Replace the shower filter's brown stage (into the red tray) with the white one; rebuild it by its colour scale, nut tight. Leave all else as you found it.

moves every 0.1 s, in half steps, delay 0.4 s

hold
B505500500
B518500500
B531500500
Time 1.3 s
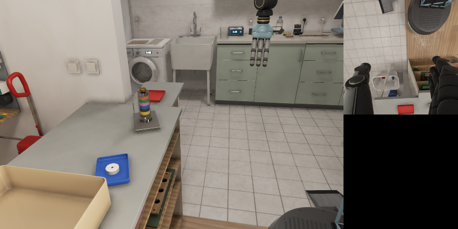C526 R613584577500600500466500406152t500408676i530590678m500590678r470590678e633408538

B537500500
B531500500
B516500500
hold
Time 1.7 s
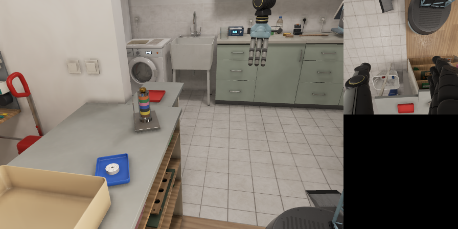C526 R607584579500600500466500406152t500408676i530590678m500590678r470590678e627408540

hold
hold
hold
hold
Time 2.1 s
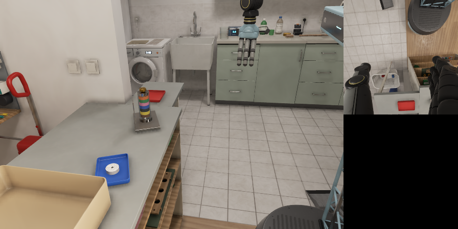C526 R598584582501600500466500406152t500408676i530590678m500590678r470590678e619408543

hold
hold
hold
R500500500
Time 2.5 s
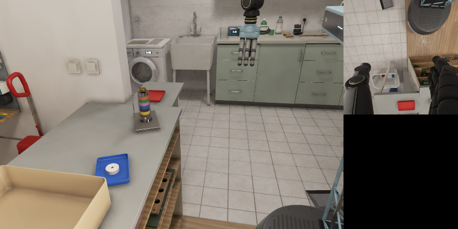C526 R598584582500600500466500406152t500408676i530590678m500590678r470590678e619408543

hold
hold
Re503502496
hold
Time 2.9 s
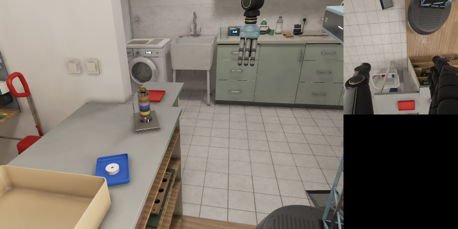C526 R599584582500600500466500406152t500408676i530590678m500590678r470590678e619408543

R500498500e505504489
Re504504487
Re506506487
R500498500e508504487
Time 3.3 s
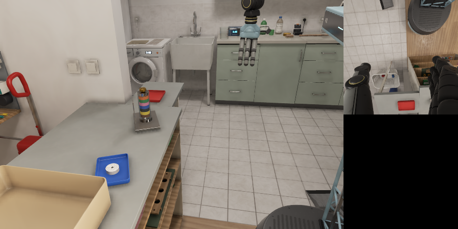C526 R599584582500600500466500406152t500408676i530590678m500590678r470590678e620409542

Re508506485
Re508508483
Re510510483
Re512510480
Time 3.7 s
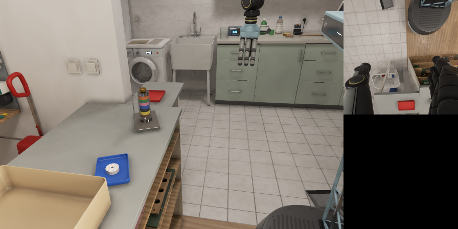C526 R599584582500600500466500406152t500408676i530590678m500590678r470590678e621410539

R500498500e511512478
Re511514476
Re513514474
Re513516474
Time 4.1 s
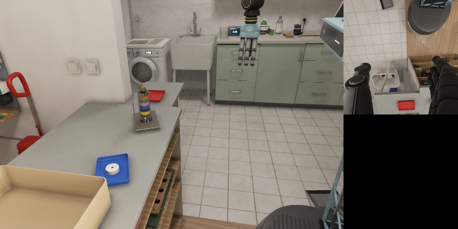C526 R599584582500600500466500406152t500408676i530590678m500590678r470590678e623412536

Re513516474
Re513518474
Re512518472
Re512520472
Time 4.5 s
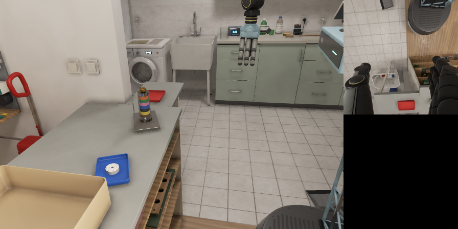C526 R599584582500600500466500406152t500408676i530590678m500590678r470590678e626415530

Re514520472
Re514522472
Re512522472
Re512522472
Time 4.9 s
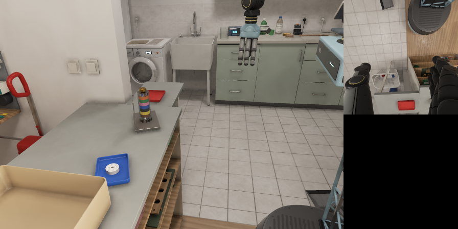C526 R599584582500600500466500406152t500408676i530590678m500590678r470590678e628419525

Re512524472
Re512526472
Re512526472
Re511526472
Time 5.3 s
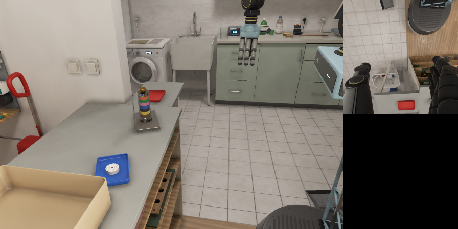C526 R599584582500600500466500406152t500408676i530590678m500590678r470590678e631423519

Re511526472
Re511528474
Re511528474
Re511528474
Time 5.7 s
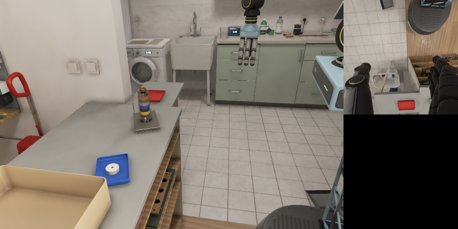C526 R599584582500600500466500406152t500408676i530590678m500590678r470590678e634429513

Re511530474
Re511532474
R500500500e509532475
Re509532477
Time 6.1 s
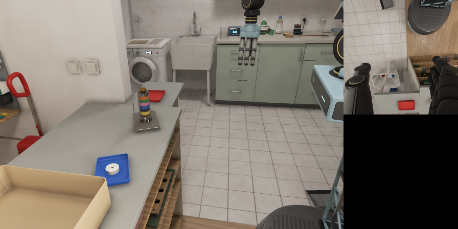C526 R599584582500600500466500406152t500408676i530590678m500590678r470590678e636435507

Re509532477
Re507530479
Re506526483
Re506524485
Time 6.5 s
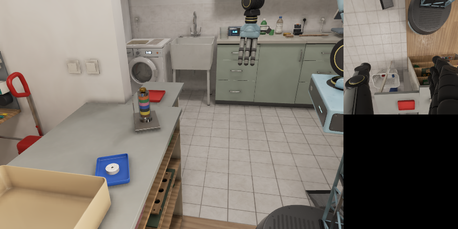C526 R599584582500600500466500406152t500408676i530590678m500590678r470590678e638442502

Re504522487
Re505520489
R500502500e503518492
Re503516492
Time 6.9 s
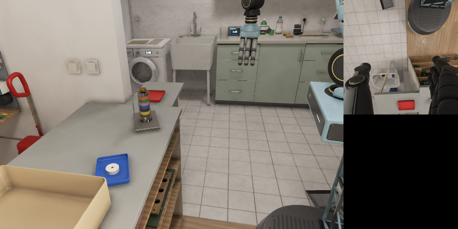C526 R599584582500600500466500406152t500408676i530590678m500590678r470590678e640447497

hold
Re501510496
hold
hold
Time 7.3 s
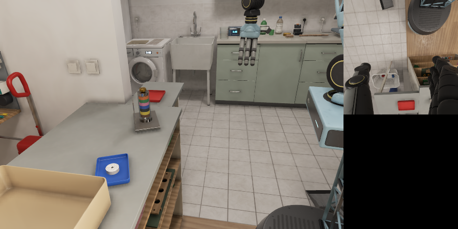C526 R599584582500600500466500406152t500408676i530590678m500590678r470590678e641451495

hold
hold
hold
Ri500507497r500507497
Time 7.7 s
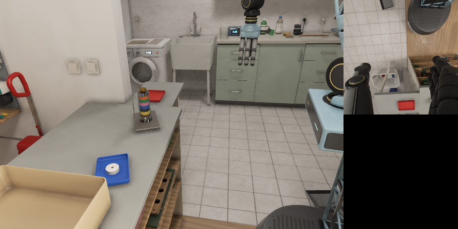C526 R599584582500600500466500406152t500408676i530590678m500590678r470590678e641452494

Ri500517491r500517491
Ri500523487r500523487
Ri500522486r500522486
Ri500516489r500516489
Ri500511492r500511492
Ri500507494r500507494
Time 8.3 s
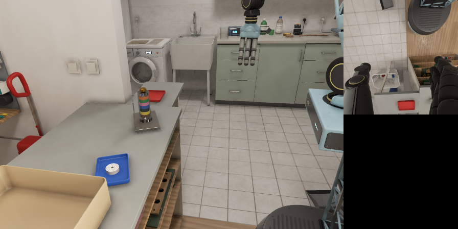C526 R599584582500600500466500406152t500408676i530601673m500590678r470601673e641452494

hold
R496500499500506500500t500502500m500498500
R479500491500528500500t500506500i500503497m500495500r500503497
R461500483500550500500t500508500m500492500
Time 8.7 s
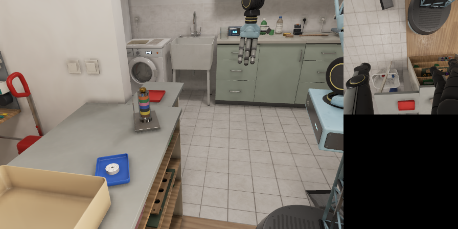C526 R599584582500600500466500406152t500407676i530623659m500590678r470623659e641452494

R449500476500562500500t500510500m500491500
R444500475500564500500t500510499m500490499
R438498474500566500500t500509499m500490499
R434498472500568500500t500507500m500490500
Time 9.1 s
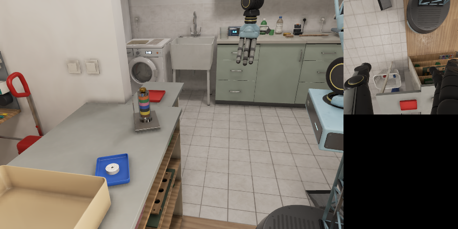C526 R596584581500600500453500412151t500412676i530620661m500586679r470620661e639453494

R432500471500568500500t500506500m500490500
R429500469500566500500t500506500m500489500
R425500467500566500500t500507500m500489500
R421500466500568502500t500508500m500489500
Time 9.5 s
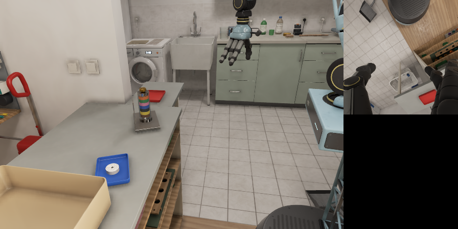C526 R583584576500600500417500444126t500423676i530620661m500573678r470620661e634453492

R419500464500568502500t500508500m500489500
R419498464500568500500t500509500m500489500
R416500463500568500500t500509499m500489500
R414500463500568502500t500509499m500488500
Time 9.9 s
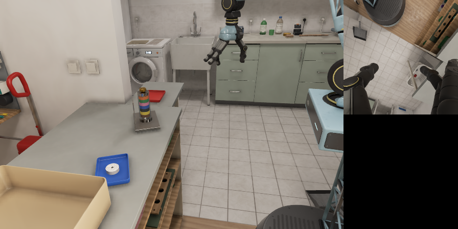C526 R568584569501600500400501491106t500430676i530620661m500559678r470620661e627454491

R412500463500568502500t500509500m500488500
R410498461500568502500t500509500m500488500
R408502460500568500500t500510500m500495500
R408500460500568500500t500511500m500495500
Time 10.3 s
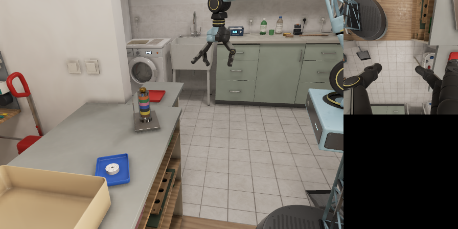C526 R550584561501600500409501540083t500440676i530620661m500546678r470620661e618456490

R406500460500568502500t500511500m500496500
R406500460500570502500t500512500
R404500458500572502500t500512500
R402502458500574500500t500507499i500503497m500488497r500503497
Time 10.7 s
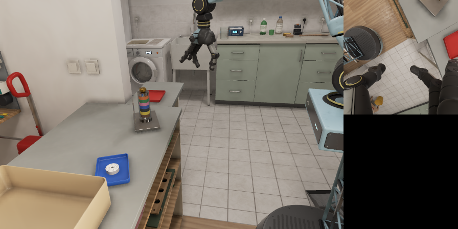C526 R531584553501600500440501580061t500451676i530620661m500535678r470620661e606460487

R403500456500574500500t500501500i500504496m500499500r500504496e439536480
R404500458500574502500t500501500
R408500462500574502500t500502500i500503497r500503497
R412500463500572502500
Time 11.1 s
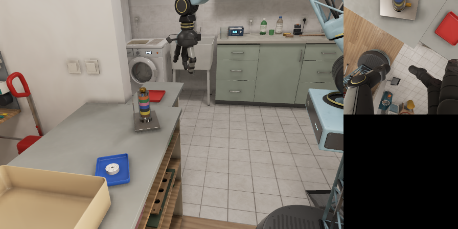C526 R510583544500600500488500599044t500464676i530620661m500531678r470620661e593466483

R416502463500572502500t500502500i500503497r500503497
R423502466500572500500i500503497m500501500r500503497
R429502469500570500500i500503497r500503497
R436502474500570500500
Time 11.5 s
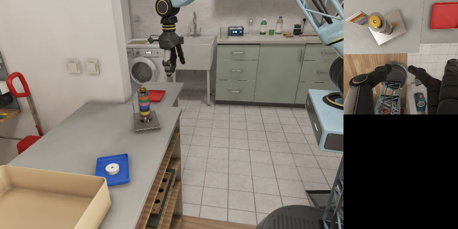C526 R490583536501600500542500591041t500466676i530618662m500529678r470618662e580474478

R447500477500568502500i500505496r500505496
R455500482502566502500i500506495r500506495
R464500485502564500500
R474500489500564500500i500505496r500505496
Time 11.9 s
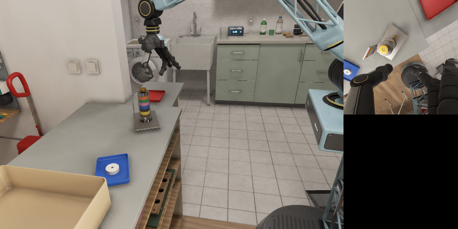C526 R474584529501600500582499557040t500467676i530616665m500530678r470616665e568483473

R485500494500558502500i500505496r500505496
R494500499500536502500i500505496r500505496
Ri500504496r500504496
hold
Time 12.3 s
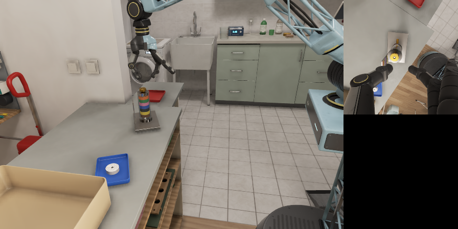C526 R465583525501600500599499511040t500467676i530618663m500530678r470618663e562489468

Ri500503497r500503497
R502498500500500500500i500503497r500505496
hold
R500500500r500503497
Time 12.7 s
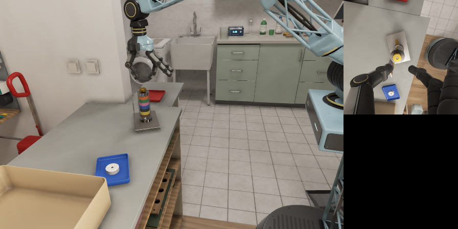C526 R463584524500600500599500489040t500467676i530622660m500530678r470622660e561490467

hold
Ri500503497
hold
R500502500
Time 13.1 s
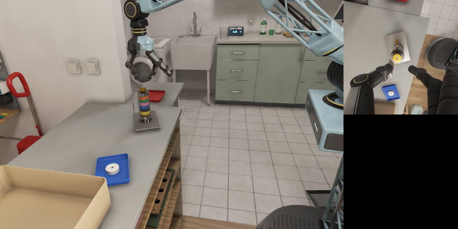C526 R463583524500600500599500489040t500467676i530621661m500530678r470625657e561490467

R496512503i500503497
R493526507
R487542510i500503497
R485550510i500503497
R489548506i500503497
R494540503t500501500i500508493m500499500
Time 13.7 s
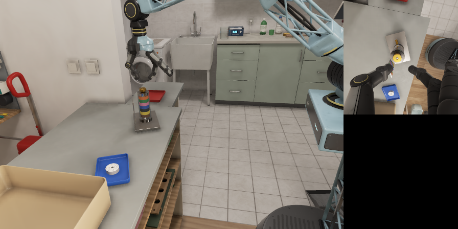C526 R463585525500600500599500489040t500467676i530618662m500530678r470625656e560492467

R500530502t500505500m500495500
R502522502t500508500m500492500
R500514500t500510500m500490500
R500506500t500502500i500503497m500496499r500499501
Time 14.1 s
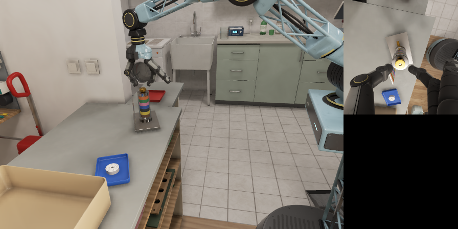C526 R460595526501600500599499489040t500467676i530616664m500530678r470625656e556497469

R500502500t500508497i500500499m500486495r500495505
Rt500516493i500497503m500473488r500493506
Rt500521491i500494505m500468485r500493506
Rt500520492i500494505r500492506
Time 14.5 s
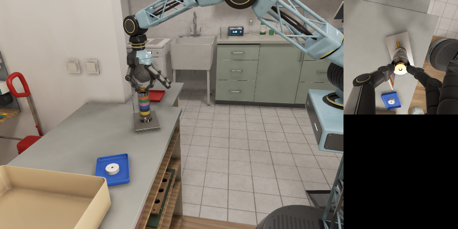C526 R460599527500600500599500489027t500474676i530622660m500524678r470625656e555498469

Rt500521492i500493505m500468485r500492506
R500498500500488500500i500494504r500492506
R500498500500472500500i500495503r500492505
R500498500498456500500i500495503r500492505
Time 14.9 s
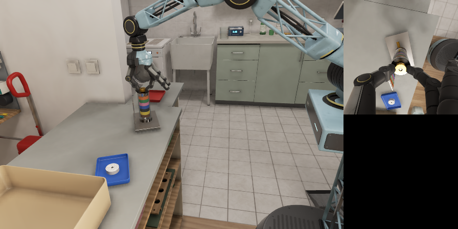C526 R460599527500600500599500489024t500475675i530616664m500522677r470618663e555498469

R500498500500444500500i500494504r500493504
R500498500500430500500i500494503r500493504
R500498500500420500500
R500498500498414500500
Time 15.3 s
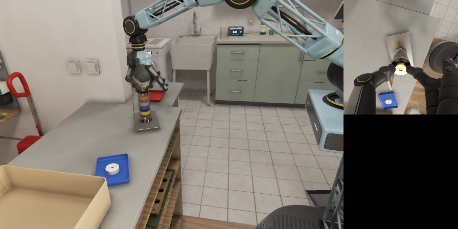C526 R460599527500600500600500502023t500475675i530608670m500522677r470608670e556497471

R500498500498410502500i500496502r500497501
R500498500500408502500i500495502
R500498500500408500500i500495502r500498501
R500498500500410500500i500496502r500497501
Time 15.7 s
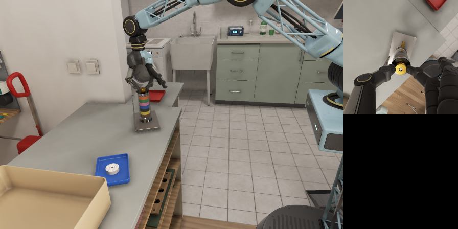C526 R460600527501600500585499553023t500476675i530601673m500522677r470600674e557496475

R500498502498410500500
R500498500500410502500
R500498500500410500500
R500498500500410500500
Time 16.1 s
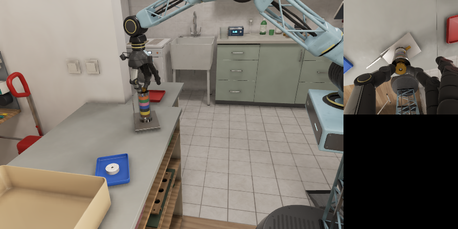C526 R460600527501600500533500594023t500476675i530596676m500522677r470598675e560494481

R498498500498408500500
R500498502498408500500
R500498500500410500500
R500496500500410500500
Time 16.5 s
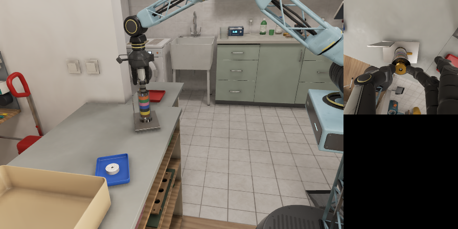C526 R460600527500600500467500594023t500475675i530595677m500522677r470595676e562494487

R500496500500410500500
R500498500500410500500
R500496500498410500500
R500496500498410500500
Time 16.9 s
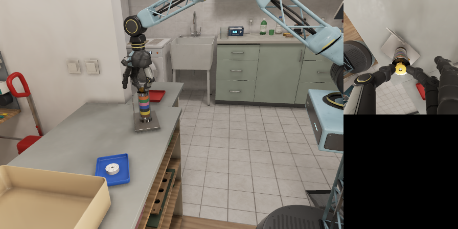C526 R460600526500600500415500553023t500475675i530595677m500522677r470595676e564494492

R500496500500410500500
R500496500500410502500
R500496500500408500500e511508535
R500496502500408500500
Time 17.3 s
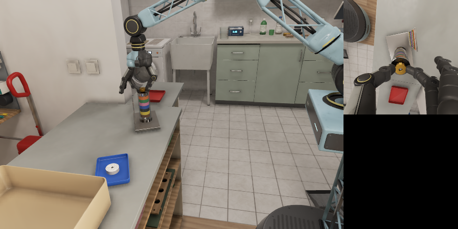C526 R460600526500600500401500489023t500475675i530595677m500522677r470595676e566494498

R500496502500410500500
R500496500500410500500
R500496500500410500500
R500496502500410500500
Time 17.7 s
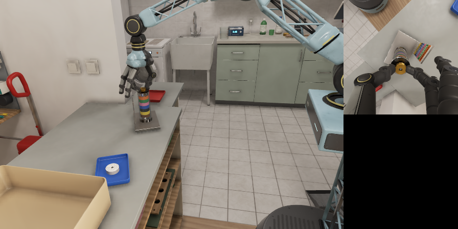C526 R460600526500600500430500429023t500475675i530595677m500522677r470595676e568496505

R500496502500410502500
R500496502500410502500
R500496502500410500500
R500496502500410500500
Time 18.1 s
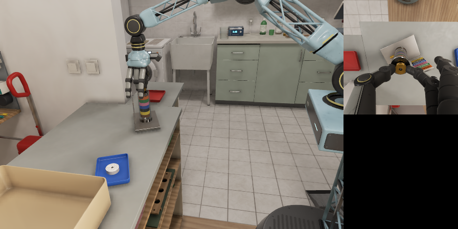C526 R460600526500600500489500401023t500475675i530595677m500522677r470595676e570498510

R500496502500412500500t500515495m500477491
R500496502500420500500t500504499m500493498
R500496502500434500500t500499500m500500499
R502496502500462500500m500500499
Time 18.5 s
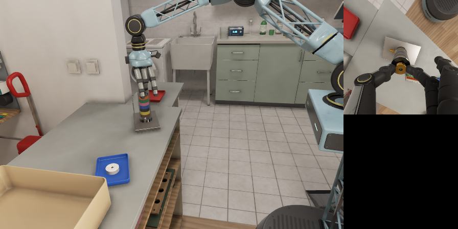C526 R460600526500600500554500416023t500476675i530595677m500522677r470595676e571500516

R502498500t500499500
Rt500499500m500499500
Rt500497500m500502500
Rt500496500
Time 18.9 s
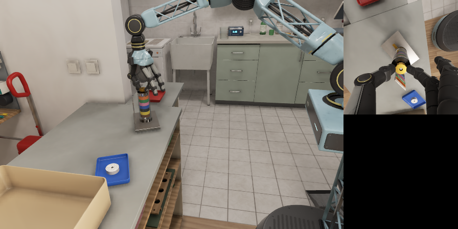C526 R460599527500600500589500455027t500474675i530595677m500525678r470595676e572502520

hold
Ri500511494m500502500r500511494
Ri500517491r500517491
Ri500517490r500517490
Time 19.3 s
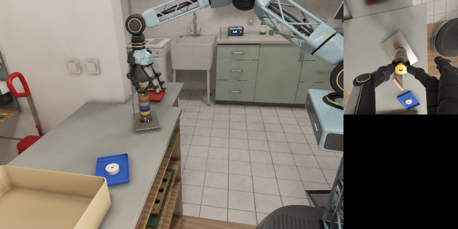C526 R460599527500600500590500457032t500472675i530595677m500526677r470595676e572502520

Rt500499500i500516489r500515490
Ri500512490r500513490
Ri500510492r500510492
R500500498500516500500i500506495m500501500r500506495
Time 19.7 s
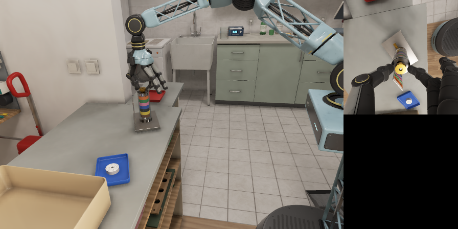C526 R460599526500600500590500457035t500470675i530610669m500528677r470610668e572502520

R500500498500544500500
R500500498500568500500i500501499
R500500502500582500500r500501499
R500500500500588500500e497488480
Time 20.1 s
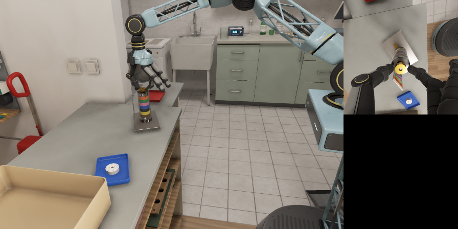C526 R460599526500600500588500453036t500469676i530623658m500528678r470623658e572502519

R500500500500590500500
R500500500500592500500
R500498500500592500500
R500498500500590500500
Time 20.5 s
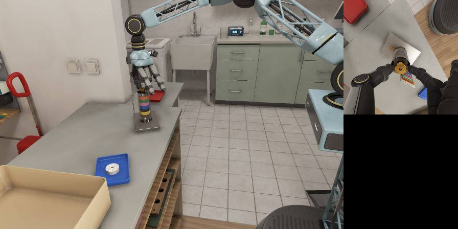C526 R460599526500600500549500413037t500469676i530624657m500529678r470624657e571500515

R500500500500590500500
R500500500500590498500
R500500500500590498500
R500500500500590500500
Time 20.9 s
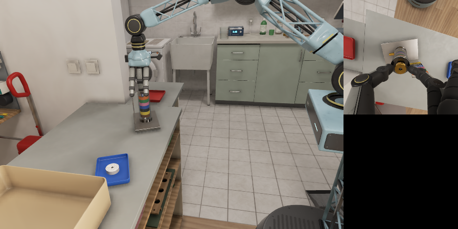C526 R460599526500600500483500402037t500469676i530624657m500529678r470625657e570497509

R500500500500590500500
R500500500500590500500
R500500500500590500500
R502500500500590500500
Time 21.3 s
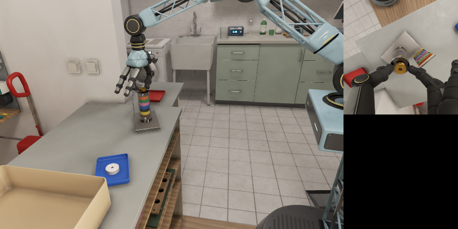C526 R460599526500600500425500434037t500469676i530624657m500529678r470625657e568495503

R502498500500590500500
R500500500500590498500
R500500500500590498500
R500500500500590500500
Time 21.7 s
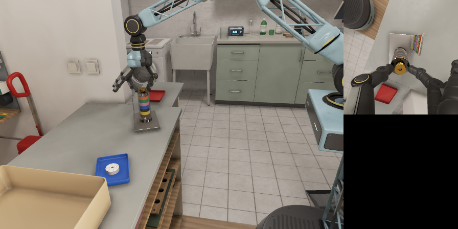C526 R460599526500600500400500495037t500469676i530624657m500529678r470625657e566494497

R500498500502590500500
R500500500500590500500
R500502500500590500500
R502500500500590500500
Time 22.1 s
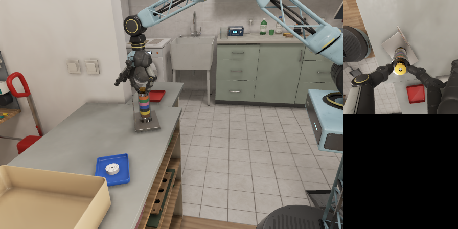C526 R460599526500600500419500559037t500469676i530624657m500529678r470625657e564493491

R502498498500590500500e493502479
R500500500500590500500
R500500502500590498500
R500500500500590498500
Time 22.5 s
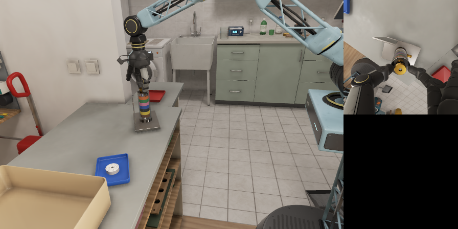C526 R460599526500600500474500596037t500469676i530624657m500529678r470625657e562494485

R500500498500590500500
R500500500502590500500
R500500500502590500500
R500502498500580500500t500503500m500497500
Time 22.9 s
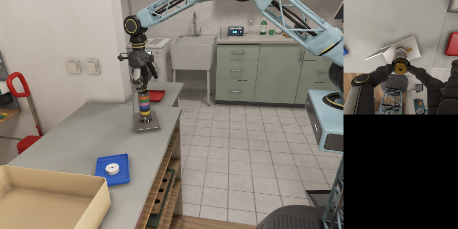C526 R460599526500600500540500592037t500469676i530624657m500529678r470625657e560495480

R502502500500564500500t500507500m500493500
R502500502500540500500t500510500m500490500
Rt500502500m500497500r500499501
R500502500500486500500t500505498i500495504m500491497r500495504
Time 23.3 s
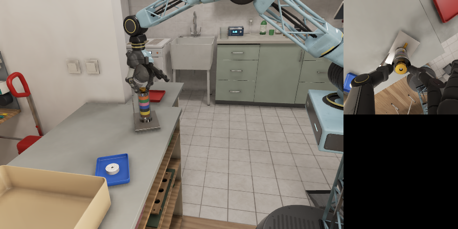C526 R460599526500600500587500549036t500469676i530624657m500529678r470625657e558496474

R500502500500460500500t500510496i500493506m500483493r500493506
R500500500500438500500t500513495i500492506m500481492r500492506
R498500500500420500500t500514495i500492506m500480492r500492506
R498498500500410500500i500492506m500480493r500492506
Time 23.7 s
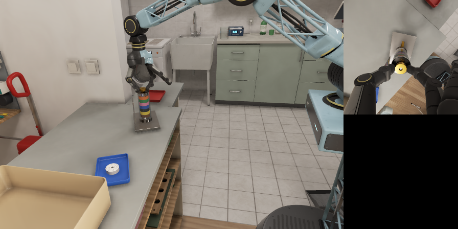C526 R460599526500600500593500537027t500474676i530623658m500524678r470623658e557496473

R500498500500408500500i500492505r500492505
R500498500500410500500t500513496i500492505r500492505
R498498500500410502500i500492505r500492505
R498498500498410502500i500492505r500492505
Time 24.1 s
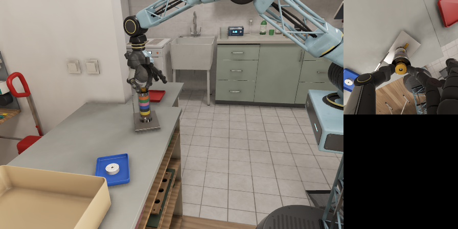C526 R460600526500600500560500580024t500475675i530613666m500523677r470613666e559495478

R498498500498410500500i500492504m500479492r500492504
R498498500500408500500i500493504r500491504
R498498500500408500500i500494503
R498498498500410500500
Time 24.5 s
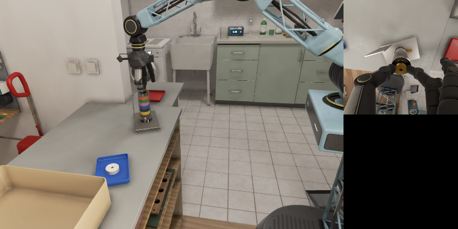C526 R460599526500600500497500600025t500475675i530603672m500523677r470603672e561494483

R498498498500410500500
R498498498498410500500
R498498498498410500500
R498498498500408502500
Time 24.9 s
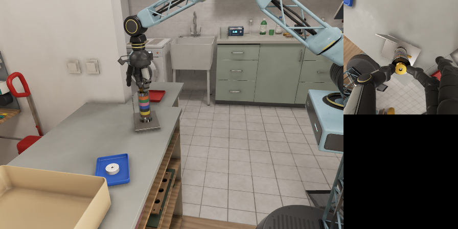C526 R460599527501600500435500576024t500475675i530596676m500522677r470595676e563494489

R500498498500408502500
R500498498500410500500
R500498498500410500500
R500498498500410500500
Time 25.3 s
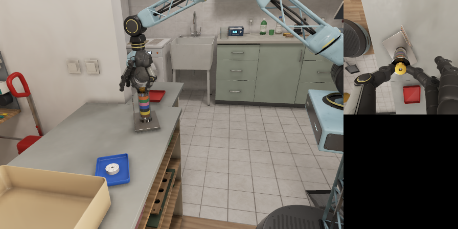C526 R460599527500600500402500519024t500475675i530595676m500522677r470595676e565494495

R500498498500410500500
R500498498500410500500
R500498498500408500500e511510535
R500498498498408500500
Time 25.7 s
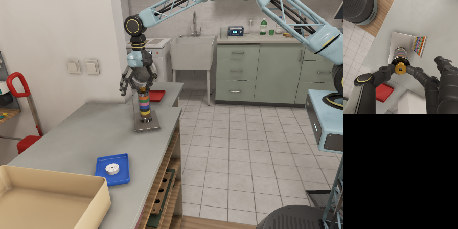C526 R460599526500600501411500454024t500475675i530595676m500522677r470595676e567495500

R502498500498410500500
R502498500500410500500
R502498500500410500500
R502498500500410500500
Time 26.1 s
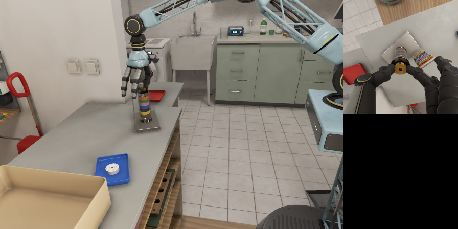C526 R460600526500600500460500408024t500475676i530595676m500522677r470595676e569497507

R502496500500410500500
R502496500500408500500
R502498500500410500500t500512496m500483494
R502496502500418500500t500505499m500493498
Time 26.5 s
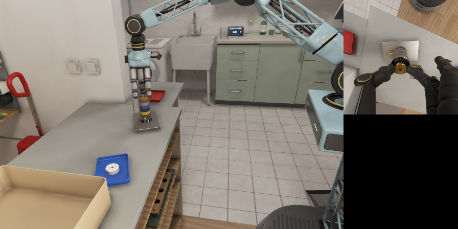C526 R460600526500600500526500403024t500475676i530595676m500522677r470595676e571499513

R500496502500428500500t500499500m500499500
R500498502500454500500m500500499
R502498502500482500500m500500499
Rt500499499m500500499
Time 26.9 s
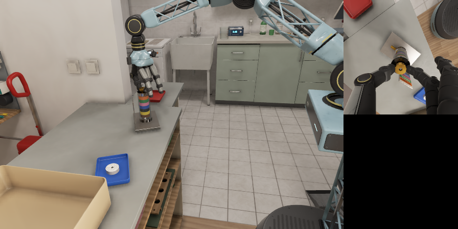C526 R460599526500600500579500439025t500474676i530595676m500523678r470595676e572502518

Rt500498500i500502499m500501500r500502499
Rt500496500m500503500
R500500498500502500500t500497500
R500500498500522500500i500506497r500506497
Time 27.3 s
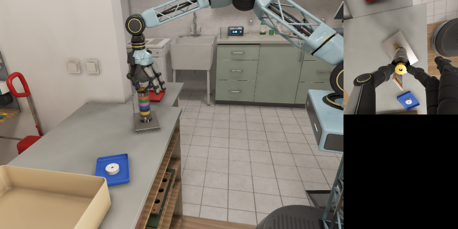C526 R460599526500600500590500457030t500472676i530595676m500525677r470595676e572503520

R500500500500550500500i500516491r500517491
R500500500500572500500i500517490m500501500r500519489
R500500500500584500500i500516489r500515490
R500498498500590500500i500513490r500512491
R500500500500590500500i500510492r500509493
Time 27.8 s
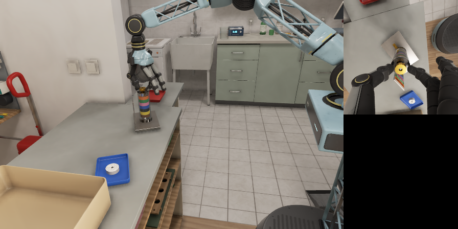C526 R460599526500600500581500442035t500469676i530603672m500528677r470603672e572502518

R500500500500590500500e495490480
R500500500500590500500
R500500500500590500500r500502499
R500498500500590500500i500501499
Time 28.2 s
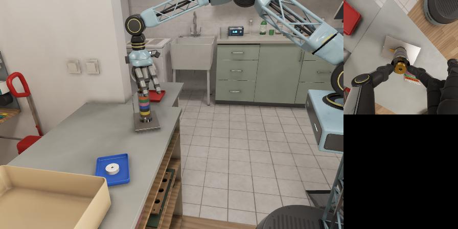C526 R460599526500600500530500405036t500469676i530622660m500528678r470622659e570499512

R500498500500590500500
R500498500500590500500
R500500500500590498500r500501499
R500500500500590498500
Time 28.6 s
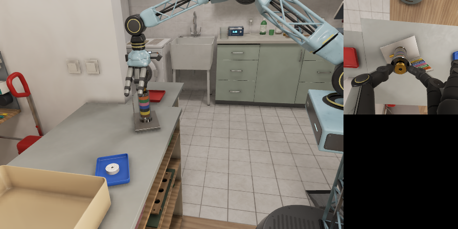C526 R460599526500600500464500407036t500469676i530624658m500528678r470625657e569497508

R500502500500590500500
R500500500500592500500
R500500500500592500500
R500500500500590500500
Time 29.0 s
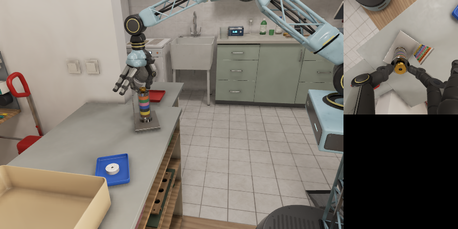C526 R460599526500600500413500450036t500469676i530625657m500528678r470623658e567495501

R502500500500590500500
R502498500500590500500
R500500500500590500500
R500500500500590498500
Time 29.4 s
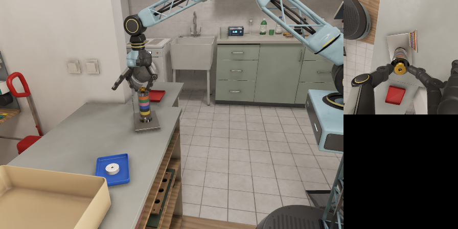C526 R460599526500600500401500516036t500469676i530625657m500528678r470623658e565494495

R500500500500590498500
R500500500500590500500
R500500500502590500500
R502500500502590500500
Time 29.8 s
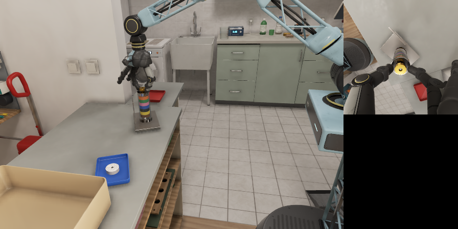C526 R460599526500600500433500574036t500469676i530625657m500528678r470623658e563494490

R500500500500590500500
R500500500500590500500
R500500500500590500500
R500500500500590500500
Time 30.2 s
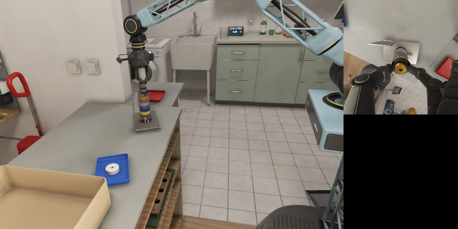C526 R460599526500600500494500600036t500469676i530625657m500528678r470623658e561494483

R502500500500590500500
R502500500500588498500t500501500
R500500500500576498500t500504500m500496500
R498500500502560500500t500508500m500493500
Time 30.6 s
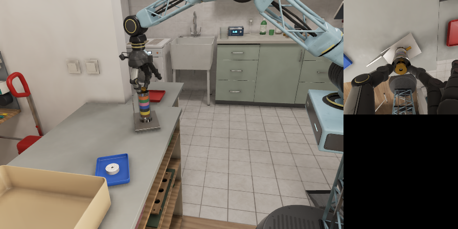C526 R460599526500600500557500582036t500469676i530625657m500528678r470623658e559495478

R502502500502534500500t500503500
Rt500502499i500499501m500496499r500500499
R500502500500482500500t500507497i500493506m500489496r500497502
R500500500500456500500t500512496m500482493r500494505
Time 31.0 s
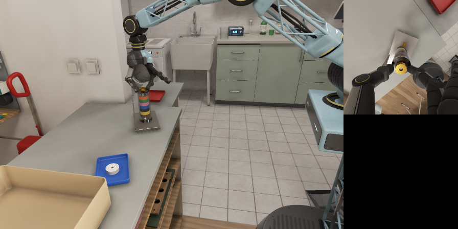C526 R460599527500600500592500538030t500472676i530625657m500526678r470623658e557496473

R500498500500432500500t500512496i500492506m500482493r500494505
R498498500500418500500t500514496i500492506m500481493r500495504
R500498502498410500500i500492506m500480493r500495503e513492537
R500498500498408500500i500492505r500496503
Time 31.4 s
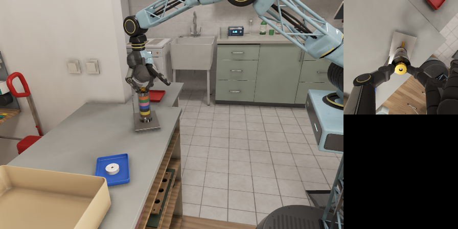C526 R460599526500600500588500547026t500474675i530620661m500523677r470616664e557496473

R498498502500410502500i500492505r500497502
R498498500500410502500i500492505r500496503
R498498500500410500500i500492505r500498501
R498498500500410500500i500492504
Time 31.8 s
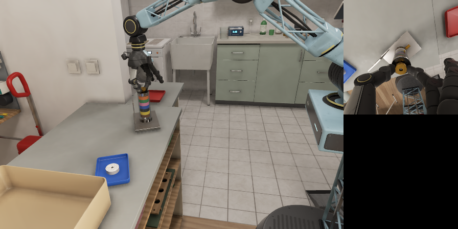C526 R460599526501600500543500590025t500475675i530610668m500523677r470610669e559495480

R498498500500408500500
R498498500498408500500i500496502r500497502
R498498500498410500500i500497501r500496502
R498498498500410502500
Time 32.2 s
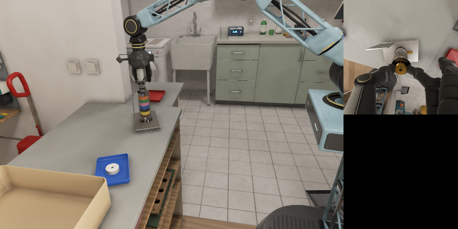C526 R460599526500600500477500597025t500475675i530600674m500523677r470607671e562494485

R498498498500410502500
R498498498500410500500r500496502
R498498498500410500500
R498498498500408500500
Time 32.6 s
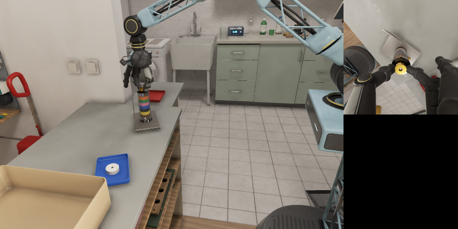C526 R460599527500600500421500562025t500475675i530595676m500523677r470603673e564493491

R500498498498408500500r500497501
R500498498498410500500
R500498498500410500500r500497501
R500498498500410500500r500497501
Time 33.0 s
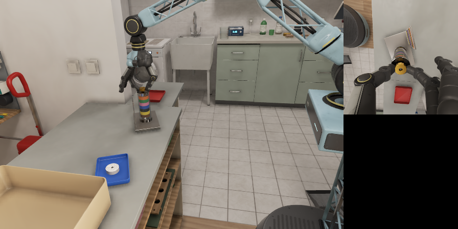C526 R460599527500600501400500499025t500475676i530595676m500523677r470600674e566494497

R500498498500410500500
R500498498500408500500
R500498498500408500500e510510533
R502496498500410500500
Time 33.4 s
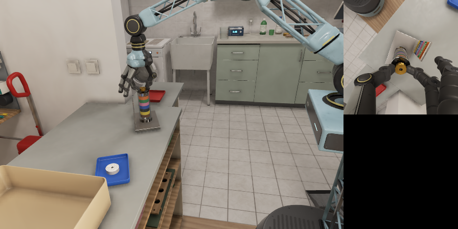C526 R460599526500600500423500437025t500475676i530595676m500523677r470596676e568495503

R502496500500410500500
R502498500500410500500
R502496500500410500500
R502496500500410500500
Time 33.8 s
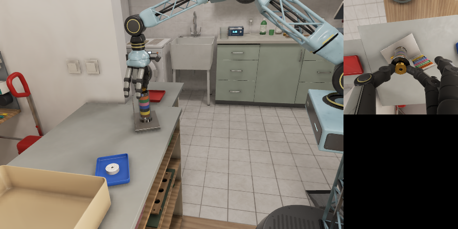C526 R460599526500600500479500402025t500475676i530595676m500523677r470595676e569497509

R502496500500410500500
R502496500500410500500t500510497m500485495
R502496502500418500500t500503499m500495499
R502496502500432500500t500499500m500501500
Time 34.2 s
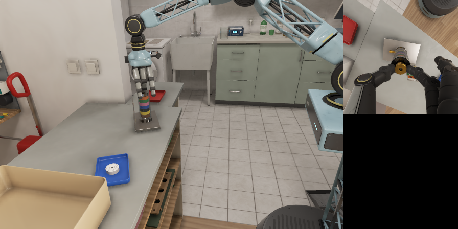C526 R460599526500600500545500411025t500475676i530595676m500523677r470595676e571499514

R502498502500460500500
Rt500499500
R500500498m500500499
Rt500497500m500502500
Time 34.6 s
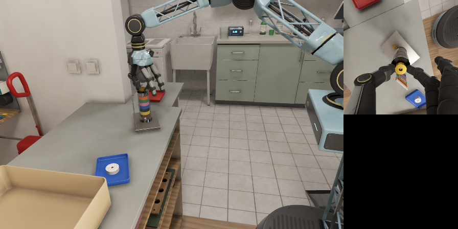C526 R460599526500600500587500451027t500473676i530595676m500524678r470595676e572502519

Rt500496500m500503500
hold
R500500500498520500500t500499500i500512494r500512494
R500500500498548500500i500520489m500501500r500520489
R500498500500570500500i500520488r500520488
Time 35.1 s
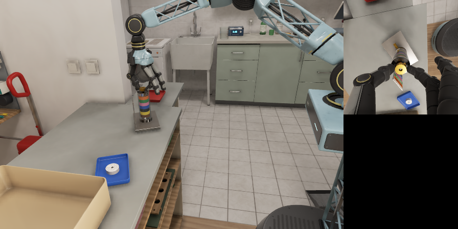C526 R460599526500600500590500457032t500471676i530595676m500526678r470595676e572502519

R500498500502582500500i500516489m500501500r500516489e495488480
R500498498500588500500i500511491r500511491
R500500500500590500500i500507494r500507494
R500500500500592500500
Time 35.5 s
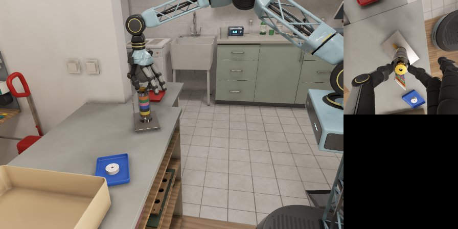C526 R460599526500600499578500437036t500469676i530610668m500528678r470609669e572501517

R500498498500590500500r500502498
R500498500500590500500i500501499
R500500500500590500500r500501499
R500500500500590498500
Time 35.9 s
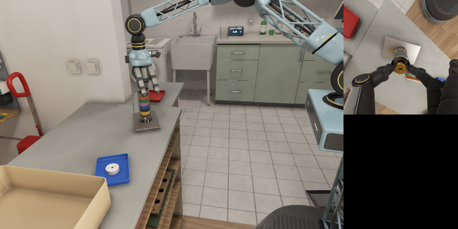C526 R460599526500600500523500403037t500469676i530623658m500529678r470623658e570498512

R500500500500590498500
R500500502500590500500
R500500500500590500500
R500500498500590500500
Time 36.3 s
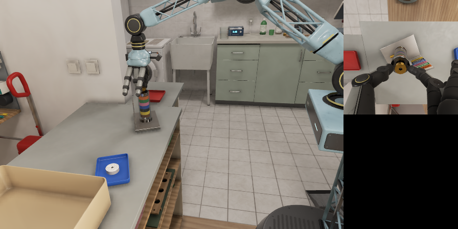C526 R460599526500600500457500410037t500469676i530624657m500529678r470624657e569496506

R500500500500590500500
R502500500500590500500
R502498500500590500500
R500500500500590500500
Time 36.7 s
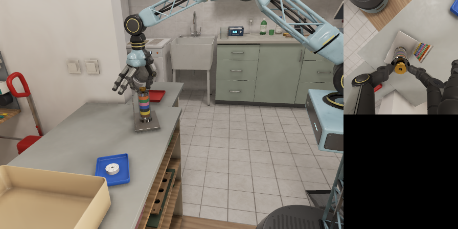C526 R460599526500600500410500456037t500469676i530624657m500529678r470624657e567495500

R500500500500590500500
R500500500500590500500
R500500500500590500500
R500500500500590498500
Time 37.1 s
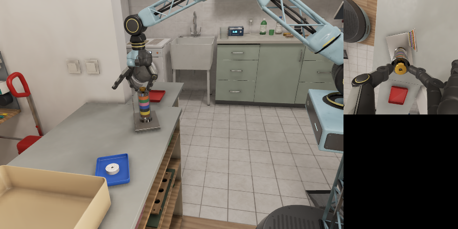C526 R460599526500600500402500522037t500469676i530624657m500529678r470624657e565493494

R500500500500590498500
R500500500500590500500
R502500500500590500500
R502500500500590500500
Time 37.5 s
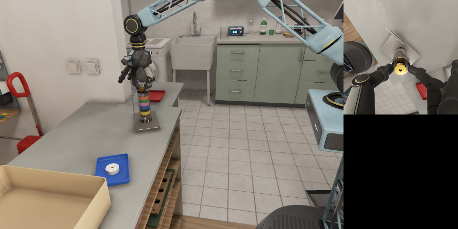C526 R460599526500600500437500578037t500469676i530624657m500529678r470624657e563493488

R500500500502582500500t500504500m500497500
R500500500502568500500t500505500m500494500
R500500500500548500500t500505500m500491500
R500500500500522500500t500505500m500495500
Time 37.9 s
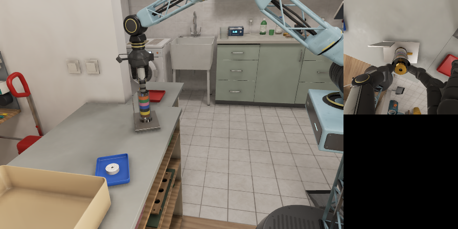C526 R460599526500600499500501600037t500469676i530624657m500529678r470624657e561494482

R500500500500494500500t500501500m500498500
R500502500500468500500t500506498i500498502m500491497r500498502
R500502502500446500500t500511496i500493506m500482493r500493506
R500500500500426500500t500515495i500493506m500477491r500493506e512498531
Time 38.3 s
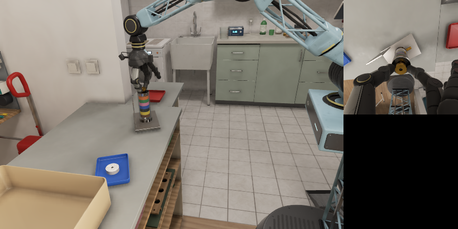C526 R460599526500600500543500590029t500473676i530624657m500525679r470624657e559494479

R500500500500412500500t500514495i500492506r500492506
R500498500500408500500t500514495i500492506m500477492r500492506
R500498500500410500500i500492506r500492506
R500498500500410500500i500492505r500492505
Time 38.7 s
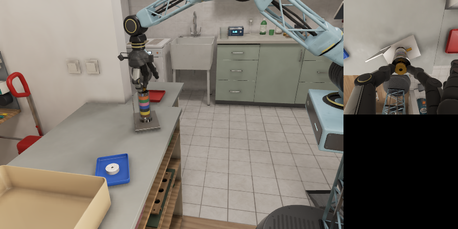C526 R460599526500600500516500599026t500475676i530621661m500524678r470621660e561494483

R500498500498410500500i500492505r500492505
R498498500498410500500i500492505r500492505
R498498500500410500500i500492505r500492505
R500498500500410502500i500493503r500492504
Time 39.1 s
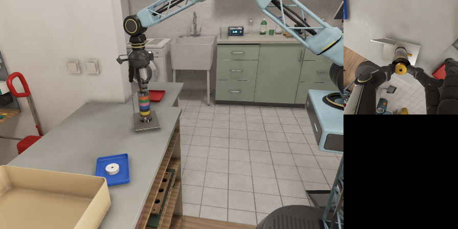C526 R460599526500600500451500587025t500475676i530611668m500523678r470611668e563494489

R500498500500410500500
R500498500500408500500t500515495i500497501m500479492
R500498500500408500500i500497502r500497501
R500498500500410500500
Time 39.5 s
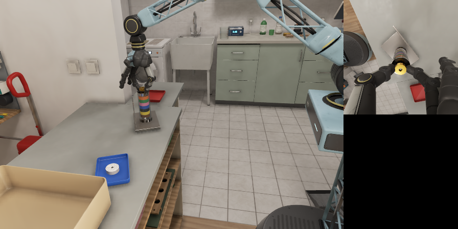C526 R460599526500600500408500538025t500474676i530601674m500523678r470601674e565494494

R498498500500410500500
R500498500500410500500
R500498500500410500500
R500498500500410500500
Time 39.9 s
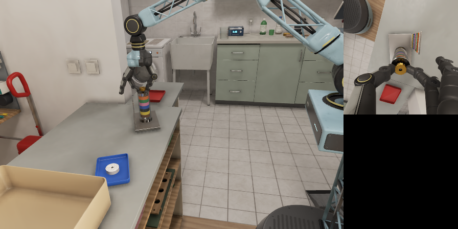C526 R460599526500600500404500471025t500475676i530596676m500523678r470596676e567495500

R500498500500410500500
R500498500500410500500
R500498500500410500500
R500498500500410500500
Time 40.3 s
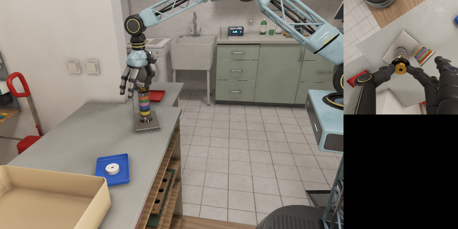C526 R460599526500600500443500418025t500475676i530595677m500523678r470595676e569496506

R500498500500410500500
R500498500500408500500
R500496500500408500500e508516533
R500496500500412500500t500510497m500484495
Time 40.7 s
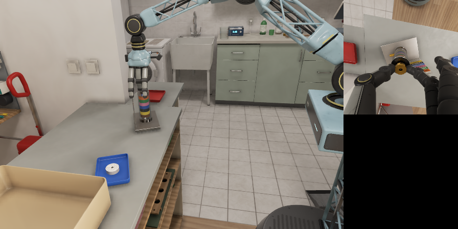C526 R460599526500600500506500400025t500475676i530595677m500523678r470595676e570498511

R500498500500420500500t500503499m500495499
R500498500500436500500t500499500m500500499
R502498500500464500500m500500499
Rt500499500m500500499
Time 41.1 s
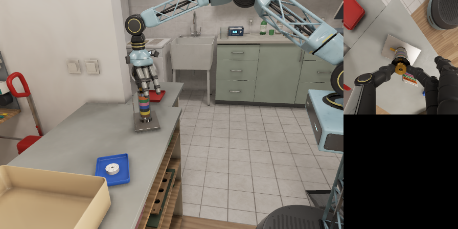C526 R460599526500600500567500426025t500475676i530595677m500523678r470595676e572501518

hold
R500500500500500500500t500497500m500503500
Rt500496499m500504500
hold
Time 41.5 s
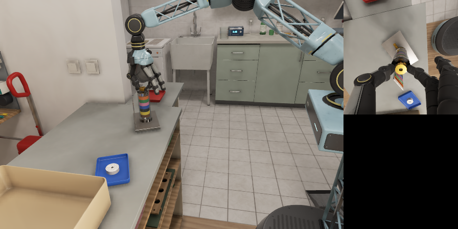C526 R460599526501600500590500457029t500473676i530595677m500525678r470595676e572503520

R500500500500506500500t500498500i500513493r500514493
R500500500500530500500i500517491r500517491
R500500500500558500500i500516490r500516490
R500498498500576500500i500512491r500516489
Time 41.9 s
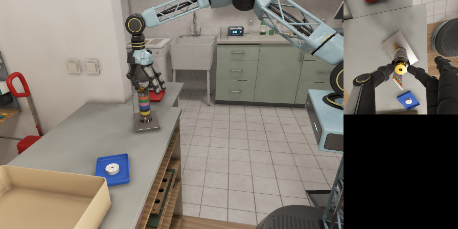C526 R460599526501600500590500457035t500470676i530595677m500528678r470595676e572503520

R500498500500586500500i500507494r500513490
R500498500500590500500i500509493r500509493
R500500500500590500500r500503497
R500500500500590500500i500506495r500504496
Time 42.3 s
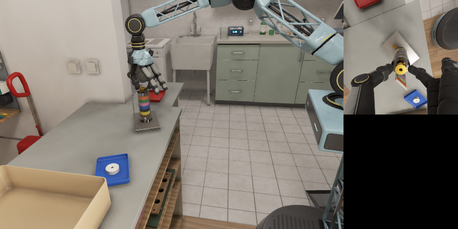C526 R460599526501600500574500433038t500468676i530612668m500529678r470612667e572501517

R500498500500590500500i500505496
R500500498500590500500i500505496r500505496
R500500500500590500500r500503497
R500500500500590500500i500505495r500503497
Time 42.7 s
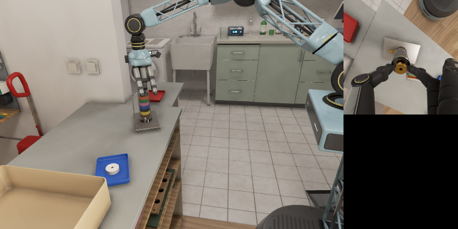C526 R460599526500600500517500401038t500468676i530617664m500529678r470622660e570498511

R500498500500590500500i500504496r500501499
R500500500500590500500i500504496
R500500500500590500500i500503497e493496479
R500500500500590500500
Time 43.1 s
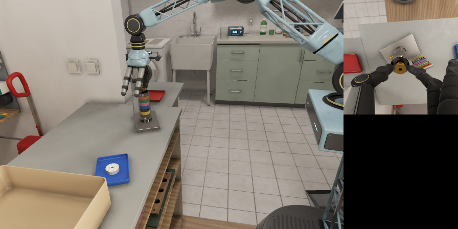C526 R460599526500600500452500413038t500468676i530621660m500529678r470624658e569496505

R500500500500590500500
R500500500500590500500i500503497
R502500500500590500500i500503497
R502498500500590500500i500503497
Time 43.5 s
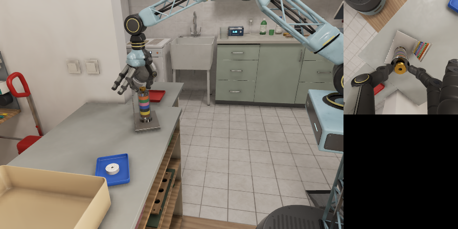C526 R460599526500600500408500462038t500468676i530620661m500529678r470625657e567495500

R500498498500590500500i500507494
R500500498500590500500
R500502502500590498500i500507493
R502500500500590500500i500503497
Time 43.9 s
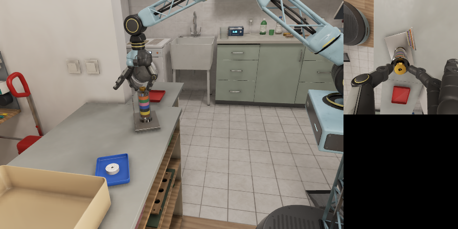C526 R460599526500600500404500528038t500468676i530618663m500529678r470625657e565493494

R500500500500590500500i500502498
R502498500500590500500i500502498
R500500500500590500500i500504496
R500502500500590500500t500501500i500503497m500499500
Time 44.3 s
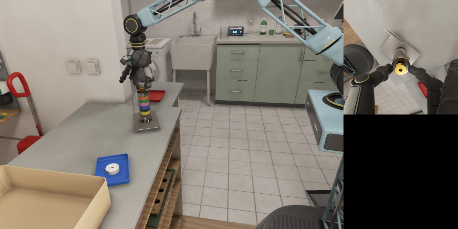C526 R460599527500600500442500582038t500468676i530623659m500529678r470625657e563494488

R500500500500578500500t500505500i500503497m500495500
R500500500500562500500t500508500m500492500
R500500500500536500500t500505500m500495500
Rt500502500m500500499
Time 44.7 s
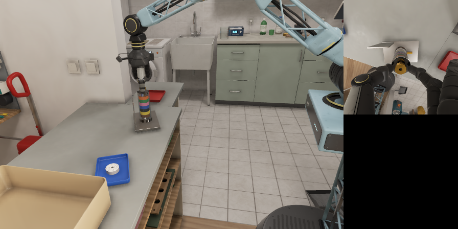C526 R460599526500600500506500600038t500468676i530622660m500529678r470625657e561494482

R500502500500484500500t500504498i500503497m500492497r500498502
R500502500500460500500t500509497i500499501m500483494r500493506
R500500500500436500500t500514495i500495504m500476491r500493506
R500498500500418500500i500493505m500477492r500492506
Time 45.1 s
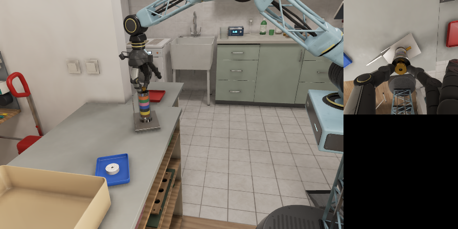C526 R460599526500600500543500590029t500473676i530621660m500526679r470625657e560494479

R500498500500410500500i500492506r500492506
R500498500500410500500i500492505r500492506
R500498500500410502500i500492505r500492505
R500498500500408502500i500493505r500492505
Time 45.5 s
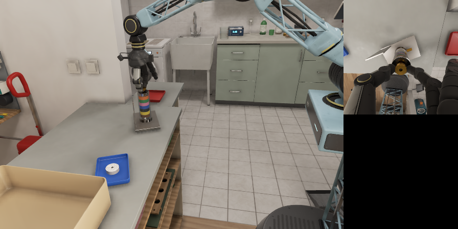C526 R460599526500600500510500600026t500475675i530617664m500524677r470619662e561494483

R500498500500408500500i500492504r500492505
R500498500500410500500i500496502r500492505
R500498500500410500500
R500498500500410500500i500497501
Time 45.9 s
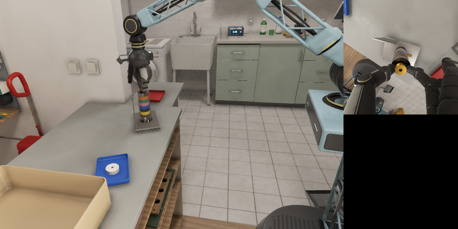C526 R460599526500600500446500584026t500474675i530607670m500524678r470608669e563493489

R498498500500410500500e509504535
R500498500500410500500i500495502
R500498500498410500500i500495502m500479492
R500498500500410500500
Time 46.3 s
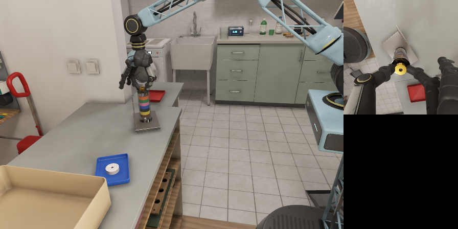C526 R460599526500600500405500531026t500474675i530602673m500523678r470600674e565494494

R500498500500408500500
R500498500500408500500
R500498500500410500500
R500498500500410500500
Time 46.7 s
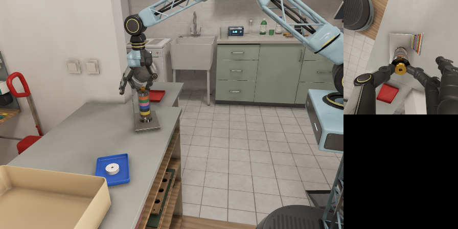C526 R460599526500600500406500465026t500474676i530596676m500523678r470600675e567494501

R500498500500410500500
R500498500500410500500
R500498500500410500500
R500496500500410500500
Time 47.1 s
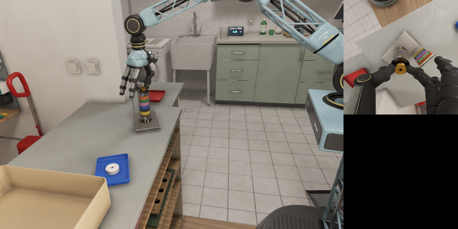C526 R460599526500600500449500414026t500474676i530594676m500523678r470600675e569496507

R500496500500410500500
R500496500500410500500
R500494502500416500500
R502492500498428500500
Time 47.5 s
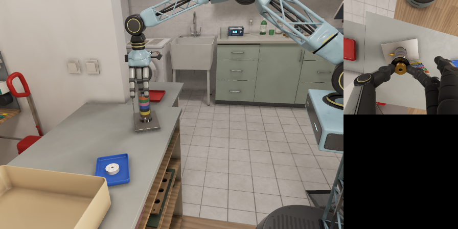C526 R460599526500600500513500401026t500474676i530594676m500523678r470600675e570498512

R502494500500454500500e507510519
R500498500500482500500
hold
hold
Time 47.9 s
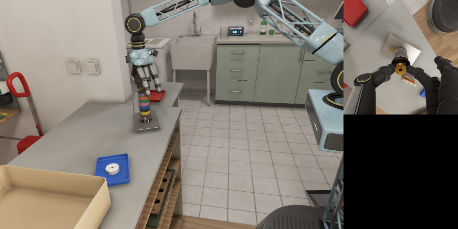C526 R460598526500600500570500428026t500474675i530594676m500523678r470600675e572500517

hold
hold
hold
R500498502
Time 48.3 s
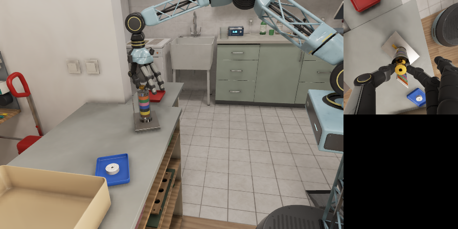C526 R460597526500600500579500439026t500474675i530594676m500523678r470600675e572501518

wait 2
R502484500
R504468501
R513460504500504500500
R525468507500508500500
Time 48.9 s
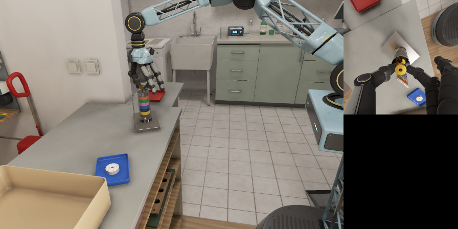C526 R460597526500600500579500439026t500474675i530594676m500523678r470600675e572501518

R546492512500514500500
R565518518500520500500
R571550521500526500500
R569572517498528500500
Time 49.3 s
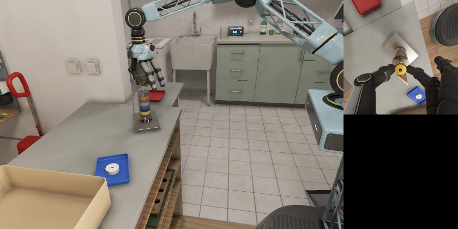C526 R462591527500600500578500437026t500474675i530594676m500523678r470600675e576497518

R560586512498528498500
R550594510500526498500
R537600507500520500500
R527602505500514500500
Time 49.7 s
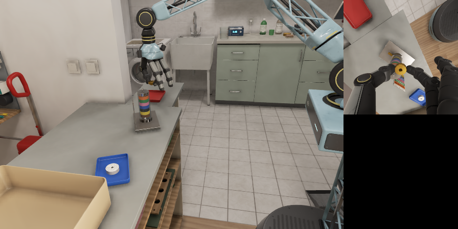C526 R475598531500600500567501425026t500474675i530594676m500523678r470600675e585490521

R517602504500508500500
R506596501
R502576498
R502552500500500500500
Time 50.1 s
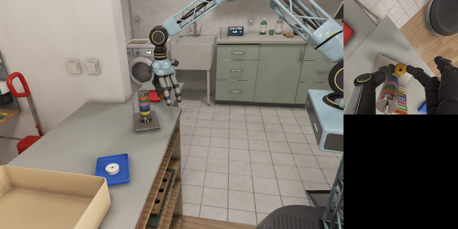C526 R485618533500600500553500415026t500474675i530594676m500523678r470600675e585493523

R502534500
R500524500t500511497m500484495
R498516500t500504499m500495499
R500508500t500499500m500501500
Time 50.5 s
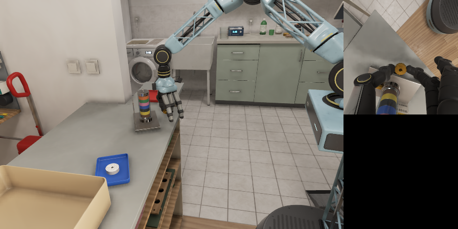C526 R486637533500600500551500414026t500474675i530594676m500523678r470600675e580500526

hold
Rt500499500
Rt500498500m500500499
Rt500496500m500502500
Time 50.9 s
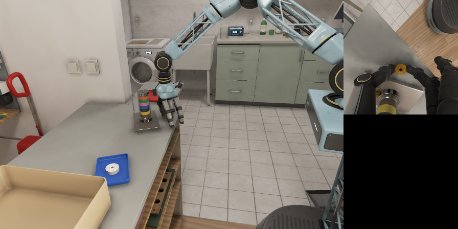C526 R486641533500600500551500414027t500474676i530594676m500524678r470600675e578502526

Rt500492500i500510495m500506500r500508495
Rt500491500i500519489m500507500r500514491
Rt500491501i500520488m500508501r500515490
R500498500t500493501i500518488m500506501r500515489
R500486500t500491501i500513491m500509501r500512491
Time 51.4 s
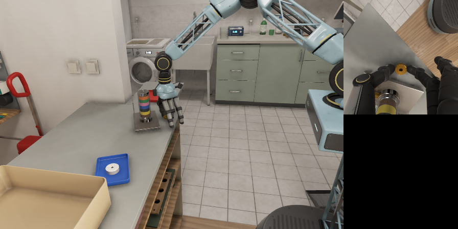C526 R486641533500600500551500414033t500471675i530596675m500527677r470601674e578502526

R500468500t500491500i500508494m500512500r500508493
R500442502500500502500t500492500i500504497m500509500r500504496
R496424503497500504500t500492500m500507500
R485412508491496511500m500505500r500503497
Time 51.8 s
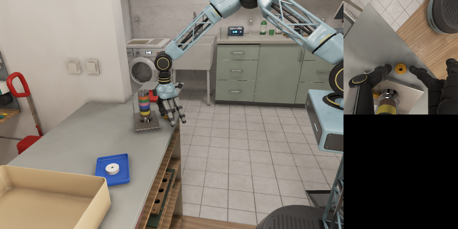C526 R486640533500600500551500414050t500462676i530621661m500535678r470620661e579502526

R474412514486494518500i500501499m500503500r500503497
R466422519483494520500r500503497
R464438519484494520500i500502498r500503497
R470460516488496516500r500503497
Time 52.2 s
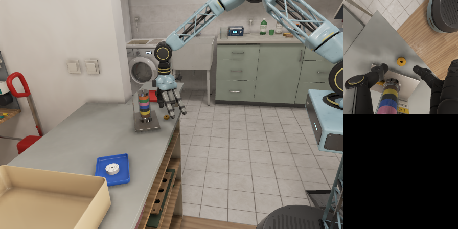C526 R485626533496600497552500414069t500453676i530623658m500545678r470619662e585495526

R481476509491498509500r500503497
R490488503495498505500r500504496
R496496503
Rr500506495
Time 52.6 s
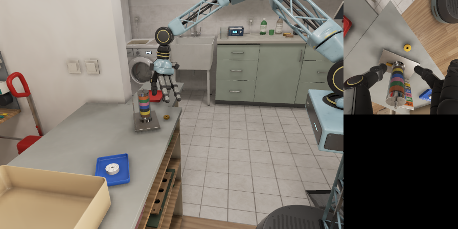C526 R478612537483598487555498417071t500452676i530623659m500546678r470617664e593494533

hold
hold
Rr500505496
Rr500505496
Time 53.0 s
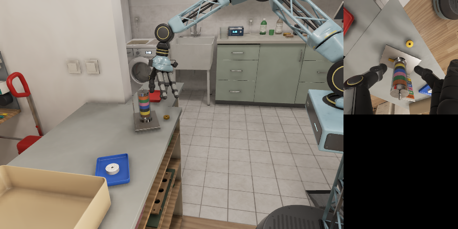C526 R476611537481597484556497417071t500452676i530623659m500546678r470616665e594496534

Rr500505496
Rr500504496
hold
R498500498
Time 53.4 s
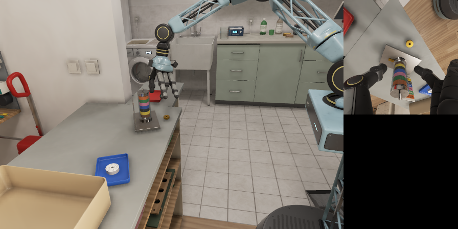C526 R476611537481597484556498417071t500452676i530623659m500546678r470620661e594495534

R489506489
R475514479
R455524468
R445528463
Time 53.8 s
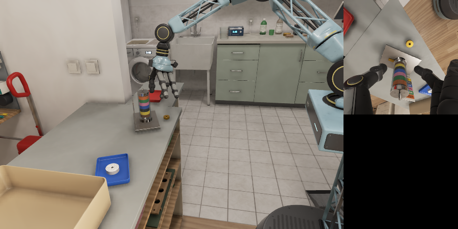C526 R476611537481597484556498417071t500452676i530623659m500546678r470624657e594496534

R449526464
R460520471t500502500i500502498m500498500
R471512480t500505500m500495500
R480510486t500509500m500491500
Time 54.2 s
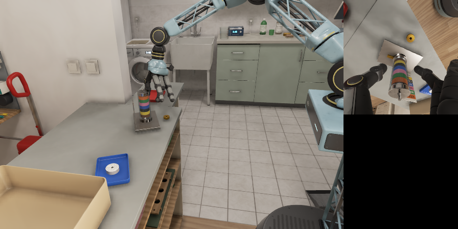C526 R468615531482597484556497417071t500452676i530623659m500546678r470624657e586500532

R489506493t500511500m500489500
R498500498t500512500m500489500
Rt500504499i500502498m500495499r500499501
Rt500507498i500499501m500487497r500494505
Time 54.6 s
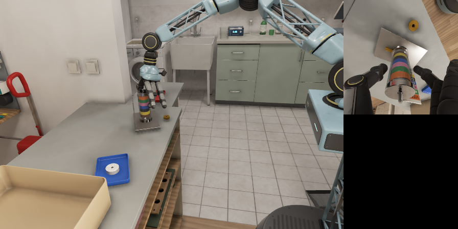C526 R461618526482597484556497417063t500456676i530622659m500542678r470624657e579504530

Rt500512497i500495504m500479494r500493506
Rt500514497i500492506m500478494r500492506
R500498500t500516496i500492506m500477493r500492506
Ri500492506r500492506
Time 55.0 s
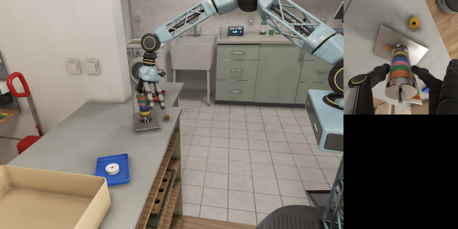C526 R461619526481597485556498417052t500461676i530621660m500536678r470623658e579505530

Ri500492505r500492505
Ri500493504r500492505
R500496500i500496503r500492505
R500480500i500494503r500492505
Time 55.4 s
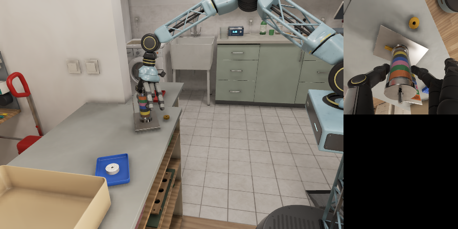C526 R461619526481597485556498417051t500461676i530612667m500535678r470613666e579505530

R500458500i500496502r500492504
R502432500i500499500r500493503
R502414500i500497501r500495502
R500404500
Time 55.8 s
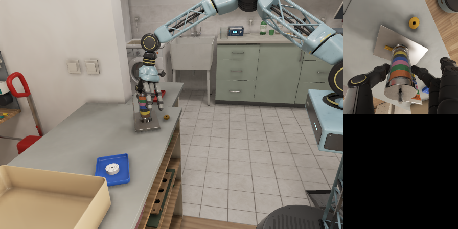C526 R460617526481597485556498417051t500461676i530605672m500535678r470603672e579504529

R500404500i500495502r500498501
R500406498i500495502
R500408500
R500412500
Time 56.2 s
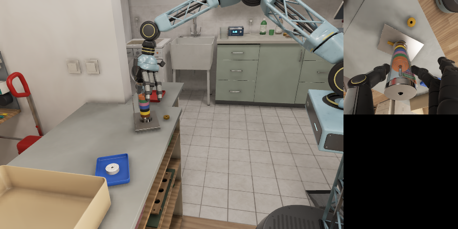C526 R461601526481597485556498417051t500461676i530600674m500535678r470596675e583497527

R494424497500502500500
R478448485500510500500
R458474473500516500500
R435500462500524500500
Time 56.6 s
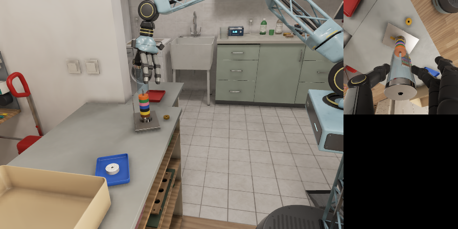C526 R461581526481597485556498417051t500461676i530595676m500535678r470595676e586491523

R419518454500532500500
R415540451500536500500
R419558452502538500500
R422570458502538502500
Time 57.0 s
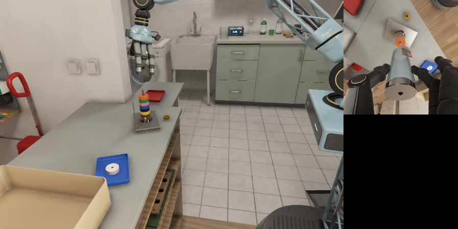C526 R452574521480597487546498411051t500461676i530595676m500535678r470595676e580492517

R424572458502538502500
R426574457500536502500
R426574457500536502500
R428578461500536502500
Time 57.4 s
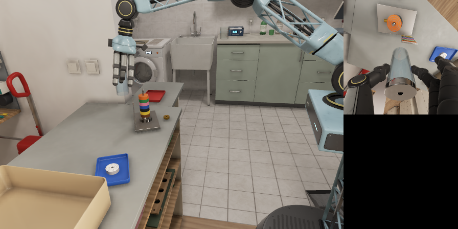C526 R435585512477597493521498402051t500461676i530595676m500535678r470595676e565502507

R433584464502532502500
R450590474502524502500
R468592484500516502500
R485576494500508502500
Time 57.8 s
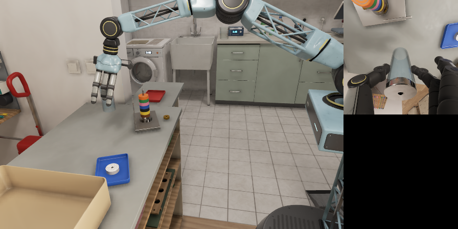C526 R419601503477597499494497400051t500461676i530595676m500535678r470595676e550518496

R494558499
R498538500
R502528502t500512498m500482496
R502516502t500504499m500494499
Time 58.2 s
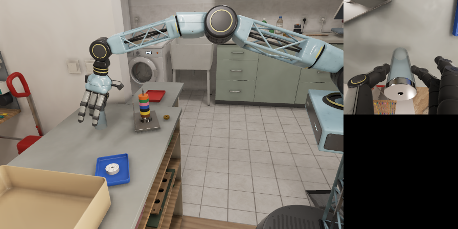C526 R411619499477597502481498402051t500461676i530595676m500535678r470595676e541532490

R500506500t500499500m500501500
hold
Rt500499500
Rm500501500
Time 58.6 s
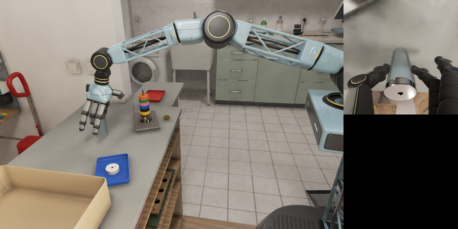C526 R411626499476597502481498402051t500461676i530595676m500536678r470595676e540535490

Rt500497500m500503500
Rt500493500i500510495m500507500r500510495
Rt500490500i500519489m500509500r500519489
Rt500494500i500520488m500506500r500520488
Ri500518488r500518488
R504500499i500511492m500501500r500511492
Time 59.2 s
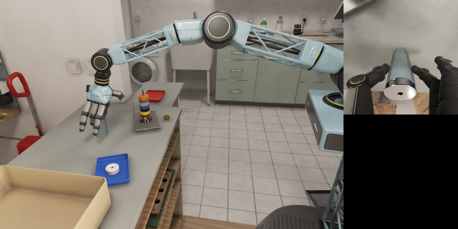C526 R411626499476597502481498402058t500458676i530595676m500539678r470595676e540535490

R520500497i500507494r500507494e514472516
R537498493
R557496490i500505496r500503498
R573496486t500501500i500504496m500499500
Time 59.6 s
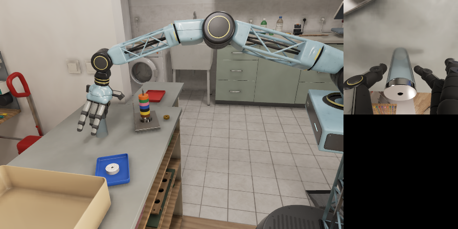C526 R411626499476597502481498402071t500451676i530620661m500546678r470619662e541535490

R572484497500496500500t500505500m500495500r500501499
R560466510500490502500
R552444527498484502500t500505500i500501499m500495500
R552428540498480502500t500502500
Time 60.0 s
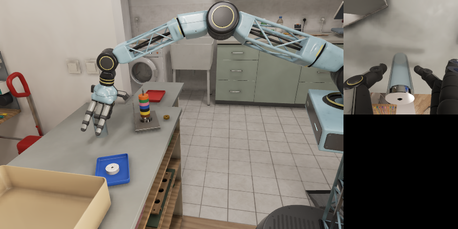C526 R420626497476597503481498402071t500451676i530623659m500546678r470624657e548520495

R553416550499478504500t500507499i500497503m500490498r500496503
R555414549497476504500t500502500i500501500m500499500r500501500
R557420553496472503500r500501499
R562428558499470504500
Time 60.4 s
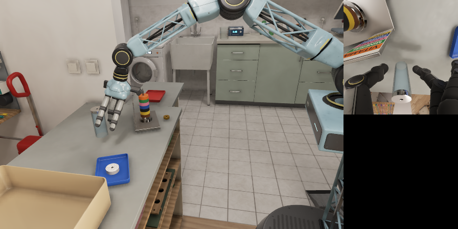C526 R433618500473596501489498401062t500456676i530624657m500541678r470624657e560504502

R569450564499468504500
R573474565497466506500
R573510567497466506500i500502498
R571542565497466506500
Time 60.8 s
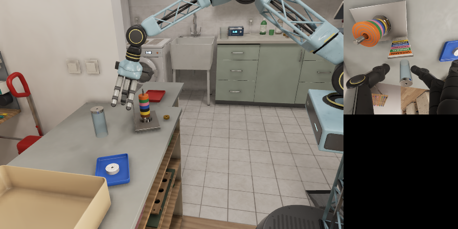C526 R445601511471595495508497400057t500459676i530624658m500539678r470624657e576493513

R564568556497470504500
R555580549499474504500
R550580544499476504500
R545572538499478504500i500503497
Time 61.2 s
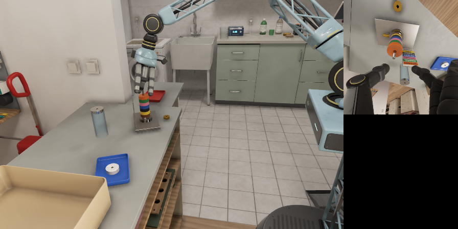C526 R461598524468594487532498405058t500458676i530623659m500539678r470624657e591491528

R534556530498484502500
R520538517498490502500
R509518507
hold
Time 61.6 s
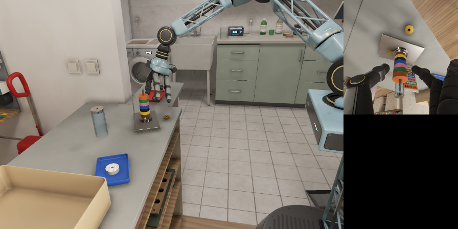C526 R472615533468593479550498414058t500458676i530623659m500539678r470624657e599500543

hold
hold
hold
hold
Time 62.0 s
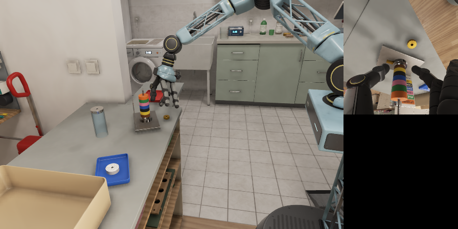C526 R476622537468592476556498417058t500458676i530622659m500539678r470624657e600504547

hold
R489506491
R473512481
R456522470
R447526465
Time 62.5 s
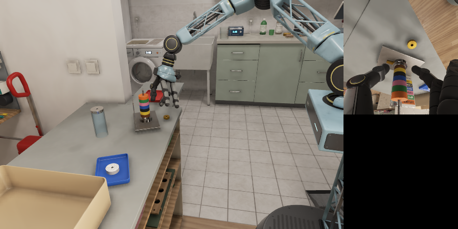C526 R476622537468592476556498417058t500458676i530622659m500539678r470624657e600504547

R449524466
R460518473t500502500i500502498m500498500
R473514481t500505500m500495500
R482508486t500508500m500491500
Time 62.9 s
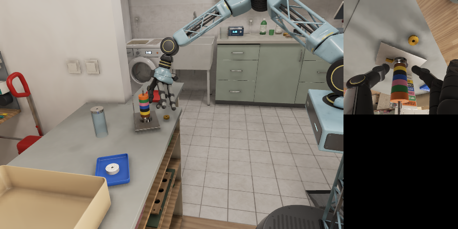C526 R470625532469592476556498417058t500458676i530622659m500539678r470624657e592508544

R489502491t500511500i500503497m500489500
Rt500501500m500498500
Rt500504499i500502498m500493498r500497503
Rt500508498i500498501m500487496r500495505
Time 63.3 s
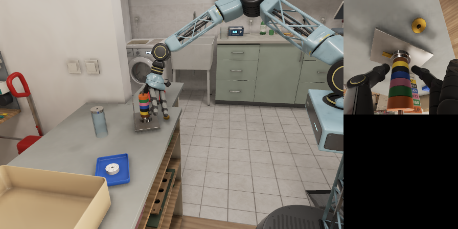C526 R462629527469592476556498417052t500461676i530621660m500536678r470624657e586512542

R500500500t500512497i500494504m500483495r500493506
Ri500493505r500492506
Rt500512497i500496503m500483495r500492506
Ri500499501r500492506
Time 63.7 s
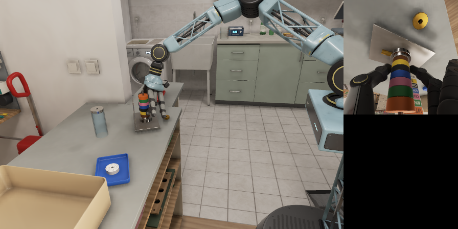C526 R461629526469592476556498417041t500466676i530620661m500530678r470623658e585512541

Ri500501500r500492505
Rr500492505
R500496500r500492505
R500482500i500497502r500492505
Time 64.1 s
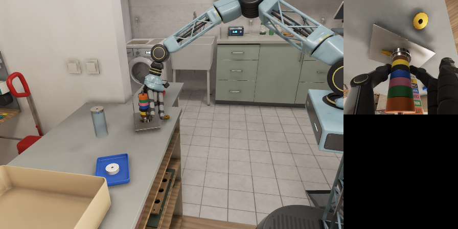C526 R461629526468592476556498417039t500467676i530608670m500529678r470614666e585512541

R500462500
R502440500
R502424500
R500418500
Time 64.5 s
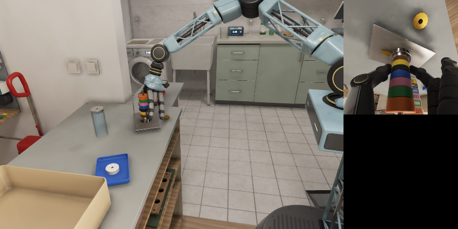C526 R461629526469592476556498417039t500467676i530608670m500529678r470604672e586511541

R500418500
R500420500
R500420500
R500422500
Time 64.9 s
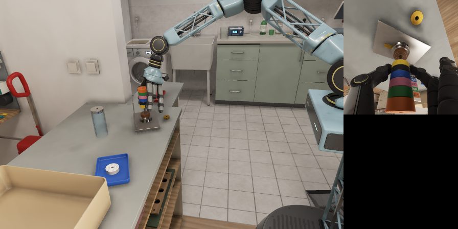C526 R461615527468592477556498417039t500467676i530605672m500529678r470600675e589504539

R499428496
R496446482500498498500
R489460463
R480472436500494500500
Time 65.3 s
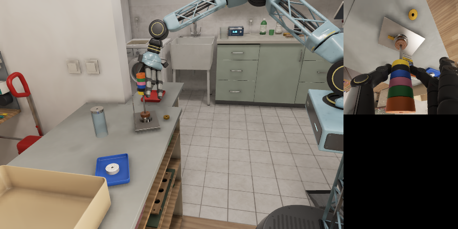C526 R461598526468592477556498417039t500467676i530605672m500529678r470599675e593498536

R475476415500492500500
R473490405500492500500
R475508400500492500500
R477528404500492500500
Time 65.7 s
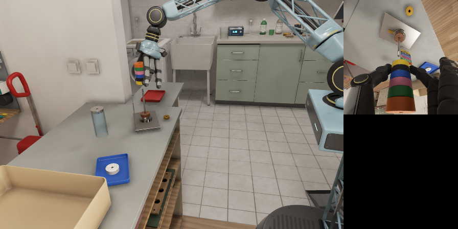C526 R459588521469592476557498418039t500467676i530605672m500529678r470599675e592494531

R478542408500492500500
R478548408500494500500
R480548408500494502500
R480550410500492502500e459524477
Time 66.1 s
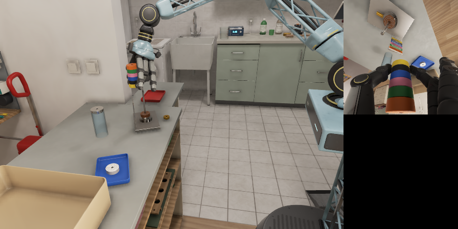C526 R454587501471592474562498421039t500467676i530605672m500529678r470599675e584494524

R480550412500492500500
R478550410500492500500
R480548408500492500500
R480548410500492500500
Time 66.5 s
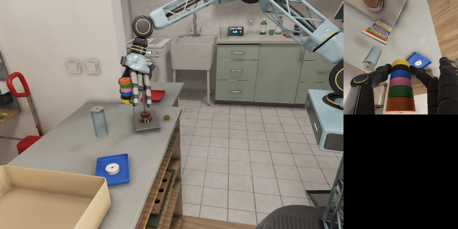C526 R449598481472592473566498425039t500467676i530605672m500529678r470599675e575498518

R480550412498494502500
R480550410498494502500
R480548410500492500500
R479544416500492500500
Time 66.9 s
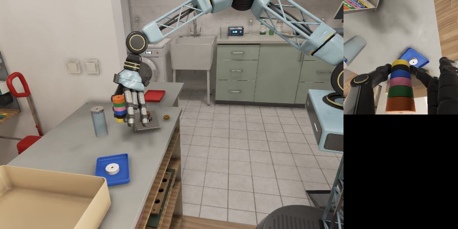C526 R445609462474592472570498429039t500467676i530605672m500529678r470599675e565504511

R484542425500494500500
R489528447500496502500
R494516467
R496506486
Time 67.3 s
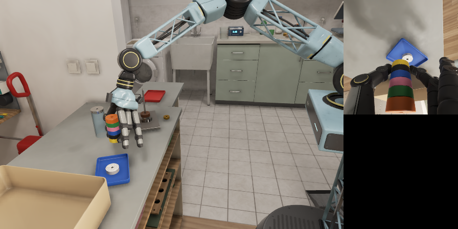C526 R440620443476592470574497433039t500467676i530605672m500529678r470599675e555512501

R499500496
hold
hold
hold
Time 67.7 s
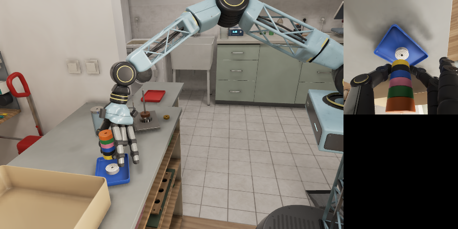C526 R438626433476592470576498435039t500467676i530605672m500529678r470599675e551515496

hold
hold
R502514500
R504530499498500500500
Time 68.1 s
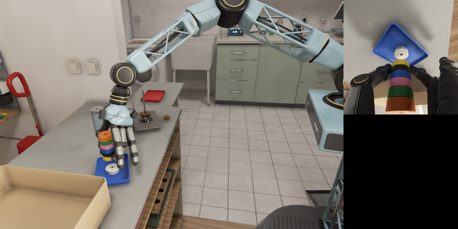C526 R438626432476592469576498435039t500467676i530605672m500529678r470599675e551515496

R504542499
R504542501
R502534500
R502522498
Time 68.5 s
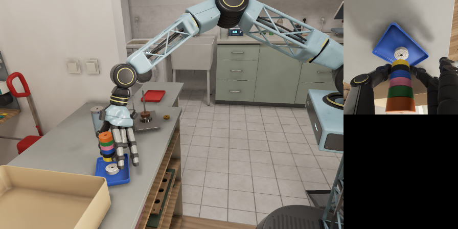C526 R438629432476592469576498435039t500467676i530605672m500529678r470599675e550516497

R502510500
R502504500t500509498m500487497r500499500
R500502500t500503499m500496499r500499500
R500502500t500499500m500501500r500501500
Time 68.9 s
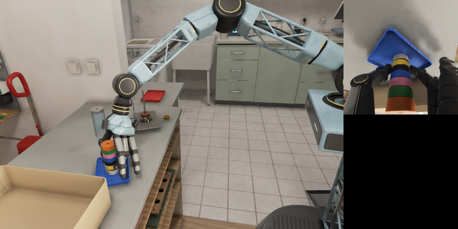C526 R438636432476592469576498435039t500467676i530605672m500529678r470599675e549520497

Rr500501500
Rt500499500
Rt500499500m500500499
Rt500497500m500502500
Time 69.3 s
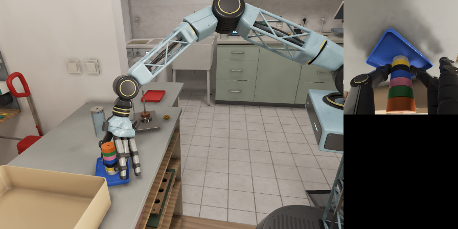C526 R438637432476592469576498435042t500466676i530605672m500531678r470600675e548521497

Rt500492500i500506496m500507500r500508495
R500500500t500492500i500510493m500508500r500513492
Rt500495500i500510493m500506500r500514491
R502498502i500509493r500514490
R510492513i500508493r500512491
R521482525i500505496r500509492
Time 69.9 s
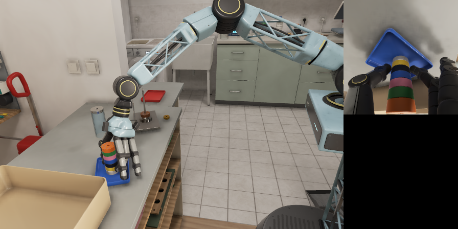C526 R439637432476592469576498435054t500460676i530610669m500537678r470606671e548521497

R538470543r500505495
R550462560i500505496r500504496
R556464573i500505495r500503497
R557472583500502500500i500504496r500503497
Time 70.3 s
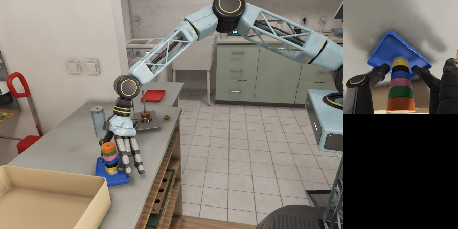C526 R441636435476592469576498435058t500458676i530617664m500540678r470622660e550518499

R556484587500506500500i500504496r500503497
R556490589500508498500i500503497r500503497
R554494592500508498500r500503497
R552496592500508498500r500503497
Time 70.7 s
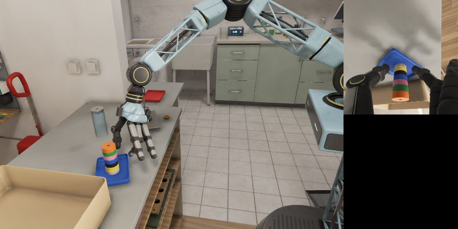C526 R452629449475592469575498434058t500458676i530621661m500540678r470619662e562508510

R552496592500508498500i500503497r500503497
R550496592500508498500i500503497r500505496
R545494595500508500500i500503497
R539494598500508500500i500503497
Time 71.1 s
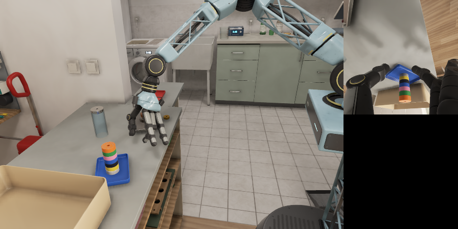C526 R463627469473592471571498429058t500458676i530619662m500540678r470617664e574502521

R531496601500508498500i500503497r500505495
R526498604500508498500r500504496
R518498605502508500500i500505496r500504496
R514498605502508500500i500506495r500503497
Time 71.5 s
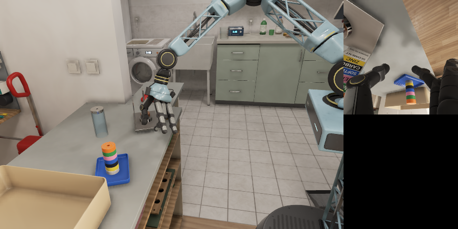C526 R473626489471592472566498425058t500458676i530617664m500540678r470621661e587499532

R506496604500508500500i500506495
R500498605500508500500i500505496
R497498597500508500500i500505496r500503497
R493500586500508500500i500504496r500503497
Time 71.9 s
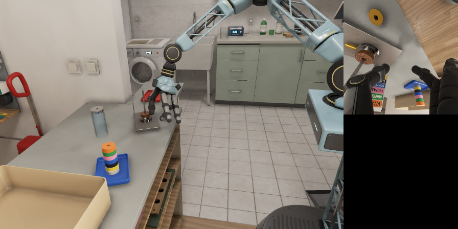C526 R478625511470592474562498421058t500458676i530618663m500540678r470620661e596500540

R494498563502506500500r500503497
R497500539502504500500i500503497r500507494
R498498516i500505496
Rr500508493
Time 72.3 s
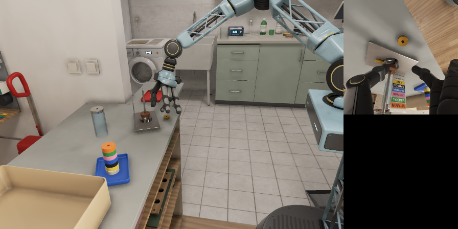C526 R477625532469592475557497418058t500458676i530622659m500540678r470618663e600506548

Ri500503497r500503497
hold
R500500500
hold
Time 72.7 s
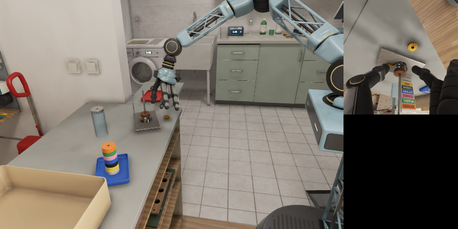C526 R476625537469592476556498417058t500458676i530624657m500540678r470624658e600507549

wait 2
R487506490
R473512481
R456522470
R447526463
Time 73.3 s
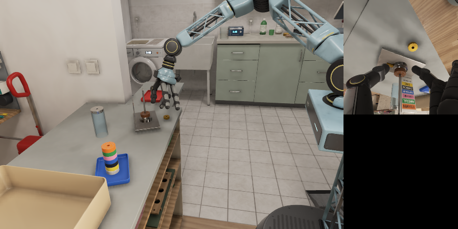C526 R476625537469592477556498417058t500458676i530625656m500540678r470625657e600507548

R451526464
R460520471500500500500t500501500m500499500
R471512482t500505500m500495500
R480510486t500508500m500492500
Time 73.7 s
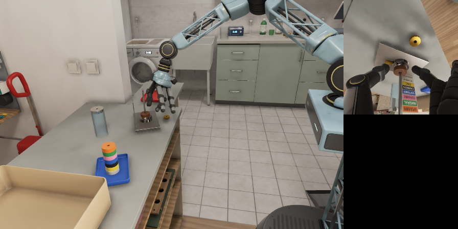C526 R468629531469592476556498417058t500458676i530625656m500540678r470625657e592511546

Rt500511500m500490500
R498500498t500503500m500498500
Rt500504499i500498502m500495499r500498502
Rt500507498i500493506m500488497r500493506
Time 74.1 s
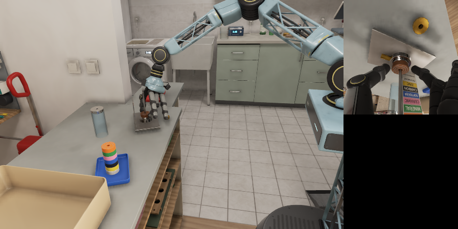C526 R461632527469592476556497417050t500462676i530625656m500535678r470625657e585515543

Rt500511497i500493506m500482495r500493506
Ri500492506r500492506
Rt500512497i500492506m500483495r500492506
Ri500492506r500492506
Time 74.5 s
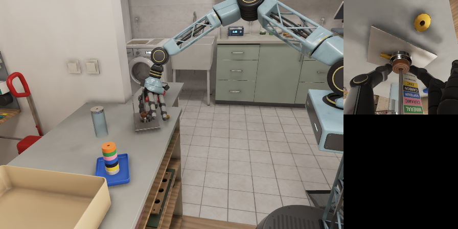C526 R461632526469592476556498417041t500467675i530623659m500531677r470623659e585515543

Ri500492505r500492505
Ri500492505r500492505
R500498500i500492505r500492505
R500482500i500492505r500492505
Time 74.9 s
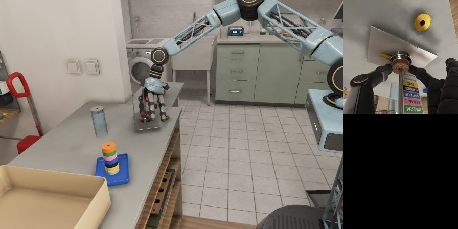C526 R461632526469592476556498417039t500467675i530613666m500530677r470613667e585515543

R500460500i500492504r500493504
R502430500
R502410500
R500400500i500496501r500498501
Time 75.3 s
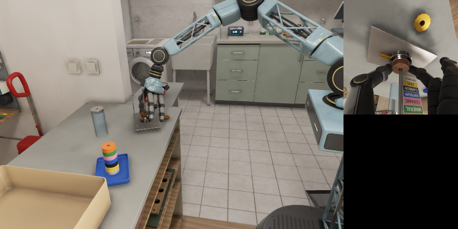C526 R461631526469592476556498417039t500467675i530603673m500530677r470603673e585514543

R500398500
R500398500
R500400502
R501412506
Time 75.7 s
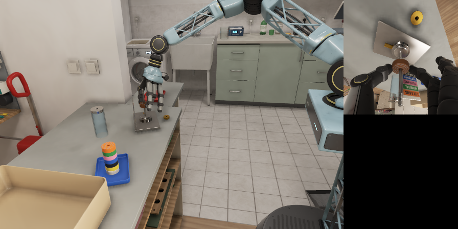C526 R461614527469592477556498417039t500467675i530596675m500530677r470598675e590506540

R502428514500504498500
R505454538500510498500
R508478559500516498500
R509502586500522498500
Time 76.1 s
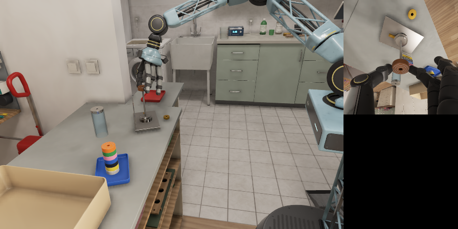C526 R461593527469592477556498417039t500467675i530594676m500530677r470598676e594498537

R511520599499526496500
R507538600501528496500
R505552596501528496500
R504558592502528498500
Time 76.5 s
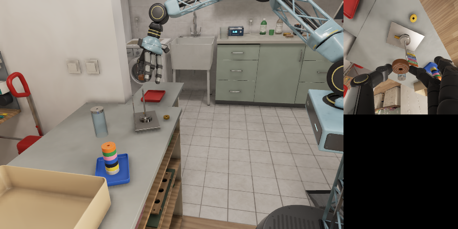C526 R462587539468593480546497411039t500467675i530594676m500530677r470598676e596496537

R504560592502528498500
R504560592501528496500
R504560590503528496500
R504560590504528497500
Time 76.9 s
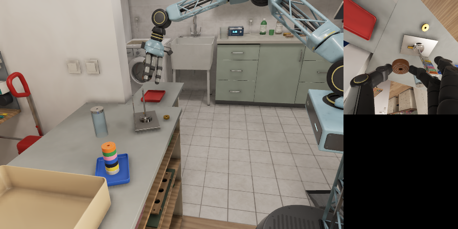C526 R464597560467594487527496404039t500467675i530594676m500530677r470597676e594502541

R504558592502528498500
R504560592501528496500
R502560591501528496500
R501554585504528497500
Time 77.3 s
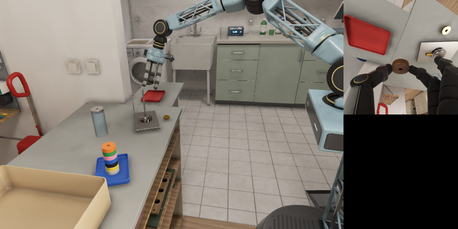C526 R464610580468595494507496400039t500467675i530594676m500530677r470597676e590511545

R502548578504524497500
R502536558502518498500
R503524536502512500500
R502510516
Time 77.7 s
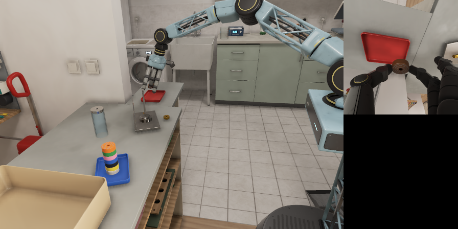C526 R465622599470595501486496401039t500467675i530594676m500530677r470597676e584523548

hold
hold
hold
hold
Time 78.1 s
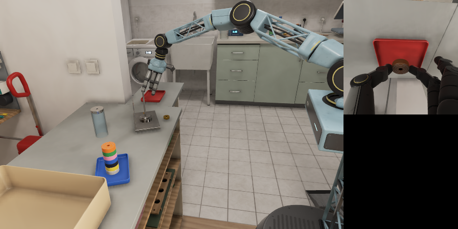C526 R466628608471596504477497403039t500467675i530594676m500530677r470597676e582530549

hold
R496516499
R496532497
R496544497
R498542498
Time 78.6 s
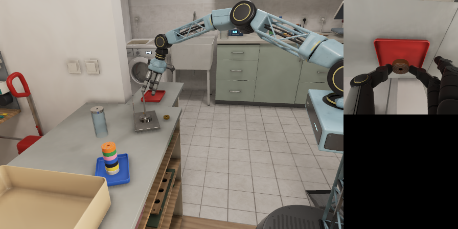C526 R466628608471596505477498403039t500467675i530594676m500530677r470597676e582530549

R500536498
R500526500t500509498m500487497
R502516500t500503499m500496499
R502508500t500499500m500501500
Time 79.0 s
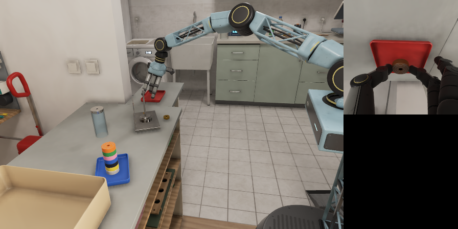C526 R465635608471596505477498403039t500467675i530594676m500530677r470597676e580534549

hold
Rt500499500
Rt500498500m500500499
Rt500496500i500504498m500502499r500503498
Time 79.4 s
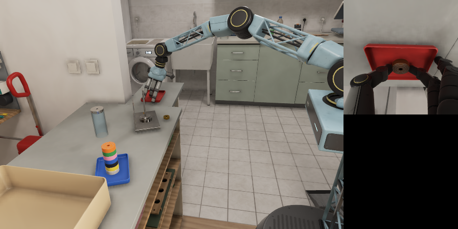C526 R465640608471596505477498403040t500467675i530594676m500531678r470597676e580536550

Rt500491501i500512494m500507500r500511494
Rt500489501i500516491m500508501r500516490
Rt500489501i500520488m500505501r500516490
R500500502t500491500r500514489
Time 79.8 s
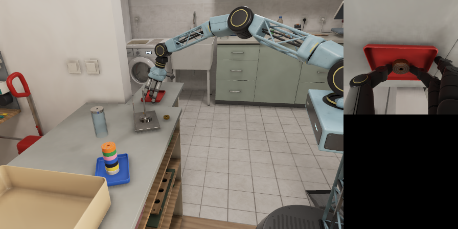C526 R465640608471596505477498403043t500466675i530594676m500533677r470597676e580536550

R500484502t500493501i500510494r500511491
R500464498i500508494
R503438490t500502500r500505496
R503430479500498500500t500505500i500503497
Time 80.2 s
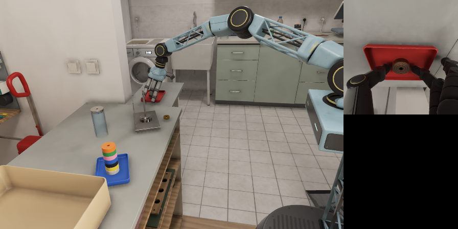C526 R465640608471596505477498403059t500458676i530614665m500539678r470615665e580536550

R506442455500492500500i500502498
R511466430500486500500e531440492
R514482407498482502500
R517488397498480502500
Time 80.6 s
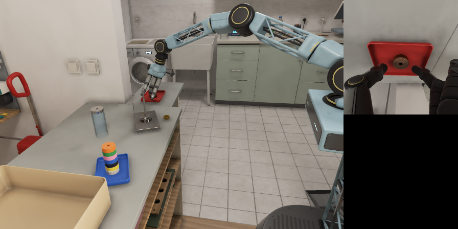C526 R465631607471596505477498403062t500454676i530623658m500540678r470624657e582529548

R516492391498480502500
R518494389498480500500
R518494391498478500500
R518494391498478502500
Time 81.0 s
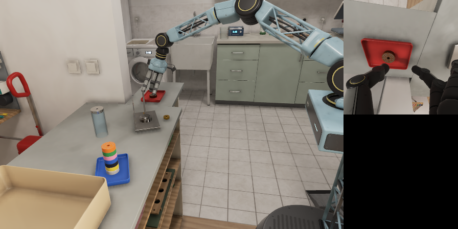C526 R468624591469595502487498401059t500457676i530624657m500540678r470625657e588515546

R518494391498480502500
R516494389498480500500
R512496390498478500500
R510498390498478500500
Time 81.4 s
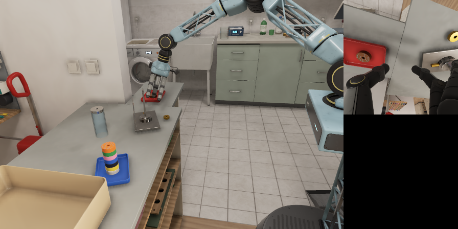C526 R471623567468595497503498400059t500458676i530624657m500540678r470625657e593504541

R506498390498478502500
R504498391498478502500
R498500389498478502500
R494502390498478500500
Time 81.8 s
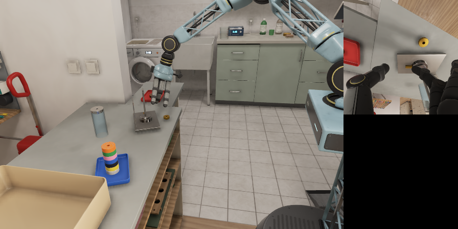C526 R474622543468594492518498402059t500458676i530624657m500540678r470625657e595496536

R489504388498478500500
R486504391498478502500
R480506392498478502500
R476506392498478502500
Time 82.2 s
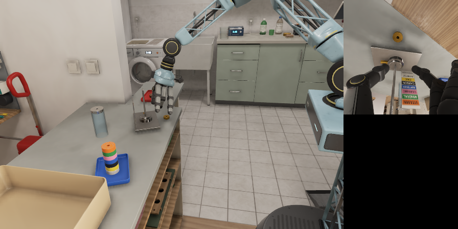C526 R475622520468594487533498406059t500458676i530624657m500540678r470625657e593493531

R472510393498478502500
R470510395498480502500
R464510396498480502500
R458512397500478502500
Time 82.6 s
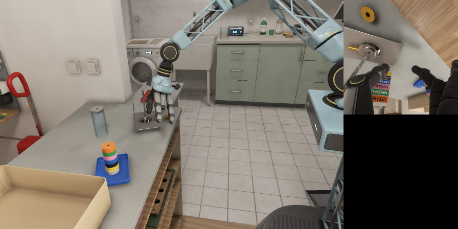C526 R471623497470593481548498412059t500458676i530624657m500540678r470625657e586494526

R456514399500478502500
R453514403499480504500
R454514409499482504500
R457514419498484502500
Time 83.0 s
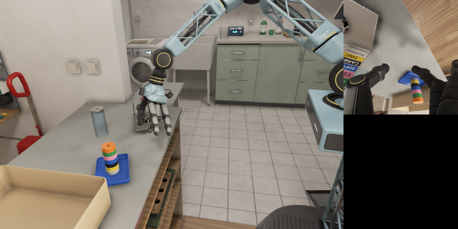C526 R464625474472593476561498421059t500458676i530624657m500540678r470625657e575499519

R468510438500488502500
R479506462500492502500
R492500483
hold
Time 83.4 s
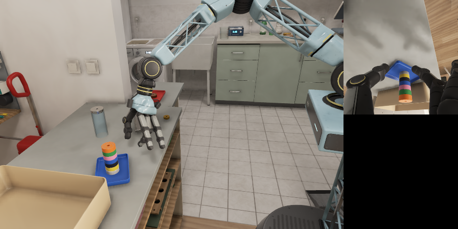C526 R454628454474592472572499431059t500458676i530624657m500540678r470625657e563508512

hold
hold
hold
R500500500
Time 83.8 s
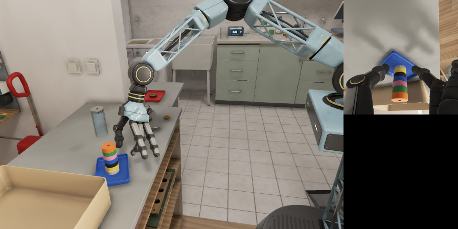C526 R450630446475592470576499435059t500458676i530624657m500540678r470625657e560510509

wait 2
R491508489
R480518474500498500500
R466532458
R459538451
R462536455
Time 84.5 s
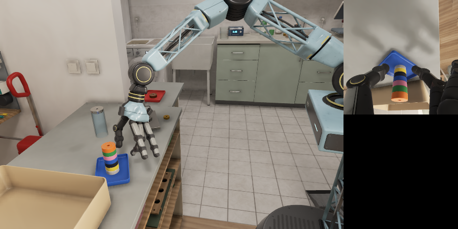C526 R450630446475592470576499435059t500458676i530624657m500540678r470625657e559511509

R471528461t500502500m500498500
R480518472t500506500m500495500
R486512482t500509500m500491500
R491506493t500511500m500489500
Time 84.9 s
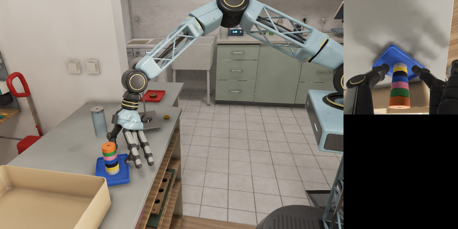C526 R443637437476592470576499435059t500458676i530624657m500540678r470625657e551519502

Rt500502499m500498499
Rt500506498i500497503m500491497r500497503
Rt500511497i500493506m500483495r500493506
R502502500t500515496m500478494r500493506
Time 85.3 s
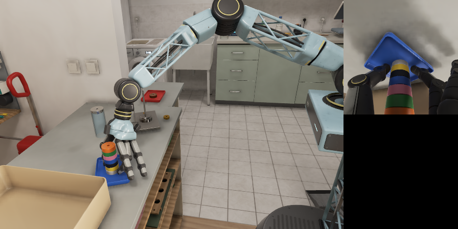C526 R439640432475592470576499435047t500463676i530624657m500533678r470625657e548523498

Rt500515496i500492506m500480494r500492506
Rt500516496i500492506m500480494r500492506
Ri500492506r500492506
Ri500492505r500492505
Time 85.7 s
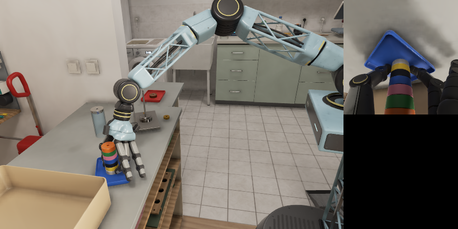C526 R438640432475592470576500435041t500465676i530620661m500530677r470620661e548523498

Ri500492505r500492505
R502498500i500492505r500493504
R502484500i500492504r500493504
R500466500
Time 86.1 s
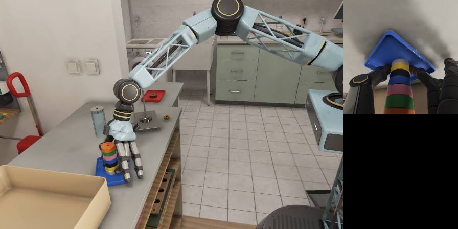C526 R439640432475592470576500435041t500466676i530611668m500529677r470611668e548522498

R500446502i500496502r500495502
R501434508498502500500i500495502
R505424524r500497501
R509418541500504500500r500496502
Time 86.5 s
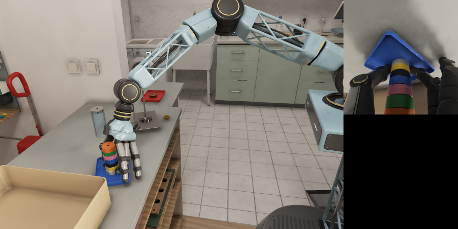C526 R439639432475592470576500435040t500466676i530600674m500530677r470602673e549521498

R516424560500506500500
R519434570500506498500
R519450582500506498500
R520462590500508500500
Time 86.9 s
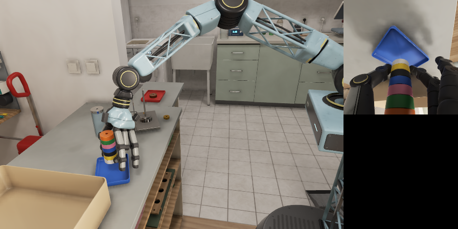C526 R439624435474592470575500434040t500466676i530595676m500530677r470597675e554512501

R522466592500508500500
R522468592500508500500
R520468592500506500500
R522472592500506498500
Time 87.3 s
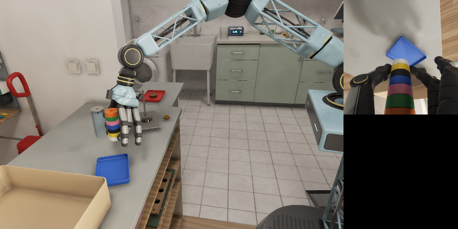C526 R443612451473592472572499431040t500466676i530595676m500530677r470594677e564505509

R522470594500508498500
R522468592500508500500
R522468592500506500500
R522470592500506500500
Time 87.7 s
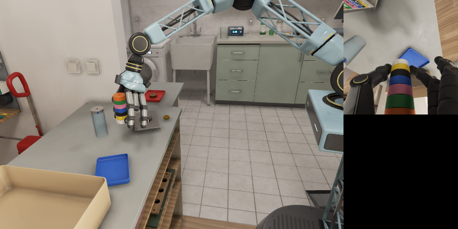C526 R448605471471592473568500427040t500466676i530595676m500530677r470594677e573500518

R520470594500508500500
R522470592500508500500
R522470592500508500500
R522470590500508500500
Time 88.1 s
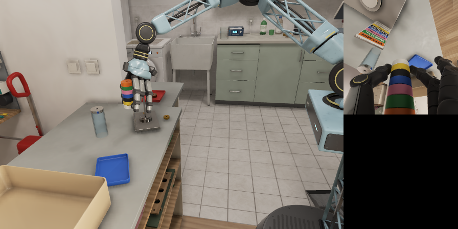C526 R452599490470592474564499423040t500466676i530595676m500530677r470594677e582498526

R522470588500506498500
R521472580502506498500
R514482561
R509486537500504500500
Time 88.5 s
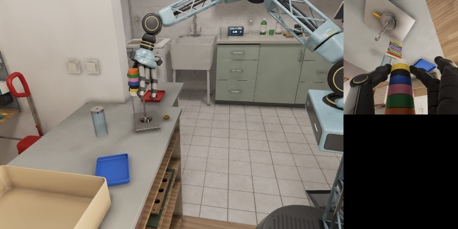C526 R457593510468592476559499420040t500466676i530595676m500530677r470594677e590496532

R504494518
hold
hold
hold
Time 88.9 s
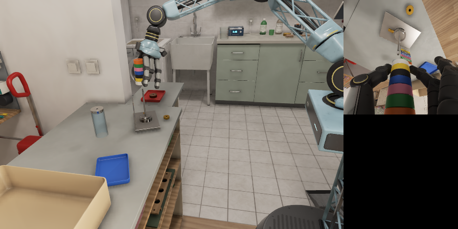C526 R460588525468592477557499417040t500466676i530595676m500530677r470594677e595496535

hold
hold
hold
R502516502
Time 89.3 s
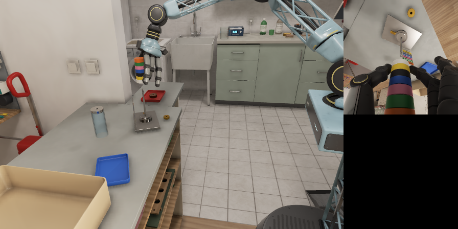C526 R461588527468592477556499417040t500466676i530595676m500530677r470594677e595496536

R504532501e502514516
R504538501e500516516
R502530502500500502500
R502520500
R502512500
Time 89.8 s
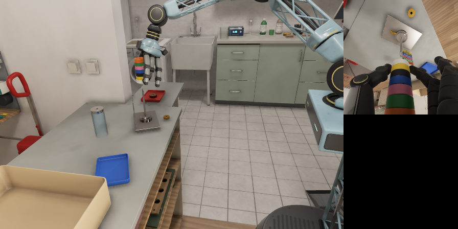C526 R461590527468592478556499417040t500466676i530595676m500530677r470594677e595497537

R502508502
R502506500
R500504500
hold
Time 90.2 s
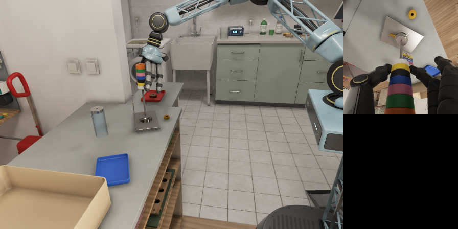C526 R461596527468592478556499417040t500466676i530595676m500530677r470594677e594499538

hold
hold
R502508502
R502520502
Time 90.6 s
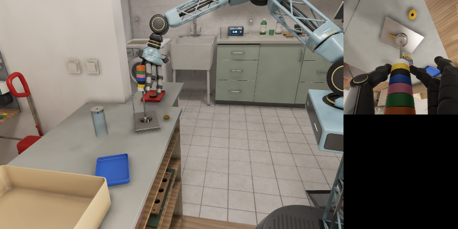C526 R461597527468592477556499417040t500466676i530595676m500530678r470594677e594500539

R500526502
R500528500
R502540502
R500554502
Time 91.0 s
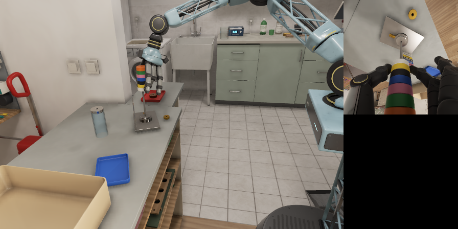C526 R461599527468592478556499417040t500466676i530595676m500530678r470594677e594500539

R500566502
R500568500
R500572498
R500572500
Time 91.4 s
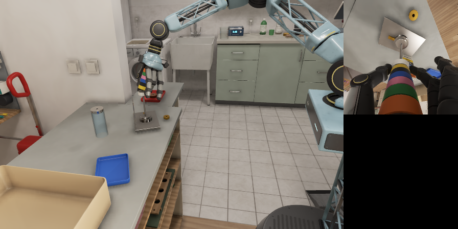C526 R461606527468592478556499417040t500467676i530595676m500530678r470594677e592504541

R500564500
R500552500
R500538500
R500528500t500509497m500484495
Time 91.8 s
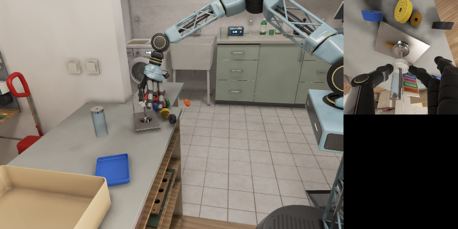C526 R461621527468592478556499417038t500469675i530595676m500530678r470594677e589510543

R500518500t500503499m500494499
R500510498t500499500m500500501
Rm500500499
Rt500499500m500499499
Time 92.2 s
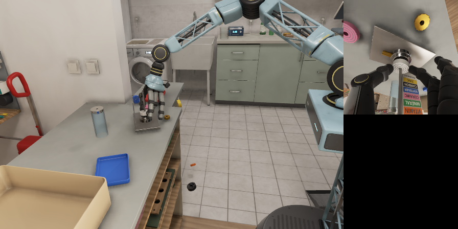C526 R462631527468592478556499417038t500469675i530595676m500530678r470594677e587514544

Rt500499500m500500499
Rt500497500m500502500
Rt500493500i500510495m500506500r500510495
Rt500491500i500519489m500507500r500517491
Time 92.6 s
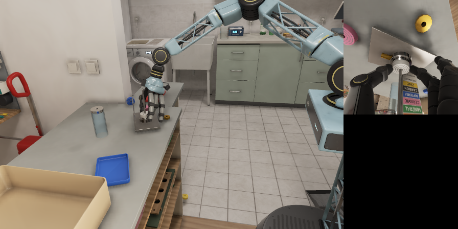C526 R461633527468592478556500417042t500467675i530595676m500532678r470594677e586515544

Rt500494500i500520488m500505500r500523486
Ri500518488
Rt500499501i500512491r500511491
Ri500508494r500507494
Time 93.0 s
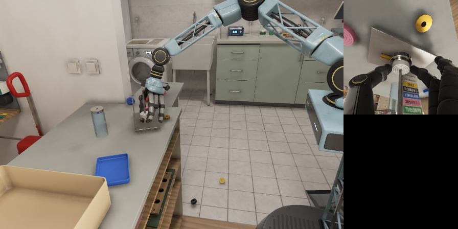C526 R461633527468592478556499417050t500463675i530600674m500536678r470600674e586515544

Rr500505495
R502500502t500498500i500502498m500502500r500503497
R513496510t500494500m500506501r500502498
R529488520t500493500m500507501
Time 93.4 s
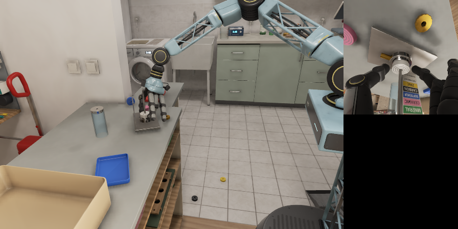C526 R461633527468592478556499417058t500458676i530621660m500539678r470620661e586515544

R551480534m500505500
R566474544
R566466544500502498500
R555458537500504498500
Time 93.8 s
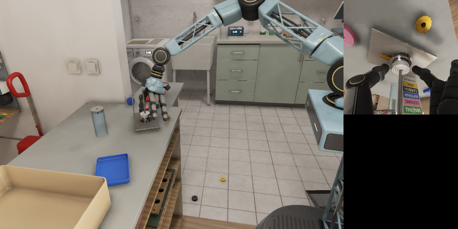C526 R463632528468592478556499417065t500455676i530624657m500543678r470624657e589513545

R528452516500510498500
R502444498499514496500
R475438475499518494500
R452434460501522494500
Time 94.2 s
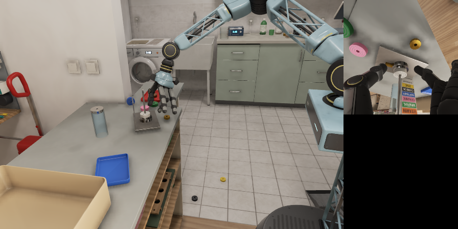C526 R476626537467592478555500416072t500452676i530624657m500546678r470625657e602506549

R441430453501524494500
R437432450501524494500
R432440446501526494500
R428452441501528496500
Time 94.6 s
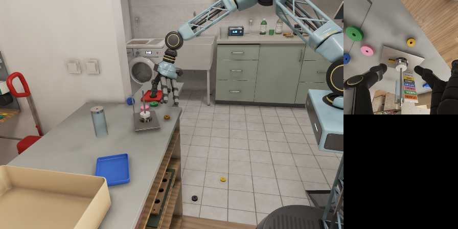C526 R475614535467593482545498411072t500451676i530624657m500546678r470625657e600497540

R425472433501528494500
R424492431501530494500
R425516433501530494500
R429536435501530496500
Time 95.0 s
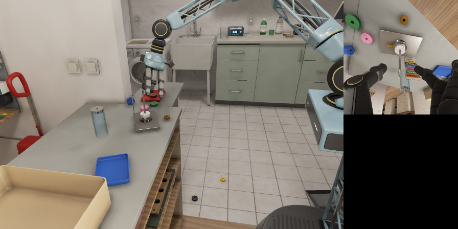C526 R461600524469594488527497404072t500451676i530624657m500546678r470625657e588491525

R435554438501528496500
R442564443501526496500
R449566448501522496500
R456562455502518498500
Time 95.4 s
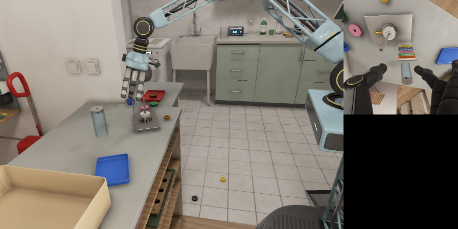C526 R445600510472596495505496400072t500451676i530624657m500546678r470625657e572496511

R468546470502514498500
R480528483502508500500
R491512491
hold
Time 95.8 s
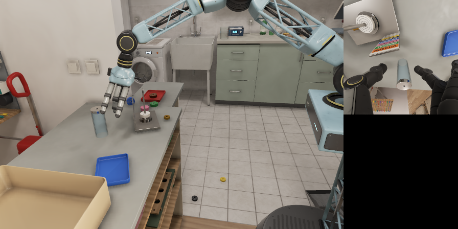C526 R433613499475597500487497401072t500451676i530624657m500546678r470625657e557507500

R502500502500500500500
hold
hold
hold
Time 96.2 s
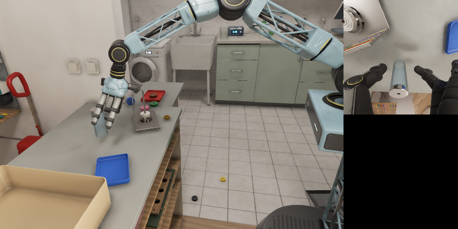C526 R429618495476597503481498402072t500451676i530624657m500546678r470625657e554510496

hold
R486506504
R469514508
R449524513500502500500
R437528514
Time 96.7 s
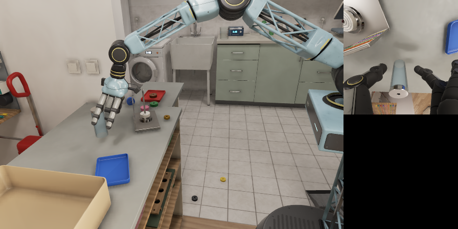C526 R429618495476597503481498402072t500451676i530624657m500546678r470625657e554510497

R441526512
R453522510t500502500m500498500
R467512506t500505500m500495500
R476508505t500509500m500492500
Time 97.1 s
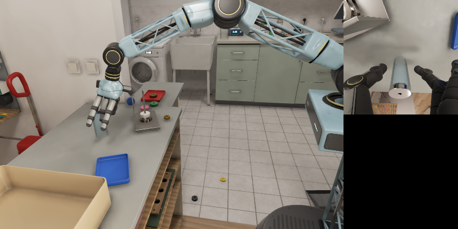C526 R420622497476597503481498402072t500451676i530624657m500546678r470625657e547522495

R488504502t500511500m500490500
Rt500512500m500489500
R500498500t500503499i500499501m500495499r500499501
Rt500506498i500495505m500488497r500494505
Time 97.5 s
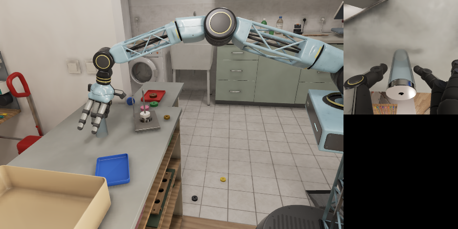C526 R412625499476597503481498402064t500455676i530624657m500542678r470625657e541534492

Rt500511497i500493506m500480494r500493506
Rt500513497i500492506m500479495r500492506
Rt500516496i500492506m500478494r500492506
Ri500492506r500492506
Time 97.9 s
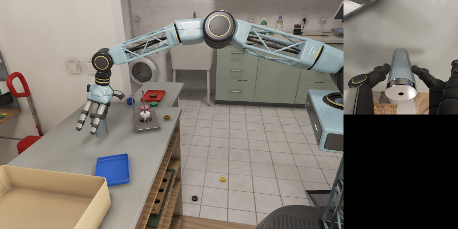C526 R411626499476597503481498402053t500461676i530623658m500537678r470623658e541535492

Ri500492505r500492505
Ri500492505r500492505
R500494500i500492505r500492505
R500480500i500492505r500492505
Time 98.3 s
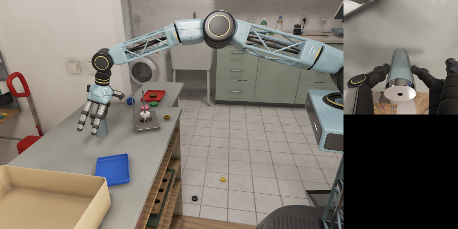C526 R411626499476597503481498402051t500462676i530613666m500535677r470613666e541535492

R502462500i500492504r500492504
R508436503500496500500i500495502r500493503
R517418510500492500500i500497501r500495502
R535410520500484500500i500496501r500497502
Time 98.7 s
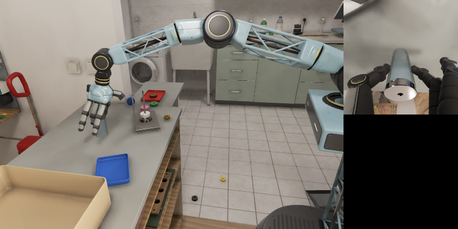C526 R411625499476597503481498402051t500462676i530603673m500535677r470603672e541534492

R550414528500476500500e551426548
R561418534500470500500
R567424538500466498500
R569426537498466498500
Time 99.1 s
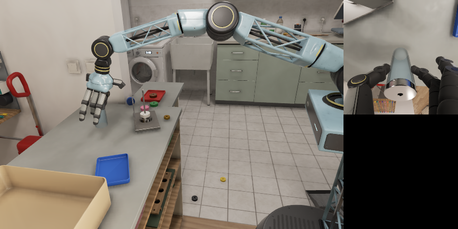C526 R415609501475597502487498401051t500462676i530596675m500536677r470596676e546524494

R569428537498466498500
R572432541500466498500
R576438542500466498500
R581448546498464498500
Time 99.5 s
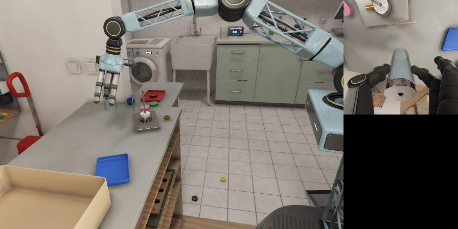C526 R428593508476597496510499401051t500462675i530594676m500536677r470595677e559508506

R583458550498464498500
R579472548500468498500
R572484543500472500500
R553494531498478498500
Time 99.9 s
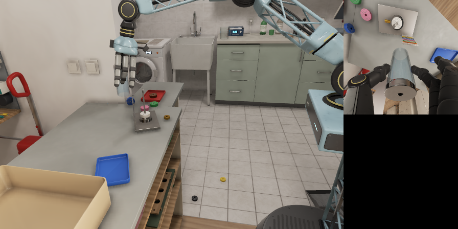C526 R444580517478597490535499406051t500462675i530594676m500536677r470595677e574497515

R533498524498486498500
R513500508
R506500501
R502498500
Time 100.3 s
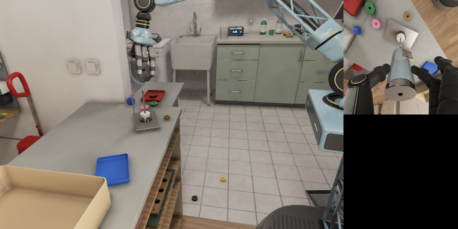C526 R459576525480597486553499415051t500462675i530594676m500536677r470595677e587491523

hold
hold
hold
hold
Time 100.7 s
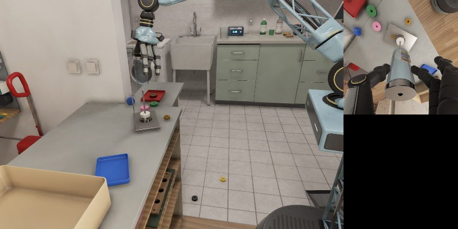C526 R461576527481597485556498417051t500462675i530594676m500536677r470595677e588491524

R487500492500504500500
R471500482500510500500
R449506466500520500500
R432510458500526500500
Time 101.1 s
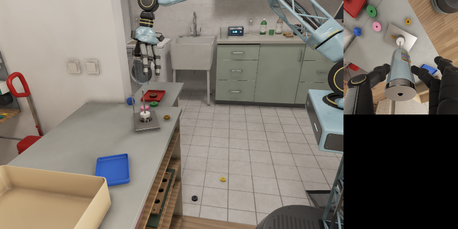C526 R461576527481597485556498417051t500462675i530594676m500536677r470595677e588491524

R423522452502532500500
R419532450502534500500
R421540452500534502500
R424548458500534502500
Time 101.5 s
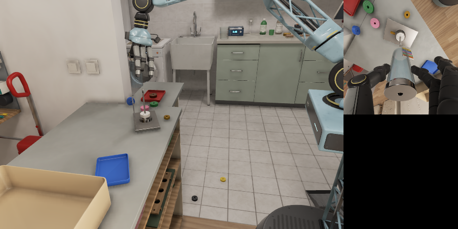C526 R451577521479597487544497410051t500462675i530594676m500535677r470595677e580494519

R428558461502534502500
R431566463502534502500
R435570464500534502500
R437574468500532502500
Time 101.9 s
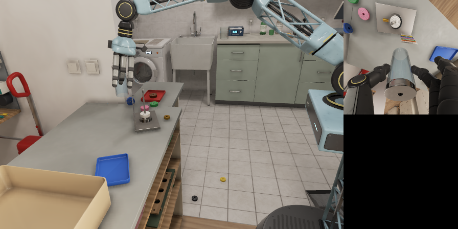C526 R435586511477597492521497402051t500462675i530594676m500536677r470595677e565503509

R440578472500530502500
R446582473502526502500
R461582481502520502500
R478578489500512502500
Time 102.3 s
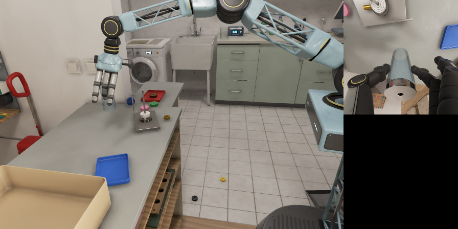C526 R420600504476597498496497400051t500462675i530594676m500535677r470595677e551517499

R492562497500506502500
R498546500
R500530500
R500522502t500512497m500483496
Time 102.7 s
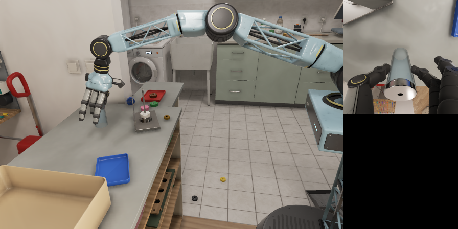C526 R412617499476597502481498402051t500462675i530594676m500536677r470595677e542531491

R500512502t500504499m500494499
R502506500t500499500m500501500
hold
Rt500499500e501504510
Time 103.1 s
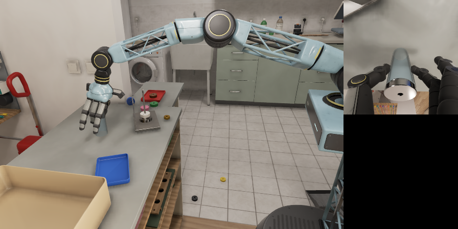C526 R411625499476597503481498402051t500462675i530594676m500536677r470595677e541534491

Rt500499500m500501500
Rt500497500i500504498m500503500r500504498
R500500500t500493500i500512494m500507500r500512493
Rt500492500i500516491m500508500r500517490
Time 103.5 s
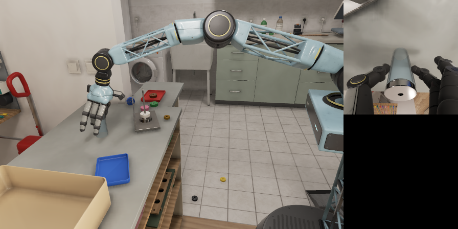C526 R411626499476597503481498402055t500460676i530594676m500538678r470595677e541535492

Ri500520488r500518489
Ri500514491r500517488
R512498496i500510493r500512491
R529500494i500508494r500507494
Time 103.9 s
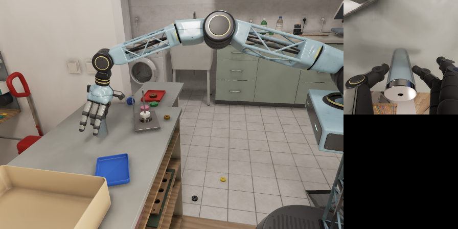C526 R411626499476597503481498402066t500455676i530604671m500544678r470605671e541535493

R551498491
R569498487i500504497r500501499
R570488493r500504496
R557476507500502498500
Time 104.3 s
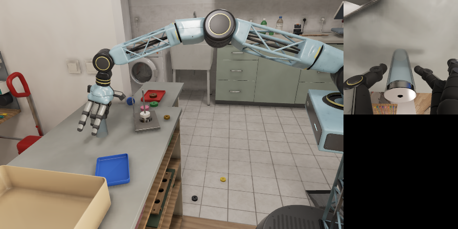C526 R414626498476597503481498402072t500452676i530621660m500546678r470624658e543531494

R546458524497506496500
R541440539497508494500
R543424549497510494500r500503497
R545420555497510494500
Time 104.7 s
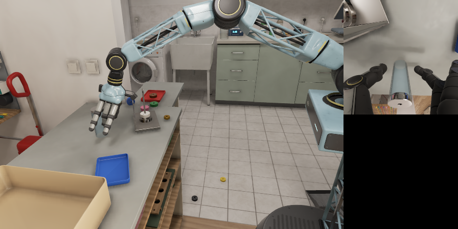C526 R427624497475597503480498402072t500452676i530625657m500546678r470622659e552514498

R550426556497510494500r500504496
R552430562497512494500
R559438563497512494500
R563448566499512494500
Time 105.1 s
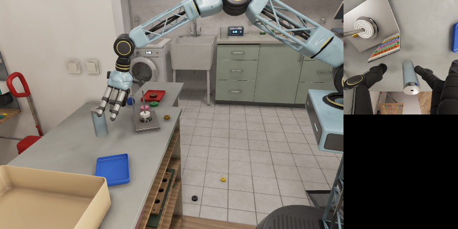C526 R437610507478598503473497404072t500452676i530625657m500546678r470621660e561503502

R570460570499512492500
R574470571497510494500
R576480571497510494500
R578484572497510494500
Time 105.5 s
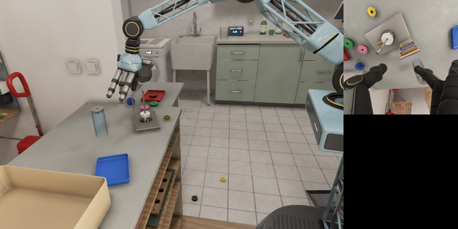C526 R449597520482598504465497406072t500452676i530625657m500546678r470622660e572493507

R578488570499510494500
R578488570499512494500
R578488570497512494500
R578488570497510494500
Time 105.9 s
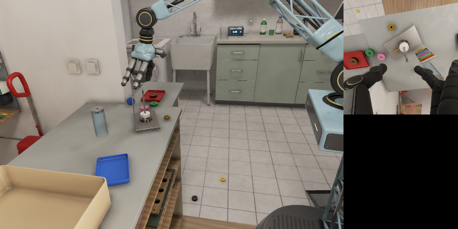C526 R465592535485599503458497409072t500452676i530625657m500546678r470622660e583486512

R578488572497510494500
R578488570499512494500
R576488573499512494500
R578488572497510494500
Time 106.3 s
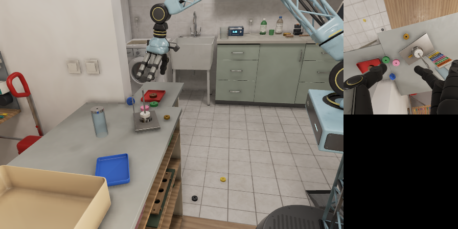C526 R482589550489599503451497413072t500452676i530625657m500546678r470622660e594480516

R578488570497510494500
R578488570499510494500
R576488571499510496500e541494521
R578488570497512496500
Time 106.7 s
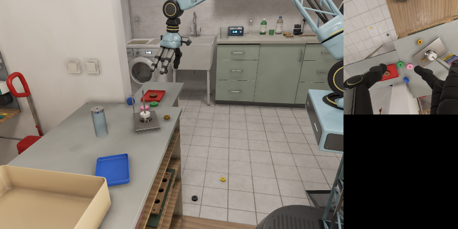C526 R499587566492600502444498418072t500452676i530625657m500546678r470622660e603477519

R580488572497512494500
R576488571499510494500
R573488567499510494500
R569490564499510496500
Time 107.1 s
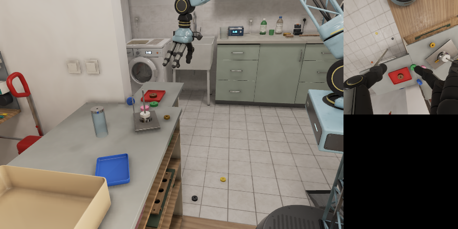C526 R516584581495600501437498422072t500452676i530625657m500546678r470622660e612475523

R553492548497508496500
R534494530
R518498516500502498500
hold
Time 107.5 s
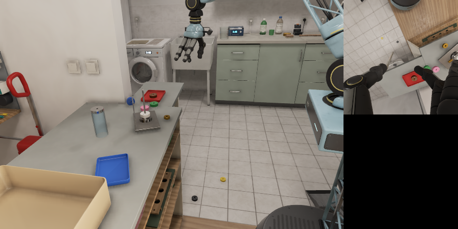C526 R532582595499600501431499427072t500452676i530625657m500546678r470622660e618475526

R500500500
hold
hold
hold
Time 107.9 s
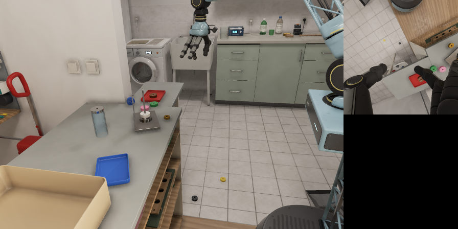C526 R537581600500600500430499429072t500451676i530625657m500546678r470622660e620475528

hold
R507516505t500502500m500498500r500503497
R516534512502498502500t500505500m500495500
R527560521503494504500
R536576526503494506500t500505500m500495500
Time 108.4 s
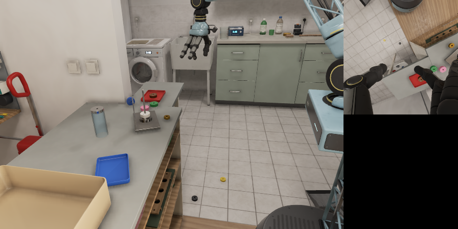C526 R536581599500600500430500429072t500451676i530625657m500546678r470622660e619475528

R542588531503494506500t500502500
R543590533505492505500t500507499i500497502m500490498r500501499
R542592531505492507500t500501500i500500499m500499500r500504496
R540592531505492507500t500506499i500499501m500492499r500503497
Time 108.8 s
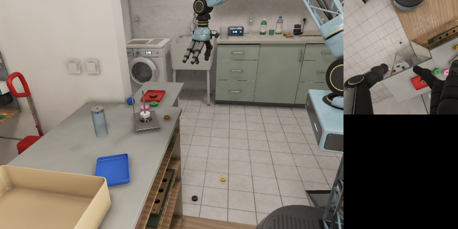C526 R541593603498600501432499427063t500456676i530625657m500542678r470621661e621477531

R543594533505492505500t500499500i500502498m500503501r500505496
R542594531505492505500t500499501i500501499
R542594531503494508500m500505501
R544592530503494508500r500504496
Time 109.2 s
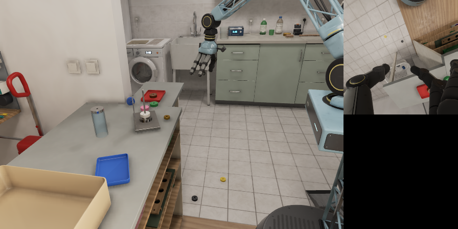C526 R550612610493600503436498423053t500459675i530624658m500536677r470619662e625483539

R543592533505492505500i500503497
R543592533505492505500i500503497r500503497
R542594531505492505500i500503497r500504496
R545594532505492507500i500503497
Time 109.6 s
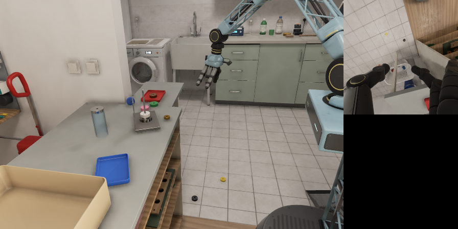C526 R559633617489599505441497420057t500458676i530620661m500539678r470622659e629491549

R542594531505492507500i500503497
R544592530505494505500i500503497
R542592531505494505500
R542594531505492507500
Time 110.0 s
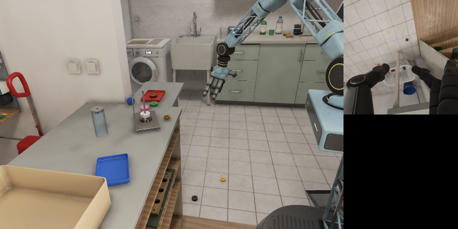C526 R568653624484599507446497416058t500458676i530618663m500539678r470622660e635503559

R545594532505492507500
R543592533505494505500
R542592531505494505500i500506495
R544594530505492505500
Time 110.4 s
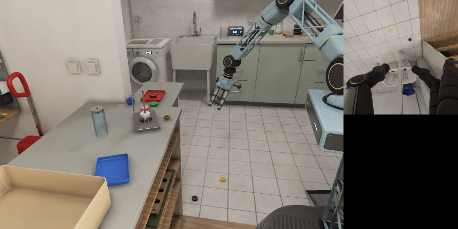C526 R577673631480598509451498413058t500458676i530616665m500539678r470622660e642518569

R545594532505492507500i500505496
R543594533503494508500i500505496
R542594531505494505500i500505496
R545594532505492505500i500505496
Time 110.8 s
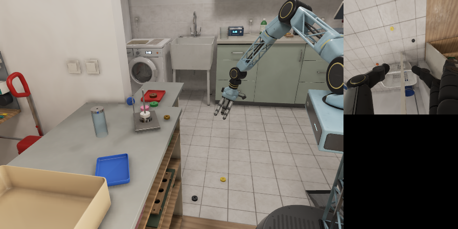C526 R586693638475596510456498410058t500458676i530617663m500539678r470622660e651536577

R542592531505492507500
R547592532505494507500
R545594532505494505500i500502498
R543594533505494505500
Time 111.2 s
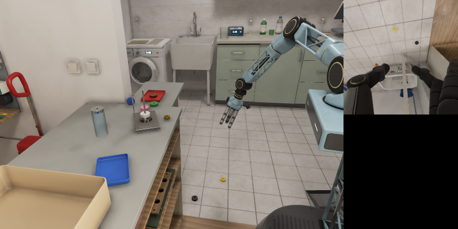C526 R595713644471595510461498408058t500458676i530623659m500539678r470622660e663558581

R540588529505494505500
R536578526505494505500
R527556519504496503500
R518536512
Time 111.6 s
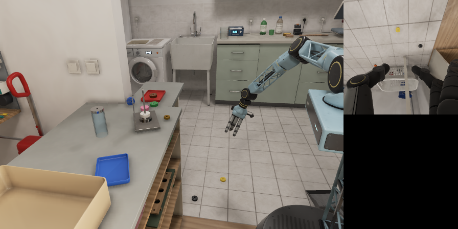C526 R604733651466593510466498406058t500458676i530623659m500539678r470622660e673584580

R509514507
hold
R500500500
hold
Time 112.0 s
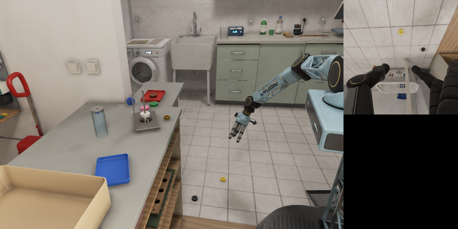C526 R610746656463592511470499405058t500458676i530623659m500539678r470622660e677601576

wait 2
R500506500
R500512500e502514500
R498520498e504522499
R500524500e502526500
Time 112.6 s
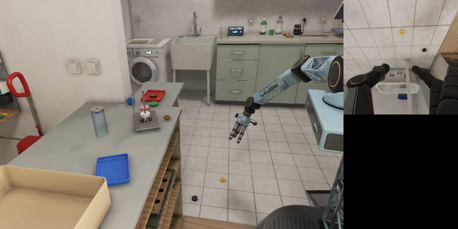C526 R610747656463592512469500405058t500458676i530623659m500539678r470622660e677602576

R500530500e500530500
R500538500e500538500
R500544500e500544500
R500548500e498548498
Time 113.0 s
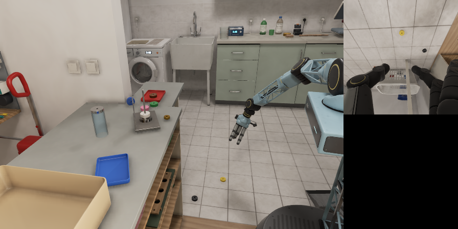C526 R610751656463592512469500405058t500458676i530623659m500539678r470622660e677606576

R500550500e498550498
R500548500e498548498
R500540500e500540500
R500536500e502538500
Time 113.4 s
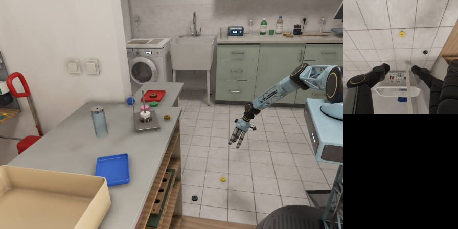C526 R610760656463592512469500405058t500458676i530623659m500539678r470622660e677615576

R500538500e500538500
R500538500e500538500
R500540500e500540500
R500538500e502538500
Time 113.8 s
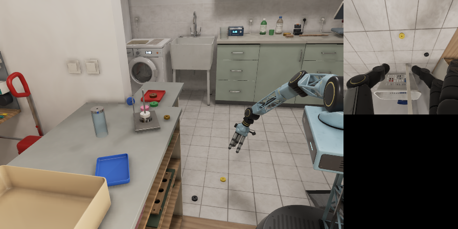C526 R610769656463592512469500405058t500458676i530623659m500539678r470622660e677625576

R500542500e500542500
R500540500e500540500
R500538500e500538500
R500538500e500538500
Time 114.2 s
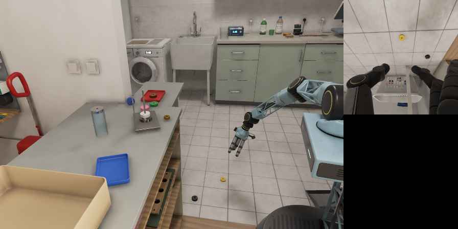C526 R610778656463592512469500405058t500458676i530623659m500539678r470622660e677633576

R500540500e500540500
R500540500e502540500
R500542500e500542500
R500542500e500542500
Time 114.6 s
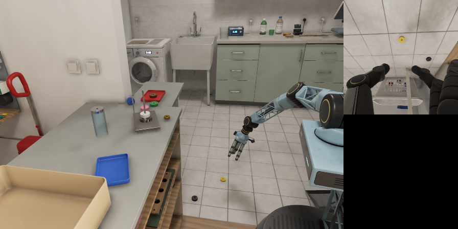C526 R610787656463592512469500405058t500458676i530623659m500539678r470622660e677642576

R500540500e500542500
R500538500e500540500
R500540500e500540500
R500542498e500540500
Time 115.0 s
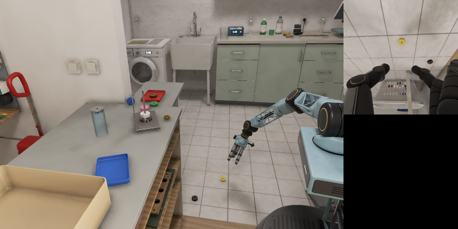C526 R610796656463592512469500405058t500458676i530623659m500539678r470622660e677651576

R500540500e500540500
R500538500e500538500
R500538500e500538500
R500538500e502538500
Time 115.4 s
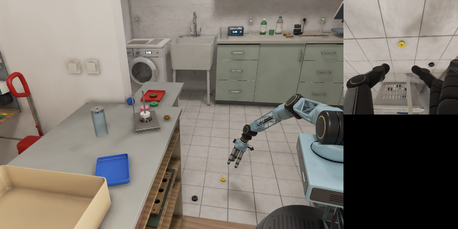C526 R610805656463592512469500405058t500458676i530623659m500539678r470622660e677660576

R500540500e502542500
R500542500e500544500
R500540500e500540500
R500540500e500540500
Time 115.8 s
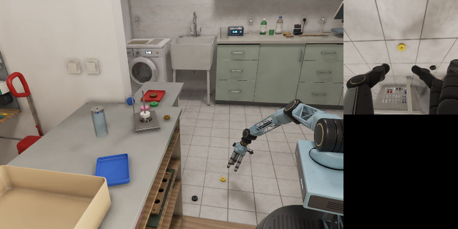C526 R610813656463592512469500405058t500458676i530623659m500539678r470622660e677668576

R500540500e500540500
R500540500e500540500
R500542500e500542500
R500542500e500542500
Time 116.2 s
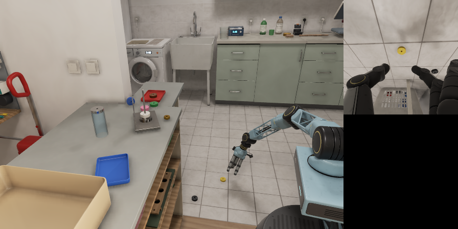C526 R610822656463592512469500405058t500458676i530623659m500539678r470622660e677677576

R500540500e500540500
R500538500e500538500
R500540500e500540500
R500542500e500542500
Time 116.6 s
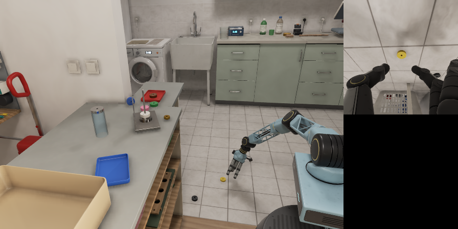C526 R610831656463592512469500405058t500458676i530623659m500539678r470622660e677686576

R500540500e502540500
R500534500e502534502
R500528500e504528503
R500520500e504522501
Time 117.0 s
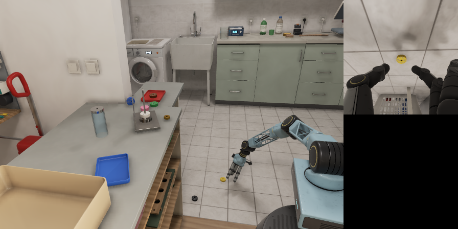C526 R610839656463592512469500405058t500458676i530623659m500539678r470622660e677695576

R500514500e502516500
R500508500e496508501
hold
hold
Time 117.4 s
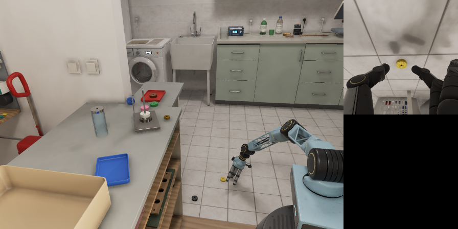C526 R610846656463592512469500405058t500458676i530623659m500539678r470622660e677701576

hold
hold
R486512500
R470526504500498502500
R452544506
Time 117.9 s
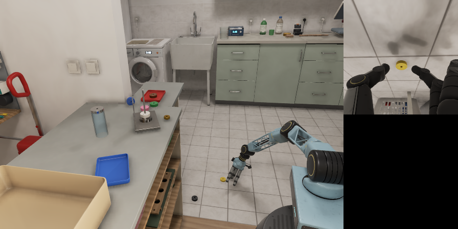C526 R610847656463592512469500405058t500458676i530623659m500539678r470622660e677702576

R445550511
R447550511
R459538511
R477522509e453524492
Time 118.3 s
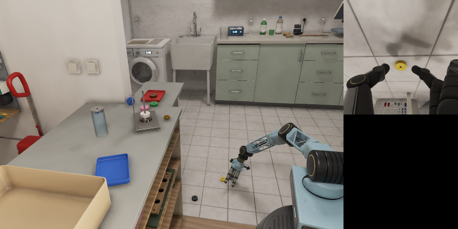C526 R605851657462592511470499404058t500458676i530623659m500539678r470622660e671709575

Re470498502
hold
Re489488506
R500500500
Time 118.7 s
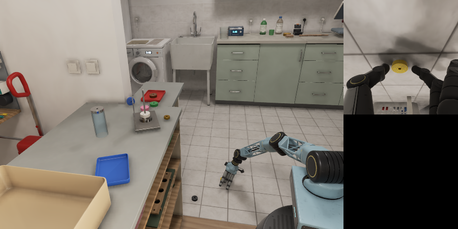C526 R596860659462592511470499404058t500458676i530623659m500539678r470622660e658720572

R498498500t500501500i500502498m500499500r500503497e483490506
R494504501t500505500m500496500e476498501
R488510504t500508500m500493500
R488512502t500510500m500490500
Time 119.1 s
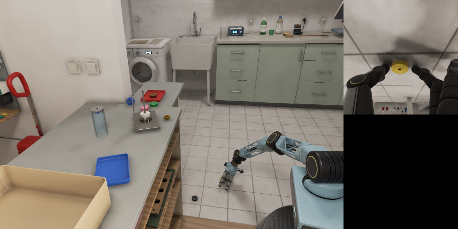C526 R596860659462592512470500405058t500458676i530623659m500539678r470622660e656718573

Rt500503500m500494500
Rt500505499i500502498m500494499r500503497
R500504498498500500500t500509497i500498501m500486496r500499500
Rt500515496i500494505m500479493r500496503
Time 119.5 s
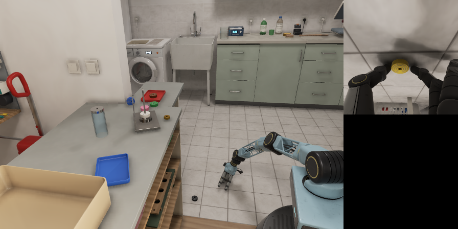C526 R594861660462592512470500405046t500464676i530622659m500533678r470621660e651719573

Rt500515496i500493506r500494505
Rt500516496i500494504m500479494r500495503
Ri500495503r500497502
Ri500495503r500497502
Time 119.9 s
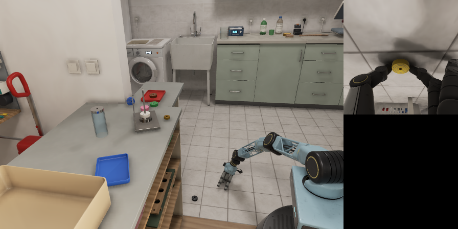C526 R594861660462592512470500405043t500465676i530617664m500531678r470616665e651719572

Ri500493505r500493504
Ri500492505r500494503
R497502496i500495503r500495503
R497498496i500499501r500495503e496498499
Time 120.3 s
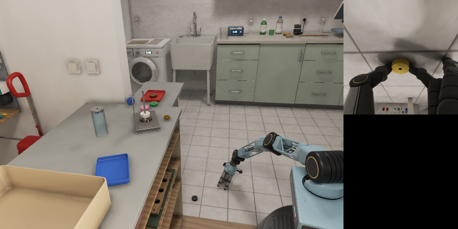C526 R594861660462592512470500405042t500465676i530610669m500530677r470610669e651719572

R500490498i500497502r500494503e496490499
R500480500r500497502e498482498
R500470502i500500499r500498501e500474500
R500464500i500501499r500498500e500466500
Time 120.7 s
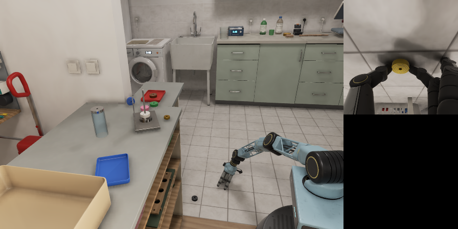C526 R594861659462592511470499405042t500466676i530606671m500531678r470603673e651719572

R500460500i500499500r500499500e500460500
R500454500i500495503r500498500e502454502
R500448500r500497501e504448503
R502442502e507440505
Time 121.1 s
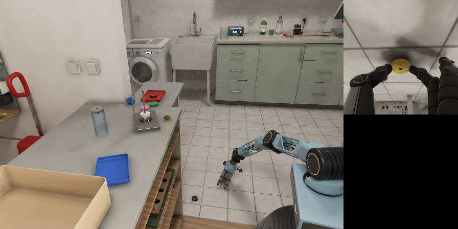C526 R594855659462592511470499405042t500466676i530605672m500531678r470598675e650713572

R502448500e503446504
R500454500e500452502
R500460498e500462500
R500460500e500462498
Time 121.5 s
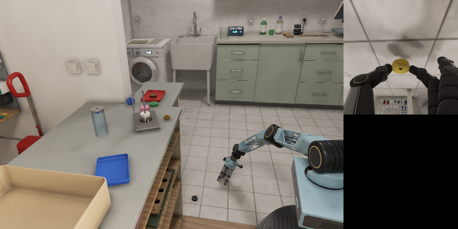C526 R594844660462592511470500405042t500466676i530600674m500531678r470595676e651702573

R500458500e500460498
R500456500e498458500
R500454500e500454500
R500458500e498458498
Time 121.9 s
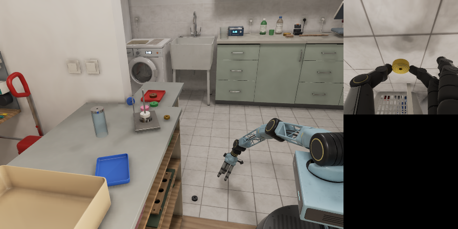C526 R594835660462592511470499405042t500466676i530600675m500531678r470595676e652692573

R500458500e500458500
R500458500e502458500
R500456500e500458500
R500456498e500456500
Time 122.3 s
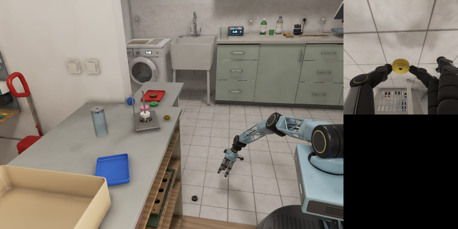C526 R594825660462592511470500405042t500466676i530600675m500531678r470595676e651683573

R500458500e500458500
R500462500e498464498
R500460500e498460498
R500456500e500458500
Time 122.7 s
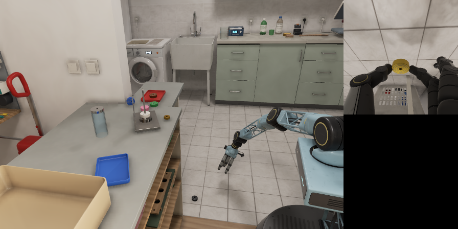C526 R594816659462592511470499405042t500466676i530600675m500531678r470595676e651674573

R500456500e500458500
R500456498e500458500
R500454500e500454500
R500456502e500458500
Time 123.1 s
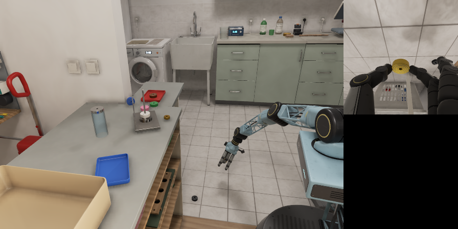C526 R594808660462592511470500405042t500466676i530600675m500531678r470595676e651665573

R500460500e500460500
R500462500e500462500
R500460500e500462500
R500458498e500460500
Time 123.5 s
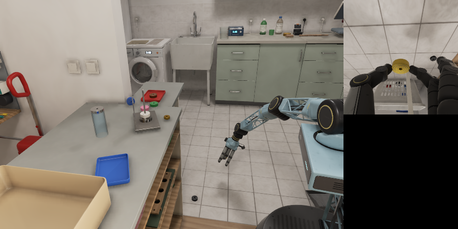C526 R594798660462592511470500405042t500466676i530600675m500531678r470595676e651656573

R500456500e500458500
R502458500e500458500
R500460500e498460500
R500458500e498460500
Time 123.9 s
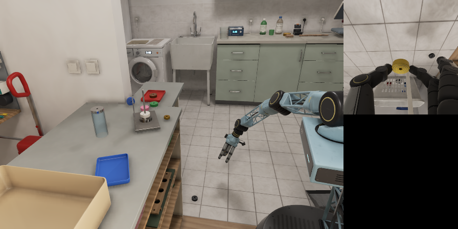C526 R594790660462592511470499405042t500466676i530600675m500531678r470595676e651647573

R500456500e500456500
R500456500e500456500
R500456500e500456500
R500458500e500458500
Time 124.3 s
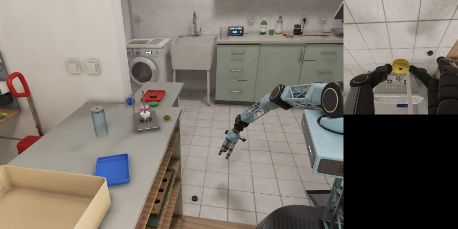C526 R594781660462592511470499405042t500466676i530600675m500531678r470595676e651638573

R500460500e500462500
R500460500e500462500
R500462500e498464498
R500466500e495472495
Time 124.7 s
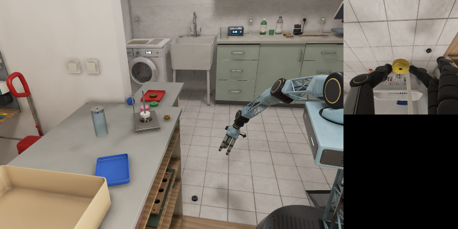C526 R594772660462592511470500405042t500466676i530600675m500531678r470595676e651629573

R500474498e495480493
R500482500e496484497
R500488500e498488500
Re502494502
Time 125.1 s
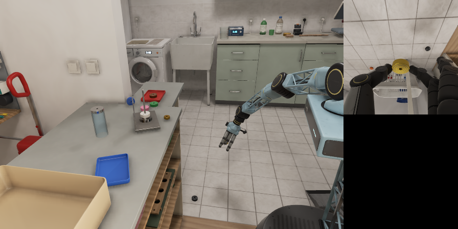C526 R594764660462592511470499405042t500466676i530600675m500531678r470595676e651622573

hold
hold
hold
hold
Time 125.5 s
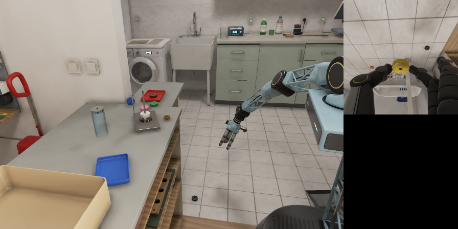C526 R594761660462592511470499405042t500466676i530600675m500531678r470595676e650620572

R495482495500498500500
R488462485
R483432478500496500500e534408532
R478416469500496500500e535390534
R473402465500494500500
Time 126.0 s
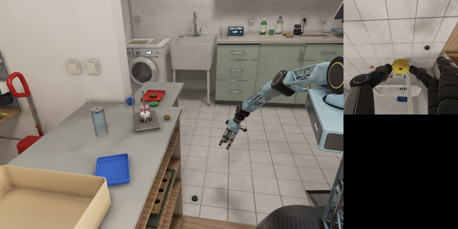C526 R594761659462592511470499405042t500466676i530600675m500531678r470595676e651618573

R471398461498494500500
R469396462498494500500
R471398461498494500500
R470398459498492500500
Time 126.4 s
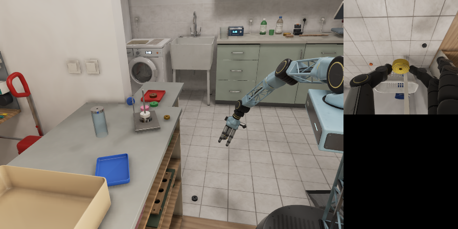C526 R590747654462592511472500404042t500466676i530600675m500531678r470595676e657595579

R471398461498492500500
R469398462498494500500
R469398462498494500500
R469398462498494500500
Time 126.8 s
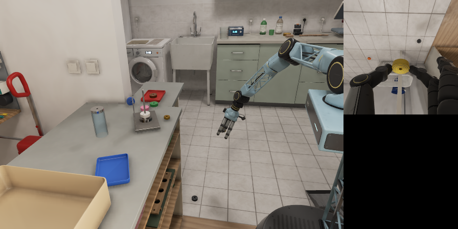C526 R584726646462592510476501403042t500466676i530600675m500531678r470595676e658570582

R471400461498492500500
R471400461498492500500
R471398461498494500500e488406473
R471398463498494500500
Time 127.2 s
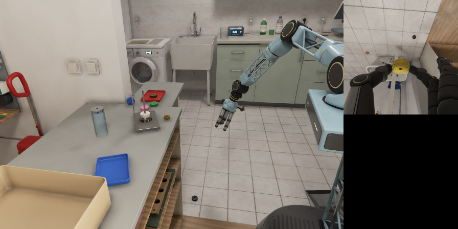C526 R579704638462592508480500402042t500466676i530600675m500531678r470595676e657548580

R471398463498494500500
R471400463498494500500
R469400460498494500500
R464404456500492500500
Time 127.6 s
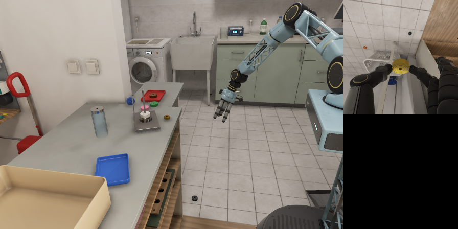C526 R573683629461592506484500401042t500466676i530600675m500531678r470595676e655529574

R462406457500492500500
R458408453498492500500
R455410451498490498500
R451414450498490500500
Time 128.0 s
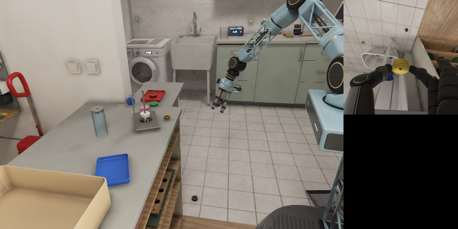C526 R566662621461592505488500401042t500466676i530600675m500531678r470595676e654511566

R449418448500490500500e480446458
R446422445500488500500e476448459
R442424443498488500500e477454461
R438430440498488500500e475462465
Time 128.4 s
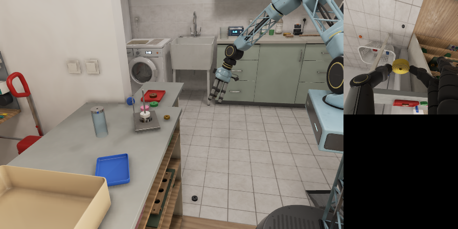C526 R557642611461592502495500400042t500466676i530600675m500531678r470595676e651498557

R436436440500488500500
R433440436500486500500
R431442436498486500500
R427448437498486500500
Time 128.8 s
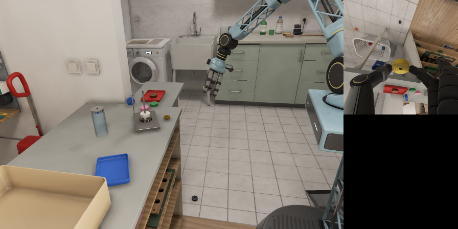C526 R546626599461592499503500400042t500466676i530600675m500531678r470595676e646487549

R425452435500486500500
R422458431500484500500
R422462431500484500500
R421466434500484500500
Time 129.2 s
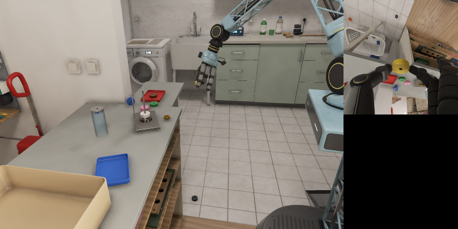C526 R531613585461592495512500401042t500466676i530600675m500531678r470595676e639482542

R418470432498484500500
R416472432498484502500
R416476432500486502500
R418476432500486500500
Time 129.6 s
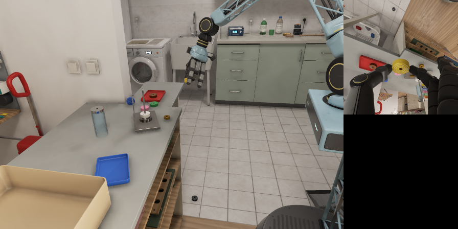C526 R515605571463592491523500403042t500466676i530600675m500531678r470595676e630480538

R418476430500484500500
R418476432500484502500
R418474432500484502500
R418472432500484502500
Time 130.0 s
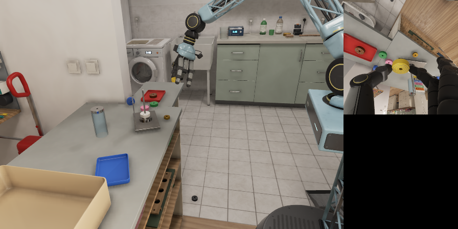C526 R497599556464592486534499406042t500466676i530600675m500531678r470595676e619482536

R416474432500484500500
R421476436500486500500
R430480441500488502500
R450484458500490502500
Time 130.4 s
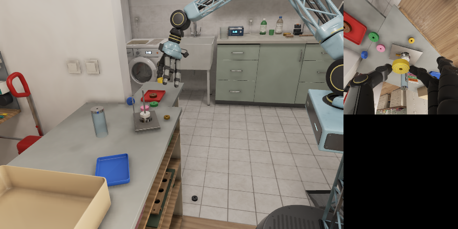C526 R480593542466592482545500411042t500466676i530600675m500531678r470595676e606485533

R468490474
R484496488
hold
hold
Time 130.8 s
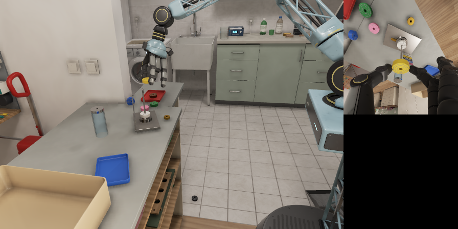C526 R464589529468592479554500416042t500466676i530600675m500531678r470595676e595490530

hold
R500500500500498500500
hold
hold
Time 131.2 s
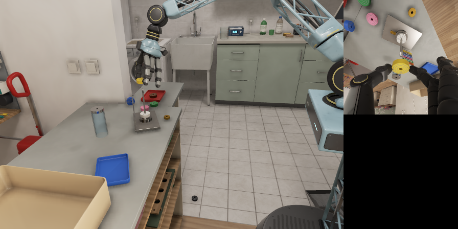C526 R461588526468592478555500417042t500466676i530600675m500531678r470595676e593491529

hold
hold
R500516500
R500532502498500500500
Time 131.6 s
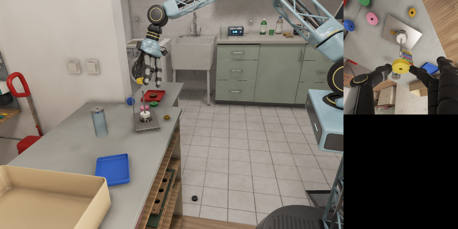C526 R461588526468592478556500417042t500466676i530600675m500531678r470595676e593491529

R500538502
R500530502
R502520500
R500514498
R500510500
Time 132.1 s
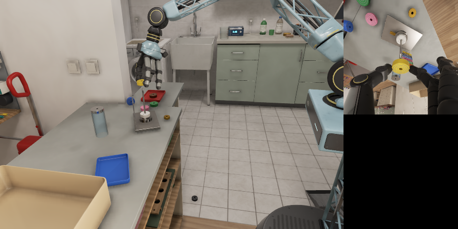C526 R461592527468592477556499417042t500466676i530600675m500531678r470595676e592493531

R500508500
hold
hold
hold
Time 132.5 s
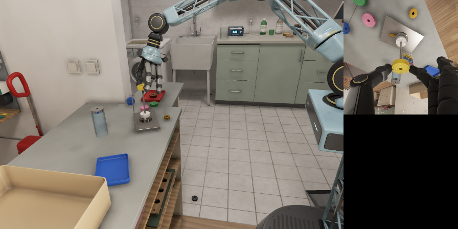C526 R461597527468592477556499417042t500466676i530600675m500531678r470595676e592495532

R502512500
R502526500
R500542500
R498552500
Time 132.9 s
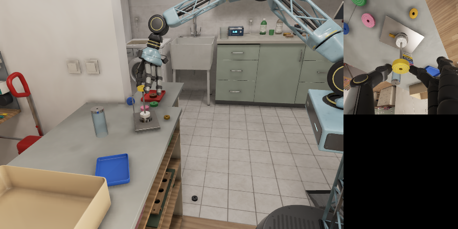C526 R461598527468592477556499417042t500466676i530600675m500531678r470595676e591495532

R500562500
R500564500
R500566498e482522504
R500566498e482522504
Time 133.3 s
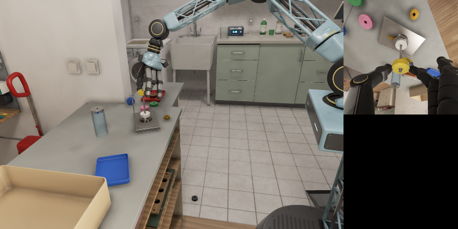C526 R461606527468592477556499417042t500466676i530600675m500531678r470595676e590498534

R502558500e487524508
R502546500
R500532500
R500522500t500511497m500484495
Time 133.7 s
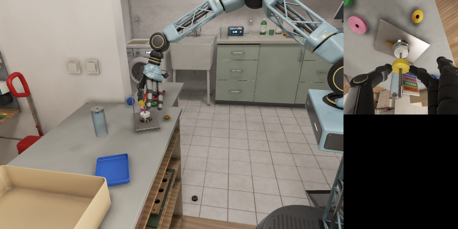C526 R461620526468592477556499417042t500466676i530600675m500531678r470595676e586503535

R500514500t500504499m500494499
R500508500t500499500m500500501
Rm500501500
Rt500499500
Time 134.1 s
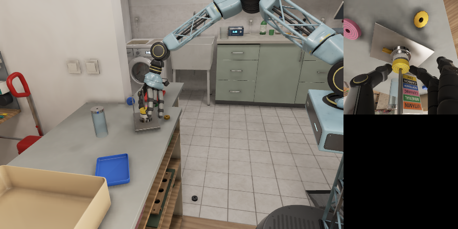C526 R461628527468592477556499417042t500466676i530600675m500531678r470595676e584507537

Rt500499500m500500499
Rt500497500m500502500
Rt500493500i500508495m500507500r500510495
Ri500514491m500506500r500519489
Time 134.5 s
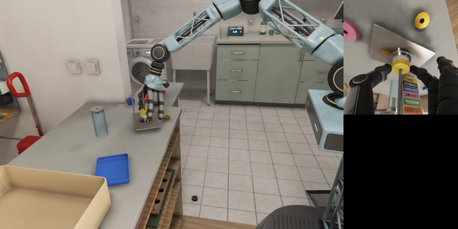C526 R461629527468592477556499417046t500465676i530600675m500533678r470595676e584508537

Rt500496500i500518487r500520488
R502498502i500514490r500518488
R515492510i500511491
R531484520i500507495r500507494
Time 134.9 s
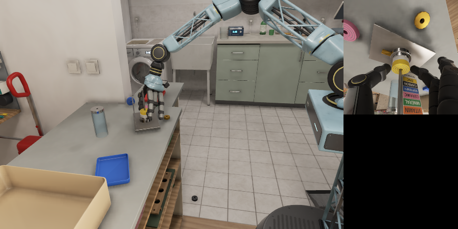C526 R461629527468592477556499417056t500460676i530607671m500538678r470604671e584508537

R551474534
R564472544i500502498r500503498
R573470553500502500500
R576474557500506500500i500501499
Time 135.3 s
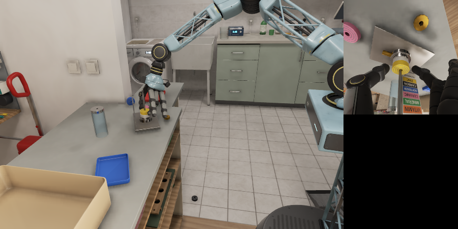C526 R464627529468592477556499417058t500458676i530622659m500540678r470622660e587506538

R579480564500508500500
R584488570500510498500
R584488572500512498500
R584488570498512498500
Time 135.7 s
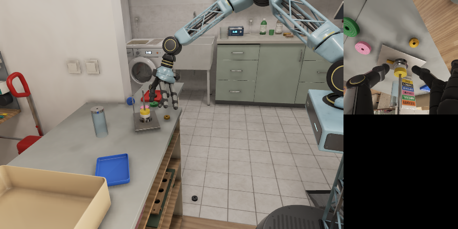C526 R479621539467592479554500416058t500458676i530624657m500540678r470624657e601499542

R584488572500512500500
R584490574500512500500
R584492572500512498500
R584494572500514498500
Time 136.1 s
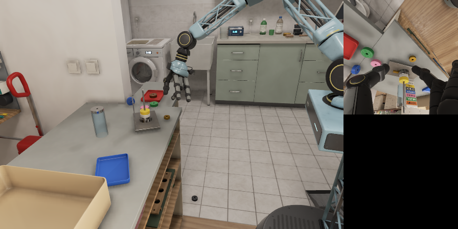C526 R496618554465592481547500412058t500458676i530625657m500540678r470624657e616493546

R584506572500514498500
R580520572500512500500e550500512
R572540569500512500500e539514521
R565558562500510498500e530526528
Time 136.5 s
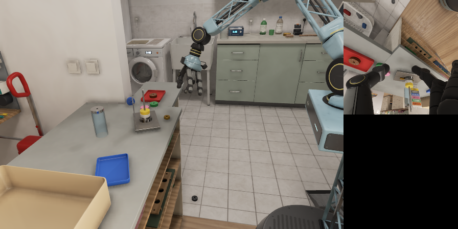C526 R514617570464592485538500408058t500458676i530625657m500540678r470624657e631490548

R553578554500510498500
R538590545500508500500
R525602535500506500500
R516606528502506500500
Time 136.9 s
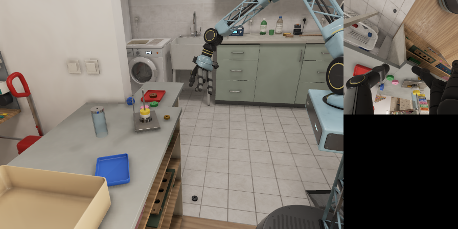C526 R530624584463592487530499405058t500458676i530625657m500540678r470624657e640493552

R507608521
R506608517502504500500
R506610517
R504610518502504500500
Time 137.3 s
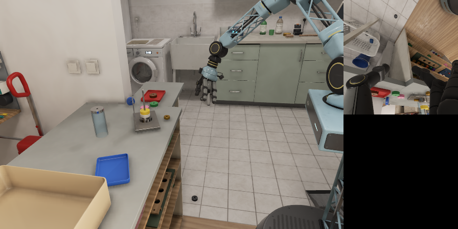C526 R536645592462592489525499403058t500458676i530625657m500540678r470624657e640505562

R504608516
R504608518500504500500e477576525
R507608519500504500500e477584525
R504610518502504500500
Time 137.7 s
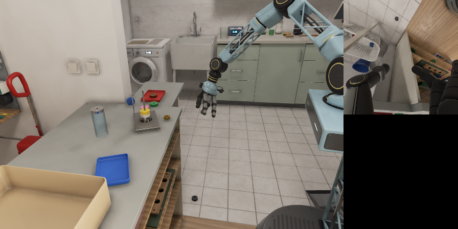C526 R538669596462592490523499403058t500458676i530625657m500540678r470624657e636521570

R506610517502504500500
R506608517502504500500
R507608519502504500500
R506608517502504500500
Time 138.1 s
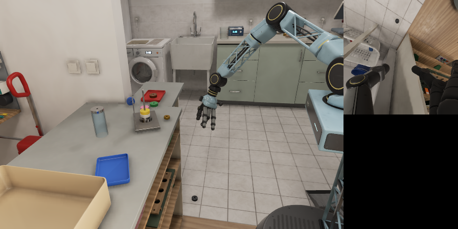C526 R539692600462592491521499402058t500458676i530625657m500540678r470624657e632540575

R506608517500504500500
R504608518500504502500
R505608520502504502500
R506608517502504500500
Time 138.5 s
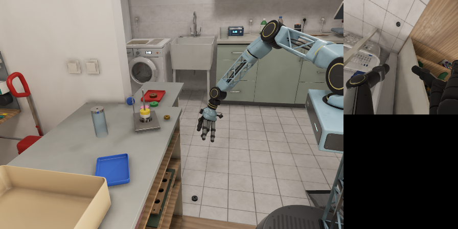C526 R540716604462592492519499402058t500458676i530625657m500540678r470624657e630561579

R506602517502504500500
R506592515502504500500
R504568512
R501542506
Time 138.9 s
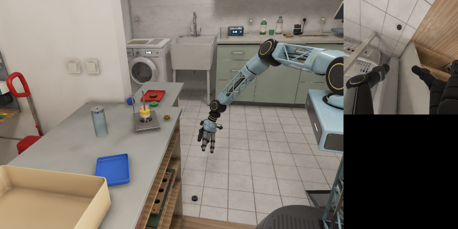C526 R541739608462592492517499401058t500458676i530625657m500540678r470624657e630584579

R501518504
hold
hold
hold
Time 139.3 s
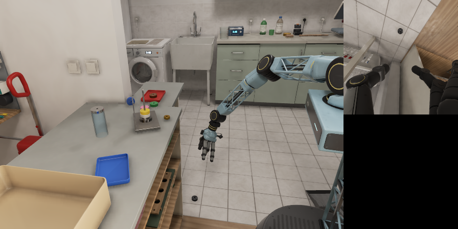C526 R542754610462592493515499401058t500458676i530625657m500540678r470624657e629600576

R500502500
R500506500e506510501
R500512500e506516501
R500520500500502500500e502520500
R500526500e500526500
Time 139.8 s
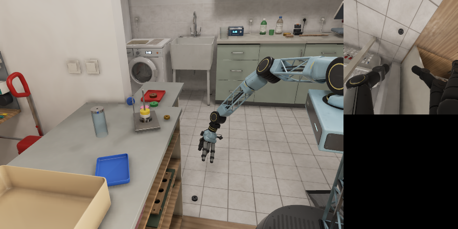C526 R542755611462592494515499401058t500458676i530625657m500540678r470624657e629601575

R500534498e500534500
R500540500e500540500
R500544500e500546500
R500550500e500552498
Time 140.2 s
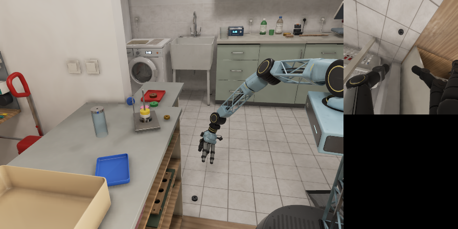C526 R542758611462592494514499401058t500458676i530625657m500540678r470624657e630606575

R500550500e500552498
R500546500e498548498
R500538500e498538500
R500536500e500536500
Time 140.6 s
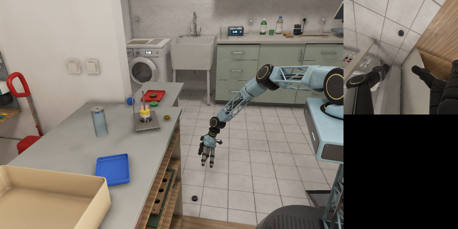C526 R542768611462592494514499401058t500458676i530625657m500540678r470624657e630615575

R500536500e500536500
R500536500e500536500
R500536500e500536500
R500532500e500534502
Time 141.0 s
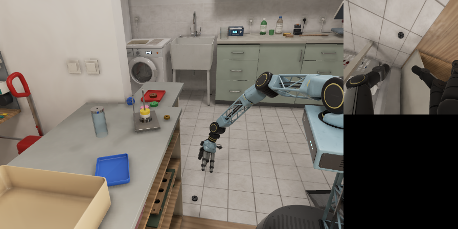C526 R542777611462592494514499401058t500458676i530625657m500540678r470624657e629625575

R500532500e500534502
R500536500e500536500
R500540500e498540500
R500542500e500542500
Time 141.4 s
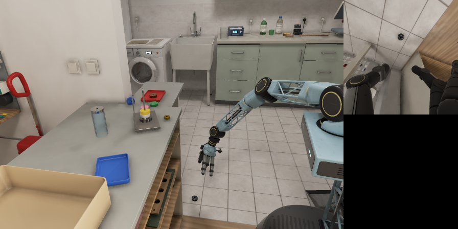C526 R542785611462592494514499401058t500458676i530625657m500540678r470624657e630632575

R500542500e500542500
R500540500e500540500
R500538500e500540500
R500536500e500536500
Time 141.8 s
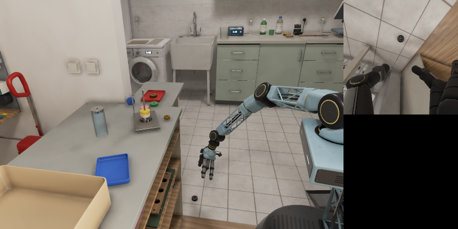C526 R542793611462592494514499401058t500458676i530625657m500540678r470624657e629641575

R500536500e500538500
R500534500e500536500
R500532500e500534500
R500532500e500532500
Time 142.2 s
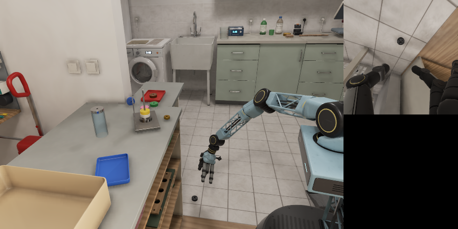C526 R542802611462592494514499401058t500458676i530625657m500540678r470624657e629649575

R500532500e500532502
R500538500e500538500
R500536500e500536500
R500536498e500536500
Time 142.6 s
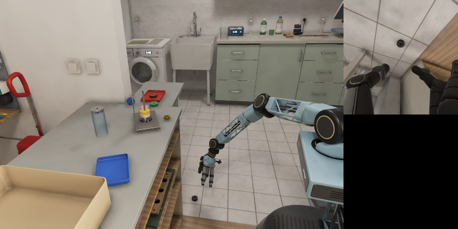C526 R542809611462592494514499401058t500458676i530625657m500540678r470624657e630656575

R500536500e500536500
R500538500e500538500
R500536500e500536500
R500534500e500536500
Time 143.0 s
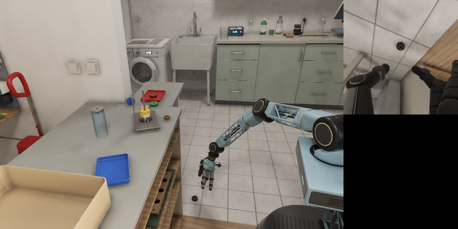C526 R542817611462592494514499401058t500458676i530625657m500540678r470624657e630664575

R500534500e500536500
R500534500e500534500
R500534500e498532502
R500540500e498540500
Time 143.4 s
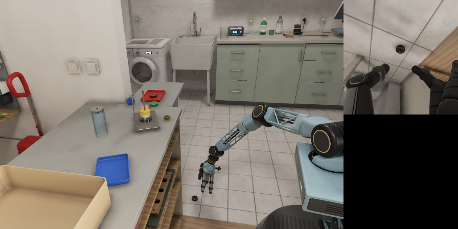C526 R542824611462592494514499401058t500458676i530625657m500540678r470624657e630672575

R500540500e500542500
R500538500e500540500
R500536502e500536502
R500542500e500540500
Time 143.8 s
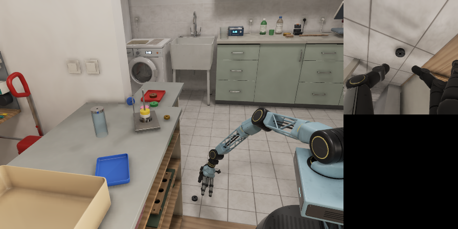C526 R542832611462592494514500401058t500458676i530625657m500540678r470624657e629680575

R500542500e500542500
R500538500e500538502
R500530500e503530504
R502524498e503524504
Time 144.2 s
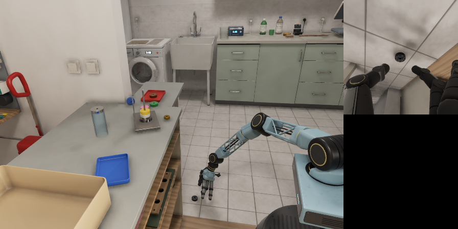C526 R542841611462592494514499401058t500458676i530625657m500540678r470624657e629688575

R502518498e500518502
R500510500
hold
hold
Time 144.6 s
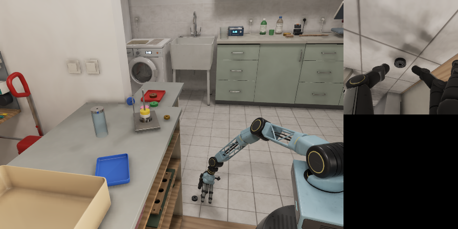C526 R542848611462592494514500401058t500458676i530625657m500540678r470624657e630695576

R500502500
hold
hold
R500504500
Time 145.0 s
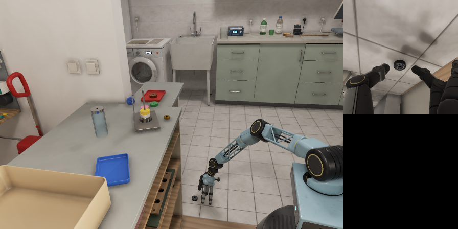C526 R542850611462592494514499401058t500458676i530625657m500540678r470624657e630696576

R500514500e500516500
R500528500e500530500
R500538498e500538500
R500532500e500532502
R500518500
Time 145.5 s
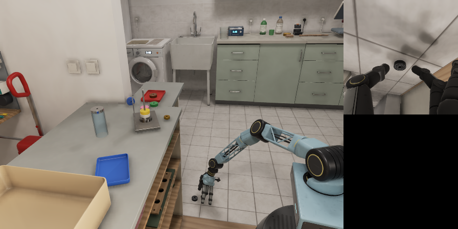C526 R542851611462592494514500401058t500458676i530625657m500540678r470624657e630697575

hold
hold
hold
hold
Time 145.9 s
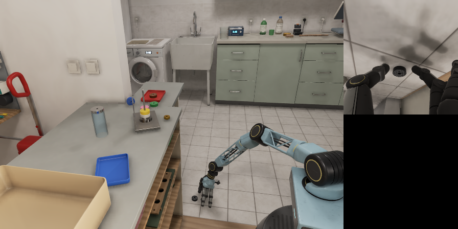C526 R542858611462592494514499401058t500458676i530625657m500540678r470624657e630704576

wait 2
Re514510500
hold
Re522520501
R500500500
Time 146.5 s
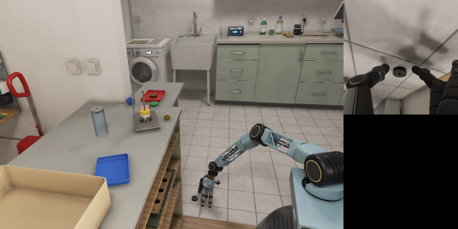C526 R542857611462592494514499401058t500458676i530625657m500540678r470624657e630704575

Re524516499
R490502499500504500500e514520496
R475510495500510500500
R459514491500512502500
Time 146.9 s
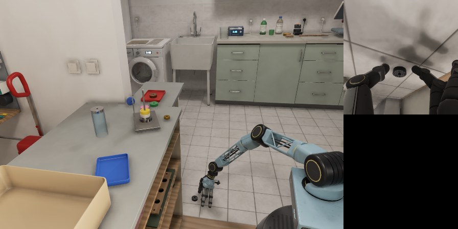C526 R542858611462592494514499401058t500458676i530625657m500540678r470624657e634707576

R453514492500510502500
R457514494500506500500t500503500m500497500
R465510496t500507500m500493500e474520487
R480506499t500510500m500490500e489518491
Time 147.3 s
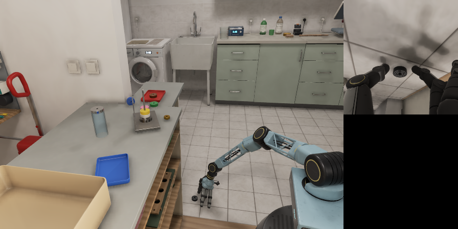C526 R538859610461592495510499401058t500458676i530625657m500540678r470624657e632710574

R492504499t500511500m500489500
Rt500503500i500499501m500497500
Rt500507498i500495505m500490497r500495504
Rt500512497i500493506m500481494r500493506
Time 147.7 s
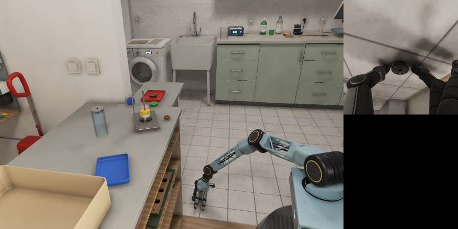C526 R530861609461592497506499400050t500462676i530625657m500535678r470624657e626713572

Rt500514496i500493506m500479493r500492506
Rt500516496i500492506m500478493r500492506
Ri500492506r500492506
Ri500492506r500492505
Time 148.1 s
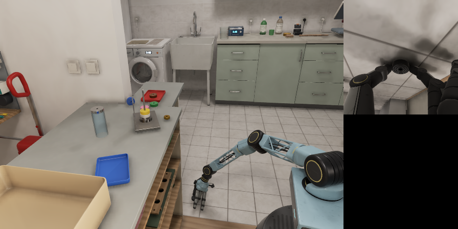C526 R530861610461592498506500400043t500465676i530622659m500531678r470622659e626713572

Ri500492505r500492505
Ri500492505r500492505
R499502496r500492505
R499498496i500493504r500492505
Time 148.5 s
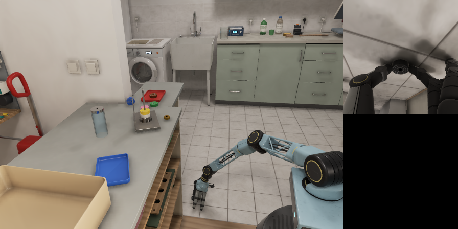C526 R530861610461592498506500400042t500465676i530613667m500530677r470612667e626713572

R499490496r500493504e502492500
R500480500e502482498
R500472502i500495502e500474498
R500468500e500468500
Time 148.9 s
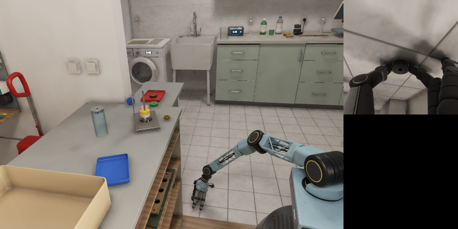C526 R530861609461592497506500400042t500465676i530607670m500530677r470602673e626713572

R500462498i500496502r500499500e500462500
R500456500i500496502e500456500
R500450500e500450502
R500448500r500499500e501448504
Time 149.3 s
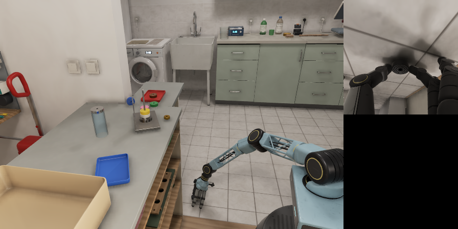C526 R529856609461592497506499400042t500466676i530600674m500530677r470597676e626708572

R500450500e503450504
R500456500e502456502
R500462500e500464500
R500462500e500462500
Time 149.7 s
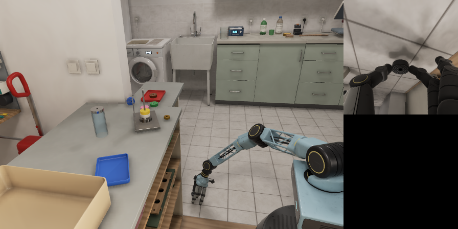C526 R529847609461592497506499400042t500466676i530596676m500530677r470596676e626698572

R500464500e500464500
R500466500e500466498
R500464500e500464498
R500460498e500462500
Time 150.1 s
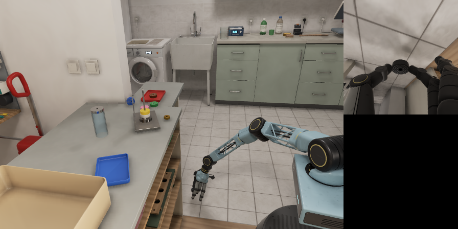C526 R529837609461592497506499400042t500466676i530595676m500530677r470595676e626689572

R500460500e500460500
R500462500e500462500
R500460500e500462500
R500456500e500456500
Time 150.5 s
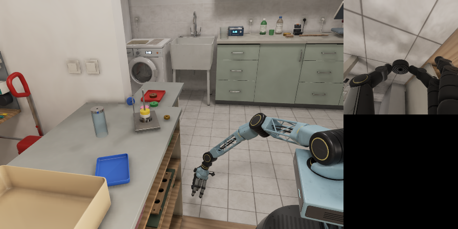C526 R529830609461592497506499400042t500466676i530595676m500530677r470595676e626681572

R500456500e500456500
R500460500e500460500
R500464500e500464498
R500460500e500460500
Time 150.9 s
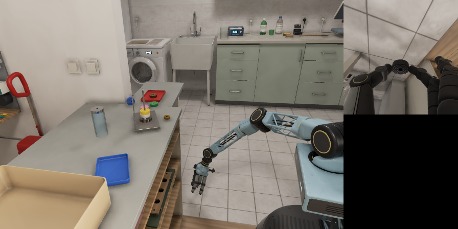C526 R530821609461592497506499400042t500466676i530595676m500530677r470595676e626672572

R500460500e500460500
R500460500e500462500
R500462500e500462500
R500464500e500464500
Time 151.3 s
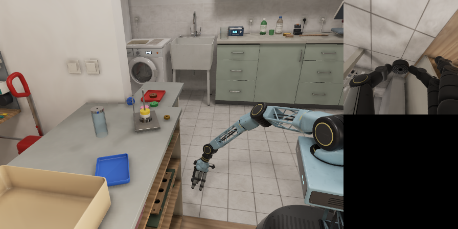C526 R529813609461592497506499400042t500466676i530595676m500530677r470595676e626664572

R500462500e502464500
R500460500e502462500
R500460500e500460500
R500462498e500462500
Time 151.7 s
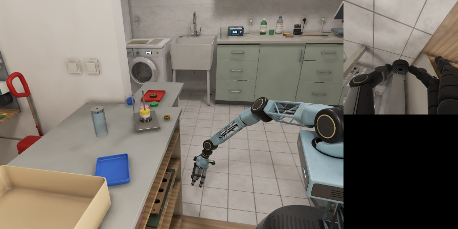C526 R529804609461592497506499400042t500466676i530595676m500530677r470595676e626656572

R500462500e500462500
R500462500e500462500
R500462500e500462500
R500460500e500460500
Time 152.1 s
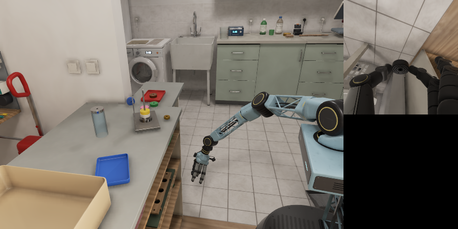C526 R529796609461592497506499400042t500466676i530595676m500530677r470595676e626648572

R500462500e500462500
R500464500e500466500
R500464500e500464500
R500464500e500466500
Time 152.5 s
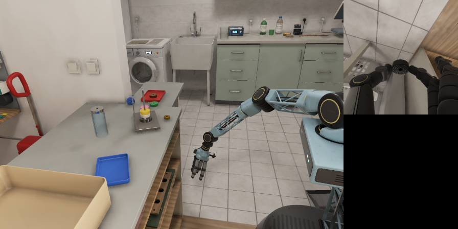C526 R529788609461592497506499400042t500466676i530595676m500530677r470595676e626639572

R500462500e500462500
R500464500e500464498
R500460500e500462500
R500460498e500460500
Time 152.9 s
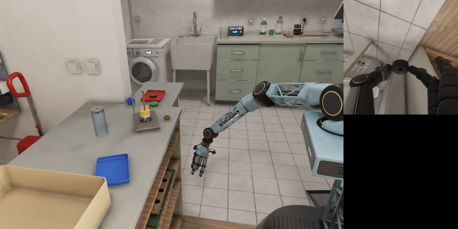C526 R530780609461592497506499400042t500466676i530595676m500530677r470595676e626632572

R500458500e500460500
R500462500e500462498
R500466500e500466498
R500470500e499472496
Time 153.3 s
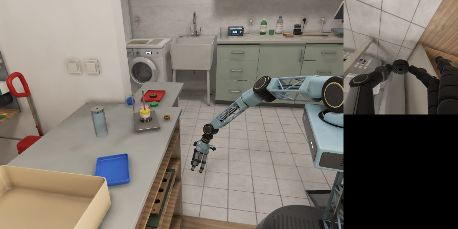C526 R529772609461592497506499400042t500466676i530595676m500530677r470595676e626624572

R500476500e499478496
R500484500e500484498
R500492498
hold
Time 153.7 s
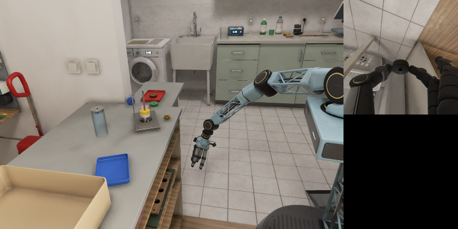C526 R529764609461592497506499400042t500466676i530595676m500530677r470595676e626616572

hold
hold
R502480498
R501458496
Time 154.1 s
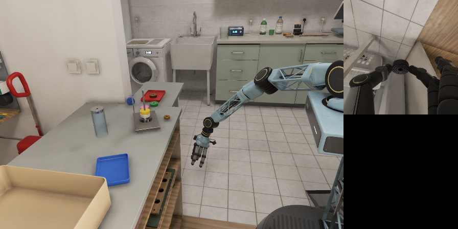C526 R529762609461592497506499400042t500466676i530595676m500530677r470595676e626614572

R501428494500498500500
R500410488500496500500
R500394486500496500500
R502390486500496500500
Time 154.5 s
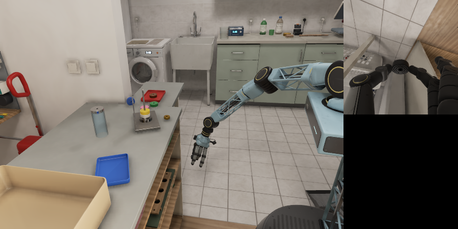C526 R530759609461592497506499400042t500466676i530595676m500530677r470595676e627609573

R502390486498494500500
R502390484
R502390484498496498500
R502388486498494498500
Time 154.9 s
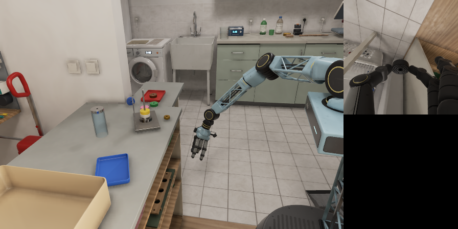C526 R530740606461592497508500400041t500466676i530595676m500530677r470595676e628587578

R502388486
R502388486498496500500
R500390484500494500500
R502392486
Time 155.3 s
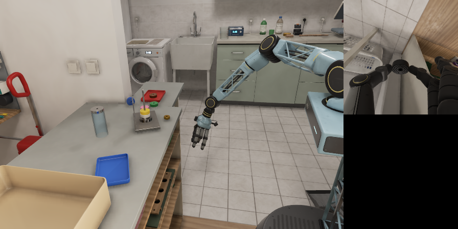C526 R530717603461592496511500401041t500466676i530595676m500530677r470595676e632566579

R502390486498496500500
R502390486498496500500
R502390486498494500500
R502390486
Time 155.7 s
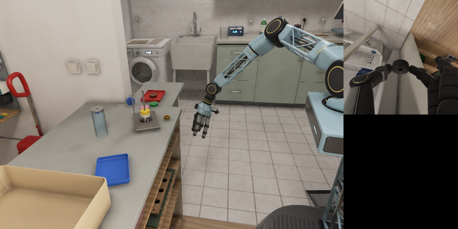C526 R531694600461592495514500401041t500466676i530595676m500530677r470595676e636546577

R500390486500496500500
R500390486500496500500
R498390482498494500500
R495392480498494500500
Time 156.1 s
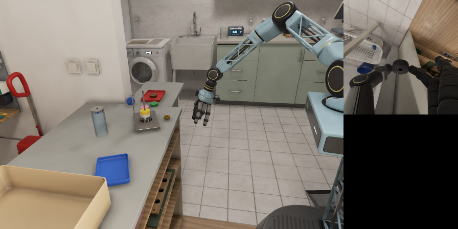C526 R532670597461592493517500401041t500466676i530595676m500530677r470595676e643530573

R489394477498494500500
R482396472500494500500
R475400465500492500500
R468404458498492500500
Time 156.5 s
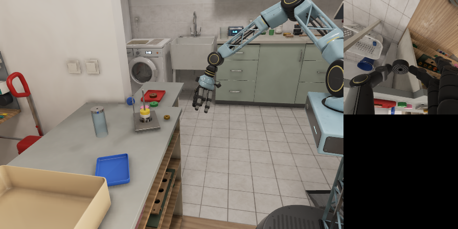C526 R532647593461592492520500402041t500466676i530595676m500530677r470595676e649516567

R460410453498492500500
R451416450500490500500
R442426445500490500500
R438434440500490500500e464482485
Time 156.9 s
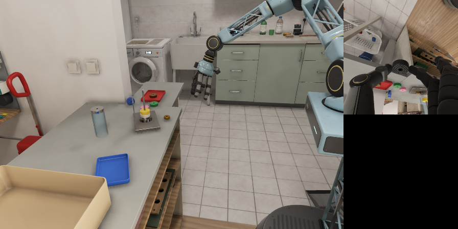C526 R527625586462592490525500403041t500466676i530595676m500530677r470595676e650505560

R433444436498488500500
R429452435498488500500
R422460431500490500500
R420466432500490500500
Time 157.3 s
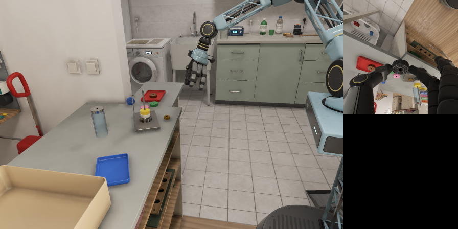C526 R517608575463592488531500405041t500466676i530595676m500530677r470595676e644498555

R418472430500488500500
R418478432500488500500
R418480430500488502500
R420480430500490502500
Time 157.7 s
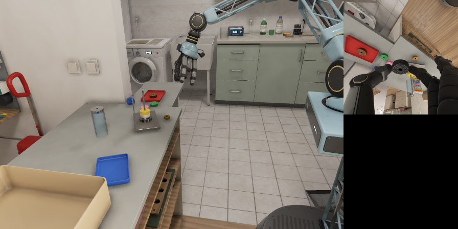C526 R501598561464592485539500408041t500466676i530595676m500530677r470595676e632497552

R418478432500490502500
R418478432500490500500
R423480433500490500500
R432482440500490502500
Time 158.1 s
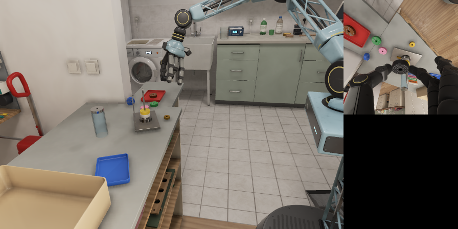C526 R484593546466592481547500412041t500466676i530595676m500530677r470595676e617499549

R450486456500492502500
R468490474
R486496488
hold
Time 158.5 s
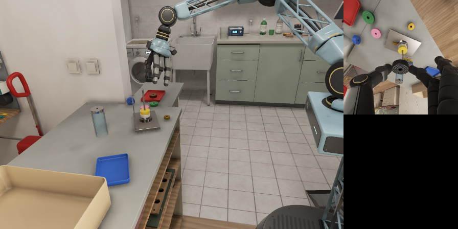C526 R467589532467592479553499415041t500466676i530595676m500530677r470595676e601502544

hold
R500498500
hold
hold
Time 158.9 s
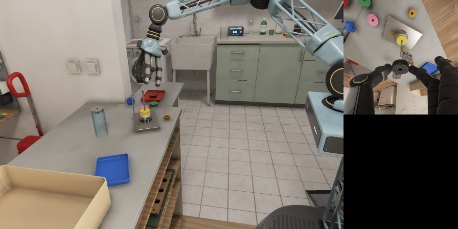C526 R461588527468592478555500417041t500466676i530595676m500530677r470595676e597503542

R500500500
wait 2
R500518500
R502534500
R502542500e496522515
R502534502e498520514
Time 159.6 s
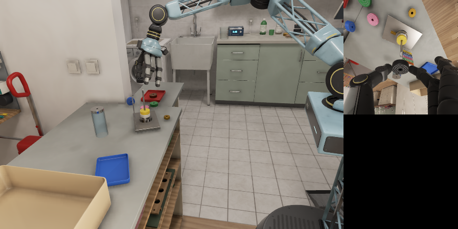C526 R461587527467592478555500417041t500466676i530595676m500530677r470595676e598503542

R500524502e497512508
R500514500e496504503
R500510498e498502500
R500508500
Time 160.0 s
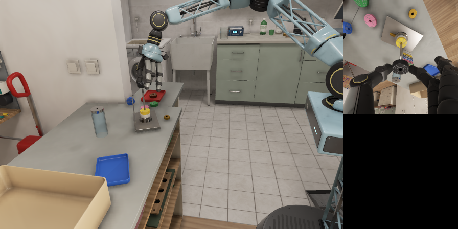C526 R461595527468592478555500417041t500466676i530595676m500530677r470595676e597507544

hold
hold
hold
R500512500
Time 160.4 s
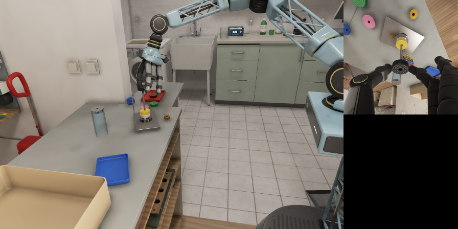C526 R461598527467592478555500417041t500466676i530595676m500530677r470595676e596507545

R500528500
R500548500
R500560500
R500568500
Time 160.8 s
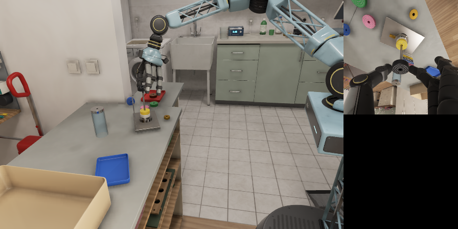C526 R461599527467592478555500417041t500466676i530595676m500530678r470595676e596508545

R498572500
R498566500
R500556500
R500540500
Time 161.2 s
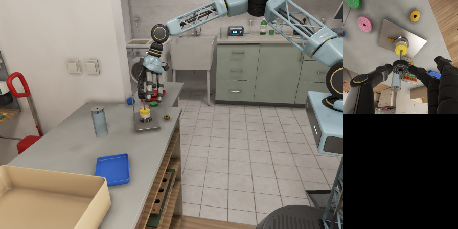C526 R461611527468592478555500417040t500467675i530595676m500530677r470595676e594512547

R498526500t500511497m500484496
R498514498t500504499m500495499
R498508498t500499500m500500501
R500506498m500501500
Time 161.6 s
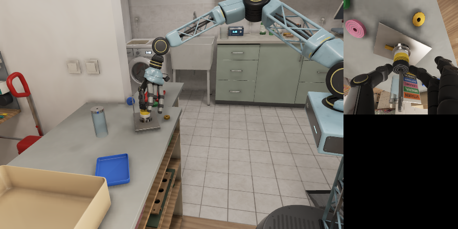C526 R461623527468592478555500417040t500467675i530595676m500530677r470595676e592517548

Rt500499500
Rt500499500m500500499
Rt500497500m500502500
Rt500493500i500510495m500507500r500510495
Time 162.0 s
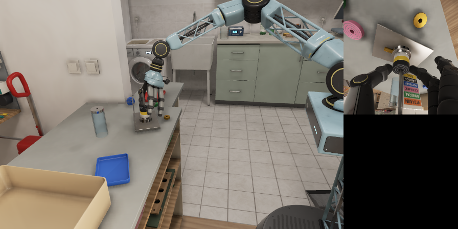C526 R461625527467592478555500417044t500465676i530595676m500532678r470595676e591518548

Rt500493500i500517491r500519489
Rt500496500i500522486r500520488
R502498502i500517487m500501500r500518488
R513492510t500496500i500511491m500504500
R531482522i500507494r500507494
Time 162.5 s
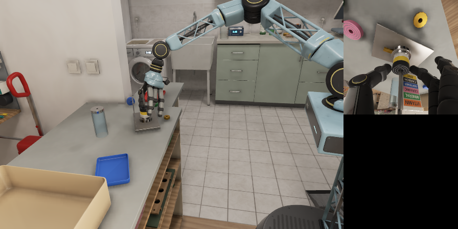C526 R461625527467592478555500417052t500461676i530601674m500537678r470600674e591518548

R553470537i500504497r500504497
R567464550498504500500i500503498
R560468559498518502500
R544478561498530502500
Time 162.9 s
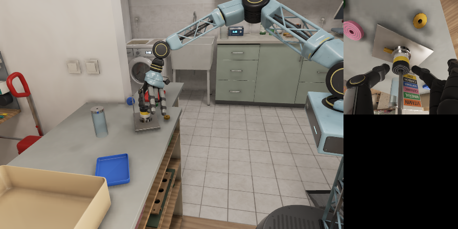C526 R463624528467592478555500417060t500457676i530621660m500541678r470621660e594516549

R528482557498536502500
R521486556498538502500
R519488554500538502500
R515490551500538502500
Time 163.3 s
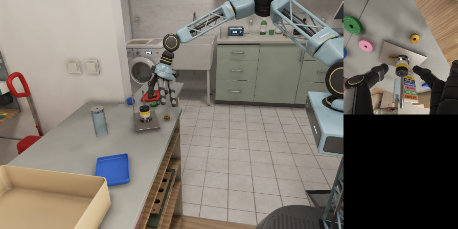C526 R475617539464591481548500412064t500455675i530625657m500542678r470624657e608508552

R508492547499538504500
R502496544499538504500
R491498539500538502500e479476466
R480500533500538502500e465478462
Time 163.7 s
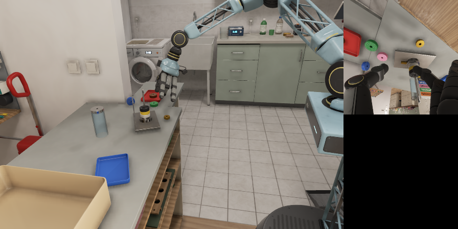C526 R480615551459591491522500402064t500455675i530625657m500543678r470624657e612500547

R472504530500538502500e454482456
R465506527501538504500
R456508522501540504500
R448510519501540504500
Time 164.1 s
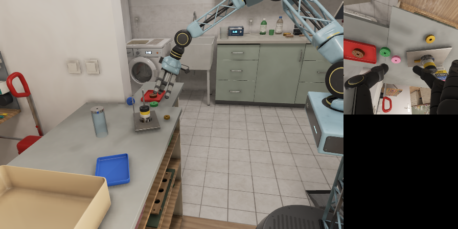C526 R479614561455589502493499400064t500455675i530625657m500543678r470624657e608495541

R444514517500538502500
R442516516500538502500
R442516516500538502500
R442514516503538504500
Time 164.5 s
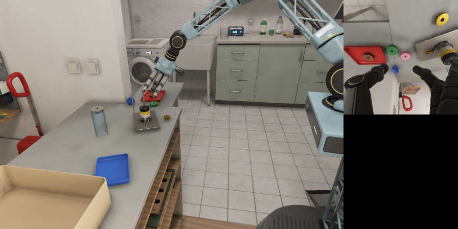C526 R471615567455588514465497406064t500455675i530625657m500543678r470624657e595493531

R442514516503540504500
R442514516501540504500
R442514516500538502500
R442516518500538502500
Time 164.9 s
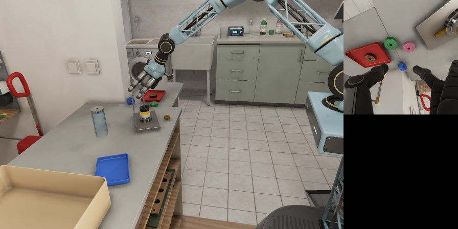C526 R459618571459588525440495420064t500455675i530625657m500543678r470624657e579498521

R440516518501538504500
R442516516501538504500
R453514514502532502500
R465512511502524502500
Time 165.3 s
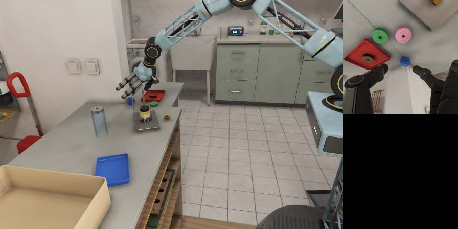C526 R447621575466587536420493440064t500455675i530625657m500543678r470624657e564509512

R480506505
hold
hold
R502500500500500500500
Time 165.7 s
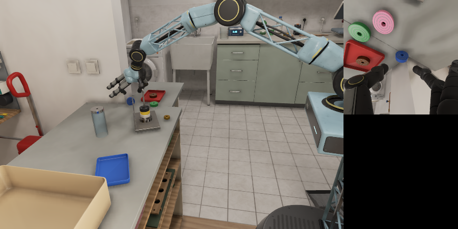C526 R436624579475587543408492463064t500455675i530625657m500543678r470624657e553524507

hold
R500500502
hold
hold
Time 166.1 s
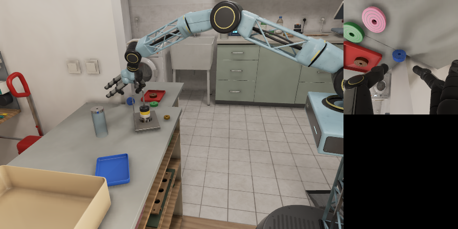C526 R435624579476586544407491465064t500455675i530625657m500543678r470624657e552525507

hold
R498512502
R497526506
R495546511
R496552513
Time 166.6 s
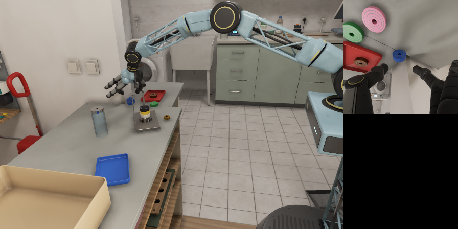C526 R435624579476586544407491465064t500455675i530625657m500543678r470624657e552525507

R497548510
R497536508t500501500m500499500
R499526506t500505500m500495500
R499520504t500508500m500492500
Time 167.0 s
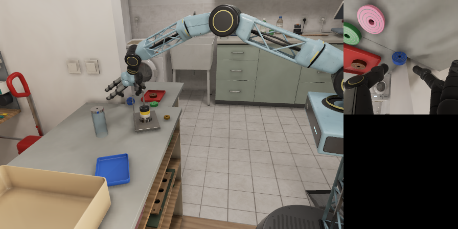C526 R434631581476586544407491466064t500455675i530625657m500543678r470624657e550531508

R498510502t500511500m500489500
Rt500512500m500489500
Rt500501500m500499500
Rt500504499i500499501m500494498r500498502
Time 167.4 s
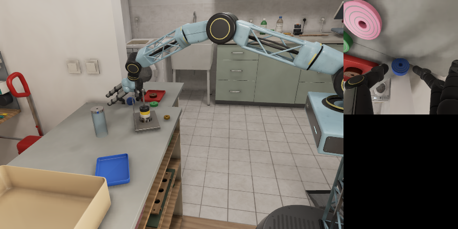C526 R433638583476586544407492466059t500458676i530625657m500540678r470624657e548536509

Rt500508498i500495504m500485496r500495504
Rt500514496i500491507m500478493r500493506
Ri500492506m500481494r500492506
Rt500515496i500492506m500480494r500492506
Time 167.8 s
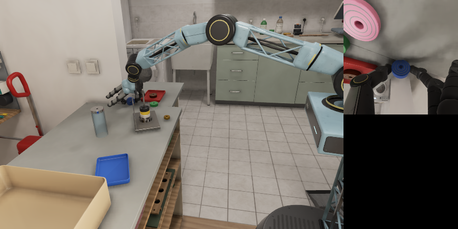C526 R433639583476586544407491465043t500466676i530625657m500532678r470624657e548536509

Ri500492505r500492506
Ri500492505r500492505
R502496500i500492505r500492505
R504484497i500492505r500492505
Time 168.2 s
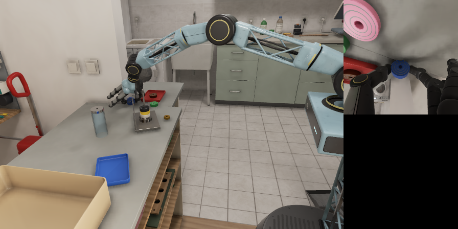C526 R433639583476586544407491465039t500467675i530616664m500529677r470616664e548536509

R505466493i500492505r500492505
R508444485498502500500i500491504
R512430480494504501500
R513432478482508502500i500495502r500499500
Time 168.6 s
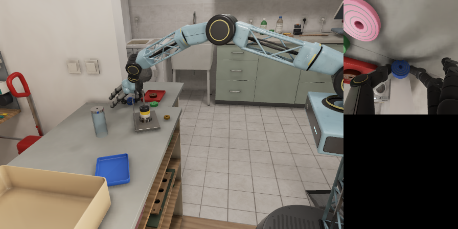C526 R433639583476586544407491465039t500467675i530606670m500529677r470606671e549535509

R516444480470512502500
R516450480466514502500r500499500
R515452478464514503500r500497501
R513450478464514503500
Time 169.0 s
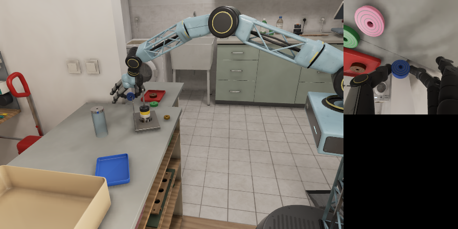C526 R435627579476587542406490467039t500467675i530596675m500529677r470600675e553525509

R516454480464514501500r500497501
R515460476464514503500
R517460474464514503500
R518462471462514503500
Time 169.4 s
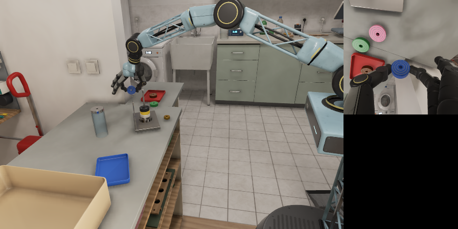C526 R438616574477595523404481480039t500467675i530595676m500529677r470597675e558522516

R518468471462514503500
R520472467464514503500e527496537
R520474465464514503500
R521476463464516503500
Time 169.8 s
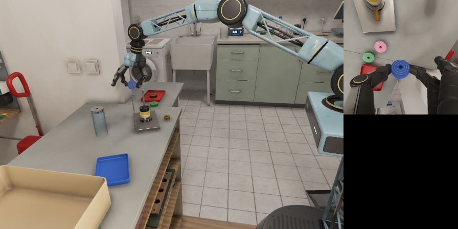C526 R442607568476597501403476496039t500467675i530595676m500529677r470595676e563521522

R523480461462516503500
R523480459462514503500
R523484459464512503500
R525488456464514503500
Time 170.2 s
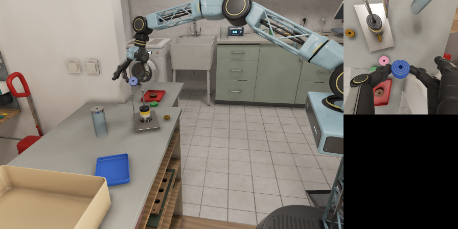C526 R445601560473594479404475512039t500467675i530595676m500529677r470595676e569518528

R524486454464514503500
R525484456464514503500
R525486456462514503500
R525488456462514503500
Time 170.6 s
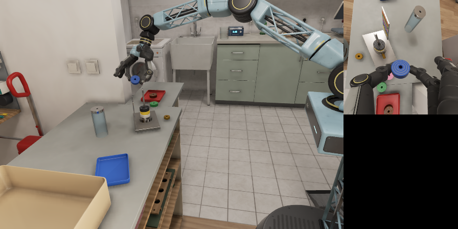C526 R450597551468586460407478528039t500467675i530595676m500529677r470595676e577515534

R525488456464514503500
R524486454464514503500
R523486457464514503500
R520488465470512502500
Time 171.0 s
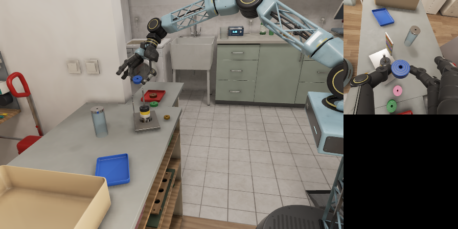C526 R455594541461572443411486543039t500467675i530595676m500529677r470595676e587512541

R517492474478508503500
R508496485486504502500
R503498494
hold
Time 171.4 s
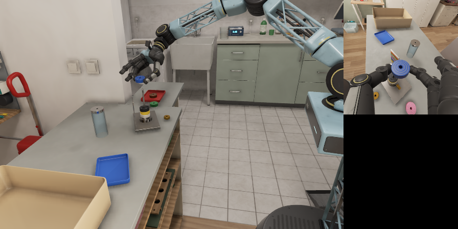C526 R460591531453556432416496554039t500467675i530595676m500529677r470595676e596511546

hold
hold
hold
hold
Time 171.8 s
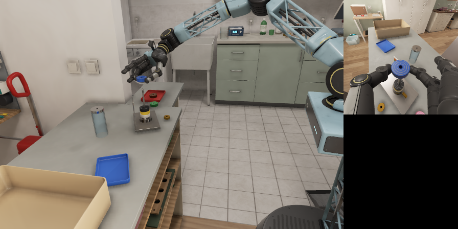C526 R461590528451550429418500557039t500467675i530595676m500529677r470595676e598511548

hold
R500520500
R502538498500500502500
R500546498
R500540500
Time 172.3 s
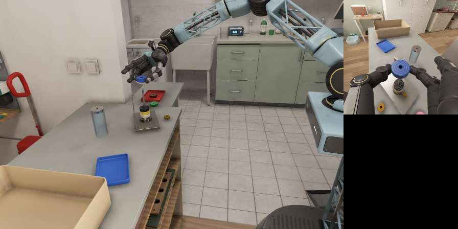C526 R461590528451550429418500557039t500467675i530595676m500529677r470595676e598511548

R500528500
R500518500
R502510500
R502508500
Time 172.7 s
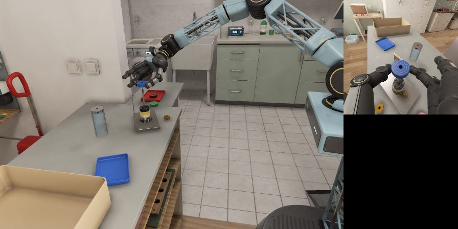C526 R461598528450549429418499557039t500467675i530595676m500529677r470595676e597516550

R500504500
hold
hold
hold
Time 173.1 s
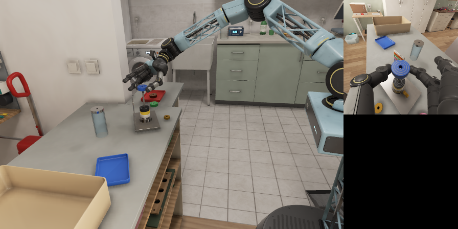C526 R461601528450550429418499557039t500467675i530595676m500529677r470595676e596517551

R500512500
R500526500
R500540500
R500550500
R500560500
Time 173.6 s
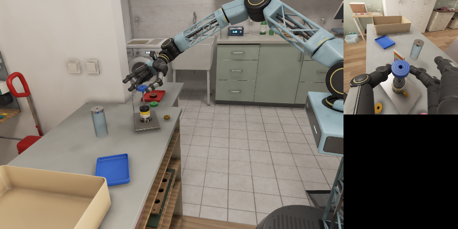C526 R461602528450550429418499557039t500467675i530595676m500529677r470595676e596518551

R500562500
R500556500
R500544500
R500532500
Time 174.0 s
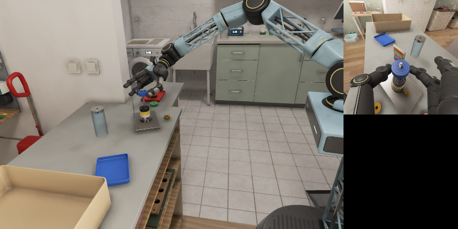C526 R461611528451550429418499557039t500467675i530595676m500529677r470595676e594524554

R500522500t500511497m500485496
R500514500t500504499m500495499
Rt500499500m500501500
hold
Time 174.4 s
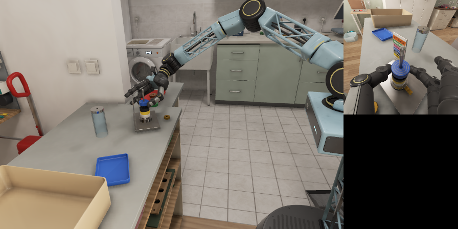C526 R461622528451549428418499557039t500467675i530595676m500529677r470595676e593530555

R500502500t500499500
Rt500499500m500500499
Rt500497500m500502500
Rt500492500i500510495m500508500r500510495
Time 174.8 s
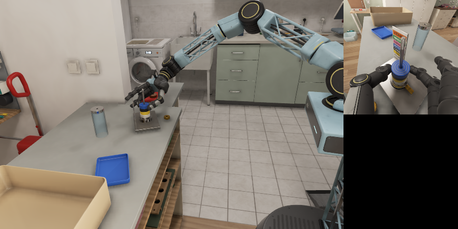C526 R461624528451549429418499557042t500466675i530595676m500531678r470595676e592531556

Ri500517491r500519489
Rt500496501i500517490m500506501r500520488
R502500502i500516489r500518488
R510496515i500513491r500511492
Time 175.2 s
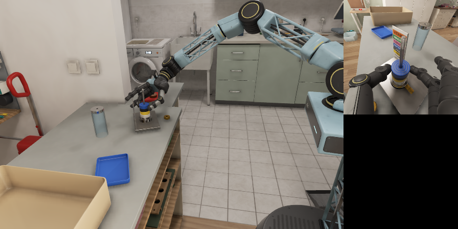C526 R461624528451550429418499557045t500464675i530595676m500532677r470595676e592531556

R522490531i500510493r500507494
R535482552502500500500i500506495
R541480563506498497500r500503498
R528486559515496494500
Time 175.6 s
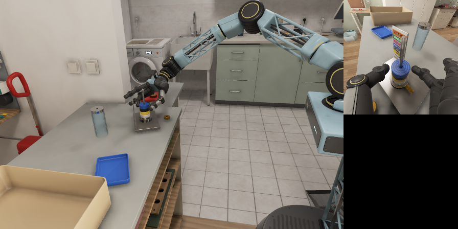C526 R461624528451550429418499557058t500458676i530616664m500540678r470619662e593531556

R510492545527492488500i500503497
R498498533534490483500i500504496
R491498527536492483500
R489502524536492483500
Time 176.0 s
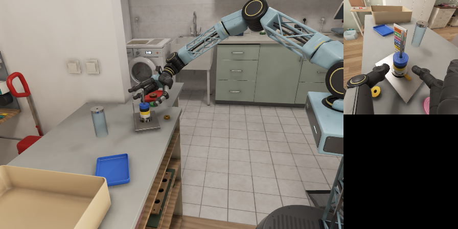C526 R469621540451552430417498556058t500459676i530622660m500540678r470624657e598527557

R487504522536490483500i500503497
R480506519536490483500
R478508517536492485500
R478510515536492485500
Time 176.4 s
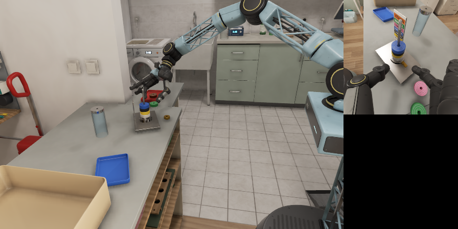C526 R469621548462572442414495550058t500459676i530622660m500540678r470625657e589518547

R476510515536492483500i500503497
R474510514536492483500
R475512511538490485500
R478512513538490485500i500503497
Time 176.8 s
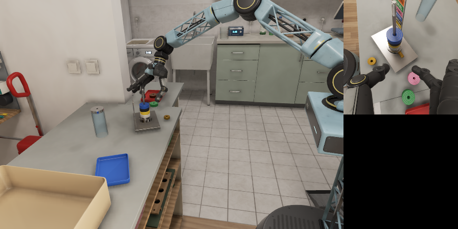C526 R465623553474588460410493543058t500459676i530621660m500540678r470624657e578515536

R476512513536492483500
R476514513536492483500i500503497
R476514513536490485500i500503497
R479512511534490485500i500503497
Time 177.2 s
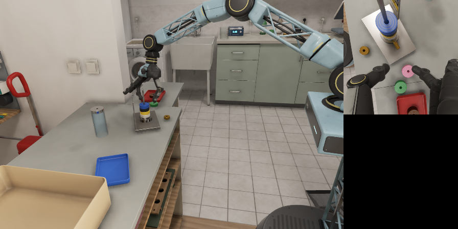C526 R461625557486597482407493535058t500459676i530620661m500540678r470624657e567516523

R481512511531494488500i500503497
R489508506519496491500
hold
R500500500
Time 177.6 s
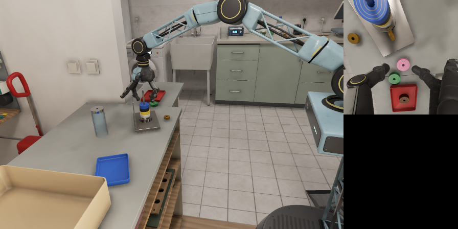C526 R456628561498600506404496528058t500459676i530618663m500540678r470624657e557521512

hold
Ri500506495
hold
Ri500505496
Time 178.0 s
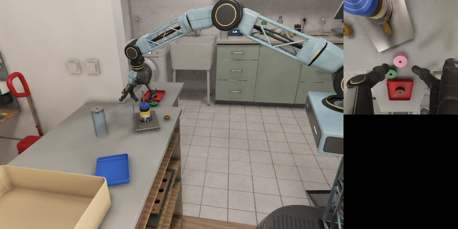C526 R455629562503598517403498525058t500459676i530616665m500540678r470624657e553523508

Ri500505496
Ri500505496
Ri500505496
R500504500
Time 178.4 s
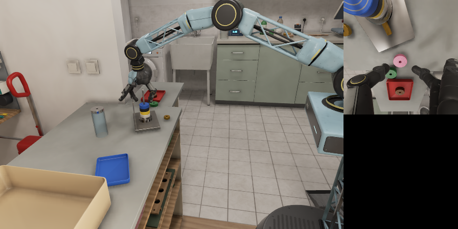C526 R454629562503598517403498525058t500459676i530618663m500540678r470624657e553523508

R501516504
R501532508i500502498
R503544510
R503546508t500503500i500502498m500498500
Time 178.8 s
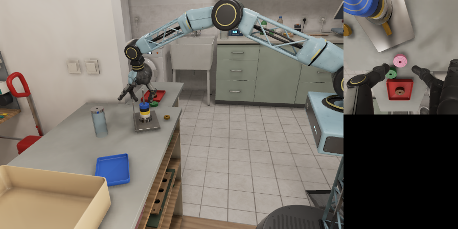C526 R454629562503598517403498525058t500459676i530623658m500540678r470624657e553523508

R503538506t500506500m500495500
R501526506t500509500m500491500
R503512504t500511500m500489500
R502504502t500506500m500495500
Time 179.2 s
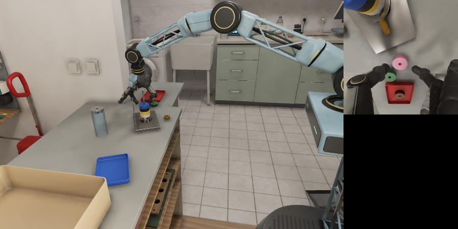C526 R455636563503598517403498525058t500459676i530623659m500540678r470624657e552527509

Rt500501500m500499500
Rt500506498i500501499m500491497r500498502
Rt500511496i500497502m500482494r500494505
Rt500516495i500493505m500477492r500493506
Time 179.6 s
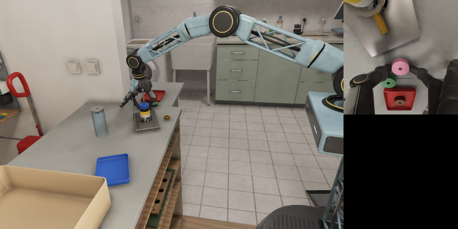C526 R455640564503598517403498525042t500467677i530622659m500531679r470624657e551529510

Ri500492506m500478493r500492506
Ri500495504r500492506
Ri500498501r500492506
Rr500492505
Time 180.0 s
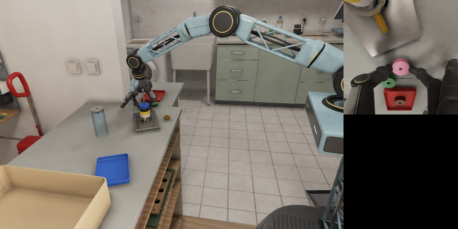C526 R455641564503598517403498525039t500468676i530615665m500530677r470620661e551529510

R498500500r500492505
R498486500i500503498r500492505
R500466500i500504497r500492505
R501440496
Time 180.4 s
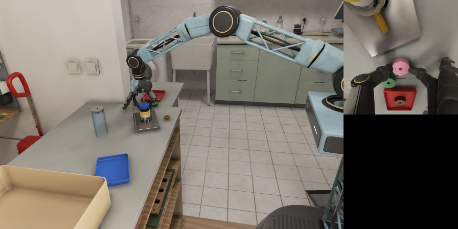C526 R455641564503598517403498525039t500468676i530606672m500530677r470610668e551529510

R502422488e520456495
R502412469
R506408455500500500500
R507410443
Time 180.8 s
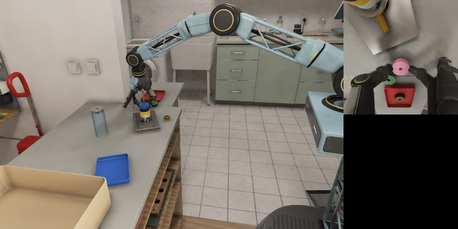C526 R455634564503598517403498525039t500468676i530603673m500530677r470601674e553526509

R508412438
R508416436
R508416434
R509420430
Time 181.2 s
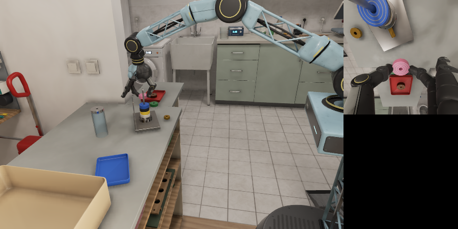C526 R456615555502598518403497525039t500468676i530602674m500530677r470599675e558512504

R509424428
R509434428
R509444432
R508460451
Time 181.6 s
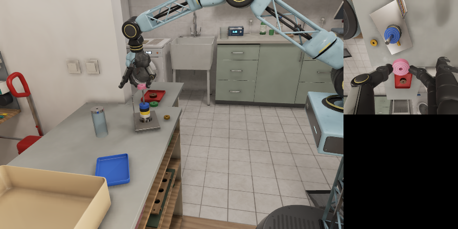C526 R458598541502598518403497525039t500468676i530602674m500530677r470599675e563499496

R504474469
R502490488
R499496496
hold
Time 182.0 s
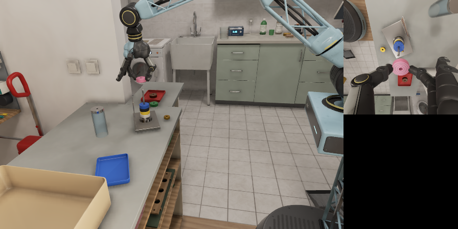C526 R459585528502598518403497525039t500468676i530602674m500530677r470599675e567491488

hold
hold
hold
hold
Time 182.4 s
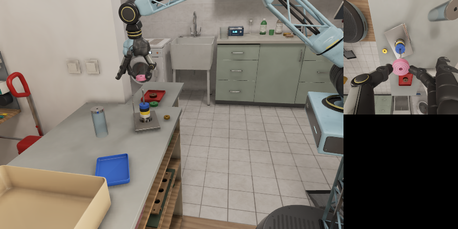C526 R460584526502598517403498525039t500468676i530602674m500530677r470599675e568490487

R502514500
R502530502
R502544502
R502548502
R502538500
R502524500
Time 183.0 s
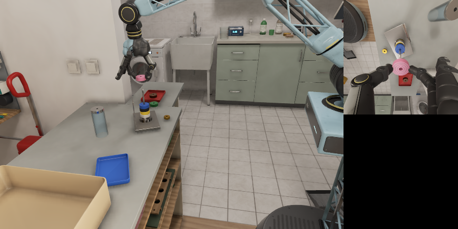C526 R460586526502598517403498525039t500468676i530602674m500530677r470599675e567491488

R500514500
R500510500
R500508500
R502506500
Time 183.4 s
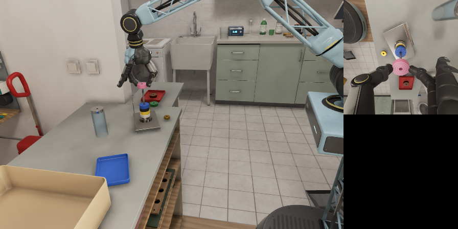C526 R460595526502598517403498525039t500468676i530602674m500530677r470599675e566493488

hold
hold
hold
R500512500
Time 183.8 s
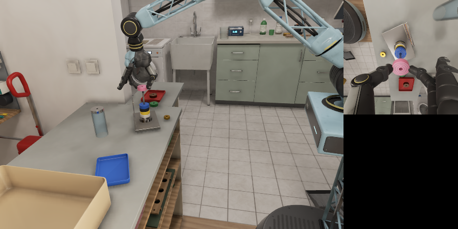C526 R460597526502598517403498525039t500468676i530602674m500530677r470599675e565493488

R500528500
R500548500
R500558500
R500560500
R500554500
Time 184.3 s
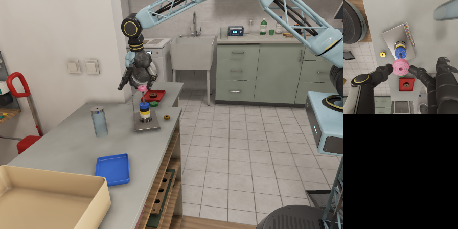C526 R460599526502598517403498525039t500468676i530602674m500530677r470599675e565494488

R500540500
R502526500t500511497i500505497m500483495
R500514500t500504499i500502499m500494499
R500508500t500499500i500500501m500501500
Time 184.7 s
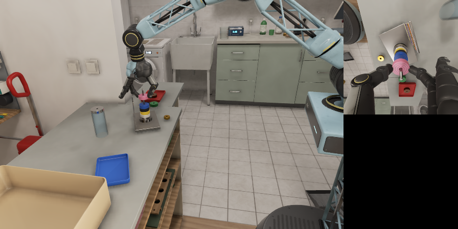C526 R460611526503598517403498525039t500468676i530602674m500530677r470599675e561498489

hold
Rt500499500
Rt500499500i500499500m500500499
Rt500496500i500504498m500503500r500505497
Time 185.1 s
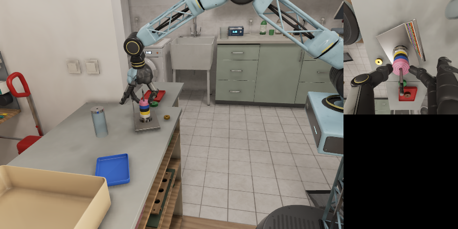C526 R460616526502598517403498525040t500468676i530603673m500531678r470599675e560499489

Rt500492500i500511493m500507500r500511493
Rt500492500i500515490m500507501r500514491
Rt500495500r500515490
R500498502i500509493m500502500r500514490
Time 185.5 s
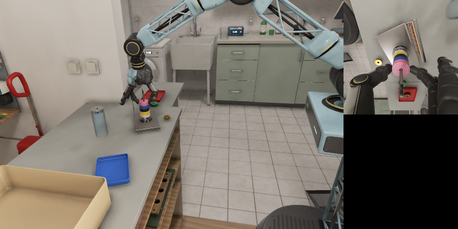C526 R460616526502598517403498525043t500466676i530601674m500533677r470599675e560499489

R504490514i500507494r500510492
R508478527r500505495
R512464549i500505496r500503497
R517460566500498500500i500505496r500503497e521490536
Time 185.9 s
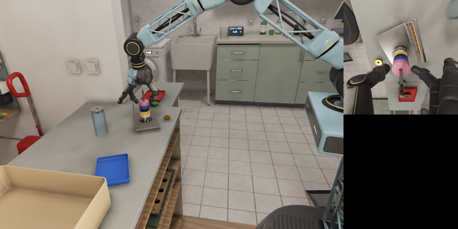C526 R460616526502598517403498525057t500459676i530616665m500539678r470617664e560499489

R519472580500494500500i500505496
R518494588500488500500i500504496
R514522589500484500500r500505496
R511542587500480500500i500503497
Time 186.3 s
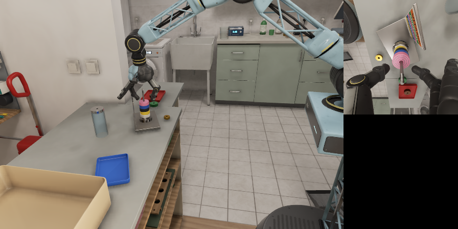C526 R462611534502598518403498525058t500459676i530620662m500540678r470620661e564497494

R511556585500480500500i500503497r500503497
R509562582500480500500
R506560574500480502500
R505554566502482502500i500503497
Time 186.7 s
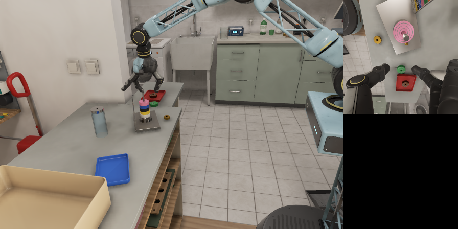C526 R465612552501598517401498516058t500459676i530621660m500540678r470623658e565501504

R506538548502488502500
R504524530500494502500
R502510512500496500500i500503497
hold
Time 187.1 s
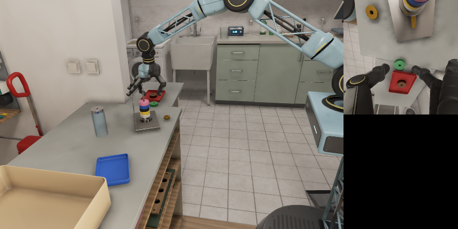C526 R467624569498599517400498500058t500459676i530620661m500540678r470625656e565510515

Ri500503497
Ri500506494
hold
R500500500
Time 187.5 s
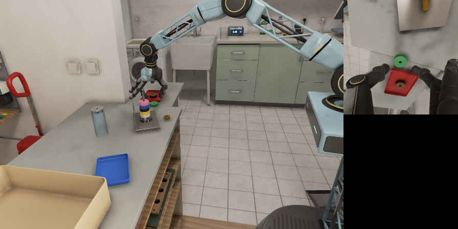C526 R467629574497599517400498495058t500459676i530619662m500540678r470625656e565513518

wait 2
R501516504
R499534508
R499548510
R499548510t500501500m500499500
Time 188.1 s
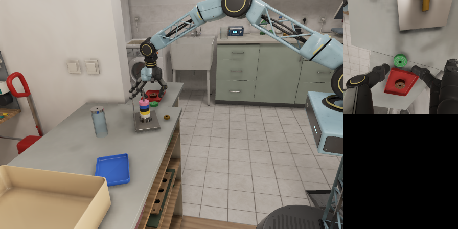C526 R467629574497598517400498495058t500459676i530619662m500540678r470625656e565513517

R501538508t500505500m500495500
R501526506t500508500m500492500
R500514502t500511500m500489500
Rt500501500m500499500r500499501
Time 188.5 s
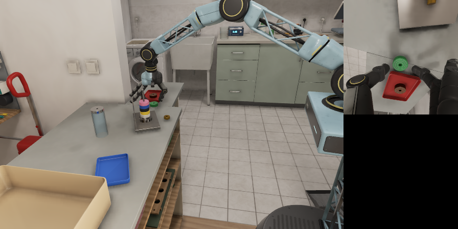C526 R467637576497598517400498495058t500459676i530619662m500540678r470625656e563518519

Rt500505499i500505496m500494499r500497503
Rt500509498i500501499m500486496r500493506
Rt500515496i500497503m500478493r500493506
Ri500493506m500481494r500492506
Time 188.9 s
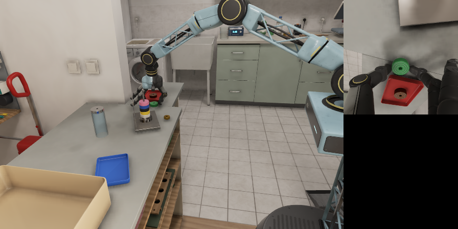C526 R468641577498598517400498495043t500465676i530619662m500532678r470625657e562520520

Rt500516496i500493505m500480494r500492506
Ri500493505r500492506
Rr500492505
Rr500492505
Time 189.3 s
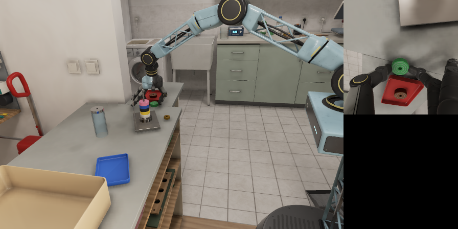C526 R468641577498598517400499495039t500466675i530616664m500529677r470617663e562520520

R498500498i500501499r500492505
R498486500r500492505
R500468498
R499442496
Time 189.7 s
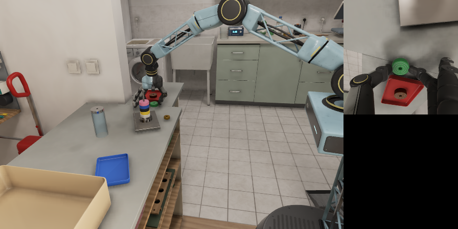C526 R468641577498598517400499495039t500467675i530607671m500529677r470607670e562520520

R498426488
R496416472
R494412456
R492416439e518448467
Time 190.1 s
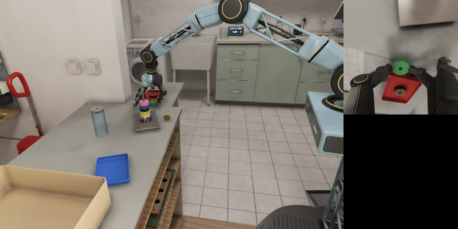C526 R467634576497598517400498495039t500468675i530603673m500530678r470600675e563517519

R490426427
R490432423
R488432421
R489434419
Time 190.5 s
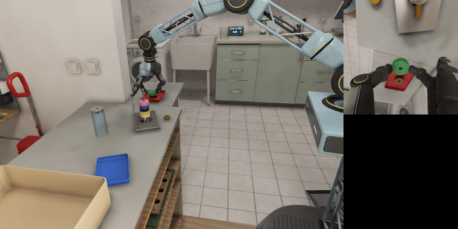C526 R466616568497598517400498495039t500468675i530603673m500530678r470599675e567506513

R487436419
R487438417
R487440417
R490444423
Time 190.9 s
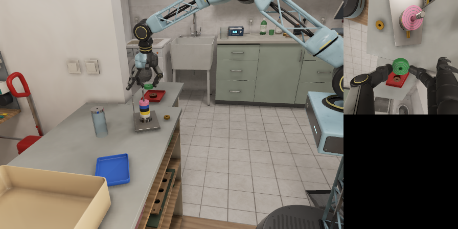C526 R464602551497598518400498495039t500468675i530603673m500530678r470599675e569496504

R489450431
R492464451
R494478469
R498490488
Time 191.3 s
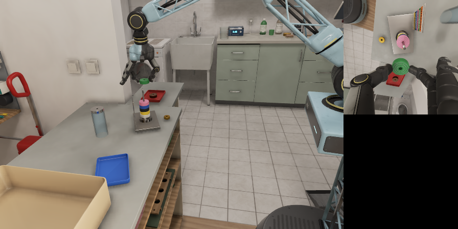C526 R461589534497598518400498496039t500468675i530603673m500530678r470599675e571490494

R499496496
hold
hold
hold
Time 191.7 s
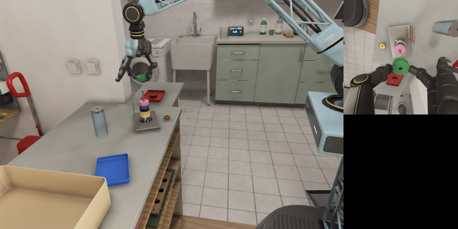C526 R460584526497598517400498496039t500468675i530603673m500530678r470599675e571488490

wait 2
R500514502
R500530502
R503546504
R502548502
R500538502
R500524500
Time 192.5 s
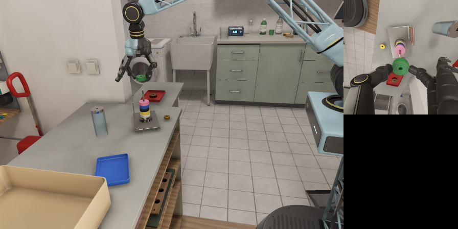C526 R460586526497598517400498496039t500468675i530603673m500530678r470599675e571488491

R500514500
R502508500
R500508500
R500506500
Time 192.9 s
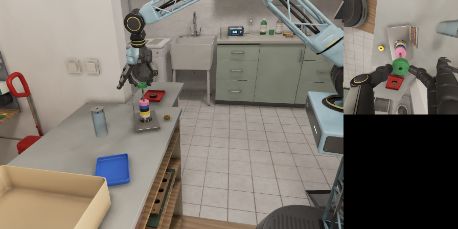C526 R460595527497598517400498496039t500468675i530603673m500530678r470599675e569490491

hold
hold
R500500500
hold
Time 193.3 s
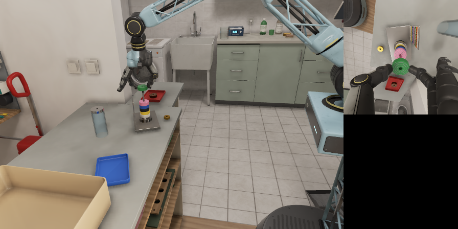C526 R460597527497598517400498496039t500468675i530603673m500530678r470599675e569491491

R500502500
R500510500
R500522500
R500538500
R502548500
R502546500
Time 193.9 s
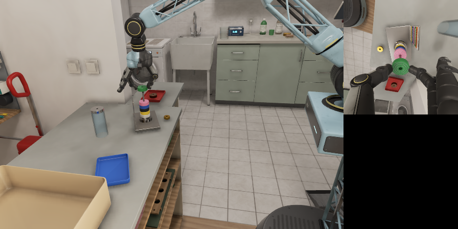C526 R460598527497598517400498496039t500468675i530603673m500530678r470599675e568491492

R500538500
R500528500
R500522500t500511497i500504498m500484495
R500514500t500504499i500501499m500494499
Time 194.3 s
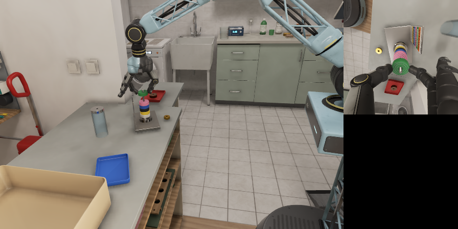C526 R460606527497598517400498496039t500468675i530603673m500530678r470599675e566494492

R502508500t500499500i500499500m500501500
Ri500499501
Rt500499500
Rt500499500m500500499
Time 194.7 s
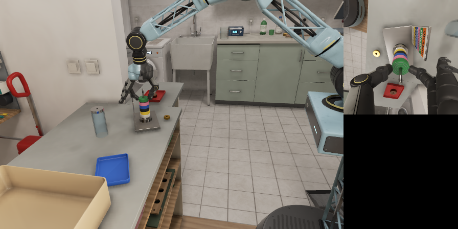C526 R460612526497598517400498495039t500468675i530604673m500530678r470599675e565496492

Rt500497500i500502499m500503500r500503498
Rt500492500i500508494m500508500r500510494
Ri500510493r500515491
Ri500514489r500515490
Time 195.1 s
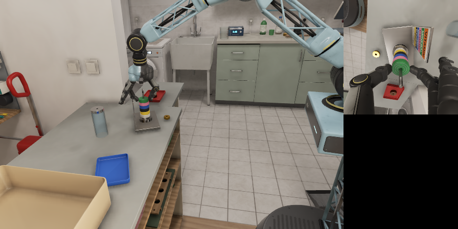C526 R460612526497598517400498495043t500466675i530604673m500532678r470599675e565496492

R500498502r500511491
R499488506i500509493
R500478514
R505464522i500505496
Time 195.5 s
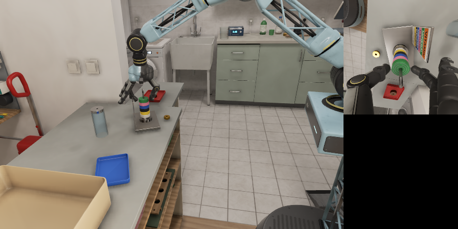C526 R460612526497598517400498496057t500459675i530610669m500539678r470614666e565496493

R510454529i500505496r500506495e518488518
R521442536i500505496
R534440542i500505496
R540444541i500505495r500506495
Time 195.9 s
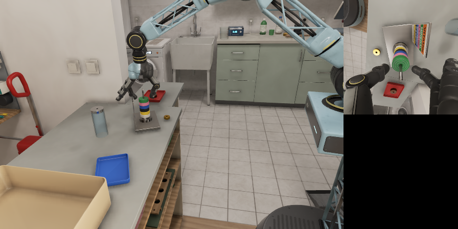C526 R460608529497598517400498496058t500458675i530616664m500540678r470614666e566495493

R537454537i500504496
R528468527i500505496
R518478516r500505496
R509490507i500504496r500505496
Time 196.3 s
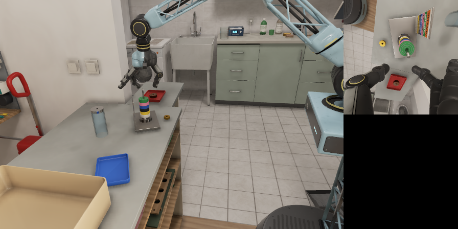C526 R466596537497598517400498495058t500458675i530621660m500540678r470617664e573489497

Ri500501499r500505496
hold
hold
hold
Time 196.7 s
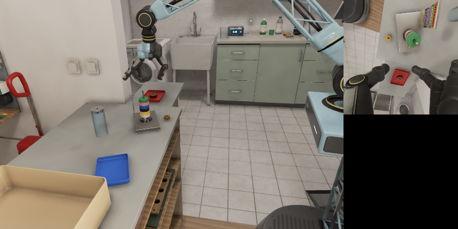C526 R471591541497598517400498495058t500458675i530625657m500540678r470622659e577485498

B500500495
B500500487
B500500476
R501500504 B500500466
B500500458
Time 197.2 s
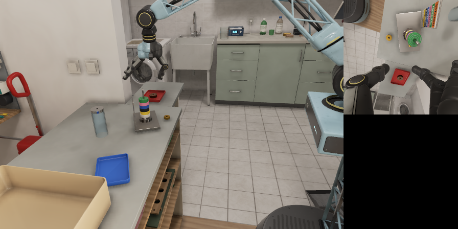C526 R471591541497598517400498496058t500458675i530625657m500540678r470624657e577485498

B500500450
R502500502 B500500443
R502500502498502500500 B500500436
R502500502 B500500431
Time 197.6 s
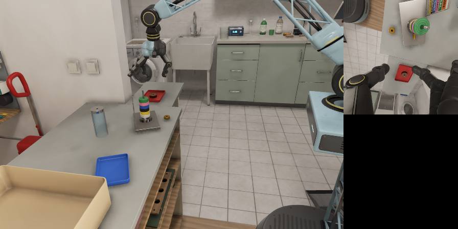C526 R478591557499598518400498503058t500458675i530625657m500540678r470624657e582486506

R502498502500500500500 B500500426
B500500424
B500500422
B500500422
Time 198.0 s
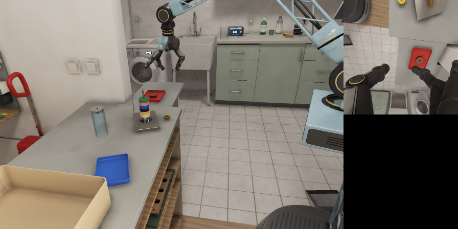C526 R500591589502599517402498522058t500458675i530625657m500540678r470625657e594486522

B500500423
R500500500 B500500426
B500500429
B500500434
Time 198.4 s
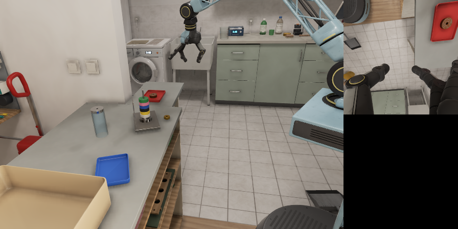C526 R536591624506599516410498543058t500458675i530625657m500540678r470625657e612486537

B500500440
B500500447
R498500498 B500500455
B500500464
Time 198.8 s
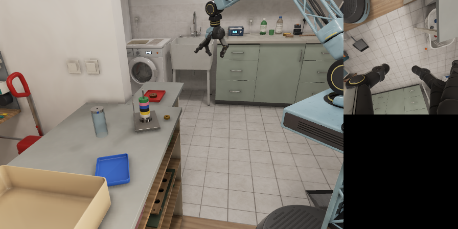C526 R576591649509599514421498561058t500458675i530625657m500540678r470624657e631486547

B500500473
R498498498 B500500483
R496498499 B500500492
B503500498
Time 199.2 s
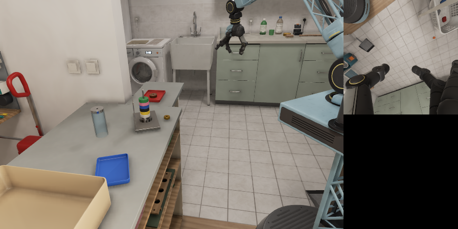C526 R606591660511599513431498572058t500458675i530625657m500540678r470624657e645486552

B508500500
R500502502 B515500501
B522500501
B528500500
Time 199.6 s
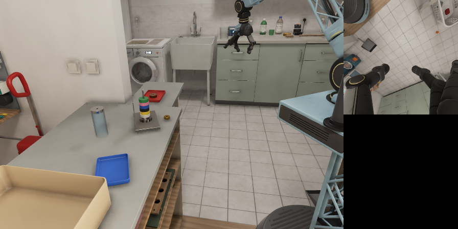C526 R615591663511599513434498575058t500458675i530625657m500540678r470624657e648486553

B534500500
B540500500
B545500500
B550500499
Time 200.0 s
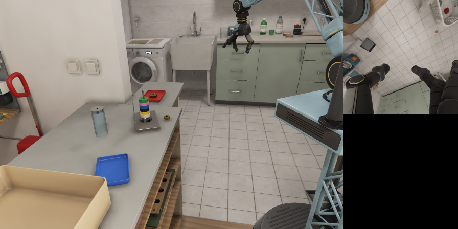C526 R612591670512599513434498575058t500458675i530625657m500540678r470624657e645486561

R500500500 B555500499
B560500499
B564500499
B567500499
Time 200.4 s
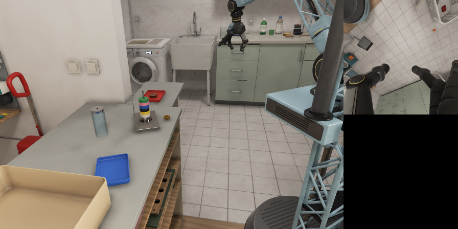C526 R607591686512599513434498575058t500458675i530625657m500540678r470624657e638486579

B569500499
B571500499
B573500499
B575500499
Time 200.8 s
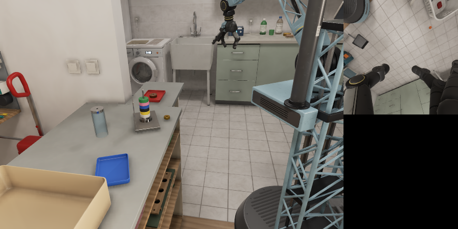C526 R599591711512599513435498576058t500458675i530625657m500540678r470624657e630486604

B575500499
B575500499
B574500499
B572500499
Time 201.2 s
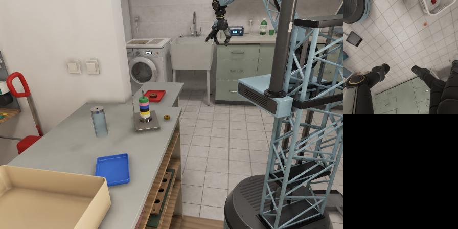C526 R589591740512599513435498576058t500458675i530625657m500540678r470624657e620486633

B570500499
B568500499
B566500499
B562500500
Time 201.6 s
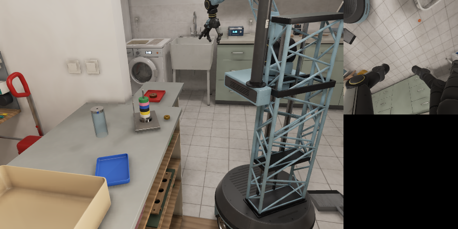C526 R580591770512599512435498576058t500458675i530625657m500540678r470624657e610486663

B558500500
B553500499
B548500499
B543500499
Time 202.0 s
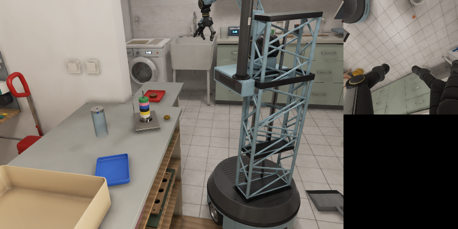C526 R571591798512599512435498576058t500458675i530625657m500540678r470624657e601486690

B537500500
B531500500
B525500500
B519500500
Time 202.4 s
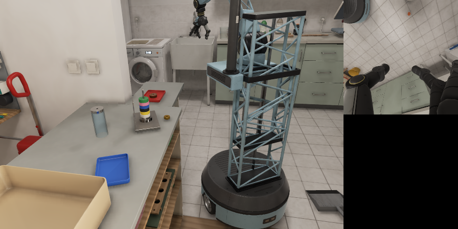C526 R564591818512599512435498576058t500458675i530625657m500540678r470624657e595486710

B512500500
B506500500
hold
hold
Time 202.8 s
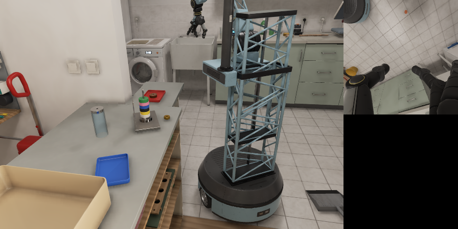C526 R560591830512599512435498576058t500458675i530625657m500540678r470624657e591486720

hold
R494516497500492500500
R487536494498482500500
R483558492498472500500
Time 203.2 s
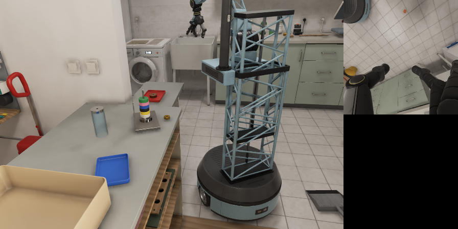C526 R560591833512599512435498576058t500458675i530625657m500540678r470624657e591486722

R479570491498466500500
R476576489498464500500
R476576487498462498500
R474576489498462498500
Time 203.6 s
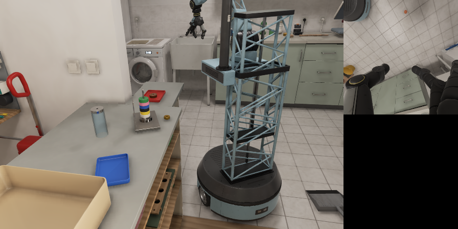C526 R558596832511599513429499570058t500458675i530625657m500540678r470625657e591487723

R474576489498462500500
R474576489496462501500
R476576489496464501500
R476576489498464500500
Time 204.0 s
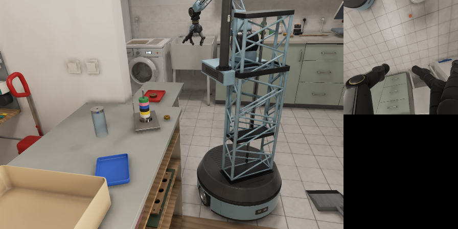C526 R553612829508599513412501548058t500458675i530625657m500540678r470625657e591492728

R476576489498462502500
R476574489498462500500
R476576489498464500500
R474576487498464500500
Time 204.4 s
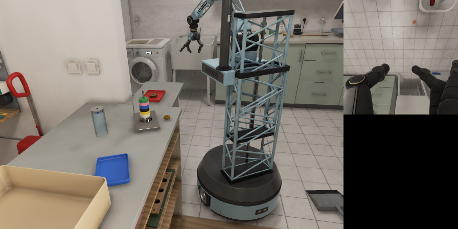C526 R547629827505599512403502522058t500458675i530625657m500540678r470625657e591499734

R476576487498464500500
R476576489498462500500e508552531
R476578487500462502500
R476578487500464502500
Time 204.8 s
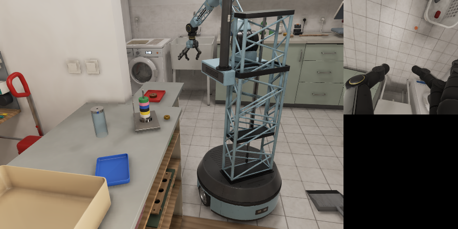C526 R542645825502599511400502494058t500458675i530625657m500540678r470625657e592509740

R476576485500464502500
R474576485500464502500
R476578485501464504500
R476578483501464504500
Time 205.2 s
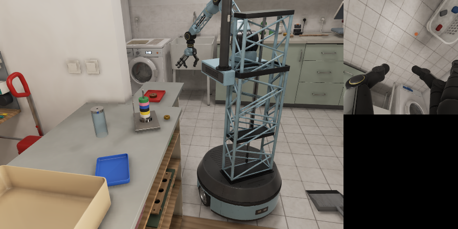C526 R537662822498600510406502467058t500458675i530625657m500540678r470625657e592520747

R475580481503464504500
R475580481503464506500
R475580481503464506500
R477580481503464508500
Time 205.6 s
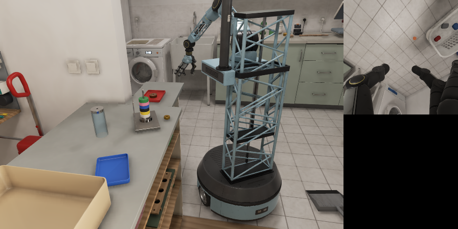C526 R531679819494600508418500443058t500458675i530625657m500540678r470625657e592532752

R473580477503464508500
R475580477503464510500
R475580477503466510500
R477582477503466510500
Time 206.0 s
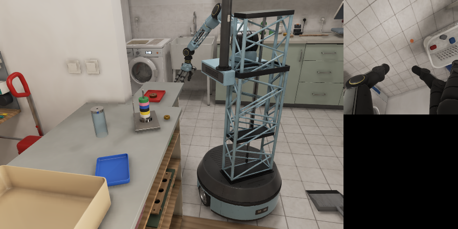C526 R526696815489599507437499423058t500458675i530625657m500540678r470625657e593546756

R475582477504466512500
R474584473504466514500
R476584473504466514500
R474584471504466514500
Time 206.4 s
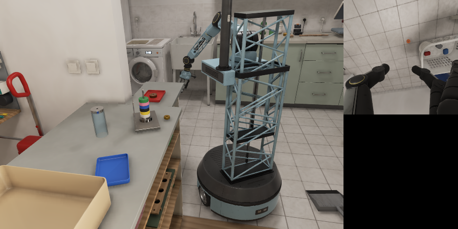C526 R520713810482598505459497409058t500458675i530625657m500540678r470625657e595562759

R474584473504466516500
R476582471504468516500
R479576475506470513500
R481558480504478512500
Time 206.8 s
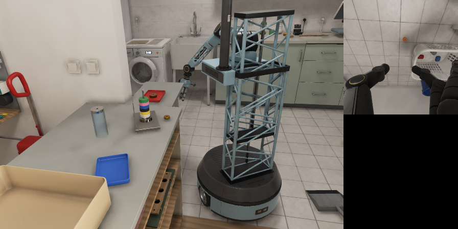C526 R514731804472596501484496401058t500458675i530625657m500540678r470625657e600583760

R488538487503486508500
R497516494
R499504496500498502500
hold
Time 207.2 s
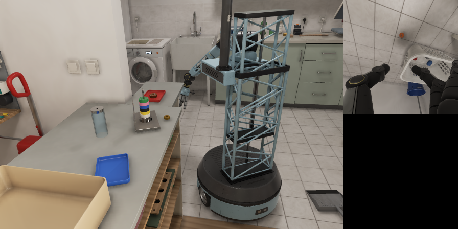C526 R509748798464593495509499400058t500458675i530625657m500540678r470625657e604605756

hold
hold
hold
R500502500
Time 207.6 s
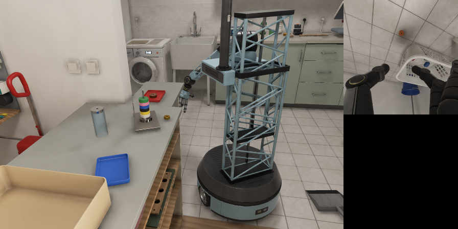C526 R508751797461592494513499401058t500458675i530625657m500540678r470625657e606608755

R500506500e504510499
R500512500e504516499
R500518500e502520500
R498524500e500526500
R500532500e500532500
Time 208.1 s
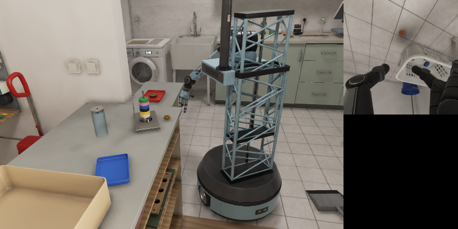C526 R508752797461592494513499401058t500458675i530625657m500540678r470625657e606609755

R500538500e500538500
R500542500e500544500
R500550500e498550498
R500552500e498552498
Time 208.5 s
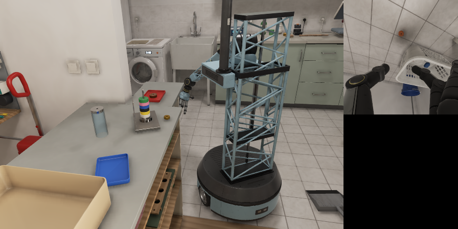C526 R508757797461592494513499401058t500458675i530625657m500540678r470625657e606615755

R500548500e498548498
R500542500e500542500
R500542500e500542500
R500544500e500544500
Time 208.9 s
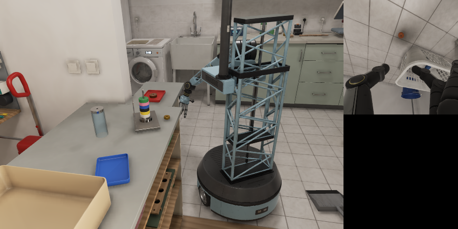C526 R508768797461592494513499401058t500458675i530625657m500540678r470625657e606625755

R500544500e500542500
R500542500e500542500
R500540500e500540500
R500538500e500538500
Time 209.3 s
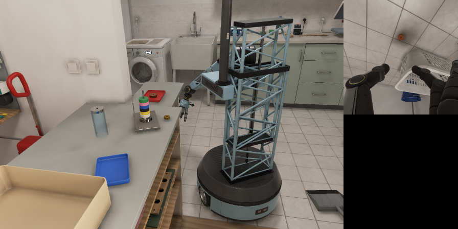C526 R508777797461592494513499401058t500458675i530625657m500540678r470625657e605634755

R500538500e500538500
R500538500e500538500
R500540500e500540500
R500540500e500540500
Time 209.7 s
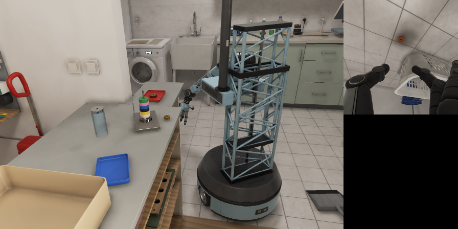C526 R508786797461592494513499401058t500458675i530625657m500540678r470625657e605643755

R500540500e500540500
R500538500e500538500
R500540500e500540500
R500540500e500540500
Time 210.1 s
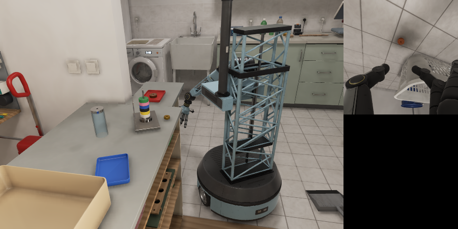C526 R508794797461592494513499401058t500458675i530625657m500540678r470625657e605652755

R500540500e500540500
R500538500e500538500
R500536500e502536502
R500540500e502540502
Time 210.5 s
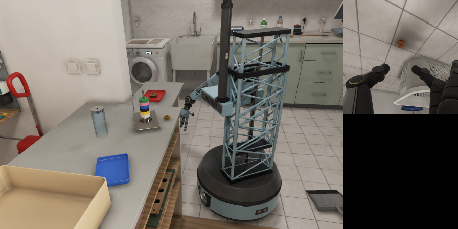C526 R508803797461592494513499401058t500458675i530625657m500540678r470625657e605660755

R500544500e500544500
R500544500e500544500
R500546500e500546500
R500546500e500546500
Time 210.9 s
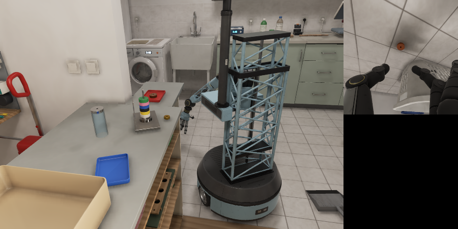C526 R508811797461592494513499401058t500458675i530625657m500540678r470625657e606669755

R500546500e500544500
R500544500e500546500
R500544500e500544500
R500542500e500542500
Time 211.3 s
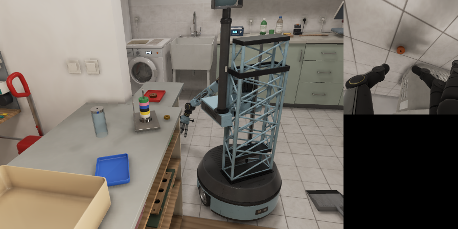C526 R508821797461592494513499401058t500458675i530625657m500540678r470625657e605679755

R500542500e500542500
R500542500e500542500
R500542500e500544500
R500540500e500540500
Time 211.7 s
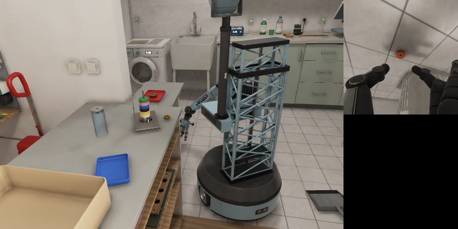C526 R508831797461592494513499401058t500458675i530625657m500540678r470625657e605688755

R500540500e500538500
R500540500e500540500
R500540500e502540500
R500534500e502536502
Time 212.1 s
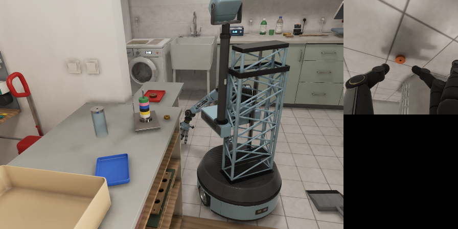C526 R508840797461592494513499401058t500458675i530625657m500540678r470625657e605697755

R500528500e504528503
R500520500e503522504
R500514500e498516502
R500506500e500508500
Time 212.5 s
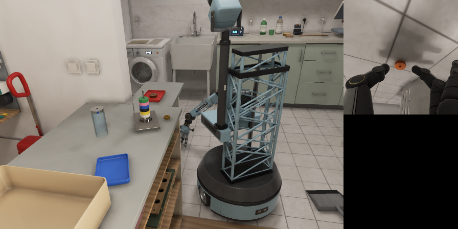C526 R508848797461592494513499401058t500458675i530625657m500540678r470625657e606705755

R500504500
hold
hold
hold
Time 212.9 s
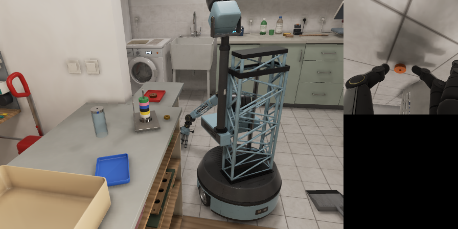C526 R508851797461592494513499401058t500458675i530625657m500540678r470625657e606708755

R488510498
R471520496
R452532490
R444536491
R446536491
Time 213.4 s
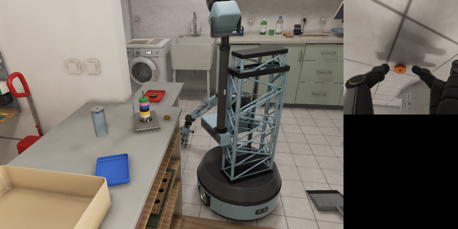C526 R508851797461592494513499401058t500458675i530625657m500540678r470625657e605709755

R457528494502500500500t500501501m500499501
R469520496t500504501m500496501
R477514497t500508500m500492500
Rt500510500m500490500
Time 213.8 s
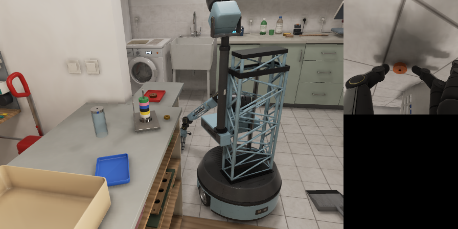C526 R497858795461592494513499401058t500458675i530625657m500540678r470625657e594717752

Rm500493500
Rt500506499i500497502m500491498r500498502
Rt500512497i500493506m500482495r500494505
Rt500516496i500493506m500477493r500493506
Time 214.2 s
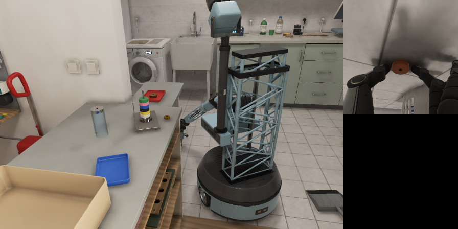C526 R491861795461592495513500401050t500462676i530625657m500536678r470625657e589720750

R499506496t500516496i500492506m500480494r500492506
Ri500492506r500492506
Rt500516496i500492506r500492506
Ri500492505r500492505
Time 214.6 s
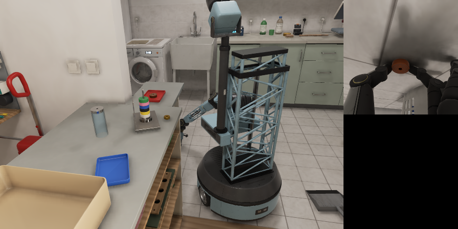C526 R491861795461592495513501401040t500466676i530620660m500529677r470621660e589720750

Ri500492505r500492505
R501504496i500492505r500492505
R501492496i500492505r500492505
R506480497
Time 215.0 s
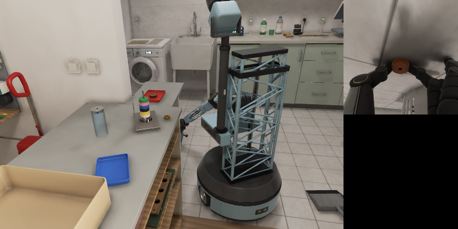C526 R491861795461592496513501401039t500466676i530611668m500528677r470611668e589720750

R521474503t500516496i500493504m500480494
R539476505
R556482509
R562484510t500513497i500498501m500482495
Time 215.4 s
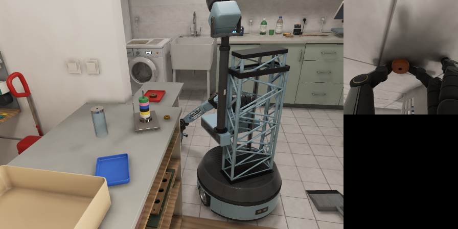C526 R491860794461592495513500401039t500467676i530604672m500529677r470601674e590718751

R551490505t500508498i500498501m500489497
R533492504t500507499m500491498
R516498500
R504500499t500508498i500499500m500489497
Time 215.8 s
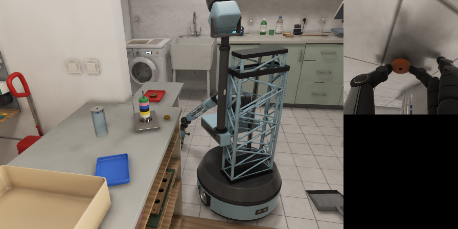C526 R500856796461592495513500401039t500467676i530599675m500529678r470599675e600712754

Rt500507498m500490497
Ri500499500
Ri500498501
R500496500t500507498m500489497
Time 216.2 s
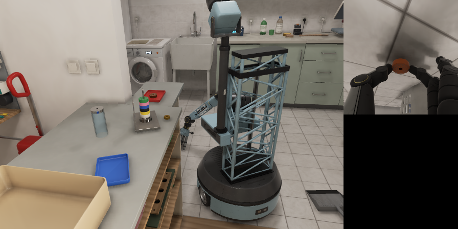C526 R506854796461592495513500401040t500467676i530598675m500530678r470599675e604711755

R500490500t500509497m500486496e504494497
R500482500t500510497m500484495e504488497
R500478500t500512497m500482495e500480498
R500472500t500513497m500480494e500472500
R500464500t500515496m500478493e500464500
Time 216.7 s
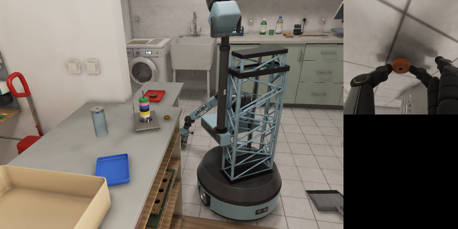C526 R506854796461592495513500401040t500467676i530595676m500530678r470599675e604710755

R500458502e500458500
R500452500t500514496e500452502
R500448500e503448504
R500452500e502454502
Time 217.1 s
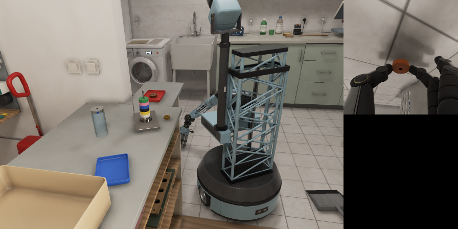C526 R506848796461592495513500401039t500468676i530595676m500530678r470599675e604704754

R500458500e500458500
R500456500e500458500
R500456500e500458500
R500458500e500458500
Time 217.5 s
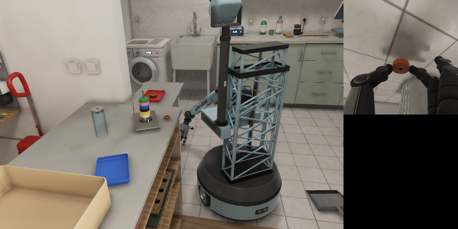C526 R506838797461592495513500401039t500468676i530595677m500530678r470599675e604694755

R500462500e500462500
R500462500e500462500
R500462500e500462500
R500462500e500462500
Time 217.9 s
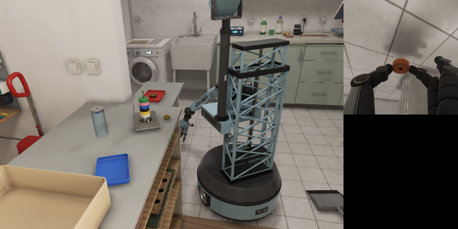C526 R506829797461592495513500401039t500468676i530595677m500530678r470599675e604685755

R500462500e500462500
R500460500e500462500
R500460500e500460500
R500464500e500464498
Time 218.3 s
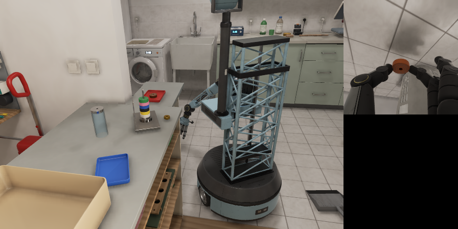C526 R506821797461592495513500401039t500468676i530595677m500530678r470599675e604677755

R500460500e500460500
R500460500e500462500
R500460500e500462500
R500462500e500462500
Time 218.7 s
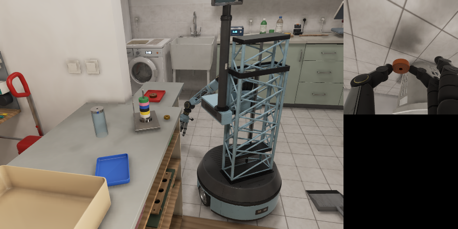C526 R506812797461592495513500401039t500468676i530595677m500530678r470599675e604669755

R500460500e500460500
R500460500e500460500
R500458500e500460500
R500460500e500460500
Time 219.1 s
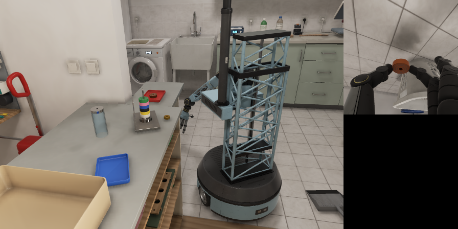C526 R506804797461592495513500401039t500468676i530595677m500530678r470599675e604660755

R500460500e500460500
R500460500e500462500
R500460500e500462500
R500462500e500462500
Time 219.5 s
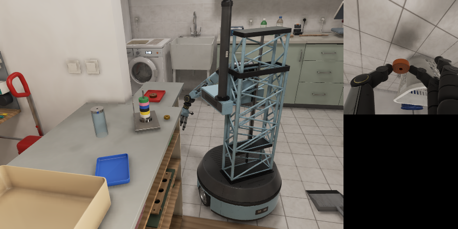C526 R506795797461592495513500401039t500468676i530595677m500530678r470599675e604652755

R500464500e500462500
R500462500e500462500
R500462500e500464498
R500458500e500458500
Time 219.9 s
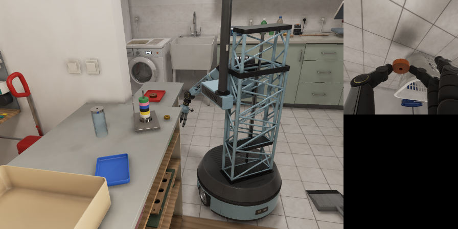C526 R506787797461592495513500401039t500468676i530595677m500530678r470599675e604643755

R502460500e500460500
R500458500e500460500
R500458500e500458500
R500458500e500458500
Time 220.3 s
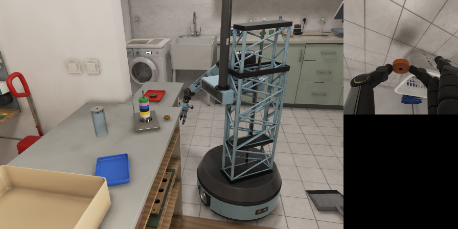C526 R506779797461592495513500401039t500468676i530595677m500530678r470599675e604635755

R500458500e500458500
R500458500e500458500
R500460500e500460500
R500460500e500462500
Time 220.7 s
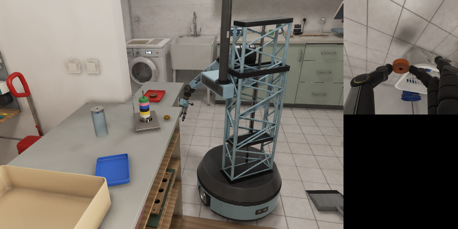C526 R506770797461592495513500401039t500468676i530595677m500530678r470599675e604626755

R500462500e500464498
R500468500e497468496
R500476500e497476496
R500482500e500482498
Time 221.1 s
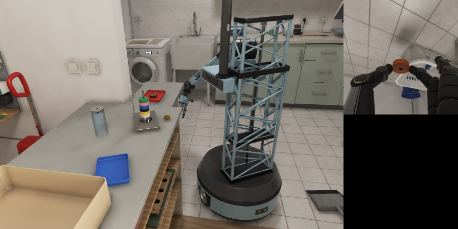C526 R506762797461592495513500401039t500468676i530595677m500530678r470599675e604618755

R500488498
R500492500
hold
hold
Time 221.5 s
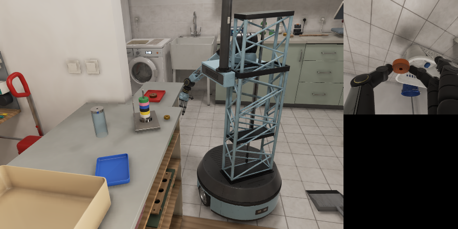C526 R506756797461592494513500401039t500468676i530595677m500530678r470599675e604612754

hold
R504482503500502500500
R509460507
R514432514500504500500
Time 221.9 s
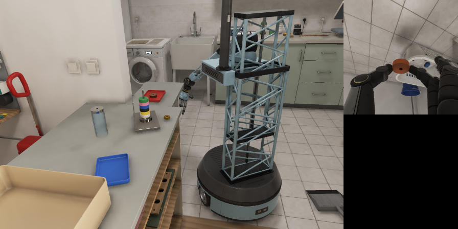C526 R506754797461592495513500401039t500468676i530595677m500530678r470599675e604611754

R516412516500506500500
R521396519500508500500
R525390521498508500500
R523388523498506500500
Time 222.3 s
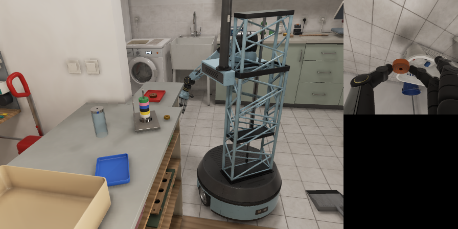C526 R508749798461592495512500401039t500468676i530595677m500530678r470599675e607604757

R523386523498506500500
R521386523500508500500
R523388521500508500500e538414495
R523388521498508500500e537424493
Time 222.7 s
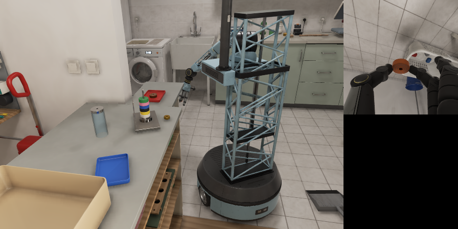C526 R512727802461592498506500400039t500468676i530595677m500530678r470599675e614583760

R525388523498508500500e537424489
R523388523498508500500e534422485
R523388521498508500500e532426484
R523388523500506500500e532430482
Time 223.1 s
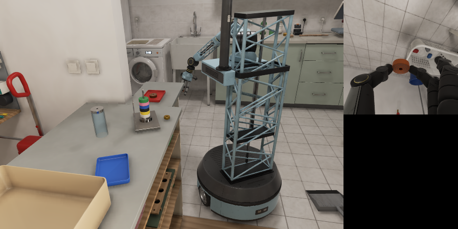C526 R517703807461592501500500400039t500468676i530595677m500530678r470599675e621564759

R523388523500506500500e530434480
R523388523500508500500e529432476
R523388521498508500500e527434474
R523388521498508500500e523440475
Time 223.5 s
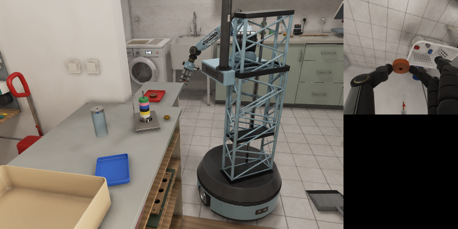C526 R522679812461592502493500400039t500468676i530595677m500530678r470599675e628547755

R523388523500508500500e523440473
R523388523500508500500e521444473
R523388521500508500500
R523390521498508500500
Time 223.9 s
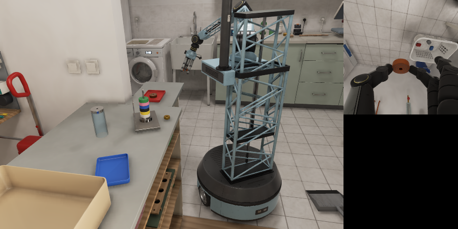C526 R527655816461592505488500401039t500468676i530595677m500530678r470599675e634533750

R523388521498508500500
R525388523500508500500
R523388523500508500500
R523390523500508500500
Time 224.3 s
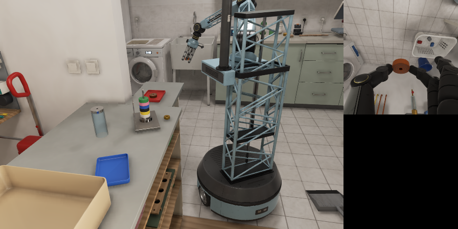C526 R532632821461592507481500402039t500468676i530595677m500530678r470599675e638520744

R523392523500508500500
R521398519500508500500e501470480
R516410516500506500500
R514438512500504500500
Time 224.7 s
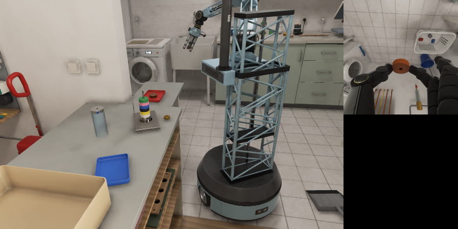C526 R537608826462592509475500403039t500468676i530595677m500530678r470599675e639510737

R509460509
R504482503
hold
hold
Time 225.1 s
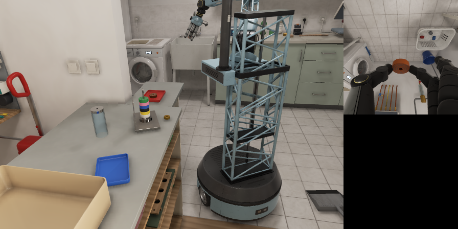C526 R542587830462592511470500405039t500468676i530595677m500530678r470599675e640504733

hold
hold
B499500500
B495500500
B488500500
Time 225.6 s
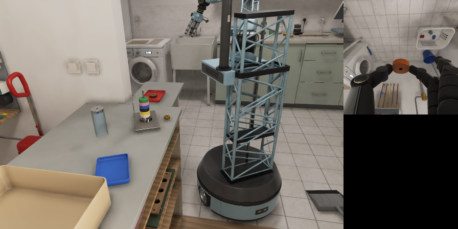C526 R542584831462592512470500405039t500468676i530595677m500530678r470599675e639504733

R500498498500502500500 B481500500
B475500500
R500498500 B469500500
B462500500
B457500500
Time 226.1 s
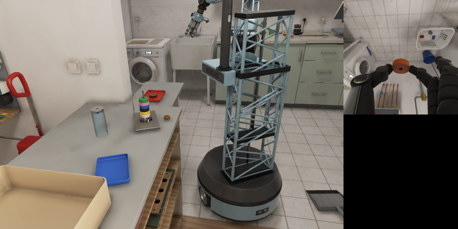C526 R543584828462592511470499405039t500468676i530595677m500530678r470599675e641504728

B452500500
B447500500
B442500499
B438500499
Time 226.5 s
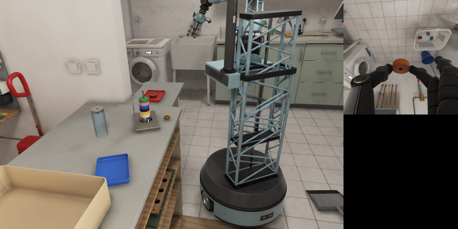C526 R548584814463592512469499405039t500468676i530595677m500530678r470599675e645504714

B435500500
B432500500
B430500500
B427500500
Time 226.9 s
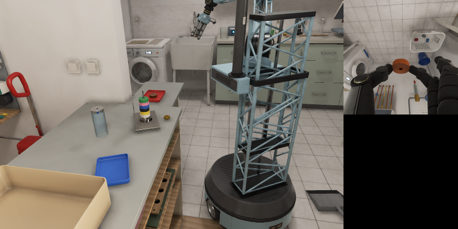C526 R556584792463592512469500405039t500468676i530595677m500530678r470599675e653504691

B426500500
B425500500
B425500500
B426500500
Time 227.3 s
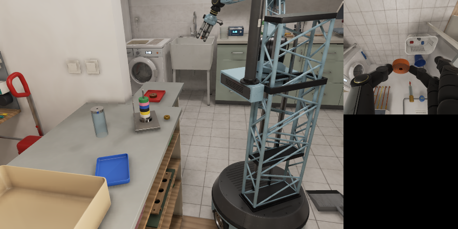C526 R565584765463592512469500405039t500468676i530595677m500530678r470599675e663503663

B427500499
B428500499
B430500500
B433500500
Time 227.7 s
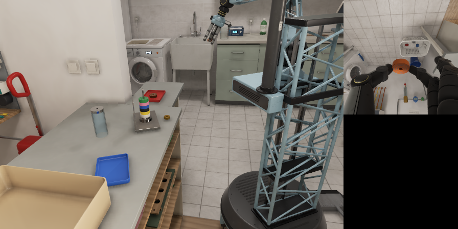C526 R575584734463592512469500405039t500468676i530595677m500530678r470599675e673504633

B436500500
B439500500
B444500500
B449500500
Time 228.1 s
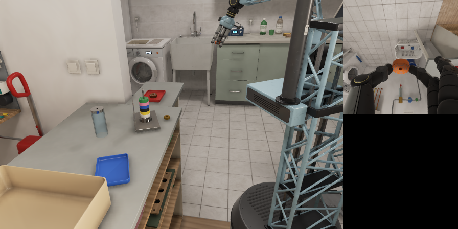C526 R585584706463592512469500405039t500468676i530595677m500530678r470599675e682503604

B454500500
B459500500
B464500500
B470500500
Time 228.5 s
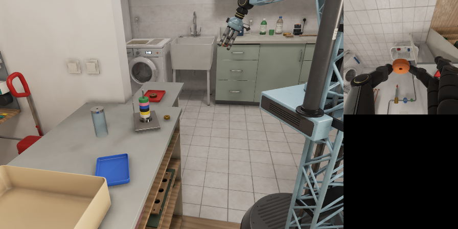C526 R593584682463592512469500405039t500468676i530595677m500530678r470599675e690503581

B477500500
B484500500
B490500500
hold
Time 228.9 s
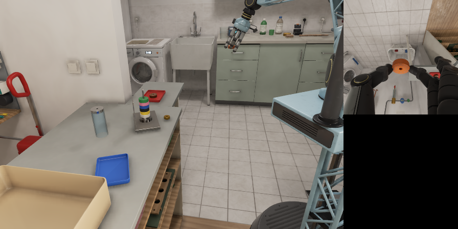C526 R598584666463592512469500405039t500468676i530595677m500530678r470599675e695503566

B499500505
B501500514
B500500525
R496498499 B500500534
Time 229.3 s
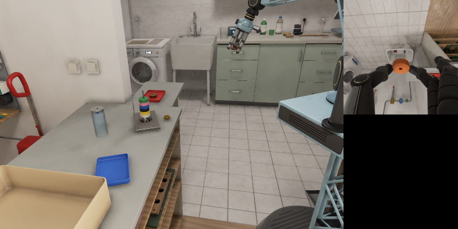C526 R600584660463592512469500405039t500468676i530595677m500530678r470599675e697503561

B500500542
R498500498 B501500550
R498502498 B500500557
B500500564
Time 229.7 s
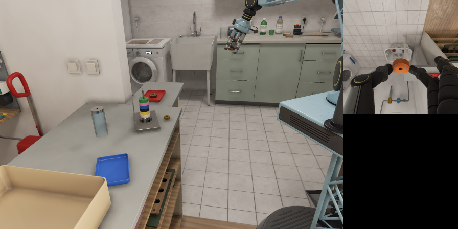C526 R589584656462592510474499404039t500468676i530595677m500530678r470599675e689504563

R498498498 B500500569
R498498498 B500500573
B500500576
R500498498500498500500 B500500578
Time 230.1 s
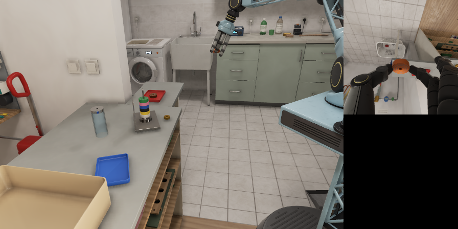C526 R558584642461592504489499401039t500468676i530595677m500530678r470599675e670504565

B500500578
B500500577
B500500575
B500500571
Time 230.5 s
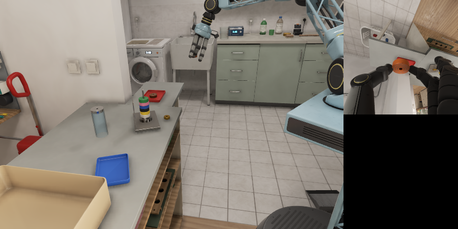C526 R519584613461592495511499401039t500468676i530595677m500530678r470599675e644504563

R502500500 B500500567
B500500561
B500500555
R500500502 B500500548
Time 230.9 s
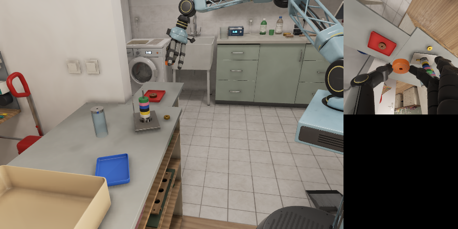C526 R486584575463592486534499406039t500468676i530595677m500530678r470599675e620504554

R501500504 B500500540
B500500530
R502498502 B500500520
R502498502 B500500511
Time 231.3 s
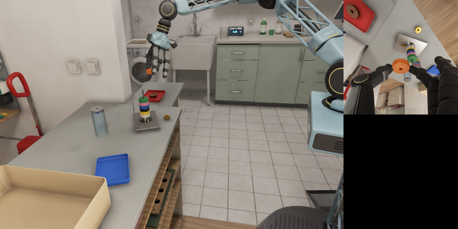C526 R467584541466592480550499413039t500468676i530595677m500530678r470599675e603504545

R503500504
R503500504
hold
hold
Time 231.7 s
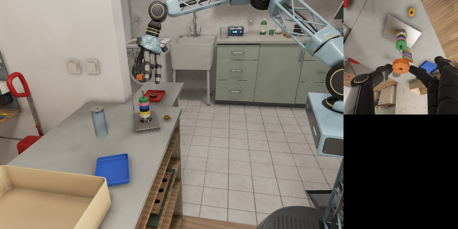C526 R460584525468592478556500417039t500468676i530595677m500530678r470599675e597504540

R500500500500502500500
hold
hold
hold
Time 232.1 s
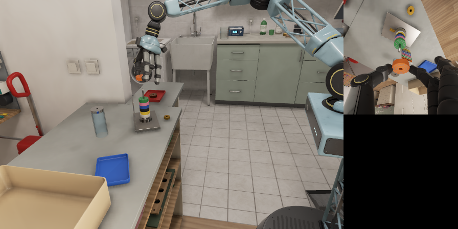C526 R460584524468592477557499418039t500468676i530595677m500530678r470599675e597504541

R501514504
R501530508
R502546512
R501550510
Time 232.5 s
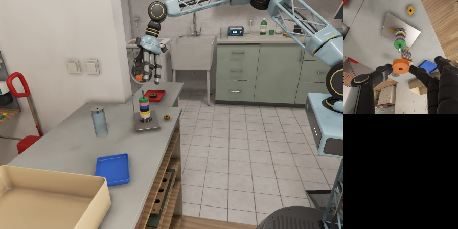C526 R460584525468592478556499417039t500468676i530595677m500530678r470599675e597504540

R501542506
R500528502
R500514500
R502508500
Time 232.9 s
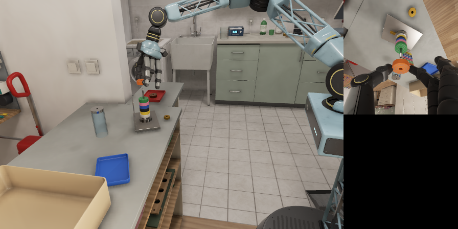C526 R461592527468592478556499417039t500468676i530595677m500530678r470599675e597507543

R500508500
R500508500
hold
hold
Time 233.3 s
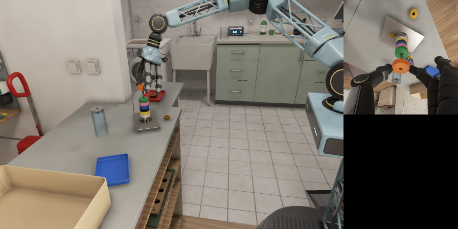C526 R461597527468592478556499417039t500468676i530595677m500530678r470599675e596508543

hold
R500512500
R500526500
R500540500
R500542500
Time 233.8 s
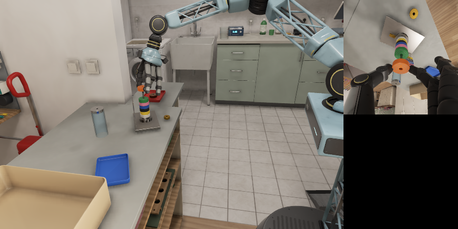C526 R461598527468592478556499417039t500468676i530595677m500530678r470599675e596509544

R500536500
R500526500t500510497m500483495
R500514500t500503499m500494499
R500508500t500499500m500501500
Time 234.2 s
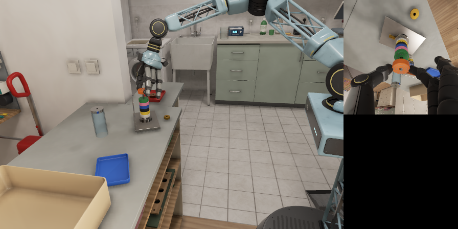C526 R461604527468592478556499417039t500468676i530595677m500530678r470599675e595511545

hold
Rt500499500
Rt500499500m500501500
Rt500497500m500502500
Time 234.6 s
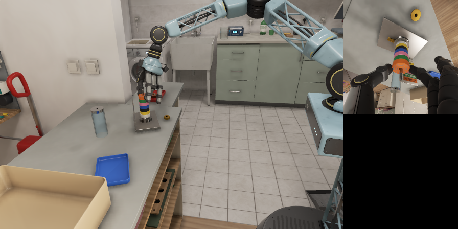C526 R461609527468592478556499417041t500467676i530595677m500531678r470599675e594513545

Rt500492500i500510495m500507500r500508495
Ri500517491r500514491
Rt500495500i500517490r500519487
R502498502t500499500i500513491m500501500r500515489
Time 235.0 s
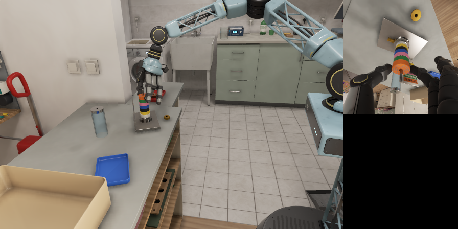C526 R461609527468592478556499417045t500465676i530595677m500533678r470599675e594513545

R513494510t500496500i500510492m500503500r500511491
R529490518t500493500i500511491m500506500
R546482530t500493500m500507500r500504497
R555478537t500495500
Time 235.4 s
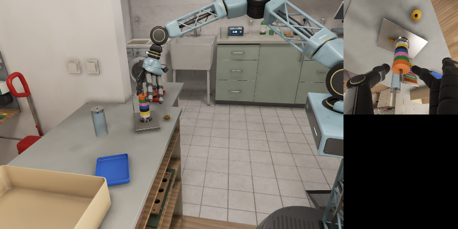C526 R461609527468592478556499417057t500459676i530613666m500539678r470618663e594513545

R549472532500502500500i500502498r500501499
R531468518500506498500
R506458497499512496500e510474485
R485454480499518496500r500504497e488470471
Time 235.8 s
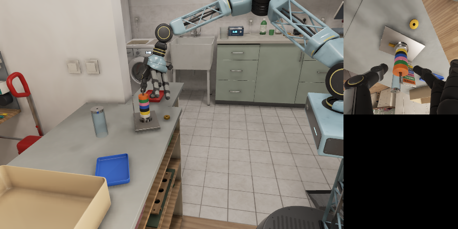C526 R469606533467592478556500417069t500453676i530624658m500545678r470625657e603509548

R463464463501522494500e464470458
R447480448501524494500r500503497e445478449
R431492438501526494500e430484441
R427496433501528494500
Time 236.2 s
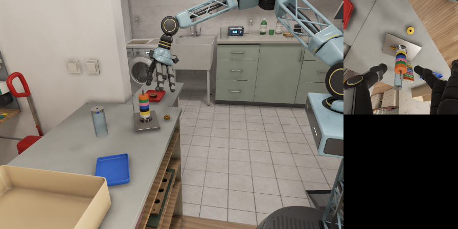C526 R472598533467592480549499413071t500452676i530625657m500546678r470622659e606503545

R424502429501530494500
R424516429501532494500
R427532435501534494500
R434546440501534494500
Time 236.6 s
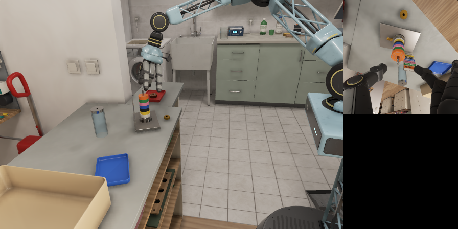C526 R458595521469594487531497405071t500452676i530625657m500546678r470625656e592500533

R438560444503532496500
R445570449503530496500
R450570454501528496500
R457564461501524496500
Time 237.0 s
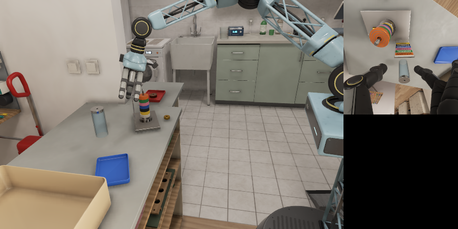C526 R443601508472596494507496400071t500452676i530625657m500546678r470625656e574503519

R470546472502518498500
R482528482502510498500
R493512495500504500500
hold
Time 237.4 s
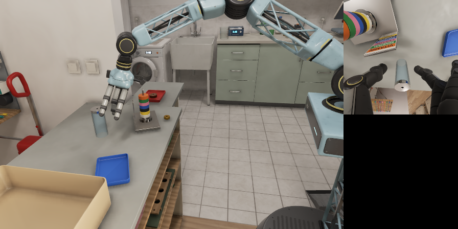C526 R432615498475597501486497401071t500452676i530625657m500546678r470625656e559512507

hold
hold
hold
R500500500
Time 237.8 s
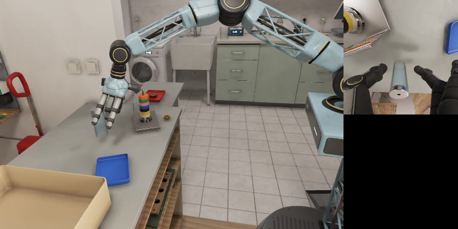C526 R430619495476597502481498402071t500452676i530625657m500546678r470625656e556515504

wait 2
R486506502
R469512506
R447524511e460566489
R435528513e451582482
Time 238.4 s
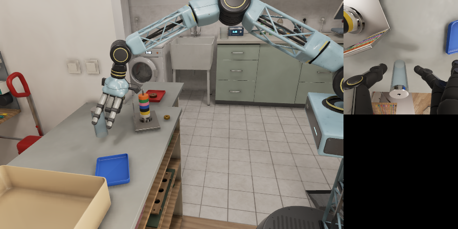C526 R430618495476597502481498402071t500452676i530625657m500546678r470625656e556515504

R441528512e454576476
R451520510t500502500m500498500e464562474
R467512506t500505500m500495500e471548480
R476508505t500509500m500491500e480534486
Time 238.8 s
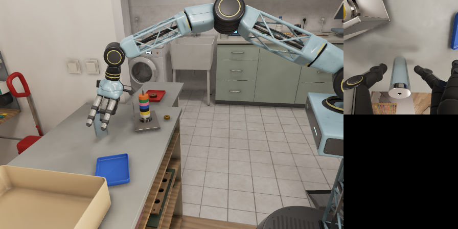C526 R420622497476597502481498402071t500452676i530625657m500546678r470625656e548527501

R488506504t500511500m500490500
Rt500511500m500489500
Rt500503500i500499501m500495499r500498502
Rt500506499i500493506m500487497r500493506
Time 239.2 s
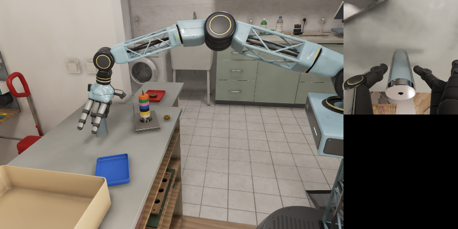C526 R412626499476597502481498402062t500456676i530625657m500542678r470625656e542538497

Rt500512497m500479494r500493506
Ri500492506m500479494r500492506
Rt500516496i500492506m500477494r500492506
Ri500492506r500492506
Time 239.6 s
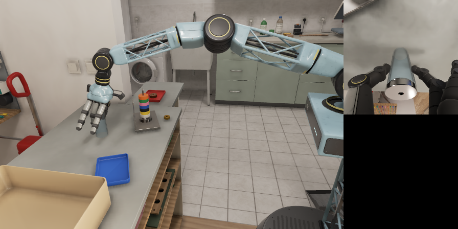C526 R411626499476597502481498402052t500461676i530623658m500537678r470623659e542539497

Ri500492505r500492505
Ri500492505r500492505
R500496500i500492505r500492505
R500480500i500492505r500492505
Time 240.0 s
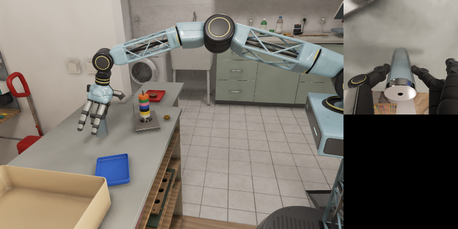C526 R411626499476597502481498402051t500462676i530613666m500536678r470613666e542539497

R502460500i500492504r500492504
R508434503500498500500
R517418508500492500500i500496502r500496502
R533408518500484500500i500496501r500496501
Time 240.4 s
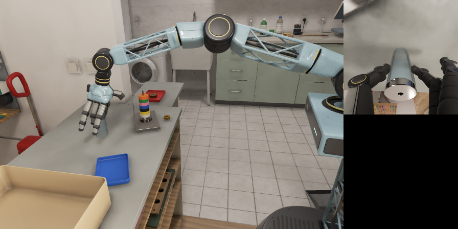C526 R411625499476597502481498402051t500462676i530603673m500536678r470603673e542538496

R548410526500476498500
R559414533500470498500
R563420534500468500500
R565422536500466500500e564444556
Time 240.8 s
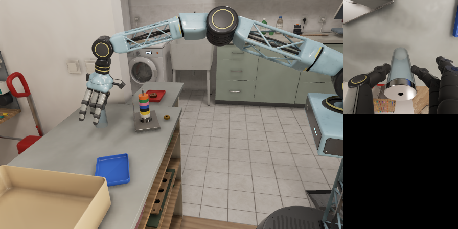C526 R415609501475597501487498401051t500462676i530596676m500536678r470596676e547528499

R567424538498466498500
R572434541498466498500
R578442544500464498500
R583452548500464498500
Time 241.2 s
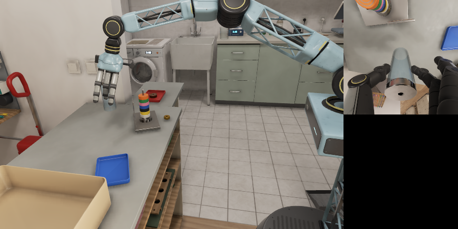C526 R427592508475597496510499401051t500462676i530594676m500536678r470594676e560514509

R583462550498464498500
R581476548498468498500
R572484543500472500500
R553492531500480500500
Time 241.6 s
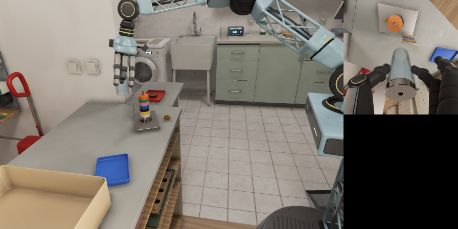C526 R444580517478597491535499406051t500462676i530594676m500536678r470594676e574504520

R533496520498486498500
R515500510
R504500503500498498500
hold
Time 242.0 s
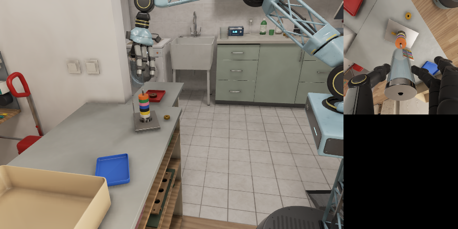C526 R459576525480597486553499415051t500462676i530594676m500536678r470594676e588499529

hold
hold
hold
hold
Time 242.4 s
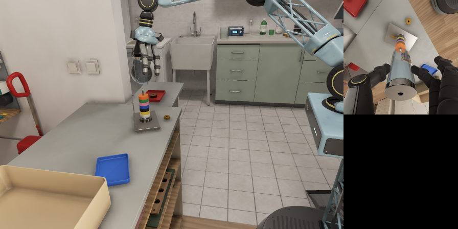C526 R460576526481597485556498417051t500462676i530594676m500536678r470594676e589499530

R500516500
R500534500e500514514
R500550500
R500554500
R502542500
R500526500
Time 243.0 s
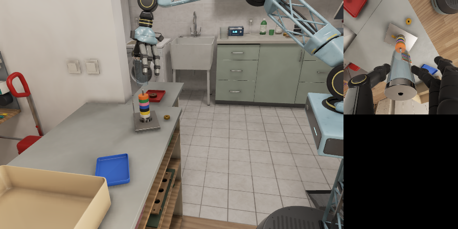C526 R460578527481597485556498417051t500462676i530594676m500536678r470594676e588501531

R502516500
R500516500
R500518500
R500522500
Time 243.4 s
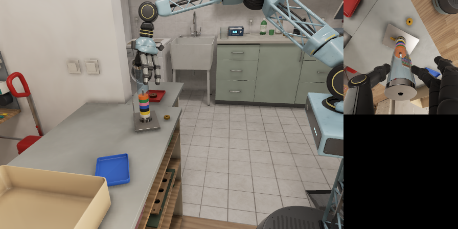C526 R460588527481597485556498417051t500462676i530594676m500536678r470594676e588503533

R500524500
R502528500
R502536500
R500544500500500502500
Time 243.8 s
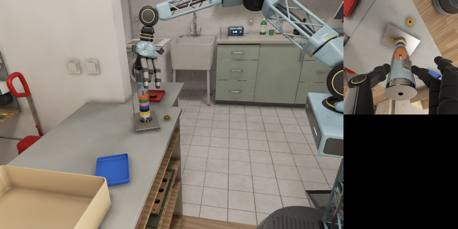C526 R460592526481597485556498417051t500462676i530594676m500536678r470594676e587505534

R500546500
R500546500
R502542500
R500538500
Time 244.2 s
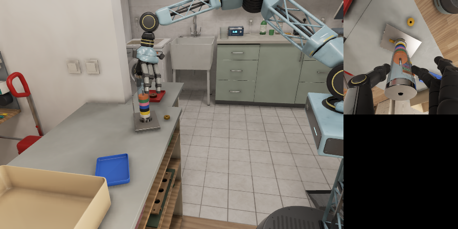C526 R460599526481597485556498417051t500462676i530594676m500536678r470594676e586507535

R500532502
R500528500
R500526500
R500524500
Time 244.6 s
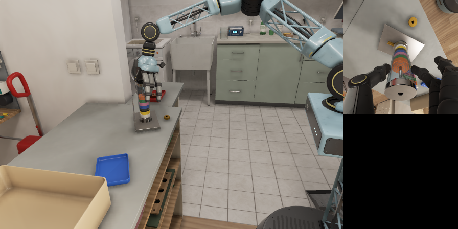C526 R460609526481597485556498417051t500462676i530594676m500536678r470594676e585510537

R500522500
R500518500
R502510500
hold
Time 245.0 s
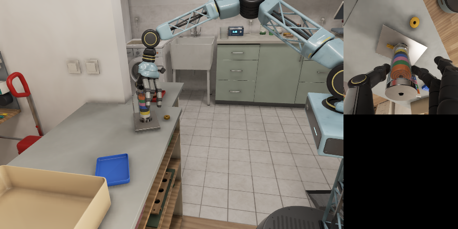C526 R460616527481597485556498417051t500462676i530594676m500536678r470594676e584513537

hold
hold
R500502500t500512497m500483496
R500504500t500504499m500494499
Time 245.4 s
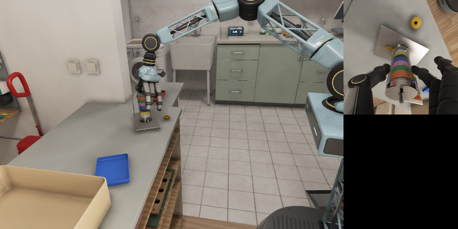C526 R460619527481597485556498417051t500462676i530594676m500536678r470594676e583514538

Rt500499500m500500501
Rm500501500
Rt500499500
Rt500499500m500500499
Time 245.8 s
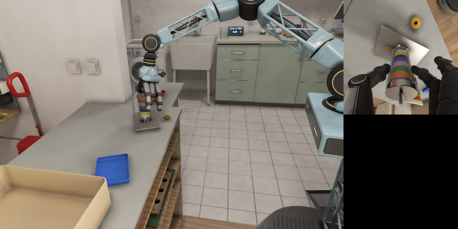C526 R460619527481597485556498417051t500462676i530594676m500536678r470594676e583514538

Rt500497500i500504498m500502500r500504498
Rt500492500i500512494m500507500r500512494
Rt500491500i500516492m500509500r500516492
Ri500520488m500506500r500519488
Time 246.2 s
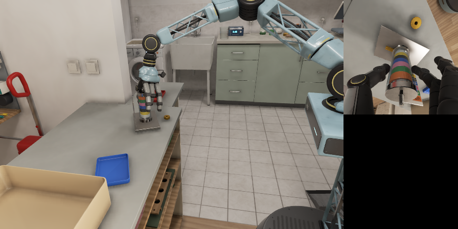C526 R460619527481597485556498417055t500460676i530594676m500538678r470594676e583514538

Rt500497500r500514491
R502500502i500512492r500511492
R515496510i500508494r500507495
R533492522i500506495r500506495
R553486535e548482524
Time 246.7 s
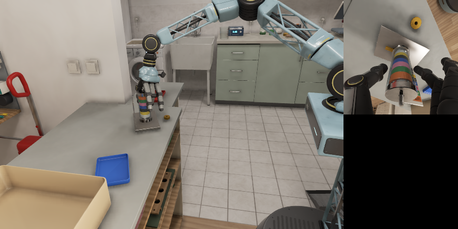C526 R460619527481597485556498417071t500452676i530614665m500546678r470613666e583514538

R564488540500500498500t500502500m500498500r500503498e556478525
R565504532505502491500t500505500m500495500e538476509
R560524514510504485500t500509500m500492500
R556548497515506478500t500511500m500490500
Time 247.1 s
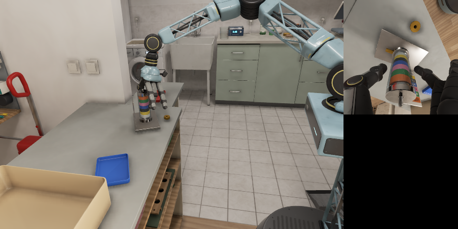C526 R465618530481597485556498417071t500452676i530624658m500546678r470623658e589511541

R553562487517508476500t500512500m500489500
R536554485516506480500t500503499i500499501m500495499r500499501
R522536487510504487500t500501500i500501500m500499500r500499500
R511516494505502493500t500502500m500498500r500499500
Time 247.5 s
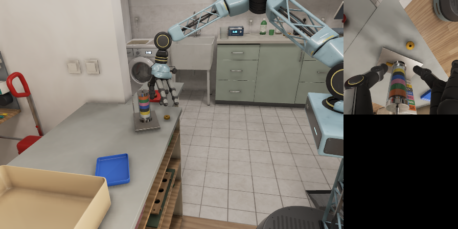C526 R479621535487599490554499416060t500457676i530625657m500540678r470625657e593506540

Rt500503500i500499501m500496500
R500500500502500498500t500508498i500496504m500487497r500496503
Rt500502500i500500499m500499500r500501499
Rt500503500i500501499m500497500r500501500
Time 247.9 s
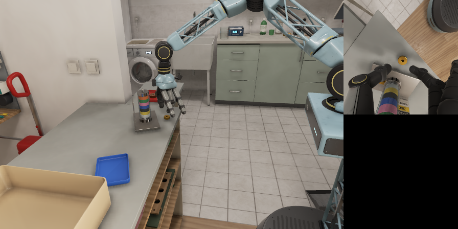C526 R486631533499600499551500414047t500463675i530625656m500534678r470623658e588505535

Rt500499501m500505502r500502499
Rr500501499
hold
hold
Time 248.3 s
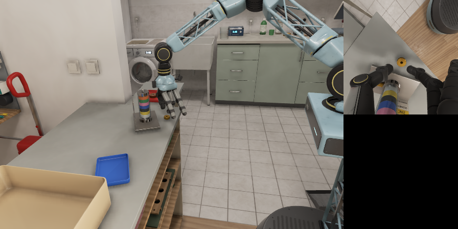C526 R486631533500600500550500414036t500468675i530622659m500527677r470623658e587505534

R502514498
R502528498
R502538498
R502536498t500501500m500498500
R502530498t500505500m500494500
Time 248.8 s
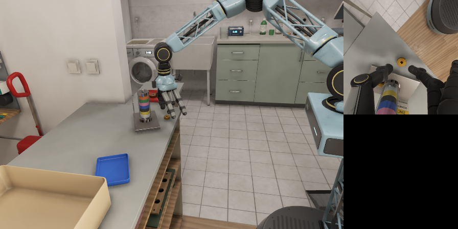C526 R486631533500600500550500414039t500468676i530625657m500530678r470624657e587506534

R500522500t500508500m500491500
R500512500t500510500m500495500
Rt500504500m500495500
R502500500t500501499i500499501m500494498r500499501
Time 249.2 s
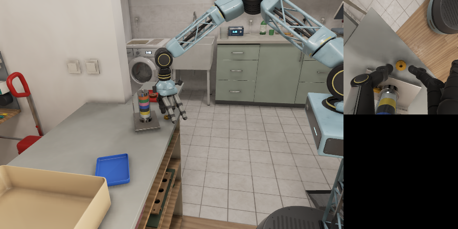C526 R487639532500600500551500414038t500468676i530625657m500529678r470625657e585509535

Rt500506497i500496504m500485494r500497503
Rt500512495i500493506m500478491r500494505
Rt500513495i500491507r500492506
Rt500513495i500491507m500479492r500492506
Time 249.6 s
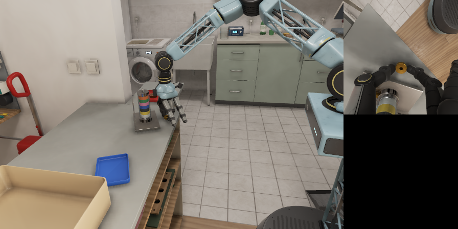C526 R487641532500600500551500414027t500474676i530625657m500525679r470625657e584510535

Rt500513496i500494504r500492506
Ri500497502r500492505
Rr500492505
R500496500r500492505
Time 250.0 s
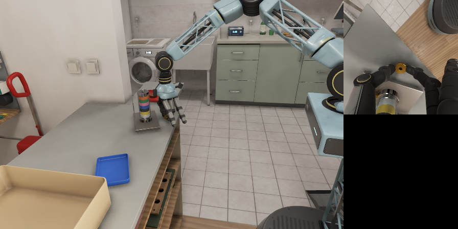C526 R487641532500600500550500414025t500474675i530613666m500522677r470618662e584510535

R500480500r500493504
R500458500498498500500i500502498r500493504
R496430499498494500500r500493504e522476499
R488408500500488500500e523470493
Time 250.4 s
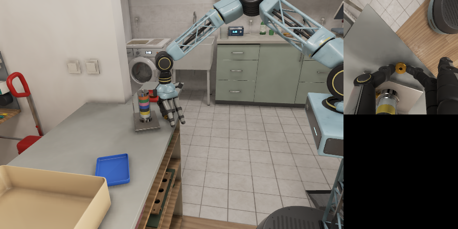C526 R487641532500600500551500414025t500475675i530606672m500522677r470608669e584509535

R480394499500478500500r500494503e519470489
R473392497500470500500e513476488
R467394498500468500500e502484488
R461398493500466500500e492494487
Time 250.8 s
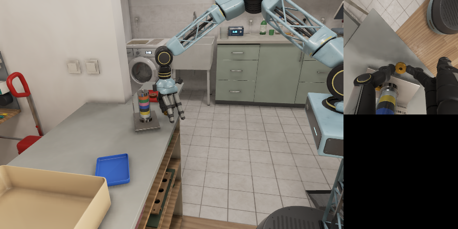C526 R486630532500600500553500415025t500475675i530602674m500522677r470599674e588504534

R448404489500466500500e478502483
R437412484502466500500e461514479
R431428481502468500500e449524476
R431444481500470500500e444528473
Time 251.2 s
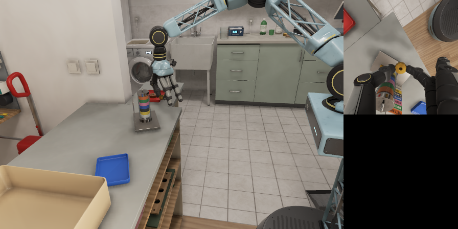C526 R480607532500600500570500429025t500475675i530602674m500522677r470595676e589501532

R444462485500478500500e452524476
R462480489500488500500
R483492494
R496498499500498502500
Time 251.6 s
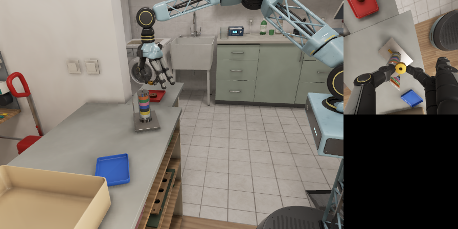C526 R467590528500600500585500448025t500475675i530602674m500522677r470595676e580505527

hold
hold
hold
hold
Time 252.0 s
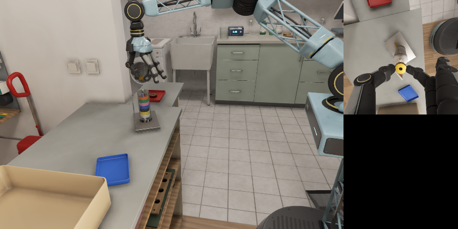C526 R460586526500600499589499455025t500475675i530602674m500522677r470595676e575507525

R500498500
hold
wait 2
R500518498
R497538496
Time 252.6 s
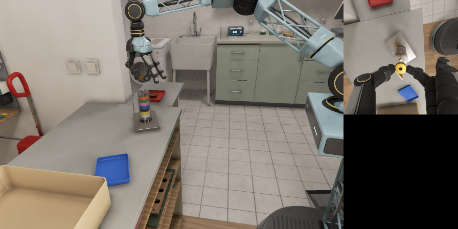C526 R460586526500600500590500456025t500475675i530602674m500522677r470595676e576507525

R497548496
R500542498
R502528498
R500516500
R500510500
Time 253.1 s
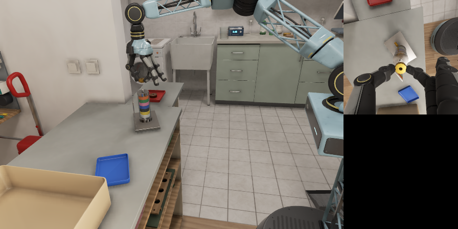C526 R460591526500600499590500456025t500475675i530602674m500522677r470595676e575509526

R500508500
hold
R500502500
hold
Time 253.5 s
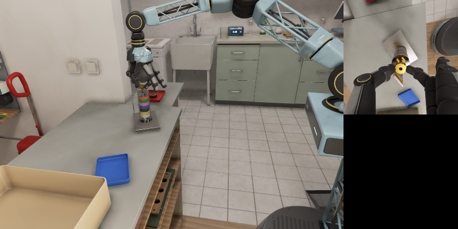C526 R460597526500600499590500456025t500475675i530602674m500522677r470595676e574510527

hold
R500506500
R500510500500504500500
R500508500500522500500
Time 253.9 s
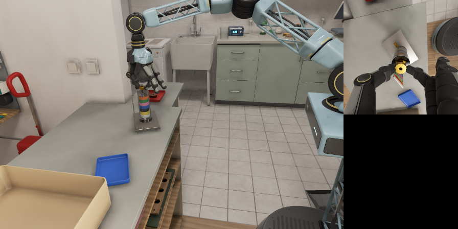C526 R460597526500600500590500456024t500475675i530602674m500522677r470595676e574510527

R500502498500544500500
R498502498500566500500e496492486
R498502500500582500500
R498502500500588500500
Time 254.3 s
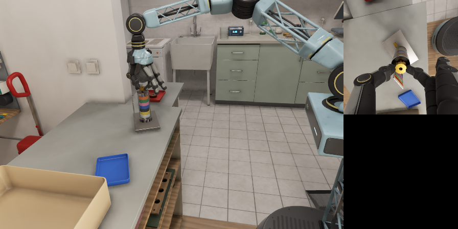C526 R460599526500600500588500453024t500475675i530602674m500522677r470595676e574510526

R500502498500588498500
R498502498500588500500
R498504498500588500500
R500502498500588500500e493488481
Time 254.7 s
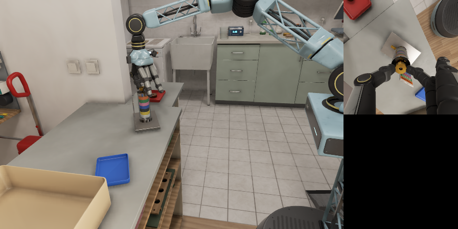C526 R460599526499600500554500416024t500475675i530602674m500522677r470595676e574507522

R498504498498590500500
R500504498498592500500
R500504498500592500500
R498504498500592500500
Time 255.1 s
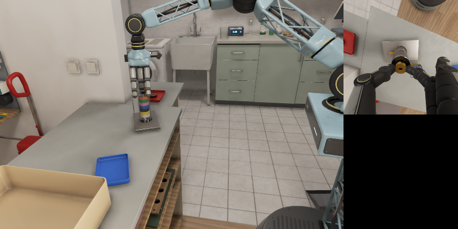C526 R460599526500600501492501400024t500475675i530602674m500522677r470595676e572504517

R500502498500592500500
R500504498498592500500m500480493
R499504496498592500500
R499504496500592500500e491494477
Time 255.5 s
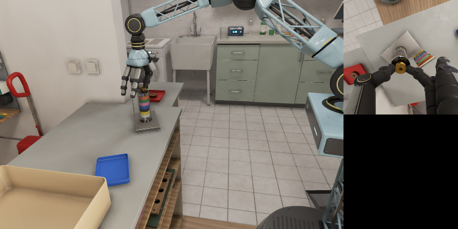C526 R460599526500600501431500427024t500474675i530602674m500522677r470595676e571501512

R497504496500592500500
R499504496500592500500
R499504496498592500500
R499504496498592500500
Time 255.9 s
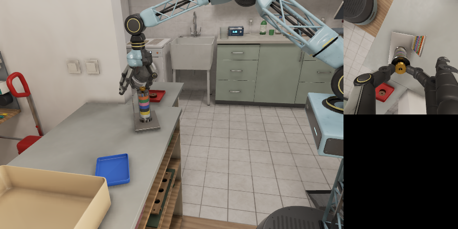C526 R460599527500600500401500487024t500474675i530602674m500522677r470595676e569499506

R499504496500594500500
R499504496500594500500
R499504496500592500500
R499504496500592500500e491498479
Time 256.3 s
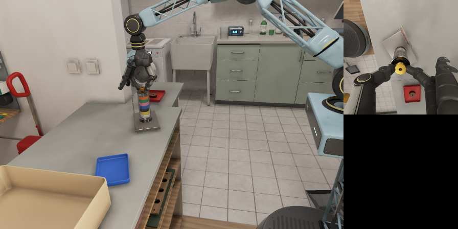C526 R460599527500600500415500552024t500474675i530602674m500522677r470595676e568497500

R499504496500592500500
R499504496498592500500
R497504494498592500500
R497504494500592498500
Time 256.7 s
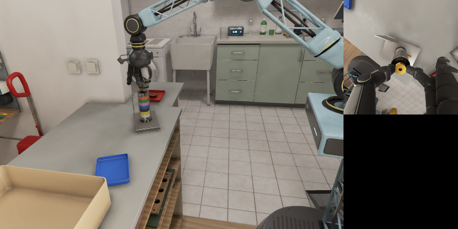C526 R460599527500600501467500594024t500475675i530602674m500522677r470595676e566496495

R497504494500592498500
R497504494500592500500
R499504496500592500500
R497506496500592500500
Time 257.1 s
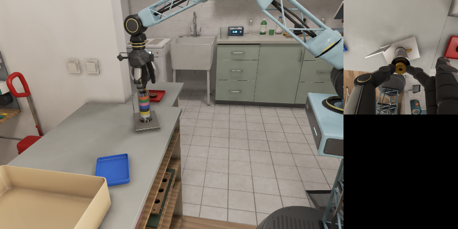C526 R460599527500600500534500594024t500475675i530602674m500522677r470595676e564495489

R497506496498592500500
R497504494498586500500t500506498i500503498m500489497
R497506494500576500500t500499500i500501500m500499500
R497506494500556500500m500501500e494500487
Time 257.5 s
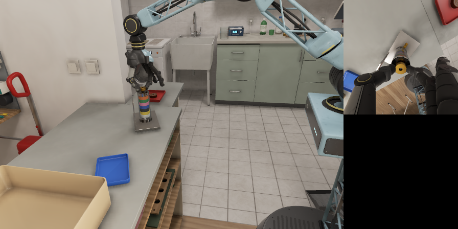C526 R460599526500600500586500551024t500475675i530602674m500522677r470595676e561496483

R500504498500526500500t500499500i500501499
R500500500500506500500t500499500
R500500500t500498500m500500499r500502499
Rt500495500i500505497m500503500r500505498
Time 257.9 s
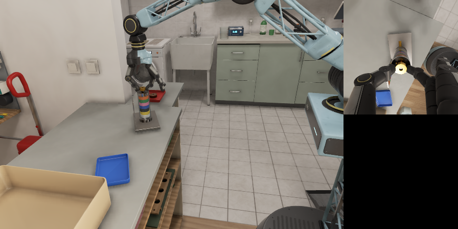C526 R460599526500600500600500494026t500475675i530601675m500524678r470595676e559496478

Rt500496500m500504500
R500498500500486500500t500498500m500503500
R500498500500458500500m500501500
R500498500500434500500i500506496r500509495
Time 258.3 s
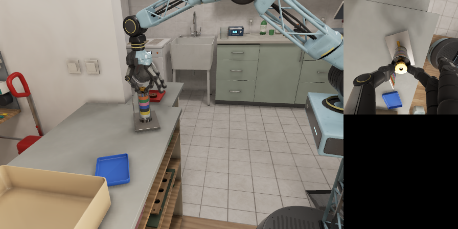C526 R460599526500600500599500488030t500473675i530602674m500526678r470596676e559496478

R503498504500418500500t500499500i500512491r500516490
R500498502500412500500i500513491r500518489
R500498502500410502500i500512491r500514490
R500498500500410502500i500508493r500510492
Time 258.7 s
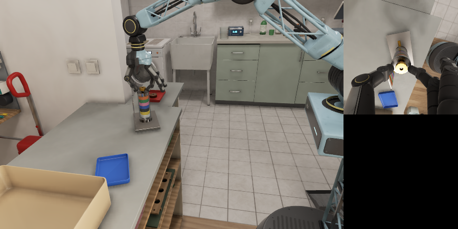C526 R460599526500600500600500508035t500470675i530606671m500529678r470600674e560496480

R502498502500410500500
R500500500500410500500i500503497r500504497e511504535
R498502500500410500500i500503497
R500500502498410500500i500503497
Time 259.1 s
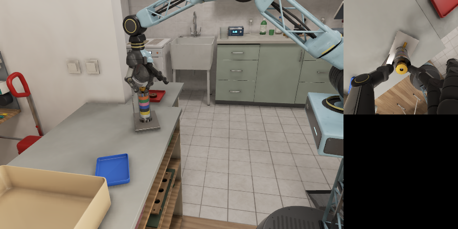C526 R460599526500600500574500567036t500469675i530621660m500529678r470619662e563495486

R500498500498410500500i500503497
R500500500500410500500i500503497
R500500500500410500500i500506494
R500498498500408500500i500507494
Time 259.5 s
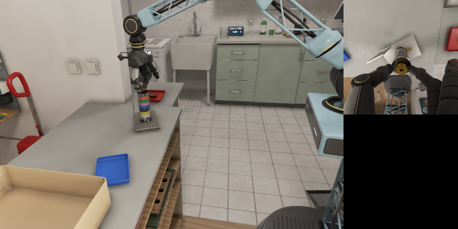C526 R460599526500600500516500599036t500469675i530619662m500529678r470625657e565496492

R500498502500410502500
R502498500500410502500i500505496
R502500500500410500500i500502498
R500500500500410500500i500501499e508510533
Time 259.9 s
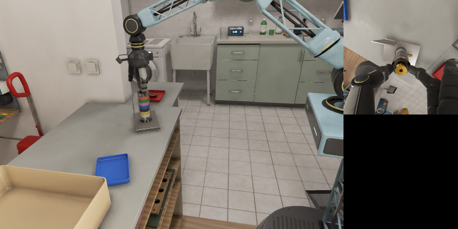C526 R459599526500600500451500587036t500469675i530618663m500529678r470625657e566497497

R500500500500410500500
R500500502500410500500
R500500498500410500500
R500500500500410500500
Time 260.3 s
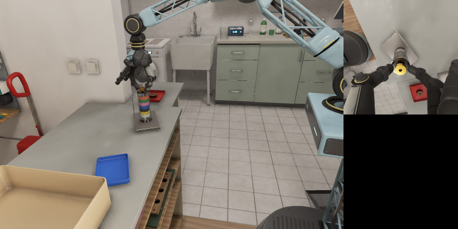C526 R460599526500600500407500537036t500469675i530624658m500529678r470625657e568498503

R502498500500410500500
R500500500500410500500
R500502500500410500500e506516531
R500500502500410500500
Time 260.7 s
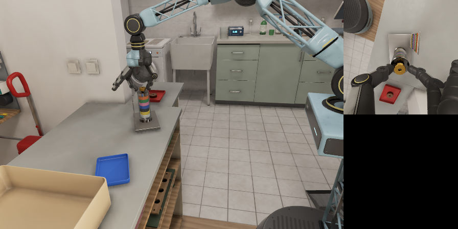C526 R459599526500600500404500471036t500469675i530624657m500529678r470625657e570500509

R502498502500410500500
R500500498500408500500
R500502500500408500500
R500500502500410500500
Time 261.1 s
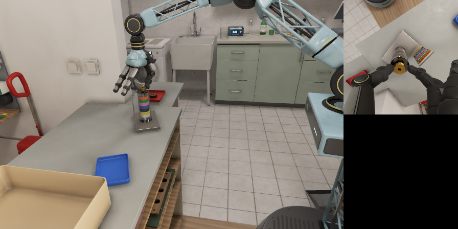C526 R460599526500600500443500418036t500469675i530624657m500529678r470625657e572502515

R502498500500412500500t500499500e508518527
R502500500500420500500t500503500m500497500
R500502502500434502500t500506500m500493500
R500500500500458502500t500509500m500490500
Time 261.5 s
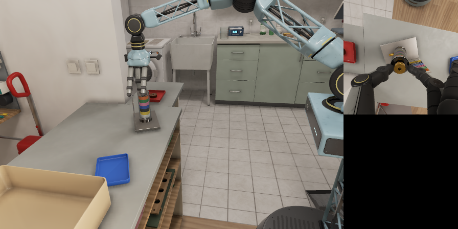C526 R460599526500600500508500400036t500469675i530624657m500529678r470625657e573505520

R500500498500482500500t500504500m500496500
R500502498500510498500t500499500m500499499
R500502498500536500500t500505498i500497502m500491496r500498502
R500500500500560500500t500510496i500493506m500482493r500494505
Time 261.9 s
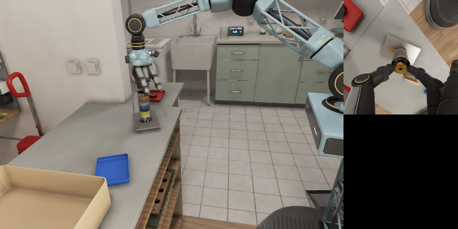C526 R460599526500600500558500419029t500472675i530624657m500525678r470625657e574508524

R500500500500578500500t500514495i500493506m500479492r500492507
R498500500500588500500i500492506r500492506e495486480
R500498500500592500500i500492506r500492506
R500498500500592500500i500492506r500492506
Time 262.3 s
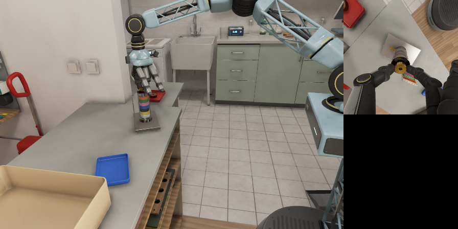C526 R460599526500600500547500412026t500473675i530622659m500523677r470624658e573507522

R500498498500590500500i500492505r500492505
R500498498500590500500i500492505r500492505
R500500498498590500500i500493504m500481493
R500500498500590500500i500493504r500494503e495490478
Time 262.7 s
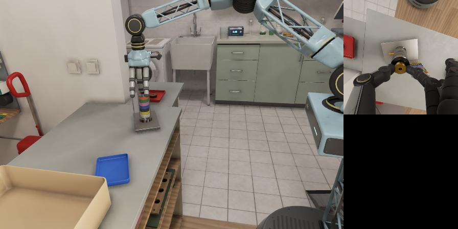C526 R460599526500600500484500401024t500474675i530613666m500522677r470613666e572504517

R500498498500590500500
R500500498500592498500i500495502r500495503
R501500496498592500500r500495502
R499500496498590500500i500497501
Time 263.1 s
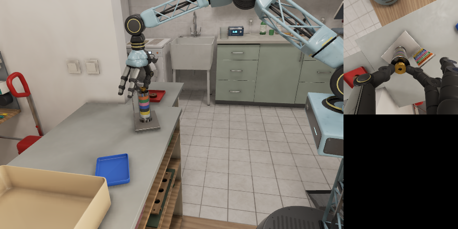C526 R460599526500600500426500433024t500474675i530604672m500521677r470605672e571501512

R499500496500590500500i500497501r500497501
R499500494500590498500r500497501
R499500494500590500500
R499500494500590500500
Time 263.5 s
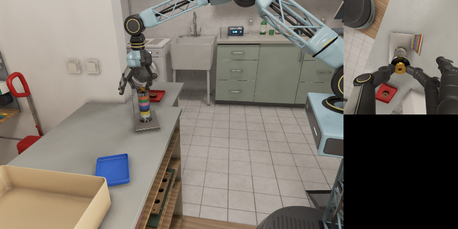C526 R460599527500600500400500495024t500474675i530598675m500521677r470598675e569498506

R499500494500590500500e493496479
R497500494500590500500
R497500494498590500500
R497500494498590500500
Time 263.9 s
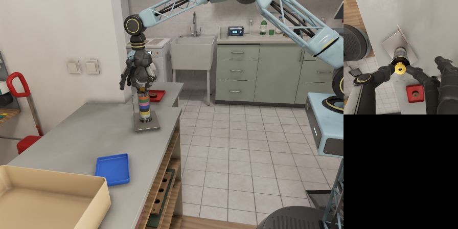C526 R460599527500600500418500558024t500474675i530595676m500521677r470595676e567497500

R497500494500590500500
R497500494500592500500
R495500495500592500500
R496502497500590500500
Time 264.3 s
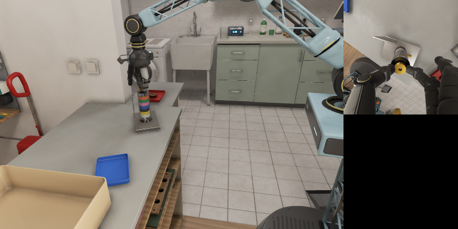C526 R460599527500600500472500596024t500474675i530595676m500522677r470594676e566496495

R496502497500590500500
R496502497500590500500
R496502497498590500500e489502479
R497502496498590500500
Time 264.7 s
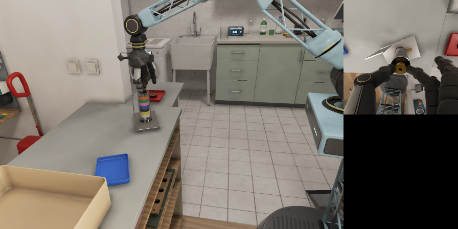C526 R460599526500600500539500592024t500475675i530595676m500522677r470594676e564495488

R498502498500590500500t500510496m500481493
R498502498500584500500t500505499m500491498
R498502498500574500500t500499500m500500501
R498502498500548500500m500501500
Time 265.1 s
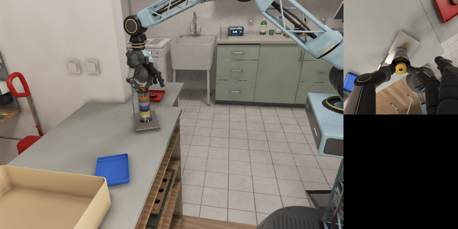C526 R460599526500600500588500548024t500476675i530595676m500523678r470594676e561495483

R500502498500520500500
Rt500499500m500500499
Rt500498500m500500499
R500500500t500496500m500502500
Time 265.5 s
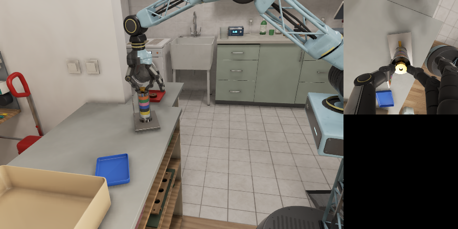C526 R460599526500600500600500492027t500474675i530595676m500525678r470594676e559496478

Rm500502500
R500500500500480500500t500499500
R500500500500452500500t500499500i500511494r500511494
R500498502500430500500i500520489m500501500r500520489
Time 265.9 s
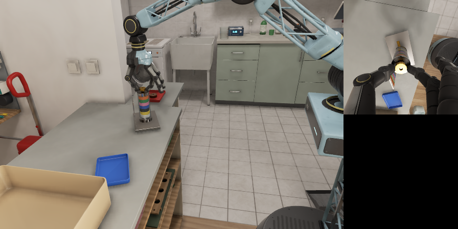C526 R460599526500600500599500487030t500473675i530595676m500526678r470594676e559496478

R500498502500416500500t500499500i500520488r500520488e512496531
R500498500500410500500t500499501i500517488r500514491
R500500500500410500500t500499501i500511492r500511492
R500500500500410500500i500507494r500509493
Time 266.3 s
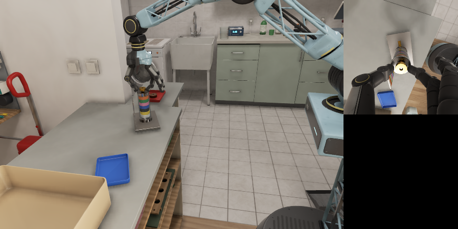C526 R460599526500600500599500511034t500471675i530601673m500528678r470600673e560496480

R500500500500410502500t500499500i500503497
R500498500498410502500i500502498
R500498500500410500500
R500500502500410500500
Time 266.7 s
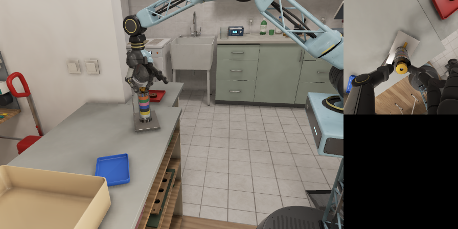C526 R460599526500600500572500569036t500469676i530622659m500529678r470620661e562495486

R500502500500410500500e512504533
R502500502500410500500
R500498500500410500500
R500498498500410500500
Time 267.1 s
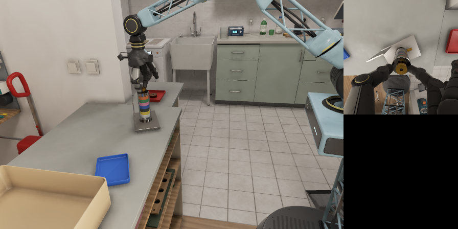C526 R460599526500600500513500599037t500469676i530625657m500529678r470624658e564495492

R500500500500410500500
R500500502498410500500
R500500500498410500500
R500500500500410500500
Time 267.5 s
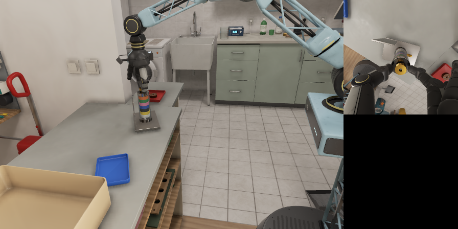C526 R460599526500600500448500585037t500469676i530625657m500529678r470624657e567496498

R500500500500410500500e512510531
R500500500500410500500
R500500502500410500500
R500498500500410502500
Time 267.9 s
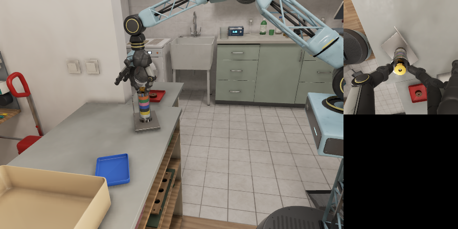C526 R460599526500600500406500534037t500469676i530625657m500529678r470624657e568498503

R502498500500410502500
R502500500500410500500
R500500500500410500500
R500502500500410500500e506518531
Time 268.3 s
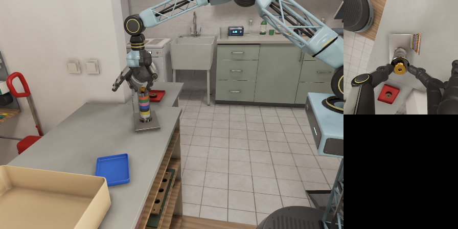C526 R459599526500600500405500468037t500469676i530625657m500529678r470624657e570500509

R502500502500410500500
R502500500500410500500
R500500500500410500500
R500498500500408500500
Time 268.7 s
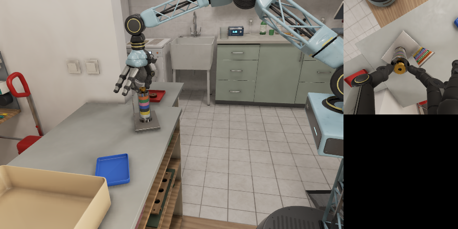C526 R459599526500600500446500416037t500469676i530625657m500529678r470624657e572502515

R500500502500410500500t500501500m500499500
R500500500500422502500t500505500m500496500e505516524
R500500498500438502500t500508500m500492500
R502500500500464500500t500505500m500495500
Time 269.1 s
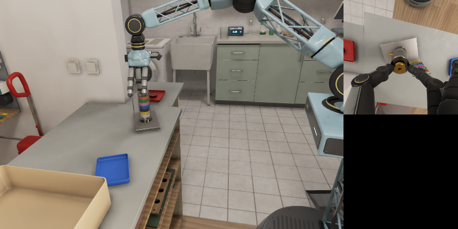C526 R460599526500600500510500401037t500469676i530625657m500529678r470624657e573506520

R500502500t500501500m500499500
R500502498500516500500t500504499i500498502m500493498r500499501
R500502500500540500500t500510497i500494505m500485495r500493505
R500500500500564500500t500514495i500493506m500478492r500493506
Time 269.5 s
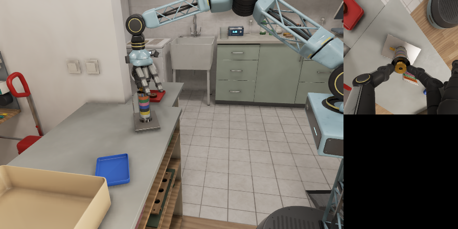C526 R460599526500600500560500420028t500473676i530625657m500524678r470624657e574508524

R500500500500582500500t500514495i500492506r500492506
R500500500500590500500t500515495i500492506m500479492r500492506e495484478
R500500498500590498500i500492506r500492506
R500500498500590498500i500492505r500492505
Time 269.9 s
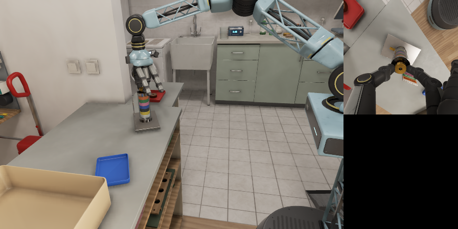C526 R460599526500600500545500411026t500474676i530621660m500523678r470620661e573507522

R500500498500592500500i500492505r500492505
R500500498500592500500i500492505r500492505
R500500498500590500500i500492505r500492505e495488478
R499500496500590500500i500492504r500493504
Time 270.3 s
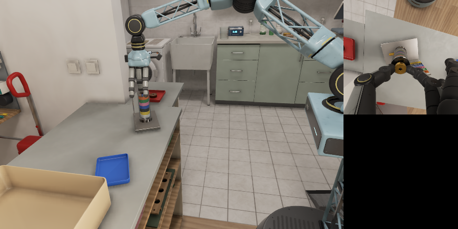C526 R460599526500600500481500402025t500474676i530612667m500522678r470611668e572504517

R499500496500590500500i500493503
R499500496500590500500
R499500496498590500500i500497502r500498500
R499500496498590500500
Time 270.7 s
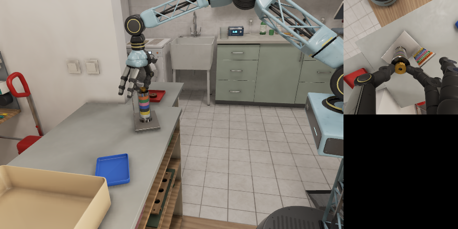C526 R460599526500600500424500436025t500474676i530602673m500522678r470601674e571501511

R497500496500592500500i500498501r500498501
R497500496500592500500e493494477
R497500494500590500500
R497500496500590500500
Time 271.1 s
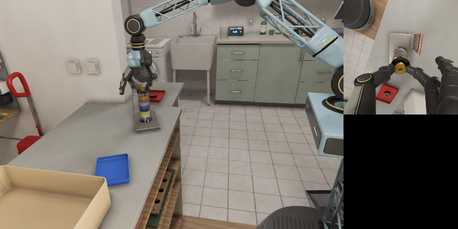C526 R460599527500600500400500497025t500474676i530596676m500522678r470597675e569498506

R497500494500590500500
R497500496500590500500
R497500496498590500500
R497500494500590500500
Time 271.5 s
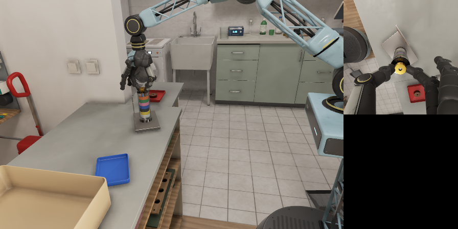C526 R460599527500600500420500561024t500474676i530594677m500522678r470596676e567497500

R497502496500590500500
R497502496500590500500e491500477
R497502496500592500500
R497502496500592500500
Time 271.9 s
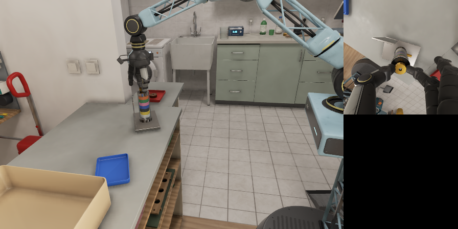C526 R460599527500600500476500597024t500475676i530594676m500522678r470595676e565496494

R496502497500590500500
R498502498498590500500
R498502498498590500500
R498502498500590500500
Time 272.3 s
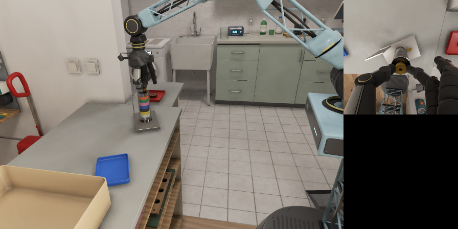C526 R460599526500600500542500591024t500475676i530594676m500523678r470595676e564495488

R498502498500590500500t500510497m500482494r500499500
R497502496500582500500t500504499m500493498r500499500
R499502496500570498500t500499500m500500501r500501500e492504485
R500502498500542498500m500501500r500501500
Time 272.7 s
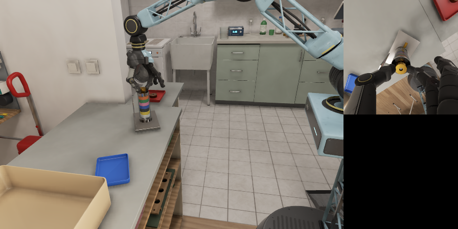C526 R460599526500600500589500545024t500476675i530594676m500523678r470595676e561496482

R500502498500516500500t500499500
Rm500500499
Rt500498500m500502500
Rt500496500m500503500
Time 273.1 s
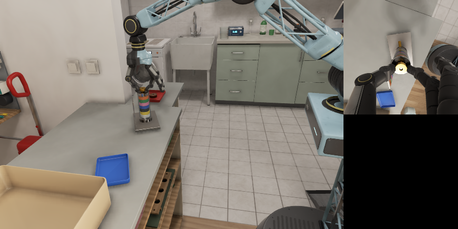C526 R460599526500600500600500490028t500474676i530594676m500525679r470596676e560496479

Rm500504500
hold
R500500500500486500500
R500500500500460500500m500502500
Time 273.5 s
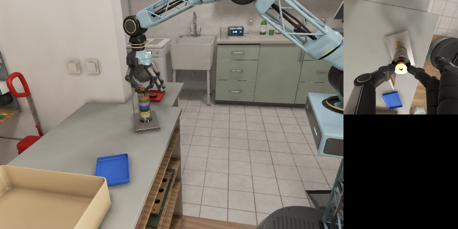C526 R460599526500600500599500487030t500473676i530594676m500527678r470596676e560496478

R500500502500436500500
R501498504500420500500
R500498502500414500500m500499500
R500498500500410502500i500513494r500512493
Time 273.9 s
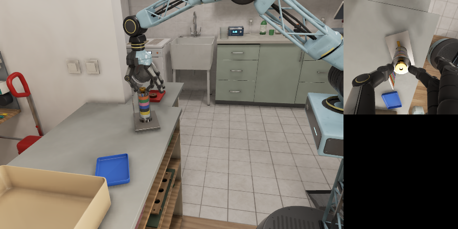C526 R460599526500600500600500495036t500470676i530594676m500530678r470596676e560496479

R500498500500410502500t500499500i500517491r500520488
R502498502500410500500i500517490r500520487
R500500500500410500500i500514490r500516489
R500500500500410500500i500513490r500510492
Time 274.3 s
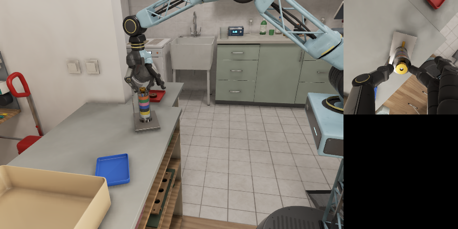C526 R460599526500600500586500552037t500470676i530595676m500530678r470596676e562496484

R500500500498410500500i500510492r500507495e511502535
R500500502498410500500
R500500502500410500500i500503497r500502498
R500498498500410500500
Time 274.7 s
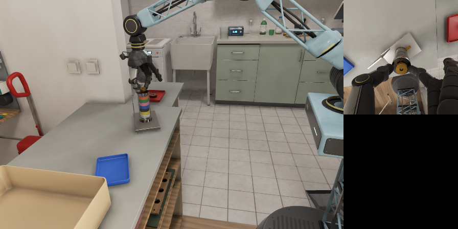C526 R460599526500600500535500594037t500469676i530616664m500530678r470620661e564495489

R500498498500410500500r500502498
R500500502500410502500
R500500502500410502500
R502498500500410500500e510510533
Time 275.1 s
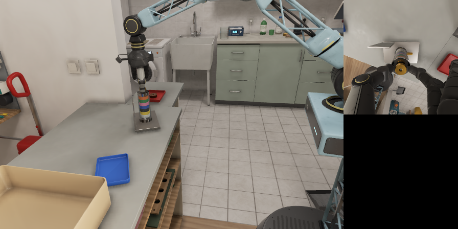C526 R460599526500600500468500595037t500469676i530624658m500529678r470623659e566496496

R500500500500410500500
R500500502500410500500
R500500500500410500500
R500500498500410500500
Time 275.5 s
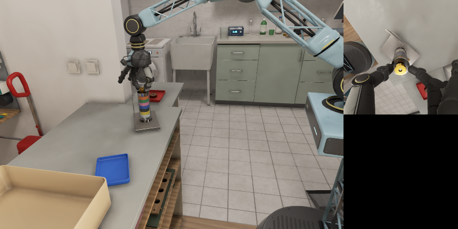C526 R460599526500600500416499554037t500469676i530624657m500529678r470623659e568497502

R500500500500410500500
R502498500500410500500
R502500500500410500500e508514531
R500500500500410500500
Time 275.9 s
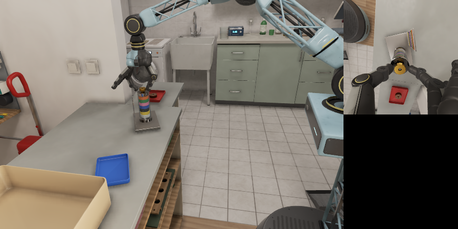C526 R459599526500600500400500490037t500469676i530624657m500529678r470623659e570499507

R500502502500410500500
R500500500500414500500t500502500m500499500r500502498
R500500500500426500500t500505500m500495500
R500500500500444500500t500505500m500492500
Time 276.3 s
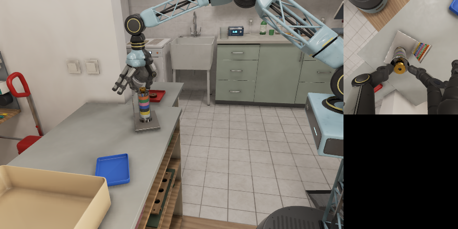C526 R460599526500600500429500430037t500469676i530624657m500529678r470623659e571502513

R500500500500470500500t500501500m500494501
R500500498500496500500t500503499i500499501m500497499r500502498
R500500498500524500500t500509497i500495505m500490496r500498501
R500500500500548500500t500514495i500493506m500483492r500495504
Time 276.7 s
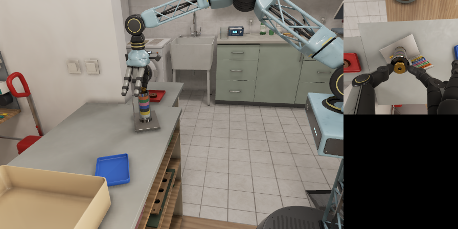C526 R460599526500600500480500402032t500471676i530624657m500527678r470622659e572504517

R500500498500570500500i500492506r500493506e496490486
R500498498500586500500t500516495i500492506m500481493r500495504
R500498500500592500500i500492506m500482494r500496503
R500498498500590500500i500492505r500496503
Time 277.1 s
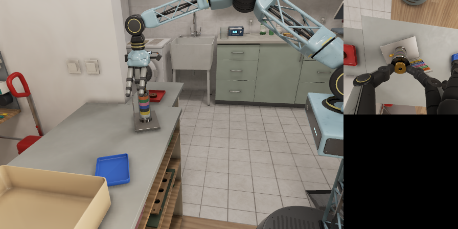C526 R460599526500600500476500403027t500473676i530622659m500523677r470618663e572503516

R500498498500590500500i500492505
R500500498500590500500i500492505r500498501
R499500496500590500500i500492505
R499500496498592500500i500492504r500499500e493494479
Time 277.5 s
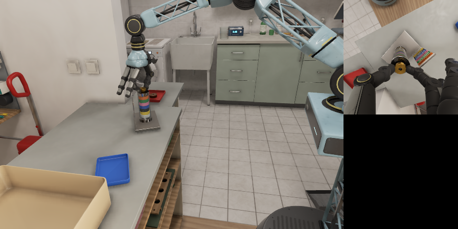C526 R460599526500600500424500435025t500474675i530612667m500522677r470611668e571501511

R499500496498592500500r500496502
R497500496500590500500i500496502m500481493r500494503
R497500496500590500500i500496502r500494504
R497500496500590500500i500497501r500494503
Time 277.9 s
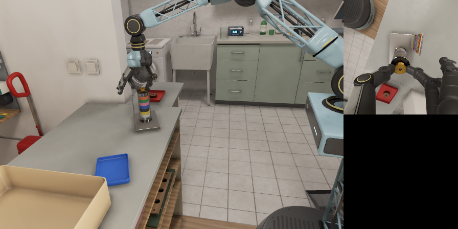C526 R460599527500600500400500496025t500474675i530602673m500522677r470608670e569498506

R497500496500590500500
R497500496500590500500
R497500496500592500500r500498501
R497500496500592500500r500497501e491498479
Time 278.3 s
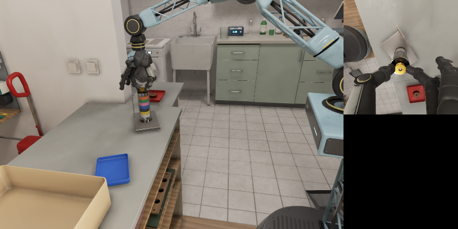C526 R460599527500600500420500560025t500474675i530596676m500522677r470602673e567497500

R497500496500590500500
R498500498498590500500
R497500496498590500500
R497500496500590500500
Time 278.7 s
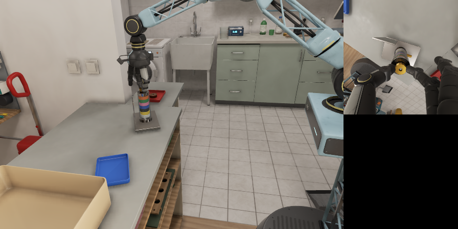C526 R460599526500600500475500597024t500475675i530595676m500523677r470598675e566496494

R500500498500590500500
R500500498500590500500
R500502498500592500500
R499502496500592500500
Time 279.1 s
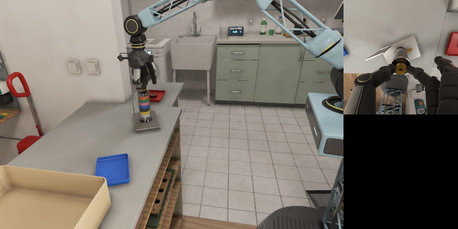C526 R460599526500600500540500592024t500476675i530595676m500523677r470595676e564495489

R499502496500590500500t500510497m500482494r500499500
R499502496498582500500t500504499m500492498
R499502496498572500500t500499500m500500501r500501500
R499502496500546498500m500501500r500501500
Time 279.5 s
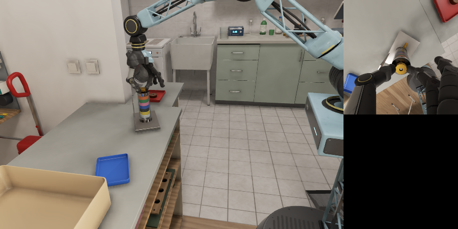C526 R460599526500600500589500546024t500476675i530595676m500524677r470595676e561496482

hold
R500502500500502500500t500500499m500500499
Rt500498500m500501500
Rt500496500m500503500
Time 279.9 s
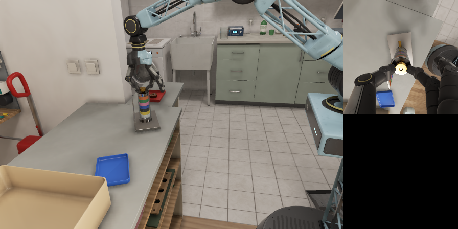C526 R460599526500600500600500491027t500474676i530595676m500525678r470595676e559496478

R500500500500498500500
R500500500500478500500t500498500m500503500e506496513
R500500502500450500500
R500498502500428500500
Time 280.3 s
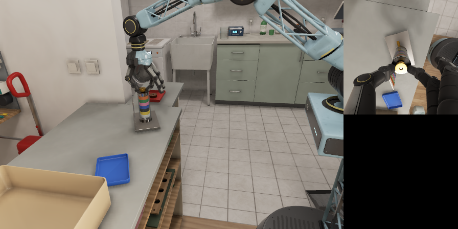C526 R460599526500600500599500487030t500473675i530595676m500526677r470596676e559497478

R500498500500416500500t500499500i500514493m500500501r500513493
R500498498500410502500i500515492m500499500r500516491
R500498502500410502500t500499500i500517490m500499500r500518489
R500498502500410500500t500499500i500515490r500515490
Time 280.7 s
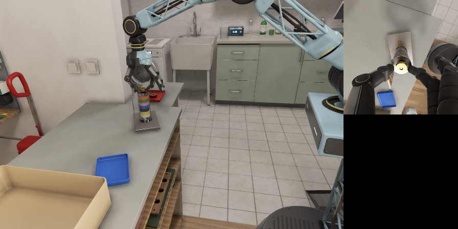C526 R460600526500600500599500512035t500471675i530595676m500529677r470596676e560496481

R500500500500410500500i500512491r500511492
R500500500498410500500i500509493r500507494
R500498500498410500500i500506495r500504496
R500500500500410500500r500505496e512502533
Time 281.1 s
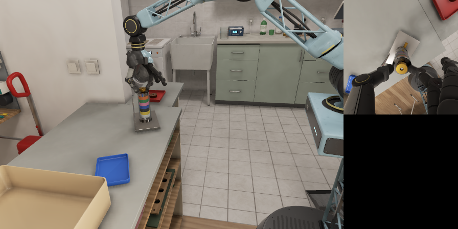C526 R460599526500600500571500570036t500470676i530612667m500529678r470613666e563495486

R500500498500408502500r500503497
R500500502500410502500i500501499r500505496
R500500502500410500500r500502498
R500500500500410500500
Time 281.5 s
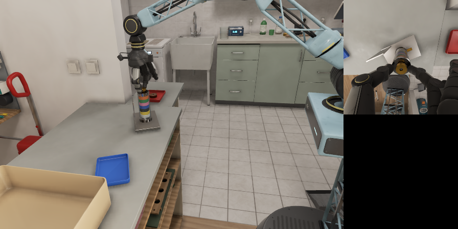C526 R460599526500600500512500599036t500469676i530623658m500529678r470620661e565496492

R500498500500410500500
R502498500500410500500
R500500500500410500500
R500500500500410500500e510510533
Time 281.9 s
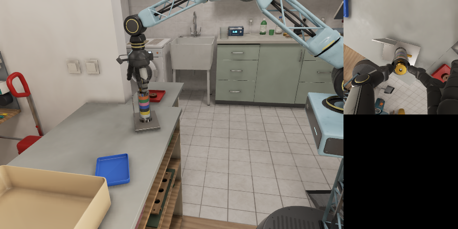C526 R459599526500600500447500585036t500469676i530624657m500529678r470624657e567496498

R502500500500410500500
R502500502500410500500
R500500500500410500500
R500500500500410500500
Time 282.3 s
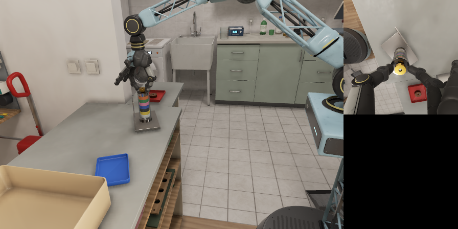C526 R459599526500600500406500533036t500469676i530625657m500529678r470624657e568498504

R500500502500410500500
R500500500500410500500
R500500500500410500500
R500500500500410500500e508518531
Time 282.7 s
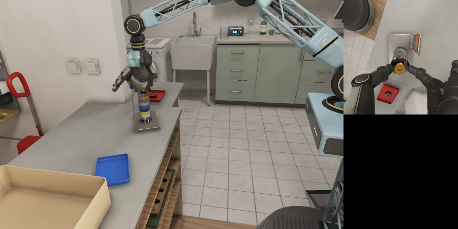C526 R460599526500600500406500467036t500469676i530625657m500529678r470624657e570500509

R500498502500418500500t500503500m500497500
R502500500500434500500t500506500m500494500
R500500498500456500500t500509500m500491500
R500500498500480500500t500502499i500499501m500497499
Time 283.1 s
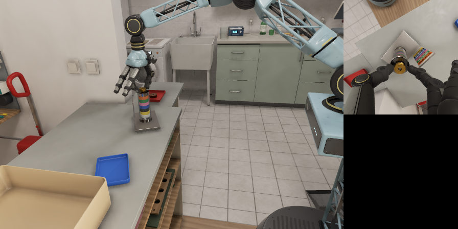C526 R460599526500600500447500415036t500469676i530625657m500529678r470624657e571503515

R500502498500508500500t500509497i500495504m500487495r500495504
R500502498500534500500t500517493i500493506m500474489r500493506
R500500498500558500500t500522491i500492506m500468485r500492506
R500500500500576500500i500492506m500470486r500492506
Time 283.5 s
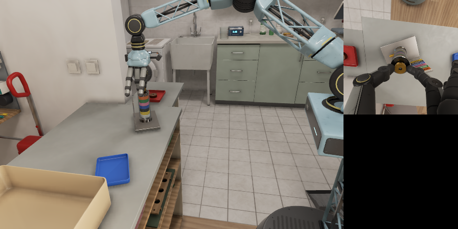C526 R460599526500600500487500401028t500473676i530625657m500524678r470624657e572505518

R500498500500586500500t500524491i500492506m500468486r500492506
R500498498500590500500i500492505r500492505
R500500498500590500500i500492505r500492505e495490480
R500500498500590500500i500492505m500468485r500492505
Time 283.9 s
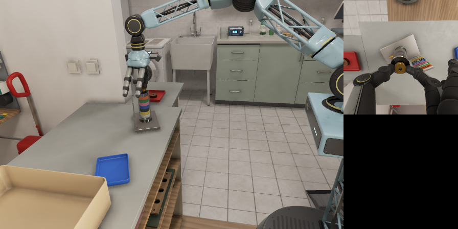C526 R460600526500600500459500409024t500474675i530617663m500521677r470617663e571503515

R500500498498590500500i500492505r500492505
R499500496500588500500i500492505r500492504
R499500496500588500500i500493503r500493503
R499500496500590500500
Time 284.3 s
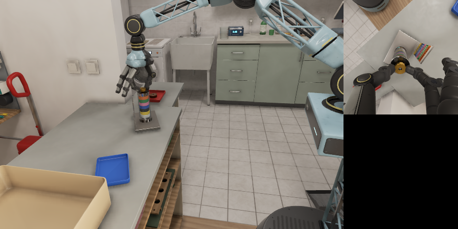C526 R460600526500600500411500454024t500474675i530607670m500521677r470607670e570500510

R499500496500590500500i500497501r500496502
R499500496500590500500
R497500496498590500500
R497500496498588500500
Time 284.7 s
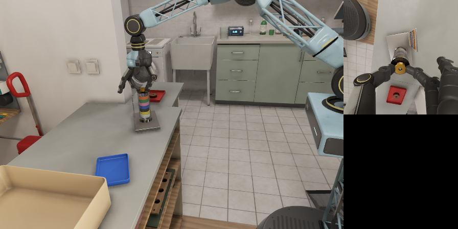C526 R460599527500600500402500518024t500474675i530597675m500521677r470597675e569498504

R497500496500588500500e491498479
R497500496500592498500
R497500496500594500500
R497500496500594500500
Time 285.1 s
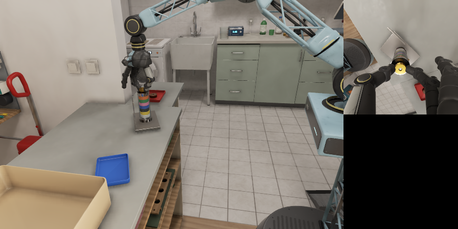C526 R460599527500600500434500576024t500475675i530596676m500521677r470594676e567496498

R497500496500592500500
R497502496500592500500
R497502496500590500500
R497502496498586500500
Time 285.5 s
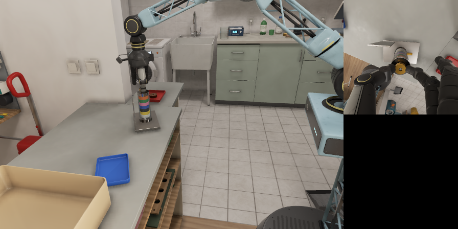C526 R460599527500600500497500600024t500475675i530596676m500522677r470594677e565496492

R497502496498582500500
R499502496500578500500
R499502496500572500500e492502483
R497502496500564500500
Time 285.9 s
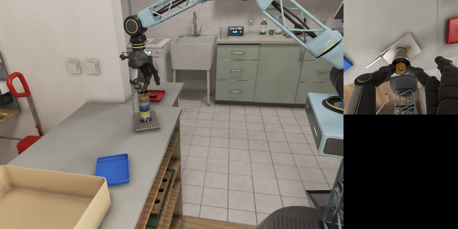C526 R460599526500600500560500580024t500476675i530596676m500523677r470594677e563495486

R497502496500558500500
R499502496500554500500
R499502496498548500500
R499502496498542500500
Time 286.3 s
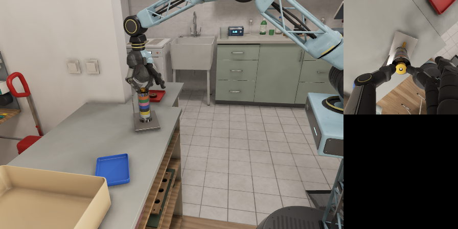C526 R460599526500600500593500536024t500476675i530596676m500523677r470594677e561496482

R499502496500538500500
R499502496500532500500
R499502496500526500500
R499502496500518500500
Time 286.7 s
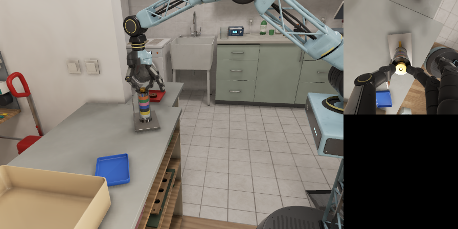C526 R460599526500600500600500498024t500476675i530596676m500523677r470594677e560496479

hold
hold
R499502496500512500500
R499502496500524500500e492504483
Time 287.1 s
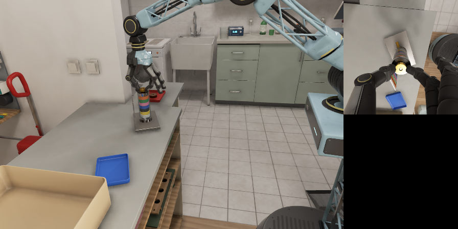C526 R460599526500600500597500476024t500476675i530596676m500523677r470594677e559497477

R499504496500526500500e480512458
R499506496500524500500e472522439
R499506496500522500500e470526437
R499504496500518500500e475526447
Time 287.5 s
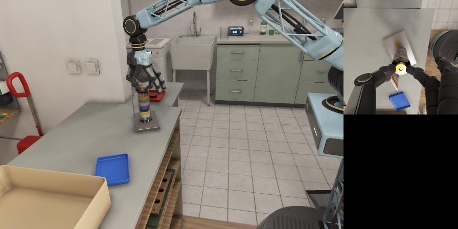C526 R460599526500600500595500468024t500476675i530596676m500523677r470594677e558497476

hold
hold
R499504496
hold
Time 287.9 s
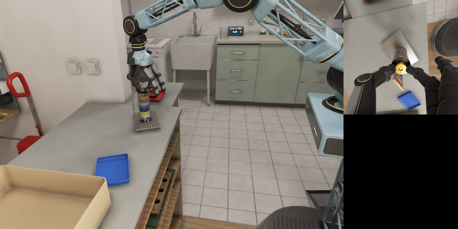C526 R460599527500600500588500452024t500476675i530596676m500523677r470594677e553502464

Rt500516494i500499500m500474490
Rt500506498m500491497
Rt500499500i500501500m500500501
Ri500501500m500501500
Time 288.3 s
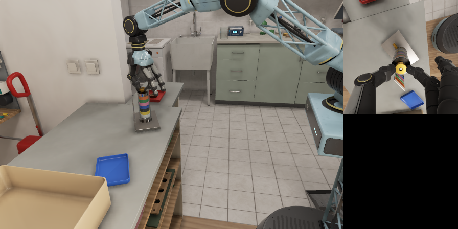C526 R460599526500600500587500450024t500475675i530595676m500523677r470594677e552502463

hold
Rt500499500m500500499
Rt500497500m500502500
Rt500493500i500509495m500507500r500510495
Rt500492500i500517491m500509501r500517491
Rt500495500i500520488m500510501r500517490
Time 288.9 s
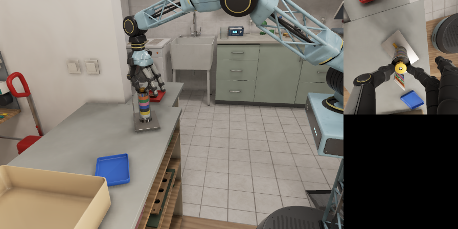C526 R460599526500600500587500450028t500473675i530596676m500525677r470594677e552502463

Ri500516489m500509501r500516489
Ri500511491m500502500r500514489
R500498500t500497500i500508493m500501500r500511492
R500488500t500493500m500503500r500507495
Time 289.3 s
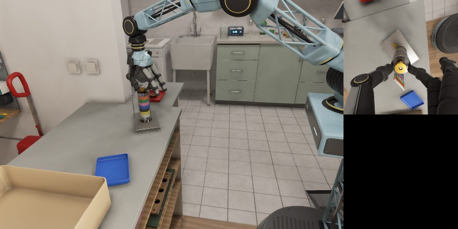C526 R460600526500600500587500450043t500466676i530612668m500532678r470609669e552502463

R500476500t500492500m500505500e501496492
R502458500e503492490
R504446497t500498500i500501499m500501500e509488491
R512436496t500496500m500503500e517476492
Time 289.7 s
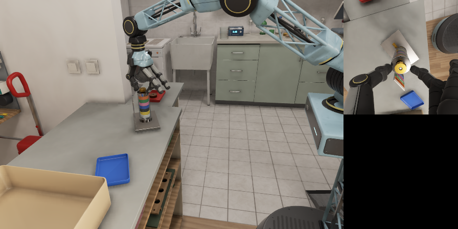C526 R460599526500600500587500450049t500463676i530623658m500536678r470624658e553502463

R521430493t500494500m500506500e525466489
R533426488e532458484
R538430485
R533446488
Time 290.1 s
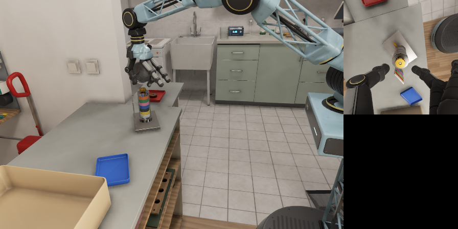C526 R461588526500600500587500450058t500458676i530624657m500540678r470624657e555499461

R521464493
R510486497
hold
hold
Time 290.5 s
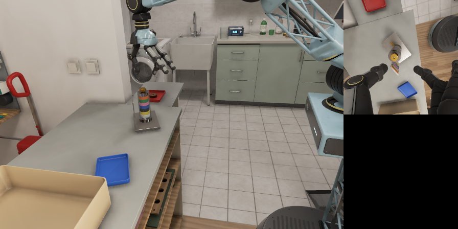C526 R468574523499600500587501450068t500453675i530625657m500545678r470624657e562490457

hold
hold
hold
hold
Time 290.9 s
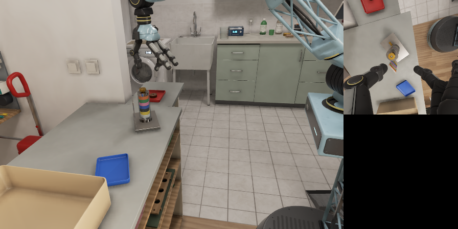C526 R469572522500600500587500450069t500453675i530625657m500545678r470624657e563489457

hold
hold
hold
hold
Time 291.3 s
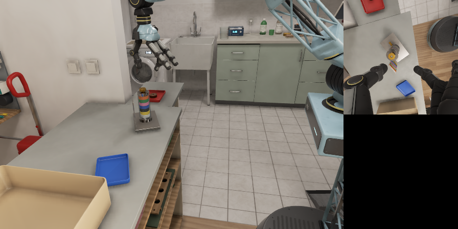C526 R469572522500600500587500450069t500453675i530625657m500545678r470624657e563489457

hold
hold
hold
hold
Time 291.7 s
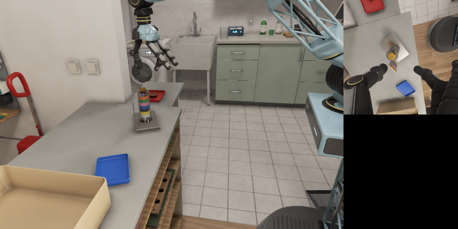C526 R469572522500600500587500450069t500453675i530625657m500545678r470624657e563489457

done
